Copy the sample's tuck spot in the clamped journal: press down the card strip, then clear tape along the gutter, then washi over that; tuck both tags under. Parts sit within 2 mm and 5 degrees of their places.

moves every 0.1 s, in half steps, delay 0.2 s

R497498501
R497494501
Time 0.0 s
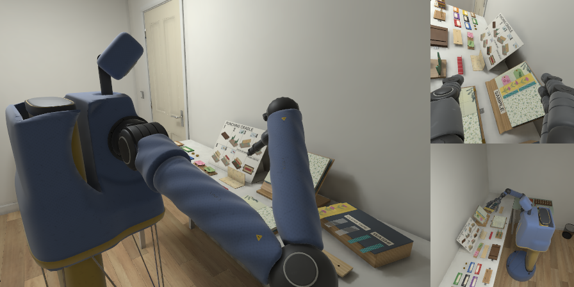C517 R555578512504551586592465516152t500408677i515590678m485590678e534591350

R497488501e496506500
R496480500e496496500
R495472502e495490502
R497464503e497482503
R497456501e497474501
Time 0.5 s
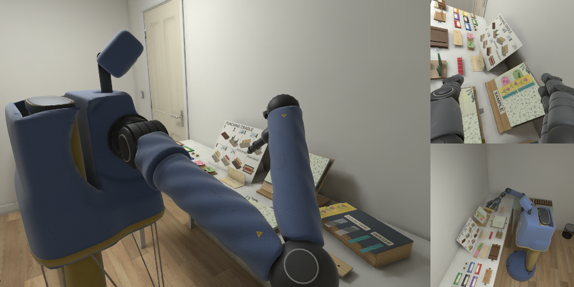C517 R555576512504551586592465516152t500408677i515590678m485590678e534589349

R497450501e498468499
R497448501e499466502
R496454500e497474503
R496456500e495478502
R497454501e497472501
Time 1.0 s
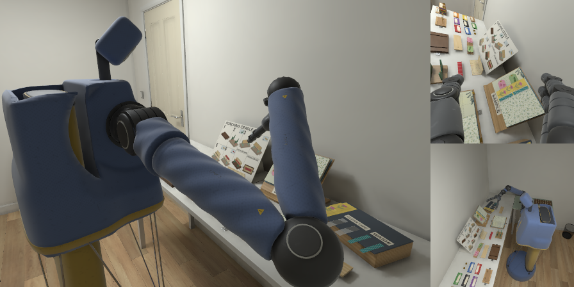C517 R556563512504551586592465516152t500408677i515590678m485590678e534577349

R497460503e497478501
R497464503e497482503
R497462501e495482502
R496458500e495478502
R496454500e497474503
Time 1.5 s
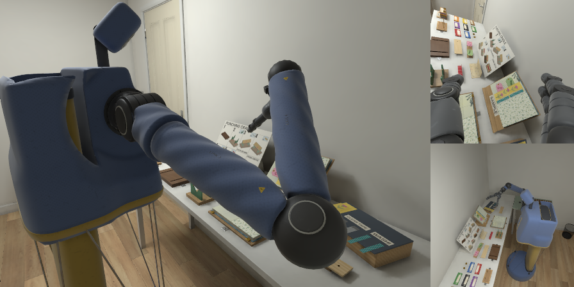C517 R556552512504551586592465516152t500408677i515590678m485590678e534564349

R497456503e497476503
R497456503e496474500
R496456500e496476500
R496458500e497480501
R497464501e497484503
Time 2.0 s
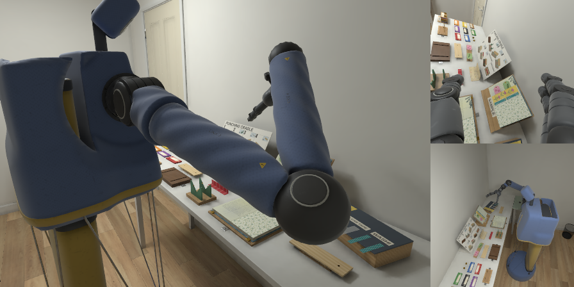C517 R555540512504551586592465516152t500408677i515590678m485590678e534553349

R497464501e495482502
R497458503e495478502
R495454502e497474503
R496456500e495476502
R496454500e496474500
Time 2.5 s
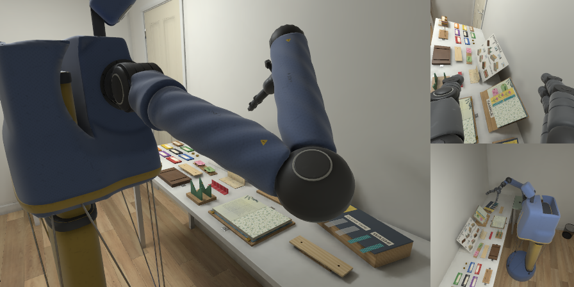C517 R556531512504551586592465516152t500408677i515590678m485590678e534545349

R497458501e496478500
R497462503e497482503
R497460503e497480503
R496456500e496476500
R496460500e496480500
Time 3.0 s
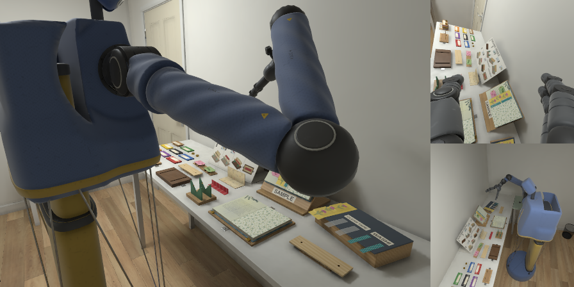C517 R556519512504551586592465516152t500408677i515590678m485590678e534531349

R495464502e495486502
R497464503e494486504
R497466501e492486503
R496474500e493492501
R495482502e495500502
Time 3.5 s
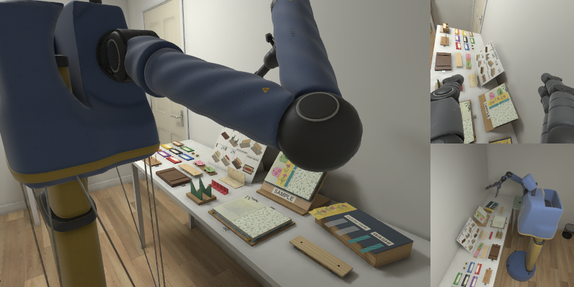C517 R556509512504551586592465516152t500408677i515590678m485590678e534522350

R497488503
R497492501
hold
hold
hold
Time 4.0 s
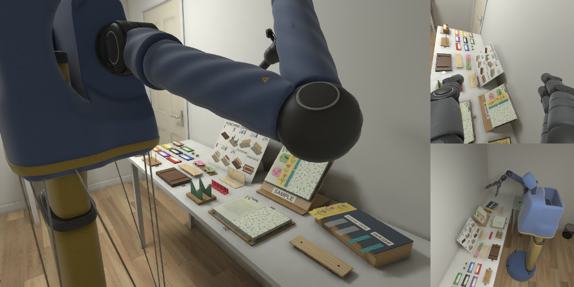C517 R556507512504551586592465516152t500408677i515590678m485590678e534520350

B500501500
B498507499
B495516498
B492525497
B490534496
B487542495
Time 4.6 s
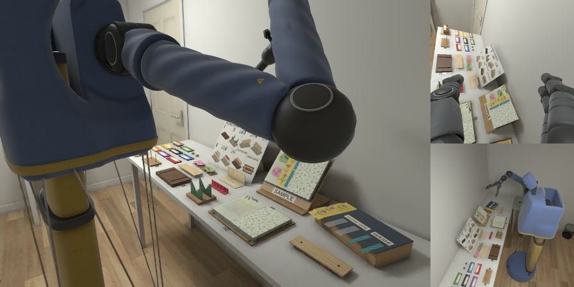C517 R552508514504551586592465516152t500408677i515590678m485590678e531520351

B485548494
B484554494
B482559493
B481562492
B481564493
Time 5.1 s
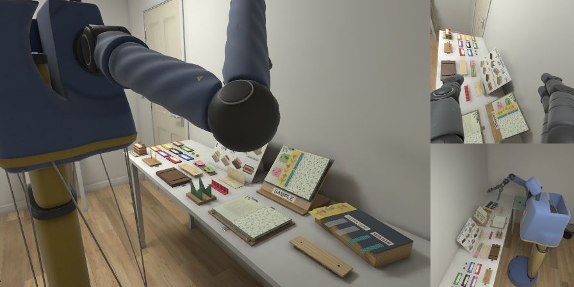C517 R527507528507551586593465514152t500408677i515590678m485590678e501519366

B481564493
B481563492
B481561492
B483557493
B484551494
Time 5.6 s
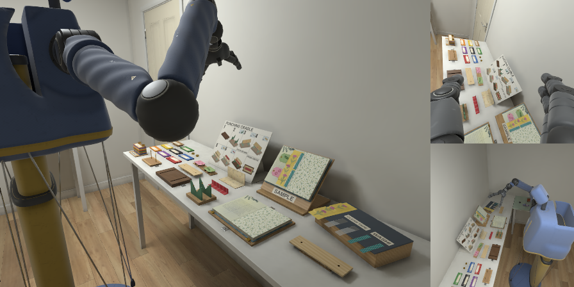C517 R501507543509551586593465511152t500408677i515590678m485590678e473520380

B486545495
B489538496
B491529496
B493521497
B496512499
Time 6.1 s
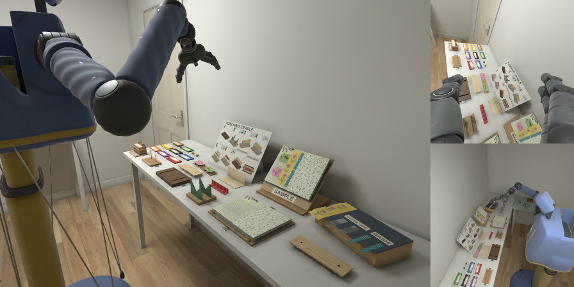C517 R479507557511551585593465509152t500408677i515590678m485590678e445521396

hold
hold
hold
hold
hold
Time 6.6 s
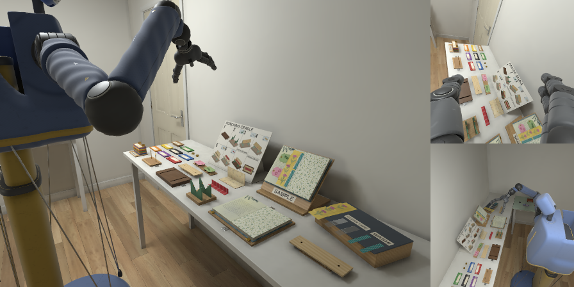C517 R477508558511551585593465509152t500408677i515590678m485590678e442521398

hold
hold
hold
hold
E493500
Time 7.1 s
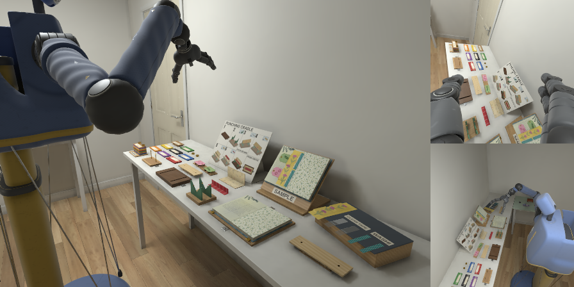C517 R476507558511551585593465509152t500408677i515590678m485590678e442520397

E471499
E439498
E408497
E391496
E393496
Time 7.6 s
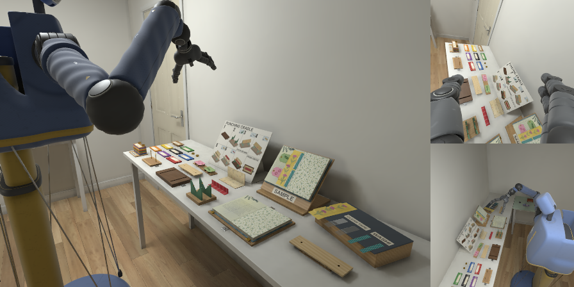C517 R477507558511551585593465509152t500408677i515590678m485590678e442520398

E414497
E447498
hold
hold
hold
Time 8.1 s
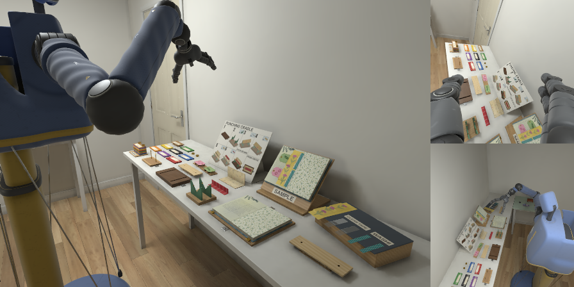C517 R477507558511551585593465509152t500408677i515590678m485590678e442520397

hold
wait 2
R497506497t500505500i500495500m500495500
R499514490t500512500i500488500m500488500
R499512492t500511500i500489500m500489500
Rt500510499i500490499m500490499
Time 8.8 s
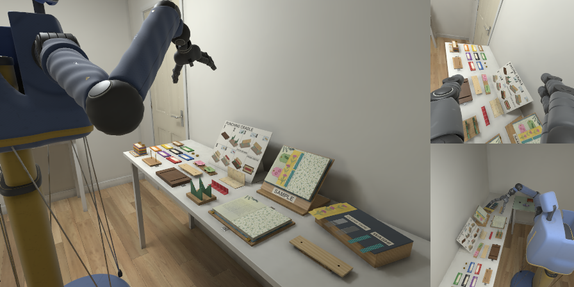C517 R477508558511551585593465509152t500410677i515589678m485589678e442521398

Rt500507499i500490499m500490499
Rt500506500i500489500m500489500
Rt500506500i500488500m500488500
Rt500507500i500488500m500488500
R494494502t500508500i500488500m500488500
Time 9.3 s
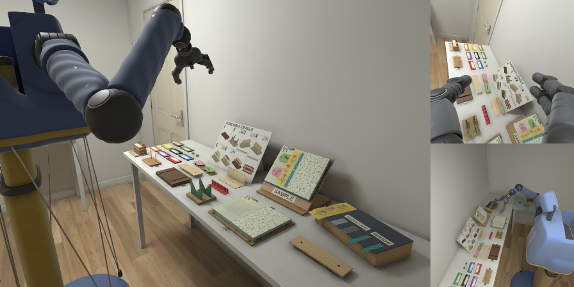C517 R477510556511551585593465509119t500426677i515568678m485568678e441525398

R493492504t500508500i500488500m500488500
Rt500508500i500488500m500488500
Rt500509500i500488500m500488500
Rt500509500i500488500m500488500
Rt500510500i500488500m500488500
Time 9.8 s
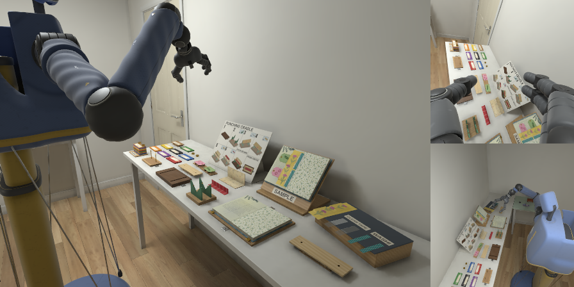C517 R477509557511551585593465509088t500439677i515549678m485549678e441524398

Rt500510500i500488500m500488500
Rt500511500i500488500m500488500
R496498501499500498500t500512500i500488500m500488500
R497498503499498496500t500512500i500489500m500489500
R496498506499496496500t500512500i500495500m500495500
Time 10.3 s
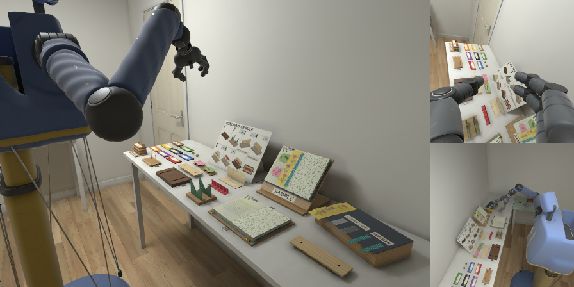C517 R477509557511551585593465509058t500453677i515533678m485533678e441524398

R496498506499496496500t500512500i500496500m500496500
R498500507500496494500t500513500
R498502507499496490500t500504499i500495499m500495499
R498502507499494490500t500502500i500499500m500499500e500516506
R497502509499492490500t500505499i500497499m500497499
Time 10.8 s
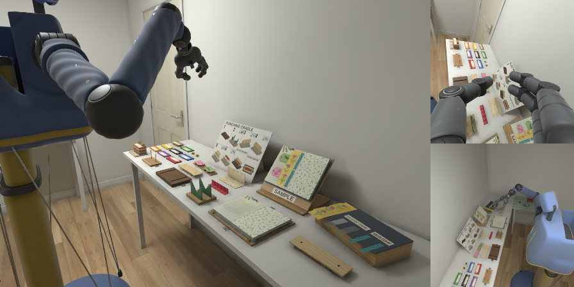C517 R477510558511551585591460512026t500474677i515522678m485522678e441522398

R497504511498492488500t500513496i500492497m500492497
R499504511497490484500t500501500i500501500m500501500e502510506
R498504513497490484500t500498501e505512509
R498506513497490484500i500505502m500505502
R500506513496488482500
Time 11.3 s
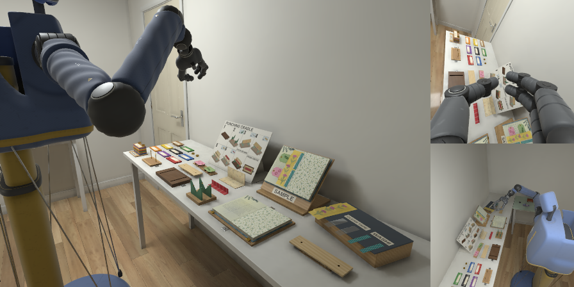C517 R477512560510552585584450521016t500480675i515518677m485518677e443521399

R500506513498486480500
R499508515497486478500e502514506
R501510515497486478500e502512506
R501510515495486478500e504508505
R499512515494484477500
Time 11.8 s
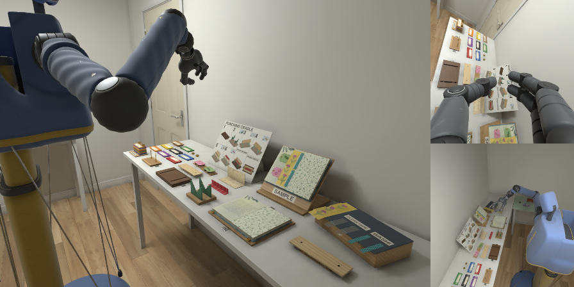C517 R478514563509552585572438531022t500477676i515521678m485521678e445519399

R501512515496484474500
R501512515496484474500
R501514515496482474500e504506505
R503514516495482472500e503510503
R503516516494482470500e503506503
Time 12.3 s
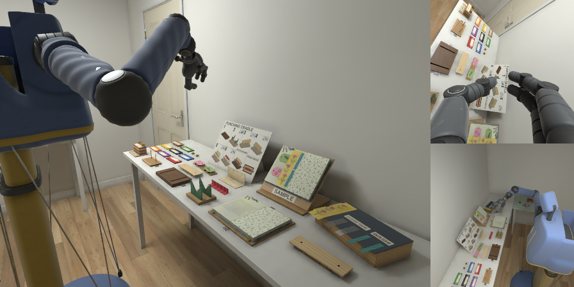C517 R479519567509554584550425543022t500477676i515521678m485521678e447515400

R502516514494480470500e503498503
R502518514494480470500e503496503
R504520513494480468500e499498498
R506520511493480466500e499492498
R505522509493480466500e499486498
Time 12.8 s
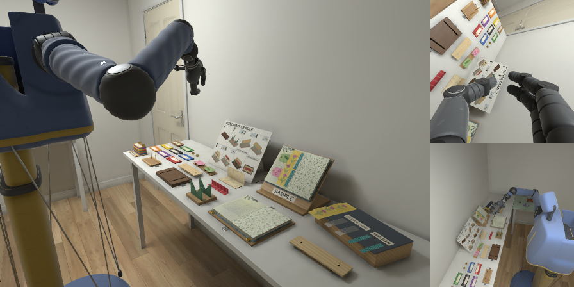C517 R481525570509556582515417554022t500477676i515521678m485521678e449512401

R505524509493478466500e499484496
R507524508491478467500e501480496
R506524506491478467500e497476492
R508526504491478465500e494472487
R509528501491478465500e494468487
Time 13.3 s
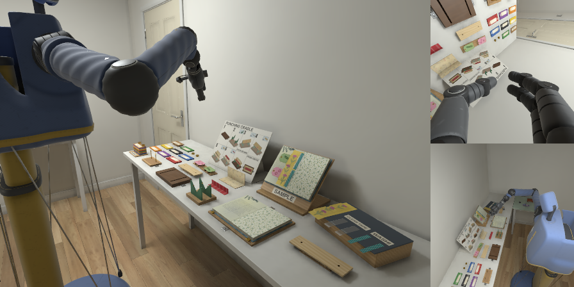C517 R484532572510558581481422559022t500477676i515521678m485521678e451510402

R508528499491476465500e494466489
R508530497490476463500e491468486
R509530497490478463500e491468486
R511532494488476464500e494466489
R512532492488476464500e491466486
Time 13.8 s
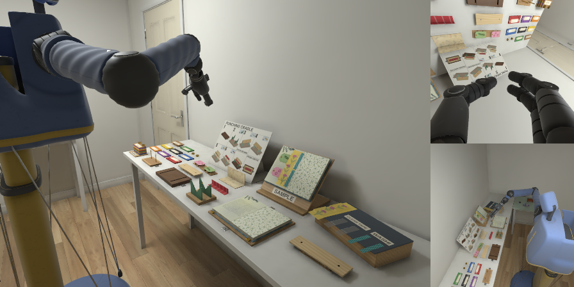C517 R487542572513561578440443556022t500477676i515521678m485521678e451504401

R511532488488476464500e489466485
R510534486488476464500e490466489
R511534484486476465500e492468488
R511532484486476465500e489474487
R512532479486476465500e487474487
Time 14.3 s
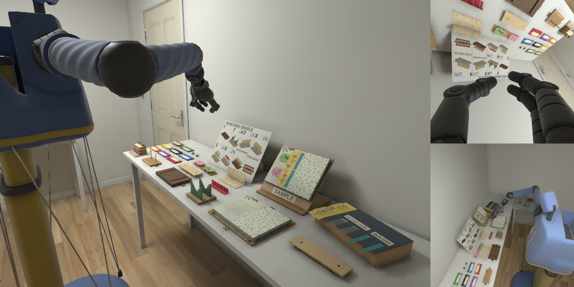C517 R491551569517564575415471544022t500477676i515521678m485521678e450499400

R511534477486476465500e485472486
R511536475484476465500e489474485
R510536473483476468500
R512532473485476467500
R511536469483474468500
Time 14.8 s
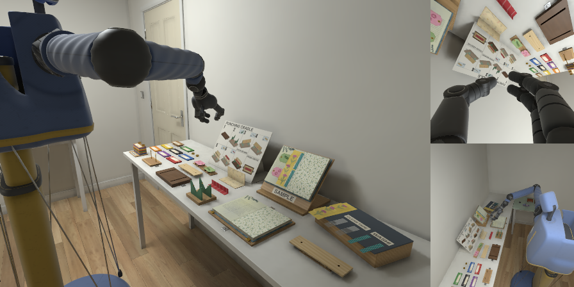C517 R496562562522568570403507524022t500477676i515521678m485521678e448494398

R512536467483476468500
R512534467483476468500
R510534465482476470500
R507532464482476470500
R506532462482476470500
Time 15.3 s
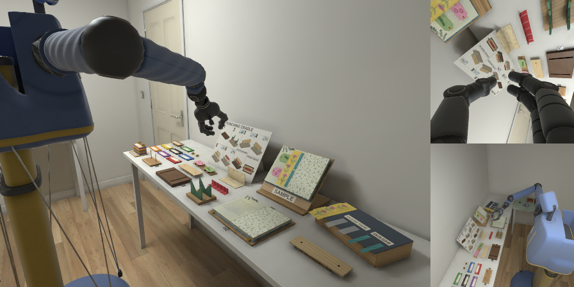C517 R500573552528571565409541494022t500477676i515521678m485521678e444489394

R508534460480478473500
R508532460480478473500
R505532458481478475500
R505530458481478475500
R503530459480478477500
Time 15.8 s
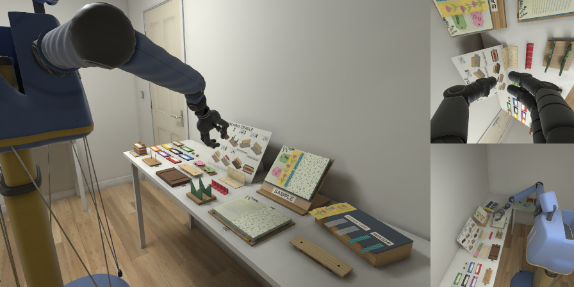C517 R503583542533574559425559468022t500477676i515521678m485521678e442484393

R503530457480478477500e483500487
R503528459482478477500e474520479
R503532453477476474500e471524476
R501538441474470471500
R499546433468466468500
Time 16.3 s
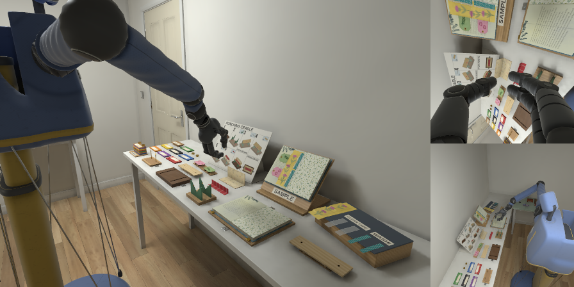C517 R505591531537576554446564446022t500477676i515521678m485521678e438482390

R498550431468466468500e470506478
R497540440473472475500e473504482
R496532449477476480500
R494526458480480483500
R494522464483484487500
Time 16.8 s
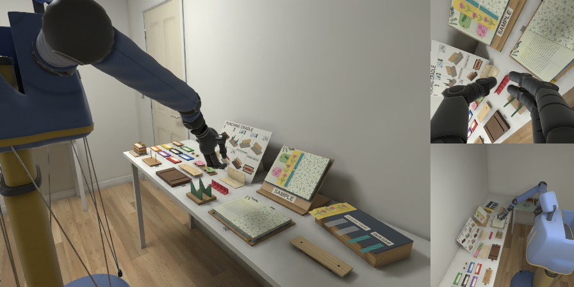C517 R506600518541578547472560425022t500477676i515521678m485521678e433483386

R493520466484484489500e487500492
R493518466484486489500e487504492
R493518466485486488500e484500490
R492516469486486490500e484498490
R491516473487486492500e487502492
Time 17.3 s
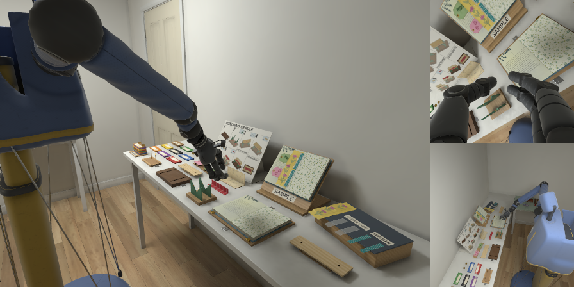C517 R505607507544580541493548413022t500477676i515521678m485521678e429482384

R492514475487488492500
R494512475487490494500
R492512475489490493500
R492512477489490493500e490500495
R491510480490492495500e487504492
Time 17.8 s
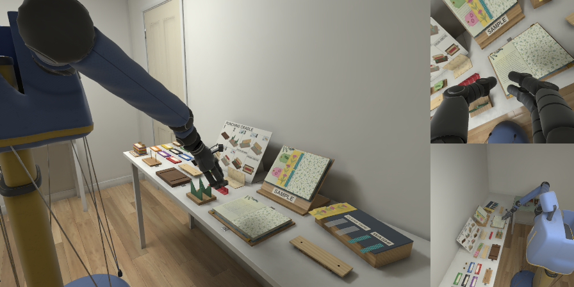C517 R504612499546581537508537408022t500477676i515521678m485521678e426481382

R492506484492492496500
R496504487492492496500
R494508487492494496500
R495504491495496497500
R493504492497496497500
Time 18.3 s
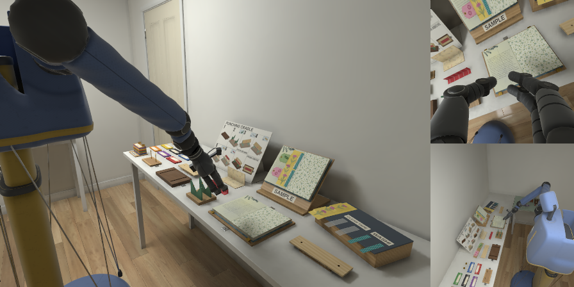C517 R502615493547582534518528406022t500477676i515521678m485521678e424481381

R494502494497496497500
R496500495497498499500
hold
hold
R496496501
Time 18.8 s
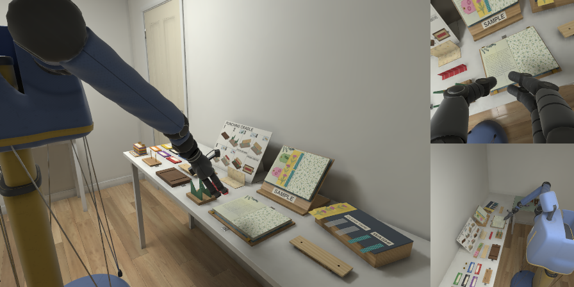C517 R502617491547582532522525406022t500477676i515521678m485521678e423481381

hold
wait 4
R532502489509512501500e503510501
R568508477520522502500e508514504
R582510473523526501500e513512506
R580508474523528501500e518514509
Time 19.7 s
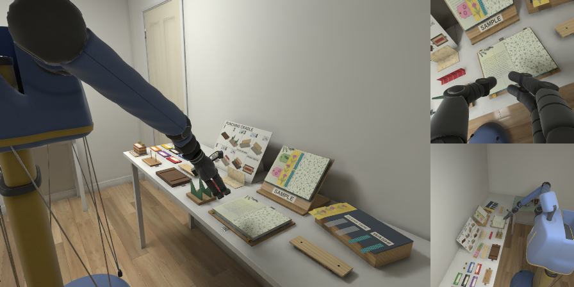C517 R507618489549581533516529406022t500477676i515521678m485521678e423482381

R578508474521528501500
R578506474521528501500
R578508474523528501500
R578508474523528501500
R578508474521526501500
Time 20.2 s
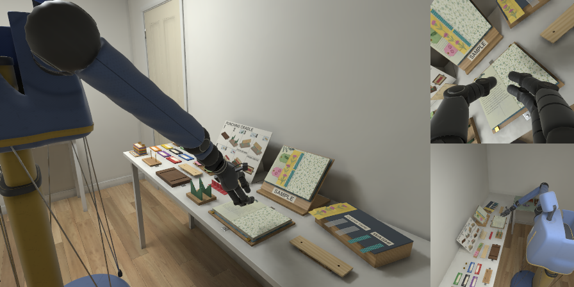C517 R530621482556574537491549413022t500477676i515521678m485521678e428485383

R578508474521526501500
R578508474521528501500
R578508476521528501500
R577510477521528499500
R573512480521528499500
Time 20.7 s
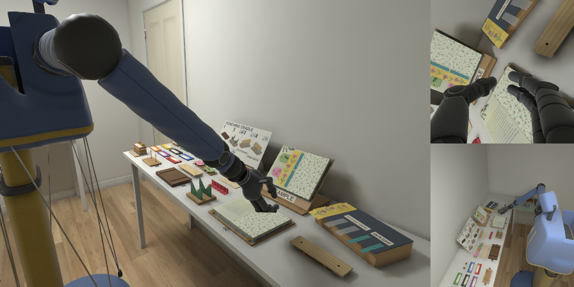C517 R556625474565567536468567433022t500477676i515521678m485521678e438491390

R568514484523528501500
R563518488523528501500
R559524493521528501500
R558526496521528501500
R554526499521530501500
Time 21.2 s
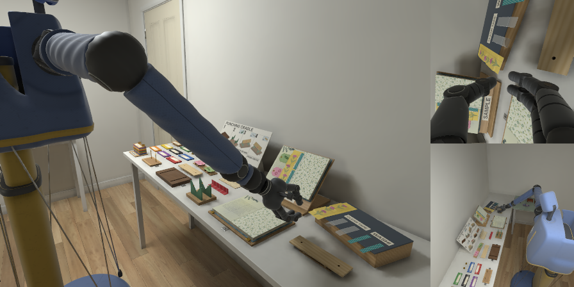C517 R574630470572561533454578457022t500477676i515521678m485521678e446496396

R547528501519528500500e542534545
R526516502511516501500e532522534
R507500502504506499500
hold
hold
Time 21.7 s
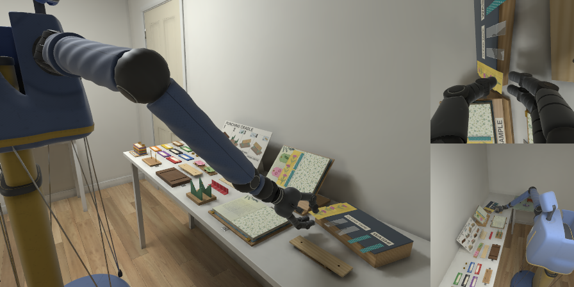C517 R586636469577557527446582481022t500477676i515521678m485521678e456504405

hold
hold
hold
hold
hold
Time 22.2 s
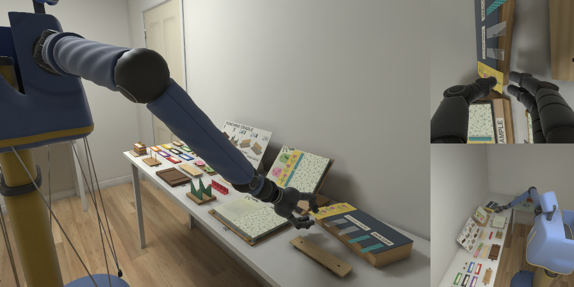C517 R586636470577557527446582481022t500477676i515521678m485521678e456504406

R497494499
hold
hold
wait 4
R509506508t500504500i500495500m500495500
R524516515
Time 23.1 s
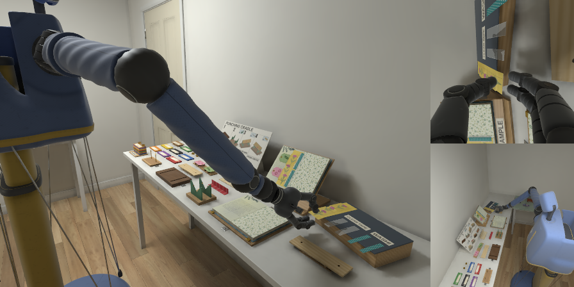C517 R586636469577557527446582481022t500477676i515521678m485521678e456504406

R532514519t500504501i500495500m500495500
R530506515t500504501i500495500m500495500
R518500509t500505500i500495500m500495500
Rt500506500i500495500m500495500
Rt500501500i500495500m500495500
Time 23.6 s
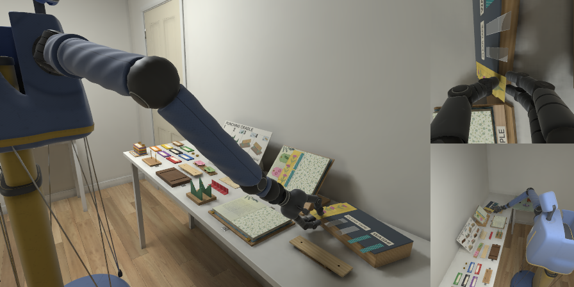C517 R594640473577557527446582481008t500484677i515514678m485514678e461508412

Ri500494500m500494500
Rt500503499i500499499m500499499
Rt500508497i500498498m500497498
Rt500511496i500496497m500496497
Rt500510496i500494497m500494497
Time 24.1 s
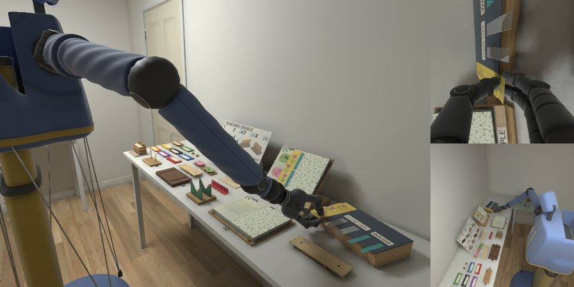C517 R594640473577557527446582481001t500486677i515509678m485509678e461508412

hold
hold
R501480504
R513460506
R534434514
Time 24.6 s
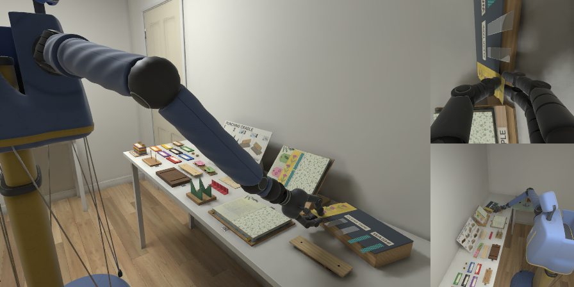C517 R594639473578557527446582481000t500487676i515508677m485508677e461508412

R558416523
R572410527t500507497
R566412527
R563410525i500494498e525486525
R563408525
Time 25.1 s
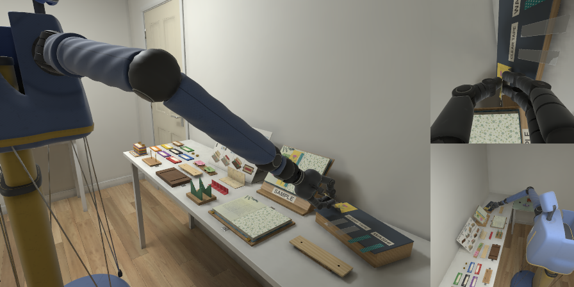C517 R609619478577557527446582481000t500490676i515509677m485509677e462503412

R557408527
R541414529498498501500
R484440535498494501500
R426470537499492503500
R396484536501490502500
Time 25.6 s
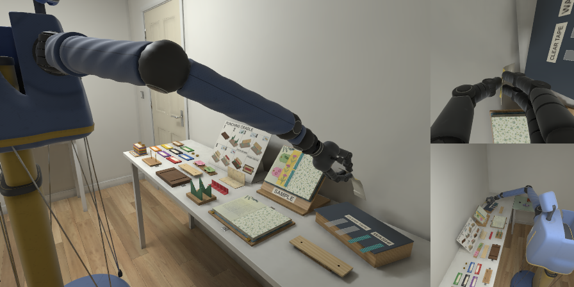C517 R620597486576558528446581479000t500490676i515508677m485509677e465498415

R390492536499490503500
R390496536499490503500
R393498539499490503500
R394500537499488503500
R392502538501488502500
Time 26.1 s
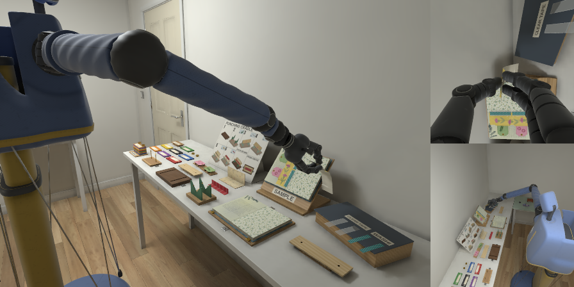C517 R595595496573560533446580474000t500490676i515508677m485509677e455495404

R396506534501488502500
R398510536499488504500i500497499m500493497
R402516534499490504500
R405520531501490504500
R411526525499490504500
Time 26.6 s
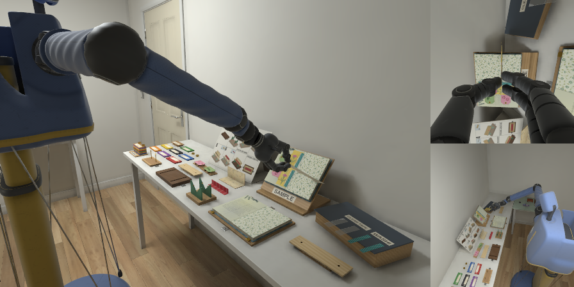C517 R567598506568562539447579468000t500489676i515507676m485509677e446492396

R419532516497490505500
R432532497496494506500
R441532475494498508500
R444526464495500510500
R441522463494500513500
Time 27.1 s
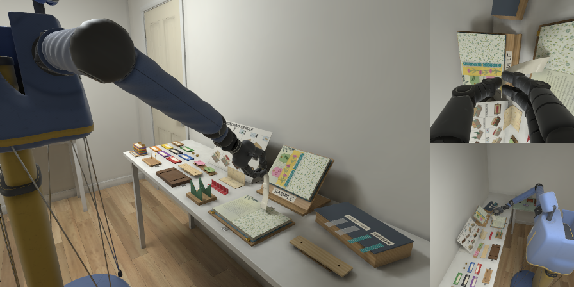C517 R544607507562567541445575462000t500489676i515507676m485508677e440491391

R444522464492498513500
R450524470492498513500
R460526473491500511500
R465526478492500509500
R471520482496500508500
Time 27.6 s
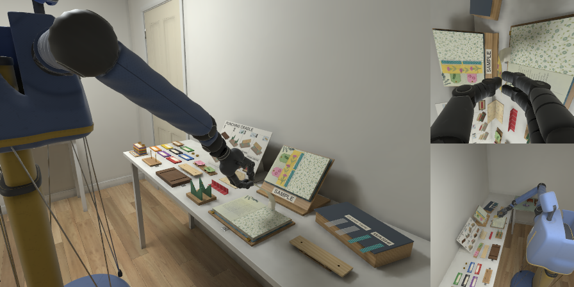C517 R531614499555575537438566457000t500489676i515507676m485508677e435488388

R477512487497500505500
R485502494
hold
R496496501
Re497514499
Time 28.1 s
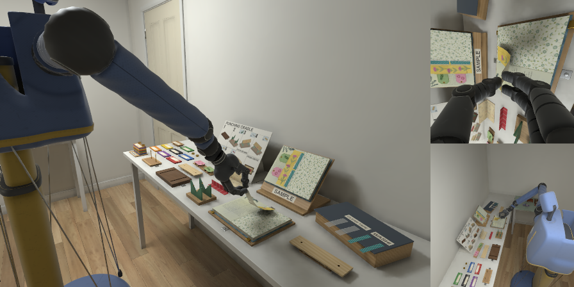C517 R525619495551578535435562456000t500489676i515507676m485508677e433487387

hold
R498496501500500500500
hold
hold
hold
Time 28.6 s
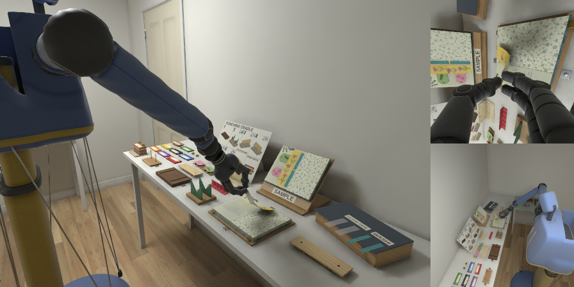C517 R525619495551579535435562455000t500489676i515507676m485508677e433488386

hold
R503492503508494504500
R510488505513488506500
R512488504515486508500
R512488504517484507500
R512486504517484507500
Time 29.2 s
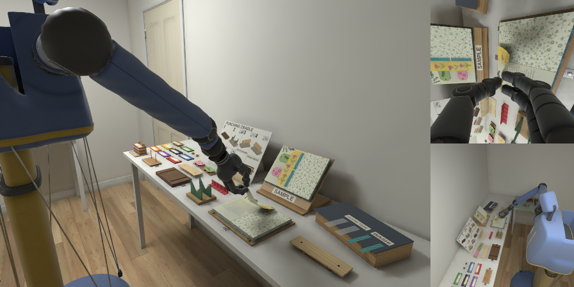C517 R527618496545578544436562456000t500489676i515507676m485508677e432487386

R510486505517486507500
R510488505517486507500
R509490503515484508500
R504496501513486508500
R497504497511490509500
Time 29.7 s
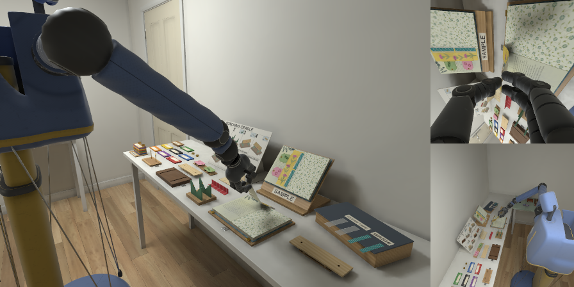C517 R531615497532572562438565456000t500489676i515507676m485508677e433488387

R489510493504494507500
R484512490497498505500
R482508491
R485504492499500503500
R491500497
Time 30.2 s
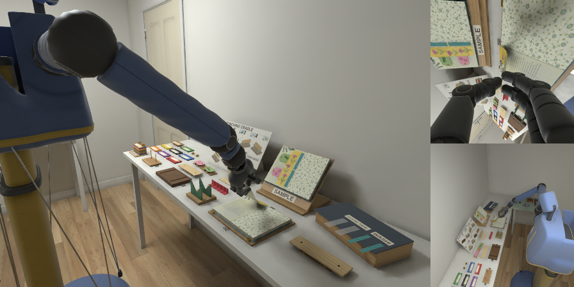C517 R529618495524571566436563456000t500489676i515507676m485508677e434488387

hold
hold
hold
hold
hold
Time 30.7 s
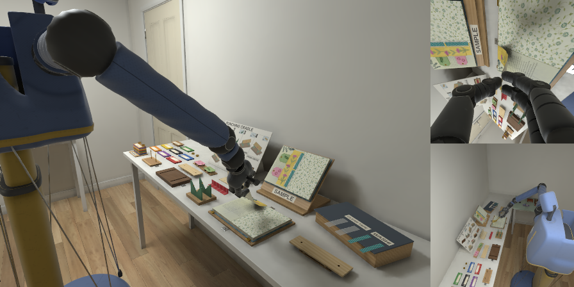C517 R528619495523572566435562455000t500489676i515507676m485508677e434488387

hold
R492496496
R487498494
R485504492
R485510492
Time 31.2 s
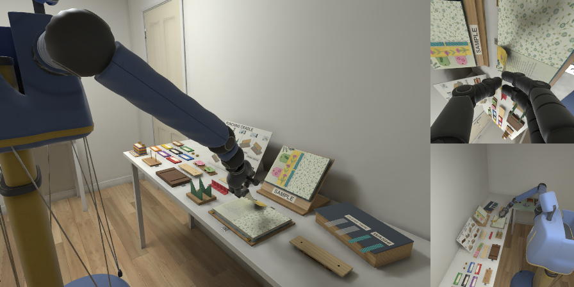C517 R527618494523572566435562455000t500489676i515507676m485508677e433488387

R487514492
R487516494
R491510497
R494502500
hold
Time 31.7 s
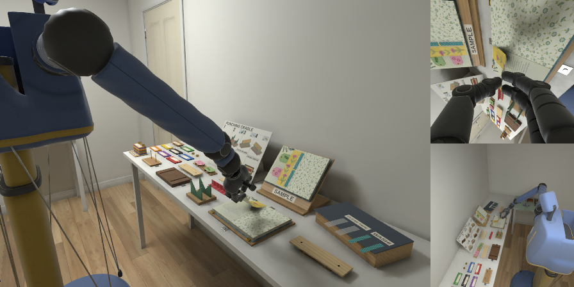C517 R524623492523572566435562455000t500489676i515507676m485508677e433488386

hold
hold
hold
hold
R494506496498500501500
R489518493497500503500
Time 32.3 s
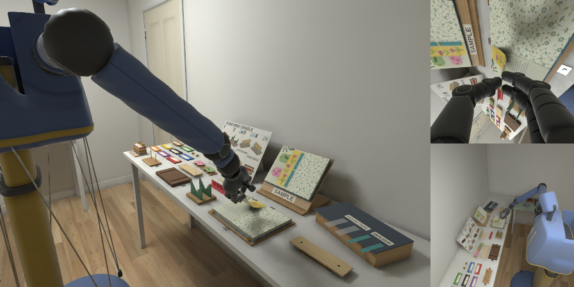C517 R524623492523572566435562455000t500489676i515507676m485508677e433488386

R487522492496500506500
R487518494496500506500
R492508496497500505500
hold
hold
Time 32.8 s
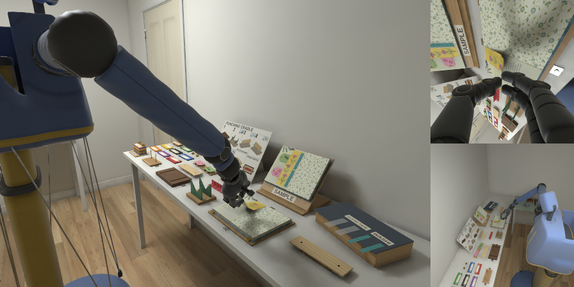C517 R522628490521574564433558454000t500489676i515507676m485508677e434489387

hold
hold
hold
hold
hold
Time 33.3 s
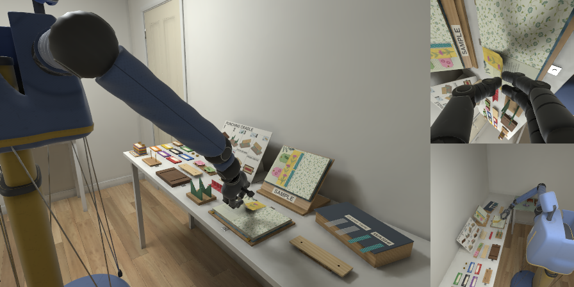C517 R521628490520575563433557453000t500489676i515507676m485508677e435489388

R498498501
hold
hold
hold
hold
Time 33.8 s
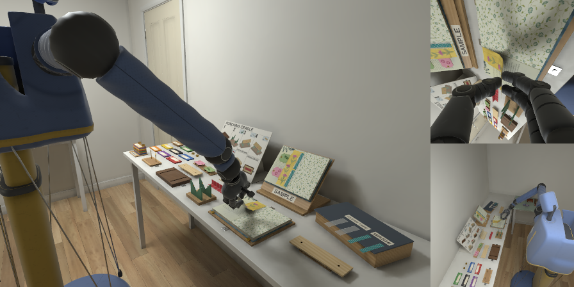C517 R521628490520575563433557453000t500489676i515507676m485508677e435489388

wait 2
R491512499495500504500
R485528494491500511500
R485532492490500516500
R488532496487500517500
R491530497485500520500
R493522498485500520500
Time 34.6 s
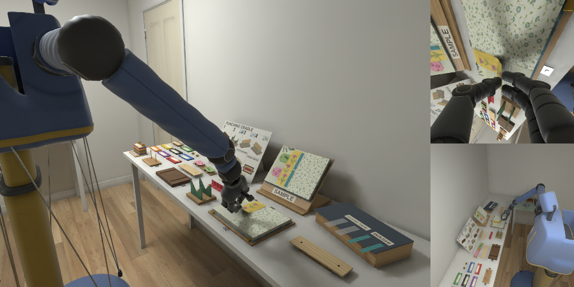C517 R519634489514579560429550451000t500489676i515507676m485508677e438490390

R496510499491500511500
hold
hold
R496496501
hold
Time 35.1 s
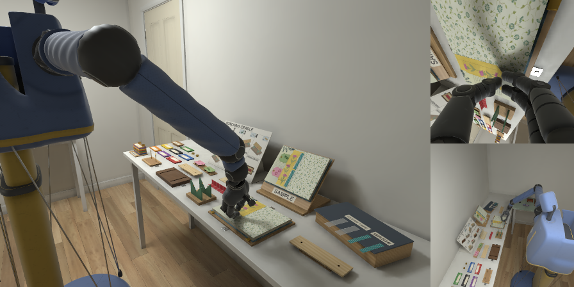C517 R518640488504585552423536447000t500489676i515507676m485508677e443493394

hold
hold
hold
R503476509507500489500
R511456515516500478500
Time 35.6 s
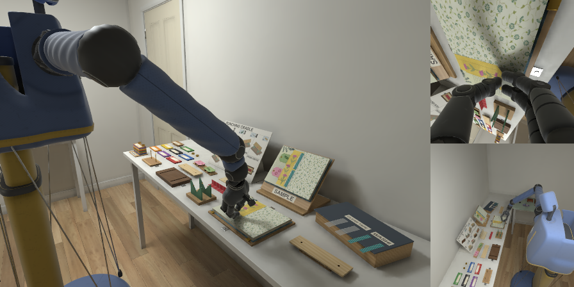C517 R518640488504585552423536447000t500489676i515507676m485508677e444494394

R509448516517500475500
R508440516517502475500i500491496
R506436519515504480500t500507497i500488495m500493498
R505448515508504487500t500507497i500492497
R504466513506504492500t500508497i500494498
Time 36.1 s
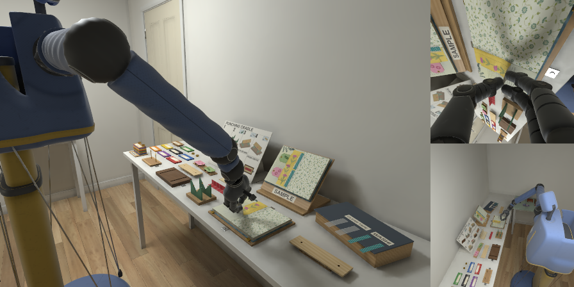C517 R523629491519576562431555453000t500491675i515511679m485508676e436489388

R503478509506502494500i500495498
R499486504m500493497
Rt500506497i500495498m500495498
hold
hold
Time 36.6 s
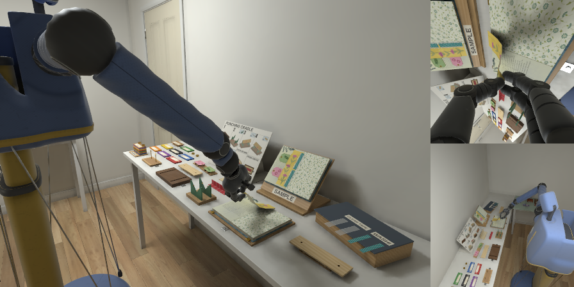C517 R524623494525572565434561457000t500493675i515509678m485507677e434487387

R496496501
hold
hold
hold
R496496501
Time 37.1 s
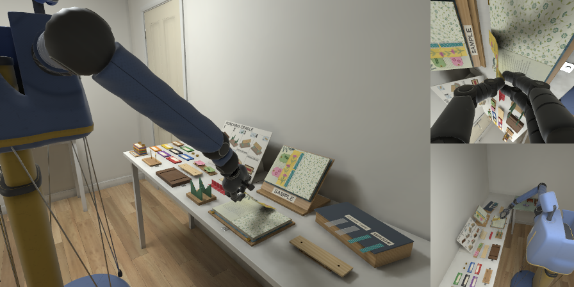C517 R524622493525572565434562457000t500494675i515509678m485507677e433487387

hold
hold
Ri500496498m500494497
hold
hold
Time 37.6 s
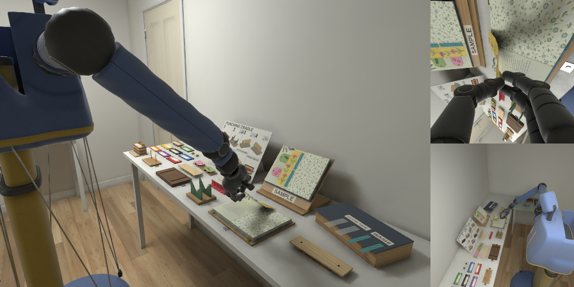C517 R524622494525572565434562457000t500494675i515509678m485507677e433487387

R500492500504494505500
R501488497508488510500
R503486497510484511500
R503488497510484511500t500507497i500497499
R501488497510484511500
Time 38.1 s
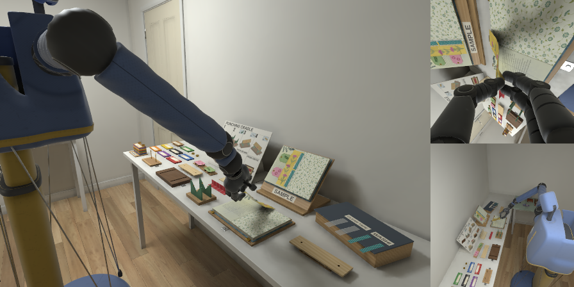C517 R524621493519571568433560456000t500494674i515509678m485507677e434488387

R501488497509484514500
R502488499503486516500
R503488503497490518500
R503488503494496519500
R504488505490498520500
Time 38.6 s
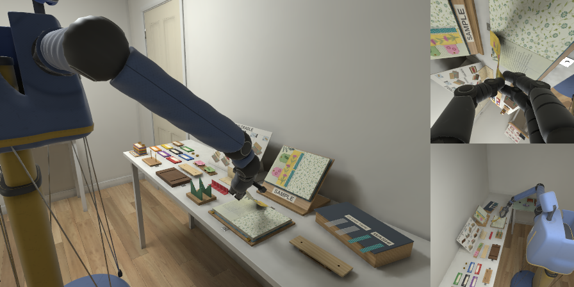C517 R525619493498567575432554450000t500494674i515510678m485507677e441491392

R501490504485500520500
R504492505485500520500
R502492506487498519500t500506497m500493497
R504492505487498517500
hold
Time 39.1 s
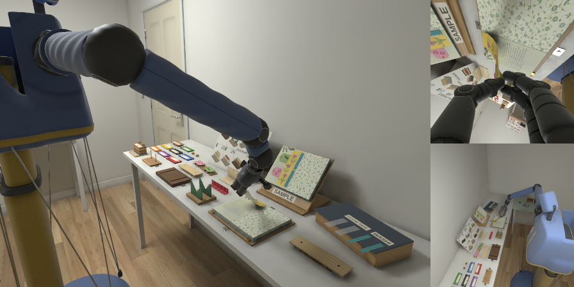C517 R526617494486572568425537446000t500494674i515510678m485507677e447494396

R498496501497500503500
hold
hold
hold
hold
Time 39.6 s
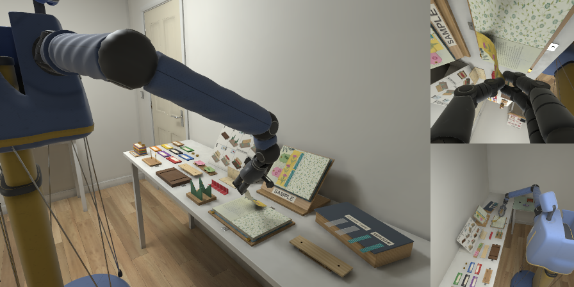C517 R527616494480574564422528444000t500494674i515510678m485507677e450495400

hold
R494496500497498499500
R489496497497496499500
R486500496
R485506494500498500500
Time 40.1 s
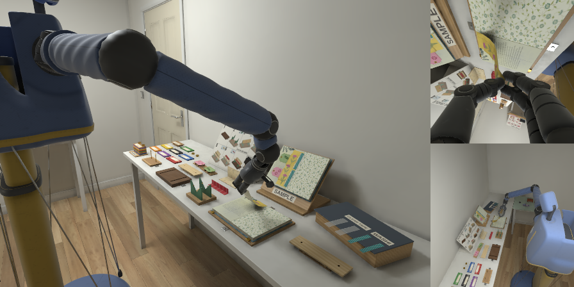C517 R526616494480575563423527443000t500494674i515510678m485507677e451495400

R485512494m500492496
R487514494
R491508497
R496500499
hold
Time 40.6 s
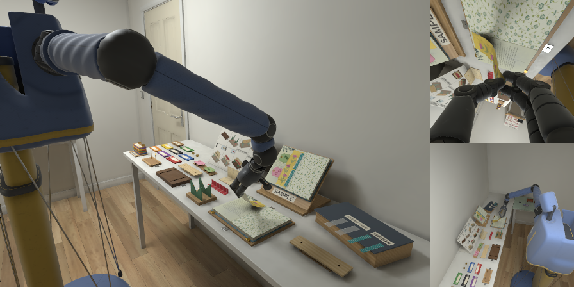C517 R523619492479575563424527442000t500494674i515510678m485506676e450495399

hold
hold
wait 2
R493506498497498499500
R488516496494496500500
R487522494492496503500
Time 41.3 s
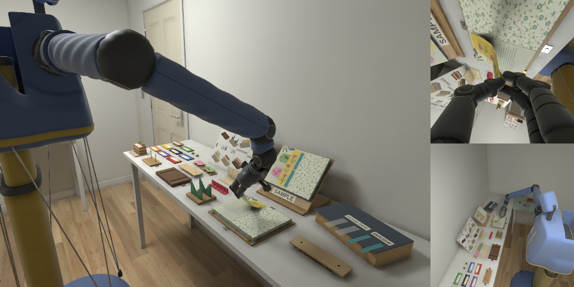C517 R523620492479575563424527442000t500494674i515510678m485506676e450495399

R487522494494498506500
R490520495494500506500
R490516495494502506500
R492508496
R496500499498500501500
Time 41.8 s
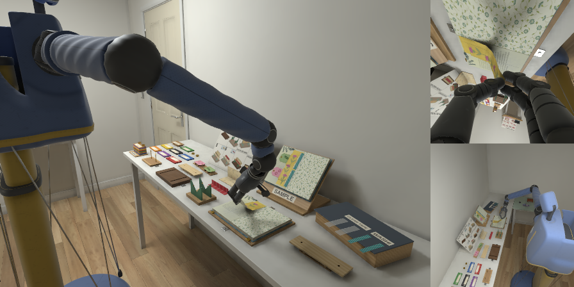C517 R521626490475577558424521438000t500494674i515510679m485506676e453497402

hold
hold
hold
hold
hold
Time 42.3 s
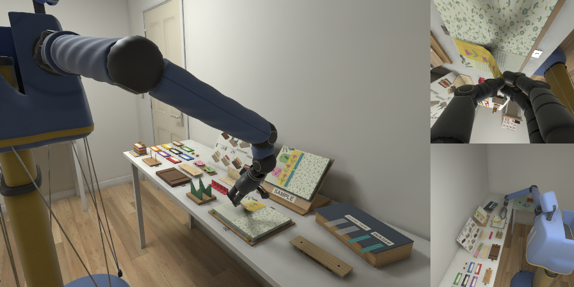C517 R520628490473578557423519438000t500494674i515510679m485506676e454498403

R493504498497500503500
R491512497496500506500
R491516499494500508500e521508525
R493516498494500508500
R495514497494500506500
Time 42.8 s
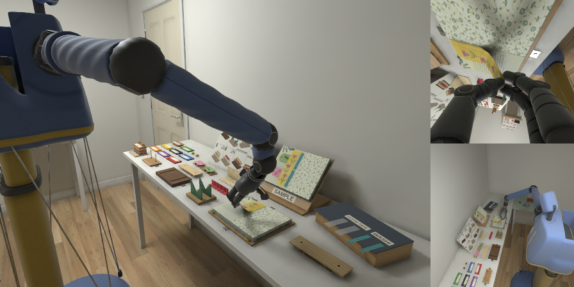C517 R519629489472578555423516438000t500494674i515510679m485506676e455499404

R491516497492500509500t500507496m500492496
R492514496494500508500
R492516496494500506500
R492516496494500506500
R493514498494500506500
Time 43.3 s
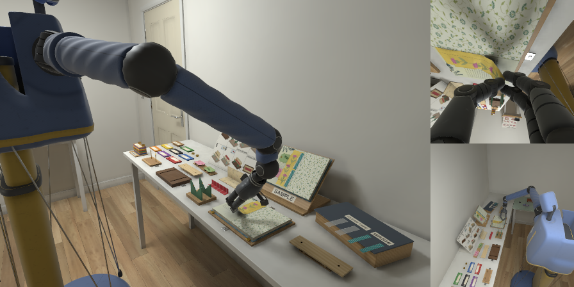C517 R518635488465579551422506438000t500494674i515510679m485506676e460501409

R496508499
hold
hold
hold
hold
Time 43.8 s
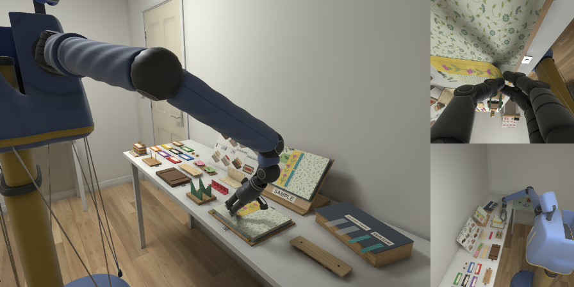C517 R517638488462579548422501437000t500494674i515510679m485506676e462503412

hold
hold
Rt500496500i500499500m500503500
Ri500499500
Rt500496499i500499500m500503500
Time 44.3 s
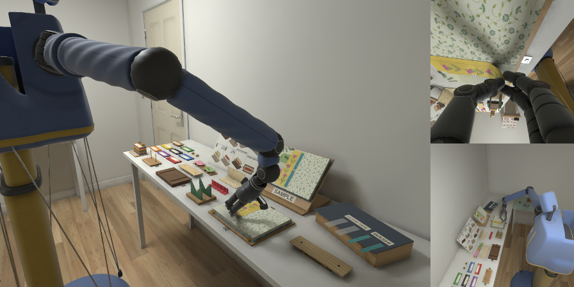C517 R517638488462579548422501437000t500494674i515510679m485506676e462503413

Rt500495501i500500499m500503500
Rt500493502m500503500
Rt500492502m500504500
Rt500493501m500504500
Rt500493501m500505500
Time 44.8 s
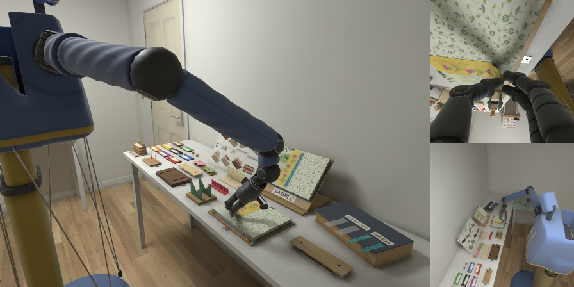C517 R517638488462579548422501437001t500487675i515510678m485510676e462503412

Rt500493501m500505501
Rt500493501m500506501
Rt500493501m500506501
Rt500493501m500506501
R496496501498502501500t500482500m500509501
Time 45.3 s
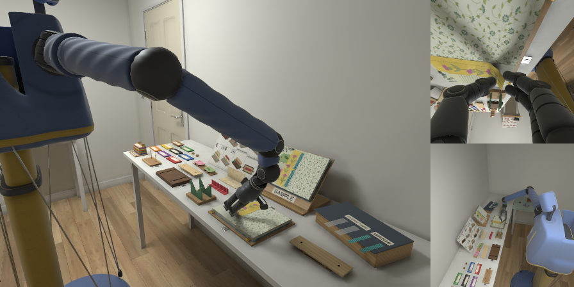C517 R517638488462579548422501438016t500476676i515510678m485517677e462503412

R496496501493502498500t500483500
R494498502487502494500i500500501
R495498504480502492500
R495498504478504490500
R496500506476504491500
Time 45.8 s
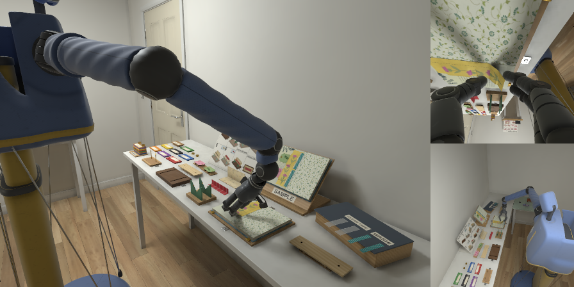C517 R517639488464582545421499439040t500456677i515510678m485527678e462502412

R494500506475504489500
R494500506473504490500
R493500504473504490500
R496500506473504490500
R496502506473504490500
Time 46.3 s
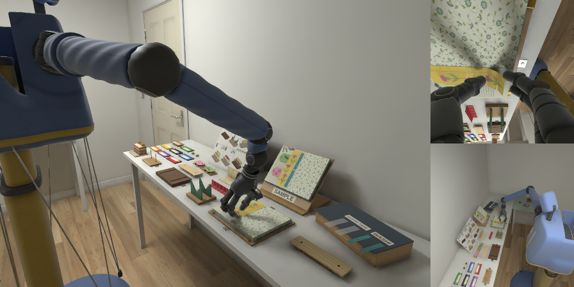C517 R516640488474593525418492443042t500455677i515510679m485528678e462501412

R493502504475504489500
R495502504475504489500
R495500504476504491500
R495500504481504494500e525502532
R496500501490502495500
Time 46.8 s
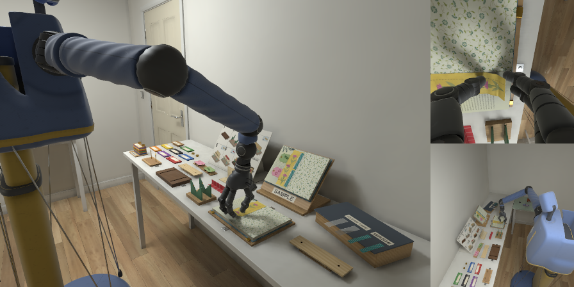C517 R516641489485599500415487449042t500455677i515510679m485528678e467502418

hold
Rm500501500
Rm500502500
R496496501t500499500
hold
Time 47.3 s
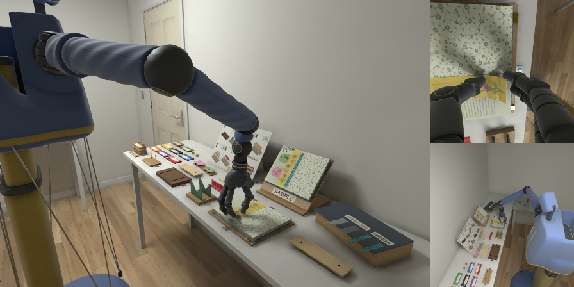C517 R516642489488599493414486451042t500455677i515510679m485528678e468502419

Rm500501500
hold
hold
R498500501
R496506501498500501500
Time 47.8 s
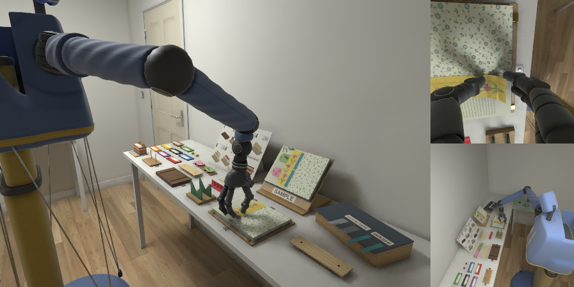C517 R516642489488599493414486451044t500454677i515510679m485530678e468502420

R496508501
R497506499500500500500
R496510499
R495512497t500497500
R495512497t500495500
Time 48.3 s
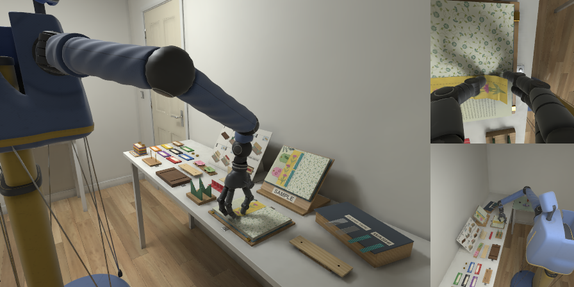C517 R516643489488599493414486451043t500455677i515510679m485530678e469502420

Rt500494501
Rt500493502
Rt500492503
Rt500491504
Rt500490504
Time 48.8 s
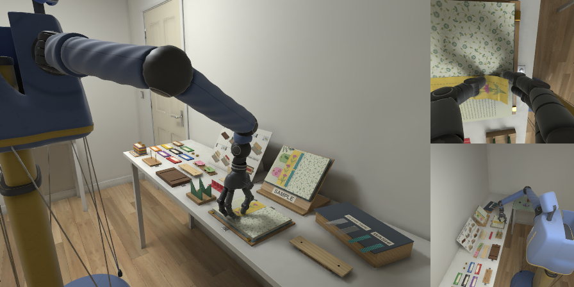C517 R516643489490599494413488451042t500455676i515510679m485530678e468502419

Ri500509499m500506500
Rt500489501
Rt500489499i500509499
Rt500489497i500510499
Rt500489497i500511500
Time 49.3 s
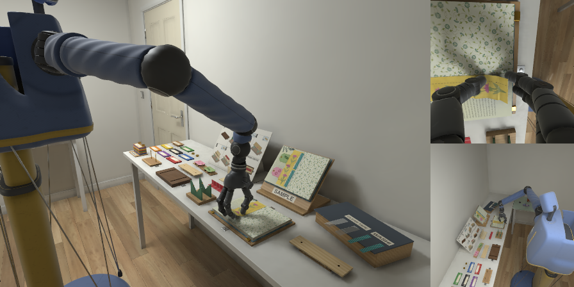C517 R516643489490599495413489451047t500455678i515516678m485534678e468502419

Rt500490498i500513500
Rt500491501i500512501
Rt500492504i500508500
Rt500497505
Rt500502505
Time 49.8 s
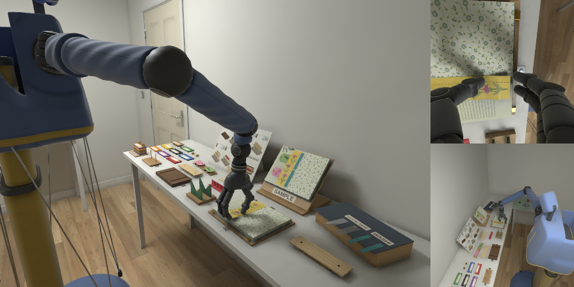C517 R516644489489599494414488451059t500454673i515534678m485536678e468502419

Rt500502505
Rt500499504
Rt500496503
Rt500492500
R492506496t500488497
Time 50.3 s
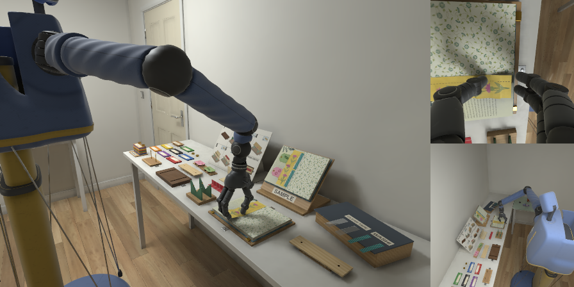C517 R517643489491599495413489451056t500458679i515536678m485536678e468502419

R493498498t500490495
R496492499t500491494
R494486500t500498497
R477486489t500504501
R463492478t500506503
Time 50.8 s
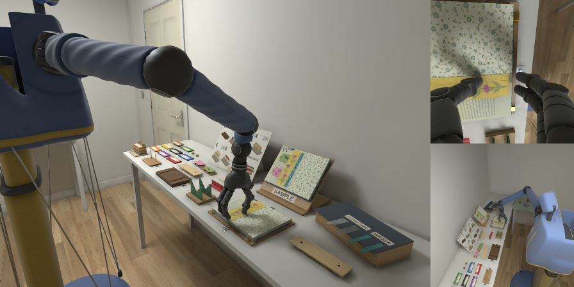C517 R516643488489599494414487451066t500448674i515536678m485536678e468502419

R473506483t500505503
R490514495
R499512503
R498504501t500500501
R496494499
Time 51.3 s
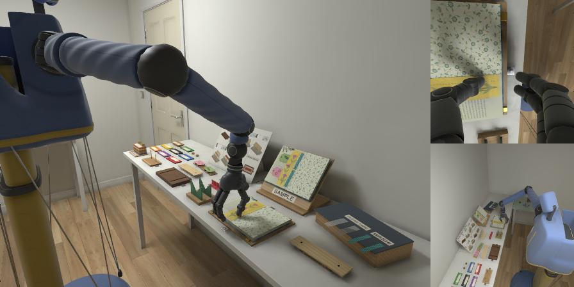C517 R511643485488599493414486451060t500454676i515536678m485536678e466502416

R491486497t500498502
R474486485
R460492475t500500499
R468506481t500501499
R487514494
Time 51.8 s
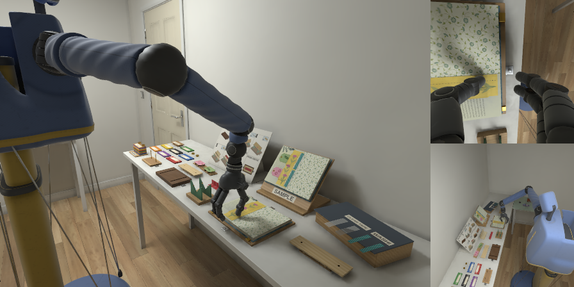C517 R508642483488599493414486451061t500453678i515536678m485536678e462500412

R498510501
hold
R498496501t500497501
R497486499t500496501
R498486501t500496501
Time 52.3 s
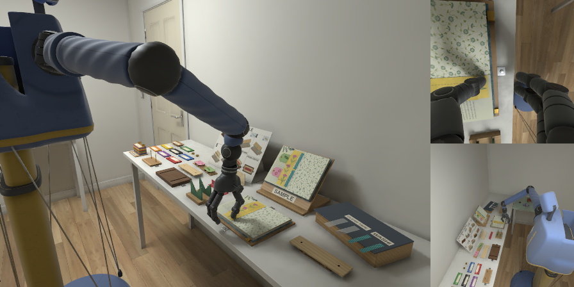C517 R506643482489599493414487451058t500456676i515536678m485536678e462501412

Rt500499500
Rt500502500
hold
R501496504
R530496522
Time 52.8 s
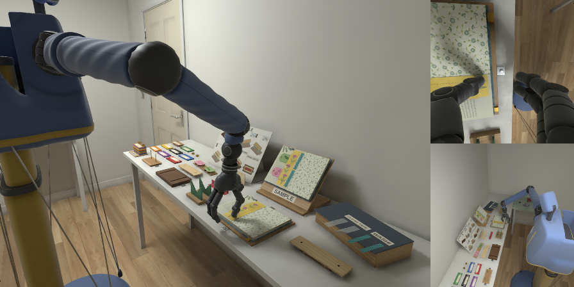C517 R506641481488599493414486451061t500453677i515536678m485536678e462500411

R560496541
R573498554e551512565
R567500551
R542504530
R509512508
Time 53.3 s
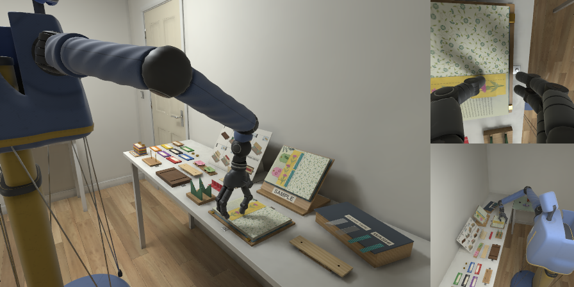C517 R517642489487599493414485451060t500454677i515536678m485536678e469502421

R495508497t500500499
R492504496t500498500
R496496499t500498500
R501486504
R518486517
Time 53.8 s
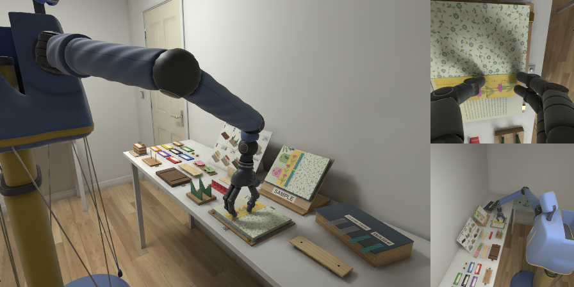C517 R522643493488599493414487451060t500454676i515536678m485536678e472504425

R532492527t500501500
R523504520
R506514506
R497510499
R492502496
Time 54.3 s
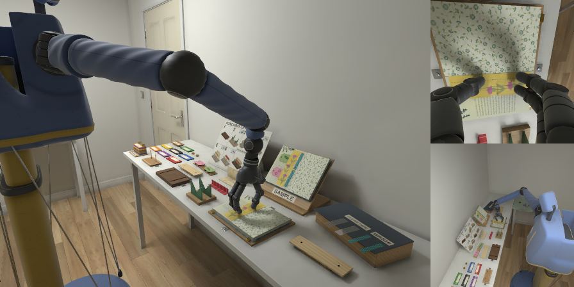C517 R528643497487599493414485451060t500454676i515536678m485536678e476505431

R493494498t500498501
R498486501t500498502
R520486515t500500501
R536492526t500501500
R524504522
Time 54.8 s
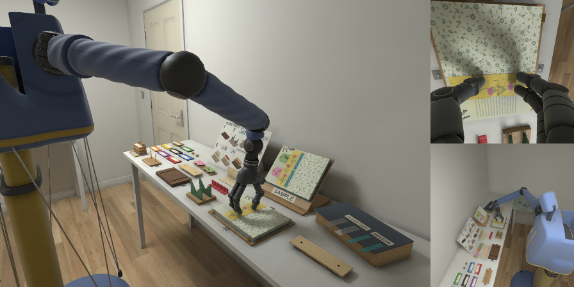C517 R528642497488599493414486451061t500453677i515536678m485536678e476505430

R507512508t500501499
R497508499
Rt500498500
R495494497t500497500
R500486500t500497501
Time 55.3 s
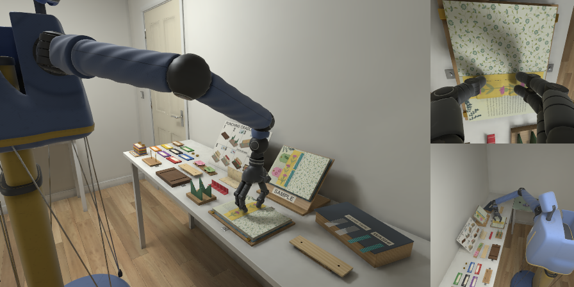C517 R534643501488599493414486451059t500455676i515536678m485536678e478506435

R520486515t500499500
R535492529t500501500e526502548
R525504523
R507512508
R495510497t500501500
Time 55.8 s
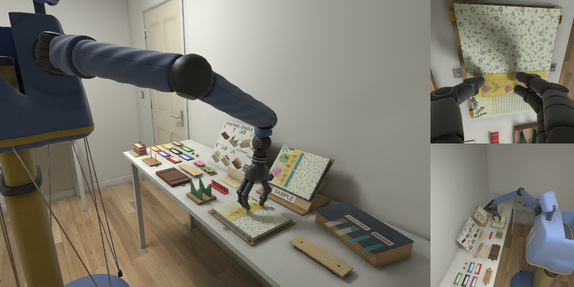C517 R538642504488599493414486451061t500453677i515536678m485536678e481506440

R492502496
R493490498t500500501
R496476499
R496478501
hold
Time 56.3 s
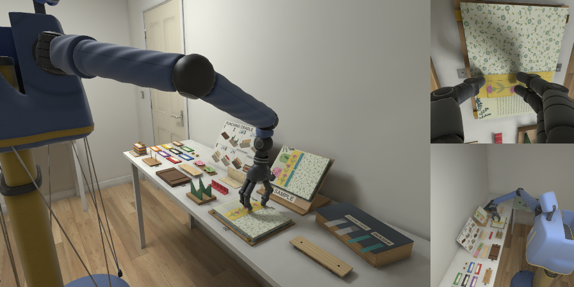C517 R539642504488599493414486451060t500454677i515536678m485536678e481506441

hold
hold
R498496501
R501492497501500497500t500505499i500496500m500496500
R514468479506502487500t500513499i500488500m500488500
R530446456511504475500m500488500
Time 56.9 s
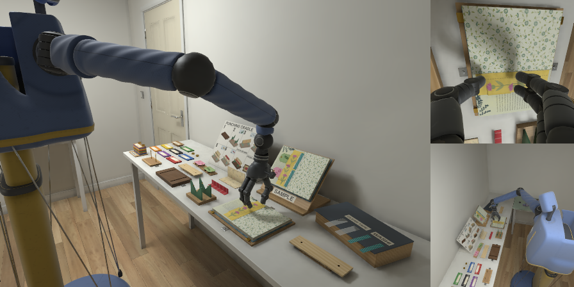C517 R539640504488599493414486451060t500454677i515536678m485536678e482505441

R541444438515506468500t500512500i500495500m500495500
R548454427517506467500t500511500i500495500m500495500
R553472419515504468500t500502499i500497499m500496499
R559486417515504468500t500509497i500489497m500488497
R560494415515506468500t500501500i500499500m500499500
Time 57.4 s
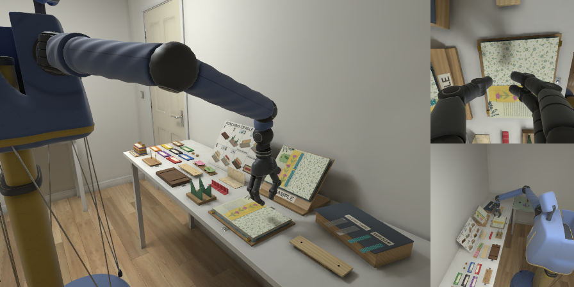C517 R549630492509600503411509454032t500471676i515526678m485525678e469499420

R559494411515506468500t500510498i500495499m500495499
R559492411517504467500t500499502i500504502m500505502
R559494411517504467500t500502500i500498500m500499500
R560498415515506468500t500497502i500503501m500504501
R562504421516506465500
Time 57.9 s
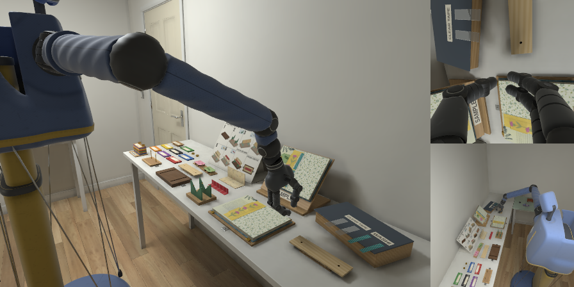C517 R569627466540590516418543463020t500477675i515520677m485520678e451495400

R564516433515506463500t500499501
R563528441515506463500
R562536458516506465500e532538532
R553540470515504468500
R531522486508502479500
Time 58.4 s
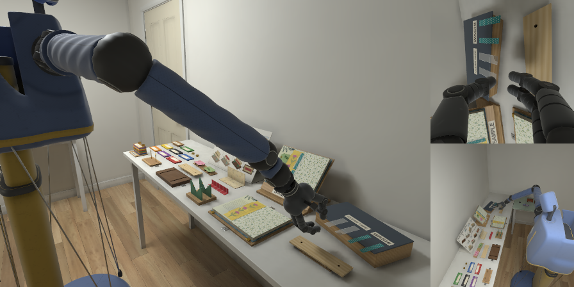C517 R588632447566571524433570474024t500476677i515522678m485522678e451499400

R505508496
hold
hold
hold
hold
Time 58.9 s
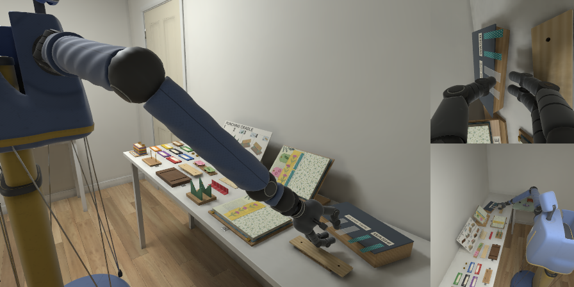C517 R594636444574562527442579479024t500476677i515522678m485522678e453503403

hold
R499498503
hold
hold
hold
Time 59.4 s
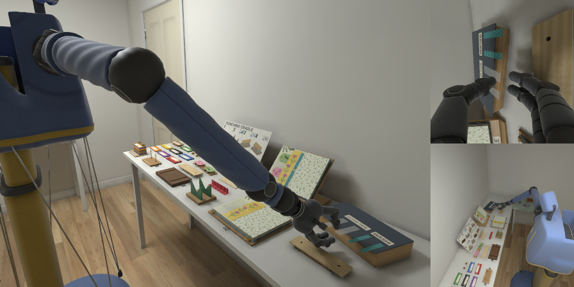C517 R594637444574562526442579479024t500476677i515522678m485522678e453503403

hold
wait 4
R496492499
hold
R496494499
hold
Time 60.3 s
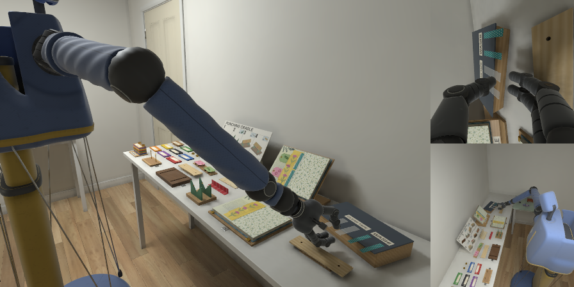C517 R594636444574562526442579479024t500476677i515522678m485522678e453503403

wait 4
R513504506t500505500i500496500m500495500
R527510512500502500500
R534512514t500505500i500496500m500495500
R531506511t500505500i500496500m500495500
R516500510t500505500i500496500m500495500
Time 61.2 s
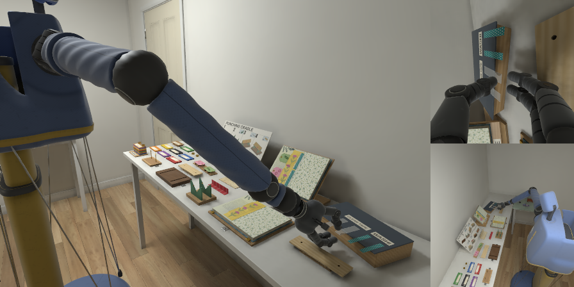C517 R597638446574562526442579479017t500480677i515520678m485519678e456505406

Rt500505500i500496500m500495500
Rt500502500i500495500m500495500
Rt500499500i500495500m500495500
R498496501t500499500i500495500m500495500
Ri500495500m500496500
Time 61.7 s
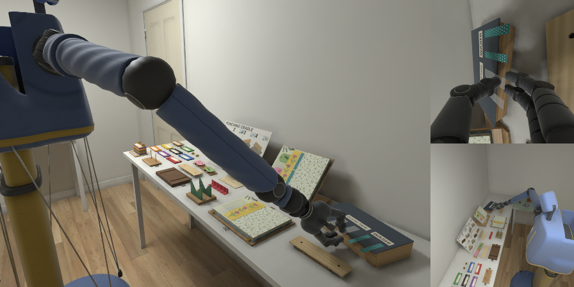C517 R602639447574562526442579479005t500486677i515514678m485512678e458508409

Rt500503499i500499499m500499499
Rt500507497i500497498m500496498
Rt500510496i500496498m500494497
Rt500510496i500495498m500493497
hold
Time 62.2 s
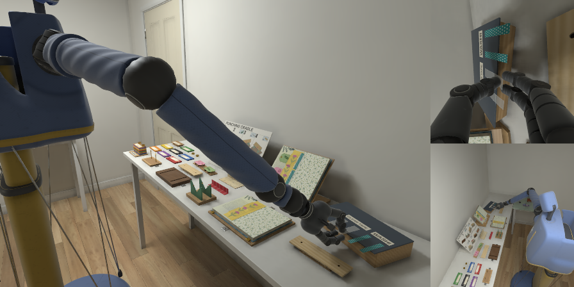C517 R602640447574562526442579479000t500486676i515508677m485508678e458508409

hold
R501480504
R510460505
R525444511
R537436515
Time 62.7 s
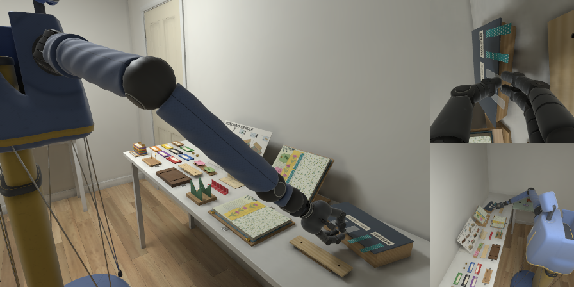C517 R602638447574562526442579479000t500488676i515506676m485507677e458507409

R544432517
R536434520
R501448527500498500500
R462462532498494501500
R427480535499494503500
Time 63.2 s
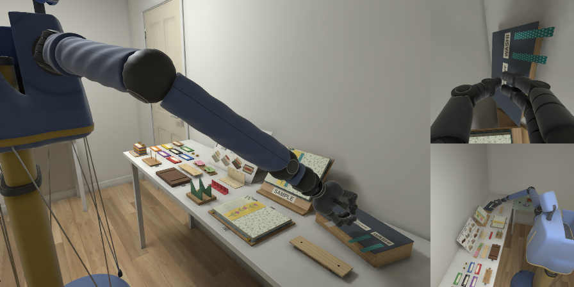C517 R612623451574562526442579479000t500489676i515507676m485506677e459504409

R406494540499492504500
R397502540499490504500
R397504540499492504500
R398506542499492504500
R398506542499490503500
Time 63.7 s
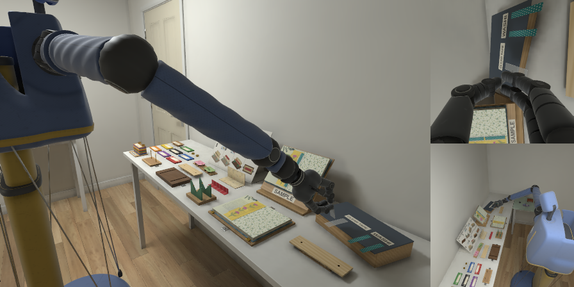C517 R590619462570564530441576474000t500489676i515507676m485506677e447496397

R397504540499490504500
R397502540499490504500
R397504540499490504500
R398504542499492504500
R397504540497492505500
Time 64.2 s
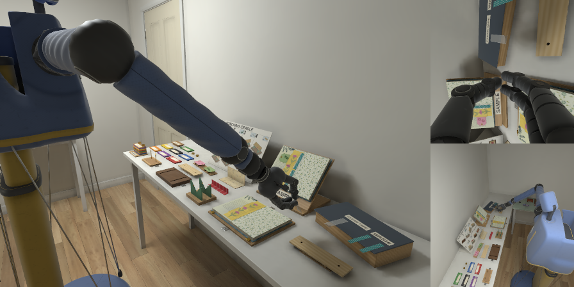C517 R563621473566567534441574468000t500489676i515507676m485506677e438490390

R398504542497490505500
R400504541499490504500
R401508539499492504500
R413518537496492508500
R433528533492492513500i500495498m500496498
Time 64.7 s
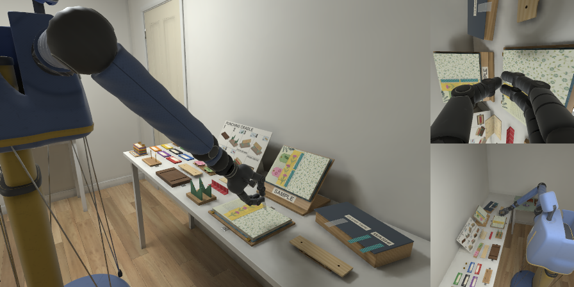C517 R537622483561570537440571463000t500489676i515507676m485506677e434487387

R463530521488494521500
R486524509482498527500
R494518500479500532500e527526518
R492512496479500532500e534524527
R491510492482500527500
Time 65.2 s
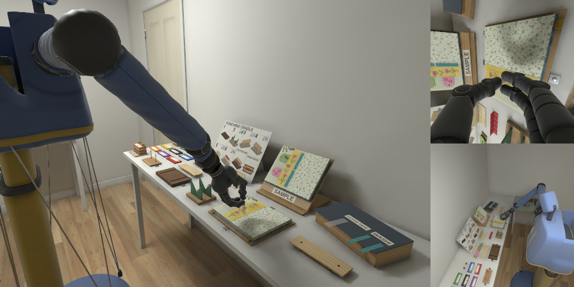C517 R522630490548582533433558454000t500489676i515507676m485506677e437488389

R491508492483500520500
R492506494489500512500
hold
hold
hold
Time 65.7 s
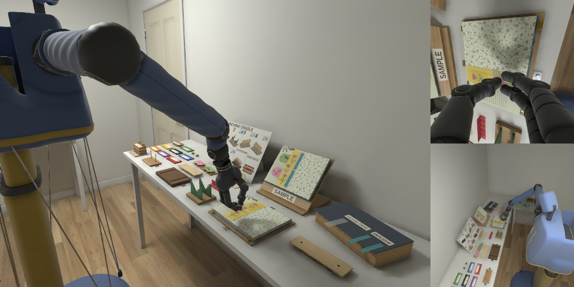C517 R520634488529594520423535447000t500489676i515507676m485506677e444493394

hold
hold
R501498502
hold
hold
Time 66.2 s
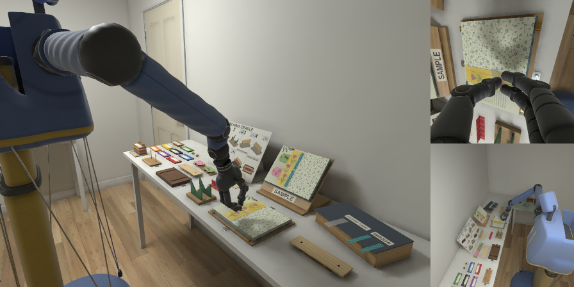C517 R520634488528594519423534447000t500489676i515507676m485506677e444493394

hold
hold
hold
hold
R495500497
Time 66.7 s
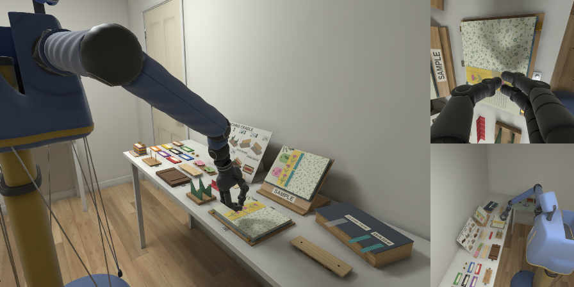C517 R520634488528594519423534447000t500489676i515507676m485506677e444493395

R494504496
R494508496
R492510496499500503500
R492510496496500506500
R493510498493500511500
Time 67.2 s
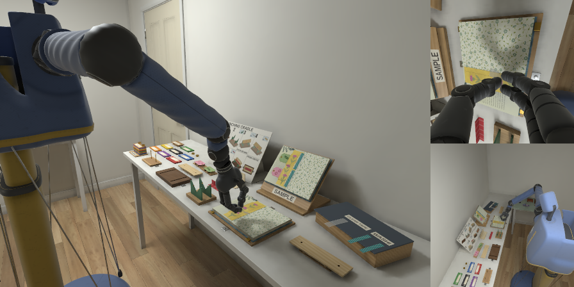C517 R520636488528594519423534447000t500489676i515507676m485506677e444493395

R496510499489500516500
R499510503484500522500
R501510502481500525500
R501510502481500525500
R501504502488500515500
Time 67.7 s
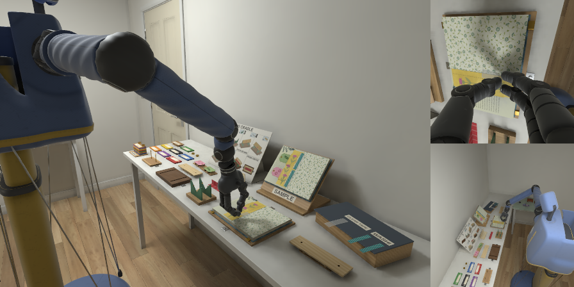C517 R519640487514599510419517444000t500489676i515507676m485506677e454499403

R498498501
hold
R496494499498500501500
hold
hold
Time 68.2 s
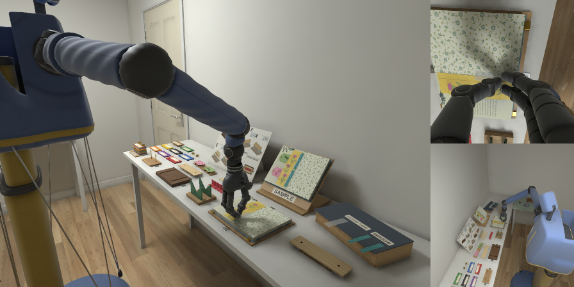C517 R519642487505600503418506443000t500489676i515507676m485506677e458501407

Ri500494497m500496499
hold
Rt500504498i500496498m500498500
hold
hold
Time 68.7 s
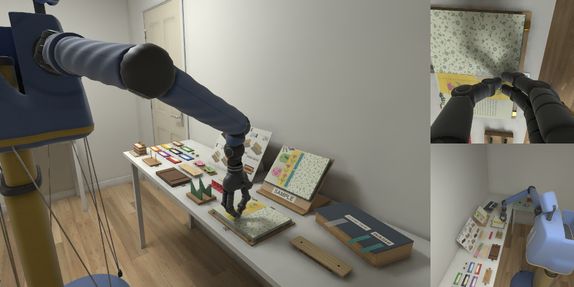C517 R519642487504600503418505443000t500489676i515507676m485507677e458501408

hold
R501486504509498489500
R505476509519496475500
R503470508522496470500
R503470508522496470500t500506498i500495498m500497499
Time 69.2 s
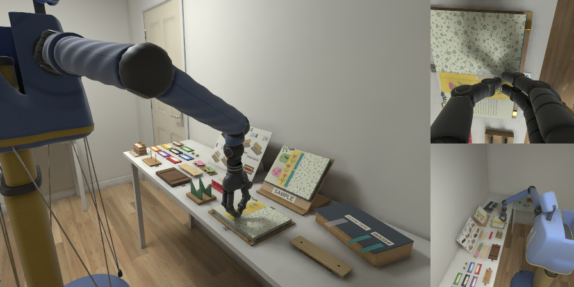C517 R519641487507600505418509443000t500488676i515507676m485507678e456500406

R505472509523498469500t500507497m500496498
R505474509524500469500i500494498m500495498
R504476507524500469500t500507497
R504476505522500472500
R500482500
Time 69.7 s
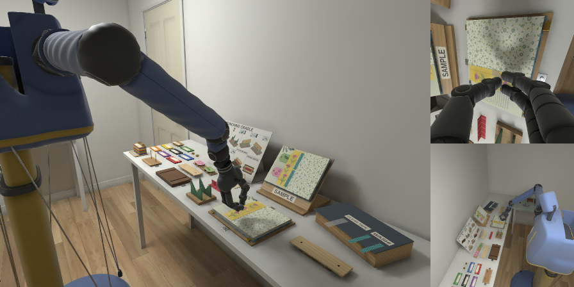C517 R523633490536589526428545447000t500489676i515507676m485507678e441491392

R494492496502500499500
R488504496490498514500
R487508494482500523500
R489510493482500523500
R489510493485500520500
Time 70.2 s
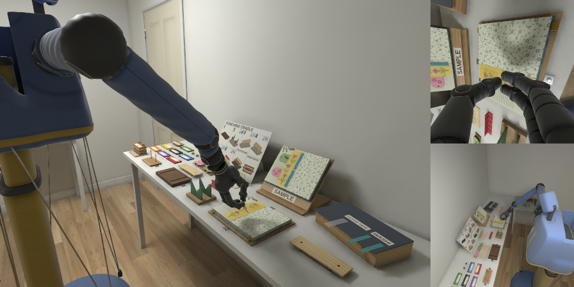C517 R522632490540587530431550448000t500489676i515507676m485507678e439490391

R491504497491500511500
hold
hold
hold
hold
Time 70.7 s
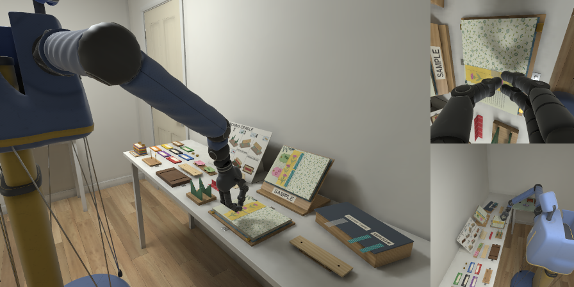C517 R520635488528594521425535444000t500489676i515507676m485507678e444493394

hold
hold
R498498501
hold
hold
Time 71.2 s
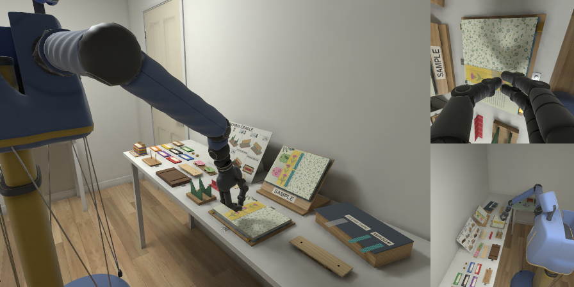C517 R520635488528594520425534444000t500489676i515507676m485507678e444493394

hold
hold
hold
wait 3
R496496501
hold
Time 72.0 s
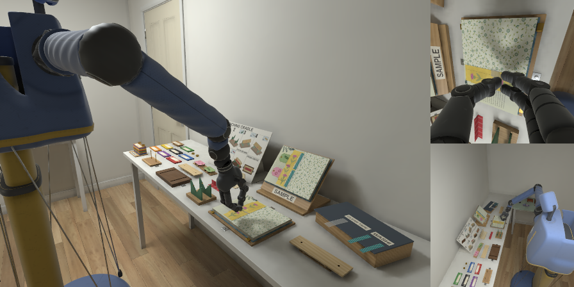C517 R520635488528594520425534444000t500489676i515507676m485507678e444493394

hold
hold
hold
hold
R493500498
R491504497
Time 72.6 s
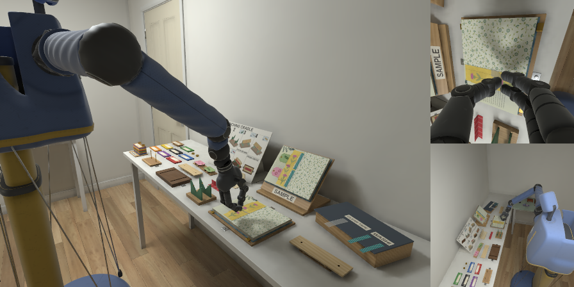C517 R520635488528594520425534444000t500489676i515507676m485507678e444493394

R492508496498500501500
R493510498497500503500
R493510498496500508500
R495510497493500511500
R496510499488500515500
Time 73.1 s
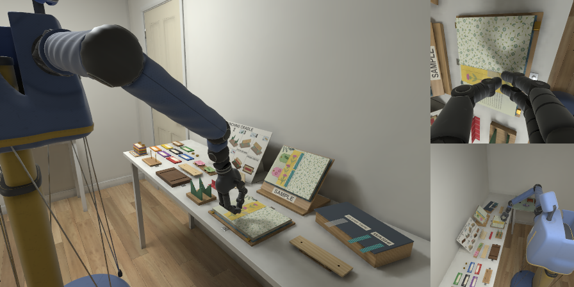C517 R519637487526595519424532444000t500489676i515507676m485507678e445494395

R498510501483500520500
R501508502480500523500
R501508504480500523500e556526555
R501504502488500515500m500494497
hold
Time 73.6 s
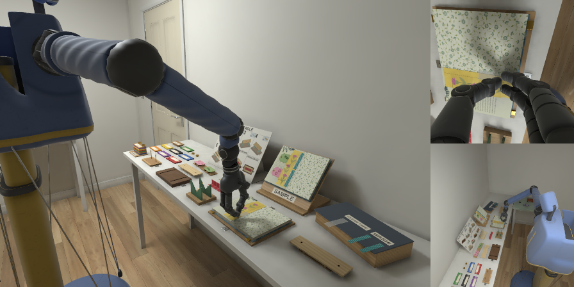C517 R518641487509599507420511441000t500489676i515506676m485507678e453500403

Rt500505498i500495498m500495498
Rt500504499i500496498m500497499
hold
hold
hold
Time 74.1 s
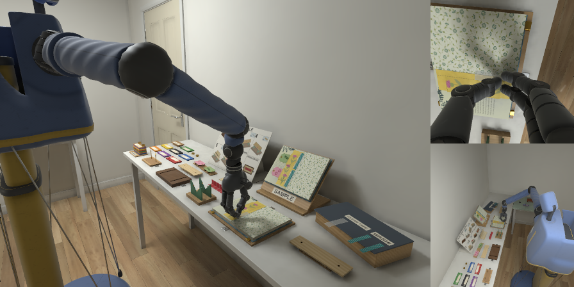C517 R518642487505600503420506440000t500488676i515507676m485506678e458501407

hold
R496496501
hold
hold
hold
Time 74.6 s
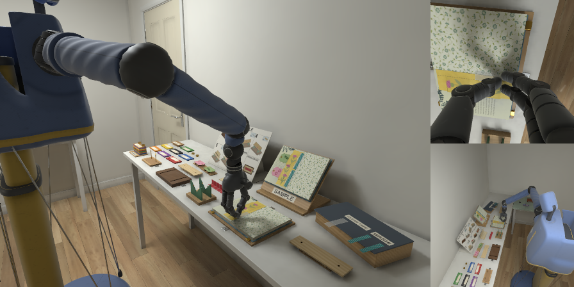C517 R518642487505600503420506440000t500488676i515507676m485507678e458501407

hold
hold
Rt500496499i500499500m500499500
Rt500494500i500499500m500499500
Ri500501500
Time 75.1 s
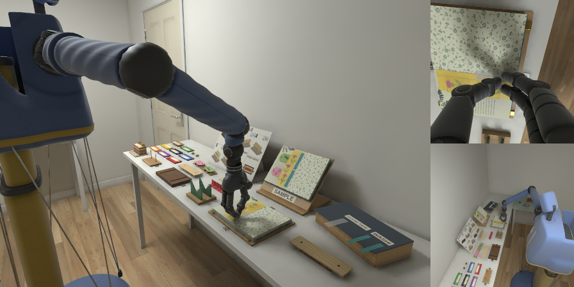C517 R518642487505600503420506440000t500488676i515507676m485507678e458501407

Rt500493501i500501500m500500499
Rt500492502
Rt500492501
Rt500492501m500500501
Rt500493501m500500501
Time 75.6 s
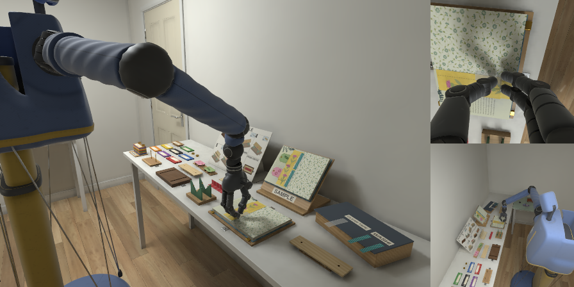C517 R518642487505600503420506440007t500477677i515506676m485507677e458501407

Rt500492500
Rt500493500
Rt500493500
Rt500492500
Rt500481499
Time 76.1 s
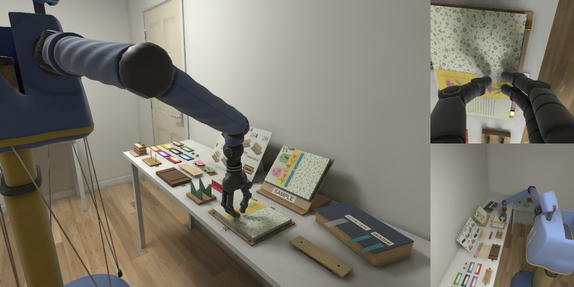C517 R518642487505600503420506440019t500466678i515507676m485507678e458501407

R496496501499500503500t500481498
R498496501496500506500t500485498
R499496503496500506500t500493499
R499496503497500503500
R498496501497500503500
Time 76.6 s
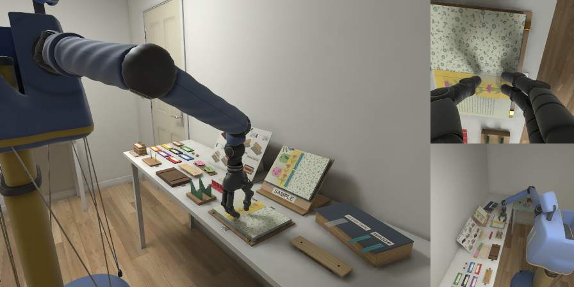C517 R518642487502600502420503440040t500444676i515507676m485507678e459502409

R498496501496500506500
R499496503496500506500
R499496503495500504500
R499496503495500504500
R498494501497502505500
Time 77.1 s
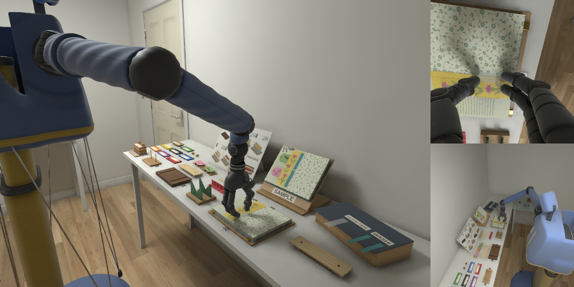C517 R518642487497600498420497440042t500443676i515507676m485507678e462503413

R498494501497502505500
R498496501495500504500
R499496503495500504500
R497496503496500506500
hold
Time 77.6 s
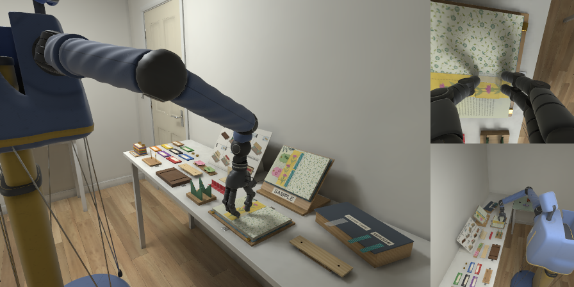C517 R518641487493600495420492441042t500443676i515507676m485507678e465504415

R498496501497500503500
R498496501496500506500
hold
R499496503497500503500
R496496501498500501500
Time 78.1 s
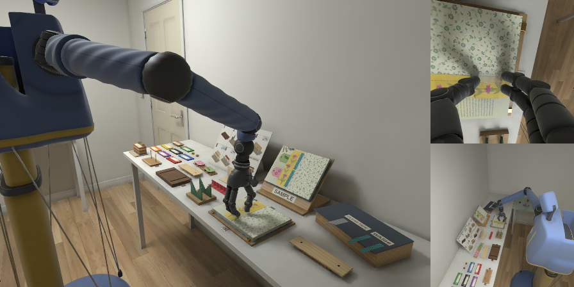C517 R518641488489599492420486441042t500443676i515507676m485507678e467505419

hold
hold
hold
hold
R501496502496500506500
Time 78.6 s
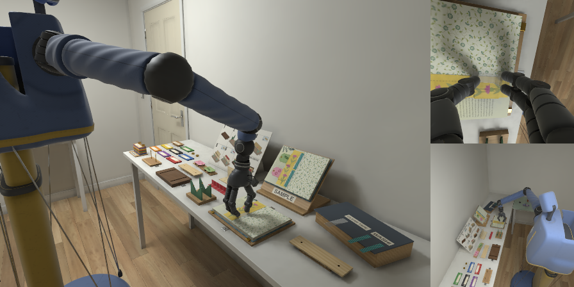C517 R518641487488599491420485442042t500443676i515507676m485507678e468506420

R501496504492500513500
R501502504493500511500
R499508503
R496506499
Rt500498501
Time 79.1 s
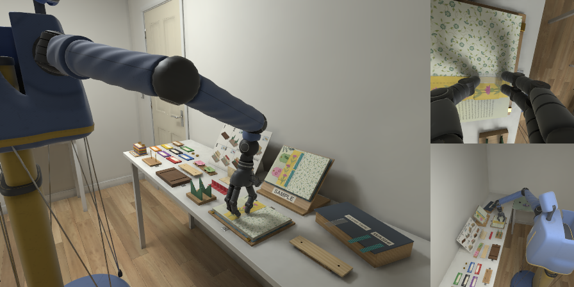C517 R519641488482598487421478442041t500444676i515507676m485507678e472508425

Rt500497501
R496504499t500497502
Rt500496502
hold
Rt500495500
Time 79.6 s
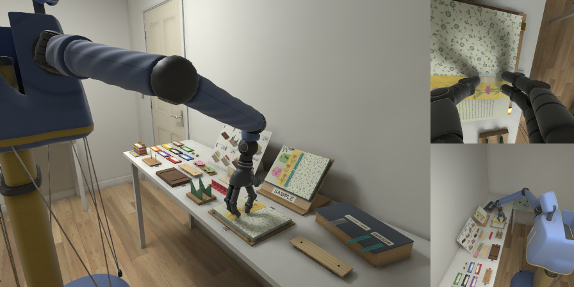C517 R519641488483598488421479442041t500443677i515507676m485507678e471508424

R493502498501500497500
R493498498504500492500
R495494497503500495500t500500499
Rt500503499
R496496501500500500500
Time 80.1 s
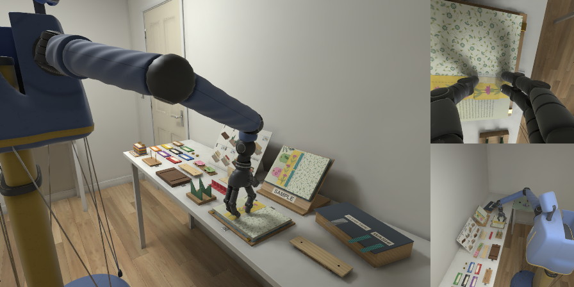C517 R519642488487599490420484442045t500439677i515507676m485507678e469507421

hold
Rt500505500
Rt500515500
hold
hold
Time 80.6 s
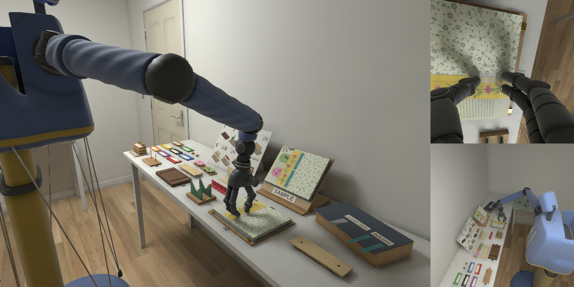C517 R519641488487599491420484442039t500445676i515507676m485507678e469506421

hold
hold
hold
hold
hold
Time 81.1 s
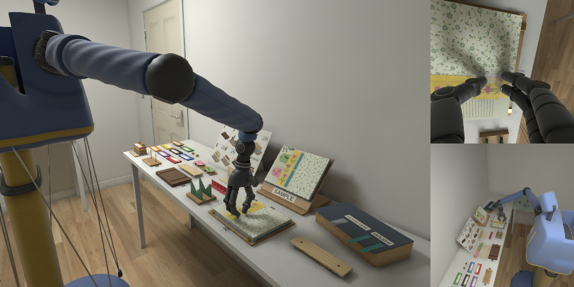C517 R519641488487599491420484442027t500457676i515507676m485507678e468506421

hold
R499498503491498511500
R501498504485498520500e546518569
R504502507487500517500e543508566
R501504504490500509500e530502547
R496508499494500506500t500499501
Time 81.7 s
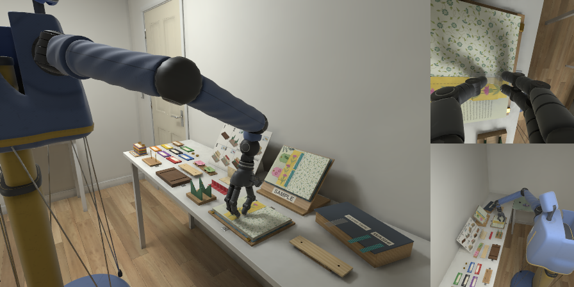C517 R519642488478596485423473442026t500458676i515507676m485507678e473508427

R492512496t500497502e518504528
R492514496497500503500t500495503e514502523
Rt500489504e511510520
Rt500485504
Rt500481503
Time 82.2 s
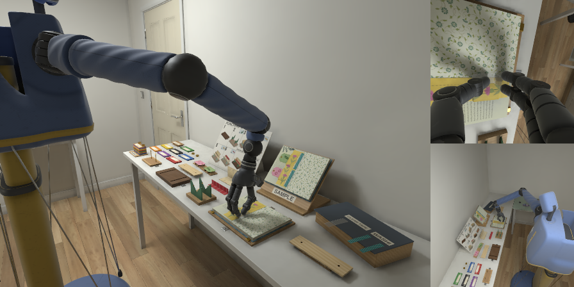C517 R519642488476595482423470443021t500464676i515507676m485507678e477506433

Rt500477502m500509499
Rt500474501
Rt500472501m500509499
Rt500471500m500511500
Rm500512501
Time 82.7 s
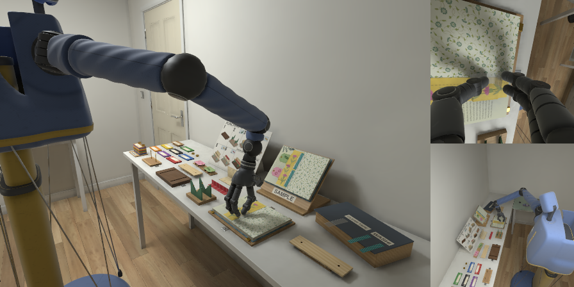C517 R519642488476595482423470443027t500461676i515507676m485514677e477506432

Rt500474500m500513501
Rt500476502m500514501
Rt500478503m500511501
Rt500482504m500507500
Rt500484504
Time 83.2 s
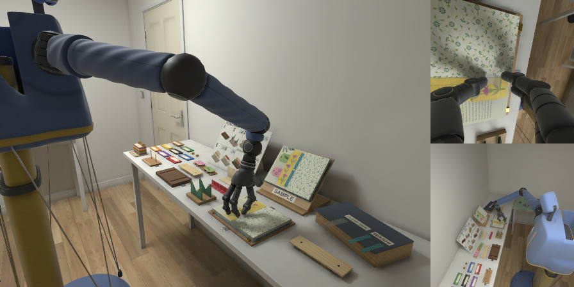C517 R519642488476595482423470443038t500459675i515507676m485532678e477507433

Rt500485504
Rt500485504
Rt500485503
Ri500512501m500502500
Rt500484502i500509499
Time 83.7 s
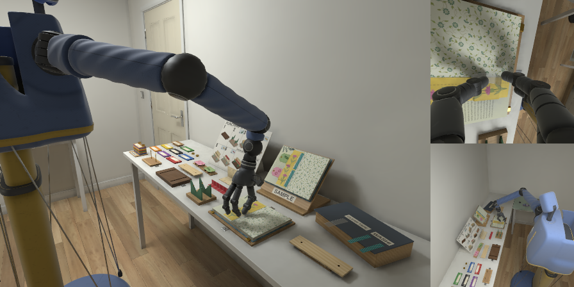C517 R519641488476596483423471443039t500461677i515507676m485537678e477506433

Rt500483501i500509499
Rt500483500i500509498
Ri500510499
Ri500514501
Rt500485502i500517503
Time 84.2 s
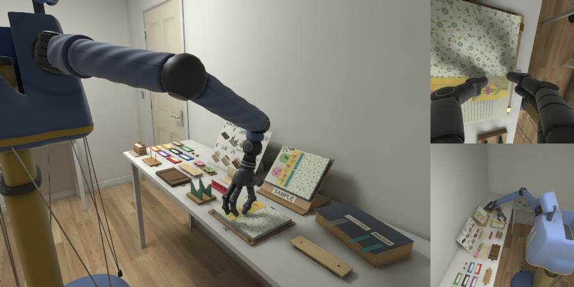C517 R519642488476596483423471443047t500459675i515519675m485538678e477506432

Rt500486503
Rt500488504i500507502
Rt500491505i500502501
Rt500492505
hold
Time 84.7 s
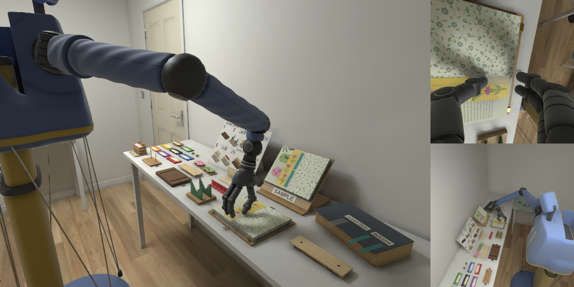C517 R519642488476596483423471443056t500460675i515537678m485538678e477506432

Rt500489503
R492516494497500503500t500487501
R489512493504500494500t500485500
R487506492510500486500t500483499
R490498495507500489500t500484498
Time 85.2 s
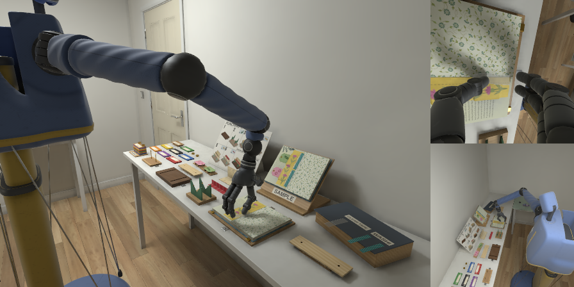C517 R519642488478596484423473443055t500461677i515538678m485538678e476506432

R496492501t500492498
R513490513500500500500t500505499
R525494517t500510501
R516506511t500510501i500501500
R504516505t500506501
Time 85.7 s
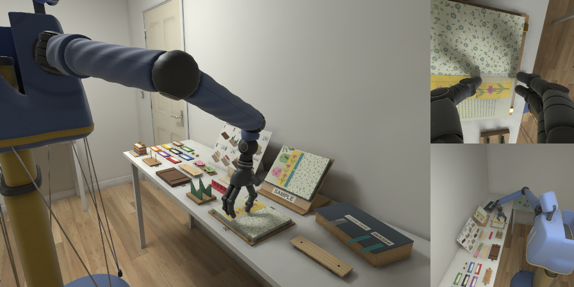C517 R521641489485598489421481441066t500449675i515538678m485538678e472504425

R497510499t500504501
Rt500502502
R492496496t500503502
R489488493t500504502
R468488481t500503500
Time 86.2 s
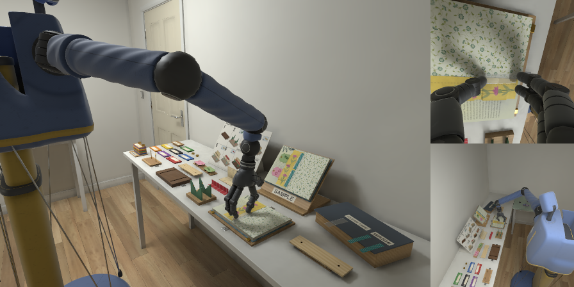C517 R522642490485598489421482441058t500458677i515538678m485538678e473505426

R448492469t500500499
R458504476t500498499
R485514492
R498512501
R498506501t500497500
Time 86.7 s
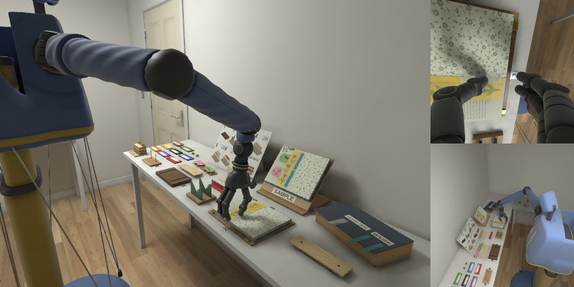C517 R515642485485598489421482441056t500460677i515538678m485538678e469504420

R497496499t500494500
R495486497t500491501
R482486491t500492501
R472492484t500500501
R477506489t500504500
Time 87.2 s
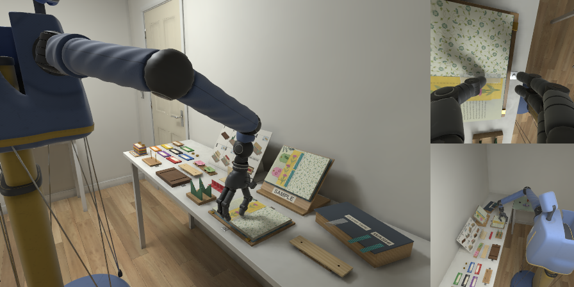C517 R515641484485598489421481442062t500454677i515538678m485538678e468504420

R491516497t500505499
R498512501
R496506499t500503500
R495496497
R492486496t500503502
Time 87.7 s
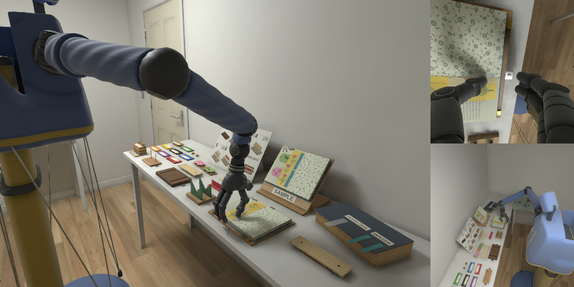C517 R512643483486598490421482441058t500458676i515538678m485538678e466503417

R482486491t500501502
R472492484t500499500
R477506489t500498499
R491514497
R498512501
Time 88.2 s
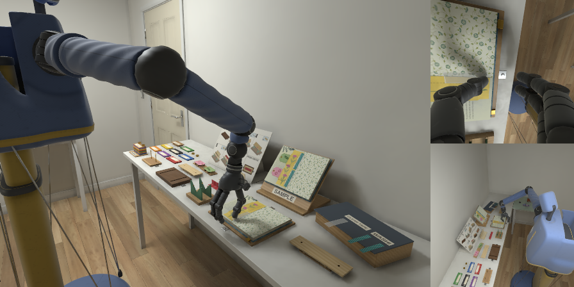C517 R508642480485598489421481442057t500459677i515538678m485538678e464503414

R498504501t500497500
R497492499t500495501e506496506
R497480499t500492502
R498480501
R496488501t500501500
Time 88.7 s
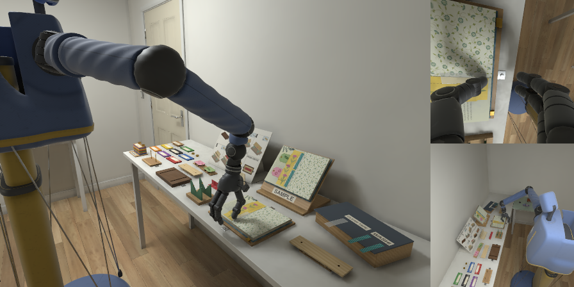C517 R508641480485598489421482441060t500456677i515538678m485538678e464502414

Rt500504499
hold
R501496504
R526498521
R548500537
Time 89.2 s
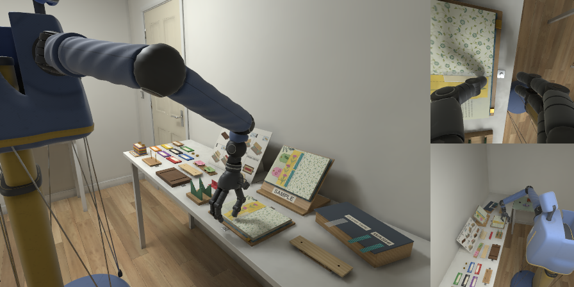C517 R508640480485598489421481442059t500457677i515538678m485538678e464501414

R537502530
R510504511
R493506498
R490508495
R492504496
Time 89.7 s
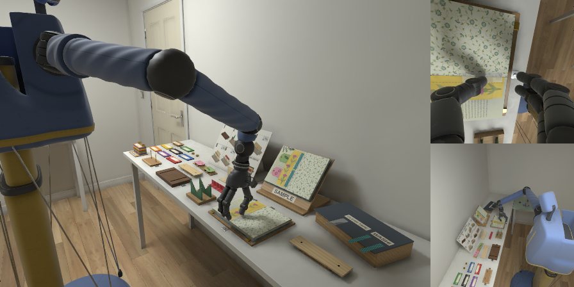C517 R516642485484598489421481442059t500457677i515538678m485538678e469504421

Rt500501500
hold
Rt500502501
hold
R496500499
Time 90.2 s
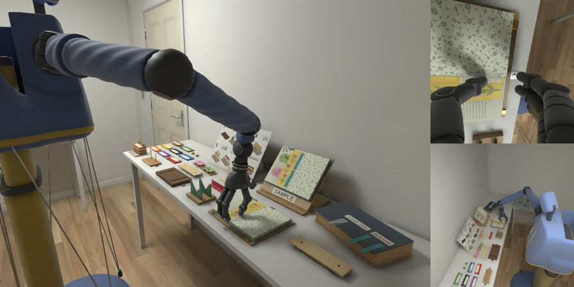C517 R515642485485598489421482442058t500458676i515538678m485538678e469504420

Rt500500501
R493502498t500499500
Rt500498500
R493502498t500498499
hold
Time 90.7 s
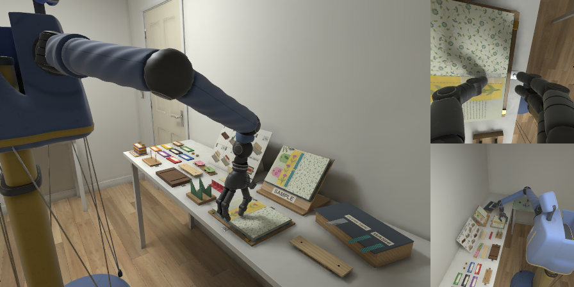C517 R515642485486598490421482442058t500458677i515538678m485538678e468504420

Rt500499499
Rt500501500
hold
Rt500502502
Rt500503502
R493500498t500503502
R491502497t500503501
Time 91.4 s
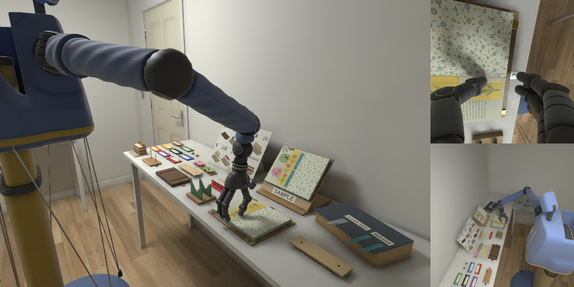C517 R515642485486598489421482442058t500458677i515538678m485538678e468504420

hold
Rt500502499
Rt500501498
Rt500500497
Rt500498497
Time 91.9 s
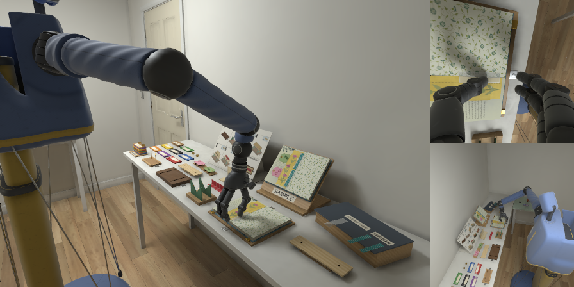C517 R514642485486598490421482442057t500459677i515538678m485538678e468504419

Rt500497498
Rt500496501
R496496499t500496503
R494496500t500498505
Rt500500505
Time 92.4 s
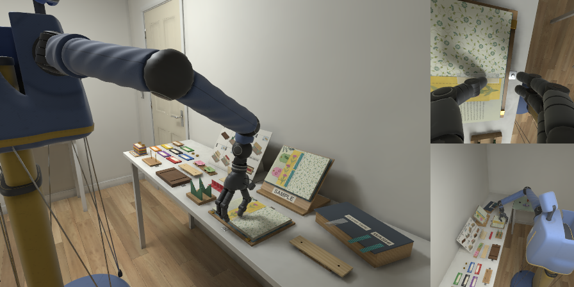C517 R514643484485598489421481442059t500457675i515538678m485538678e468504419

Rt500501504
Rt500501502
Rt500501499
Rt500500496
Rt500495495
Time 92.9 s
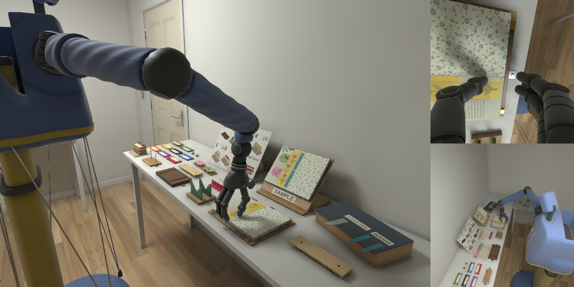C517 R514642484486598490421483442057t500459680i515538678m485538678e468503419

Rt500494495
R493500498t500496496
R493498498t500499499
Rt500504502
Rt500504504
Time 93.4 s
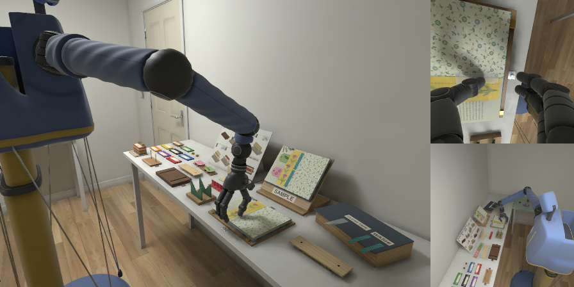C517 R513643484485598489421481442062t500454673i515538678m485538678e468504419

Rt500504504
Rt500506504
Rt500506504
Rt500506503
R493502498t500504500
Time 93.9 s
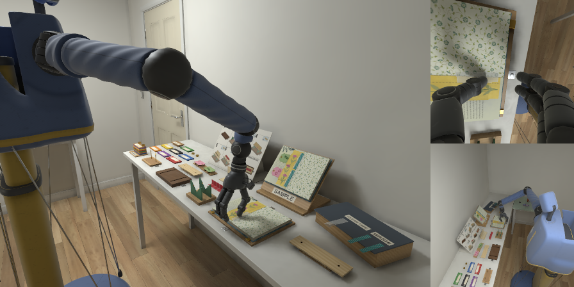C517 R513642484486598489421482442057t500459678i515538678m485538678e468503419

R491496497t500501497
R490488495t500494495
R484488489t500496496
R477492482t500498499
R480500485t500500501
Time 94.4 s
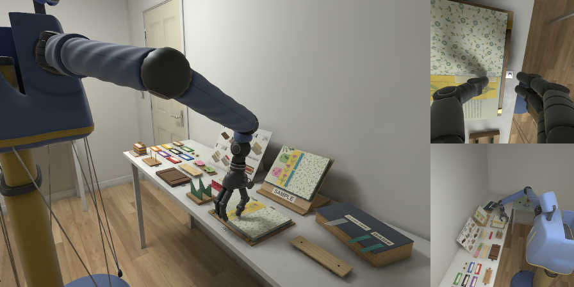C517 R512641483485598489421481442057t500459676i515538678m485538678e467503418

R490508495
R494512500
R491510499
R488510496
R486514496t500500501
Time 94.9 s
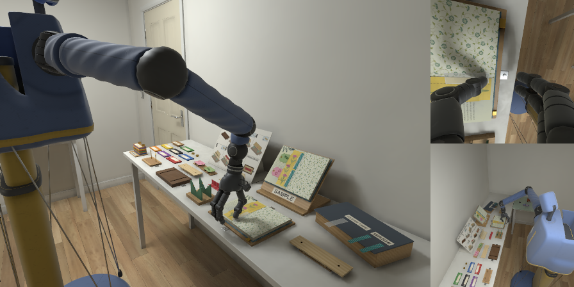C517 R509642481485598489421482442058t500458676i515538678m485538678e465503416

R488514496t500501502
Rt500502503
Rt500503503
Rt500504502
hold
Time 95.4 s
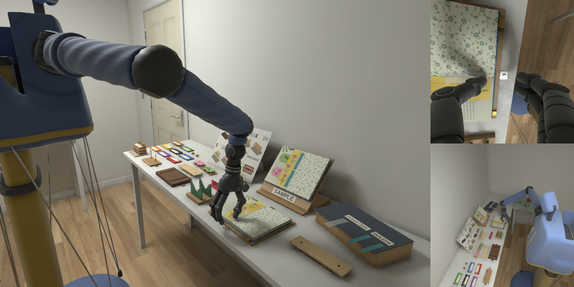C517 R509643480488599491420485442059t500457677i515538678m485538678e463502414

Rt500503500
R488516496t500503499
R484516497t500502497
R482514497t500502497
hold
Rt500501501
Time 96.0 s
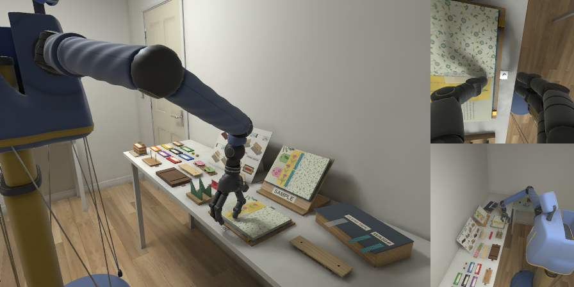C517 R508643481488599491420485442058t500458675i515538678m485538678e463502413

Rt500501503
Rt500502505
Rt500504505
Rt500503505
R488516496t500501503
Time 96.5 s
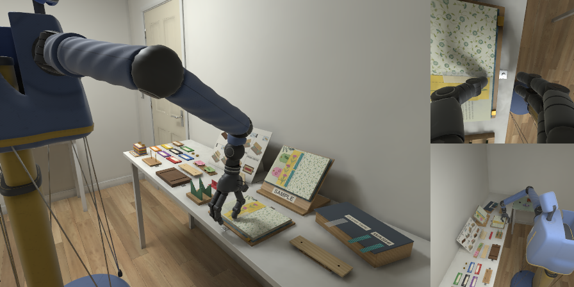C517 R508643481488599491420484442057t500459677i515538678m485538678e463502413

R485518494t500499500
R482518496t500497497
Rt500496495
Rt500497495
Rt500501496
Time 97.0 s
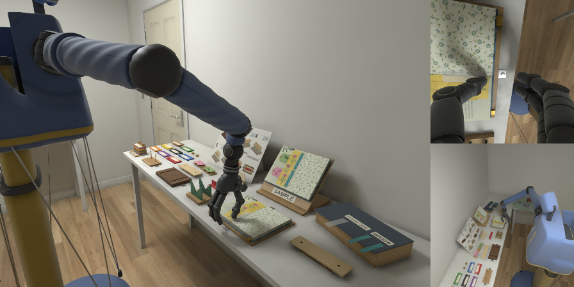C517 R507643480488599491420485442060t500456677i515538678m485538678e462502412

Rt500505500
hold
hold
R489508497t500503501
R484508497
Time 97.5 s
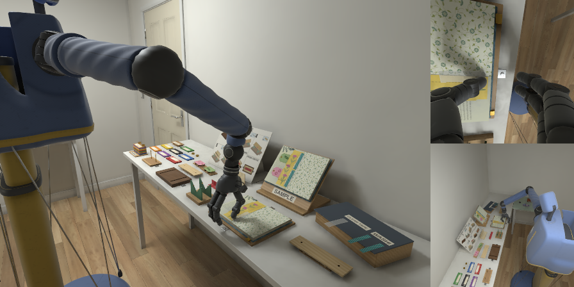C517 R507643481487599490420484442058t500458673i515538678m485538678e463502413

hold
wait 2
R489508497
R485508499
hold
R489508497
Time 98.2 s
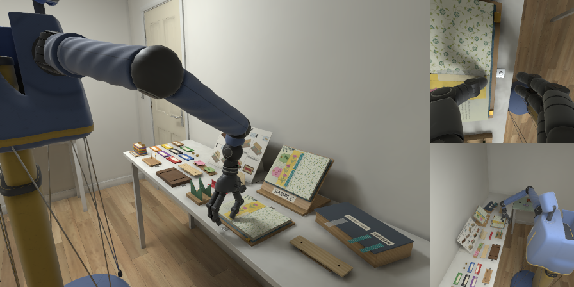C517 R506643481487599490420484442058t500458673i515538678m485538678e463502413

hold
hold
R493498498
R496488499
R501480502t500502500
R508478510
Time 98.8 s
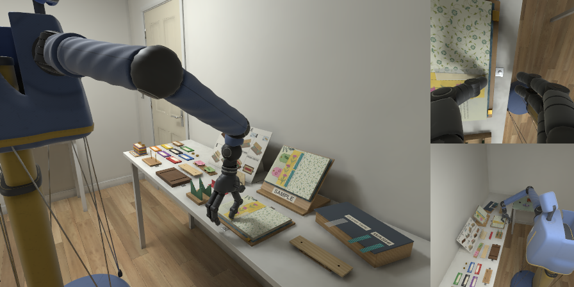C517 R505643480486598490421483442056t500460674i515538678m485538678e463502413

R537484528t500501500e532504538
R573492548e551512565
R589496559e558522580
R583500553e550520574
R549504532
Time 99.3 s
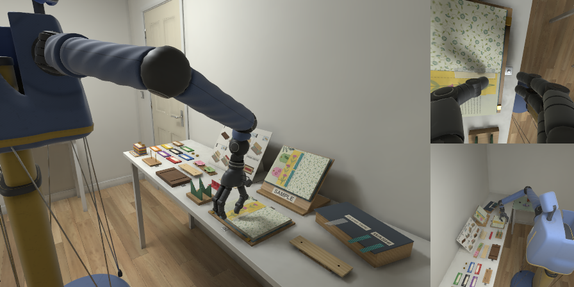C517 R514640486485598489421481441055t500461674i515538678m485538678e469503420

R511508509
R492512496
R490512495
R491514497
R491514497
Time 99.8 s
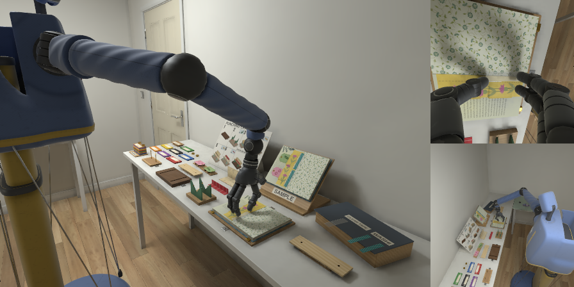C517 R525642493484598489421481442055t500461674i515538678m485538678e475506430

R488514496t500501501
R487512494t500501501
R487512494
hold
hold
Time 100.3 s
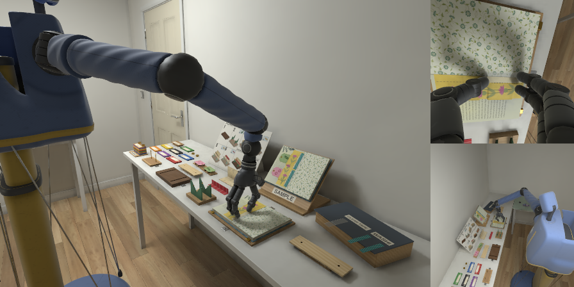C517 R525644493487599490420484442055t500461673i515538678m485538678e474506428

R485512494
R485512492
hold
R487512494
hold
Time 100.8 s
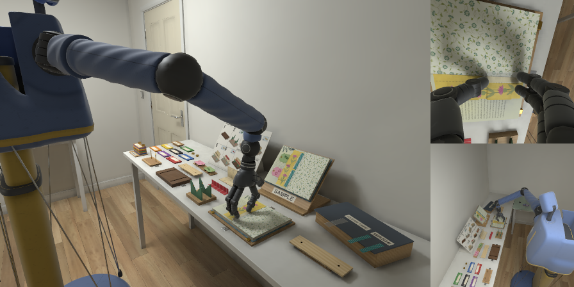C517 R524644493487599491420484441055t500461673i515538678m485538678e474506427

hold
R487512492
R485512492
hold
R487512494
hold
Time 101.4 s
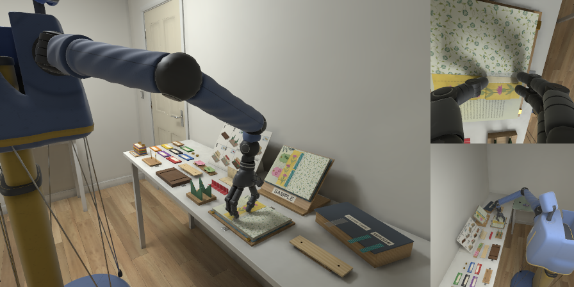C517 R524644492487599491420484441056t500460673i515538678m485538678e473506427

hold
R490498495
R492486496
R497476499
R498470501
R497478503
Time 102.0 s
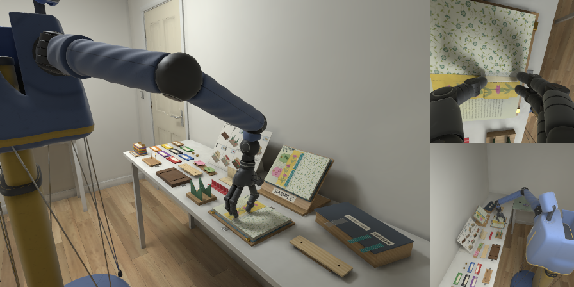C517 R523641492486598490421482441055t500461674i515538678m485538678e473505427

hold
hold
hold
hold
hold
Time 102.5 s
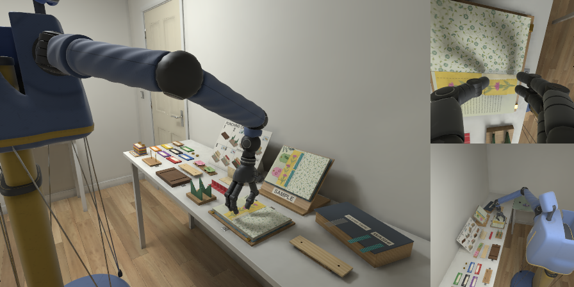C517 R523639492485598489421481442053t500463674i515538678m485538678e474505427

R507498508504502494500
R516500516508504487500
R519502519510504484500
R518502517510504486500
R510500511508504491500
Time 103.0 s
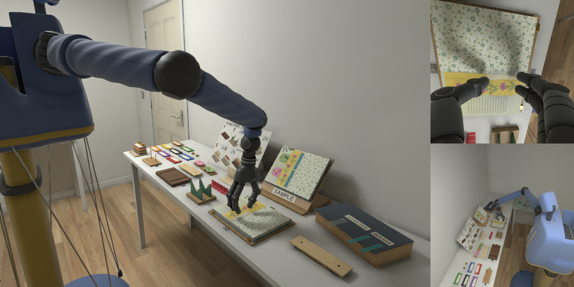C517 R526640494490599493419488443053t500463674i515538678m485538678e473505426

hold
hold
hold
Rt500493504i500508502m500508502
Rt500475507i500519503m500521504
Rt500461505i500538502m500540502
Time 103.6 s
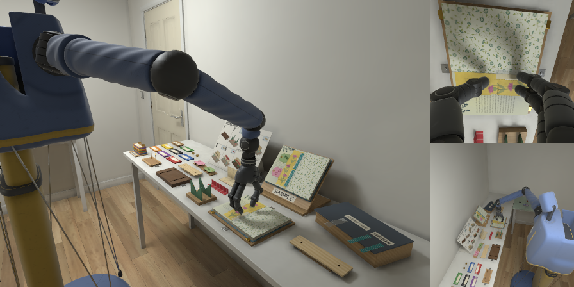C517 R529640496495600497417495444053t500463674i515538678m485538678e471504423

Rt500459500i500539499m500541498
Rt500471496m500526496
Ri500514497m500514497
Rt500493498i500508498
Rt500498499
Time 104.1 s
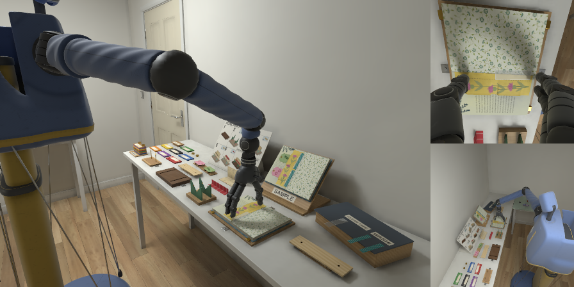C517 R529640496495600497417495444146t500415679i515582680m485584680e471504423

Rt500501499i500500499m500499499
Rt500510500i500490500m500490500
Rt500512500i500489500m500489500
Rt500511500i500489500m500489500
Rt500508499i500490499m500489499
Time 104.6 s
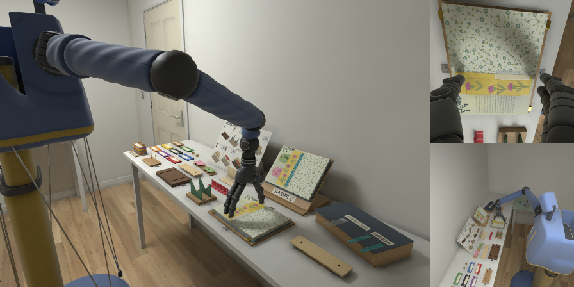C517 R529640496495600497417495444150t500413677i515585679m485586678e471504423

Rt500506499i500490499m500489499
Rt500505500i500489500m500489500
Rt500506500i500488500m500488500
Rt500507500i500488500m500487500
Rt500508500i500488500m500488500
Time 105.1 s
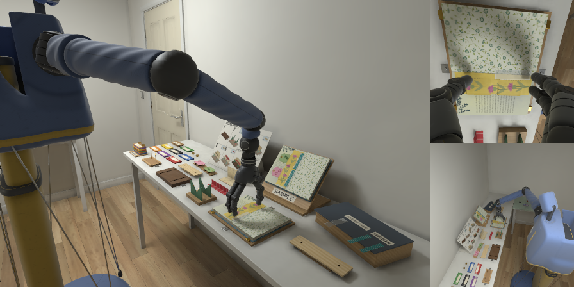C517 R529640496495600497417495444118t500427676i515567678m485567678e471504423

Rt500509500i500488500m500488500
Rt500509500i500488496m500488495
Rt500509500i500488491m500488490
Rt500509500i500487484m500487483
Rt500509500i500490486m500493490
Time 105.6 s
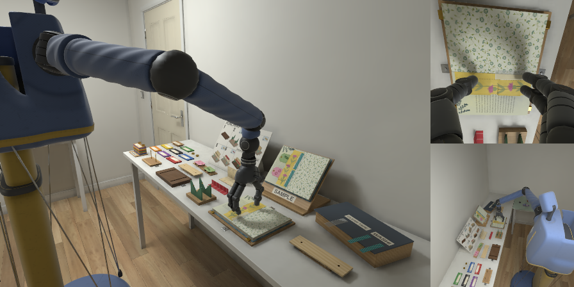C517 R529640496495600497417495444086t500440677i515548677m485548677e471504423

Rt500512493i500496493m500496493
Rt500512488i500498497m500498497
Rt500512485
Rt500510493i500498499m500498499
Rt500498503i500501500m500499500
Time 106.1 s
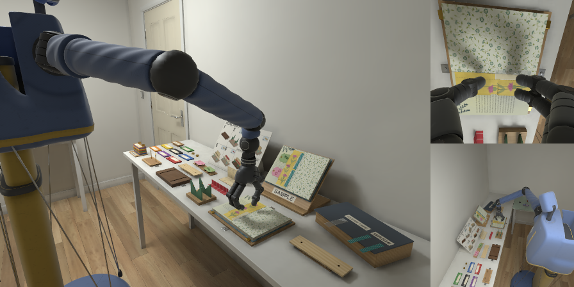C517 R529640496495600497417495444052t500459668i515533661m485534660e471504423

Rt500499500i500501500m500500501
Rt500502497i500499500m500499500
Rt500508495i500494498m500494498
Rt500501497i500501500m500501500
Rt500499497i500502500m500502500
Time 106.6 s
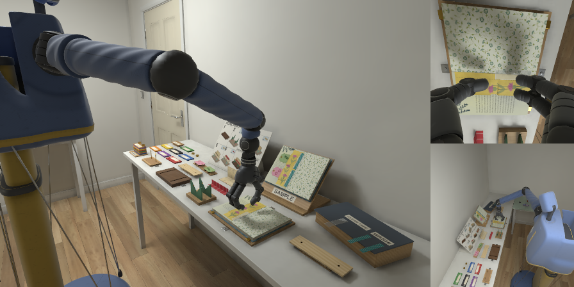C517 R529640496495600497417495444047t500463663i515533660m485533660e471504423

Rt500498498i500503501
hold
hold
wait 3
R497512497500496500500
R495526491500494500500
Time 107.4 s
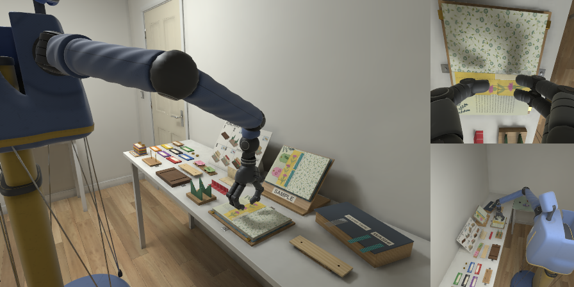C517 R529640496495600497417495444046t500465658i515533660m485533660e471504423

R494532489500494500500
R493530492499496498500
R494516496499498498500
hold
hold
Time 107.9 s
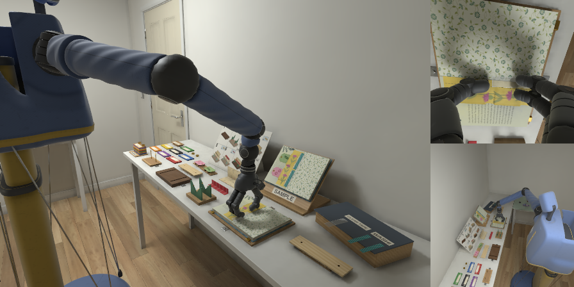C517 R528648494496600497420495440046t500465658i515533660m485533660e471507424

hold
hold
R498500501
R496502501
R496502501
hold
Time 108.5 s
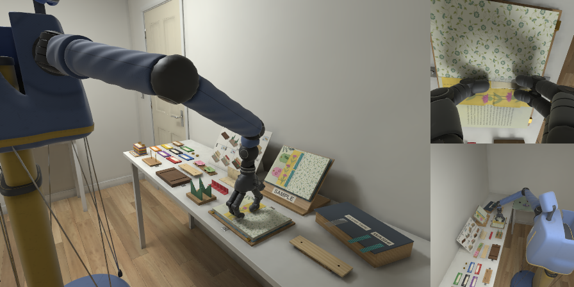C517 R528648494496600497420495440046t500465658i515533660m485533660e471507424

hold
hold
hold
R498500501
hold
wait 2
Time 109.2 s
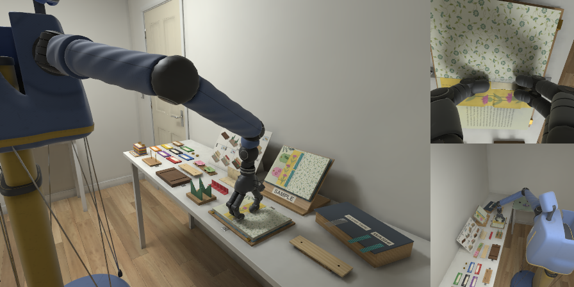C517 R528649494496600497420495440045t500466658i515533660m485533660e471507424

R496500499
Rt500499501
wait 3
R493502498
R490502495
hold
Rt500500502
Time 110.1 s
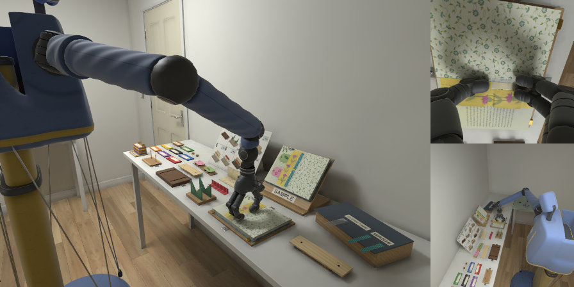C517 R528649494497600497420495440046t500465658i515533660m485533660e471507424

Rt500501502
R493502498
R493502498
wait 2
R492502496
R491502497
hold
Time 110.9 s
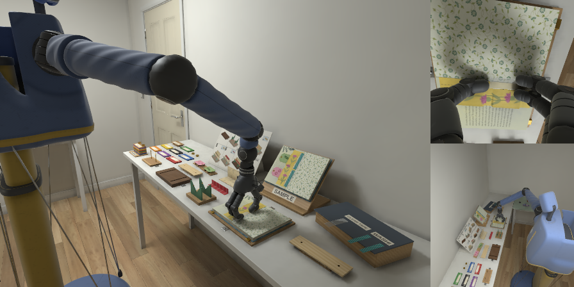C517 R527649494497600497420496440046t500465659i515533660m485533660e470507423

hold
Rt500502500
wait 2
R492502496
hold
R491502497
hold
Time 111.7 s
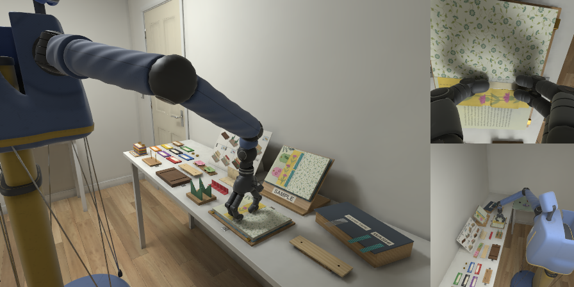C517 R527649493497600497420496440046t500465659i515533660m485533660e470507423

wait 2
R491502497
R490502495
R490502495t500503500
Rt500504500
Rt500505500
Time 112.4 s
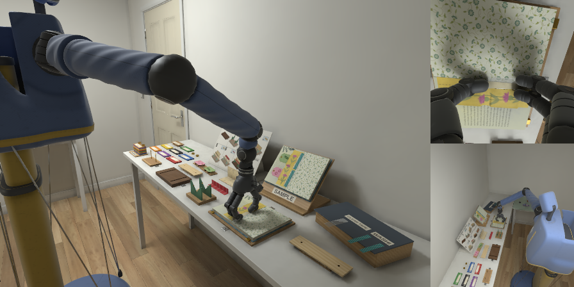C517 R526649493497600497420496440048t500463659i515533660m485533660e470507422

hold
hold
R490504495t500506500
R487504494
Rt500507500
hold
Rt500508499
hold
Rt500509499
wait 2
R487504492t500510499
R484504490
hold
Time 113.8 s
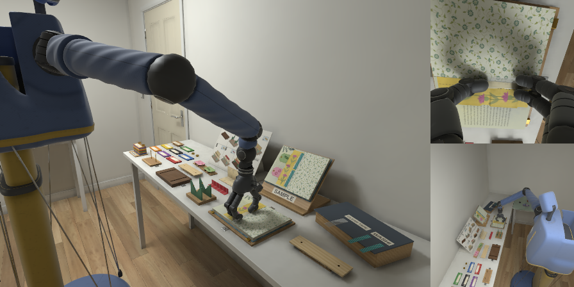C517 R526649493497600498420496441048t500463660i515533660m485533660e469507421

Rt500511497
Rt500512497
hold
Rt500513497
hold
R485506492
R482506491t500514496
R482506489
Rt500515496
hold
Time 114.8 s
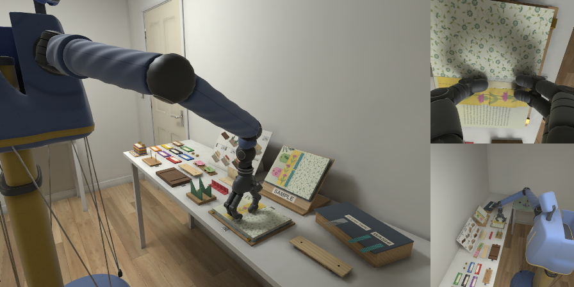C517 R526648493497600498419497441049t500462661i515533660m485533660e469506421

Rt500516495
hold
Rt500517495
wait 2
R487508494t500518494e511500515
R495506497e516506522
R499504503e513508519
R501500502
R498492501
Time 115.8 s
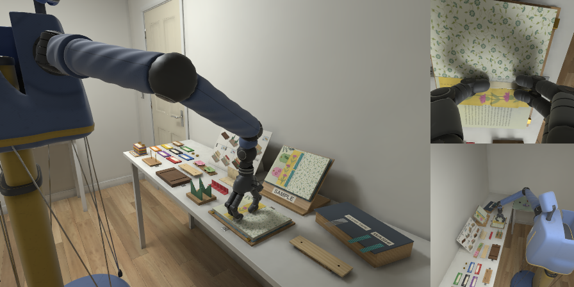C517 R527649494497600498420496441044t500467660i515533660m485533660e470506422

R491484492t500510496
R467486463t500507496
R439496430497498499500t500506497
R431500420497500499500t500494501
R436500427497500499500t500489502
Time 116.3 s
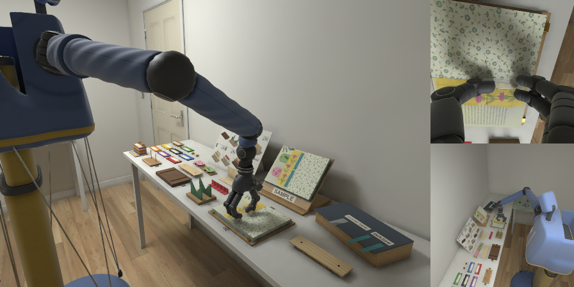C517 R524647488496600496420495440034t500477656i515533660m485533660e469505420

R461504458t500490502
R488506489t500494501
R501508502
R499508503
R495502504
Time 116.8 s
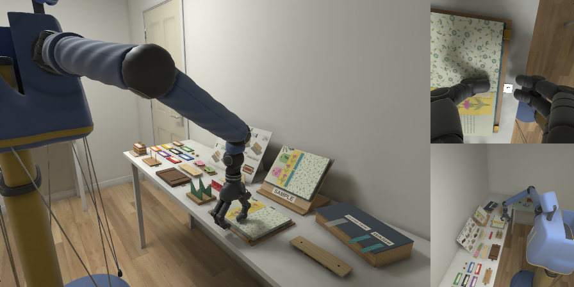C517 R513649476497600495420495440045t500466658i515533660m485533660e459502409

R491498503
R491500503t500498502
R494500502
hold
hold
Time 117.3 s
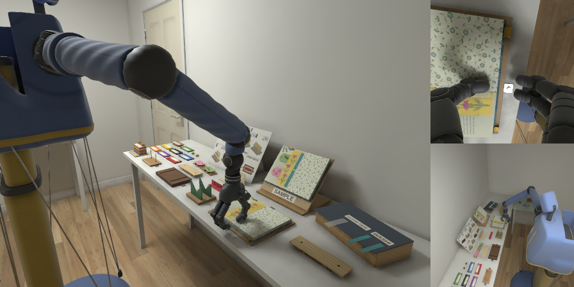C517 R513649477498600495420495440045t500466658i515533660m485533660e460502409

R497500503
R495500504t500498502
hold
R495500504
hold
Rt500497502
hold
hold
R495500504
R494500506
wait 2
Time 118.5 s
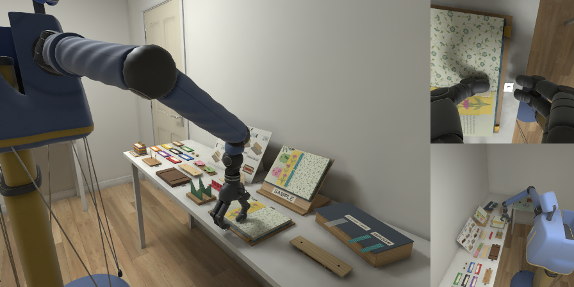C517 R513649477498600495420495440045t500466658i515533660m485533660e460502409

hold
Rt500497502
R494500506t500496503
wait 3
R494502508
hold
R492502509
hold
hold
R493502511
hold
Rt500496502
hold
hold
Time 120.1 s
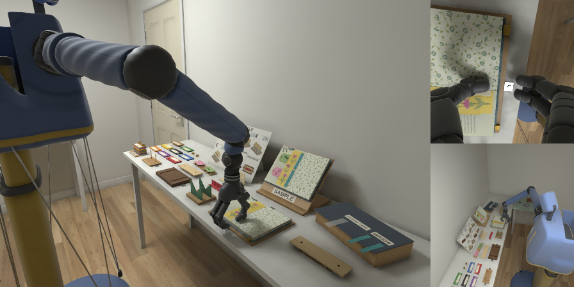C517 R512649478498600495419496441045t500465658i515533660m485533660e460502409

R491502511
hold
R490500514
hold
R492502513
hold
hold
R490500514
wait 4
R489502516
hold
hold
R489502516
hold
Rt500497503
hold
hold
R493502511
R496502506
R500500500
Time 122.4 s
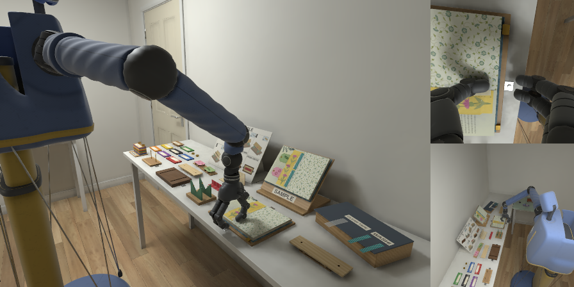C517 R512649478498600495418496442045t500465659i515533660m485533660e460502409

R503496495
R504484494t500497502
R508468493
R516446492
R521438487
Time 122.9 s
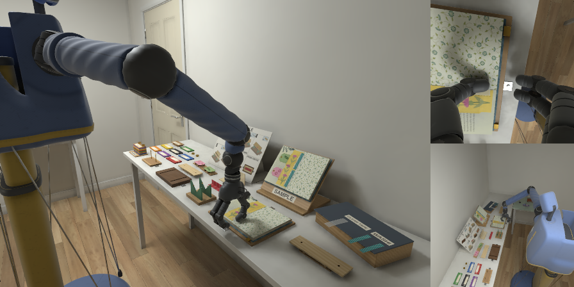C517 R513647477497600495421495440046t500465660i515533660m485533660e459502409

R513456487
hold
R499496503t500501499
Rt500502499
hold
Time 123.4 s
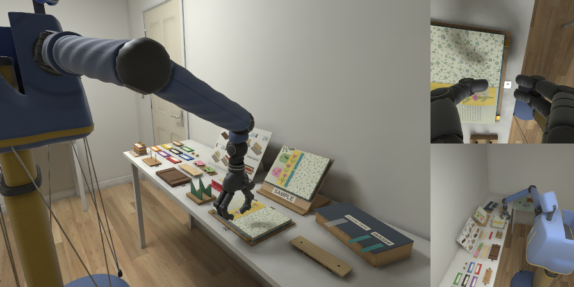C517 R516638475497600495420495440048t500463661i515533660m485533660e457499406

hold
Ri500501501m500501501
Rt500493507i500510509m500510509
Rt500475517i500529518m500529518
Rt500455517i500542517m500542517
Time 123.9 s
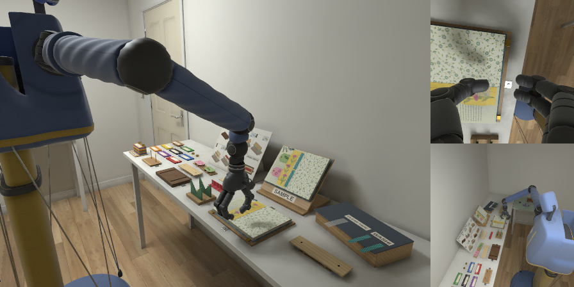C517 R516638475497600495420495440048t500464660i515534661m485534661e457499407

Rt500459509i500543508m500543508
hold
Rt500485497i500513498m500513498
Rt500490497m500504499
Rt500492497
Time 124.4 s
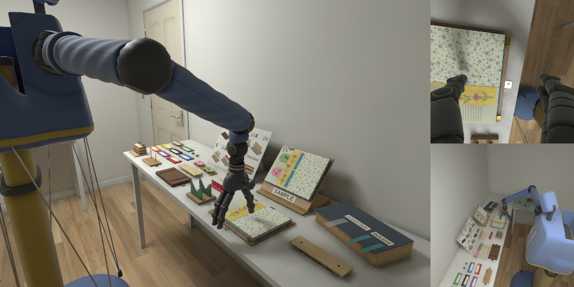C517 R516638475497600495420495440152t500412678i515589679m485589679e457499407

Rt500496498
R500492500499500498500t500501500i500495500m500495500
R513478496504502492500t500503501i500488500m500488500
R527466491506504487500i500489500m500488500
R532460489508506485500i500490500m500489500
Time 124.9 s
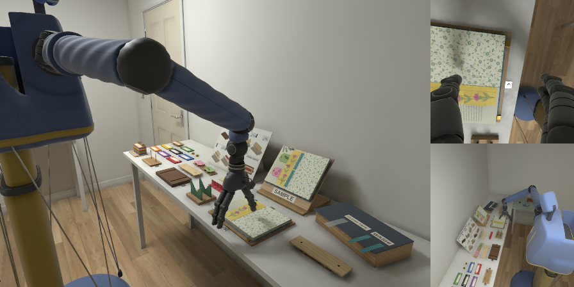C517 R517637475498600495420496440152t500406676i515587679m485587678e457499406

R534460489510506484500i500489500m500489500
R539464489510504484500i500489499m500489499
R542470488510504484500i500490499m500489499
R544476487510504484500i500489500m500488500
R545480483509504482500i500487500m500487500
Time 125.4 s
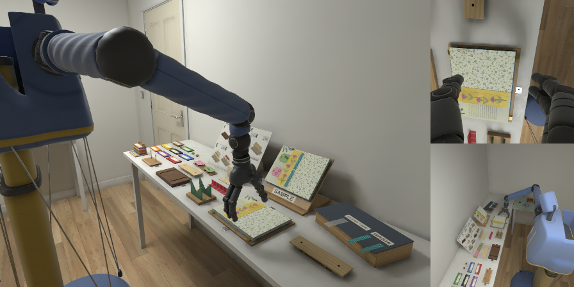C517 R529627472514599504418513445136t500408676i515566678m485565678e449494398

R547486482509504482500i500487500m500487500
R547488484510506484500i500488500m500488500
R549490484510506484500i500488500m500488500
R549492484509504482500i500488500m500488500
R549494484509504482500i500488500m500488500
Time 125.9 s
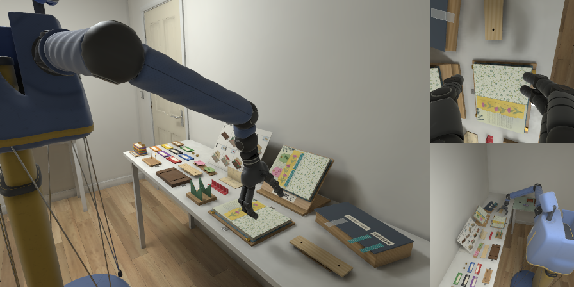C517 R542624468527596510418528450119t500408676i515550678m485549678e445492395

R549492484510504484500i500488500m500488500
R549492482510504484500i500488500m500488500
R549494482510506484500i500488500m500488500
R549494482509506482500i500489500m500490500
R549494484509504482500t500510503i500497499m500497499
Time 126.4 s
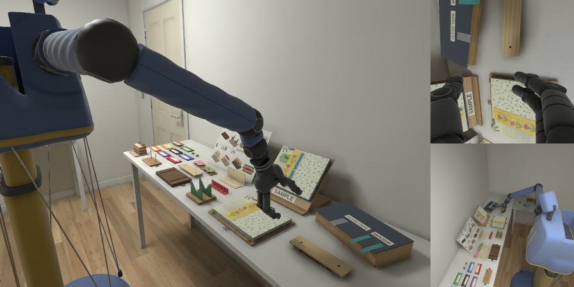C517 R558623463541590517422544456101t500408676i515531678m485530678e443491393

R547496484508504485500t500522506i500492497m500492497
R544498486510504484500t500533506i500484494m500484494
R542504488509506482500t500535501i500478493m500478493
R539508489509506482500t500526498i500482495
R534512495511506482500t500516496i500488497m500489497
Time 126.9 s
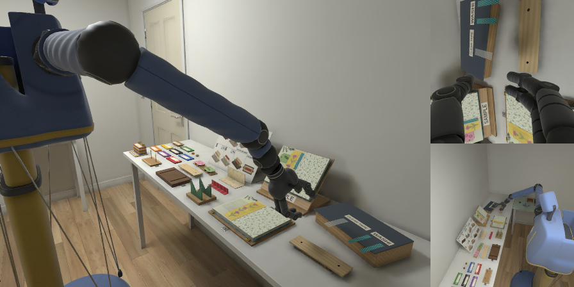C517 R572623458554581522427558463056t500435683i515514674m485514674e443492394

R532516496510506480500t500507497i500495499m500495499
R528520497509504482500t500502499
R527520498509504482500t500499500
R521522499509506482500t500516495i500489499m500489499e529524524
R521522499510506484500t500520493i500483498m500484498
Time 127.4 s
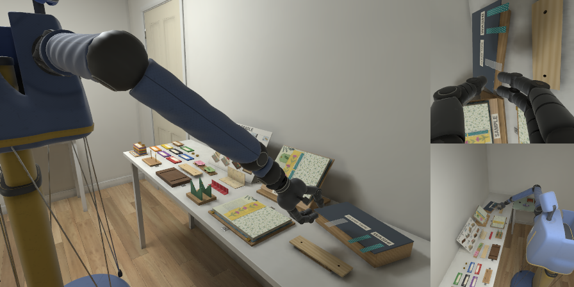C517 R584628457568568526437573473021t500456679i515500670m485499670e447497397

R525520500509506482500t500515494i500486498
R519520500508504485500t500496503i500528508m500528508
R508510499t500505504i500535509m500535509
hold
Rt500509501
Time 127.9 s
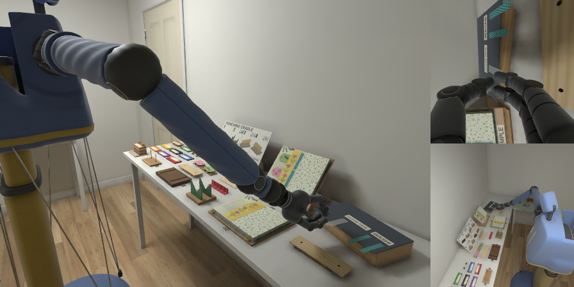C517 R590634456577558528445582481016t500470677i515509676m485509676e452502402

R496496501t500505500
Rt500502500
hold
Rt500499500
hold
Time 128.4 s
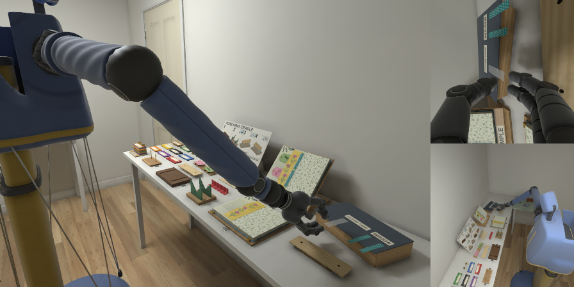C517 R589634456577558527446582481020t500480677i515522678m485522678e453502402

Rt500498500
Rt500498499
hold
Rt500499499
hold
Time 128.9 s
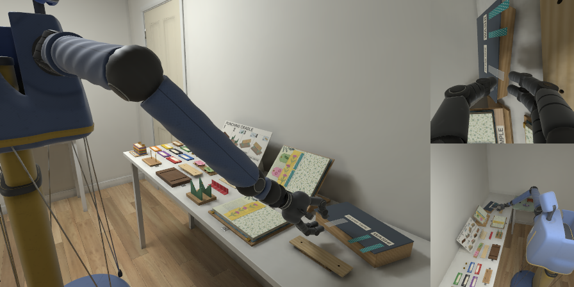C517 R589634456577558527446582481022t500478677i515522678m485522678e453502402

Rt500499500
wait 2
R513510506i500494500m500495500
R527524510
R535524516i500494500m500495500
R533514512499502498500i500494500m500495500
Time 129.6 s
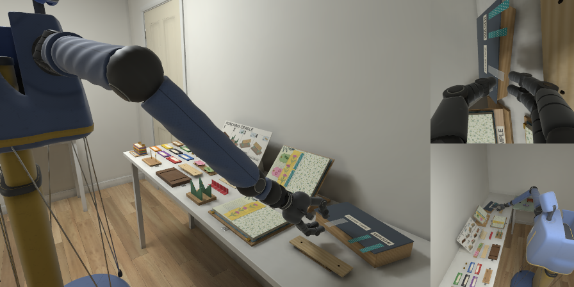C517 R592636457577558528446582481021t500476676i515519679m485520678e456505406

R518504509i500494500m500495500
Ri500494500m500495500
Ri500494500m500494500
Rm500494500
Ri500498499m500499499
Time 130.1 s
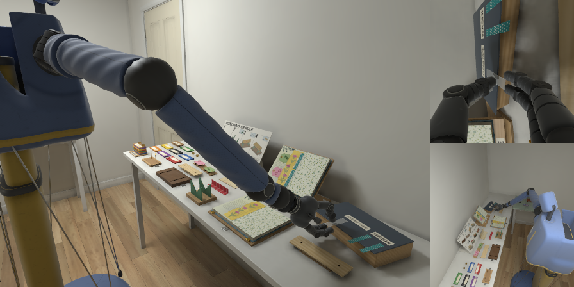C517 R598640459577557527446582481012t500476676i515510679m485512678e458508409

Rt500505499i500496498m500498498
Rt500508498i500494497m500496498
Rt500510497i500493497m500494498
Rt500506498
Rt500505499i500496499m500496499
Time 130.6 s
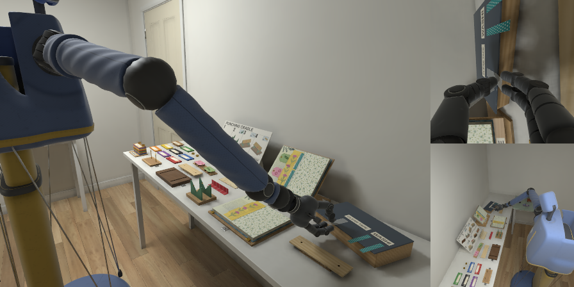C517 R598640459577557527446582481000t500482675i515503676m485506676e459508409

hold
Ri500496499
Rt500506498i500495498m500496499
hold
hold
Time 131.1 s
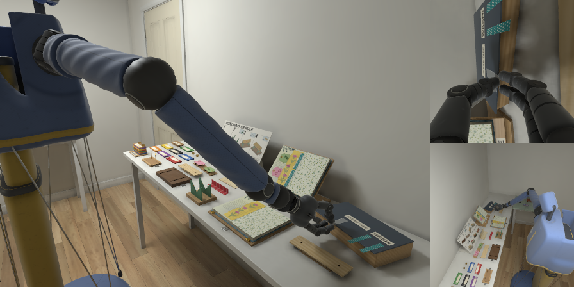C517 R598639459577557527446582481000t500484675i515502677m485504676e459508409

Ri500495498m500496498
hold
hold
hold
hold
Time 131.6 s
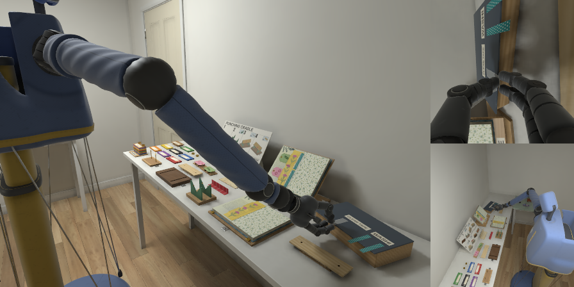C517 R598639459577557527446582481000t500484675i515502677m485504676e459508409

hold
hold
hold
hold
hold
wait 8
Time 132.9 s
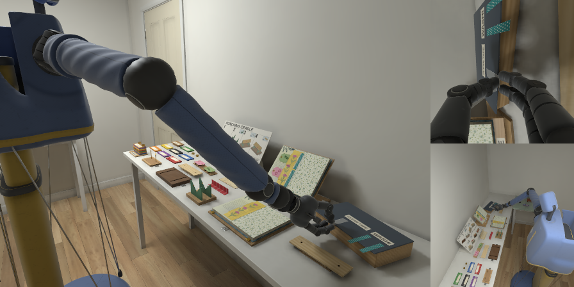C517 R598639459577557527446582481000t500484675i515501677m485504676e459508409

R503480503
R512462504
R524448509
R533440512
R540434514
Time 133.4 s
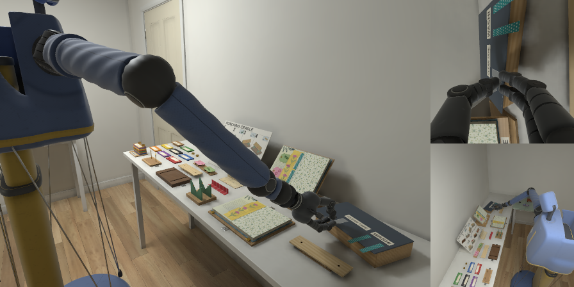C517 R600635460577557527446582481000t500484675i515502677m485503676e458507409

R535436516
R513444525499498503500
R487454536499494503500
R449476542497492503500
R419494548497492505500
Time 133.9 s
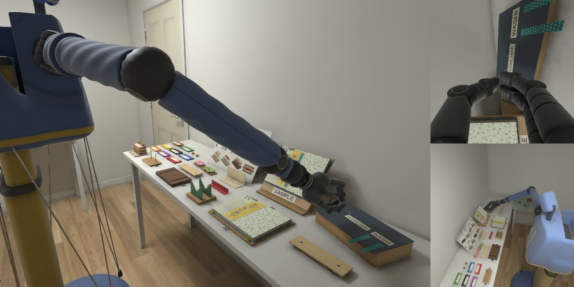C517 R608620465577558528445581480000t500484675i515502677m485503676e458503408

R409502549498490507500
R409504551498490507500
R409506549497490505500
R407506550498490507500
R407504550498490507500
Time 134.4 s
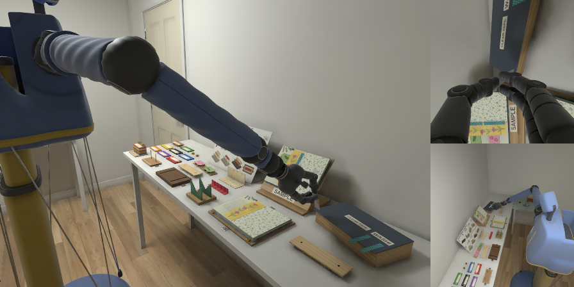C517 R586619479571563532443578473000t500484675i515502677m485503676e452498401

R407504552498488507500
R409504549496488508500
R409506549496490508500
R411508550498490507500
R417512548498490507500
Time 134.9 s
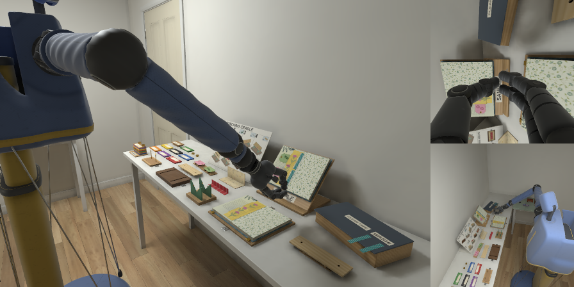C517 R561622492564568536441573465000t500484675i515502677m485503676e446495396

R432522542493492511500
R452530533489492518500
R475528521485494524500
R490522508482498527500e538510532
R495516497480500530500e542506537
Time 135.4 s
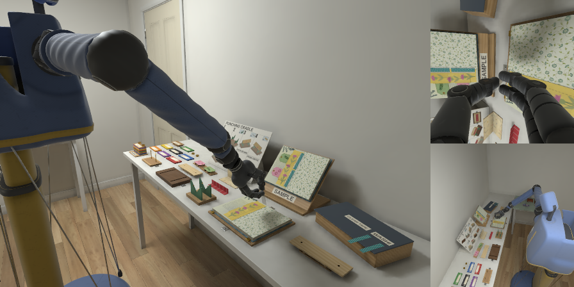C517 R542629504551579535435561455000t500484675i515502677m485503676e448497398

R494510496478500530500e546510544
R489510493482500527500t500506498i500494497m500497499e540510539
R489508493485502520500
R494504494491502511500
hold
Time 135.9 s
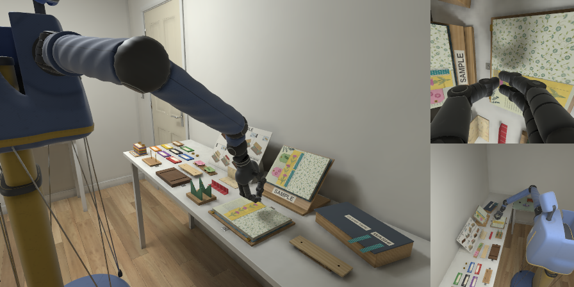C517 R540634502530593521423537448000t500484675i515502677m485504677e457498407

R498496501498500501500
hold
hold
hold
hold
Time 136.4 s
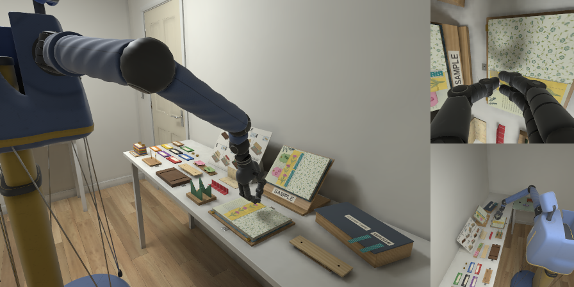C517 R540635502528594519422534447000t500485675i515502677m485504677e459498408

hold
hold
hold
hold
hold
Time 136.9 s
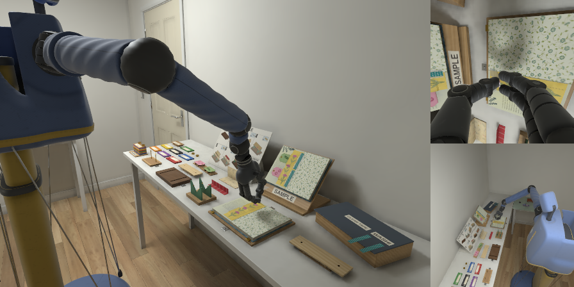C517 R540635502528594519422534447000t500485675i515502677m485504677e459499408

hold
hold
hold
hold
hold
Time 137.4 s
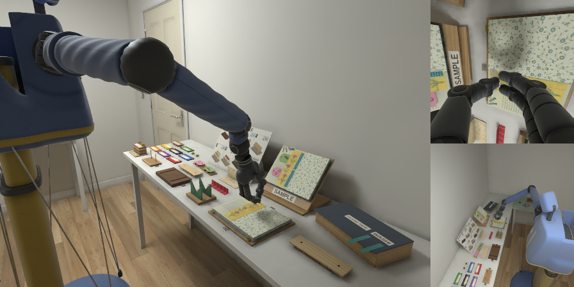C517 R540635502528594519422534447000t500485675i515502677m485504677e459499408

hold
hold
hold
R501490504508500487500
R507482508517500475500
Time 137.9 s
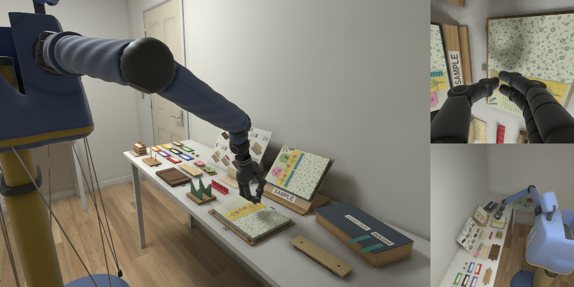C517 R540635502528594519422534447000t500485675i515502677m485504677e459499408

R506476506520500472500
R509472508517500475500
R506468504504500494500
R501462497490500516500
R497462491482500527500
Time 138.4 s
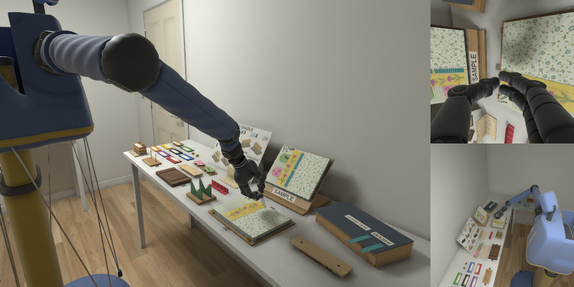C517 R543629504544585530430553452000t500485675i515502677m485504677e452497401

R488466483478500528500
R477474474478500528500
R468478466480500530500
R462482462480500530500
R465484465480500528500
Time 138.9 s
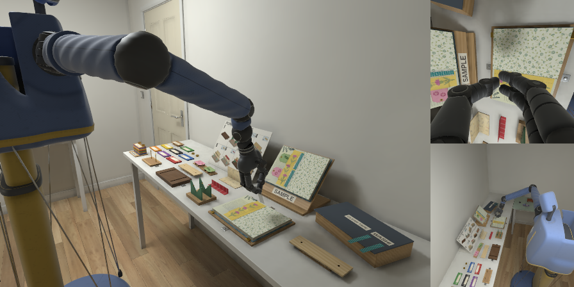C517 R539622499523596516421528446000t500485675i515502677m485504677e456496405

R478490478487500517500
R489494493494500506500m500495499
R496496499
hold
hold
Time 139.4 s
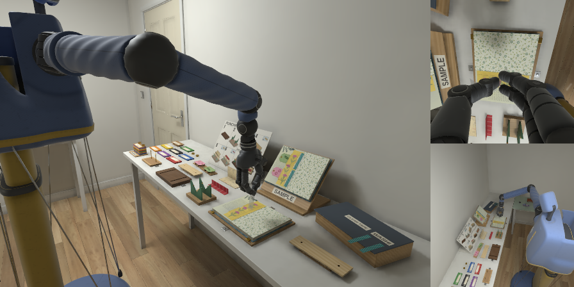C517 R533620492508600505418509444000t500484675i515502677m485504677e460496409

hold
hold
hold
hold
Rt500499500i500506502m500506502
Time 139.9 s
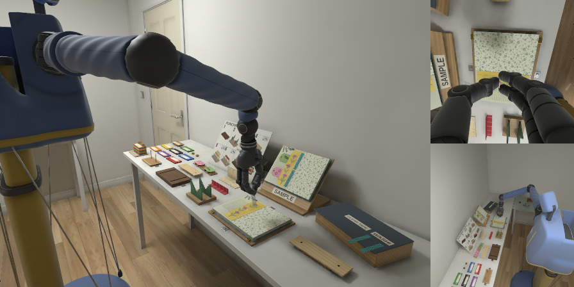C517 R533620492507600505418509444000t500484675i515502677m485503677e461496410

Rt500500499
Rt500501500i500506502m500506502
Rt500500501i500506502m500506501
Rt500500501i500506502m500505501
Ri500506501m500505501
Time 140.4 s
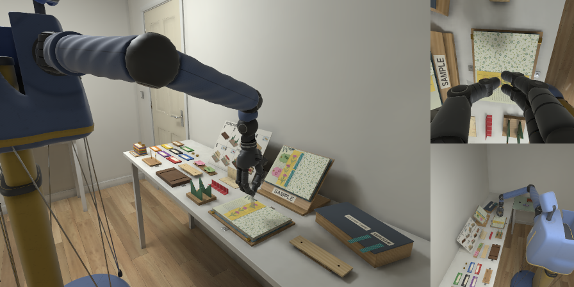C517 R533620492507600505418509444001t500485675i515507679m485509679e461496410

Ri500505501m500504501
Ri500504500
Ri500504499
hold
Ri500501500
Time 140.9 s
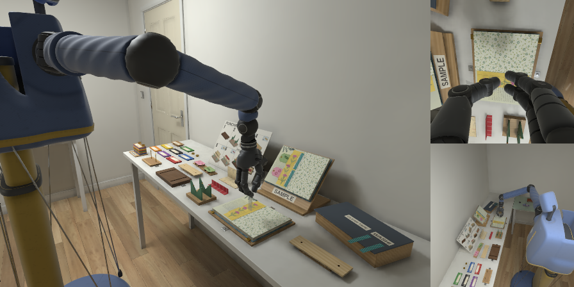C517 R533620492507600505418509444009t500484676i515515680m485515681e461496410

Ri500498501
Ri500497501
Ri500497501
Ri500496500
hold
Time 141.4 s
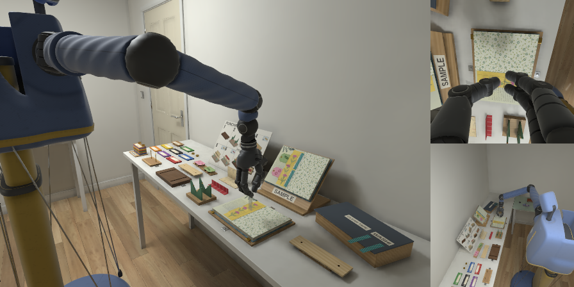C517 R533620492507600505418509444009t500484676i515515680m485516681e461496410

Ri500498499
Ri500501499
Ri500503500
Ri500504500
Ri500504500
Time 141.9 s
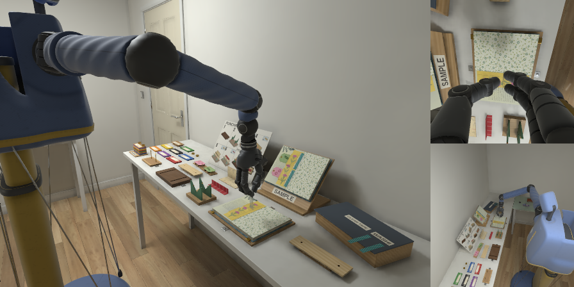C517 R533620492507600505418509444008t500484676i515513680m485516681e461496410

Ri500503500
hold
Ri500499501
Ri500497501
Rt500509496i500503499m500503499
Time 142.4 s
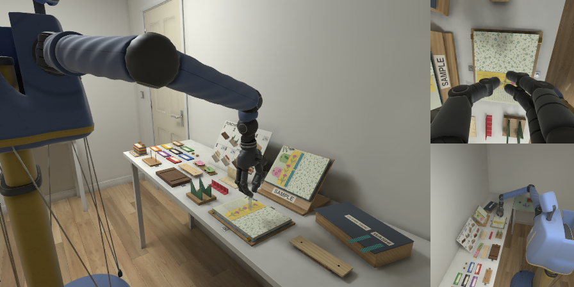C517 R533620492507600505418509444010t500484676i515517680m485516681e461496410

Rt500511495i500507502
Ri500508502m500508502
Ri500508502m500508502
Ri500508502m500508502
Ri500508502m500508502
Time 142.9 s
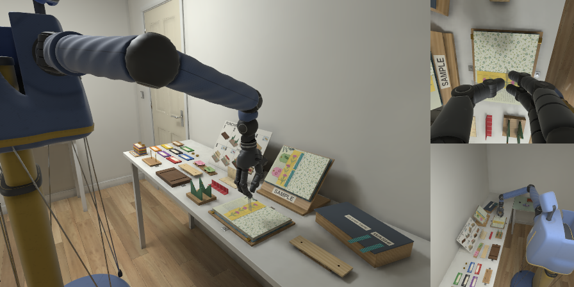C517 R533620492507600505418509444005t500494671i515522682m485521681e461496410

Ri500508502m500508502
Ri500508501m500508501
Ri500508501m500508501
Ri500508501m500508501
Ri500508501m500508501
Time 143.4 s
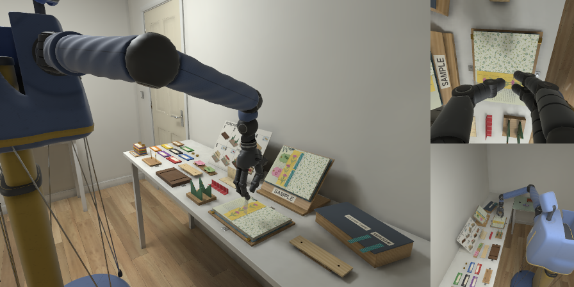C517 R533620492507600505418509444016t500495671i515534684m485533684e461496410

Ri500508501m500508501
Ri500509500m500508500
Ri500509500m500508500
Ri500509500m500507500
Ri500509500m500507500
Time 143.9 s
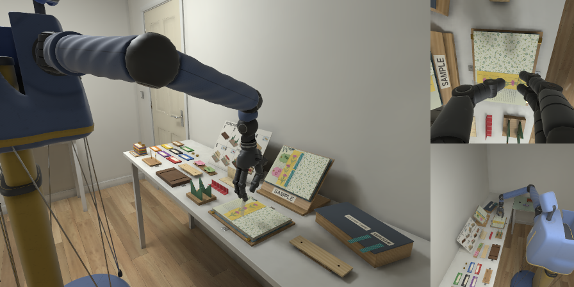C517 R533620492507600505418509444029t500495671i515547686m485545685e461496410

Ri500509499m500506499
Ri500508499m500505499
Ri500507499m500505499
Ri500506499m500506499
Ri500505499m500506499
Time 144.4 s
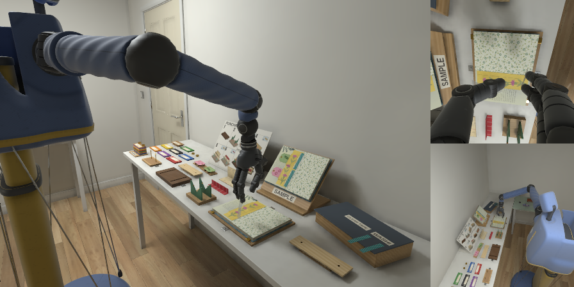C517 R533620492507600505418509444040t500495671i515560685m485554684e461496410

Ri500503499m500506499
Ri500503499m500506499
Ri500503499m500506499
Ri500503499m500506499
Ri500503499m500505499
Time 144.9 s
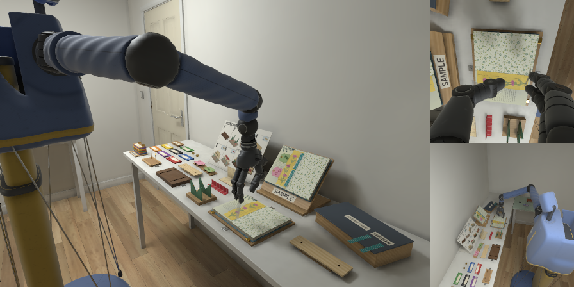C517 R533620492507600505418509444048t500495671i515567683m485564683e461496410

Ri500503498m500505498
Ri500503498m500505498
Ri500505498m500505498
Ri500508498m500506498
Ri500508498m500506498
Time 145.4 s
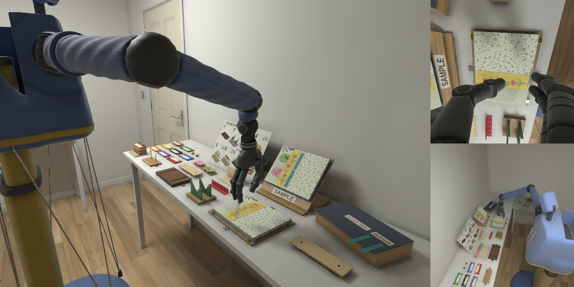C517 R533620492507600505418509444053t500495671i515570681m485571680e461496410

Ri500508498m500505499
Ri500507498m500503499
Ri500504499
Ri500500501
Ri500495502
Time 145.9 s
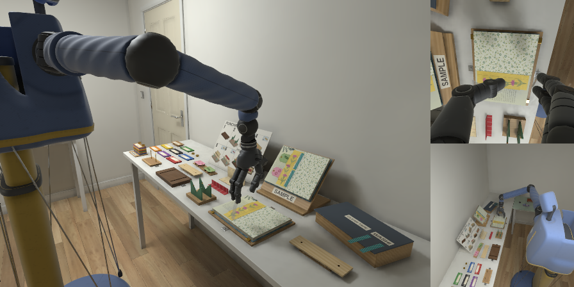C517 R533620492507600505418509444062t500495671i515582678m485578678e461496410

Ri500494502
Ri500492502
Ri500493501
Ri500496501
Ri500501499
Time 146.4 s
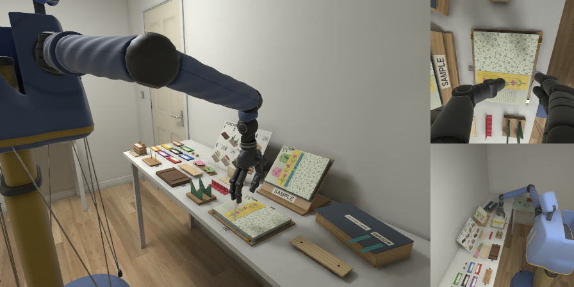C517 R533620492507600505418509444059t500495671i515575681m485578678e461496410

Ri500506498
Ri500507498
Ri500508498
hold
Ri500502500
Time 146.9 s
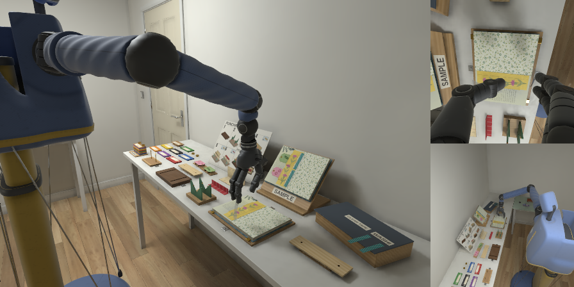C517 R533620492507600505418509444061t500495671i515579679m485578678e461496410

Ri500498501
Ri500494502
Ri500492502
Ri500492502
Ri500494501
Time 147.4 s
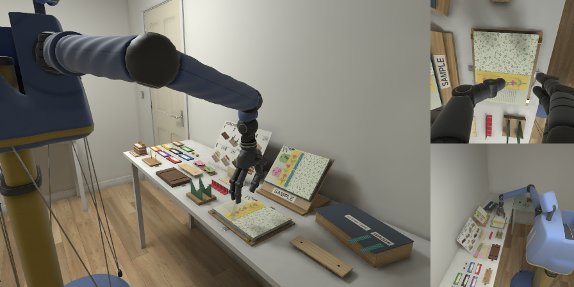C517 R533620492507600505418509444061t500495671i515578680m485578678e461496410

Ri500499500
Ri500504499
Ri500507498
Ri500508498
Ri500508498
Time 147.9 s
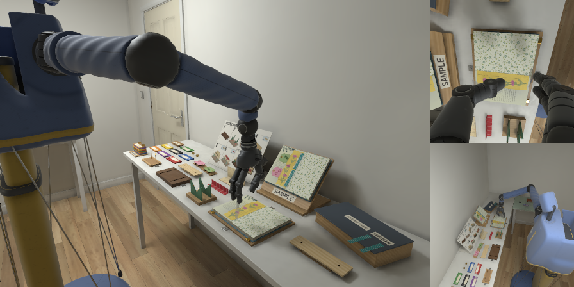C517 R533620492507600505418509444059t500495671i515575681m485578678e461496410

hold
Ri500501500
Ri500495501
Ri500492502
Ri500492502
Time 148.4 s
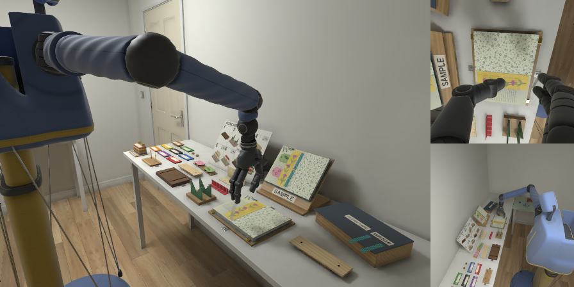C517 R533620492507600505418509444063t500495671i515583679m485578678e461496410

Ri500492502
Ri500495501
Ri500499500
Ri500506499
R496498499499500503500i500511497
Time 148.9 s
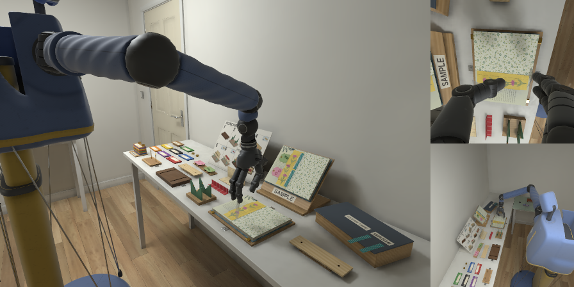C517 R533620492507600505418509444057t500495671i515572681m485578678e461496410

R491504497492500513500i500514496e530504534
R488508496484500522500i500512496e551504559
R488512496480500528500i500506498
R487512492478500528500i500496501
R485512492478500528500i500485504e560510587
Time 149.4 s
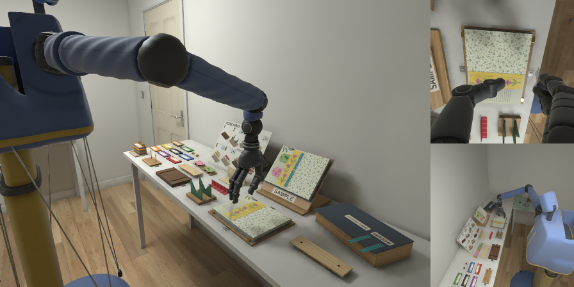C517 R531623491493600496418492444065t500495671i515588677m485578678e469497420

R485510492480500528500e560498592
R490504495487500517500t500501499i499494501e540492565
Rt500502498i499502499
Rt500502499i498505499
Rt500501500i498504499
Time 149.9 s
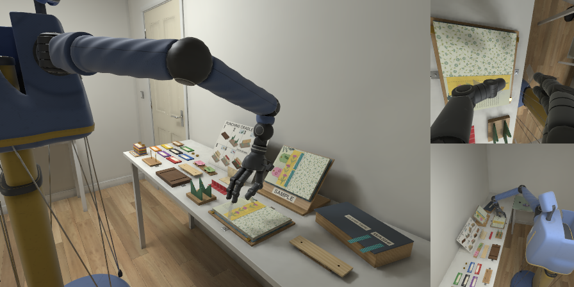C517 R529625489475595483421469446058t500496670i515575680m485578678e479496435

Rt500500501i498502500
Rt500501499i498501500
Rt500500502i500493502
Rt500520487
Rt500524480i500494501
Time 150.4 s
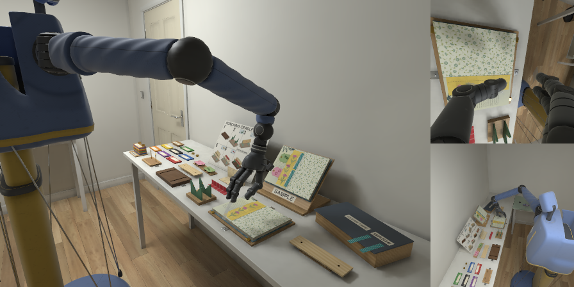C517 R529625489475595483422469446059t500497669i515579679m485578678e480496435

Rt500519483i499498500
Rt500505494i498499500
Rt500499500i497502499
Rt500497502i496504499
Ri495505499
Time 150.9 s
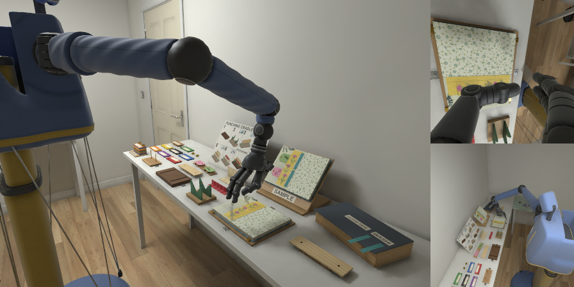C517 R528625489475595483421469446033t500520652i515572681m485578678e480496435

Ri495505499
Rt501499501i494504499
Rt501499501i494503499
Rt501499501i493503499
Rt501499500i493503499
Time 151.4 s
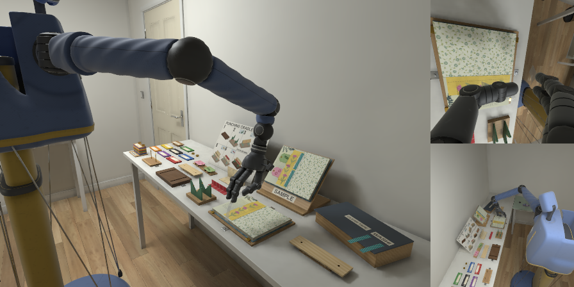C517 R528625489475595483421469446039t500517654i515578679m485578678e480496435

Rt501499500i493502499
Rt501499501i492502500
Rt501499501i492502500
Rt501500501i491501500
Rt501500500i491501499
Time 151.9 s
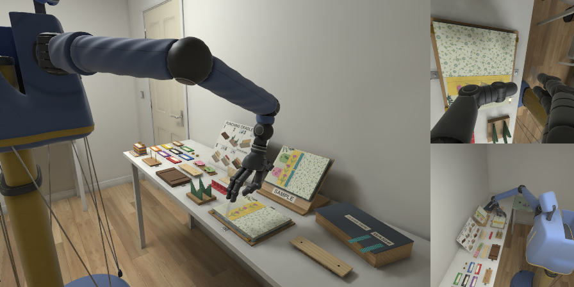C517 R528625489475595483421469446043t500515655i515582678m485578678e480496435

Rt501500500i491501499
Ri500500502m500502501
Ri500509497m500509498
Ri500517493m500513496
Ri500520491m500514496
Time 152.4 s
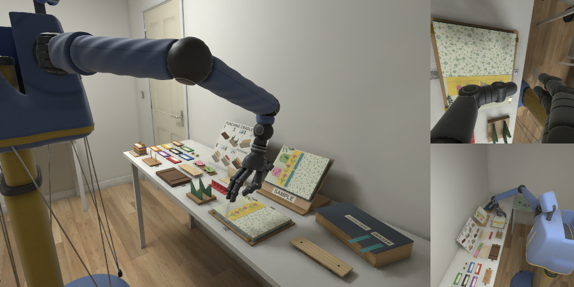C517 R528625489475595483421469446044t500515656i515584678m485580678e480496435

Ri500519490m500510497
Ri500515492m500508498
Ri500508496m500507497
Ri500498502m500507497
Ri500493505m500507497
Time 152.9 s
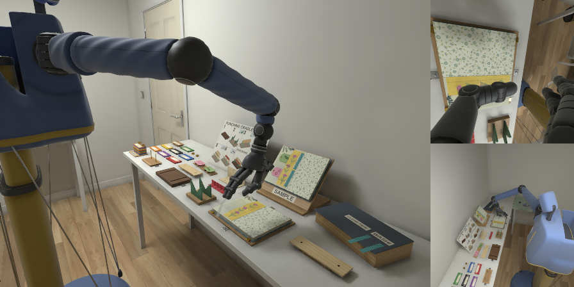C517 R528625489475595483421469446066t500515656i515611666m485597673e480496435

Ri500493505
Ri500493505m500505498
Ri500493505m500505498
Rm500505498
Ri500500501
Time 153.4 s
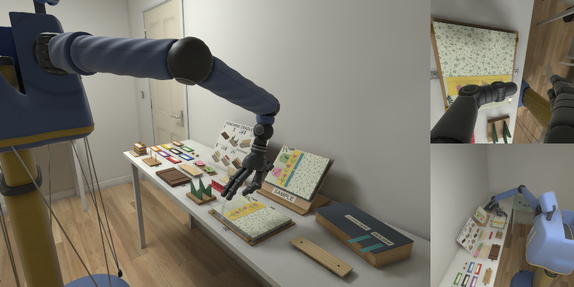C517 R528625489475595483421469446067t500515655i515602672m485608669e480496435

R496502499i500508496
R492512501503500497500i500516490e499502498
R491520499504500494500i500516489e498498494
R491520499504500492500e495498491
R492520501504500494500i500507494e496504493
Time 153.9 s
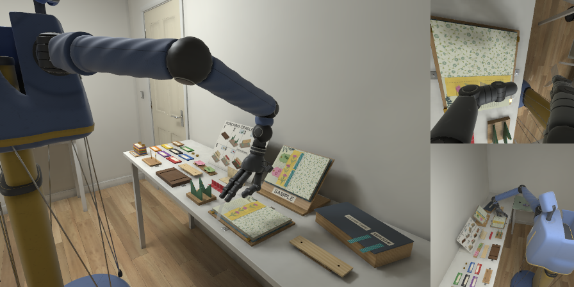C517 R528629489477596484421471446075t500515655i515614666m485611668e479496434

R491520499504500494500i500505495e492504490
R491522499504500494500i500502497
R491520499504500494500i500500499
R493514498504500494500i500499501
R496504499
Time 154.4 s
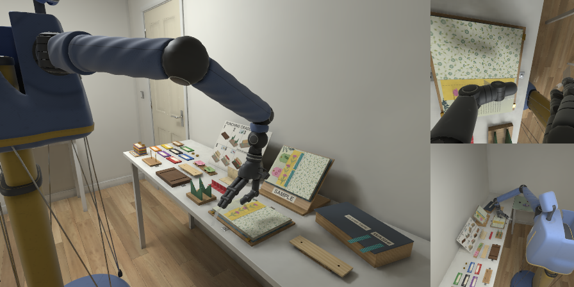C517 R527635488481597487420477445078t500515656i515621660m485611668e477496432

Ri501499501
hold
R496496501i501499501
Ri501500500
Rt500501500i501499500
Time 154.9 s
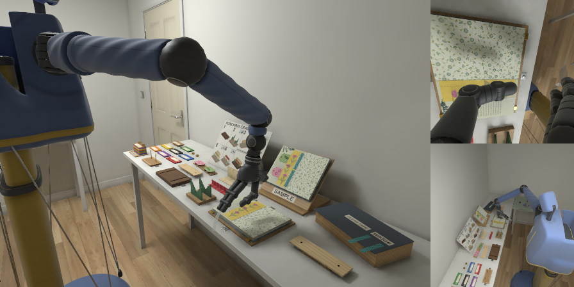C517 R526636488483598488419479445078t500515656i515619661m485611668e476497430

Ri501499501
Ri501500500
Ri501500500
Ri501500500
Ri501500500
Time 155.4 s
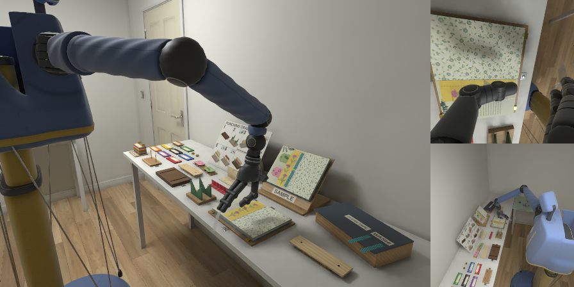C517 R526636488483598488419479445076t500516656i515619661m485611668e476497429

Ri501500500
Ri501500500
Ri501500500
Ri501500500
Ri501500500
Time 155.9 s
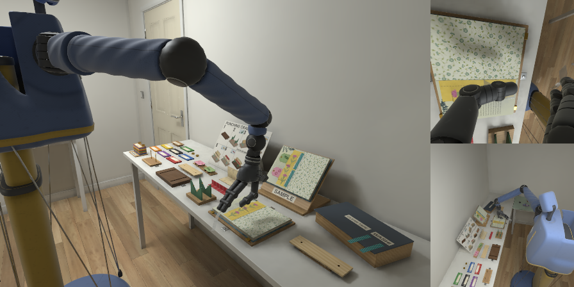C517 R526636488483598488419479445076t500516656i515619661m485611668e476497429

Ri501500501
Ri501500501
Ri501499501
Ri501498501
Ri501499500
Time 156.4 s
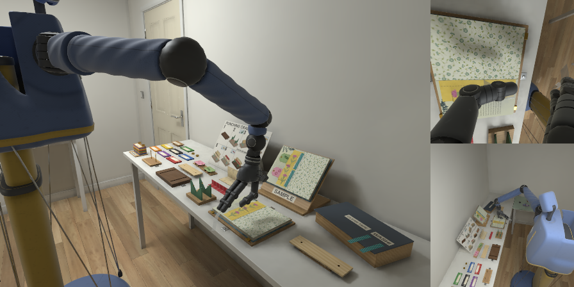C517 R526636488483598488419479445077t500516656i515619662m485611668e476497429

Rt500500499i501501499
Ri501501499
Ri501501499
Ri501500500
Rt500500501i501500500
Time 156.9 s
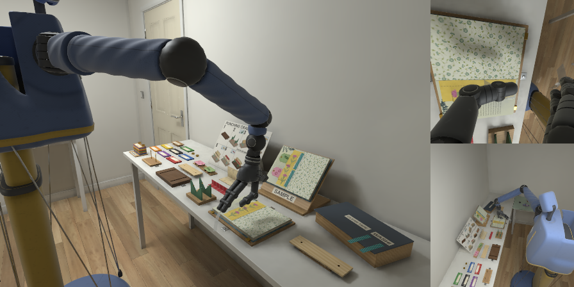C517 R526636488483598488419479445076t500516655i515618662m485611668e476497429

Ri501500500
Ri501500500
Ri501500500
Ri501500500
R501502502i501500500
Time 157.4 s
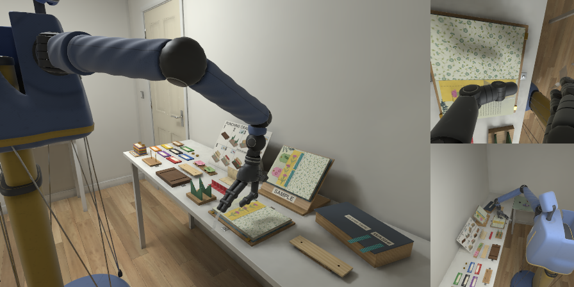C517 R526636488483598488419479445076t500516656i515618662m485611668e476497429

R503508501i501500500
R505512503501500497500i501500500
R505514503i501500500
R500512500i501500500
R492510496i501500500
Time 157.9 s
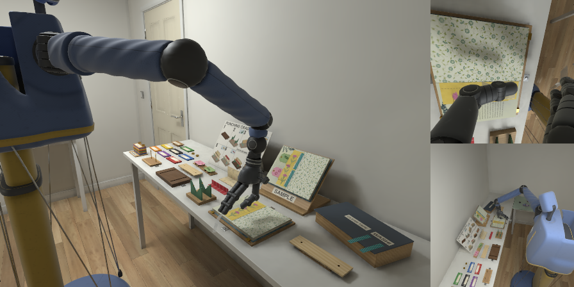C517 R528640488484598489419480444076t500516656i515618662m485611668e477498431

R487508494i501500500
R485506492i501500500
R487506494i501500500
R490508495i501500500
R491508497i501500500
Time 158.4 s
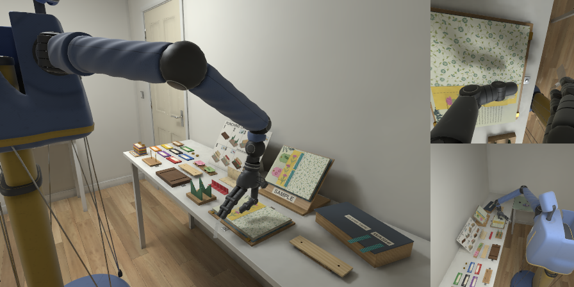C517 R526643487484598489419480444076t500516656i515618662m485611668e476499429

R488508496i501500500
R488506496i502500500
R490506495i502500500
R495504497i502500500
Ri502500500
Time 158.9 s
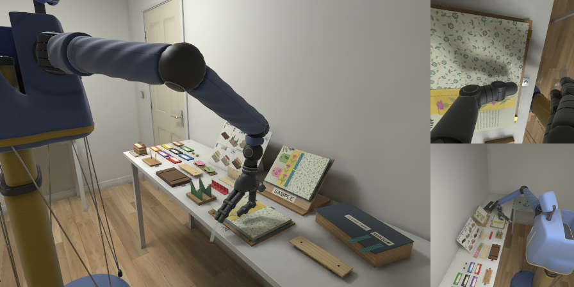C517 R523646485484598489419481444076t500516656i515618662m485611668e475500429

Ri502500500
Ri502499500
Ri502499500
Ri502500500
Ri502501499
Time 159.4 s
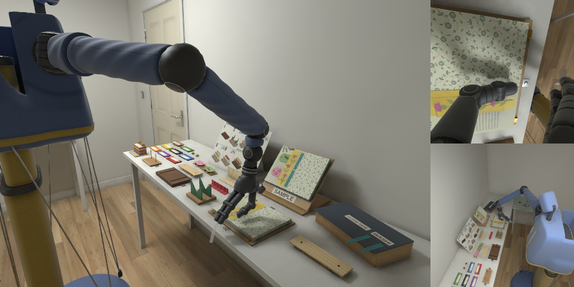C517 R524646485484598489419481444076t500516656i515617662m485611668e475500429

Ri502501500
Ri502500500
Ri502500500
Ri502499501
Ri502500500
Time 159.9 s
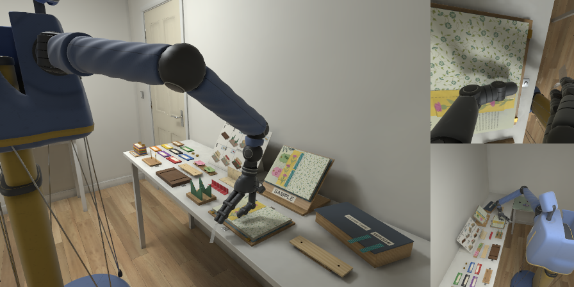C517 R524646485484598489419481444076t500516656i515618662m485611668e475500429

Ri502500500
Ri502500500
Ri502501500
Ri502501500
Ri502499500
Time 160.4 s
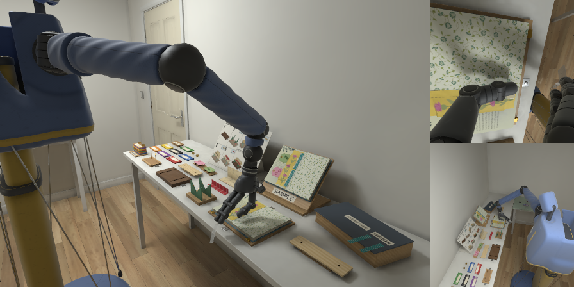C517 R524646485484598489419481444076t500516656i515618662m485611668e475500429

Ri502498501
Ri502500500
Ri502501499
Ri502501499
Ri502500500
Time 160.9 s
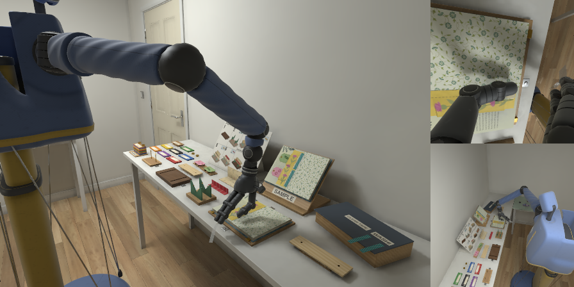C517 R524646485484598489419481444076t500516656i515618662m485611668e475500429

Ri502500500
Ri502500500
Ri502500500
Ri502500500
Ri502500500
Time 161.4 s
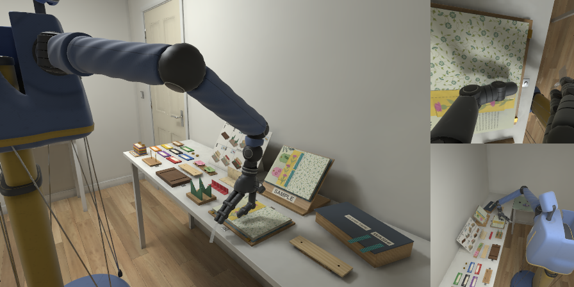C517 R524646485484598489419481444076t500516656i515618662m485611668e475500429

R496496499i502500500
R493498498t499500500i502500500
R493502498t499500500i502500500
R495504497498500501500t499500500i502500500
R495504497499500503500t499500500i502500500
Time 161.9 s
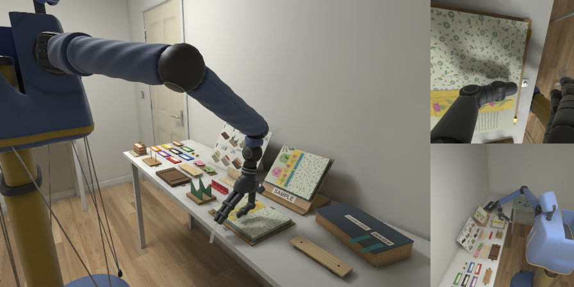C517 R523647485484598489419481444076t500516656i515618662m485611668e475500428

R496506499499500503500t499500500i502500500
R496506499t499500500i502500500
R496506501499500503500t499500500i502500500
Rt499500500i502500500
R496498501498500501500t499500500i502500500
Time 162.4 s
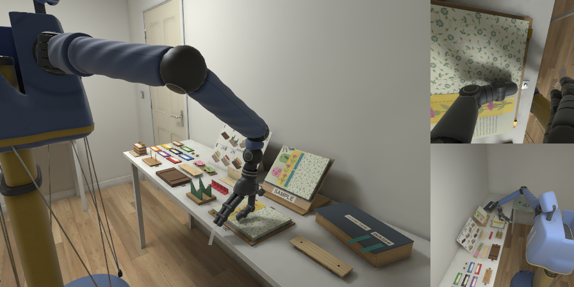C517 R523649484482598488420478445076t500516656i515618662m485611668e476501430

Rt499500500i502500500
Rt499500500i502500500
Rt499500500i503500500
Rt499500500i503500500
Rt499500500i503500500
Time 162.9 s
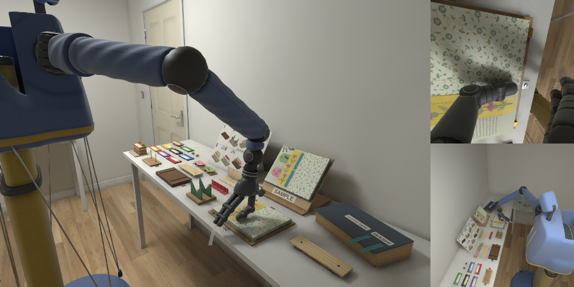C517 R522650485481597487420477445076t500516656i515618662m485611668e477502431

Rt499500500i503500500
Rt499500500i503500500
Rt499500500i503500500
Rt499500500i503500500
Rt499500500i503500500
Rt499500500i503500500
Rt499500500i503500500
Rt499499500i503500500
Rt499499500i503500500
Rt499500500i503500500
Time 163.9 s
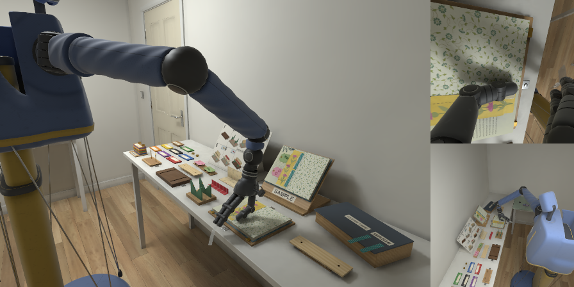C517 R522650485481597487420477445076t500516656i515618662m485611668e477502431

Rt499500500i503500500
Rt499500500i503500500
Rt499500500i503500500
R498498501t499500500i503500500
R498500501t499500500i503500500
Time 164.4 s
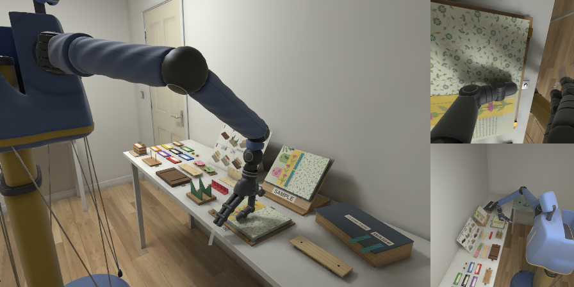C517 R522650485481597487420477445077t500516656i515618662m485611668e477502431

R498502501t499500500i503500500
R498504501t499500500i503500500
R498502501i500504497
hold
Rt500499501
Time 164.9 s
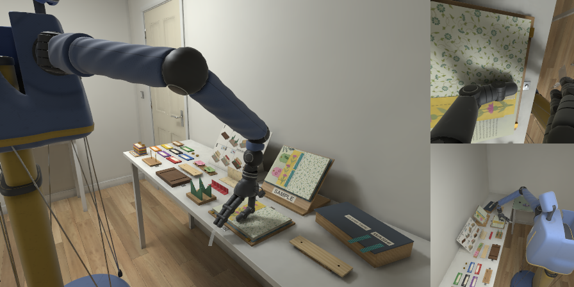C517 R523651484481597487420477445076t500516655i515618662m485611668e477502432

Ri501500500
Ri500498501
hold
Ri501499501
Ri501501500
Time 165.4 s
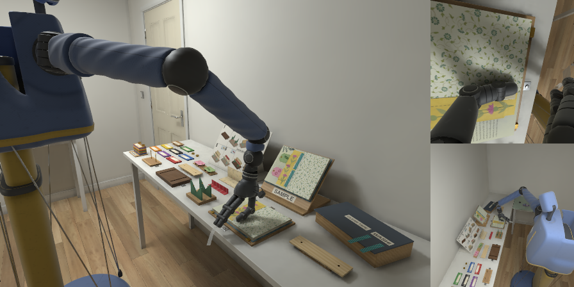C517 R523651484481597487420477445077t500516655i515621660m485611668e477502432

Ri501500500
Rt500499500i501499501
Rt499500500i501499501
Ri501500500
Rt500499501i500503498
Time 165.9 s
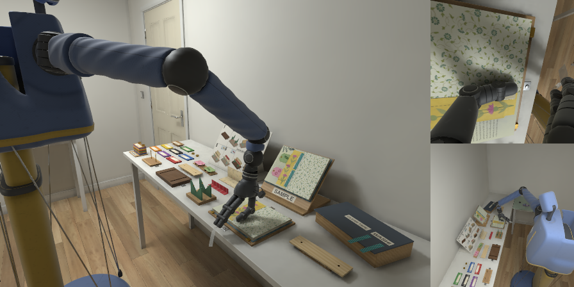C517 R523651484481597487420477445077t500516655i515620661m485611668e477502432

Rt500499501
Ri500501499
Ri500497501
Rt500500501i500498501
hold
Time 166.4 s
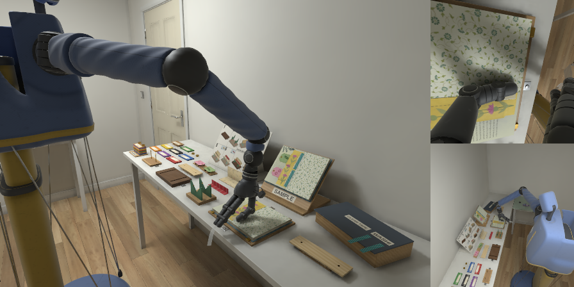C517 R523651484481597487420477445079t500516655i515622659m485611668e477502432

Ri500501499
hold
R496498499
Rt500499500
Ri500500501
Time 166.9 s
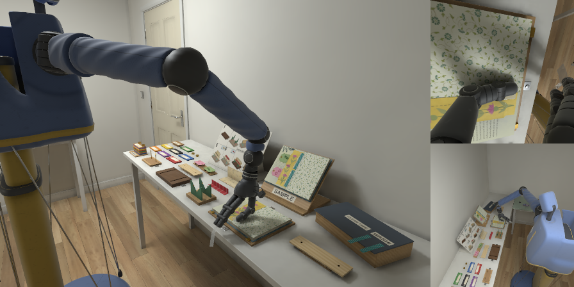C517 R523651485481597487420477445077t500516655i515620660m485611668e477502432

Ri501500501
Ri501499501
Ri501498501
Ri501499500
Ri501501499
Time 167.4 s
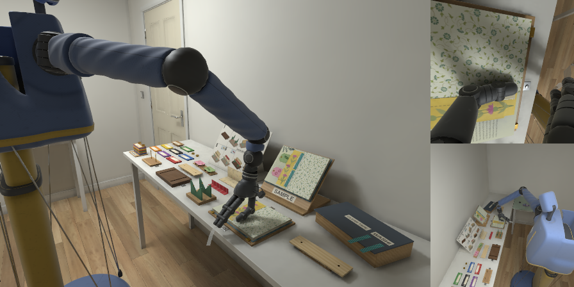C517 R522651484481597487420477445078t500516655i515621660m485611668e477502432

Ri501502499
Ri501501499
Ri501499501
Ri501498501
Ri501499500
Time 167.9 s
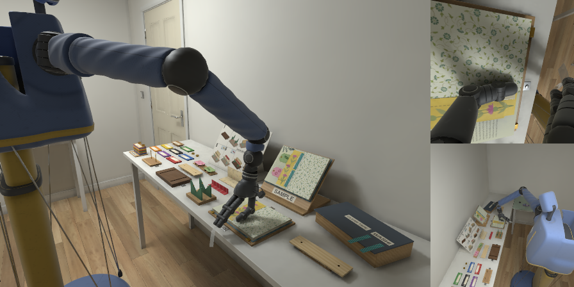C517 R522651484481597487420477445078t500516655i515621660m485611668e477502432

Rt500500501i501500500
Ri501501499
Ri501501500
Ri501500500
Ri501500500
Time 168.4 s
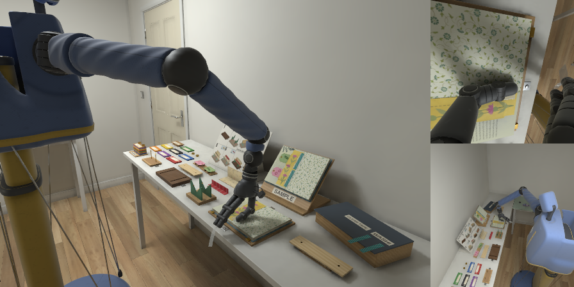C517 R522651484481597487420477445077t500516655i515620660m485611668e477502432

Ri501499500
Ri501500500
Ri501500500
Ri501501500
Ri501500500
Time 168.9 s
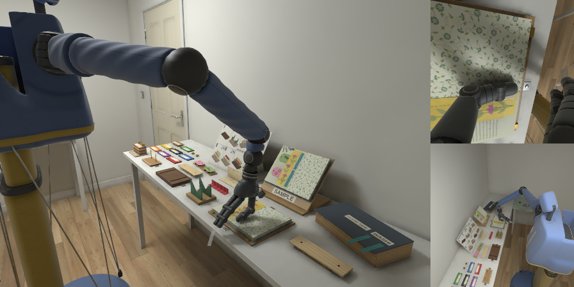C517 R523651484481597487420477445077t500516655i515620660m485611668e477502432

Ri501499500
Ri501499500
Ri501501499
Ri501501499
Ri501501500
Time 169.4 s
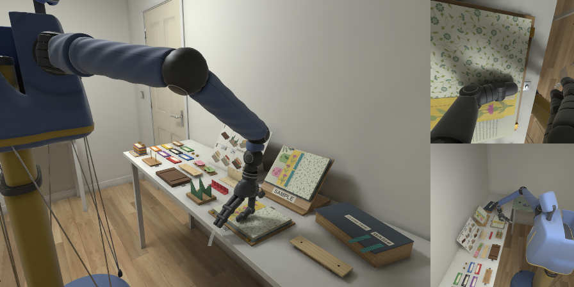C517 R523651484481597487420477445076t500516655i515619661m485611668e477502432

Ri501500500
R498498501497500497500i501499501
R498498501494500494500i501499501
R496498501489500491500i501500500
R496498501484500489500i501501500
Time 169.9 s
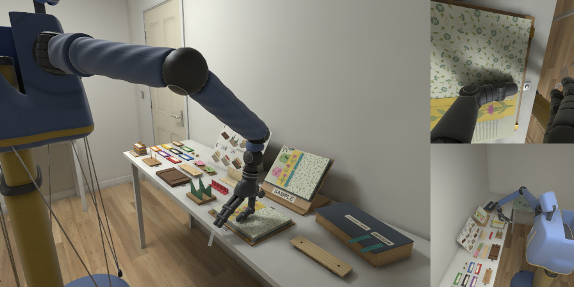C517 R523651484482597486420477445076t500517655i515620660m485611668e477502432

R497498503481500487500i501501500
R497498503481500487500i501500500e520504535
R496498501481500487500i502498501
R496498501480500485500t500498501i502499500
R496498501485500488500i502501499
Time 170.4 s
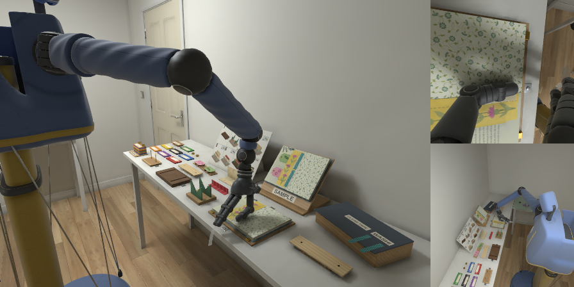C517 R523651484493595471417478449076t500517654i515620661m485611668e481503439

Ri502502499
R498498501497500499500i502501499
Ri502499500
Ri502499500
Ri502501499
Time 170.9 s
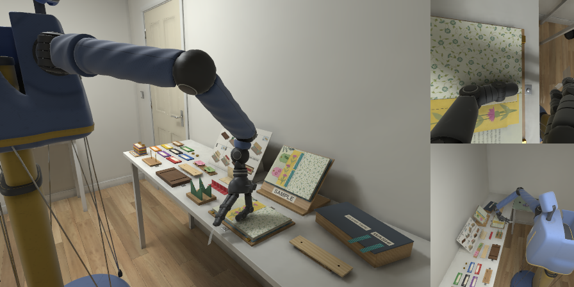C517 R523651484499593463416479450077t500517654i515621660m485611668e482503442

Ri502501499
Ri502501500
Ri502500500
Ri502499501
Ri502499501
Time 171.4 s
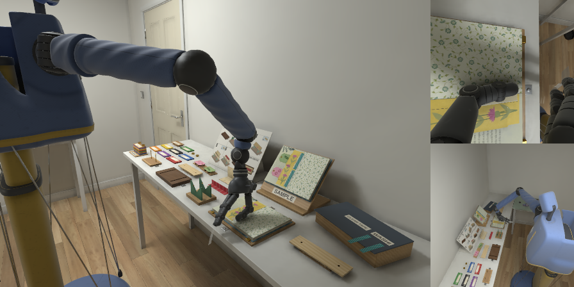C517 R523651484499593462416479450077t500517654i515621659m485611668e482503442

Ri502500500
Ri502500500
Ri502500500
Ri502501499
Ri502501499
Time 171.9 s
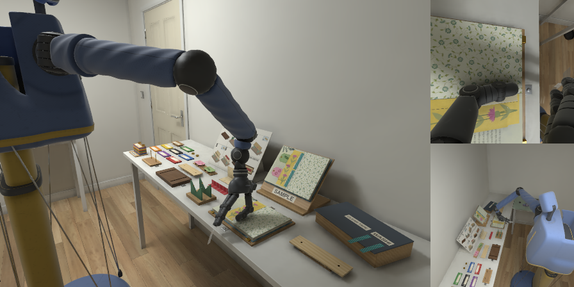C517 R523651484499593463416479450076t500517654i515620660m485611668e482503442

Ri502500500
Ri502500500
Ri502499501
Ri502500500
Ri502500500
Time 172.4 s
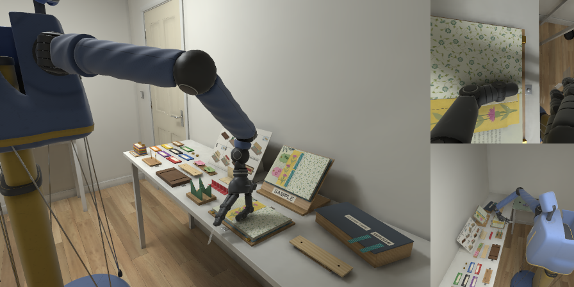C517 R523651484499593463416479450077t500517654i515621660m485611668e482503442

Ri502500500
R497494499i502500500
R497492499i502500500
R497488499i500502498
R497484499
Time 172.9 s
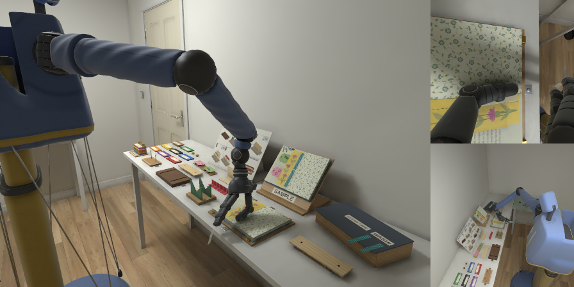C517 R523651484499593463416479450077t500516654i515620660m485611668e482503442

R498486501
hold
hold
hold
hold
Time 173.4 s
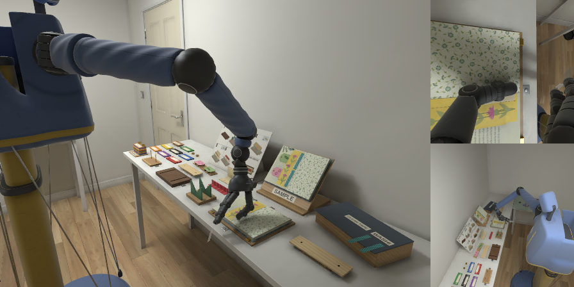C517 R523649484499593463416479450079t500515655i515622658m485611668e482502441

hold
hold
hold
hold
hold
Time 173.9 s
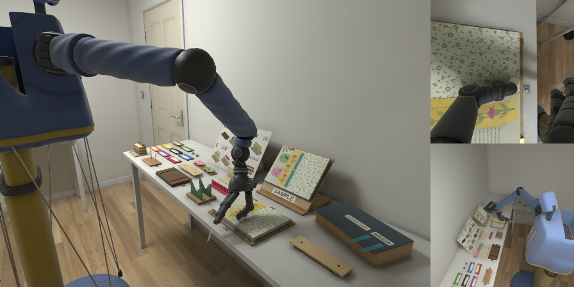C517 R523649484499593463416479450079t500515655i515622658m485611668e482502441

R499474503508500506500
R502452506516500511500
R507442508520500510500
R511440513521500506500
R515440520520500502500
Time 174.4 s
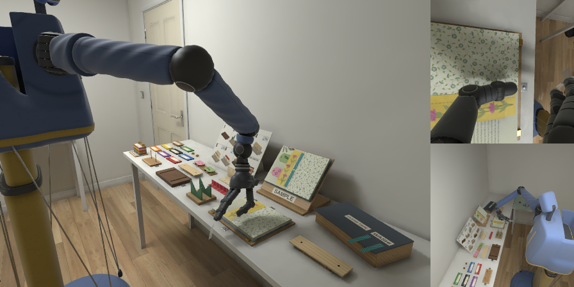C517 R524644485495595468417478449079t500515655i515622658m485611668e480500436

R519442525521500499500
R522444529520498498500e479480467
R523446526522498495500e479480469
R528452533522498489500
R531460536520500485500
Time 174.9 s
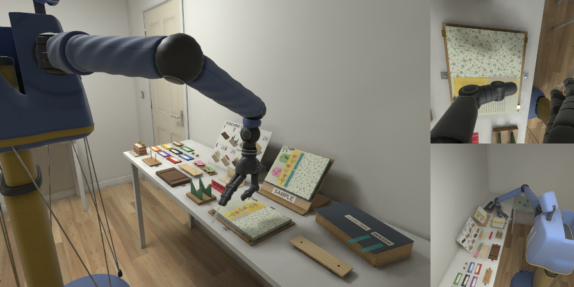C517 R530627492494599489418489444079t500515655i515622658m485611668e472493424

R535476541521500480500
R537484541520500477500
R521492525511500484500
hold
hold
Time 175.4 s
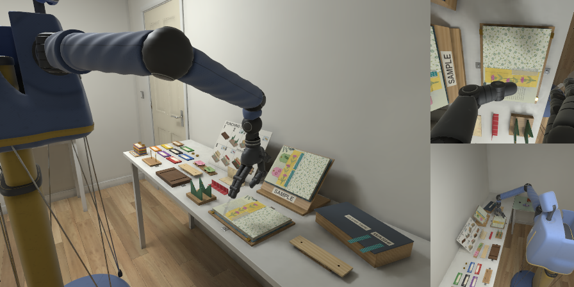C517 R539620501509599506418511444079t500515655i515622658m485611668e468492418

hold
hold
hold
R496498501
hold
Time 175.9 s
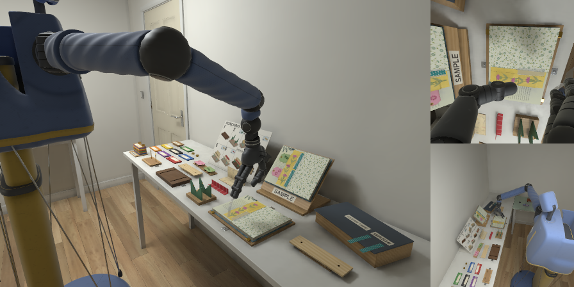C517 R540620502512599508418514444079t500515655i515622658m485611668e467492417

hold
hold
R496498501503500497500t500469519i500463520m500474510
R498498501504500494500t500462521i500456520m500468510
R498496501506500492500m500474507
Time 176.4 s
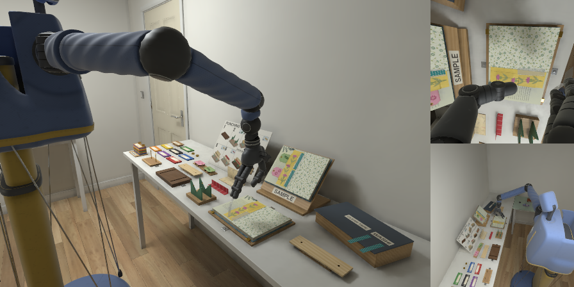C517 R540620502512599508418514444079t500515655i515622658m485611668e467492417

R499496503506500492500i500488504m500484502
R499496503506500492500i500503501m500487501
R499498503506500492500m500488500
R499498503506500492500m500489500
R498498501506500492500m500489500
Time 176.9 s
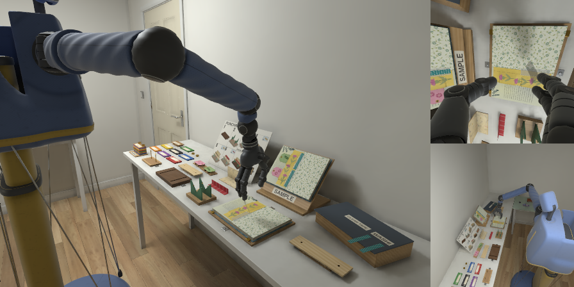C517 R541621503519597513420523445078t500477676i515584678m485572678e463493412

R498498501506500492500m500488500
R499498503506500492500m500488500
R497496503506500492500m500488500
R497496503506500492500m500488500
R498498501506500492500m500488500
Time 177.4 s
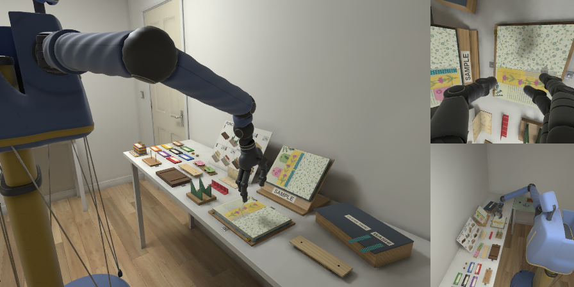C517 R541621503526595518422531446070t500477676i515586678m485554678e459493408

R498498501504500494500m500488500
R499498503503500497500m500488500
Rm500488500
R496496501m500488500
Rm500487500
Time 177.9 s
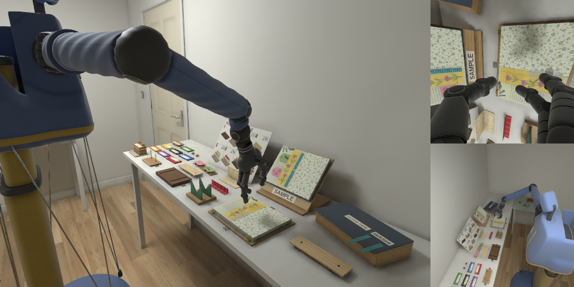C517 R542621504531593521423537448062t500477676i515586678m485538678e457493406

Rt500503499i500497501m500499499
Rt500512496i500488503m500495498
Rt500500501i500493500m500496500
Ri500491499m500497501
Rt500494502i500493498m500498501
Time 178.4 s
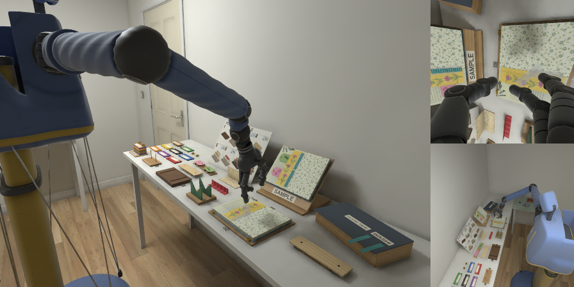C517 R542621504531593521423537448046t500484674i515579680m485525677e457493405

Ri500491499
Ri500489500
Ri500488500m500499500
Ri500488500
Ri500489500
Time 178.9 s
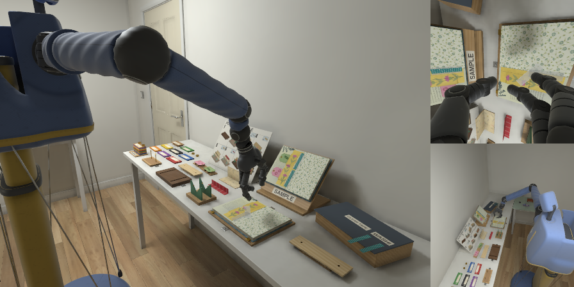C517 R542621504531593521423537448044t500478677i515567678m485522678e457493405

Ri500488500
Ri500488500
Ri500488500
Ri500488500
Ri500488500
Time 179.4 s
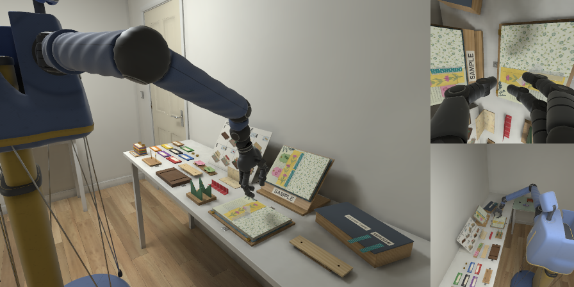C517 R542621504531593521423537448034t500478677i515548678m485521678e457493405

Ri500488500
Ri500488500
Ri500487500
Rt500507497i500496498m500494498
Rt500516494i500492497m500488496
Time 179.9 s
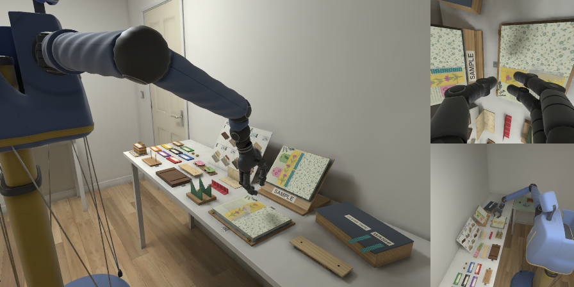C517 R542621504531593521423537448025t500478677i515530678m485521678e457493405

Rt500498500i500497500m500501500
Rt500492503
hold
hold
Rt500499500
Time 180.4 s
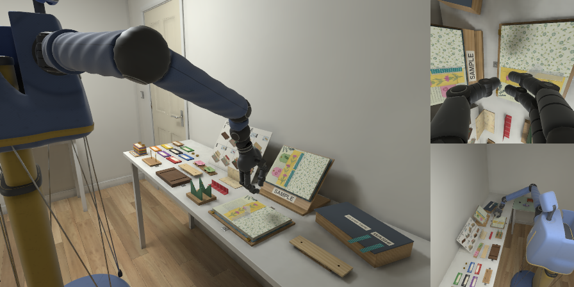C517 R542621504531593521423537448016t500481675i515521677m485518677e457493405

hold
R498496501
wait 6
Rt500492500i500508500m500509500
Rt500483500i500517500m500517500
Rt500477500i500523500m500524500
Rt500474500i500526500m500526500
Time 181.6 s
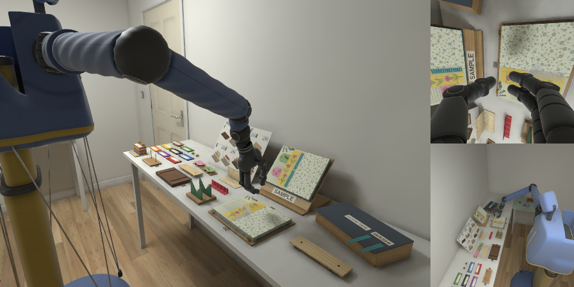C517 R542621504531593521423537448030t500473676i515525678m485525678e457493405

Rt500474500i500527500m500527500
Rt500475500i500527500m500527500
Rt500477500i500527500m500525500
Rt500473500i500524500m500522501
Rt500482501i500519500m500517501
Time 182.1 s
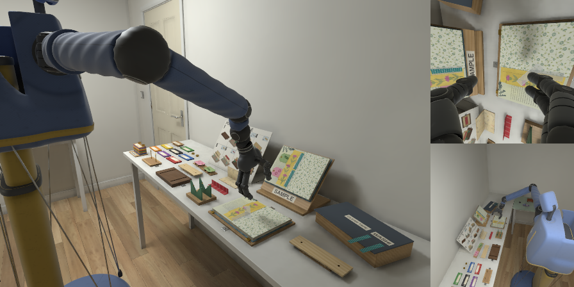C517 R542621504531593521423537448110t500433677i515566679m485566679e457493405

Rt500488500i500511500m500511500
Rt500495499i500505499m500507499
hold
Rt500497499i500502499m500503499
Rt500493496i500507497m500507497
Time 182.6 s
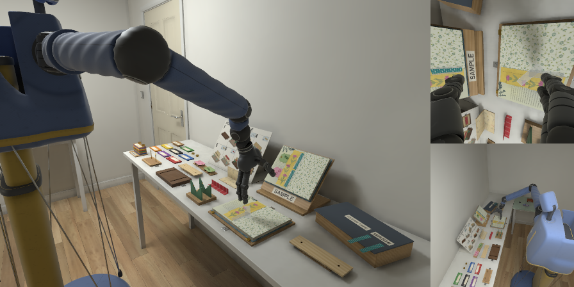C517 R542621504531593521423537448152t500409677i515590678m485589679e457493405

Rt500484490i500516491m500516491
Rt500477484i500523486m500523486
Rt500479484i500522485m500522485
Rt500487489
Rt500495495
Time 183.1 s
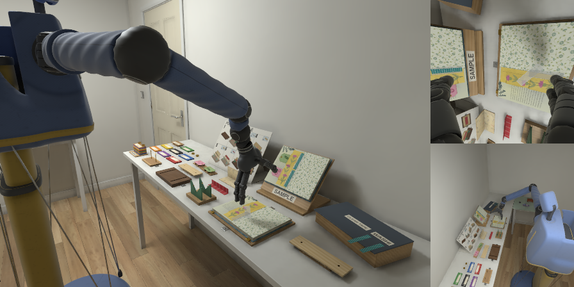C517 R542621504531593521423537448152t500389664i515609668m485609668e457493405

Rt500499498i500502498
hold
R496496493500508500500
R488498470497532505500
R479498450497554509500
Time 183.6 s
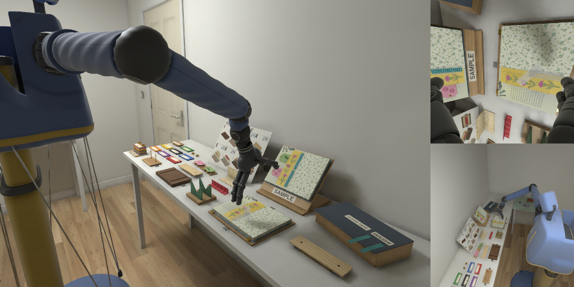C517 R542621503531593520422537450152t500381657i515618660m485619660e456493405

R479500444497564511500
R481502443497566511500
R482506447500566513500
R484512451502566512500
R485518454504566511500
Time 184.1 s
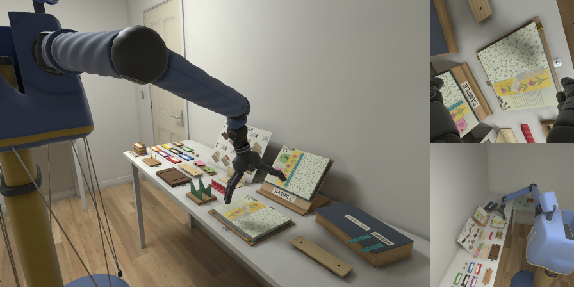C517 R537622489528596504404528495152t500381657i515618660m485619660e456493405

R484520459506564511500e513502513
R486524463508564510500
R489526466508564510500
R487528466508562510500
R488528470509562508500
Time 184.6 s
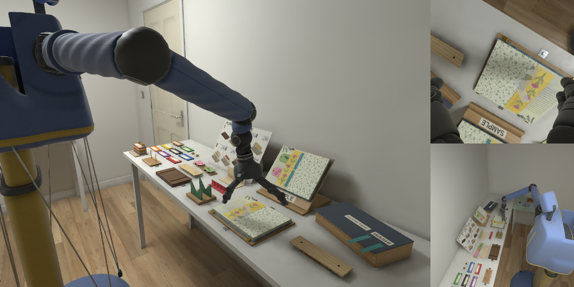C517 R534629477517598496418517555152t500381656i515618660m485619660e457494406

R487528468509562508500
R487528466511562509500
R487528466511562509500
R489528466509562508500
R487528468509562508500
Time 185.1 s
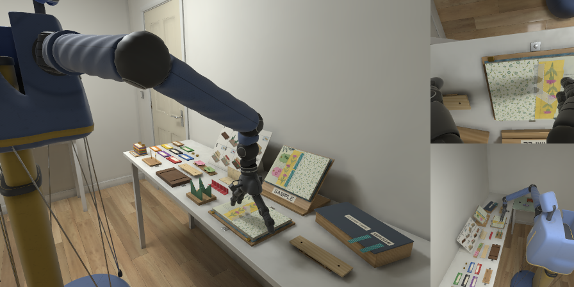C517 R530639467505600499470503595152t500381656i515618660m485619660e456496405

R489524472509556508500
R492510484506530504500
R496500495
hold
R496496501499500498500
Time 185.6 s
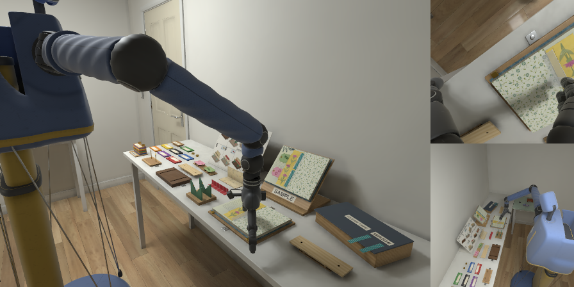C517 R529644461500600504508496600152t500381656i515618660m485619660e455497404

hold
R496496501500500500500
hold
R498496501
hold
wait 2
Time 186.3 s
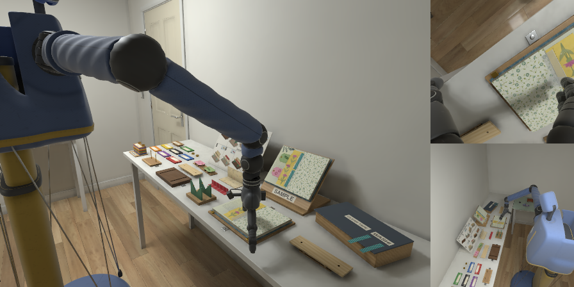C517 R529644461500600503508497600152t500381656i515618660m485619660e455497404

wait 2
R496506499501500502500
R494514500501500504500e518502517
R492516501499500504500e519504519
R494512500
R494508500501500502500
hold
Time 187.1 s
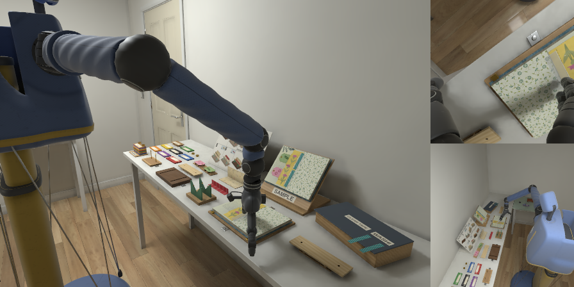C517 R528648461497600503508497600152t500381656i515618660m485619660e457497406

hold
hold
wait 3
R498500501
R498502501
R497502499
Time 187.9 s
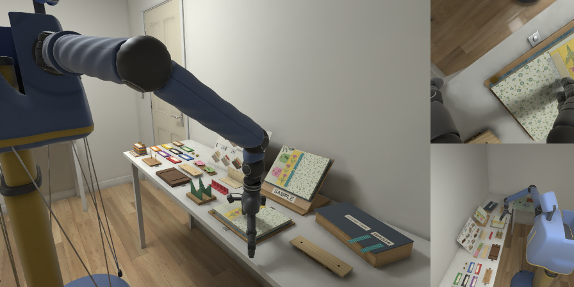C517 R528649461497600504508496600152t500381656i515618660m485619660e457498406

R497500499
R498500501
hold
hold
hold
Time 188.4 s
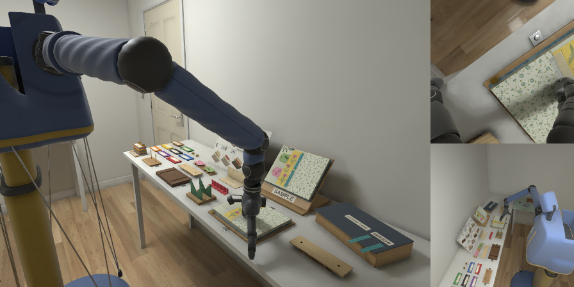C517 R528650461497600504508496600152t500381656i515618660m485619660e458498407

hold
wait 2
R496494501
R496490501
R498484501
R499480503
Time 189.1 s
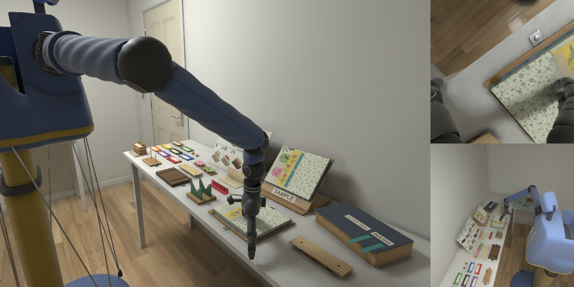C517 R528650461497600504508496600152t500381656i515618660m485619660e457498406

R497486503
hold
hold
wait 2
R494504500500500506500
R493510498499500511500
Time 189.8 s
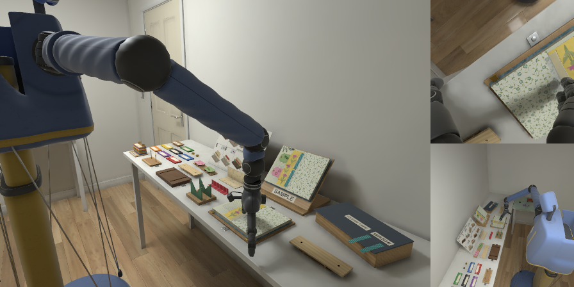C517 R528647461497600504508496600152t500381656i515618660m485619660e457497406

R496510499501500508500
R496506501
R496502501
R496500499
R498500501
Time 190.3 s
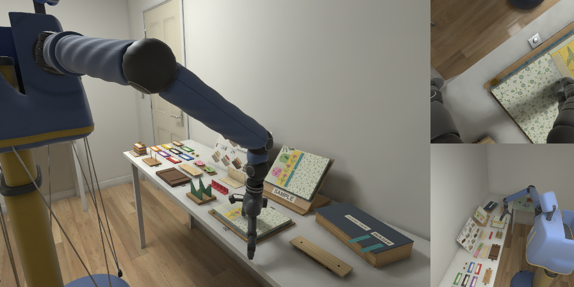C517 R527650461491600505508496600152t500381656i515618660m485619660e459499409

Rm500498501
R498498501
hold
Rm500498501
hold
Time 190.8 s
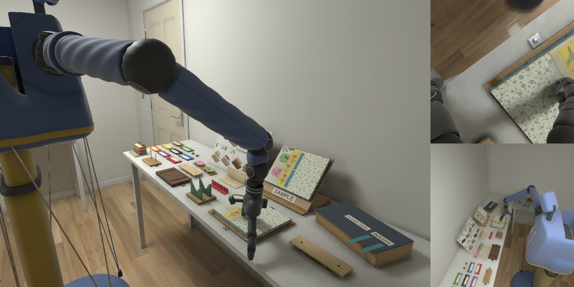C517 R527651461491600505508496600152t500381656i515618660m485619660e459499409

hold
hold
R496492501
R496488501
R499482503
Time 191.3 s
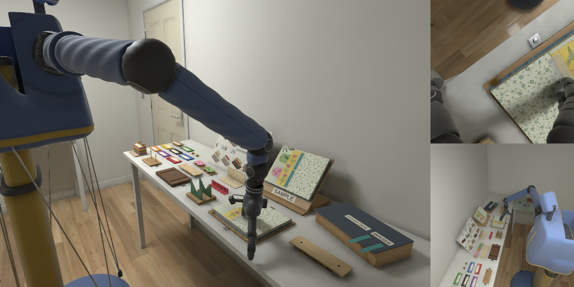C517 R527650461492600505508495600152t500381656i515618660m485618660e459499409

R499480503m500501499
R497486503
R496492501m500502499
hold
Rm500502499
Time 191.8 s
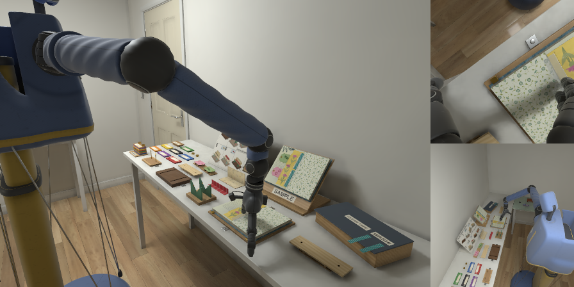C517 R527647461491600504508496600152t500381656i515618660m485617661e459498408

Rm500501499
hold
hold
hold
R497486503t500506506i500493504m500493504
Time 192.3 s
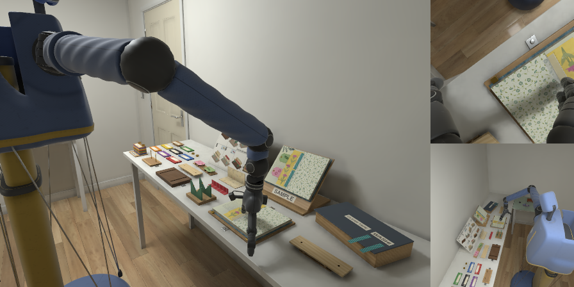C517 R527647461491600504508496600152t500381656i515618660m485618660e459498408

R498474507t500512511i500487509m500487509
R497470511t500513511i500487509m500487509
R497468511t500507506i500490507m500490507
R497466511t500504502i500496502m500496502
R498464513t500509505i500492504m500492504
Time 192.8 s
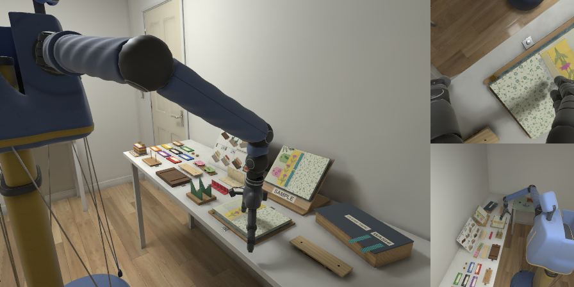C517 R527643463491600504508496600152t500391666i515608667m485608667e458497407

R501462515499498498500t500502501i500499501m500499501
R504460513499496496500
R511460509496492495500
R518462504496488493500
R521464501495486491500
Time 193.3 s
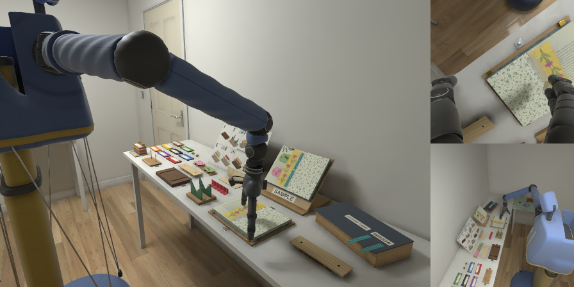C517 R528634466493600504506497600152t500397670i515602671m485602671e456495405

R519466500497488491500
R511476501498492494500
Rm500501499
hold
hold
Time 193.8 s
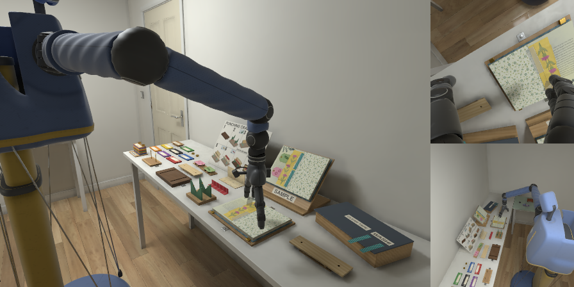C517 R534626466500600500496500600152t500396669i515603671m485602671e456494404

hold
hold
Rm500499500
hold
Rt500505503i500493504m500494504
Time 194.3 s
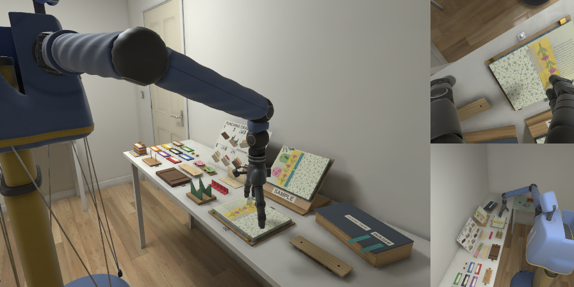C517 R534626466499600500495500600152t500396669i515603671m485603670e456494405

R501494504t500511507i500487507m500490507
R504492505499496498500i500487506m500490506
R508490506499492498500t500510505i500489504m500489505
R511488507500490500500t500509502i500490501m500488502
R513488508498488501500i500487500m500489501
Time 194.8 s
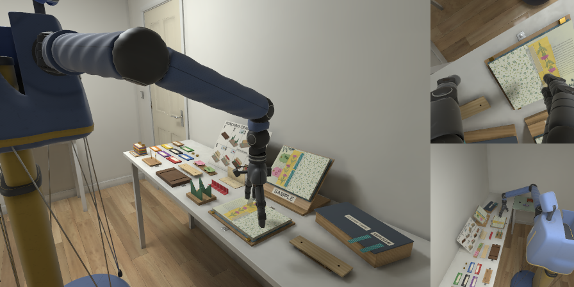C517 R535625467500600500493500600152t500406675i515590677m485593676e456494405

R516488510498486501500t500505500i500488500m500488500
R516486511500482500500t500508500i500488500m500497500e521496520
R516486510499480498500t500510500i500488500m500504500
R518486509497478499500t500509499i500488500
R516488511497476499500t500508499i500488500
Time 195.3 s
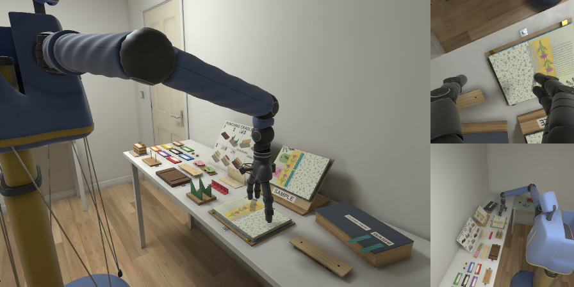C517 R540623469500600500479500598133t500419677i515571678m485578678e460493409

R520486515499474498500t500508500i500488500
R520486515497472499500t500508500i500488500
R518486515497472499500t500507500i500488500
R514488518497470499500t500507500i500488500
R515490520497468499500t500506500i500488500
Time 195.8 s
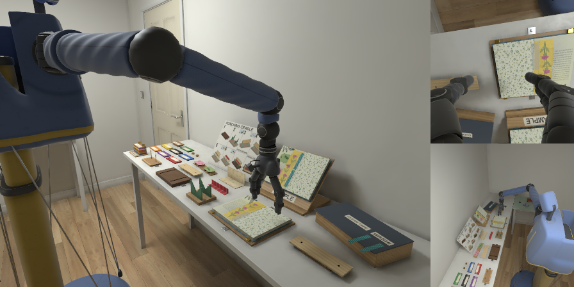C517 R545620472501600498458502591115t500431677i515554678m485584678e463493412

R515492520497466499500t500506500i500488500
R513494521497466499500t500506500i500488500
R510494524499466498500t500506500i500488500
R508494525499464498500t500506500i500488500e514498518
R506494523499464496500t500506500i500494500e514496516
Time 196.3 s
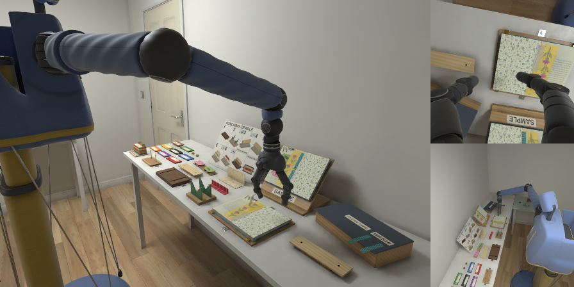C517 R551619478502600497430504571095t500442677i515534678m485584678e468493418

R504494526499464496500t500506500i500495500e514500516
R502496527497464497500t500508500i500496500e512500517
R500496525499462496500t500511500e511498513
R498496526499462496500t500512500e508500510
R495494523499464496500t500512500
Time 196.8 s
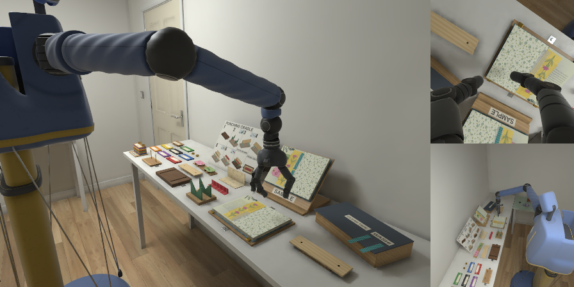C517 R553618484506600497411507545081t500451677i515524678m485584678e470492421

R493494523499464496500t500512500
R493496523501464496500t500512500
R491496524501466497500t500501500i500499500m500499501
R488496521499466498500t500500499i500496499m500495501
R488496521501468496500t500499499
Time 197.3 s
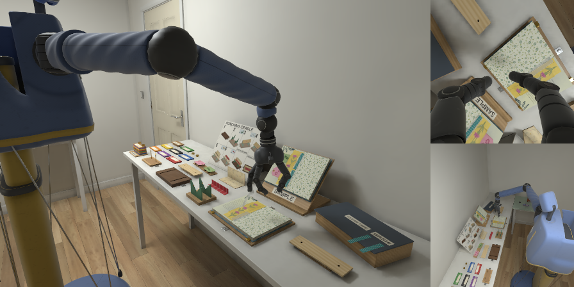C517 R553618491510599499401510511061t500470677i515522678m485584678e471492421

R487496519501468496500t500504499i500494499m500494501
R485494518501470496500m500496500
R485494518503472495500
R484496516503472495500t500502500i500498500m500498500
R484496514503474495500t500502500i500498500m500498500
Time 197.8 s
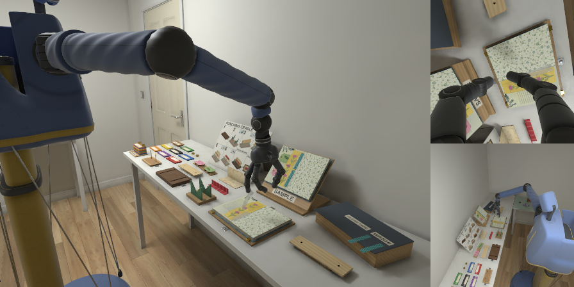C517 R550618496513599502403513480053t500472676i515517677m485577679e469492420

R485496513503476495500t500502500i500498500
R485496511503478495500t500502500i500498500m500498500e492496490
R485496511503480495500t500502500i500498500m500498500
R484496509503482495500i500498500m500498500
R485498507503486495500t500502500i500498500m500498500
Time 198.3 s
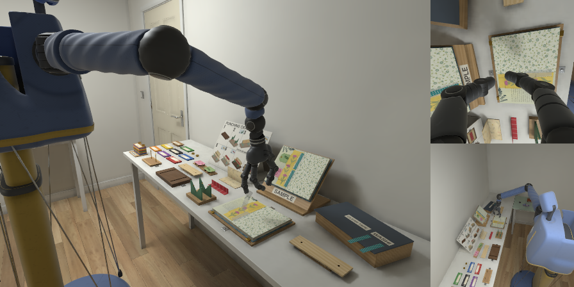C517 R546618500517598508412519456046t500475676i515513677m485574679e466491416

R485498507503488495500i500498500m500498500
R485496507503490497500t500502500i500498500m500498500
R488496508505494496500i500498500m500498500
R487498506504496494500t500502500i500498500m500498500
R491498503i500498500m500498500
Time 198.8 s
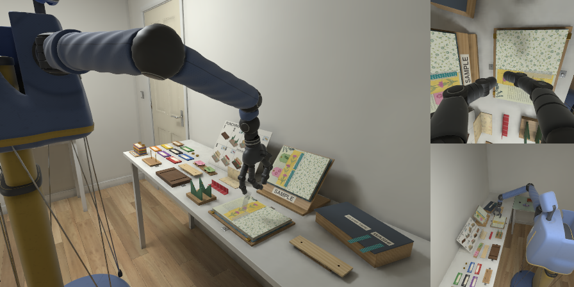C517 R543618502519597512419523446041t500478676i515511677m485571679e464491413

Rt500502500i500498500m500498500
Ri500498500m500498500
Rt500502500i500498500m500498500
Ri500498500m500498500
Rt500502500i500498500m500498500
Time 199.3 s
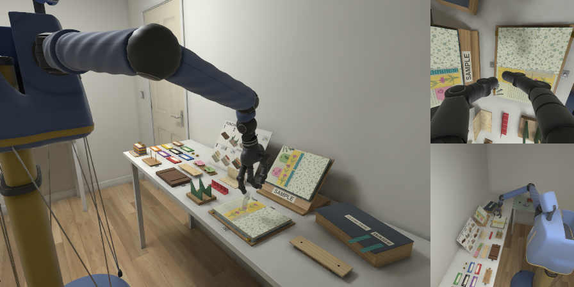C517 R542618503522597515421526445035t500480675i515508677m485568679e462491411

Ri500498500m500498500
Rt500502500m500498500
Ri500498500m500498500
Rt500502500m500498500
Ri500498500m500498500
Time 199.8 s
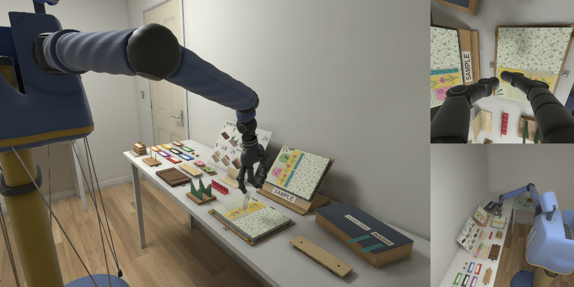C517 R542618503522597515421526445030t500483675i515505677m485566679e462491411

Rt500502500m500498500
Ri500498500m500498500
Rt500502500m500498500
Ri500498500m500498500
Rt500502499i500498499
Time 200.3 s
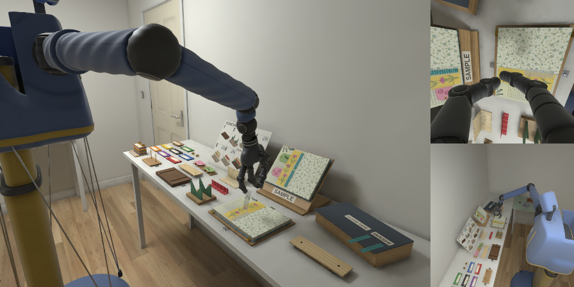C517 R542618503521597515421526445026t500485675i515503677m485564679e462491411

Ri500497499m500498499
Rt500502500m500498500
hold
Rt500502500m500499500
Rm500499500
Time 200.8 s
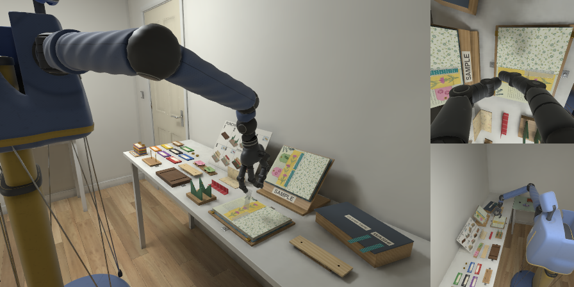C517 R542618503521597515421526445021t500487675i515501677m485561678e462491411

Rt500489501i500521501m500465500
Rm500459498
Rm500459496
Rm500468493
Rm500479495
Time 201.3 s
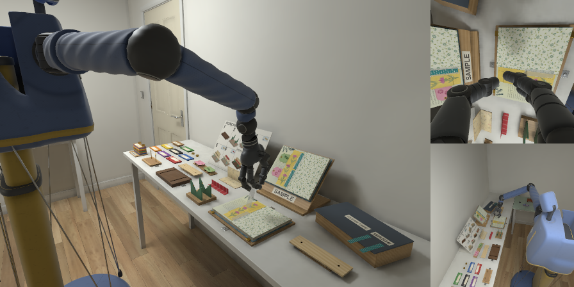C517 R542618503522597515421526445022t500480676i515515678m485534679e462491411

Rm500489497
Rm500499500
Rm500505502
Rm500509503
Rm500511503
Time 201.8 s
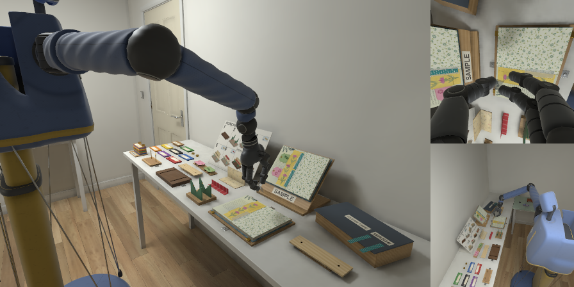C517 R542618503522597515421526445014t500477676i515522678m485504673e462491411

Rm500512503
Rm500511502
Rm500509502
Rm500507501
hold
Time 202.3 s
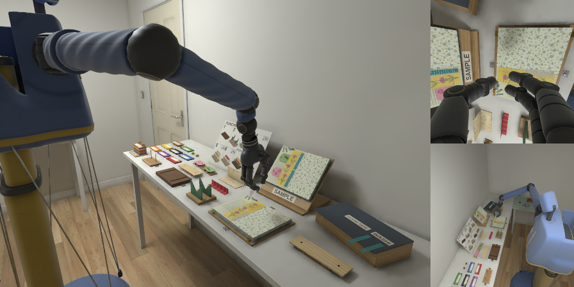C517 R542618503522597515421526445021t500477676i515522678m485518677e462491411

Rm500503501
Rm500501501
hold
Rm500499500
Ri500502500m500499499
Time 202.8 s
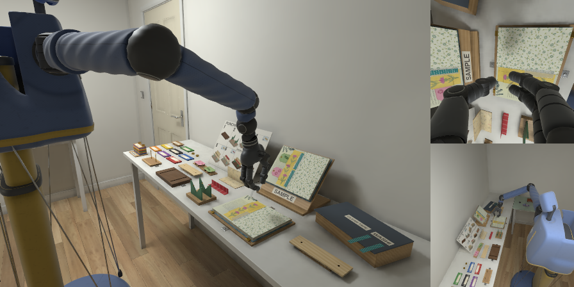C517 R542618503521597515421526445025t500477676i515522678m485526679e462491411

Ri500512500m500490501
Ri500513500
Ri500513500
hold
hold
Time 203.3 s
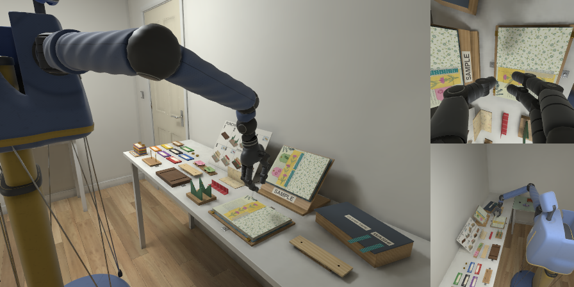C517 R542618503522597515421526445026t500477676i515531678m485519680e462491411

hold
hold
hold
hold
hold
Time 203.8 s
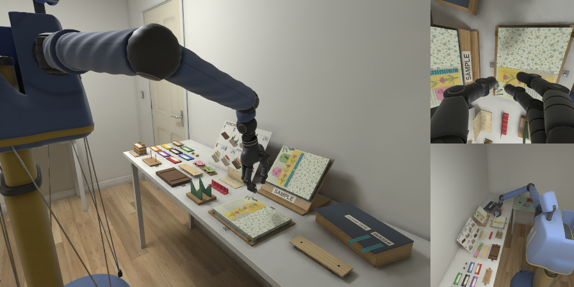C517 R542618503521597515421526445028t500477676i515538678m485515680e462491411

R500500500491500511500
R504502499484500522500
R507502502482500527500
R506502500482500527500
R506500500481500525500
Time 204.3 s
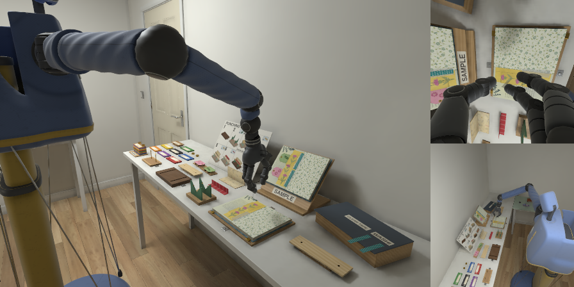C517 R543619503511599508418513444028t500477676i515538678m485515680e470491421

R504500499479500526500e562492598
R504502499480500528500
R504500501481500525500e555488608
R500498500488500515500
hold
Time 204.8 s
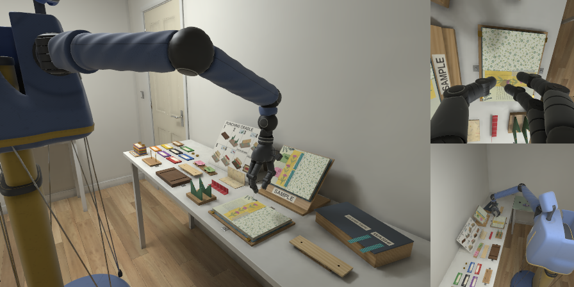C517 R544621502486599491419483444028t500477676i515538678m485515680e485489444

R495498497498500501500
hold
hold
hold
hold
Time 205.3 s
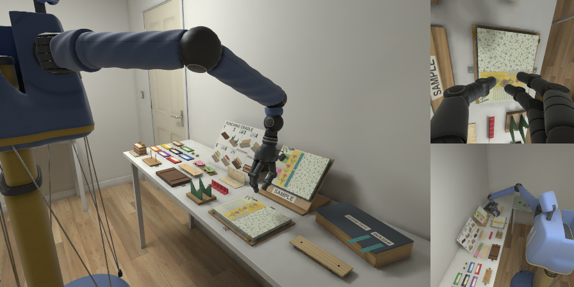C517 R545621501482597487420478445028t500477676i515538678m485515680e486488447

hold
hold
hold
hold
hold
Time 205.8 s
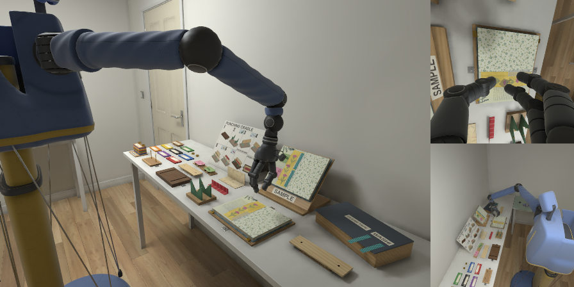C517 R545621502482597487420478445028t500477676i515538678m485515680e486488448

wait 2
R495496504499494485500
R494496506501488470500
R489494506503486465500
R489494506503486465500
R492496509503486463500
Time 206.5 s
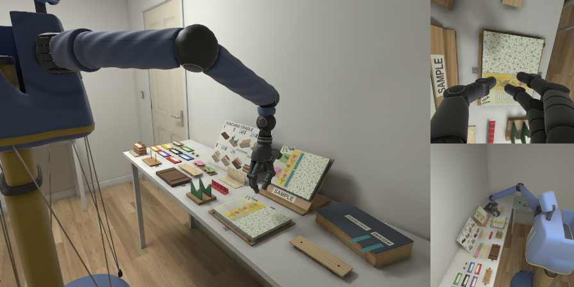C517 R545621502496599487421489440028t500477676i515538678m485515680e483488442

R494498508503486463500
R494498508503486465500
R492498507503484465500
R491498505503484463500
R491500505503486463500
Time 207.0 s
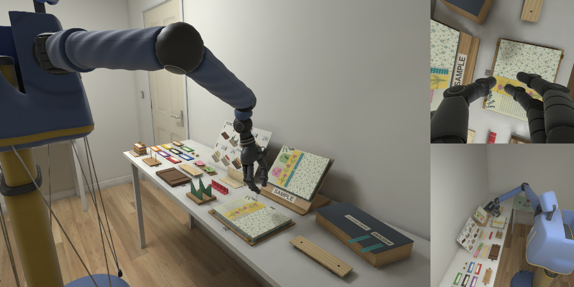C517 R544621504530595491431515430028t500477676i515538678m485515680e475489427

R491500505503486465500
R494500506503486465500
R493500504503486465500
R493500504503486465500
R492500503502486468500
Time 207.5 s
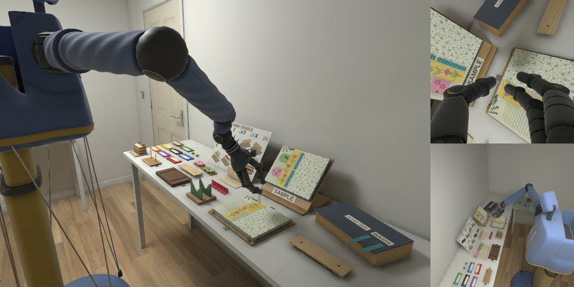C517 R544621506560580498449536422028t500477676i515538678m485515680e466492415

R493500504501488472500
R495500504502488474500e479524480
R497502503502488474500
R496502501504490473500e492534496
R499502503504490473500
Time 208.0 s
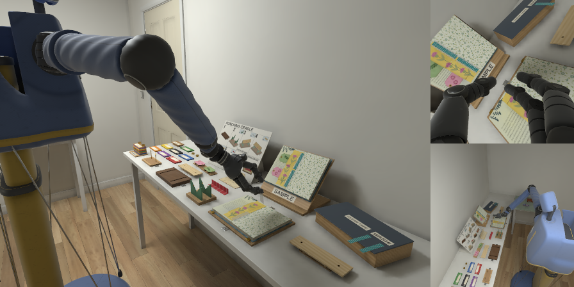C517 R543622507580560507471548417028t500477676i515538678m485515680e458498408

R498512501502488474500
R496516501501488477500
R496518499498494488500
R494518500494498502500
R491514497487498513500
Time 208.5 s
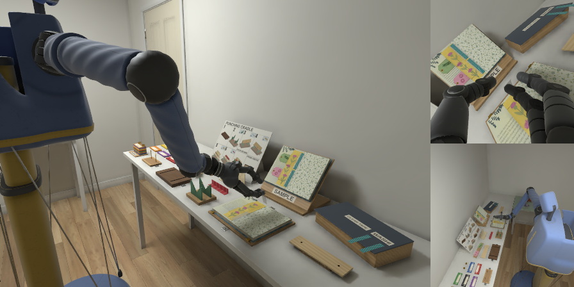C517 R543625507588545515487553416028t500477676i515538678m485515680e461506412

R488508496484498520500
R488506496483500525500
R489506497483500527500
R492508494485500524500
R494508494486500521500
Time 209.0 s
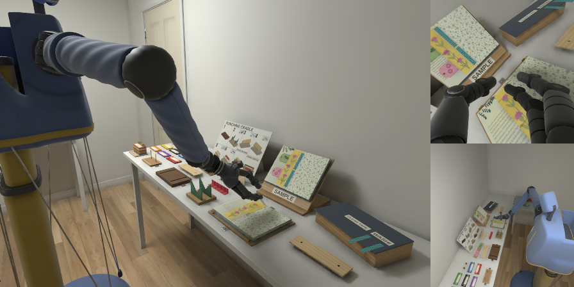C517 R541629506580559509480540410028t500477676i515538678m485515680e459502409

R495506497490500516500
hold
hold
hold
hold
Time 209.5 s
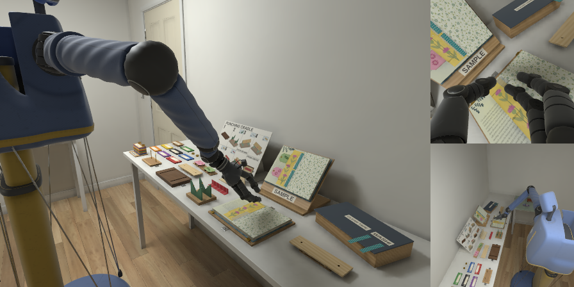C517 R540631505572569503476529408028t500477676i515538678m485515680e460500410

hold
R495496497
R494496496
R492500496
R492502496
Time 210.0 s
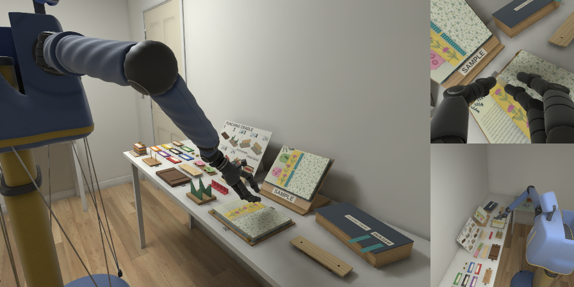C517 R540631505572570503476529408028t500477676i515538678m485515680e460500409

R492502496
R493504498
hold
hold
hold
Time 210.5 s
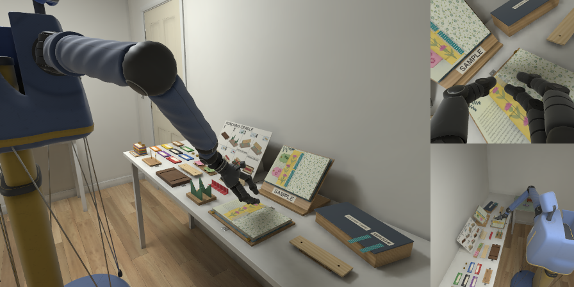C517 R538633504572570503476529407028t500477676i515538678m485515680e460500409

hold
hold
hold
hold
R496500499
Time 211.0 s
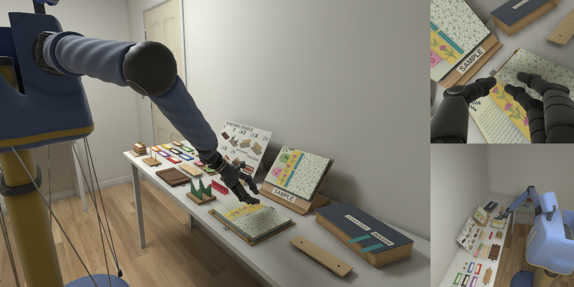C517 R539633504572570503476529407028t500477676i515538678m485515680e460500409

R495502497498500501500
R495504497497500503500
R496506499496500506500
R496508499493500511500
R498508501490500514500
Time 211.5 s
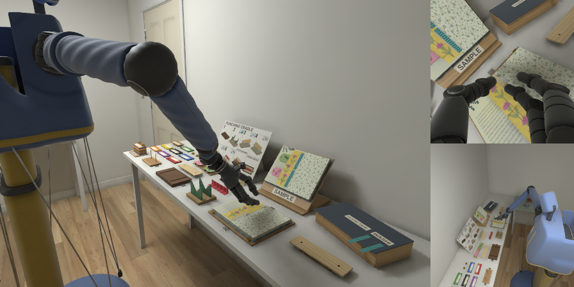C517 R538634503570571502475527407028t500477676i515538678m485515680e460500410

R501508502487500517500
R501508504486500521500
R501508502484502522500
R503506501485502520500
R501504502
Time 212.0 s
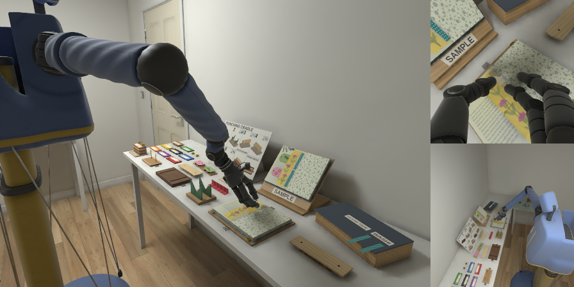C517 R538638503559581495473514405028t500477676i515538678m485515680e465501416

R498498501495500504500m500498500
R496496499m500498500
Rm500496500
Rm500495500
Rm500494499
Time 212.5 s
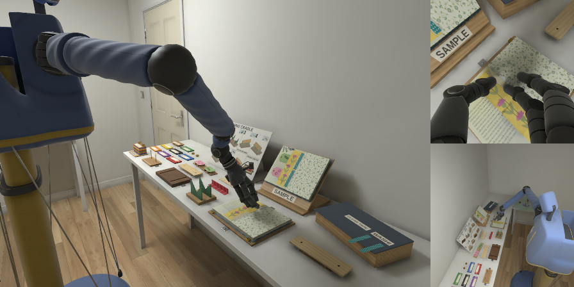C517 R538639503553584490472506404027t500477676i515538678m485512680e470501422

Rm500493499
hold
hold
hold
hold
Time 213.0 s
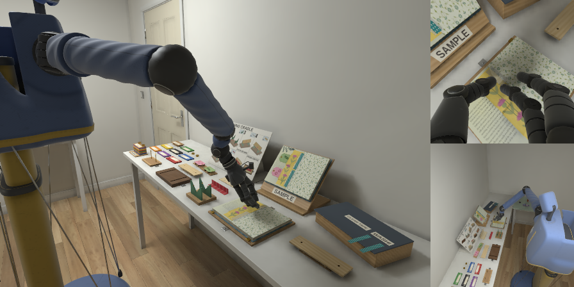C517 R538639503553584490472506404023t500477676i515538678m485505679e470501422

hold
hold
R493500498
R490502495
R490502495
R490502495
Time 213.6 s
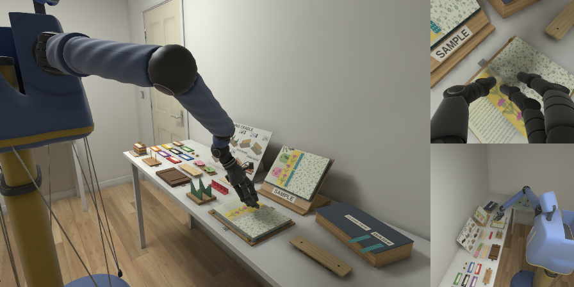C517 R538639503553584490472506404023t500477676i515538678m485505679e470501421

R488502496
R488502496
R490500495
R492500494
R492498496
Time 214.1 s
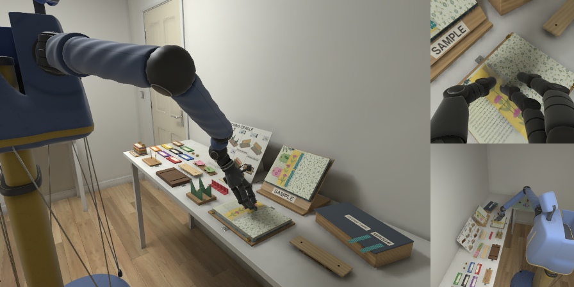C517 R536641502553584490472506404023t500477676i515538678m485505679e469502420

R491498497
hold
hold
hold
hold
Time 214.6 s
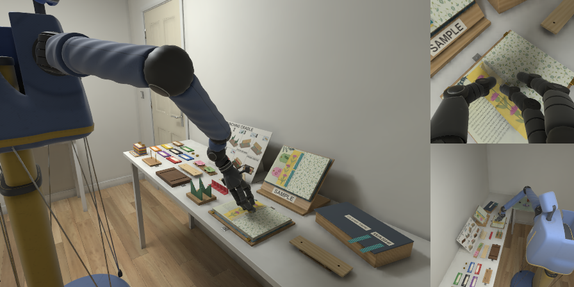C517 R534642500553584490472506404023t500477676i515538678m485505679e468502419

hold
hold
R496496499
R493496498
R493496498
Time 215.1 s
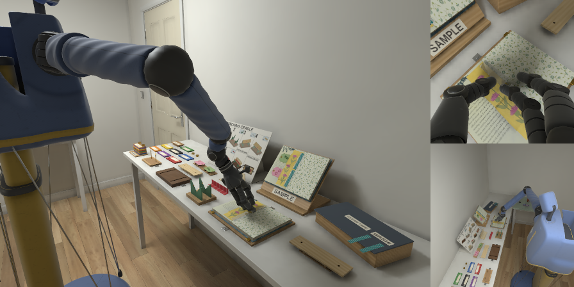C517 R534642501553584490472506404023t500477676i515538678m485505679e468502419

R494498500
hold
R496496501
hold
hold
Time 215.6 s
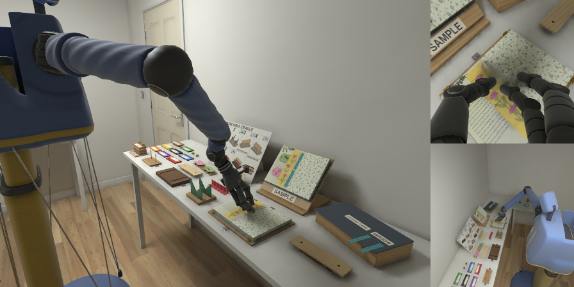C517 R533642500553584490472506404023t500477676i515538678m485505679e468502419

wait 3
R496498499
R493498498
R491496497
R492496496
hold
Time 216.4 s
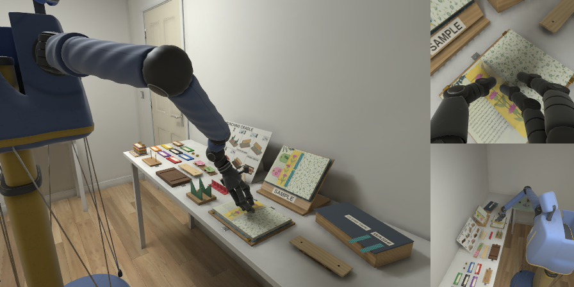C517 R533642500553584490472506404023t500477676i515538678m485505679e468502419

R496498501
hold
hold
hold
hold
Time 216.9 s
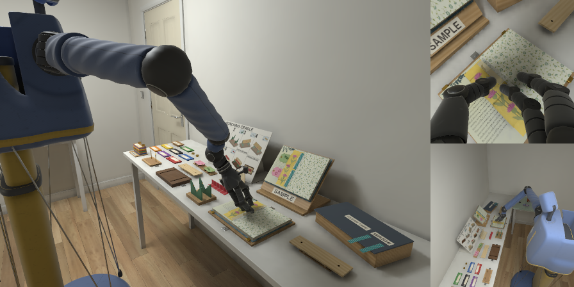C517 R532642499553584490472506404023t500477676i515538678m485505679e467502418

hold
hold
hold
R496496499
R493496498
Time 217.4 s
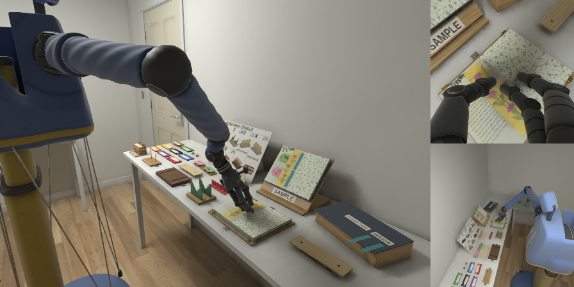C517 R532642499553584490472506404023t500477676i515538678m485505679e467502418

R493496498
R493496498
R493496498
R493496498
hold
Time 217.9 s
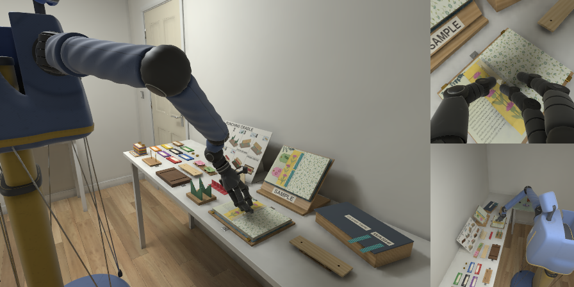C517 R532642499553584490472506404023t500477676i515538678m485505679e467502418

hold
hold
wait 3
R501484502502506506500t500492500i500491500m500524499
R503474501503512509500t500491500i500492500
R505478503503518516500t500493500m500521499
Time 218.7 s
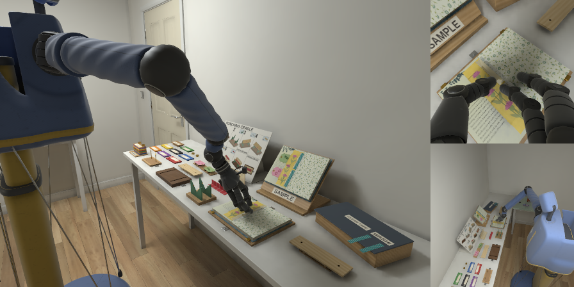C517 R531642498552585490471506404023t500476676i515538678m485506679e467502417

R508488504505524522500
R510494505504528524500
R509496503504528524500
R508496504504528524500e527498537
R507494502504528526500
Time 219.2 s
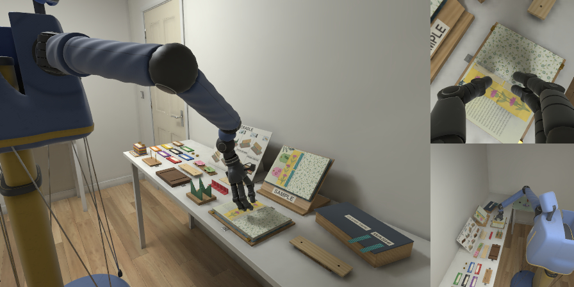C517 R533639499534593485451503413040t500468677i515531678m485530678e471500423

R507496502504526526500
R507498502504526524500
R509498503504526524500
R509498503504528524500
R507498502504528524500
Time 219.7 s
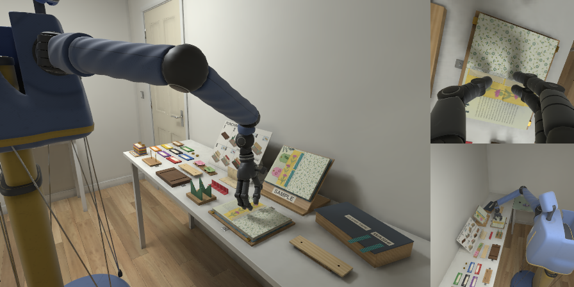C517 R535639499507599484431493428040t500468677i515531678m485530678e477501432

R506500500505524522500
R504504501503516516500
R500510500501508508500
R496506501501504502500
hold
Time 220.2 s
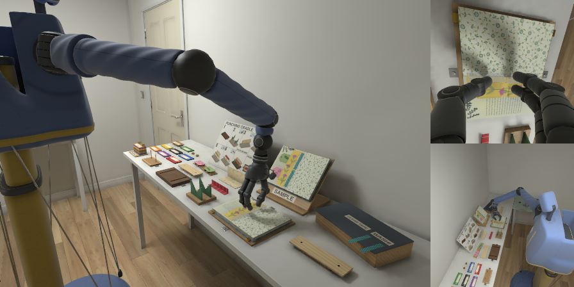C517 R537640500485598489420481444040t500468677i515531678m485530678e482503440

hold
R498496501
hold
hold
hold
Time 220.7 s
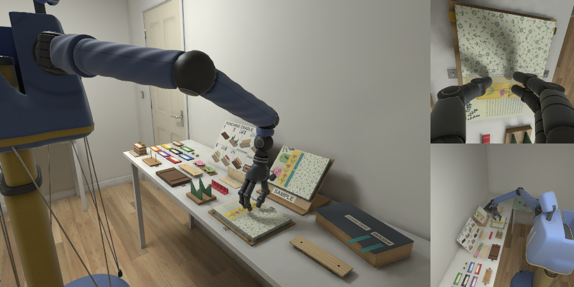C517 R537641500484598489419481444040t500468677i515531678m485530678e482504441

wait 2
R494502500
R494508500
R496510501
R496510501
R496508501
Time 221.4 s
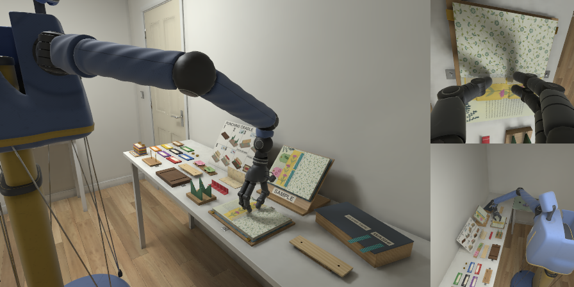C517 R536643500484598489419481444039t500469676i515531678m485530678e482505441

hold
hold
R493494498t500497502e508496512
R496484499t500496502e508492512
R509484510
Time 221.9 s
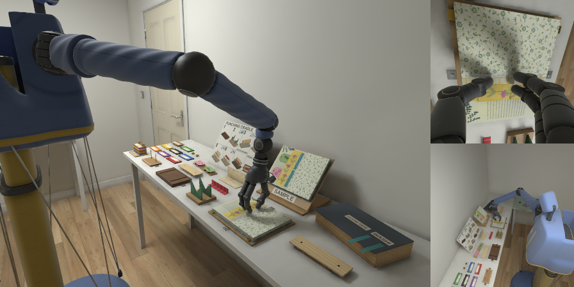C517 R537643500485598490419482444038t500470676i515531678m485530678e482505441

R521488518t500499500
R516494516t500501500
Rt500501499
hold
hold
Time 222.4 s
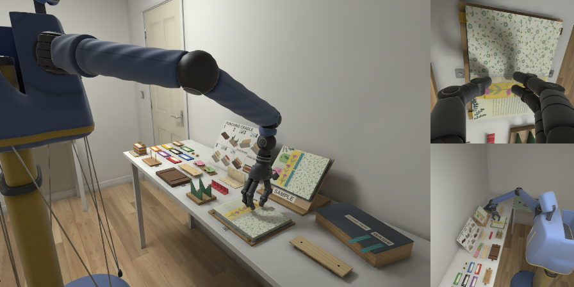C517 R540641502484598489419481444041t500467677i515531678m485530678e484504445

hold
R496508501
R496518501
R498512501
R496504499
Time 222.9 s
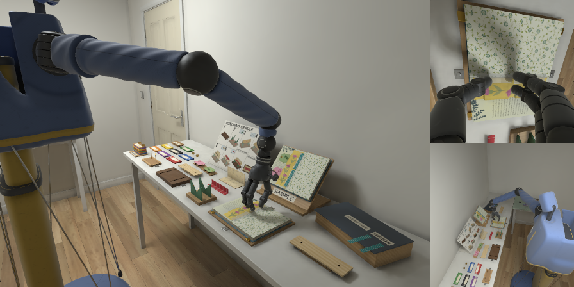C517 R540643503485598490419481444039t500469675i515531678m485530678e484505446

R495494497t500497502
R497486499
R509486510
R521490518
R516504516t500501500
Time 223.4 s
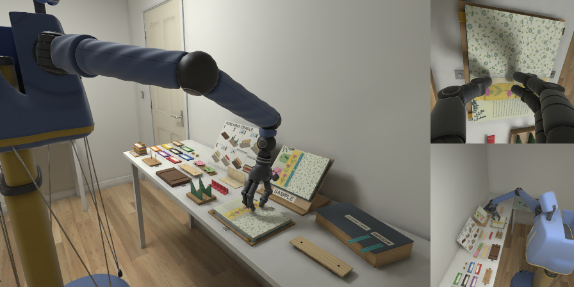C517 R541642502485598490419481444041t500467677i515531678m485530678e484504445

R504514505
R497510499
hold
R493494498t500498501
R493486498t500497501
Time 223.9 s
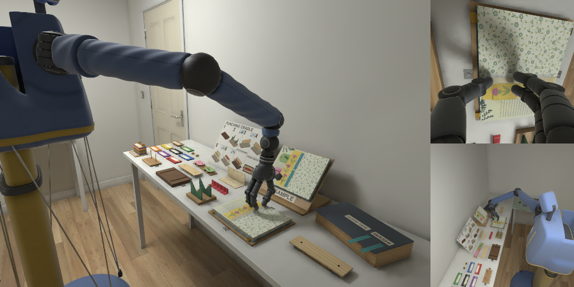C517 R544643505485598490419482444038t500470676i515531678m485530678e486505449

R496486499t500499500
hold
R496492501
hold
hold
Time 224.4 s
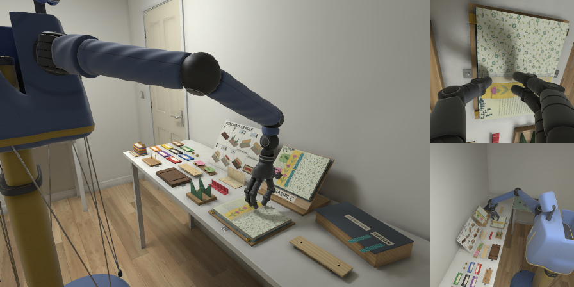C517 R543641505485598489419481444040t500468677i515531678m485530678e485505448

hold
R477498487
R455498473
R446498463
R449496468
R469498483
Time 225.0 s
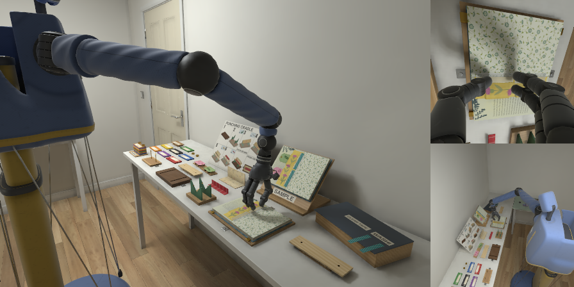C517 R538641501485598489419481444040t500468677i515531678m485530678e482504441

R488498496
hold
hold
R498508501
R497516499
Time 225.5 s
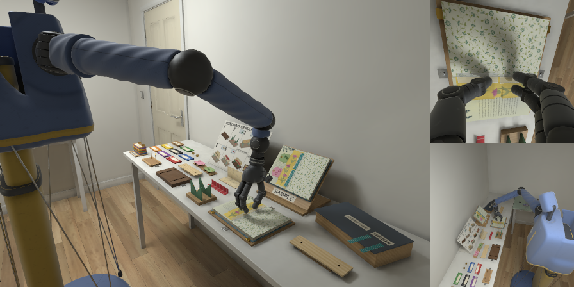C517 R533642498485598489419481444040t500468677i515531678m485530678e480504437

R496510499
R495504497
R495496497
R492488496
R482486491e498492494
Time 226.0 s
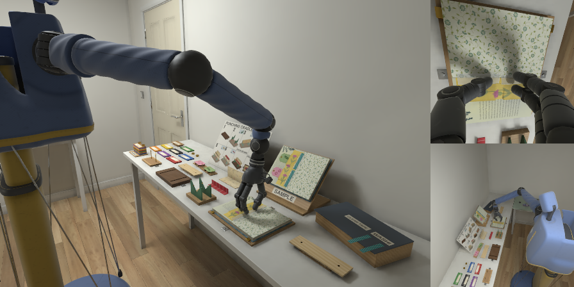C517 R533643498485598490419482444039t500469676i515531678m485530678e480504437

R472490486
R477504489
R490514495
R498510501
hold
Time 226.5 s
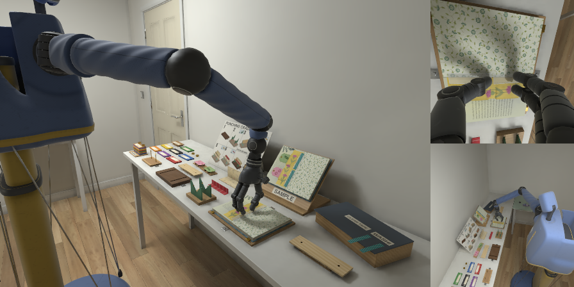C517 R529642495485598489419481444041t500468677i515531678m485530678e478503434

R496496499
R495484497
R496484499
hold
hold
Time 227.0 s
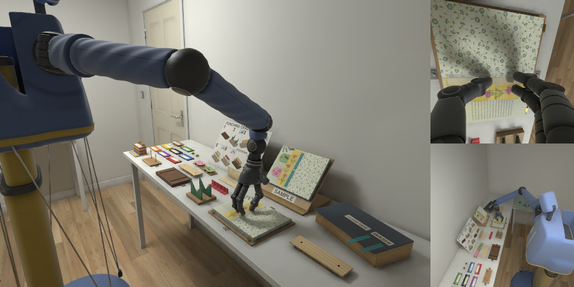C517 R529642495485598490419482444040t500468677i515531678m485530678e478503433

hold
R487496500
R477496499
R472496497
R473494496
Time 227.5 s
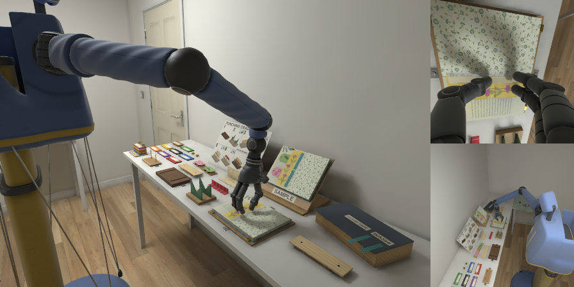C517 R527641495484598489419481444040t500468677i515531678m485530678e477502432

R482496497
hold
hold
hold
hold
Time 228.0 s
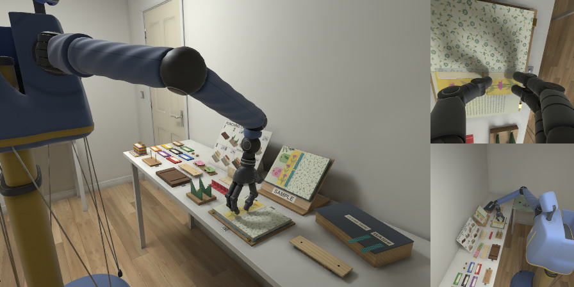C517 R523641494485598489419481444040t500468677i515531678m485530678e476502430

hold
hold
R477496482
R458496463
R450496456
R450498458
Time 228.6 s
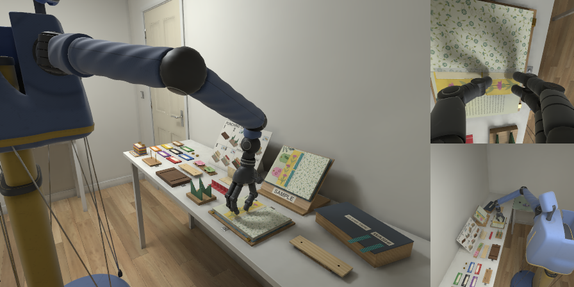C517 R521641491484598489419481445040t500468677i515531678m485530678e473502426

R461500464
R471502476
R484502490
R493500498
hold
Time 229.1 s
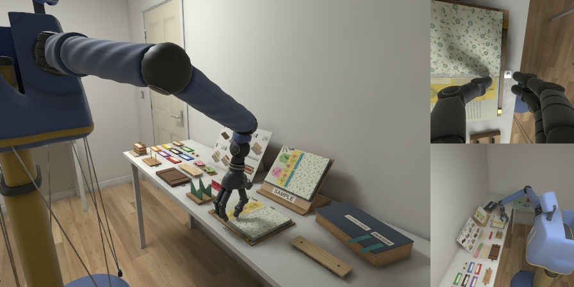C517 R510642482485598489419481444040t500468677i515531678m485530678e467500417

hold
hold
hold
hold
hold
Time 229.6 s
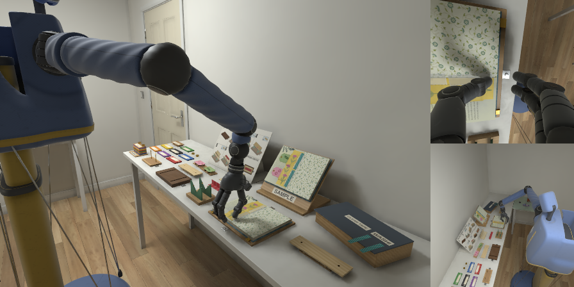C517 R510642482484598489419481444040t500468677i515531678m485530678e467500417

hold
R498498501
R498500501
R496500501
R496500501
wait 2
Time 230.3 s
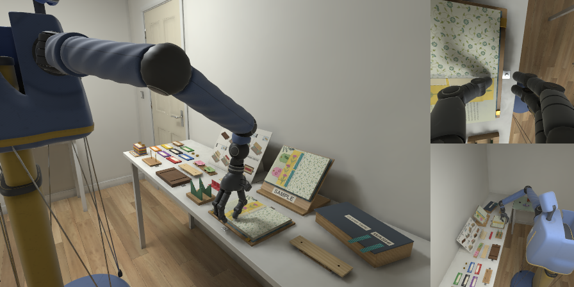C517 R510643482484598489419481444040t500468677i515531678m485530678e467501418

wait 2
R496498499
hold
R496498499
R495498497
hold
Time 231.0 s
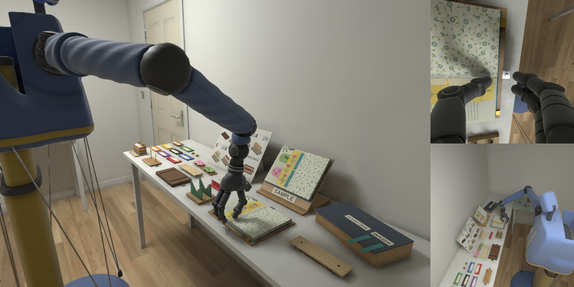C517 R510643482485598489419481444040t500468677i515531678m485530678e467501417

hold
hold
hold
hold
R496498499
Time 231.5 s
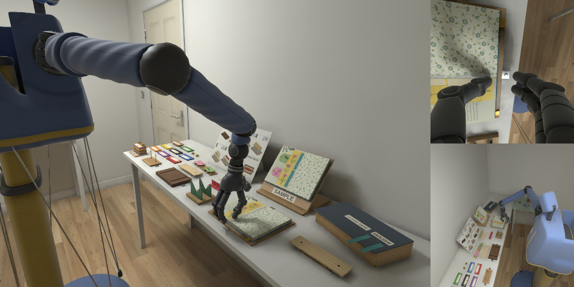C517 R510643482485598489419481444040t500468677i515531678m485530678e467501417

hold
R495498497t500501500
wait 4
R497500499
hold
hold
R495500497t500499501
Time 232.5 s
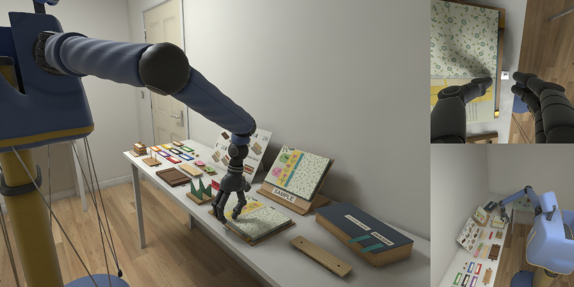C517 R510643481485598490419481444039t500469676i515531678m485530678e466501417

hold
R497500497
hold
hold
Rt500499500
hold
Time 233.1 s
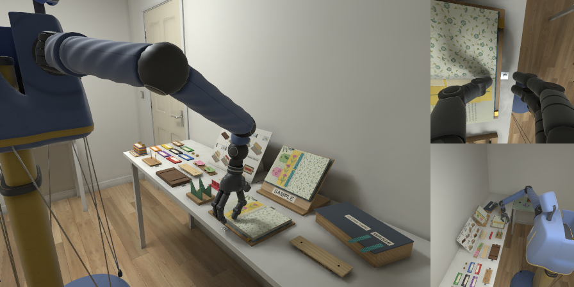C517 R510643481485598490419482444040t500468677i515531678m485530678e466500416

hold
R496504499
R495506497
R495506497e507498508
Rt500498501
R495502497
R496496499
R498490501
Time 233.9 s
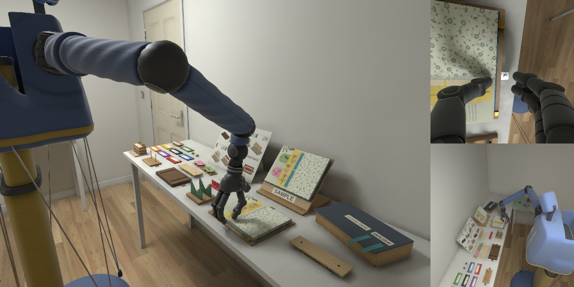C517 R510643481485598490419482444040t500468676i515531678m485530678e466500416

R501488504
R514488518t500501500
R524494528
R516506522
R503514508
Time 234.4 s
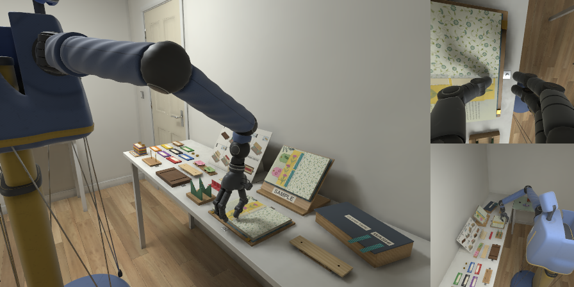C517 R512641483485598490419481444041t500467677i515531678m485530678e467500418

R497510497
hold
R496496493
R499486496
R510486511t500499500
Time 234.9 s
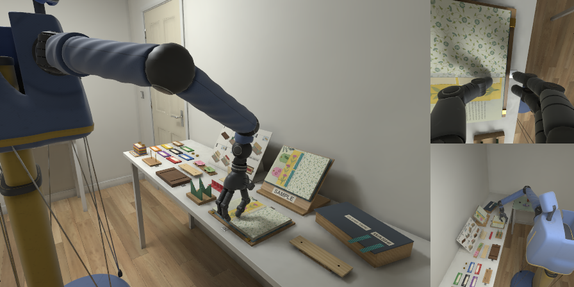C517 R514643485485598490419482444039t500469676i515531678m485530678e469501420

R520492523
R514504518
R504512507
R497510499t500501500
R494504494
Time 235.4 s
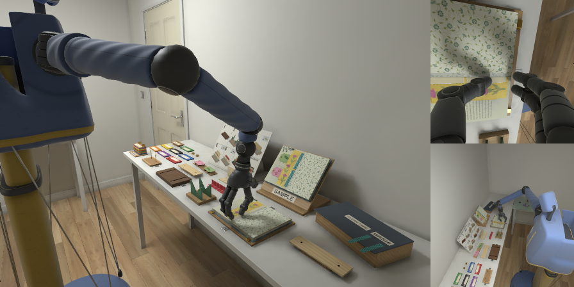C517 R518643487484598489419481444039t500469676i515531678m485530678e472502424

R494494494t500498501
R497486497
R510486511
R520492523
R514504518
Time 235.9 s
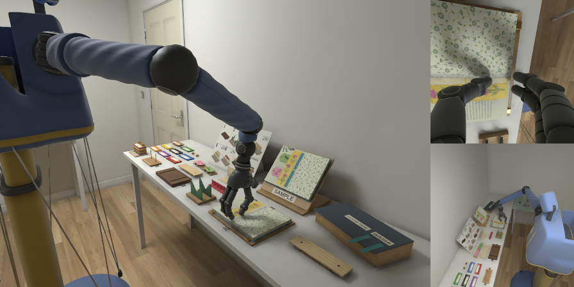C517 R518642487485598489419481444040t500468677i515531678m485530678e471501423

R504512505
R497510499
R494504496t500499500
R494494496
R497486499t500499501
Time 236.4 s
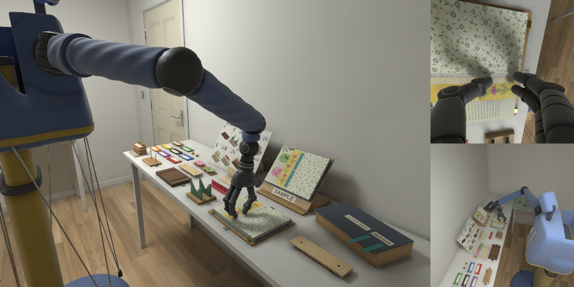C517 R521643490485598490419482444039t500469676i515531678m485530678e474502427

R510486511e512494517
R520492521
R514504518
R504514505
R497510497
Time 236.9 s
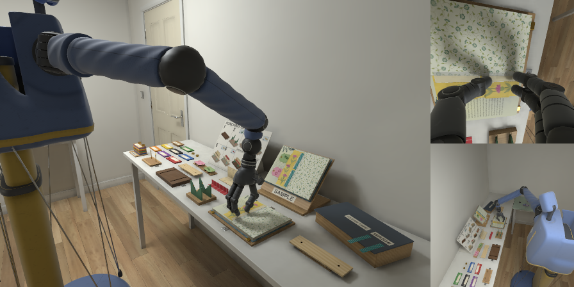C517 R524642493484598489419481444041t500467677i515531678m485530678e476502430

R494504494t500499500
R496492493
R497480497t500499500
R498480501
R496488501
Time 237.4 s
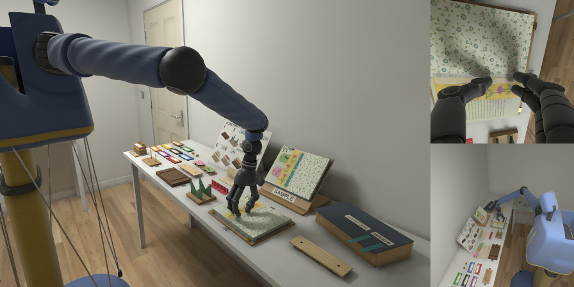C517 R524642492485598490419482444040t500468676i515531678m485530678e476502430

hold
hold
R514470485501494489500t500504500i500496500m500496500
R533444466503488478500i500495500m500495500
R542440450506488473500t500505500i500495500m500495500
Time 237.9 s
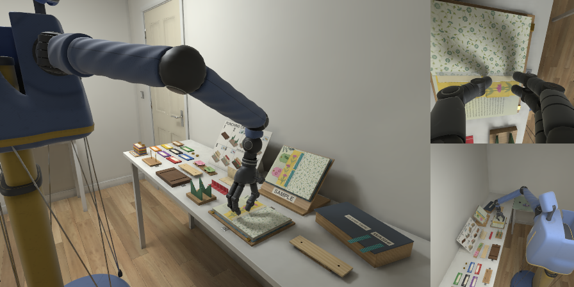C517 R525640492486598489419482444040t500468676i515530678m485530678e475501429

R548454442506488473500t500504500i500495500m500495500
R557470437506488473500t500504500i500496500m500496500
R562484433506488473500i500498499m500498499
R565490430506488473500t500509497i500493498m500492498
R565492428506488473500t500502500i500498500m500498500
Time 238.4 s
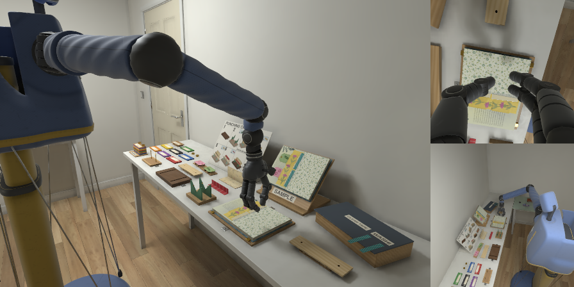C517 R542628474514599494426506433025t500475676i515523678m485523678e461495409

R564494426506488473500t500506498i500495499m500494499
R564494426506488473500t500497502i500502501m500503501
R564494426506488473500
R564494426506488473500
R564494426506488473500
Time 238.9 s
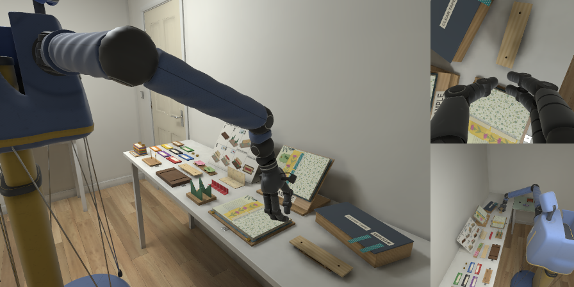C517 R560627456534594501437524427018t500479676i515520677m485519677e451494400

R565494428506486473500
R565494428505488471500
R567496427505488471500
R566502432506488473500
R566508438507488470500
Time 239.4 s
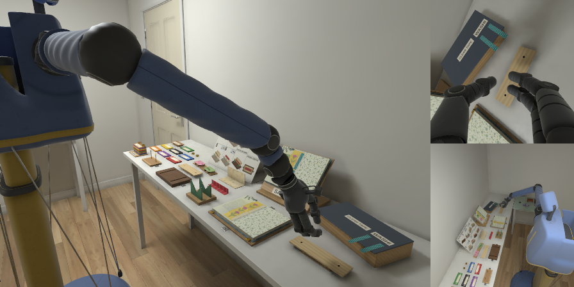C517 R581626434557581512456542421022t500477677i515521678m485522678e444493394

R565518449507486470500e543528534
R561528457505486471500e554544550
R567534467506486468500
R553540476506488473500
R528522491503494482500
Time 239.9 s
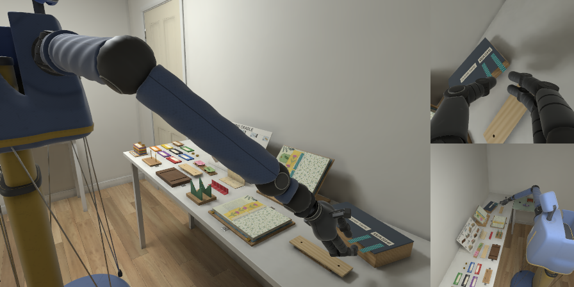C517 R599630421572566523476554419022t500477677i515521678m485522678e450498400

R504504501
hold
hold
hold
hold
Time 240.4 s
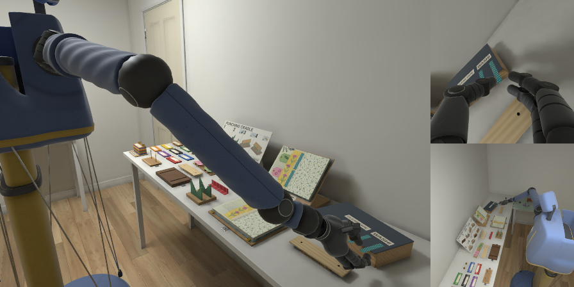C517 R604635419577558527485558420022t500477677i515521678m485522678e457506407

R501500502
R499498503
hold
hold
hold
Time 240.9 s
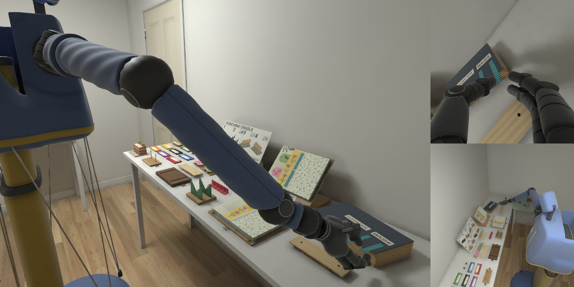C517 R605636420577558527485558420022t500477677i515521678m485522678e457507408

hold
hold
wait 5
R496490499
hold
hold
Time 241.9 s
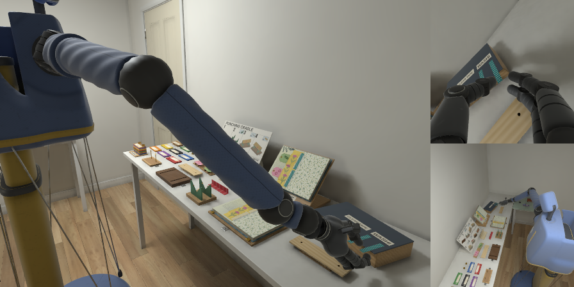C517 R604635419577558527485558420022t500477677i515521678m485522678e457507407

hold
hold
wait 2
R511504507t500506500i500496500m500495500
R525514513e537542549
R533514517t500506500i500496500m500495500e539544555
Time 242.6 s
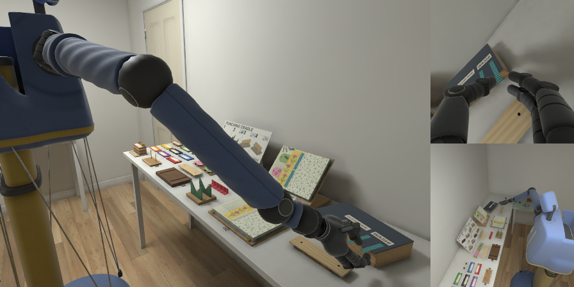C517 R605635419577558527485558420022t500477677i515521678m485522678e458508409

R532504515t500506500i500496500m500495500e532542546
R515498508t500506500i500496500m500495500e521532531
R501494502499500498500t500506500i500495500m500495500e513524521
Rt500501499i500495500m500495500
R496494501i500495500m500495500
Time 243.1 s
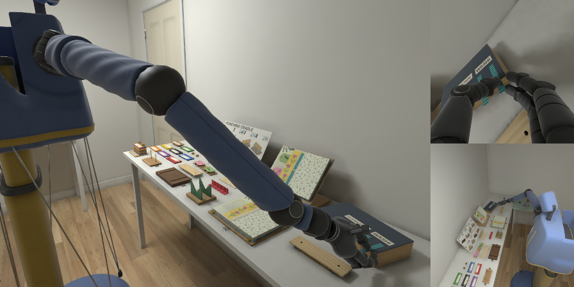C517 R612638422577558527485558420005t500487677i515515678m485514678e463512415

Ri500495500m500495500
Rt500501500i500501500m500499500
Rt500505499i500498499m500498499
Rt500508498i500496498m500496498
Rt500508497i500495498m500495498
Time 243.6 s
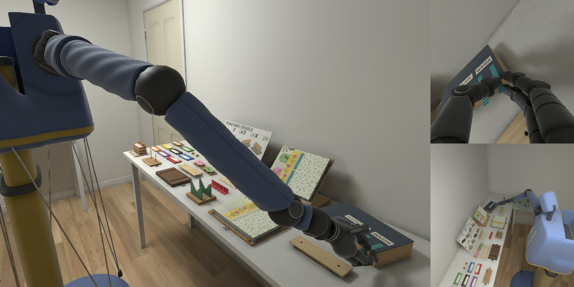C517 R612638422577557527486558420000t500487676i515509678m485508678e463513416

Rt500505498m500496498
Rt500505497m500495497
Rt500506497i500498499
R496494501i500497499m500495498
R501480502t500507497
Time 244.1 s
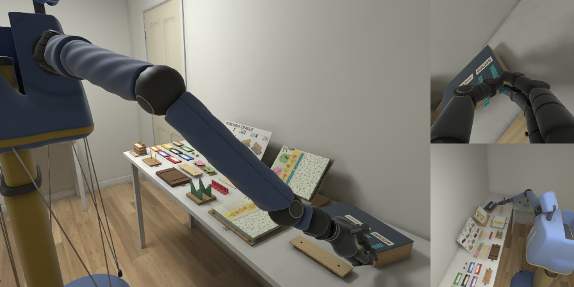C517 R612638422577557528486558420000t500491675i515506676m485507677e463513416

R510462505
R525446511t500504499i500498500
R535436518t500503499i500499499m500498499
R542432518t500500501i500501500m500500501
R536434520m500499500
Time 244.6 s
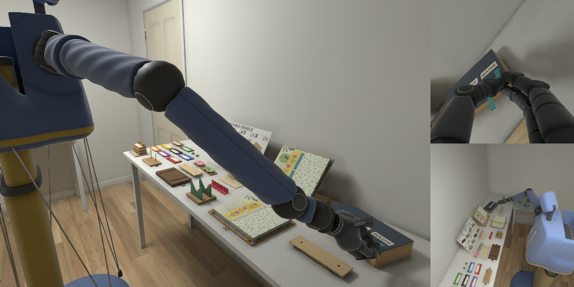C517 R617630424577557527486558420000t500493675i515506677m485505677e463508415

R507444529499498503500t500501500
R475458538497494503500i500499500
R442476547496494501500
R416492553497492503500t500502499i500498500m500498499
R406498554497490503500
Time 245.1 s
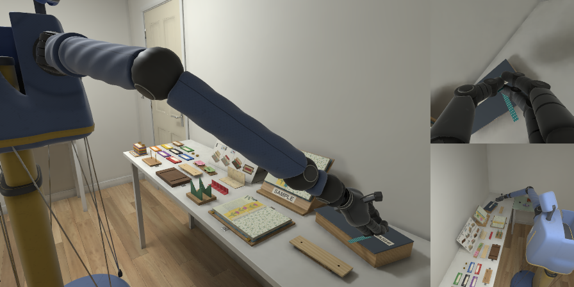C517 R620618430576559528486557419000t500493676i515507677m485506677e462502411

R406502554497490505500t500503499i500498500m500497499
R409504555497490505500t500504498i500497499
R409504555496490506500t500505498i500496499m500496499
R406504554496490506500t500506497i500496498m500495498
R406504554497492505500i500496498m500494497
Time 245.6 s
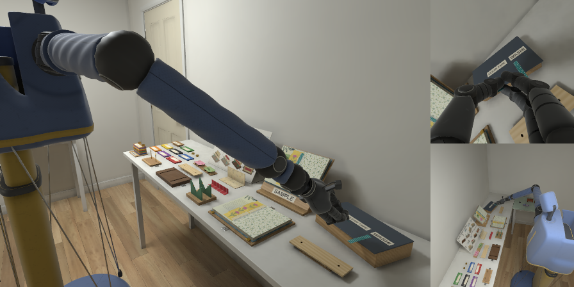C517 R597618445572562531491553416000t500493675i515506677m485506677e448495398

R408504553497492503500i500496498
R409502555497490503500t500507497i500495498
R406504554497490505500
R408504553496490506500t500506498i500496499e474498485
R408504553496490506500t500506497i500496498e475502487
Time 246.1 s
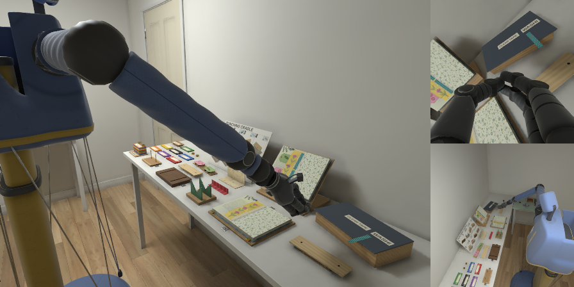C517 R572620460567566534495549413000t500493675i515505677m485505677e438492390

R408502553497490505500m500494498
R408502553497492505500t500507497i500495498
R408504553496492506500
R411502555497490503500t500505498i500496499m500495498
R414506553497490503500t500506497
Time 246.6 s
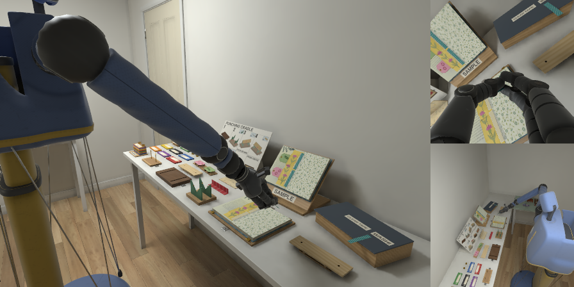C517 R546621475561570536500545411000t500494675i515505677m485505677e430490385

R426516545494492508500t500503498i500498499m500497498
R445526539491492511500t500502499i500499499m500497499
R471532528487494519500t500504499i500498499
R494528515482498527500t500503499m500498499
R504522507478498530500t500504498m500497498
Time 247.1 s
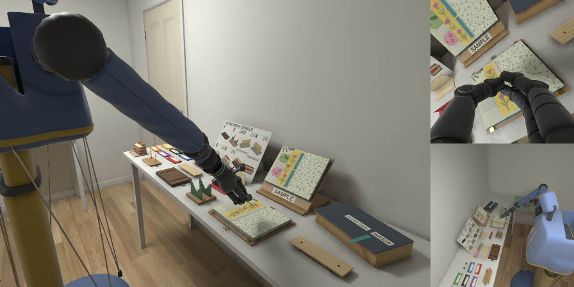C517 R526626488554576536505540409000t500493675i515506677m485505677e431490385

R503516501479500532500t500505498i500497499m500496498
R497514497479500532500t500505497i500496498m500495498
R494510496478500530500t500506497i500495498m500494498
R494508496478500528500e566506554
R494508496481502525500t500507497
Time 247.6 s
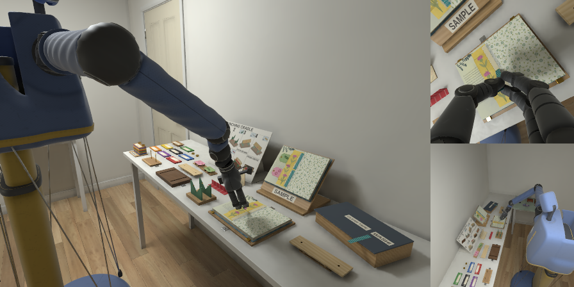C517 R524634489528594520497522403000t500494675i515506677m485505677e448494397

R499500498488502515500
hold
Rt500505498i500496499m500495498
R497496499t500502499i500498500m500497499
Ri500499499m500498499
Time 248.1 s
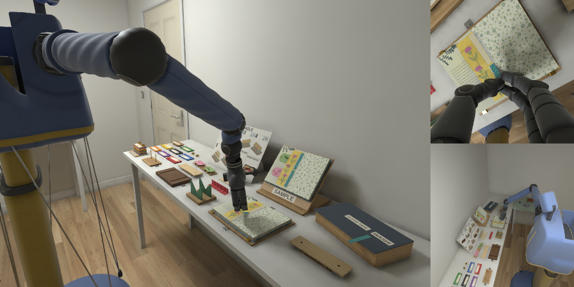C517 R523636489515598510494511401000t500494675i515505677m485505677e455494404

Rt500502499i500499499
R498498501
R499500498
hold
hold
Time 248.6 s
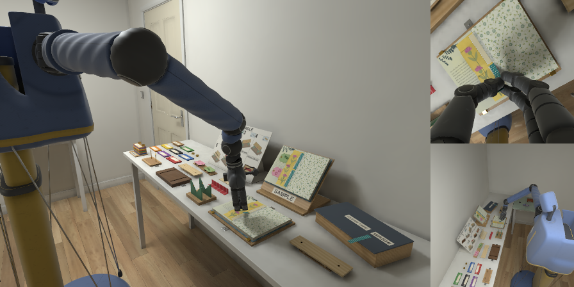C517 R523636489515598510494511401000t500493675i515506677m485505678e455494404

R496496501
hold
hold
hold
hold
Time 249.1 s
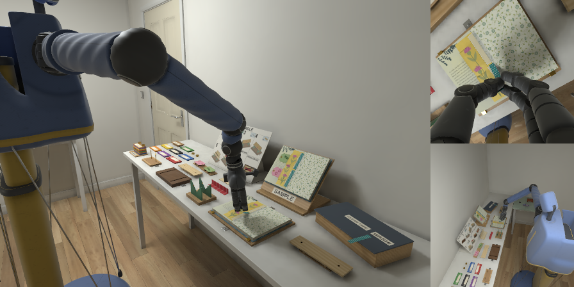C517 R523637488515598510494511401000t500493675i515506677m485505678e455494404

hold
R496498499499500503500
R495502497497500503500
R495504497497500505500
R496506499497500505500
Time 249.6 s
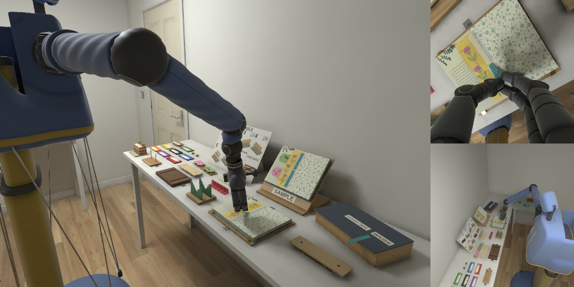C517 R523637488514599509494510401000t500493675i515506677m485505678e456494405

R496502501497500503500
hold
hold
hold
hold
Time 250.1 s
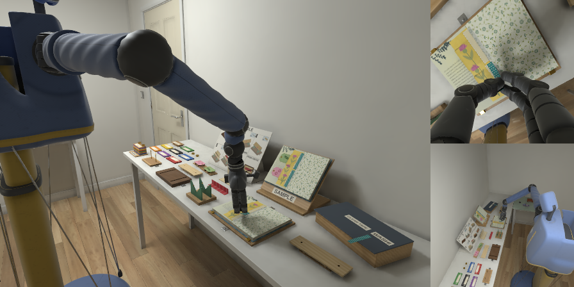C517 R523638488511599507493508401000t500493675i515506677m485505678e458495407

hold
hold
hold
R497502499
R497506497499500503500
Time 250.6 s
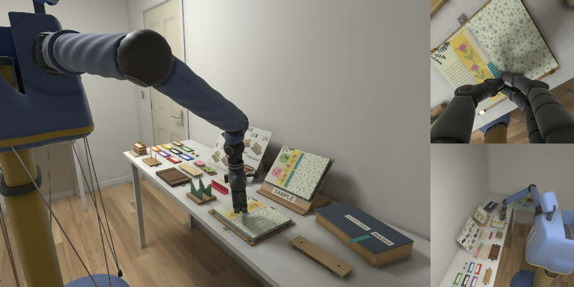C517 R523638488511599507493508401000t500493675i515506677m485505678e458495407

R495508497497500505500
R496506499496500506500
R498502501
hold
hold
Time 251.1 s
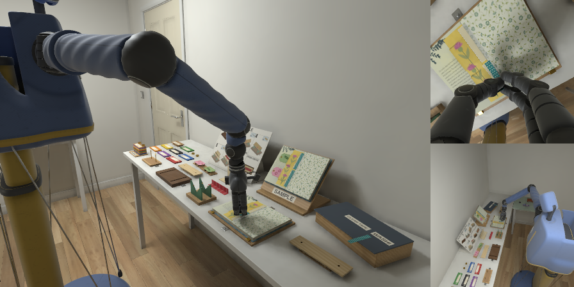C517 R522641487507600505493506400000t500493676i515506677m485505677e460495409

hold
hold
hold
R496498501
hold
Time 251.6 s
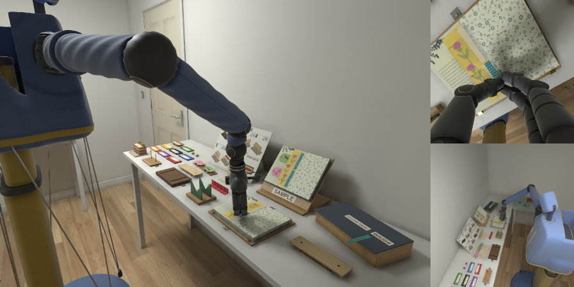C517 R522641487507600505493506400000t500493676i515506677m485505677e460495409

hold
hold
hold
R498496501
hold
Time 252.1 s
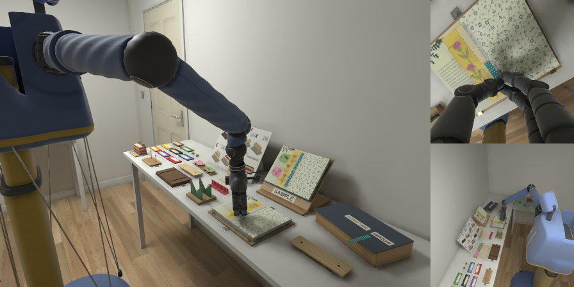C517 R522641487507600505493506400000t500493676i515506677m485505677e460495409

hold
Rt500495500i500503500m500499500
Rt500496499m500499500
Rt500496499i500503500m500501500
Rt500497500i500503500m500501500
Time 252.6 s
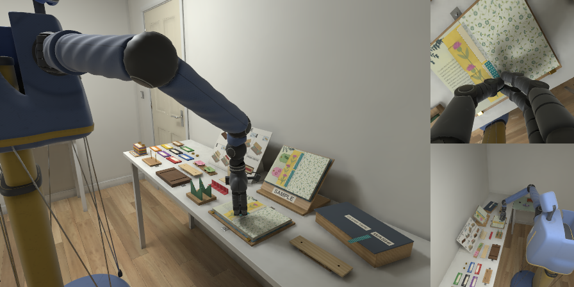C517 R522641487507600505493506400000t500491675i515507677m485505677e460495409

Rt500499501i500503500
Ri500503500
Rt500501500i500503499
Rt500501500i500503499
Ri500504500
Ri500505500
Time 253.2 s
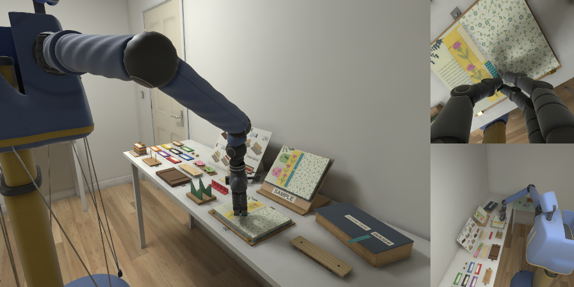C517 R522641487507600505493506400000t500488675i515512676m485505677e460495409

Ri500505501
Ri500505501
R498496501498500501500i500514502
R498500501494500508500
R498502501490500514500
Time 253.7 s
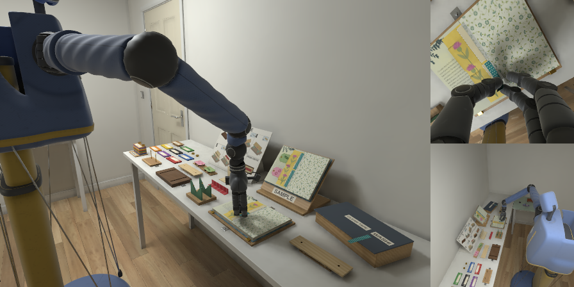C517 R522641487507600505493506400000t500489675i515518677m485505677e460495409

R500504500487500517500
R498504501487500517500
R498504501489500516500
R497504499490500514500
R497506499
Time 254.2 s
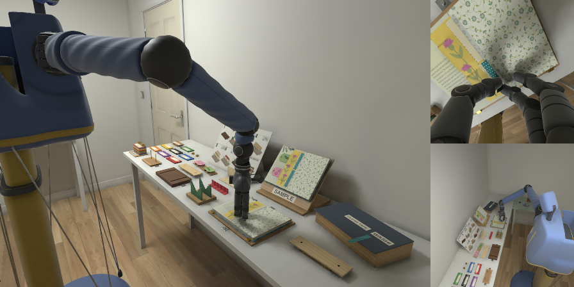C517 R522643487493600496493495400006t500489675i515530678m485505677e470497421

R498506501
R496508499t500501501
R496512499
Rt500499502m500499500
Rt500497503
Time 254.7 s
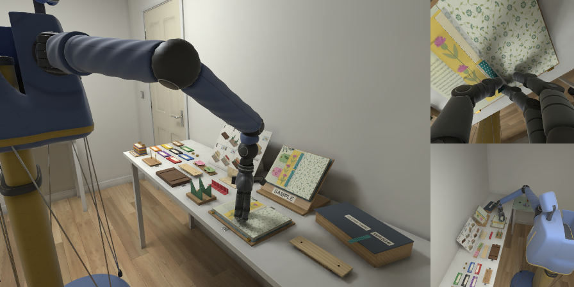C517 R522644487489599493493492401006t500490675i515530678m485506677e472498424

Rt500494503
hold
Rt500495501i500508500m500510500
Rt500493502m500509499
R496510495t500491503m500509499
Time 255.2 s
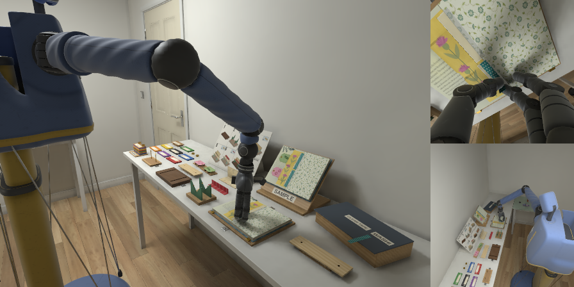C517 R522644488489599493493492401004t500492675i515531678m485507678e472498424

Rt500488505m500509499
Rt500486507i500504500m500509499
Rt500484508i500504500m500511501
Ri500501500m500515503
Rt500483508m500518505
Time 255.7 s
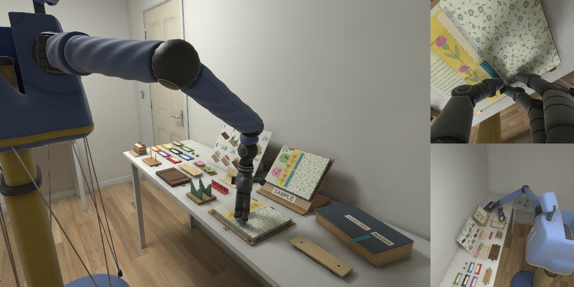C517 R522645488489599493493492401010t500492673i515538678m485512675e473498425

Rt500483507m500517503
Rt500485506i500499500m500512501
Rt500487505m500506500
Rt500488504
Rt500489503
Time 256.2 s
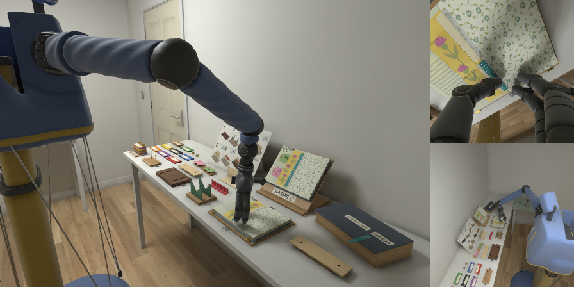C517 R522644487489599493493492401025t500489676i515539678m485534679e472498424

Rt500490503
R497504499t500491503
R497494497t500492504
R496488499t500493504e503494503
R494486500t500497503
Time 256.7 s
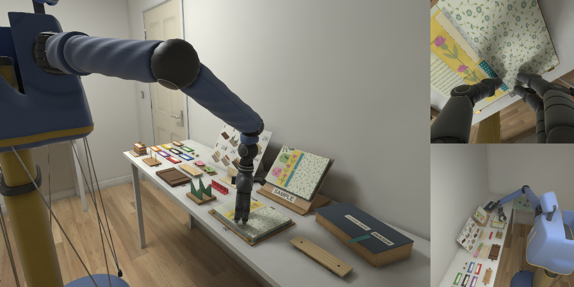C517 R522644487489599493493492401026t500489675i515539678m485536679e472498424

R477490487t500503501
R462494475t500503499m500501500
R472506480t500501498m500502499
R489516493t500499498
R498512501t500498499
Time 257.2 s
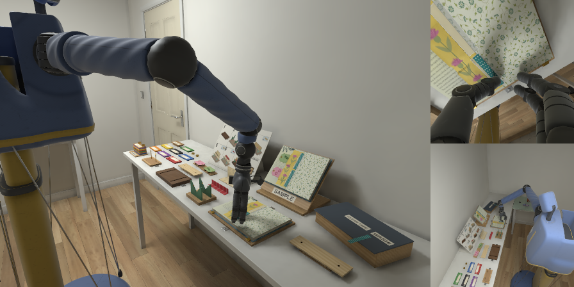C517 R518643483489599492493491401029t500486678i515539678m485536679e469497419

Rt500495501m500501500
R497496499t500492503
R502486499t500489504
R520486517t500489504
R540490533t500498501
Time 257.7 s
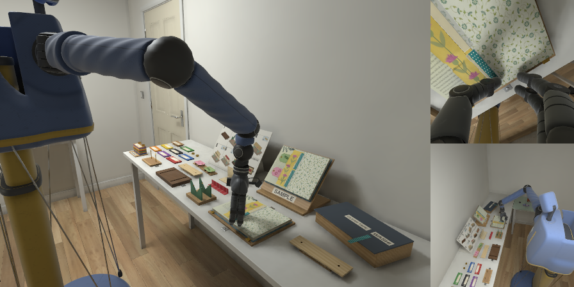C517 R517643483489599493493492401033t500483677i515539678m485538678e469497419

R551494540t500505499
R548498537t500507498m500501500e537504555
R528508520t500505498
R506514506
R497510499
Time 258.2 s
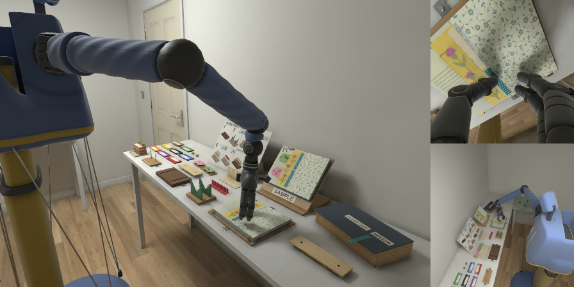C517 R528642490488599492493492401035t500481678i515539678m485538678e476498429

R496504495t500499501
R496492495t500498502
R497480497t500497503
R496480501t500499501
hold
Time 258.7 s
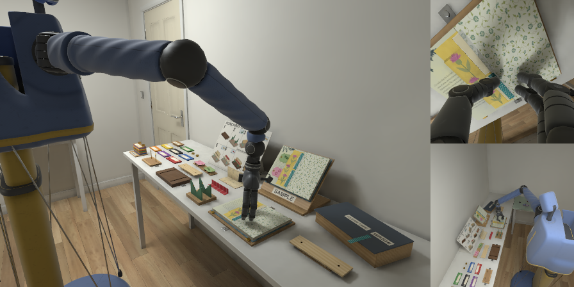C517 R529643491489599493493492401033t500483677i515539678m485538678e476497430

Rt500501499
Rt500501499
hold
hold
R515468482506504487500t500493500i500491500m500491500
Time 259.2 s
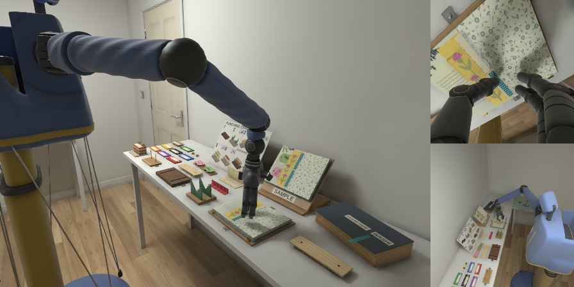C517 R529641491489599492493492401033t500484677i515539678m485538678e476497429

R536440463513508477500i500488500m500488500
R546436447516510472500i500488500m500488500
R554450440518510471500t500499500i500500499m500500499
R564468433518510471500t500505498i500499499m500499499
R570482426518510471500t500500499i500496500m500496500
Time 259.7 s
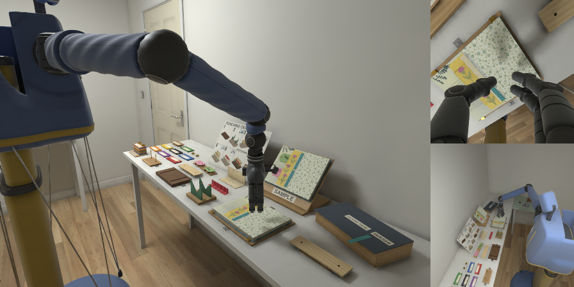C517 R540630481508600503486504401028t500477677i515528678m485527678e462493411

R574492423516510472500t500498500i500496501m500496501
R573494421516510472500i500496501m500496501
R572492424515510470500t500501500i500499500m500499500
R571490420515510470500t500507498i500495498m500495498
R570492420517510469500t500499500i500497500m500498500
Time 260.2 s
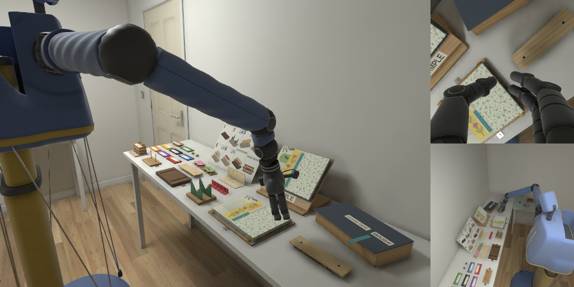C517 R562627460533593516481523405025t500477676i515525678m485524678e449493398

R572494424517510469500
R572498426515510470500t500496501
R574504431515512470500
R572516443517512469500
R568528452517512469500e547530541
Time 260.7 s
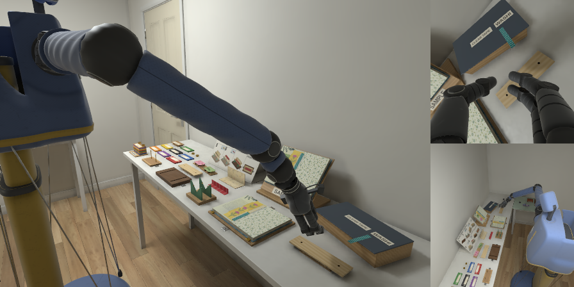C517 R581626441556580523481540410023t500477676i515522678m485522678e445493395

R567536465517512467500
R560534478515510470500
R528526491509506482500
hold
hold
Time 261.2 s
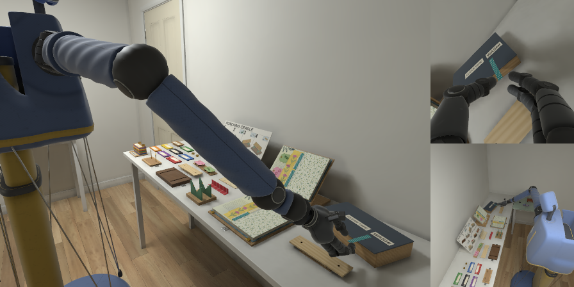C517 R600635430575559528485557419023t500477676i515522678m485522678e455501405

R496494499
R498496501499500498500
hold
hold
hold
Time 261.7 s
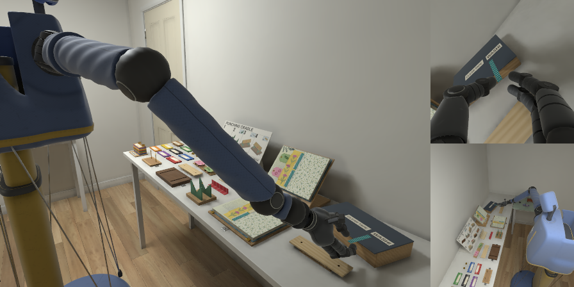C517 R600635430577557528486558420023t500477676i515522678m485522678e456503406

hold
hold
hold
hold
R496494501
hold
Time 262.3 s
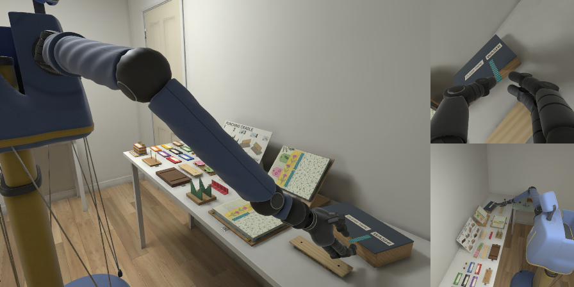C517 R600635431577557528486558420023t500477676i515522678m485522678e456503406

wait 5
R513502506t500504500i500494500m500494500
R529508511500502500500
R535508516t500505501i500494500m500494500
R531504511t500504500i500494499m500494499
R517498507t500505500i500494500m500494500
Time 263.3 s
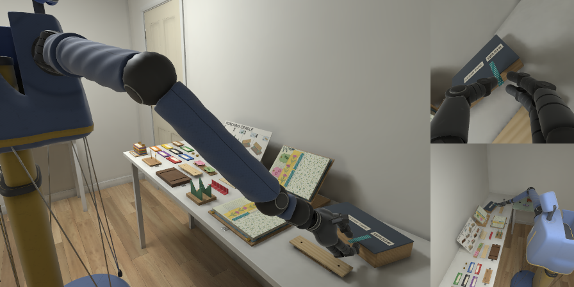C517 R606637433577558527485558420013t500481677i515516678m485517678e460506411

Rt500506500i500495500m500495500
Rt500505500i500495500m500495500
Rt500505500i500495500m500495500
Rt500502499i500498499m500498499
Rt500505498i500496498m500496498
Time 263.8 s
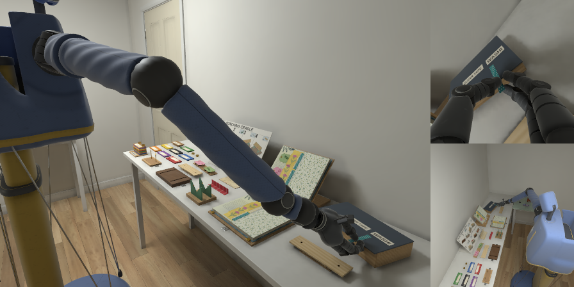C517 R608637433577557527485558420000t500489677i515508678m485509678e462508413

Rt500508496i500494497m500494497
R496496501t500509496i500493497m500493497
Rt500505498i500497499m500495498
Rm500495499
Rt500505498i500497499
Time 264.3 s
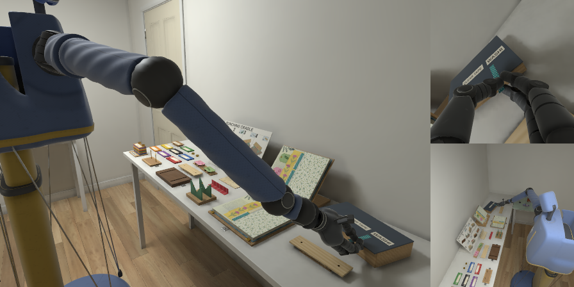C517 R608638433577557527485558420000t500492675i515505676m485507677e462508413

Rm500495498
R499492503t500502499i500499500m500498499
R504478505
R513460506m500498499
R527444512t500503499i500498499m500497499
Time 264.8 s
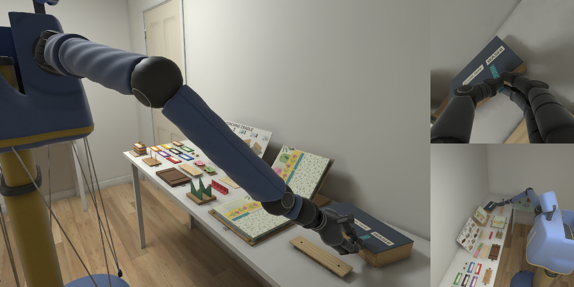C517 R608637434577558527485558420000t500492675i515505677m485506677e462508413

R539436515t500502500i500499500m500498500
R546432518t500503499i500498499
R539434521t500502499i500499499
R505446534498498501500m500498499
R468462549496494501500i500498500
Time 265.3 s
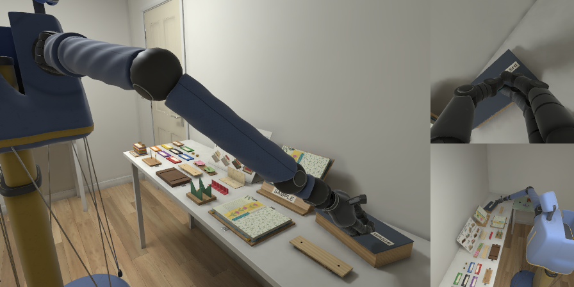C517 R618622437577558527485558420000t500492676i515505677m485506678e462503413

R437480559497490503500
R418496565496490506500t500503499m500498499
R413502569496490506500t500505499i500497499m500497499
R413506569496490506500t500505498i500496498m500496498
R413506567496488506500t500506497m500495498
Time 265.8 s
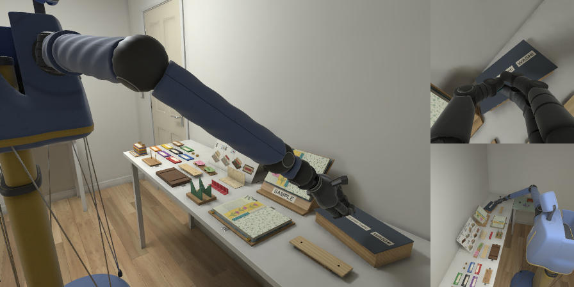C517 R605617452574561529488554417000t500492676i515505677m485505677e456497405

R413506569496488506500t500507497i500495498
R413504567496488506500t500507497i500495498m500494497
R411504567496488506500i500494498
R413504567496490506500
R413504569496490506500
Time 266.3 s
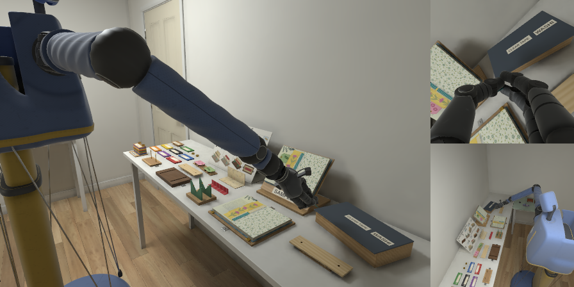C517 R579619473567566534495549413000t500493675i515505677m485505677e446494396

R414504566496488506500
R414504566496488506500t500506497i500495498m500495498
R414504566495490504500t500507497m500494498
R414506566496490506500t500506498
R429518559494488508500t500503499i500498499m500497499
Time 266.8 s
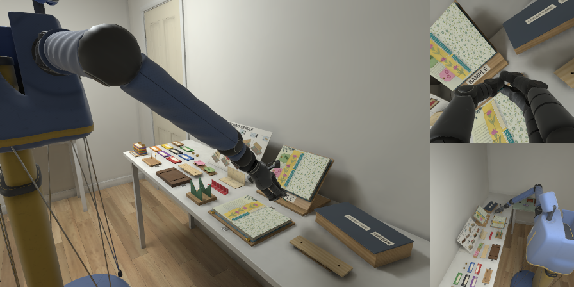C517 R556621491561571536501544410000t500493675i515504677m485505677e443493394

R447530551492490509500t500504498i500497498m500496498
R471534535487494517500m500497498e543508534
R492530520482496527500t500503499i500498499m500497499e555502545
R503522509481498532500i500497499
R501520502478500535500t500504498i500496499m500496498
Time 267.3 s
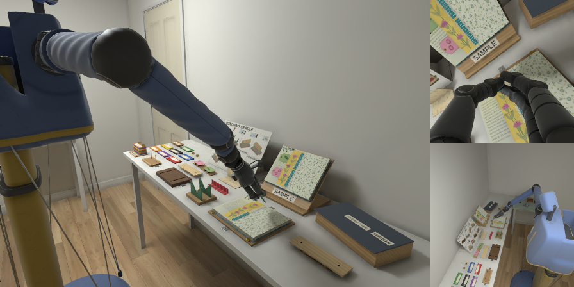C517 R544630503548581533502536407000t500493676i515505677m485505677e451495400

R499514498475500533500t500506498m500495498
R496512495477500531500t500506497i500495498m500494497
R494510496478500530500t500507496i500494497
R492508496481500525500t500508496m500493497
R496502499488502515500
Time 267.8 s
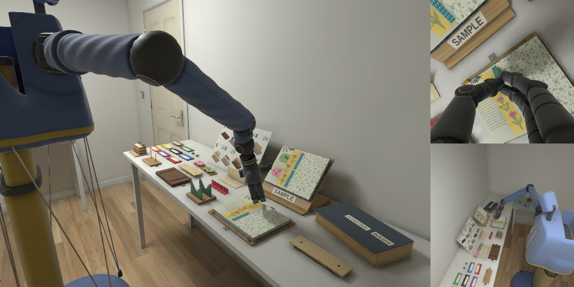C517 R543636502521597515495517402000t500493676i515504677m485505677e466495415

R497496499494502506500t500507497
Rt500506498i500495498m500495498
Rt500503499i500498499m500497499
Rt500502499
R498498501m500497499
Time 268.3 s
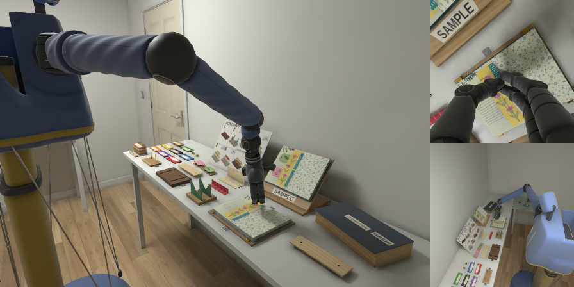C517 R542636502514598510494511401000t500493676i515504677m485505677e470495420

Ri500498499
hold
hold
hold
hold
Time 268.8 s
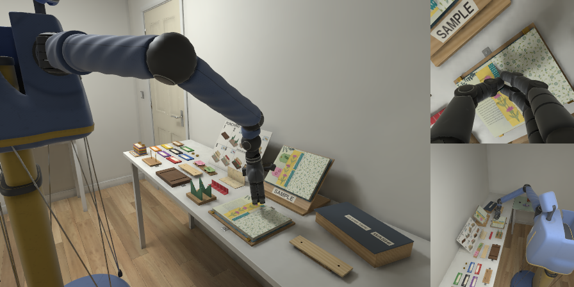C517 R542637502514599510494511401000t500493676i515505677m485505677e470495421

hold
hold
hold
hold
hold
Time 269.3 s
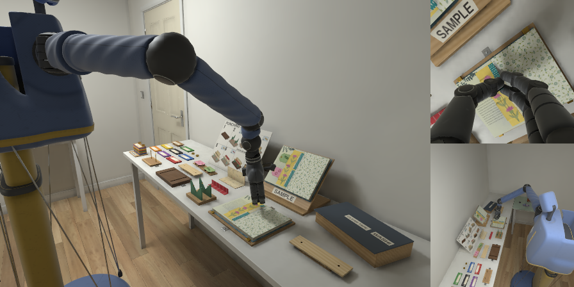C517 R542637502514599510493511401000t500493676i515505677m485505677e470495421

R498498501
hold
hold
hold
R497496497
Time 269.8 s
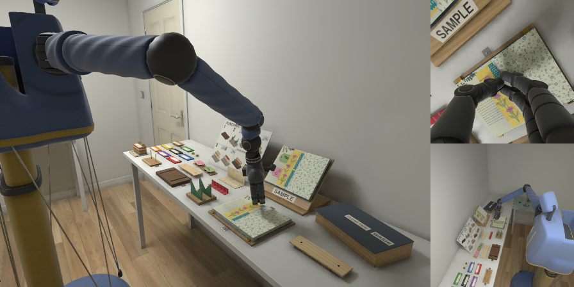C517 R542637502514599510494511401000t500493676i515505677m485505677e470495421

R496498495499500503500
R496504495497500505500
R497506499496500506500
R497502499
hold
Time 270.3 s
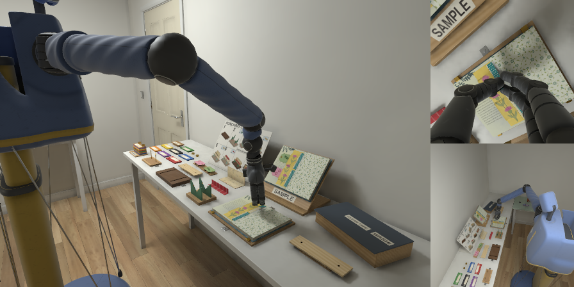C517 R542638501512599508493509401000t500493676i515505677m485505677e471495422

hold
hold
hold
hold
hold
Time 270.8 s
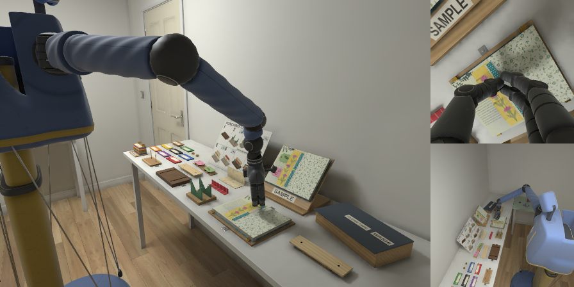C517 R542638500511599507493508401000t500493676i515505677m485505677e471495423

R496502501499500503500
R496508499497500503500
R496508499497500503500
R496506499497500505500
hold
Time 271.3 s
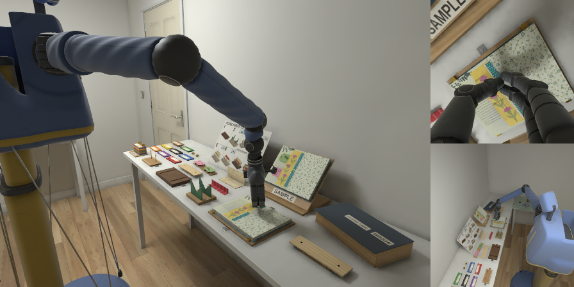C517 R542640500509599506493507400000t500493676i515505677m485505677e473496424

R498498501
hold
hold
hold
hold
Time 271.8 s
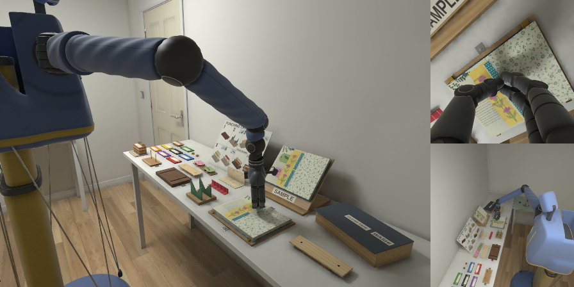C517 R542641500507600505493506400000t500493676i515505677m485505677e474496426

hold
Rt500496500i500503500m500499500
Rt500496499m500499500
Rt500496499i500503500m500501500
Rt500496500i500503500
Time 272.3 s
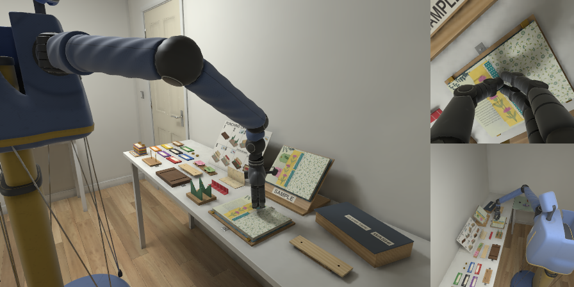C517 R542641500507600505493506400000t500491676i515506677m485504678e474496426

Rt500499501i500503500m500501500
Ri500503500m500499500
Ri500503499m500499500
Rt500501500i500503499
Ri500503499
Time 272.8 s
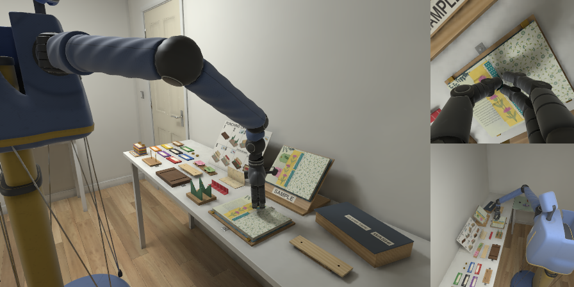C517 R542641500507600505493506400000t500488676i515510677m485505677e474496426

Ri500504500
Ri500505500
Ri500505501
R496498501498500501500i500514502
R498500501494500506500i500514502
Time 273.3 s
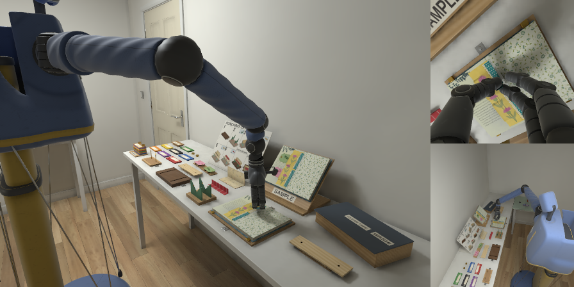C517 R542641500507600505493506400000t500488676i515517676m485504677e474496426

R498504501490500514500
R498504501487500519500
R500504500487500517500
R500504500488500515500e533502563
R497504499490500514500m500501500
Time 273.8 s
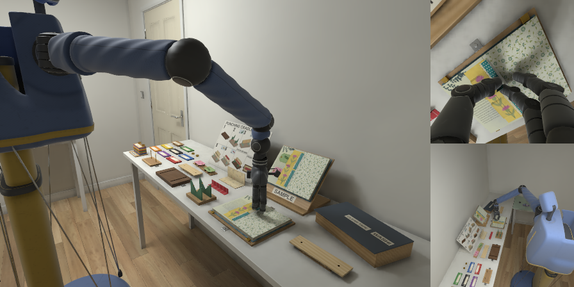C517 R542642500496600498493498400006t500488676i515530678m485504677e479497434

R498504501
R496508501t500501500
R496510499
R495514497t500501501
R497514497
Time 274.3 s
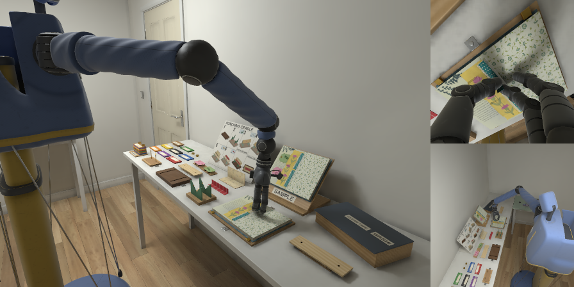C517 R542644500489599493493492401006t500489675i515530678m485505677e484497444

R497514497498500501500t500498502
Rt500496503
hold
Rt500496502i500508500m500512502
Rt500493502m500509499
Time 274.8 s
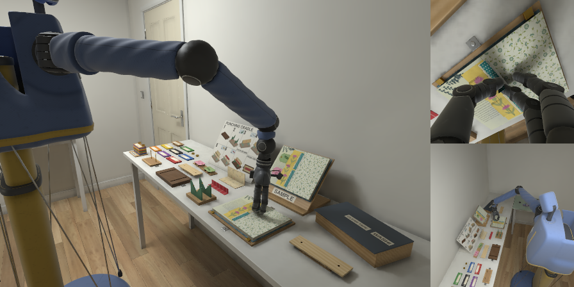C517 R542644501489599493494492400004t500492675i515530678m485506678e484498445

Rt500491503
Rt500487505m500509499
Rt500484507m500511500
Rt500483508m500513502
Rm500517504
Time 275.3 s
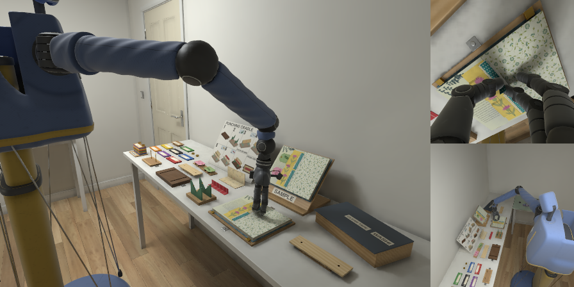C517 R542644501489599493494492401010t500492673i515538678m485510675e484498445

Rm500519506
Rt500483508m500520505
Rm500518503
Rt500486506m500512500
Rt500488505m500505500
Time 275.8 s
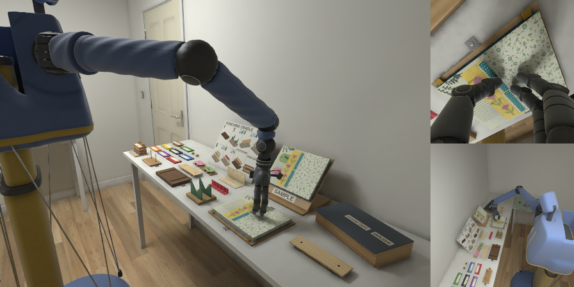C517 R542644500489599493493492401023t500489676i515538678m485530680e484497444

Rt500490504
R495516497t500491503
R495508497t500492502m500499500
R495498497t500492502
R496492499t500494502
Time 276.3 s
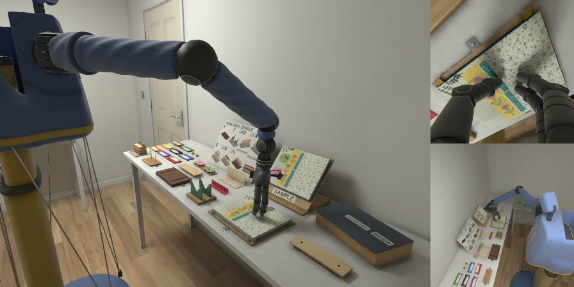C517 R542644500489599493494492401027t500489676i515538678m485537680e484497444

R493488498t500496501m500499499
R475488487t500500501
R460492475t500502500m500500499
R470504480t500501500m500502499
R489516493
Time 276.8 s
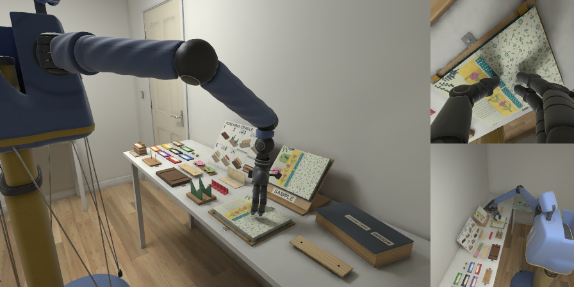C517 R539643498489599492493491401030t500485677i515538678m485536679e483497441

Rt500499500
Rt500496501
R499498498t500493502
R502488499t500490503
R521488514t500490503
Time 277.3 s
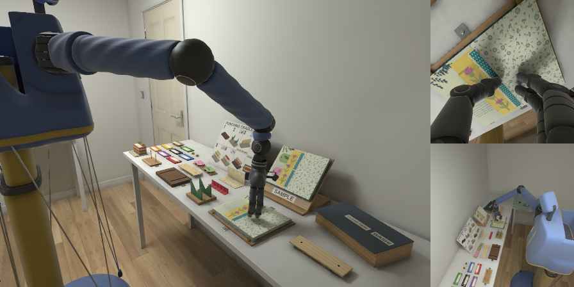C517 R536644496489599492494492401030t500486676i515538678m485538679e481497438

R540490531t500497501
R551494540t500503499
R549498539t500506499
R528506522t500505499
R506514506t500503499
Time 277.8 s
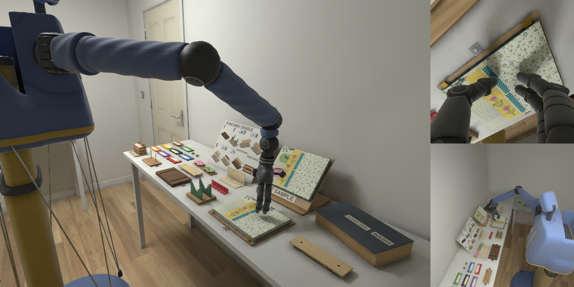C517 R546643503488599492493492401036t500480678i515538678m485538679e485498446

R495510497
R496506495
R496494495t500497502e506496511
R495482497t500497502e504488507
R496480499e501496502
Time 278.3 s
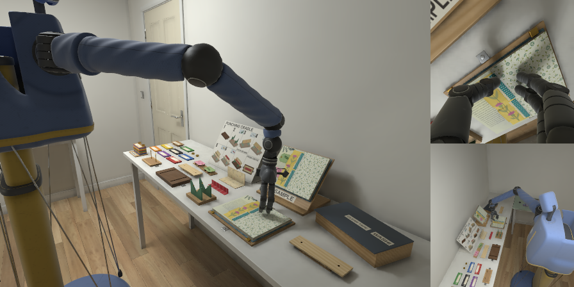C517 R549643505489599493494492401032t500484677i515538678m485538679e487498451

Rt500501500
Rt500501499
Rt500501499
R496492501t500486499i500491500m500491500
R496468506500502500500t500477500i500500499m500500499
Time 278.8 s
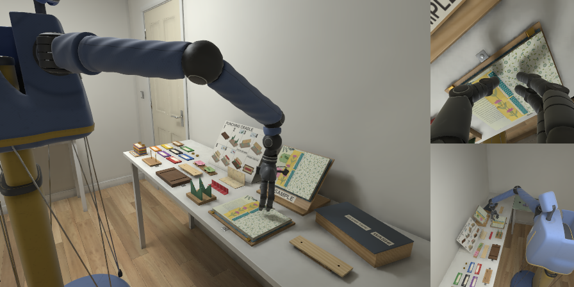C517 R549641504489599492493491401032t500483677i515538678m485538679e487497450

R491440511500506500500t500479500i500503500m500503500
R481424525499510498500i500506500m500506500
R474422542499514498500
R464444564501516497500
R456470584502516499500
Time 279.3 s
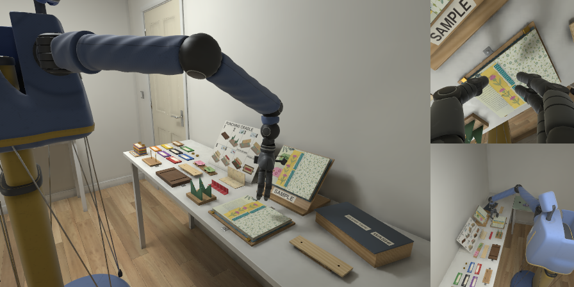C517 R546629508489599493488492401056t500460677i515539678m485539678e486493447

R452488592500516500500e518500541
R452496592500516500500
R450496592499516498500
R450496592501516497500
R448496593502516499500
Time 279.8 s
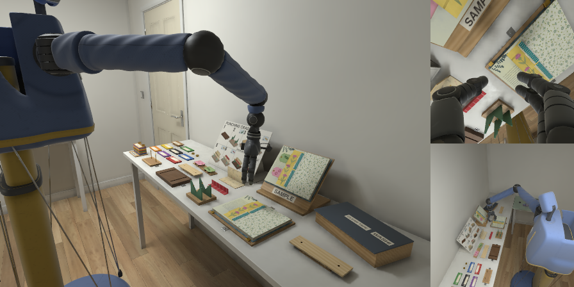C517 R535623532490599495472492404058t500459677i515539678m485539678e488491452

R450498590502516499500
R450496592501514497500e519508559
R450498592501514497500e518508561
R451496594501516497500e516514562
R450498592502516499500e514514563
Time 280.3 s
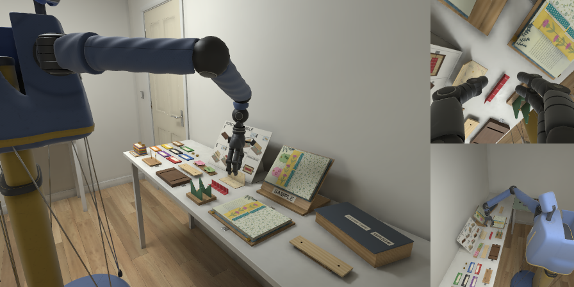C517 R520623560492600497457493410058t500459677i515539678m485539678e494493469

R450496592502516499500
R450496592501516497500
R450498592501514497500
R452496592501514497500
R452496592499516498500e506510576
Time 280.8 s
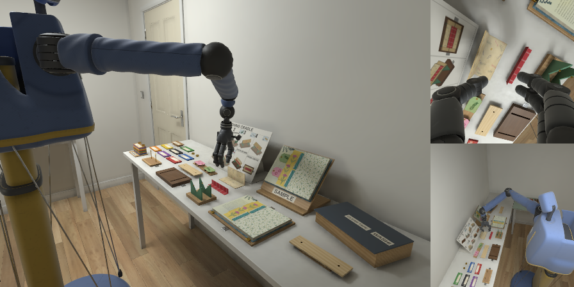C517 R508623584493600498444495417058t500459677i515539678m485539678e497496484

R450498592499516498500e504510581
R450496592499516498500e500516584
R450496592501516497500e499496587
R450498592501514497500e497486592
R450496592501514497500e493494593
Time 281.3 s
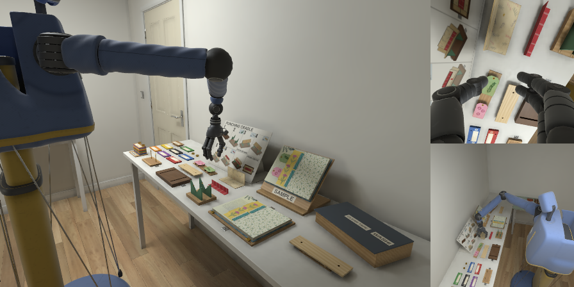C517 R494623612495600499431495428058t500459677i515539678m485539678e498498512

R450498592499516498500e488508590
R452498590499516498500e485516587
R454508585501516497500e483520582
R458522577501516497500
R466534562501518497500
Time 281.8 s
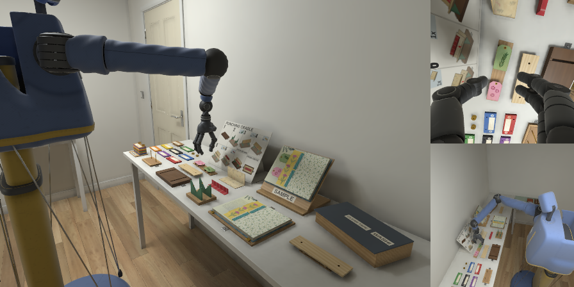C517 R482623635496600499422496438058t500459677i515539678m485539678e496498532

R474546549501518496500
R478554537499516496500
R482552529499514498500
R489532516501508497500
hold
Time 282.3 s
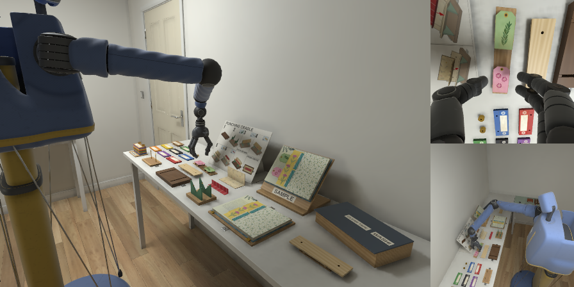C517 R474637650498600498412497452058t500459677i515539678m485539678e489510552

hold
hold
hold
hold
hold
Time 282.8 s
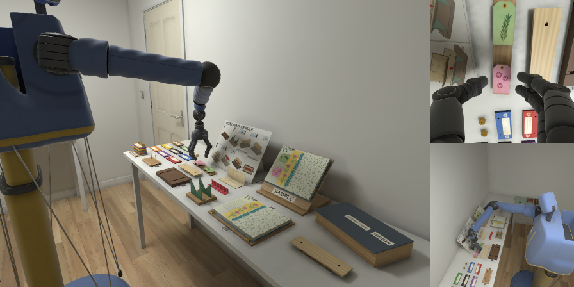C517 R474639651499600499412498453058t500459677i515539678m485539678e489511552

hold
R496514506500498500500
R494530508500496500500
R494534508
R496528506
R497524503
R497522499
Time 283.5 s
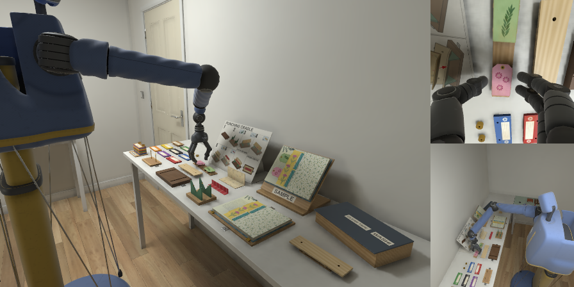C517 R473644652498600499413498451058t500459677i515539678m485539678e487514554

R497512499
hold
hold
hold
hold
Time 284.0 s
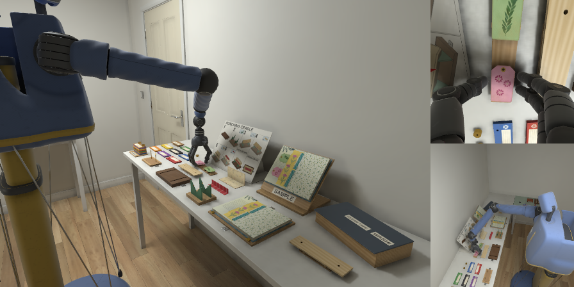C517 R474649652499600499413498451058t500459677i515539678m485539678e486517555

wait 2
Rt500509500i500492500m500491500
Rt500512500i500488500m500488500
Rt500507500i500493500m500493500
Rt500502499i500499499m500499499
Rt500503498
Rt500506498i500496499m500495499
hold
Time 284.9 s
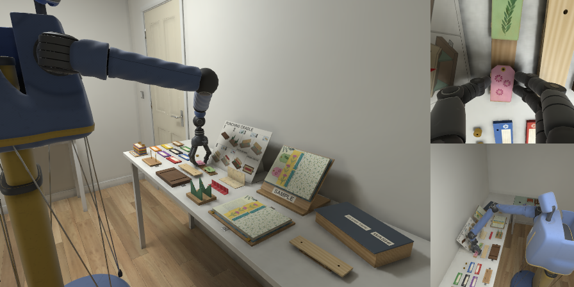C517 R474649652499600499413498451045t500466677i515534678m485534678e486517555

R496498501
hold
hold
hold
R497466499500502500500
R497434499498510501500
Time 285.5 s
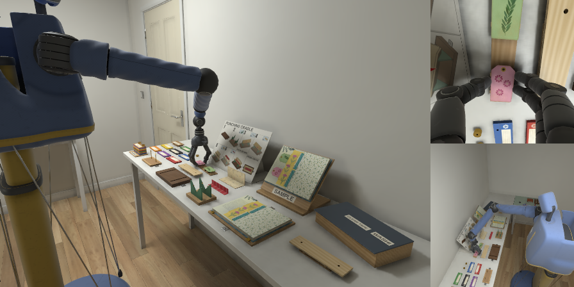C517 R473649653499600499413498451044t500466676i515533678m485533678e486517555

R499410496496528499500e509450501
R499404492493546498500e509420508
R506406473493558498500e513396500
R514420447492564501500e516392484
R525448416491562505500e520412453
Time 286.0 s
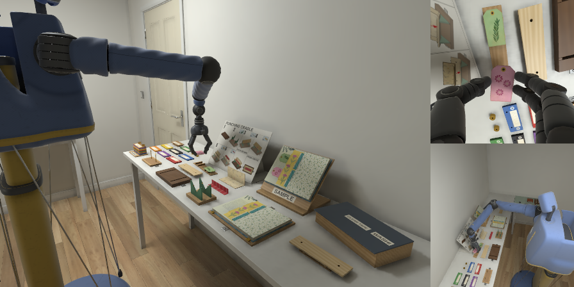C517 R474627649499600496402498482044t500466676i515533678m485533678e490499553

R534478392492558507500e526460420
R536494381492556507500
R536498379492554507500
R535500383494552506500e520512388
R533498384494552506500
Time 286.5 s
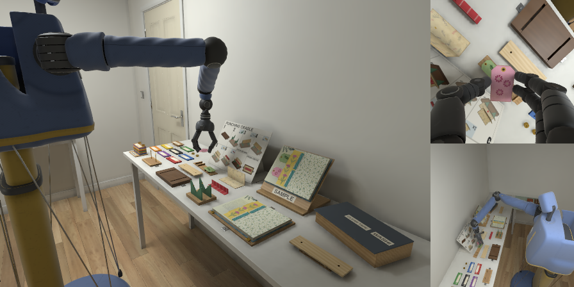C517 R483620624492599492406495532044t500466676i515533678m485533678e495487536

R533496384492552507500
R533498384491552505500e500510386
R534498386493552504500e496506386
R535498383494554506500e493510384
R535500381494554506500e486514382
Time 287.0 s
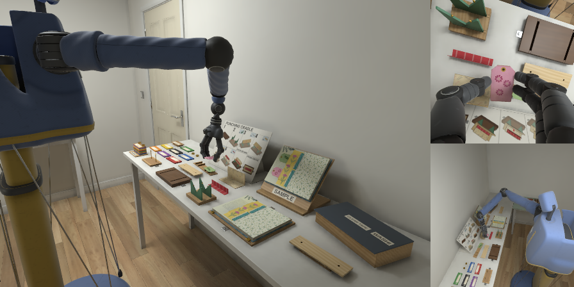C517 R493620592482598493434494575044t500466676i515533678m485533678e499490503

R536494385494552506500e479508387
R531498384494552506500e477512392
R531498382493552504500e471508392
R526498382496552506500e463504388
R521498379498552507500
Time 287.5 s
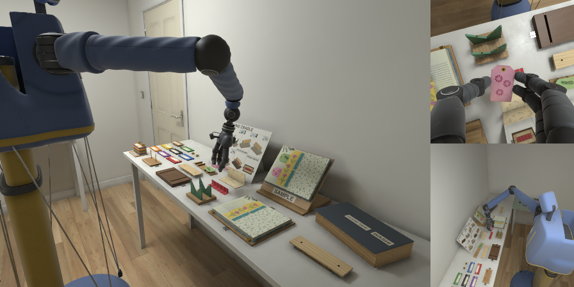C517 R503620559474597499480496598044t500466676i515533678m485533678e494492469

R516500381498554507500
R509506386501556508500
R505524406503558508500
R501542426503562508500e449514422
R500550449504560507500
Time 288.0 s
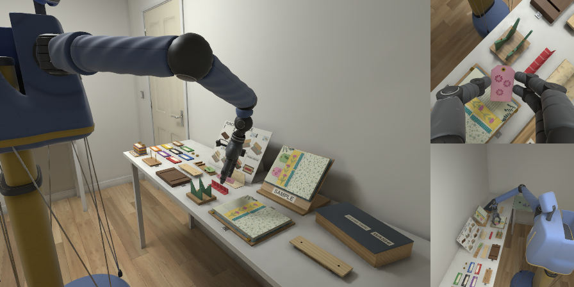C517 R509623524470594515538498593044t500466676i515533678m485533678e477495430

R499554466506558504500
R498556473506556504500
R498550475506550504500
R498528486504530501500
R497506497502510499500
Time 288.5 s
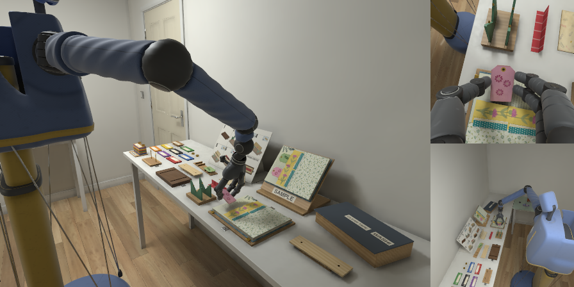C517 R510639514477592533580499560044t500466676i515533678m485533678e466499416

hold
hold
hold
hold
R496498501
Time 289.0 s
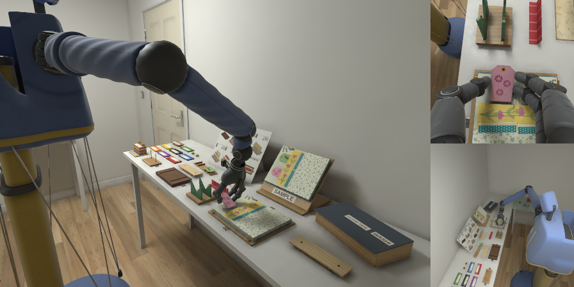C517 R510640513478591535583499556044t500466676i515533678m485533678e465500415

hold
R497498503
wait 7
R497496499
hold
hold
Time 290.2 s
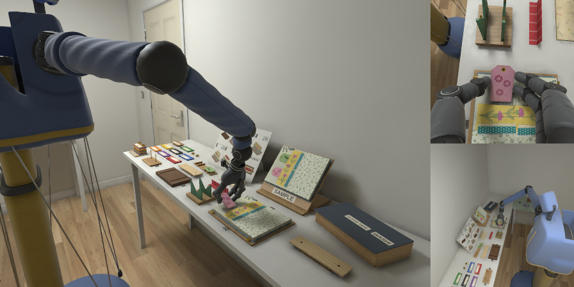C517 R510640513478591535583499556044t500466676i515533678m485533678e465500415

R498496501
hold
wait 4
R501504496502498499500
R506512492
R508510487
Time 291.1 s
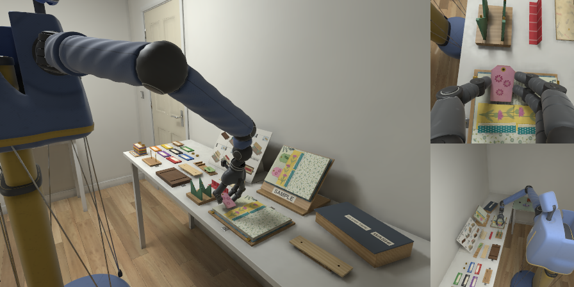C517 R510640513478591535583498556044t500466676i515533678m485533678e465500415

R508502487
R505496490
hold
hold
hold
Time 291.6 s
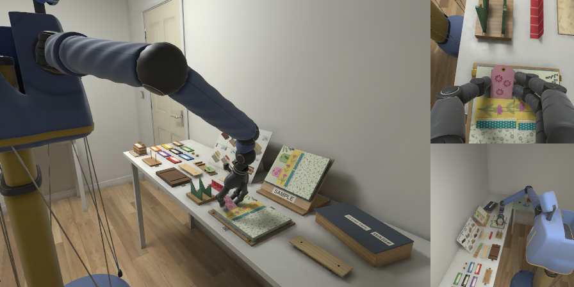C517 R512642510478591535582498557044t500466676i515533678m485533679e465500415

Rt500504500m500496499
Rt500501500i500499500m500499500
Rt500499500i500501500m500501500
Rt500498500i500503500m500502500
Rt500497500i500504500m500504500
Rt500496500i500505500m500505500
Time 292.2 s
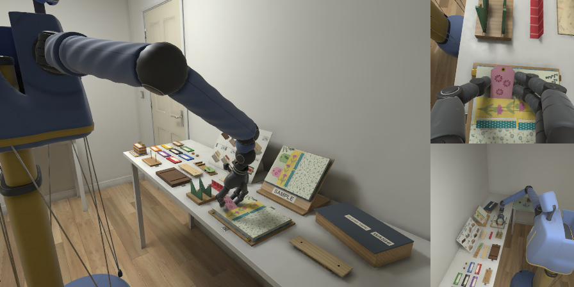C517 R512642510478591535582498557046t500465677i515534678m485533679e465500415

Rt500495500m500505500
hold
hold
hold
hold
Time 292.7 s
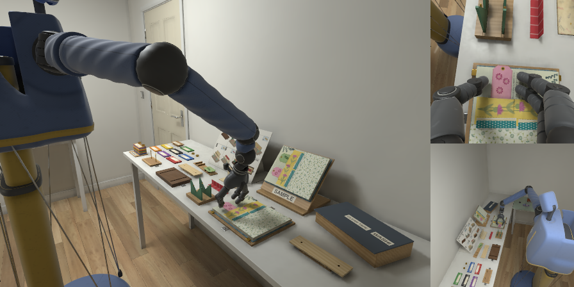C517 R512642510478591535582498557058t500459677i515539678m485540679e465500415

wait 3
R478490509497500499500
R458484520495500497500
R446486526495500497500
R439494526493500498500
R440502524493500498500
R448506521493500498500e507502508
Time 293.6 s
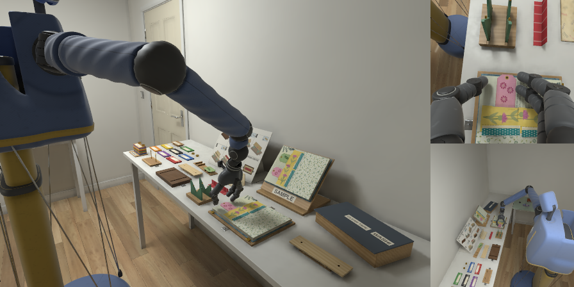C517 R505640514479592533582498557058t500459677i515539678m485540679e464500414

R472508509e507502508
R495508497e504504505
R506504485
R511498482
R512496479
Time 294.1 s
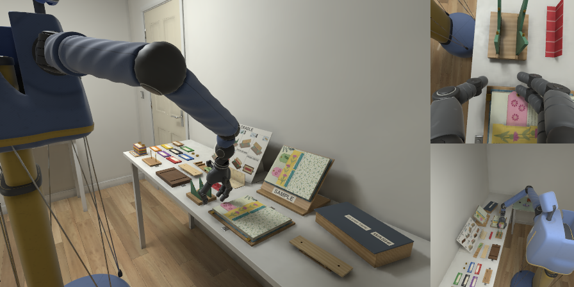C517 R495643517481594528582500557058t500459677i515539678m485540679e464500414

R510496480
R509498482m500500499
hold
hold
hold
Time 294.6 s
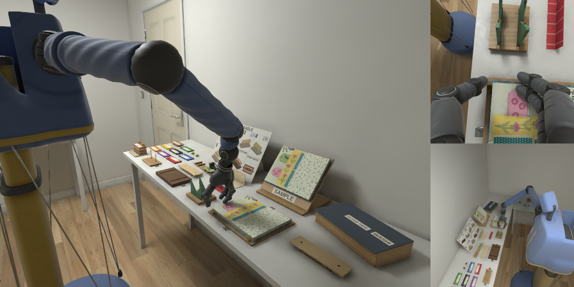C517 R498643512480594529582500557058t500459677i515539678m485540678e463500413

hold
hold
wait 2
R501496497
R505496496
hold
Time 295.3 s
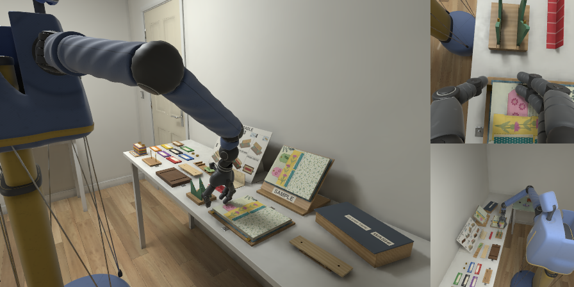C517 R499643512480594528582500557058t500459677i515539678m485539678e463500413

hold
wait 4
R497498499
R499498498
hold
hold
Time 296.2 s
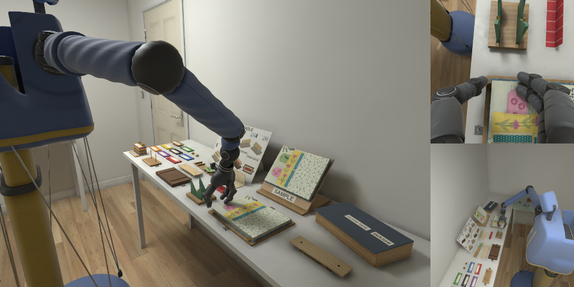C517 R500643511480594528582500557058t500459677i515539678m485539678e463500413

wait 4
R493482504m500501501
R493466511
R499440515497500499500
R504420524495502497500m500499500
R511418539494502496500
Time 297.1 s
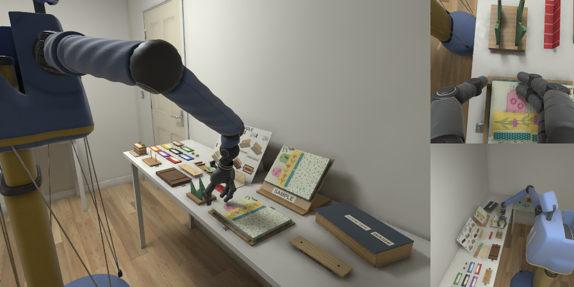C517 R499638513481594528582500557058t500459677i515539678m485540679e462498411

R516428554494502496500e526486527
R523452575492502496500e545494553
R526476592492500496500e558504574
R522492600494500496500e561506583
R517496602494502496500e558506586
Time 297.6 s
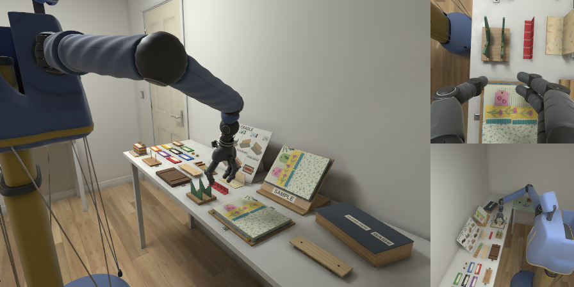C517 R504621525485596524584499555058t500459677i515539678m485540679e467495417

R505496599494502496500e551510584
R495494601494502496500e547508586
R483496601494502494500e543510585
R476496600494502494500e539512586
R474496599496502495500e536510589
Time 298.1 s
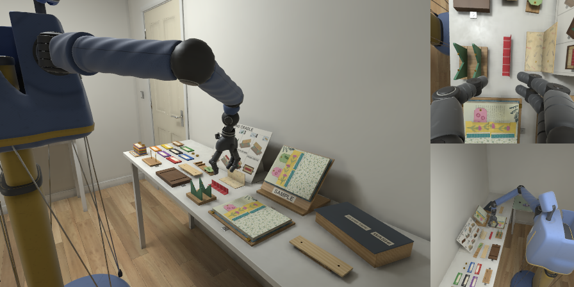C517 R508621553488598519584500554058t500459677i515539678m485540679e483497441

R472496600496502495500e534508596
R472498600494502496500e531508601
R472498600494502496500e528510604
R471496598494502496500e523510602
R471494598496500495500e519504601
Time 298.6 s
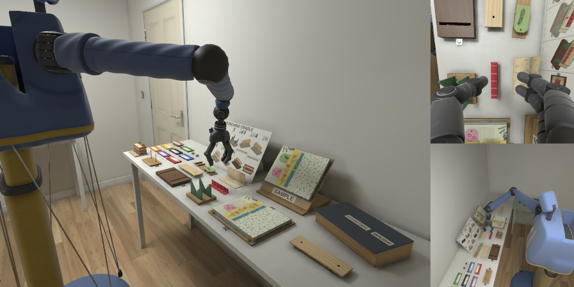C517 R501621581493599513585499552058t500459677i515539678m485540679e493499468

R471496598496500495500
R471502596494502496500
R474516587494502496500
R480532572494502494500e499520593
R484544554494502494500e495524582
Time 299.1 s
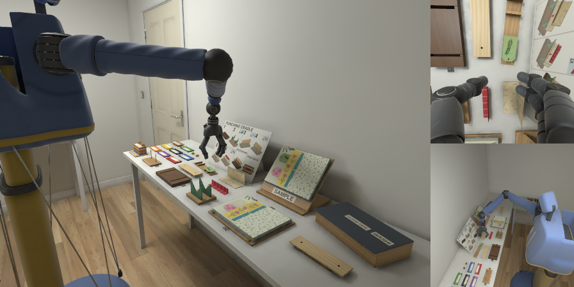C517 R493622610497600508586499551058t500459677i515539678m485540679e498502504

R486552540494502496500e493528568
R489556531494502496500
R490554527496502495500
R493530517
hold
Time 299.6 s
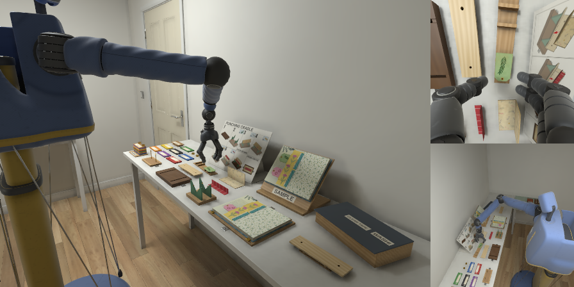C517 R490636623501600501587499550058t500459677i515539678m485540679e496509523

R497496499
hold
hold
hold
hold
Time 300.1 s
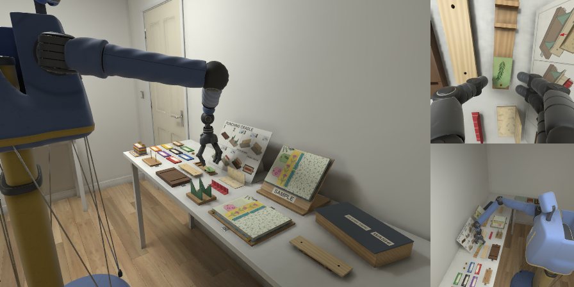C517 R490639624502600501587498549058t500459677i515539678m485540679e496510523

hold
R496514501
R496530499500502500500
R496532499
R498526501
R496524501
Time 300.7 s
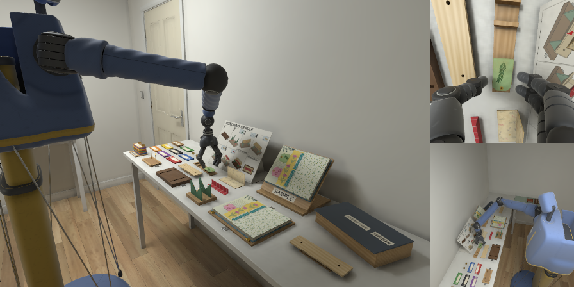C517 R489644624501600501587498548058t500459677i515539678m485540679e495514524

R496520501e497510509
R498510501
hold
hold
hold
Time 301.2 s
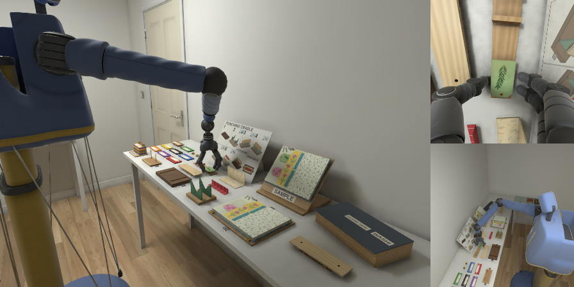C517 R489649624501600501587498548058t500459677i515539678m485540679e494516525

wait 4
R497498499
hold
hold
R496498501
hold
hold
hold
Rt500509500i500492500m500491500
Rt500512500i500488500m500487500
Rt500504500i500497500m500497500
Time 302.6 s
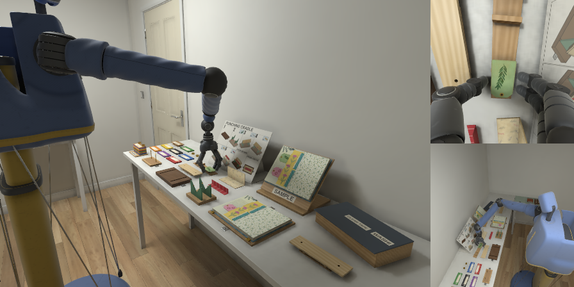C517 R489649624502600501587498548058t500459677i515539678m485540679e494516525

Rt500503499i500498499m500498499
Rt500504498m500498498
Rt500505498i500496499m500495498
Rt500505499m500495499
Rm500496500
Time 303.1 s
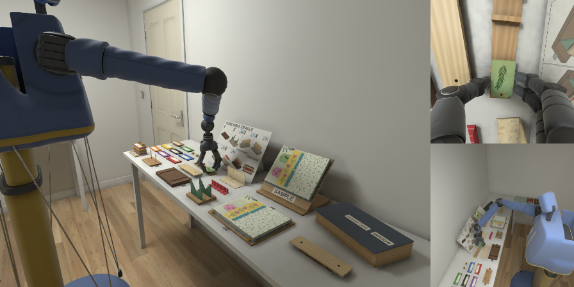C517 R489649624502600501587498548045t500466677i515534678m485533678e494516525

hold
R498480501499498498500
R498452501497492499500
R497424499497476499500
R496408495494454496500e510434499
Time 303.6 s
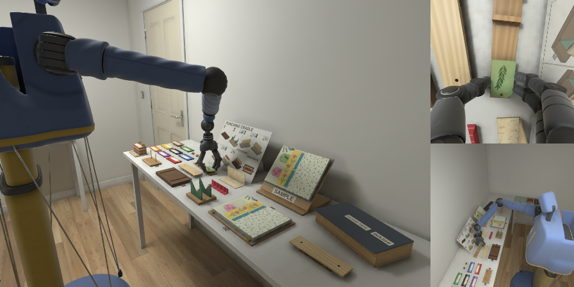C517 R489647624502600501587498550045t500466677i515533678m485533678e495513525

R502406487494438494500e510424499
R505416475491432492500e509426489
R513438451493430492500e508444461
R524462425496430493500e508460423
R533482401497432492500e506468397
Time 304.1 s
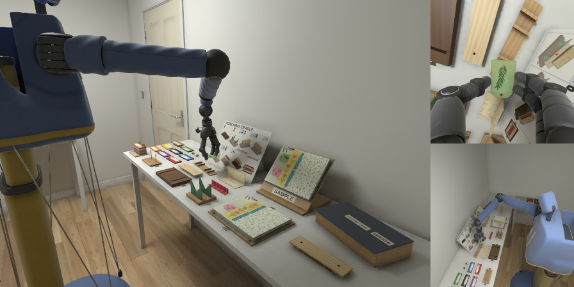C517 R491624620508600499551496586045t500466677i515533678m485533678e498494519

R535494389497432492500e503474381
R536496387497432491500e496484373
R536496387497432491500
R535496389499434492500e481488361
R534500392502436493500e471492356
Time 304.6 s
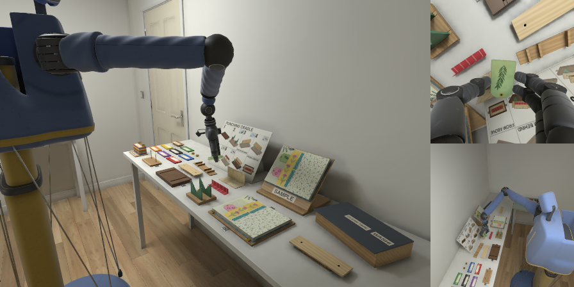C517 R501620591515599505487497599045t500466677i515533678m485533678e497487486

R533498396504438492500e463498354
R534498398504438494500e454502359
R533498401505440496500e448504368
R535496402507440496500e442502376
R535498402506440494500e443502390
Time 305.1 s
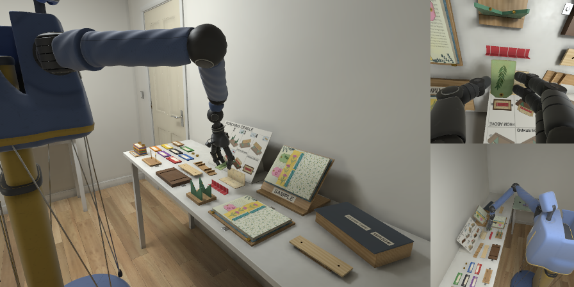C517 R511621565515597516437497577045t500466677i515533678m485533678e489486454

R532504405506438494500e446508406
R531508414507436496500e455508428
R527520428508434497500
R522534444508432499500
R516544459508430499500e505526509
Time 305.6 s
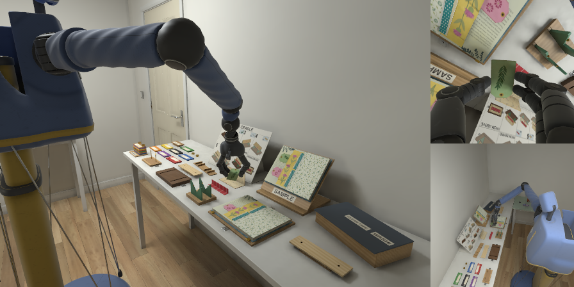C517 R522623536504595530403497522045t500466677i515533678m485533678e473487425

R513548470508430499500e520528529
R511552475509430501500e528532546
R508552480509432501500
R503540484506450500500
R503512495
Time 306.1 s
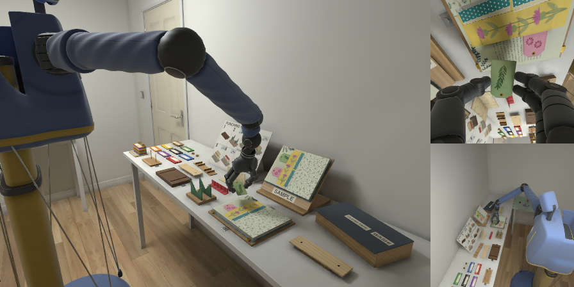C517 R526635527483592534407497463045t500466677i515533678m485533678e476492430

R495498497499496498500
hold
hold
hold
R501498502
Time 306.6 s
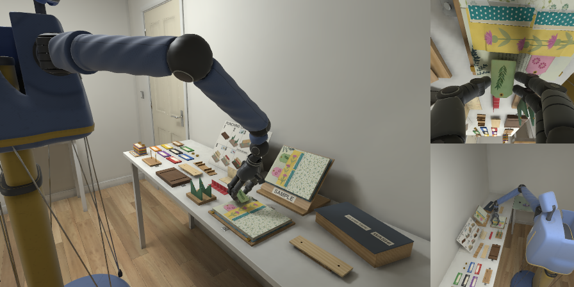C517 R526640524476591533418498443045t500466677i515533678m485533678e480494435

R499500503
hold
hold
hold
R498496501
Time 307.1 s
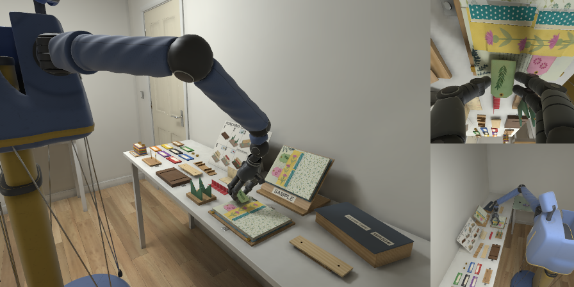C517 R526641525476591532418498443045t500466677i515533678m485533678e480494436

hold
hold
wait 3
R496494499
hold
hold
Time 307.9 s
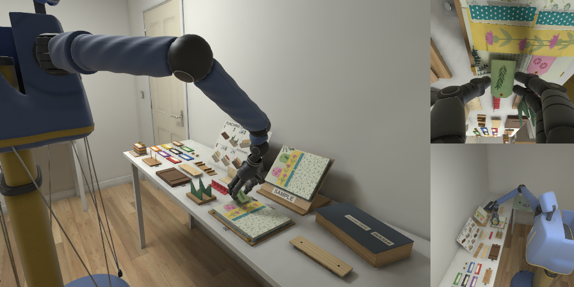C517 R526640525476591532418498443045t500466677i515533678m485533678e480494436

hold
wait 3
R502504493501500502500
R510510486503498503500
R513508483
R510502486
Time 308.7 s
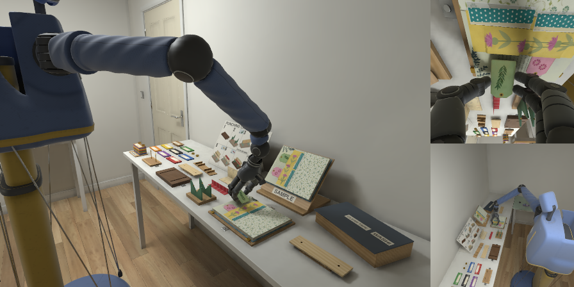C517 R527641524475591533418498443045t500466677i515533678m485533678e480494436

R504498492500500500500
hold
hold
Rt500503499m500497499
Rt500501500i500499500m500499500
Rt500499500i500501500m500501500
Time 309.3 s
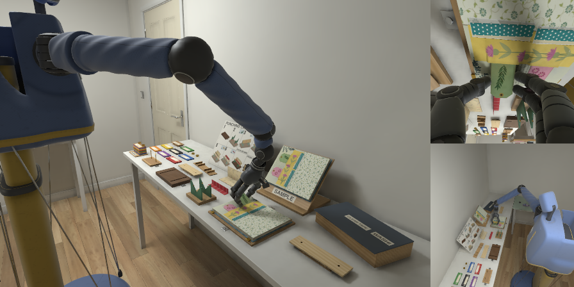C517 R529642521474590534419498442045t500466677i515533678m485533678e480495437

Rt500498500i500502500m500502500
Rt500497500i500504500m500504500
Rt500496500i500505500m500505500
Rt500495500m500505500
hold
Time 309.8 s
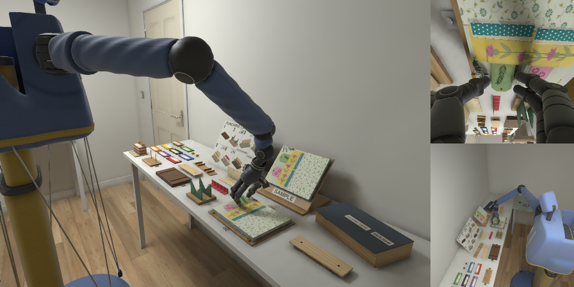C517 R529642521474590533419498442051t500463677i515536678m485536678e480495437

hold
hold
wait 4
R496488520499500498500
R495482542496502495500
R492486559494502494500
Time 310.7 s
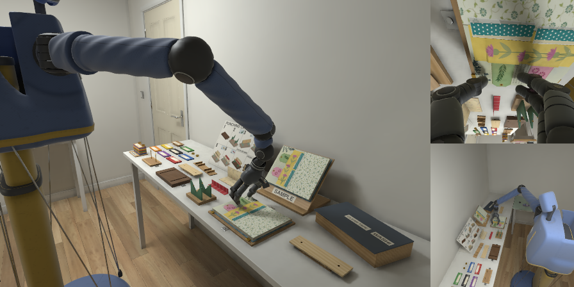C517 R529642521474591533419498442058t500459677i515539678m485540678e480495437

R492494566494500494500
R492500566494500494500e522500548
R495504556494502494500
R499506528
R500508500499500498500
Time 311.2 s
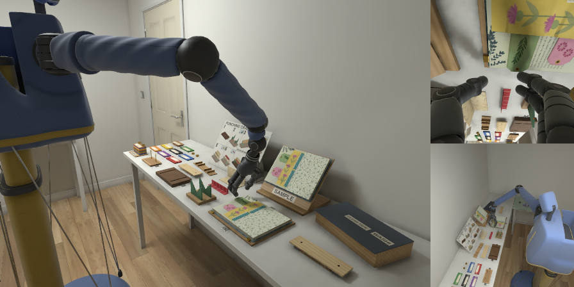C517 R528641539480594528418499443058t500459677i515539678m485540678e485495447

R505504484
R510498480
R512496479
R512496479
R507496489
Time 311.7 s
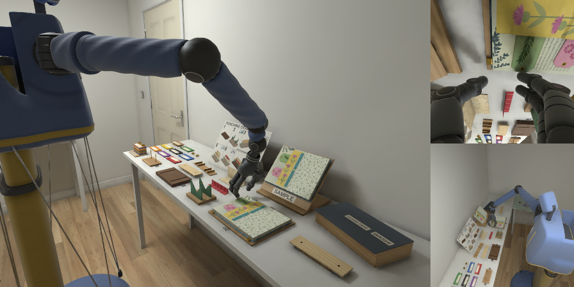C517 R530643537480594528418500443058t500459677i515539678m485540678e485495447

hold
hold
hold
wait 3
R497498497
R496498495
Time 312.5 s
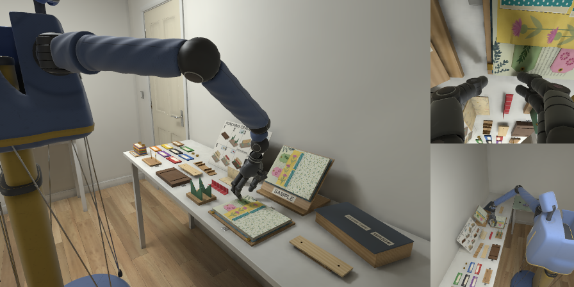C517 R532643535480594528418500443058t500459677i515539678m485540678e485495446

R497496497i500501500
hold
hold
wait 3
R495492504
R492488507
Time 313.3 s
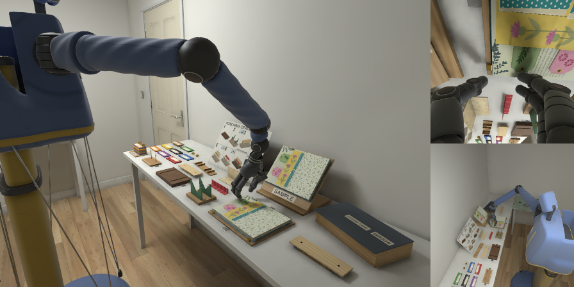C517 R532643534480594528418500443058t500459677i515540678m485540678e485495445

R494478506
R494472502
R496478499
hold
hold
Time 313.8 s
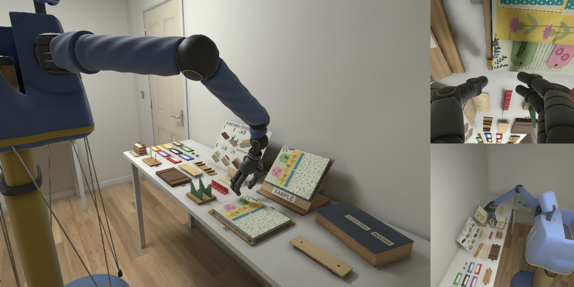C517 R531638535481594528418500443058t500459677i515540678m485540678e484493444

hold
hold
R492456496t500496500i500504500m500504500
R485414488t500487500i500512500m500512500e486468465
R470406472t500480500i500520500m500520500e472464448
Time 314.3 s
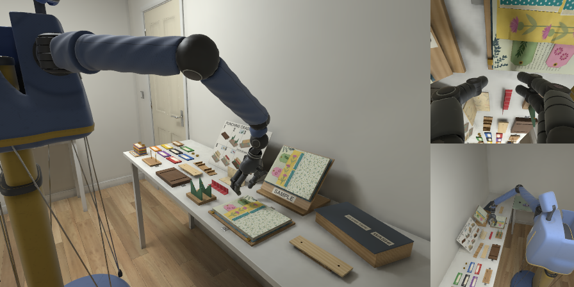C517 R531638535480594528418500443059t500459677i515540678m485540678e484493444

R454416456t500475500i500525500m500525500e464472434
R444426445t500476500i500526500m500526499e454482425
R440434440t500474500i500527500m500521500e449486422
R438438438t500478500i500519500m500523499
R441442444t500488500i500511500
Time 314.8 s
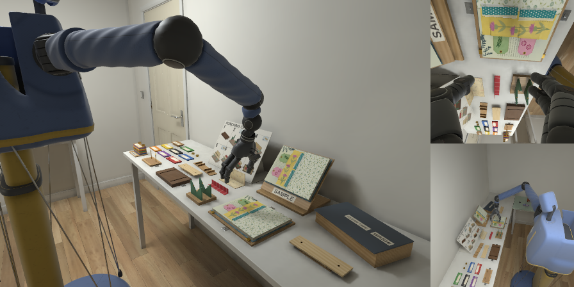C517 R521615524482594528417501444123t500427677i515572679m485572679e474485426

R463464466t500495499i500506499
R486486490t500497499i500504500
Rt500498499
R499498503
hold
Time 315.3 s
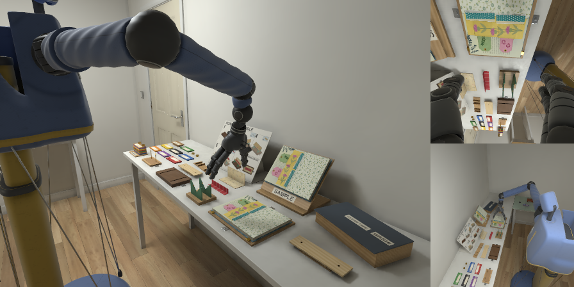C517 R512605514481594528418500443152t500408677i515591678m485591678e462485411

hold
hold
hold
hold
hold
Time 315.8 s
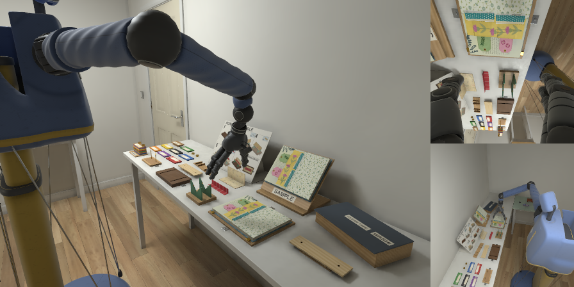C517 R512605514480594528418500443152t500409676i515591678m485591678e462485411

hold
hold
hold
hold
hold
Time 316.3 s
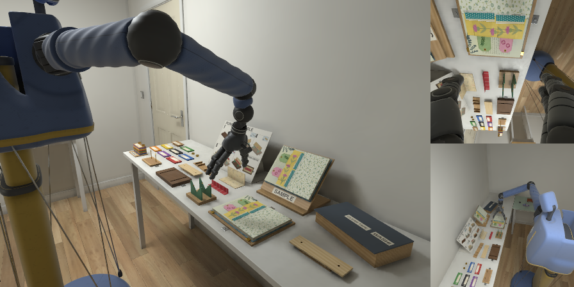C517 R512605514480594528418500443152t500409676i515591678m485591678e463485412

hold
hold
hold
hold
hold
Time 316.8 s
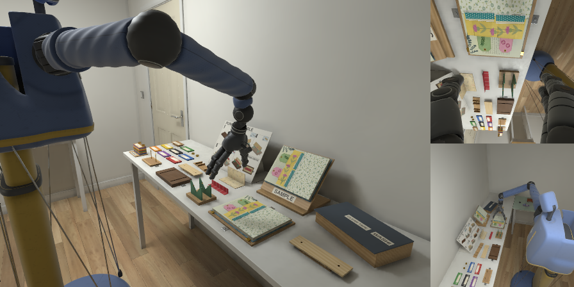C517 R512605514480594528418500443152t500409676i515591678m485591678e463485411

done
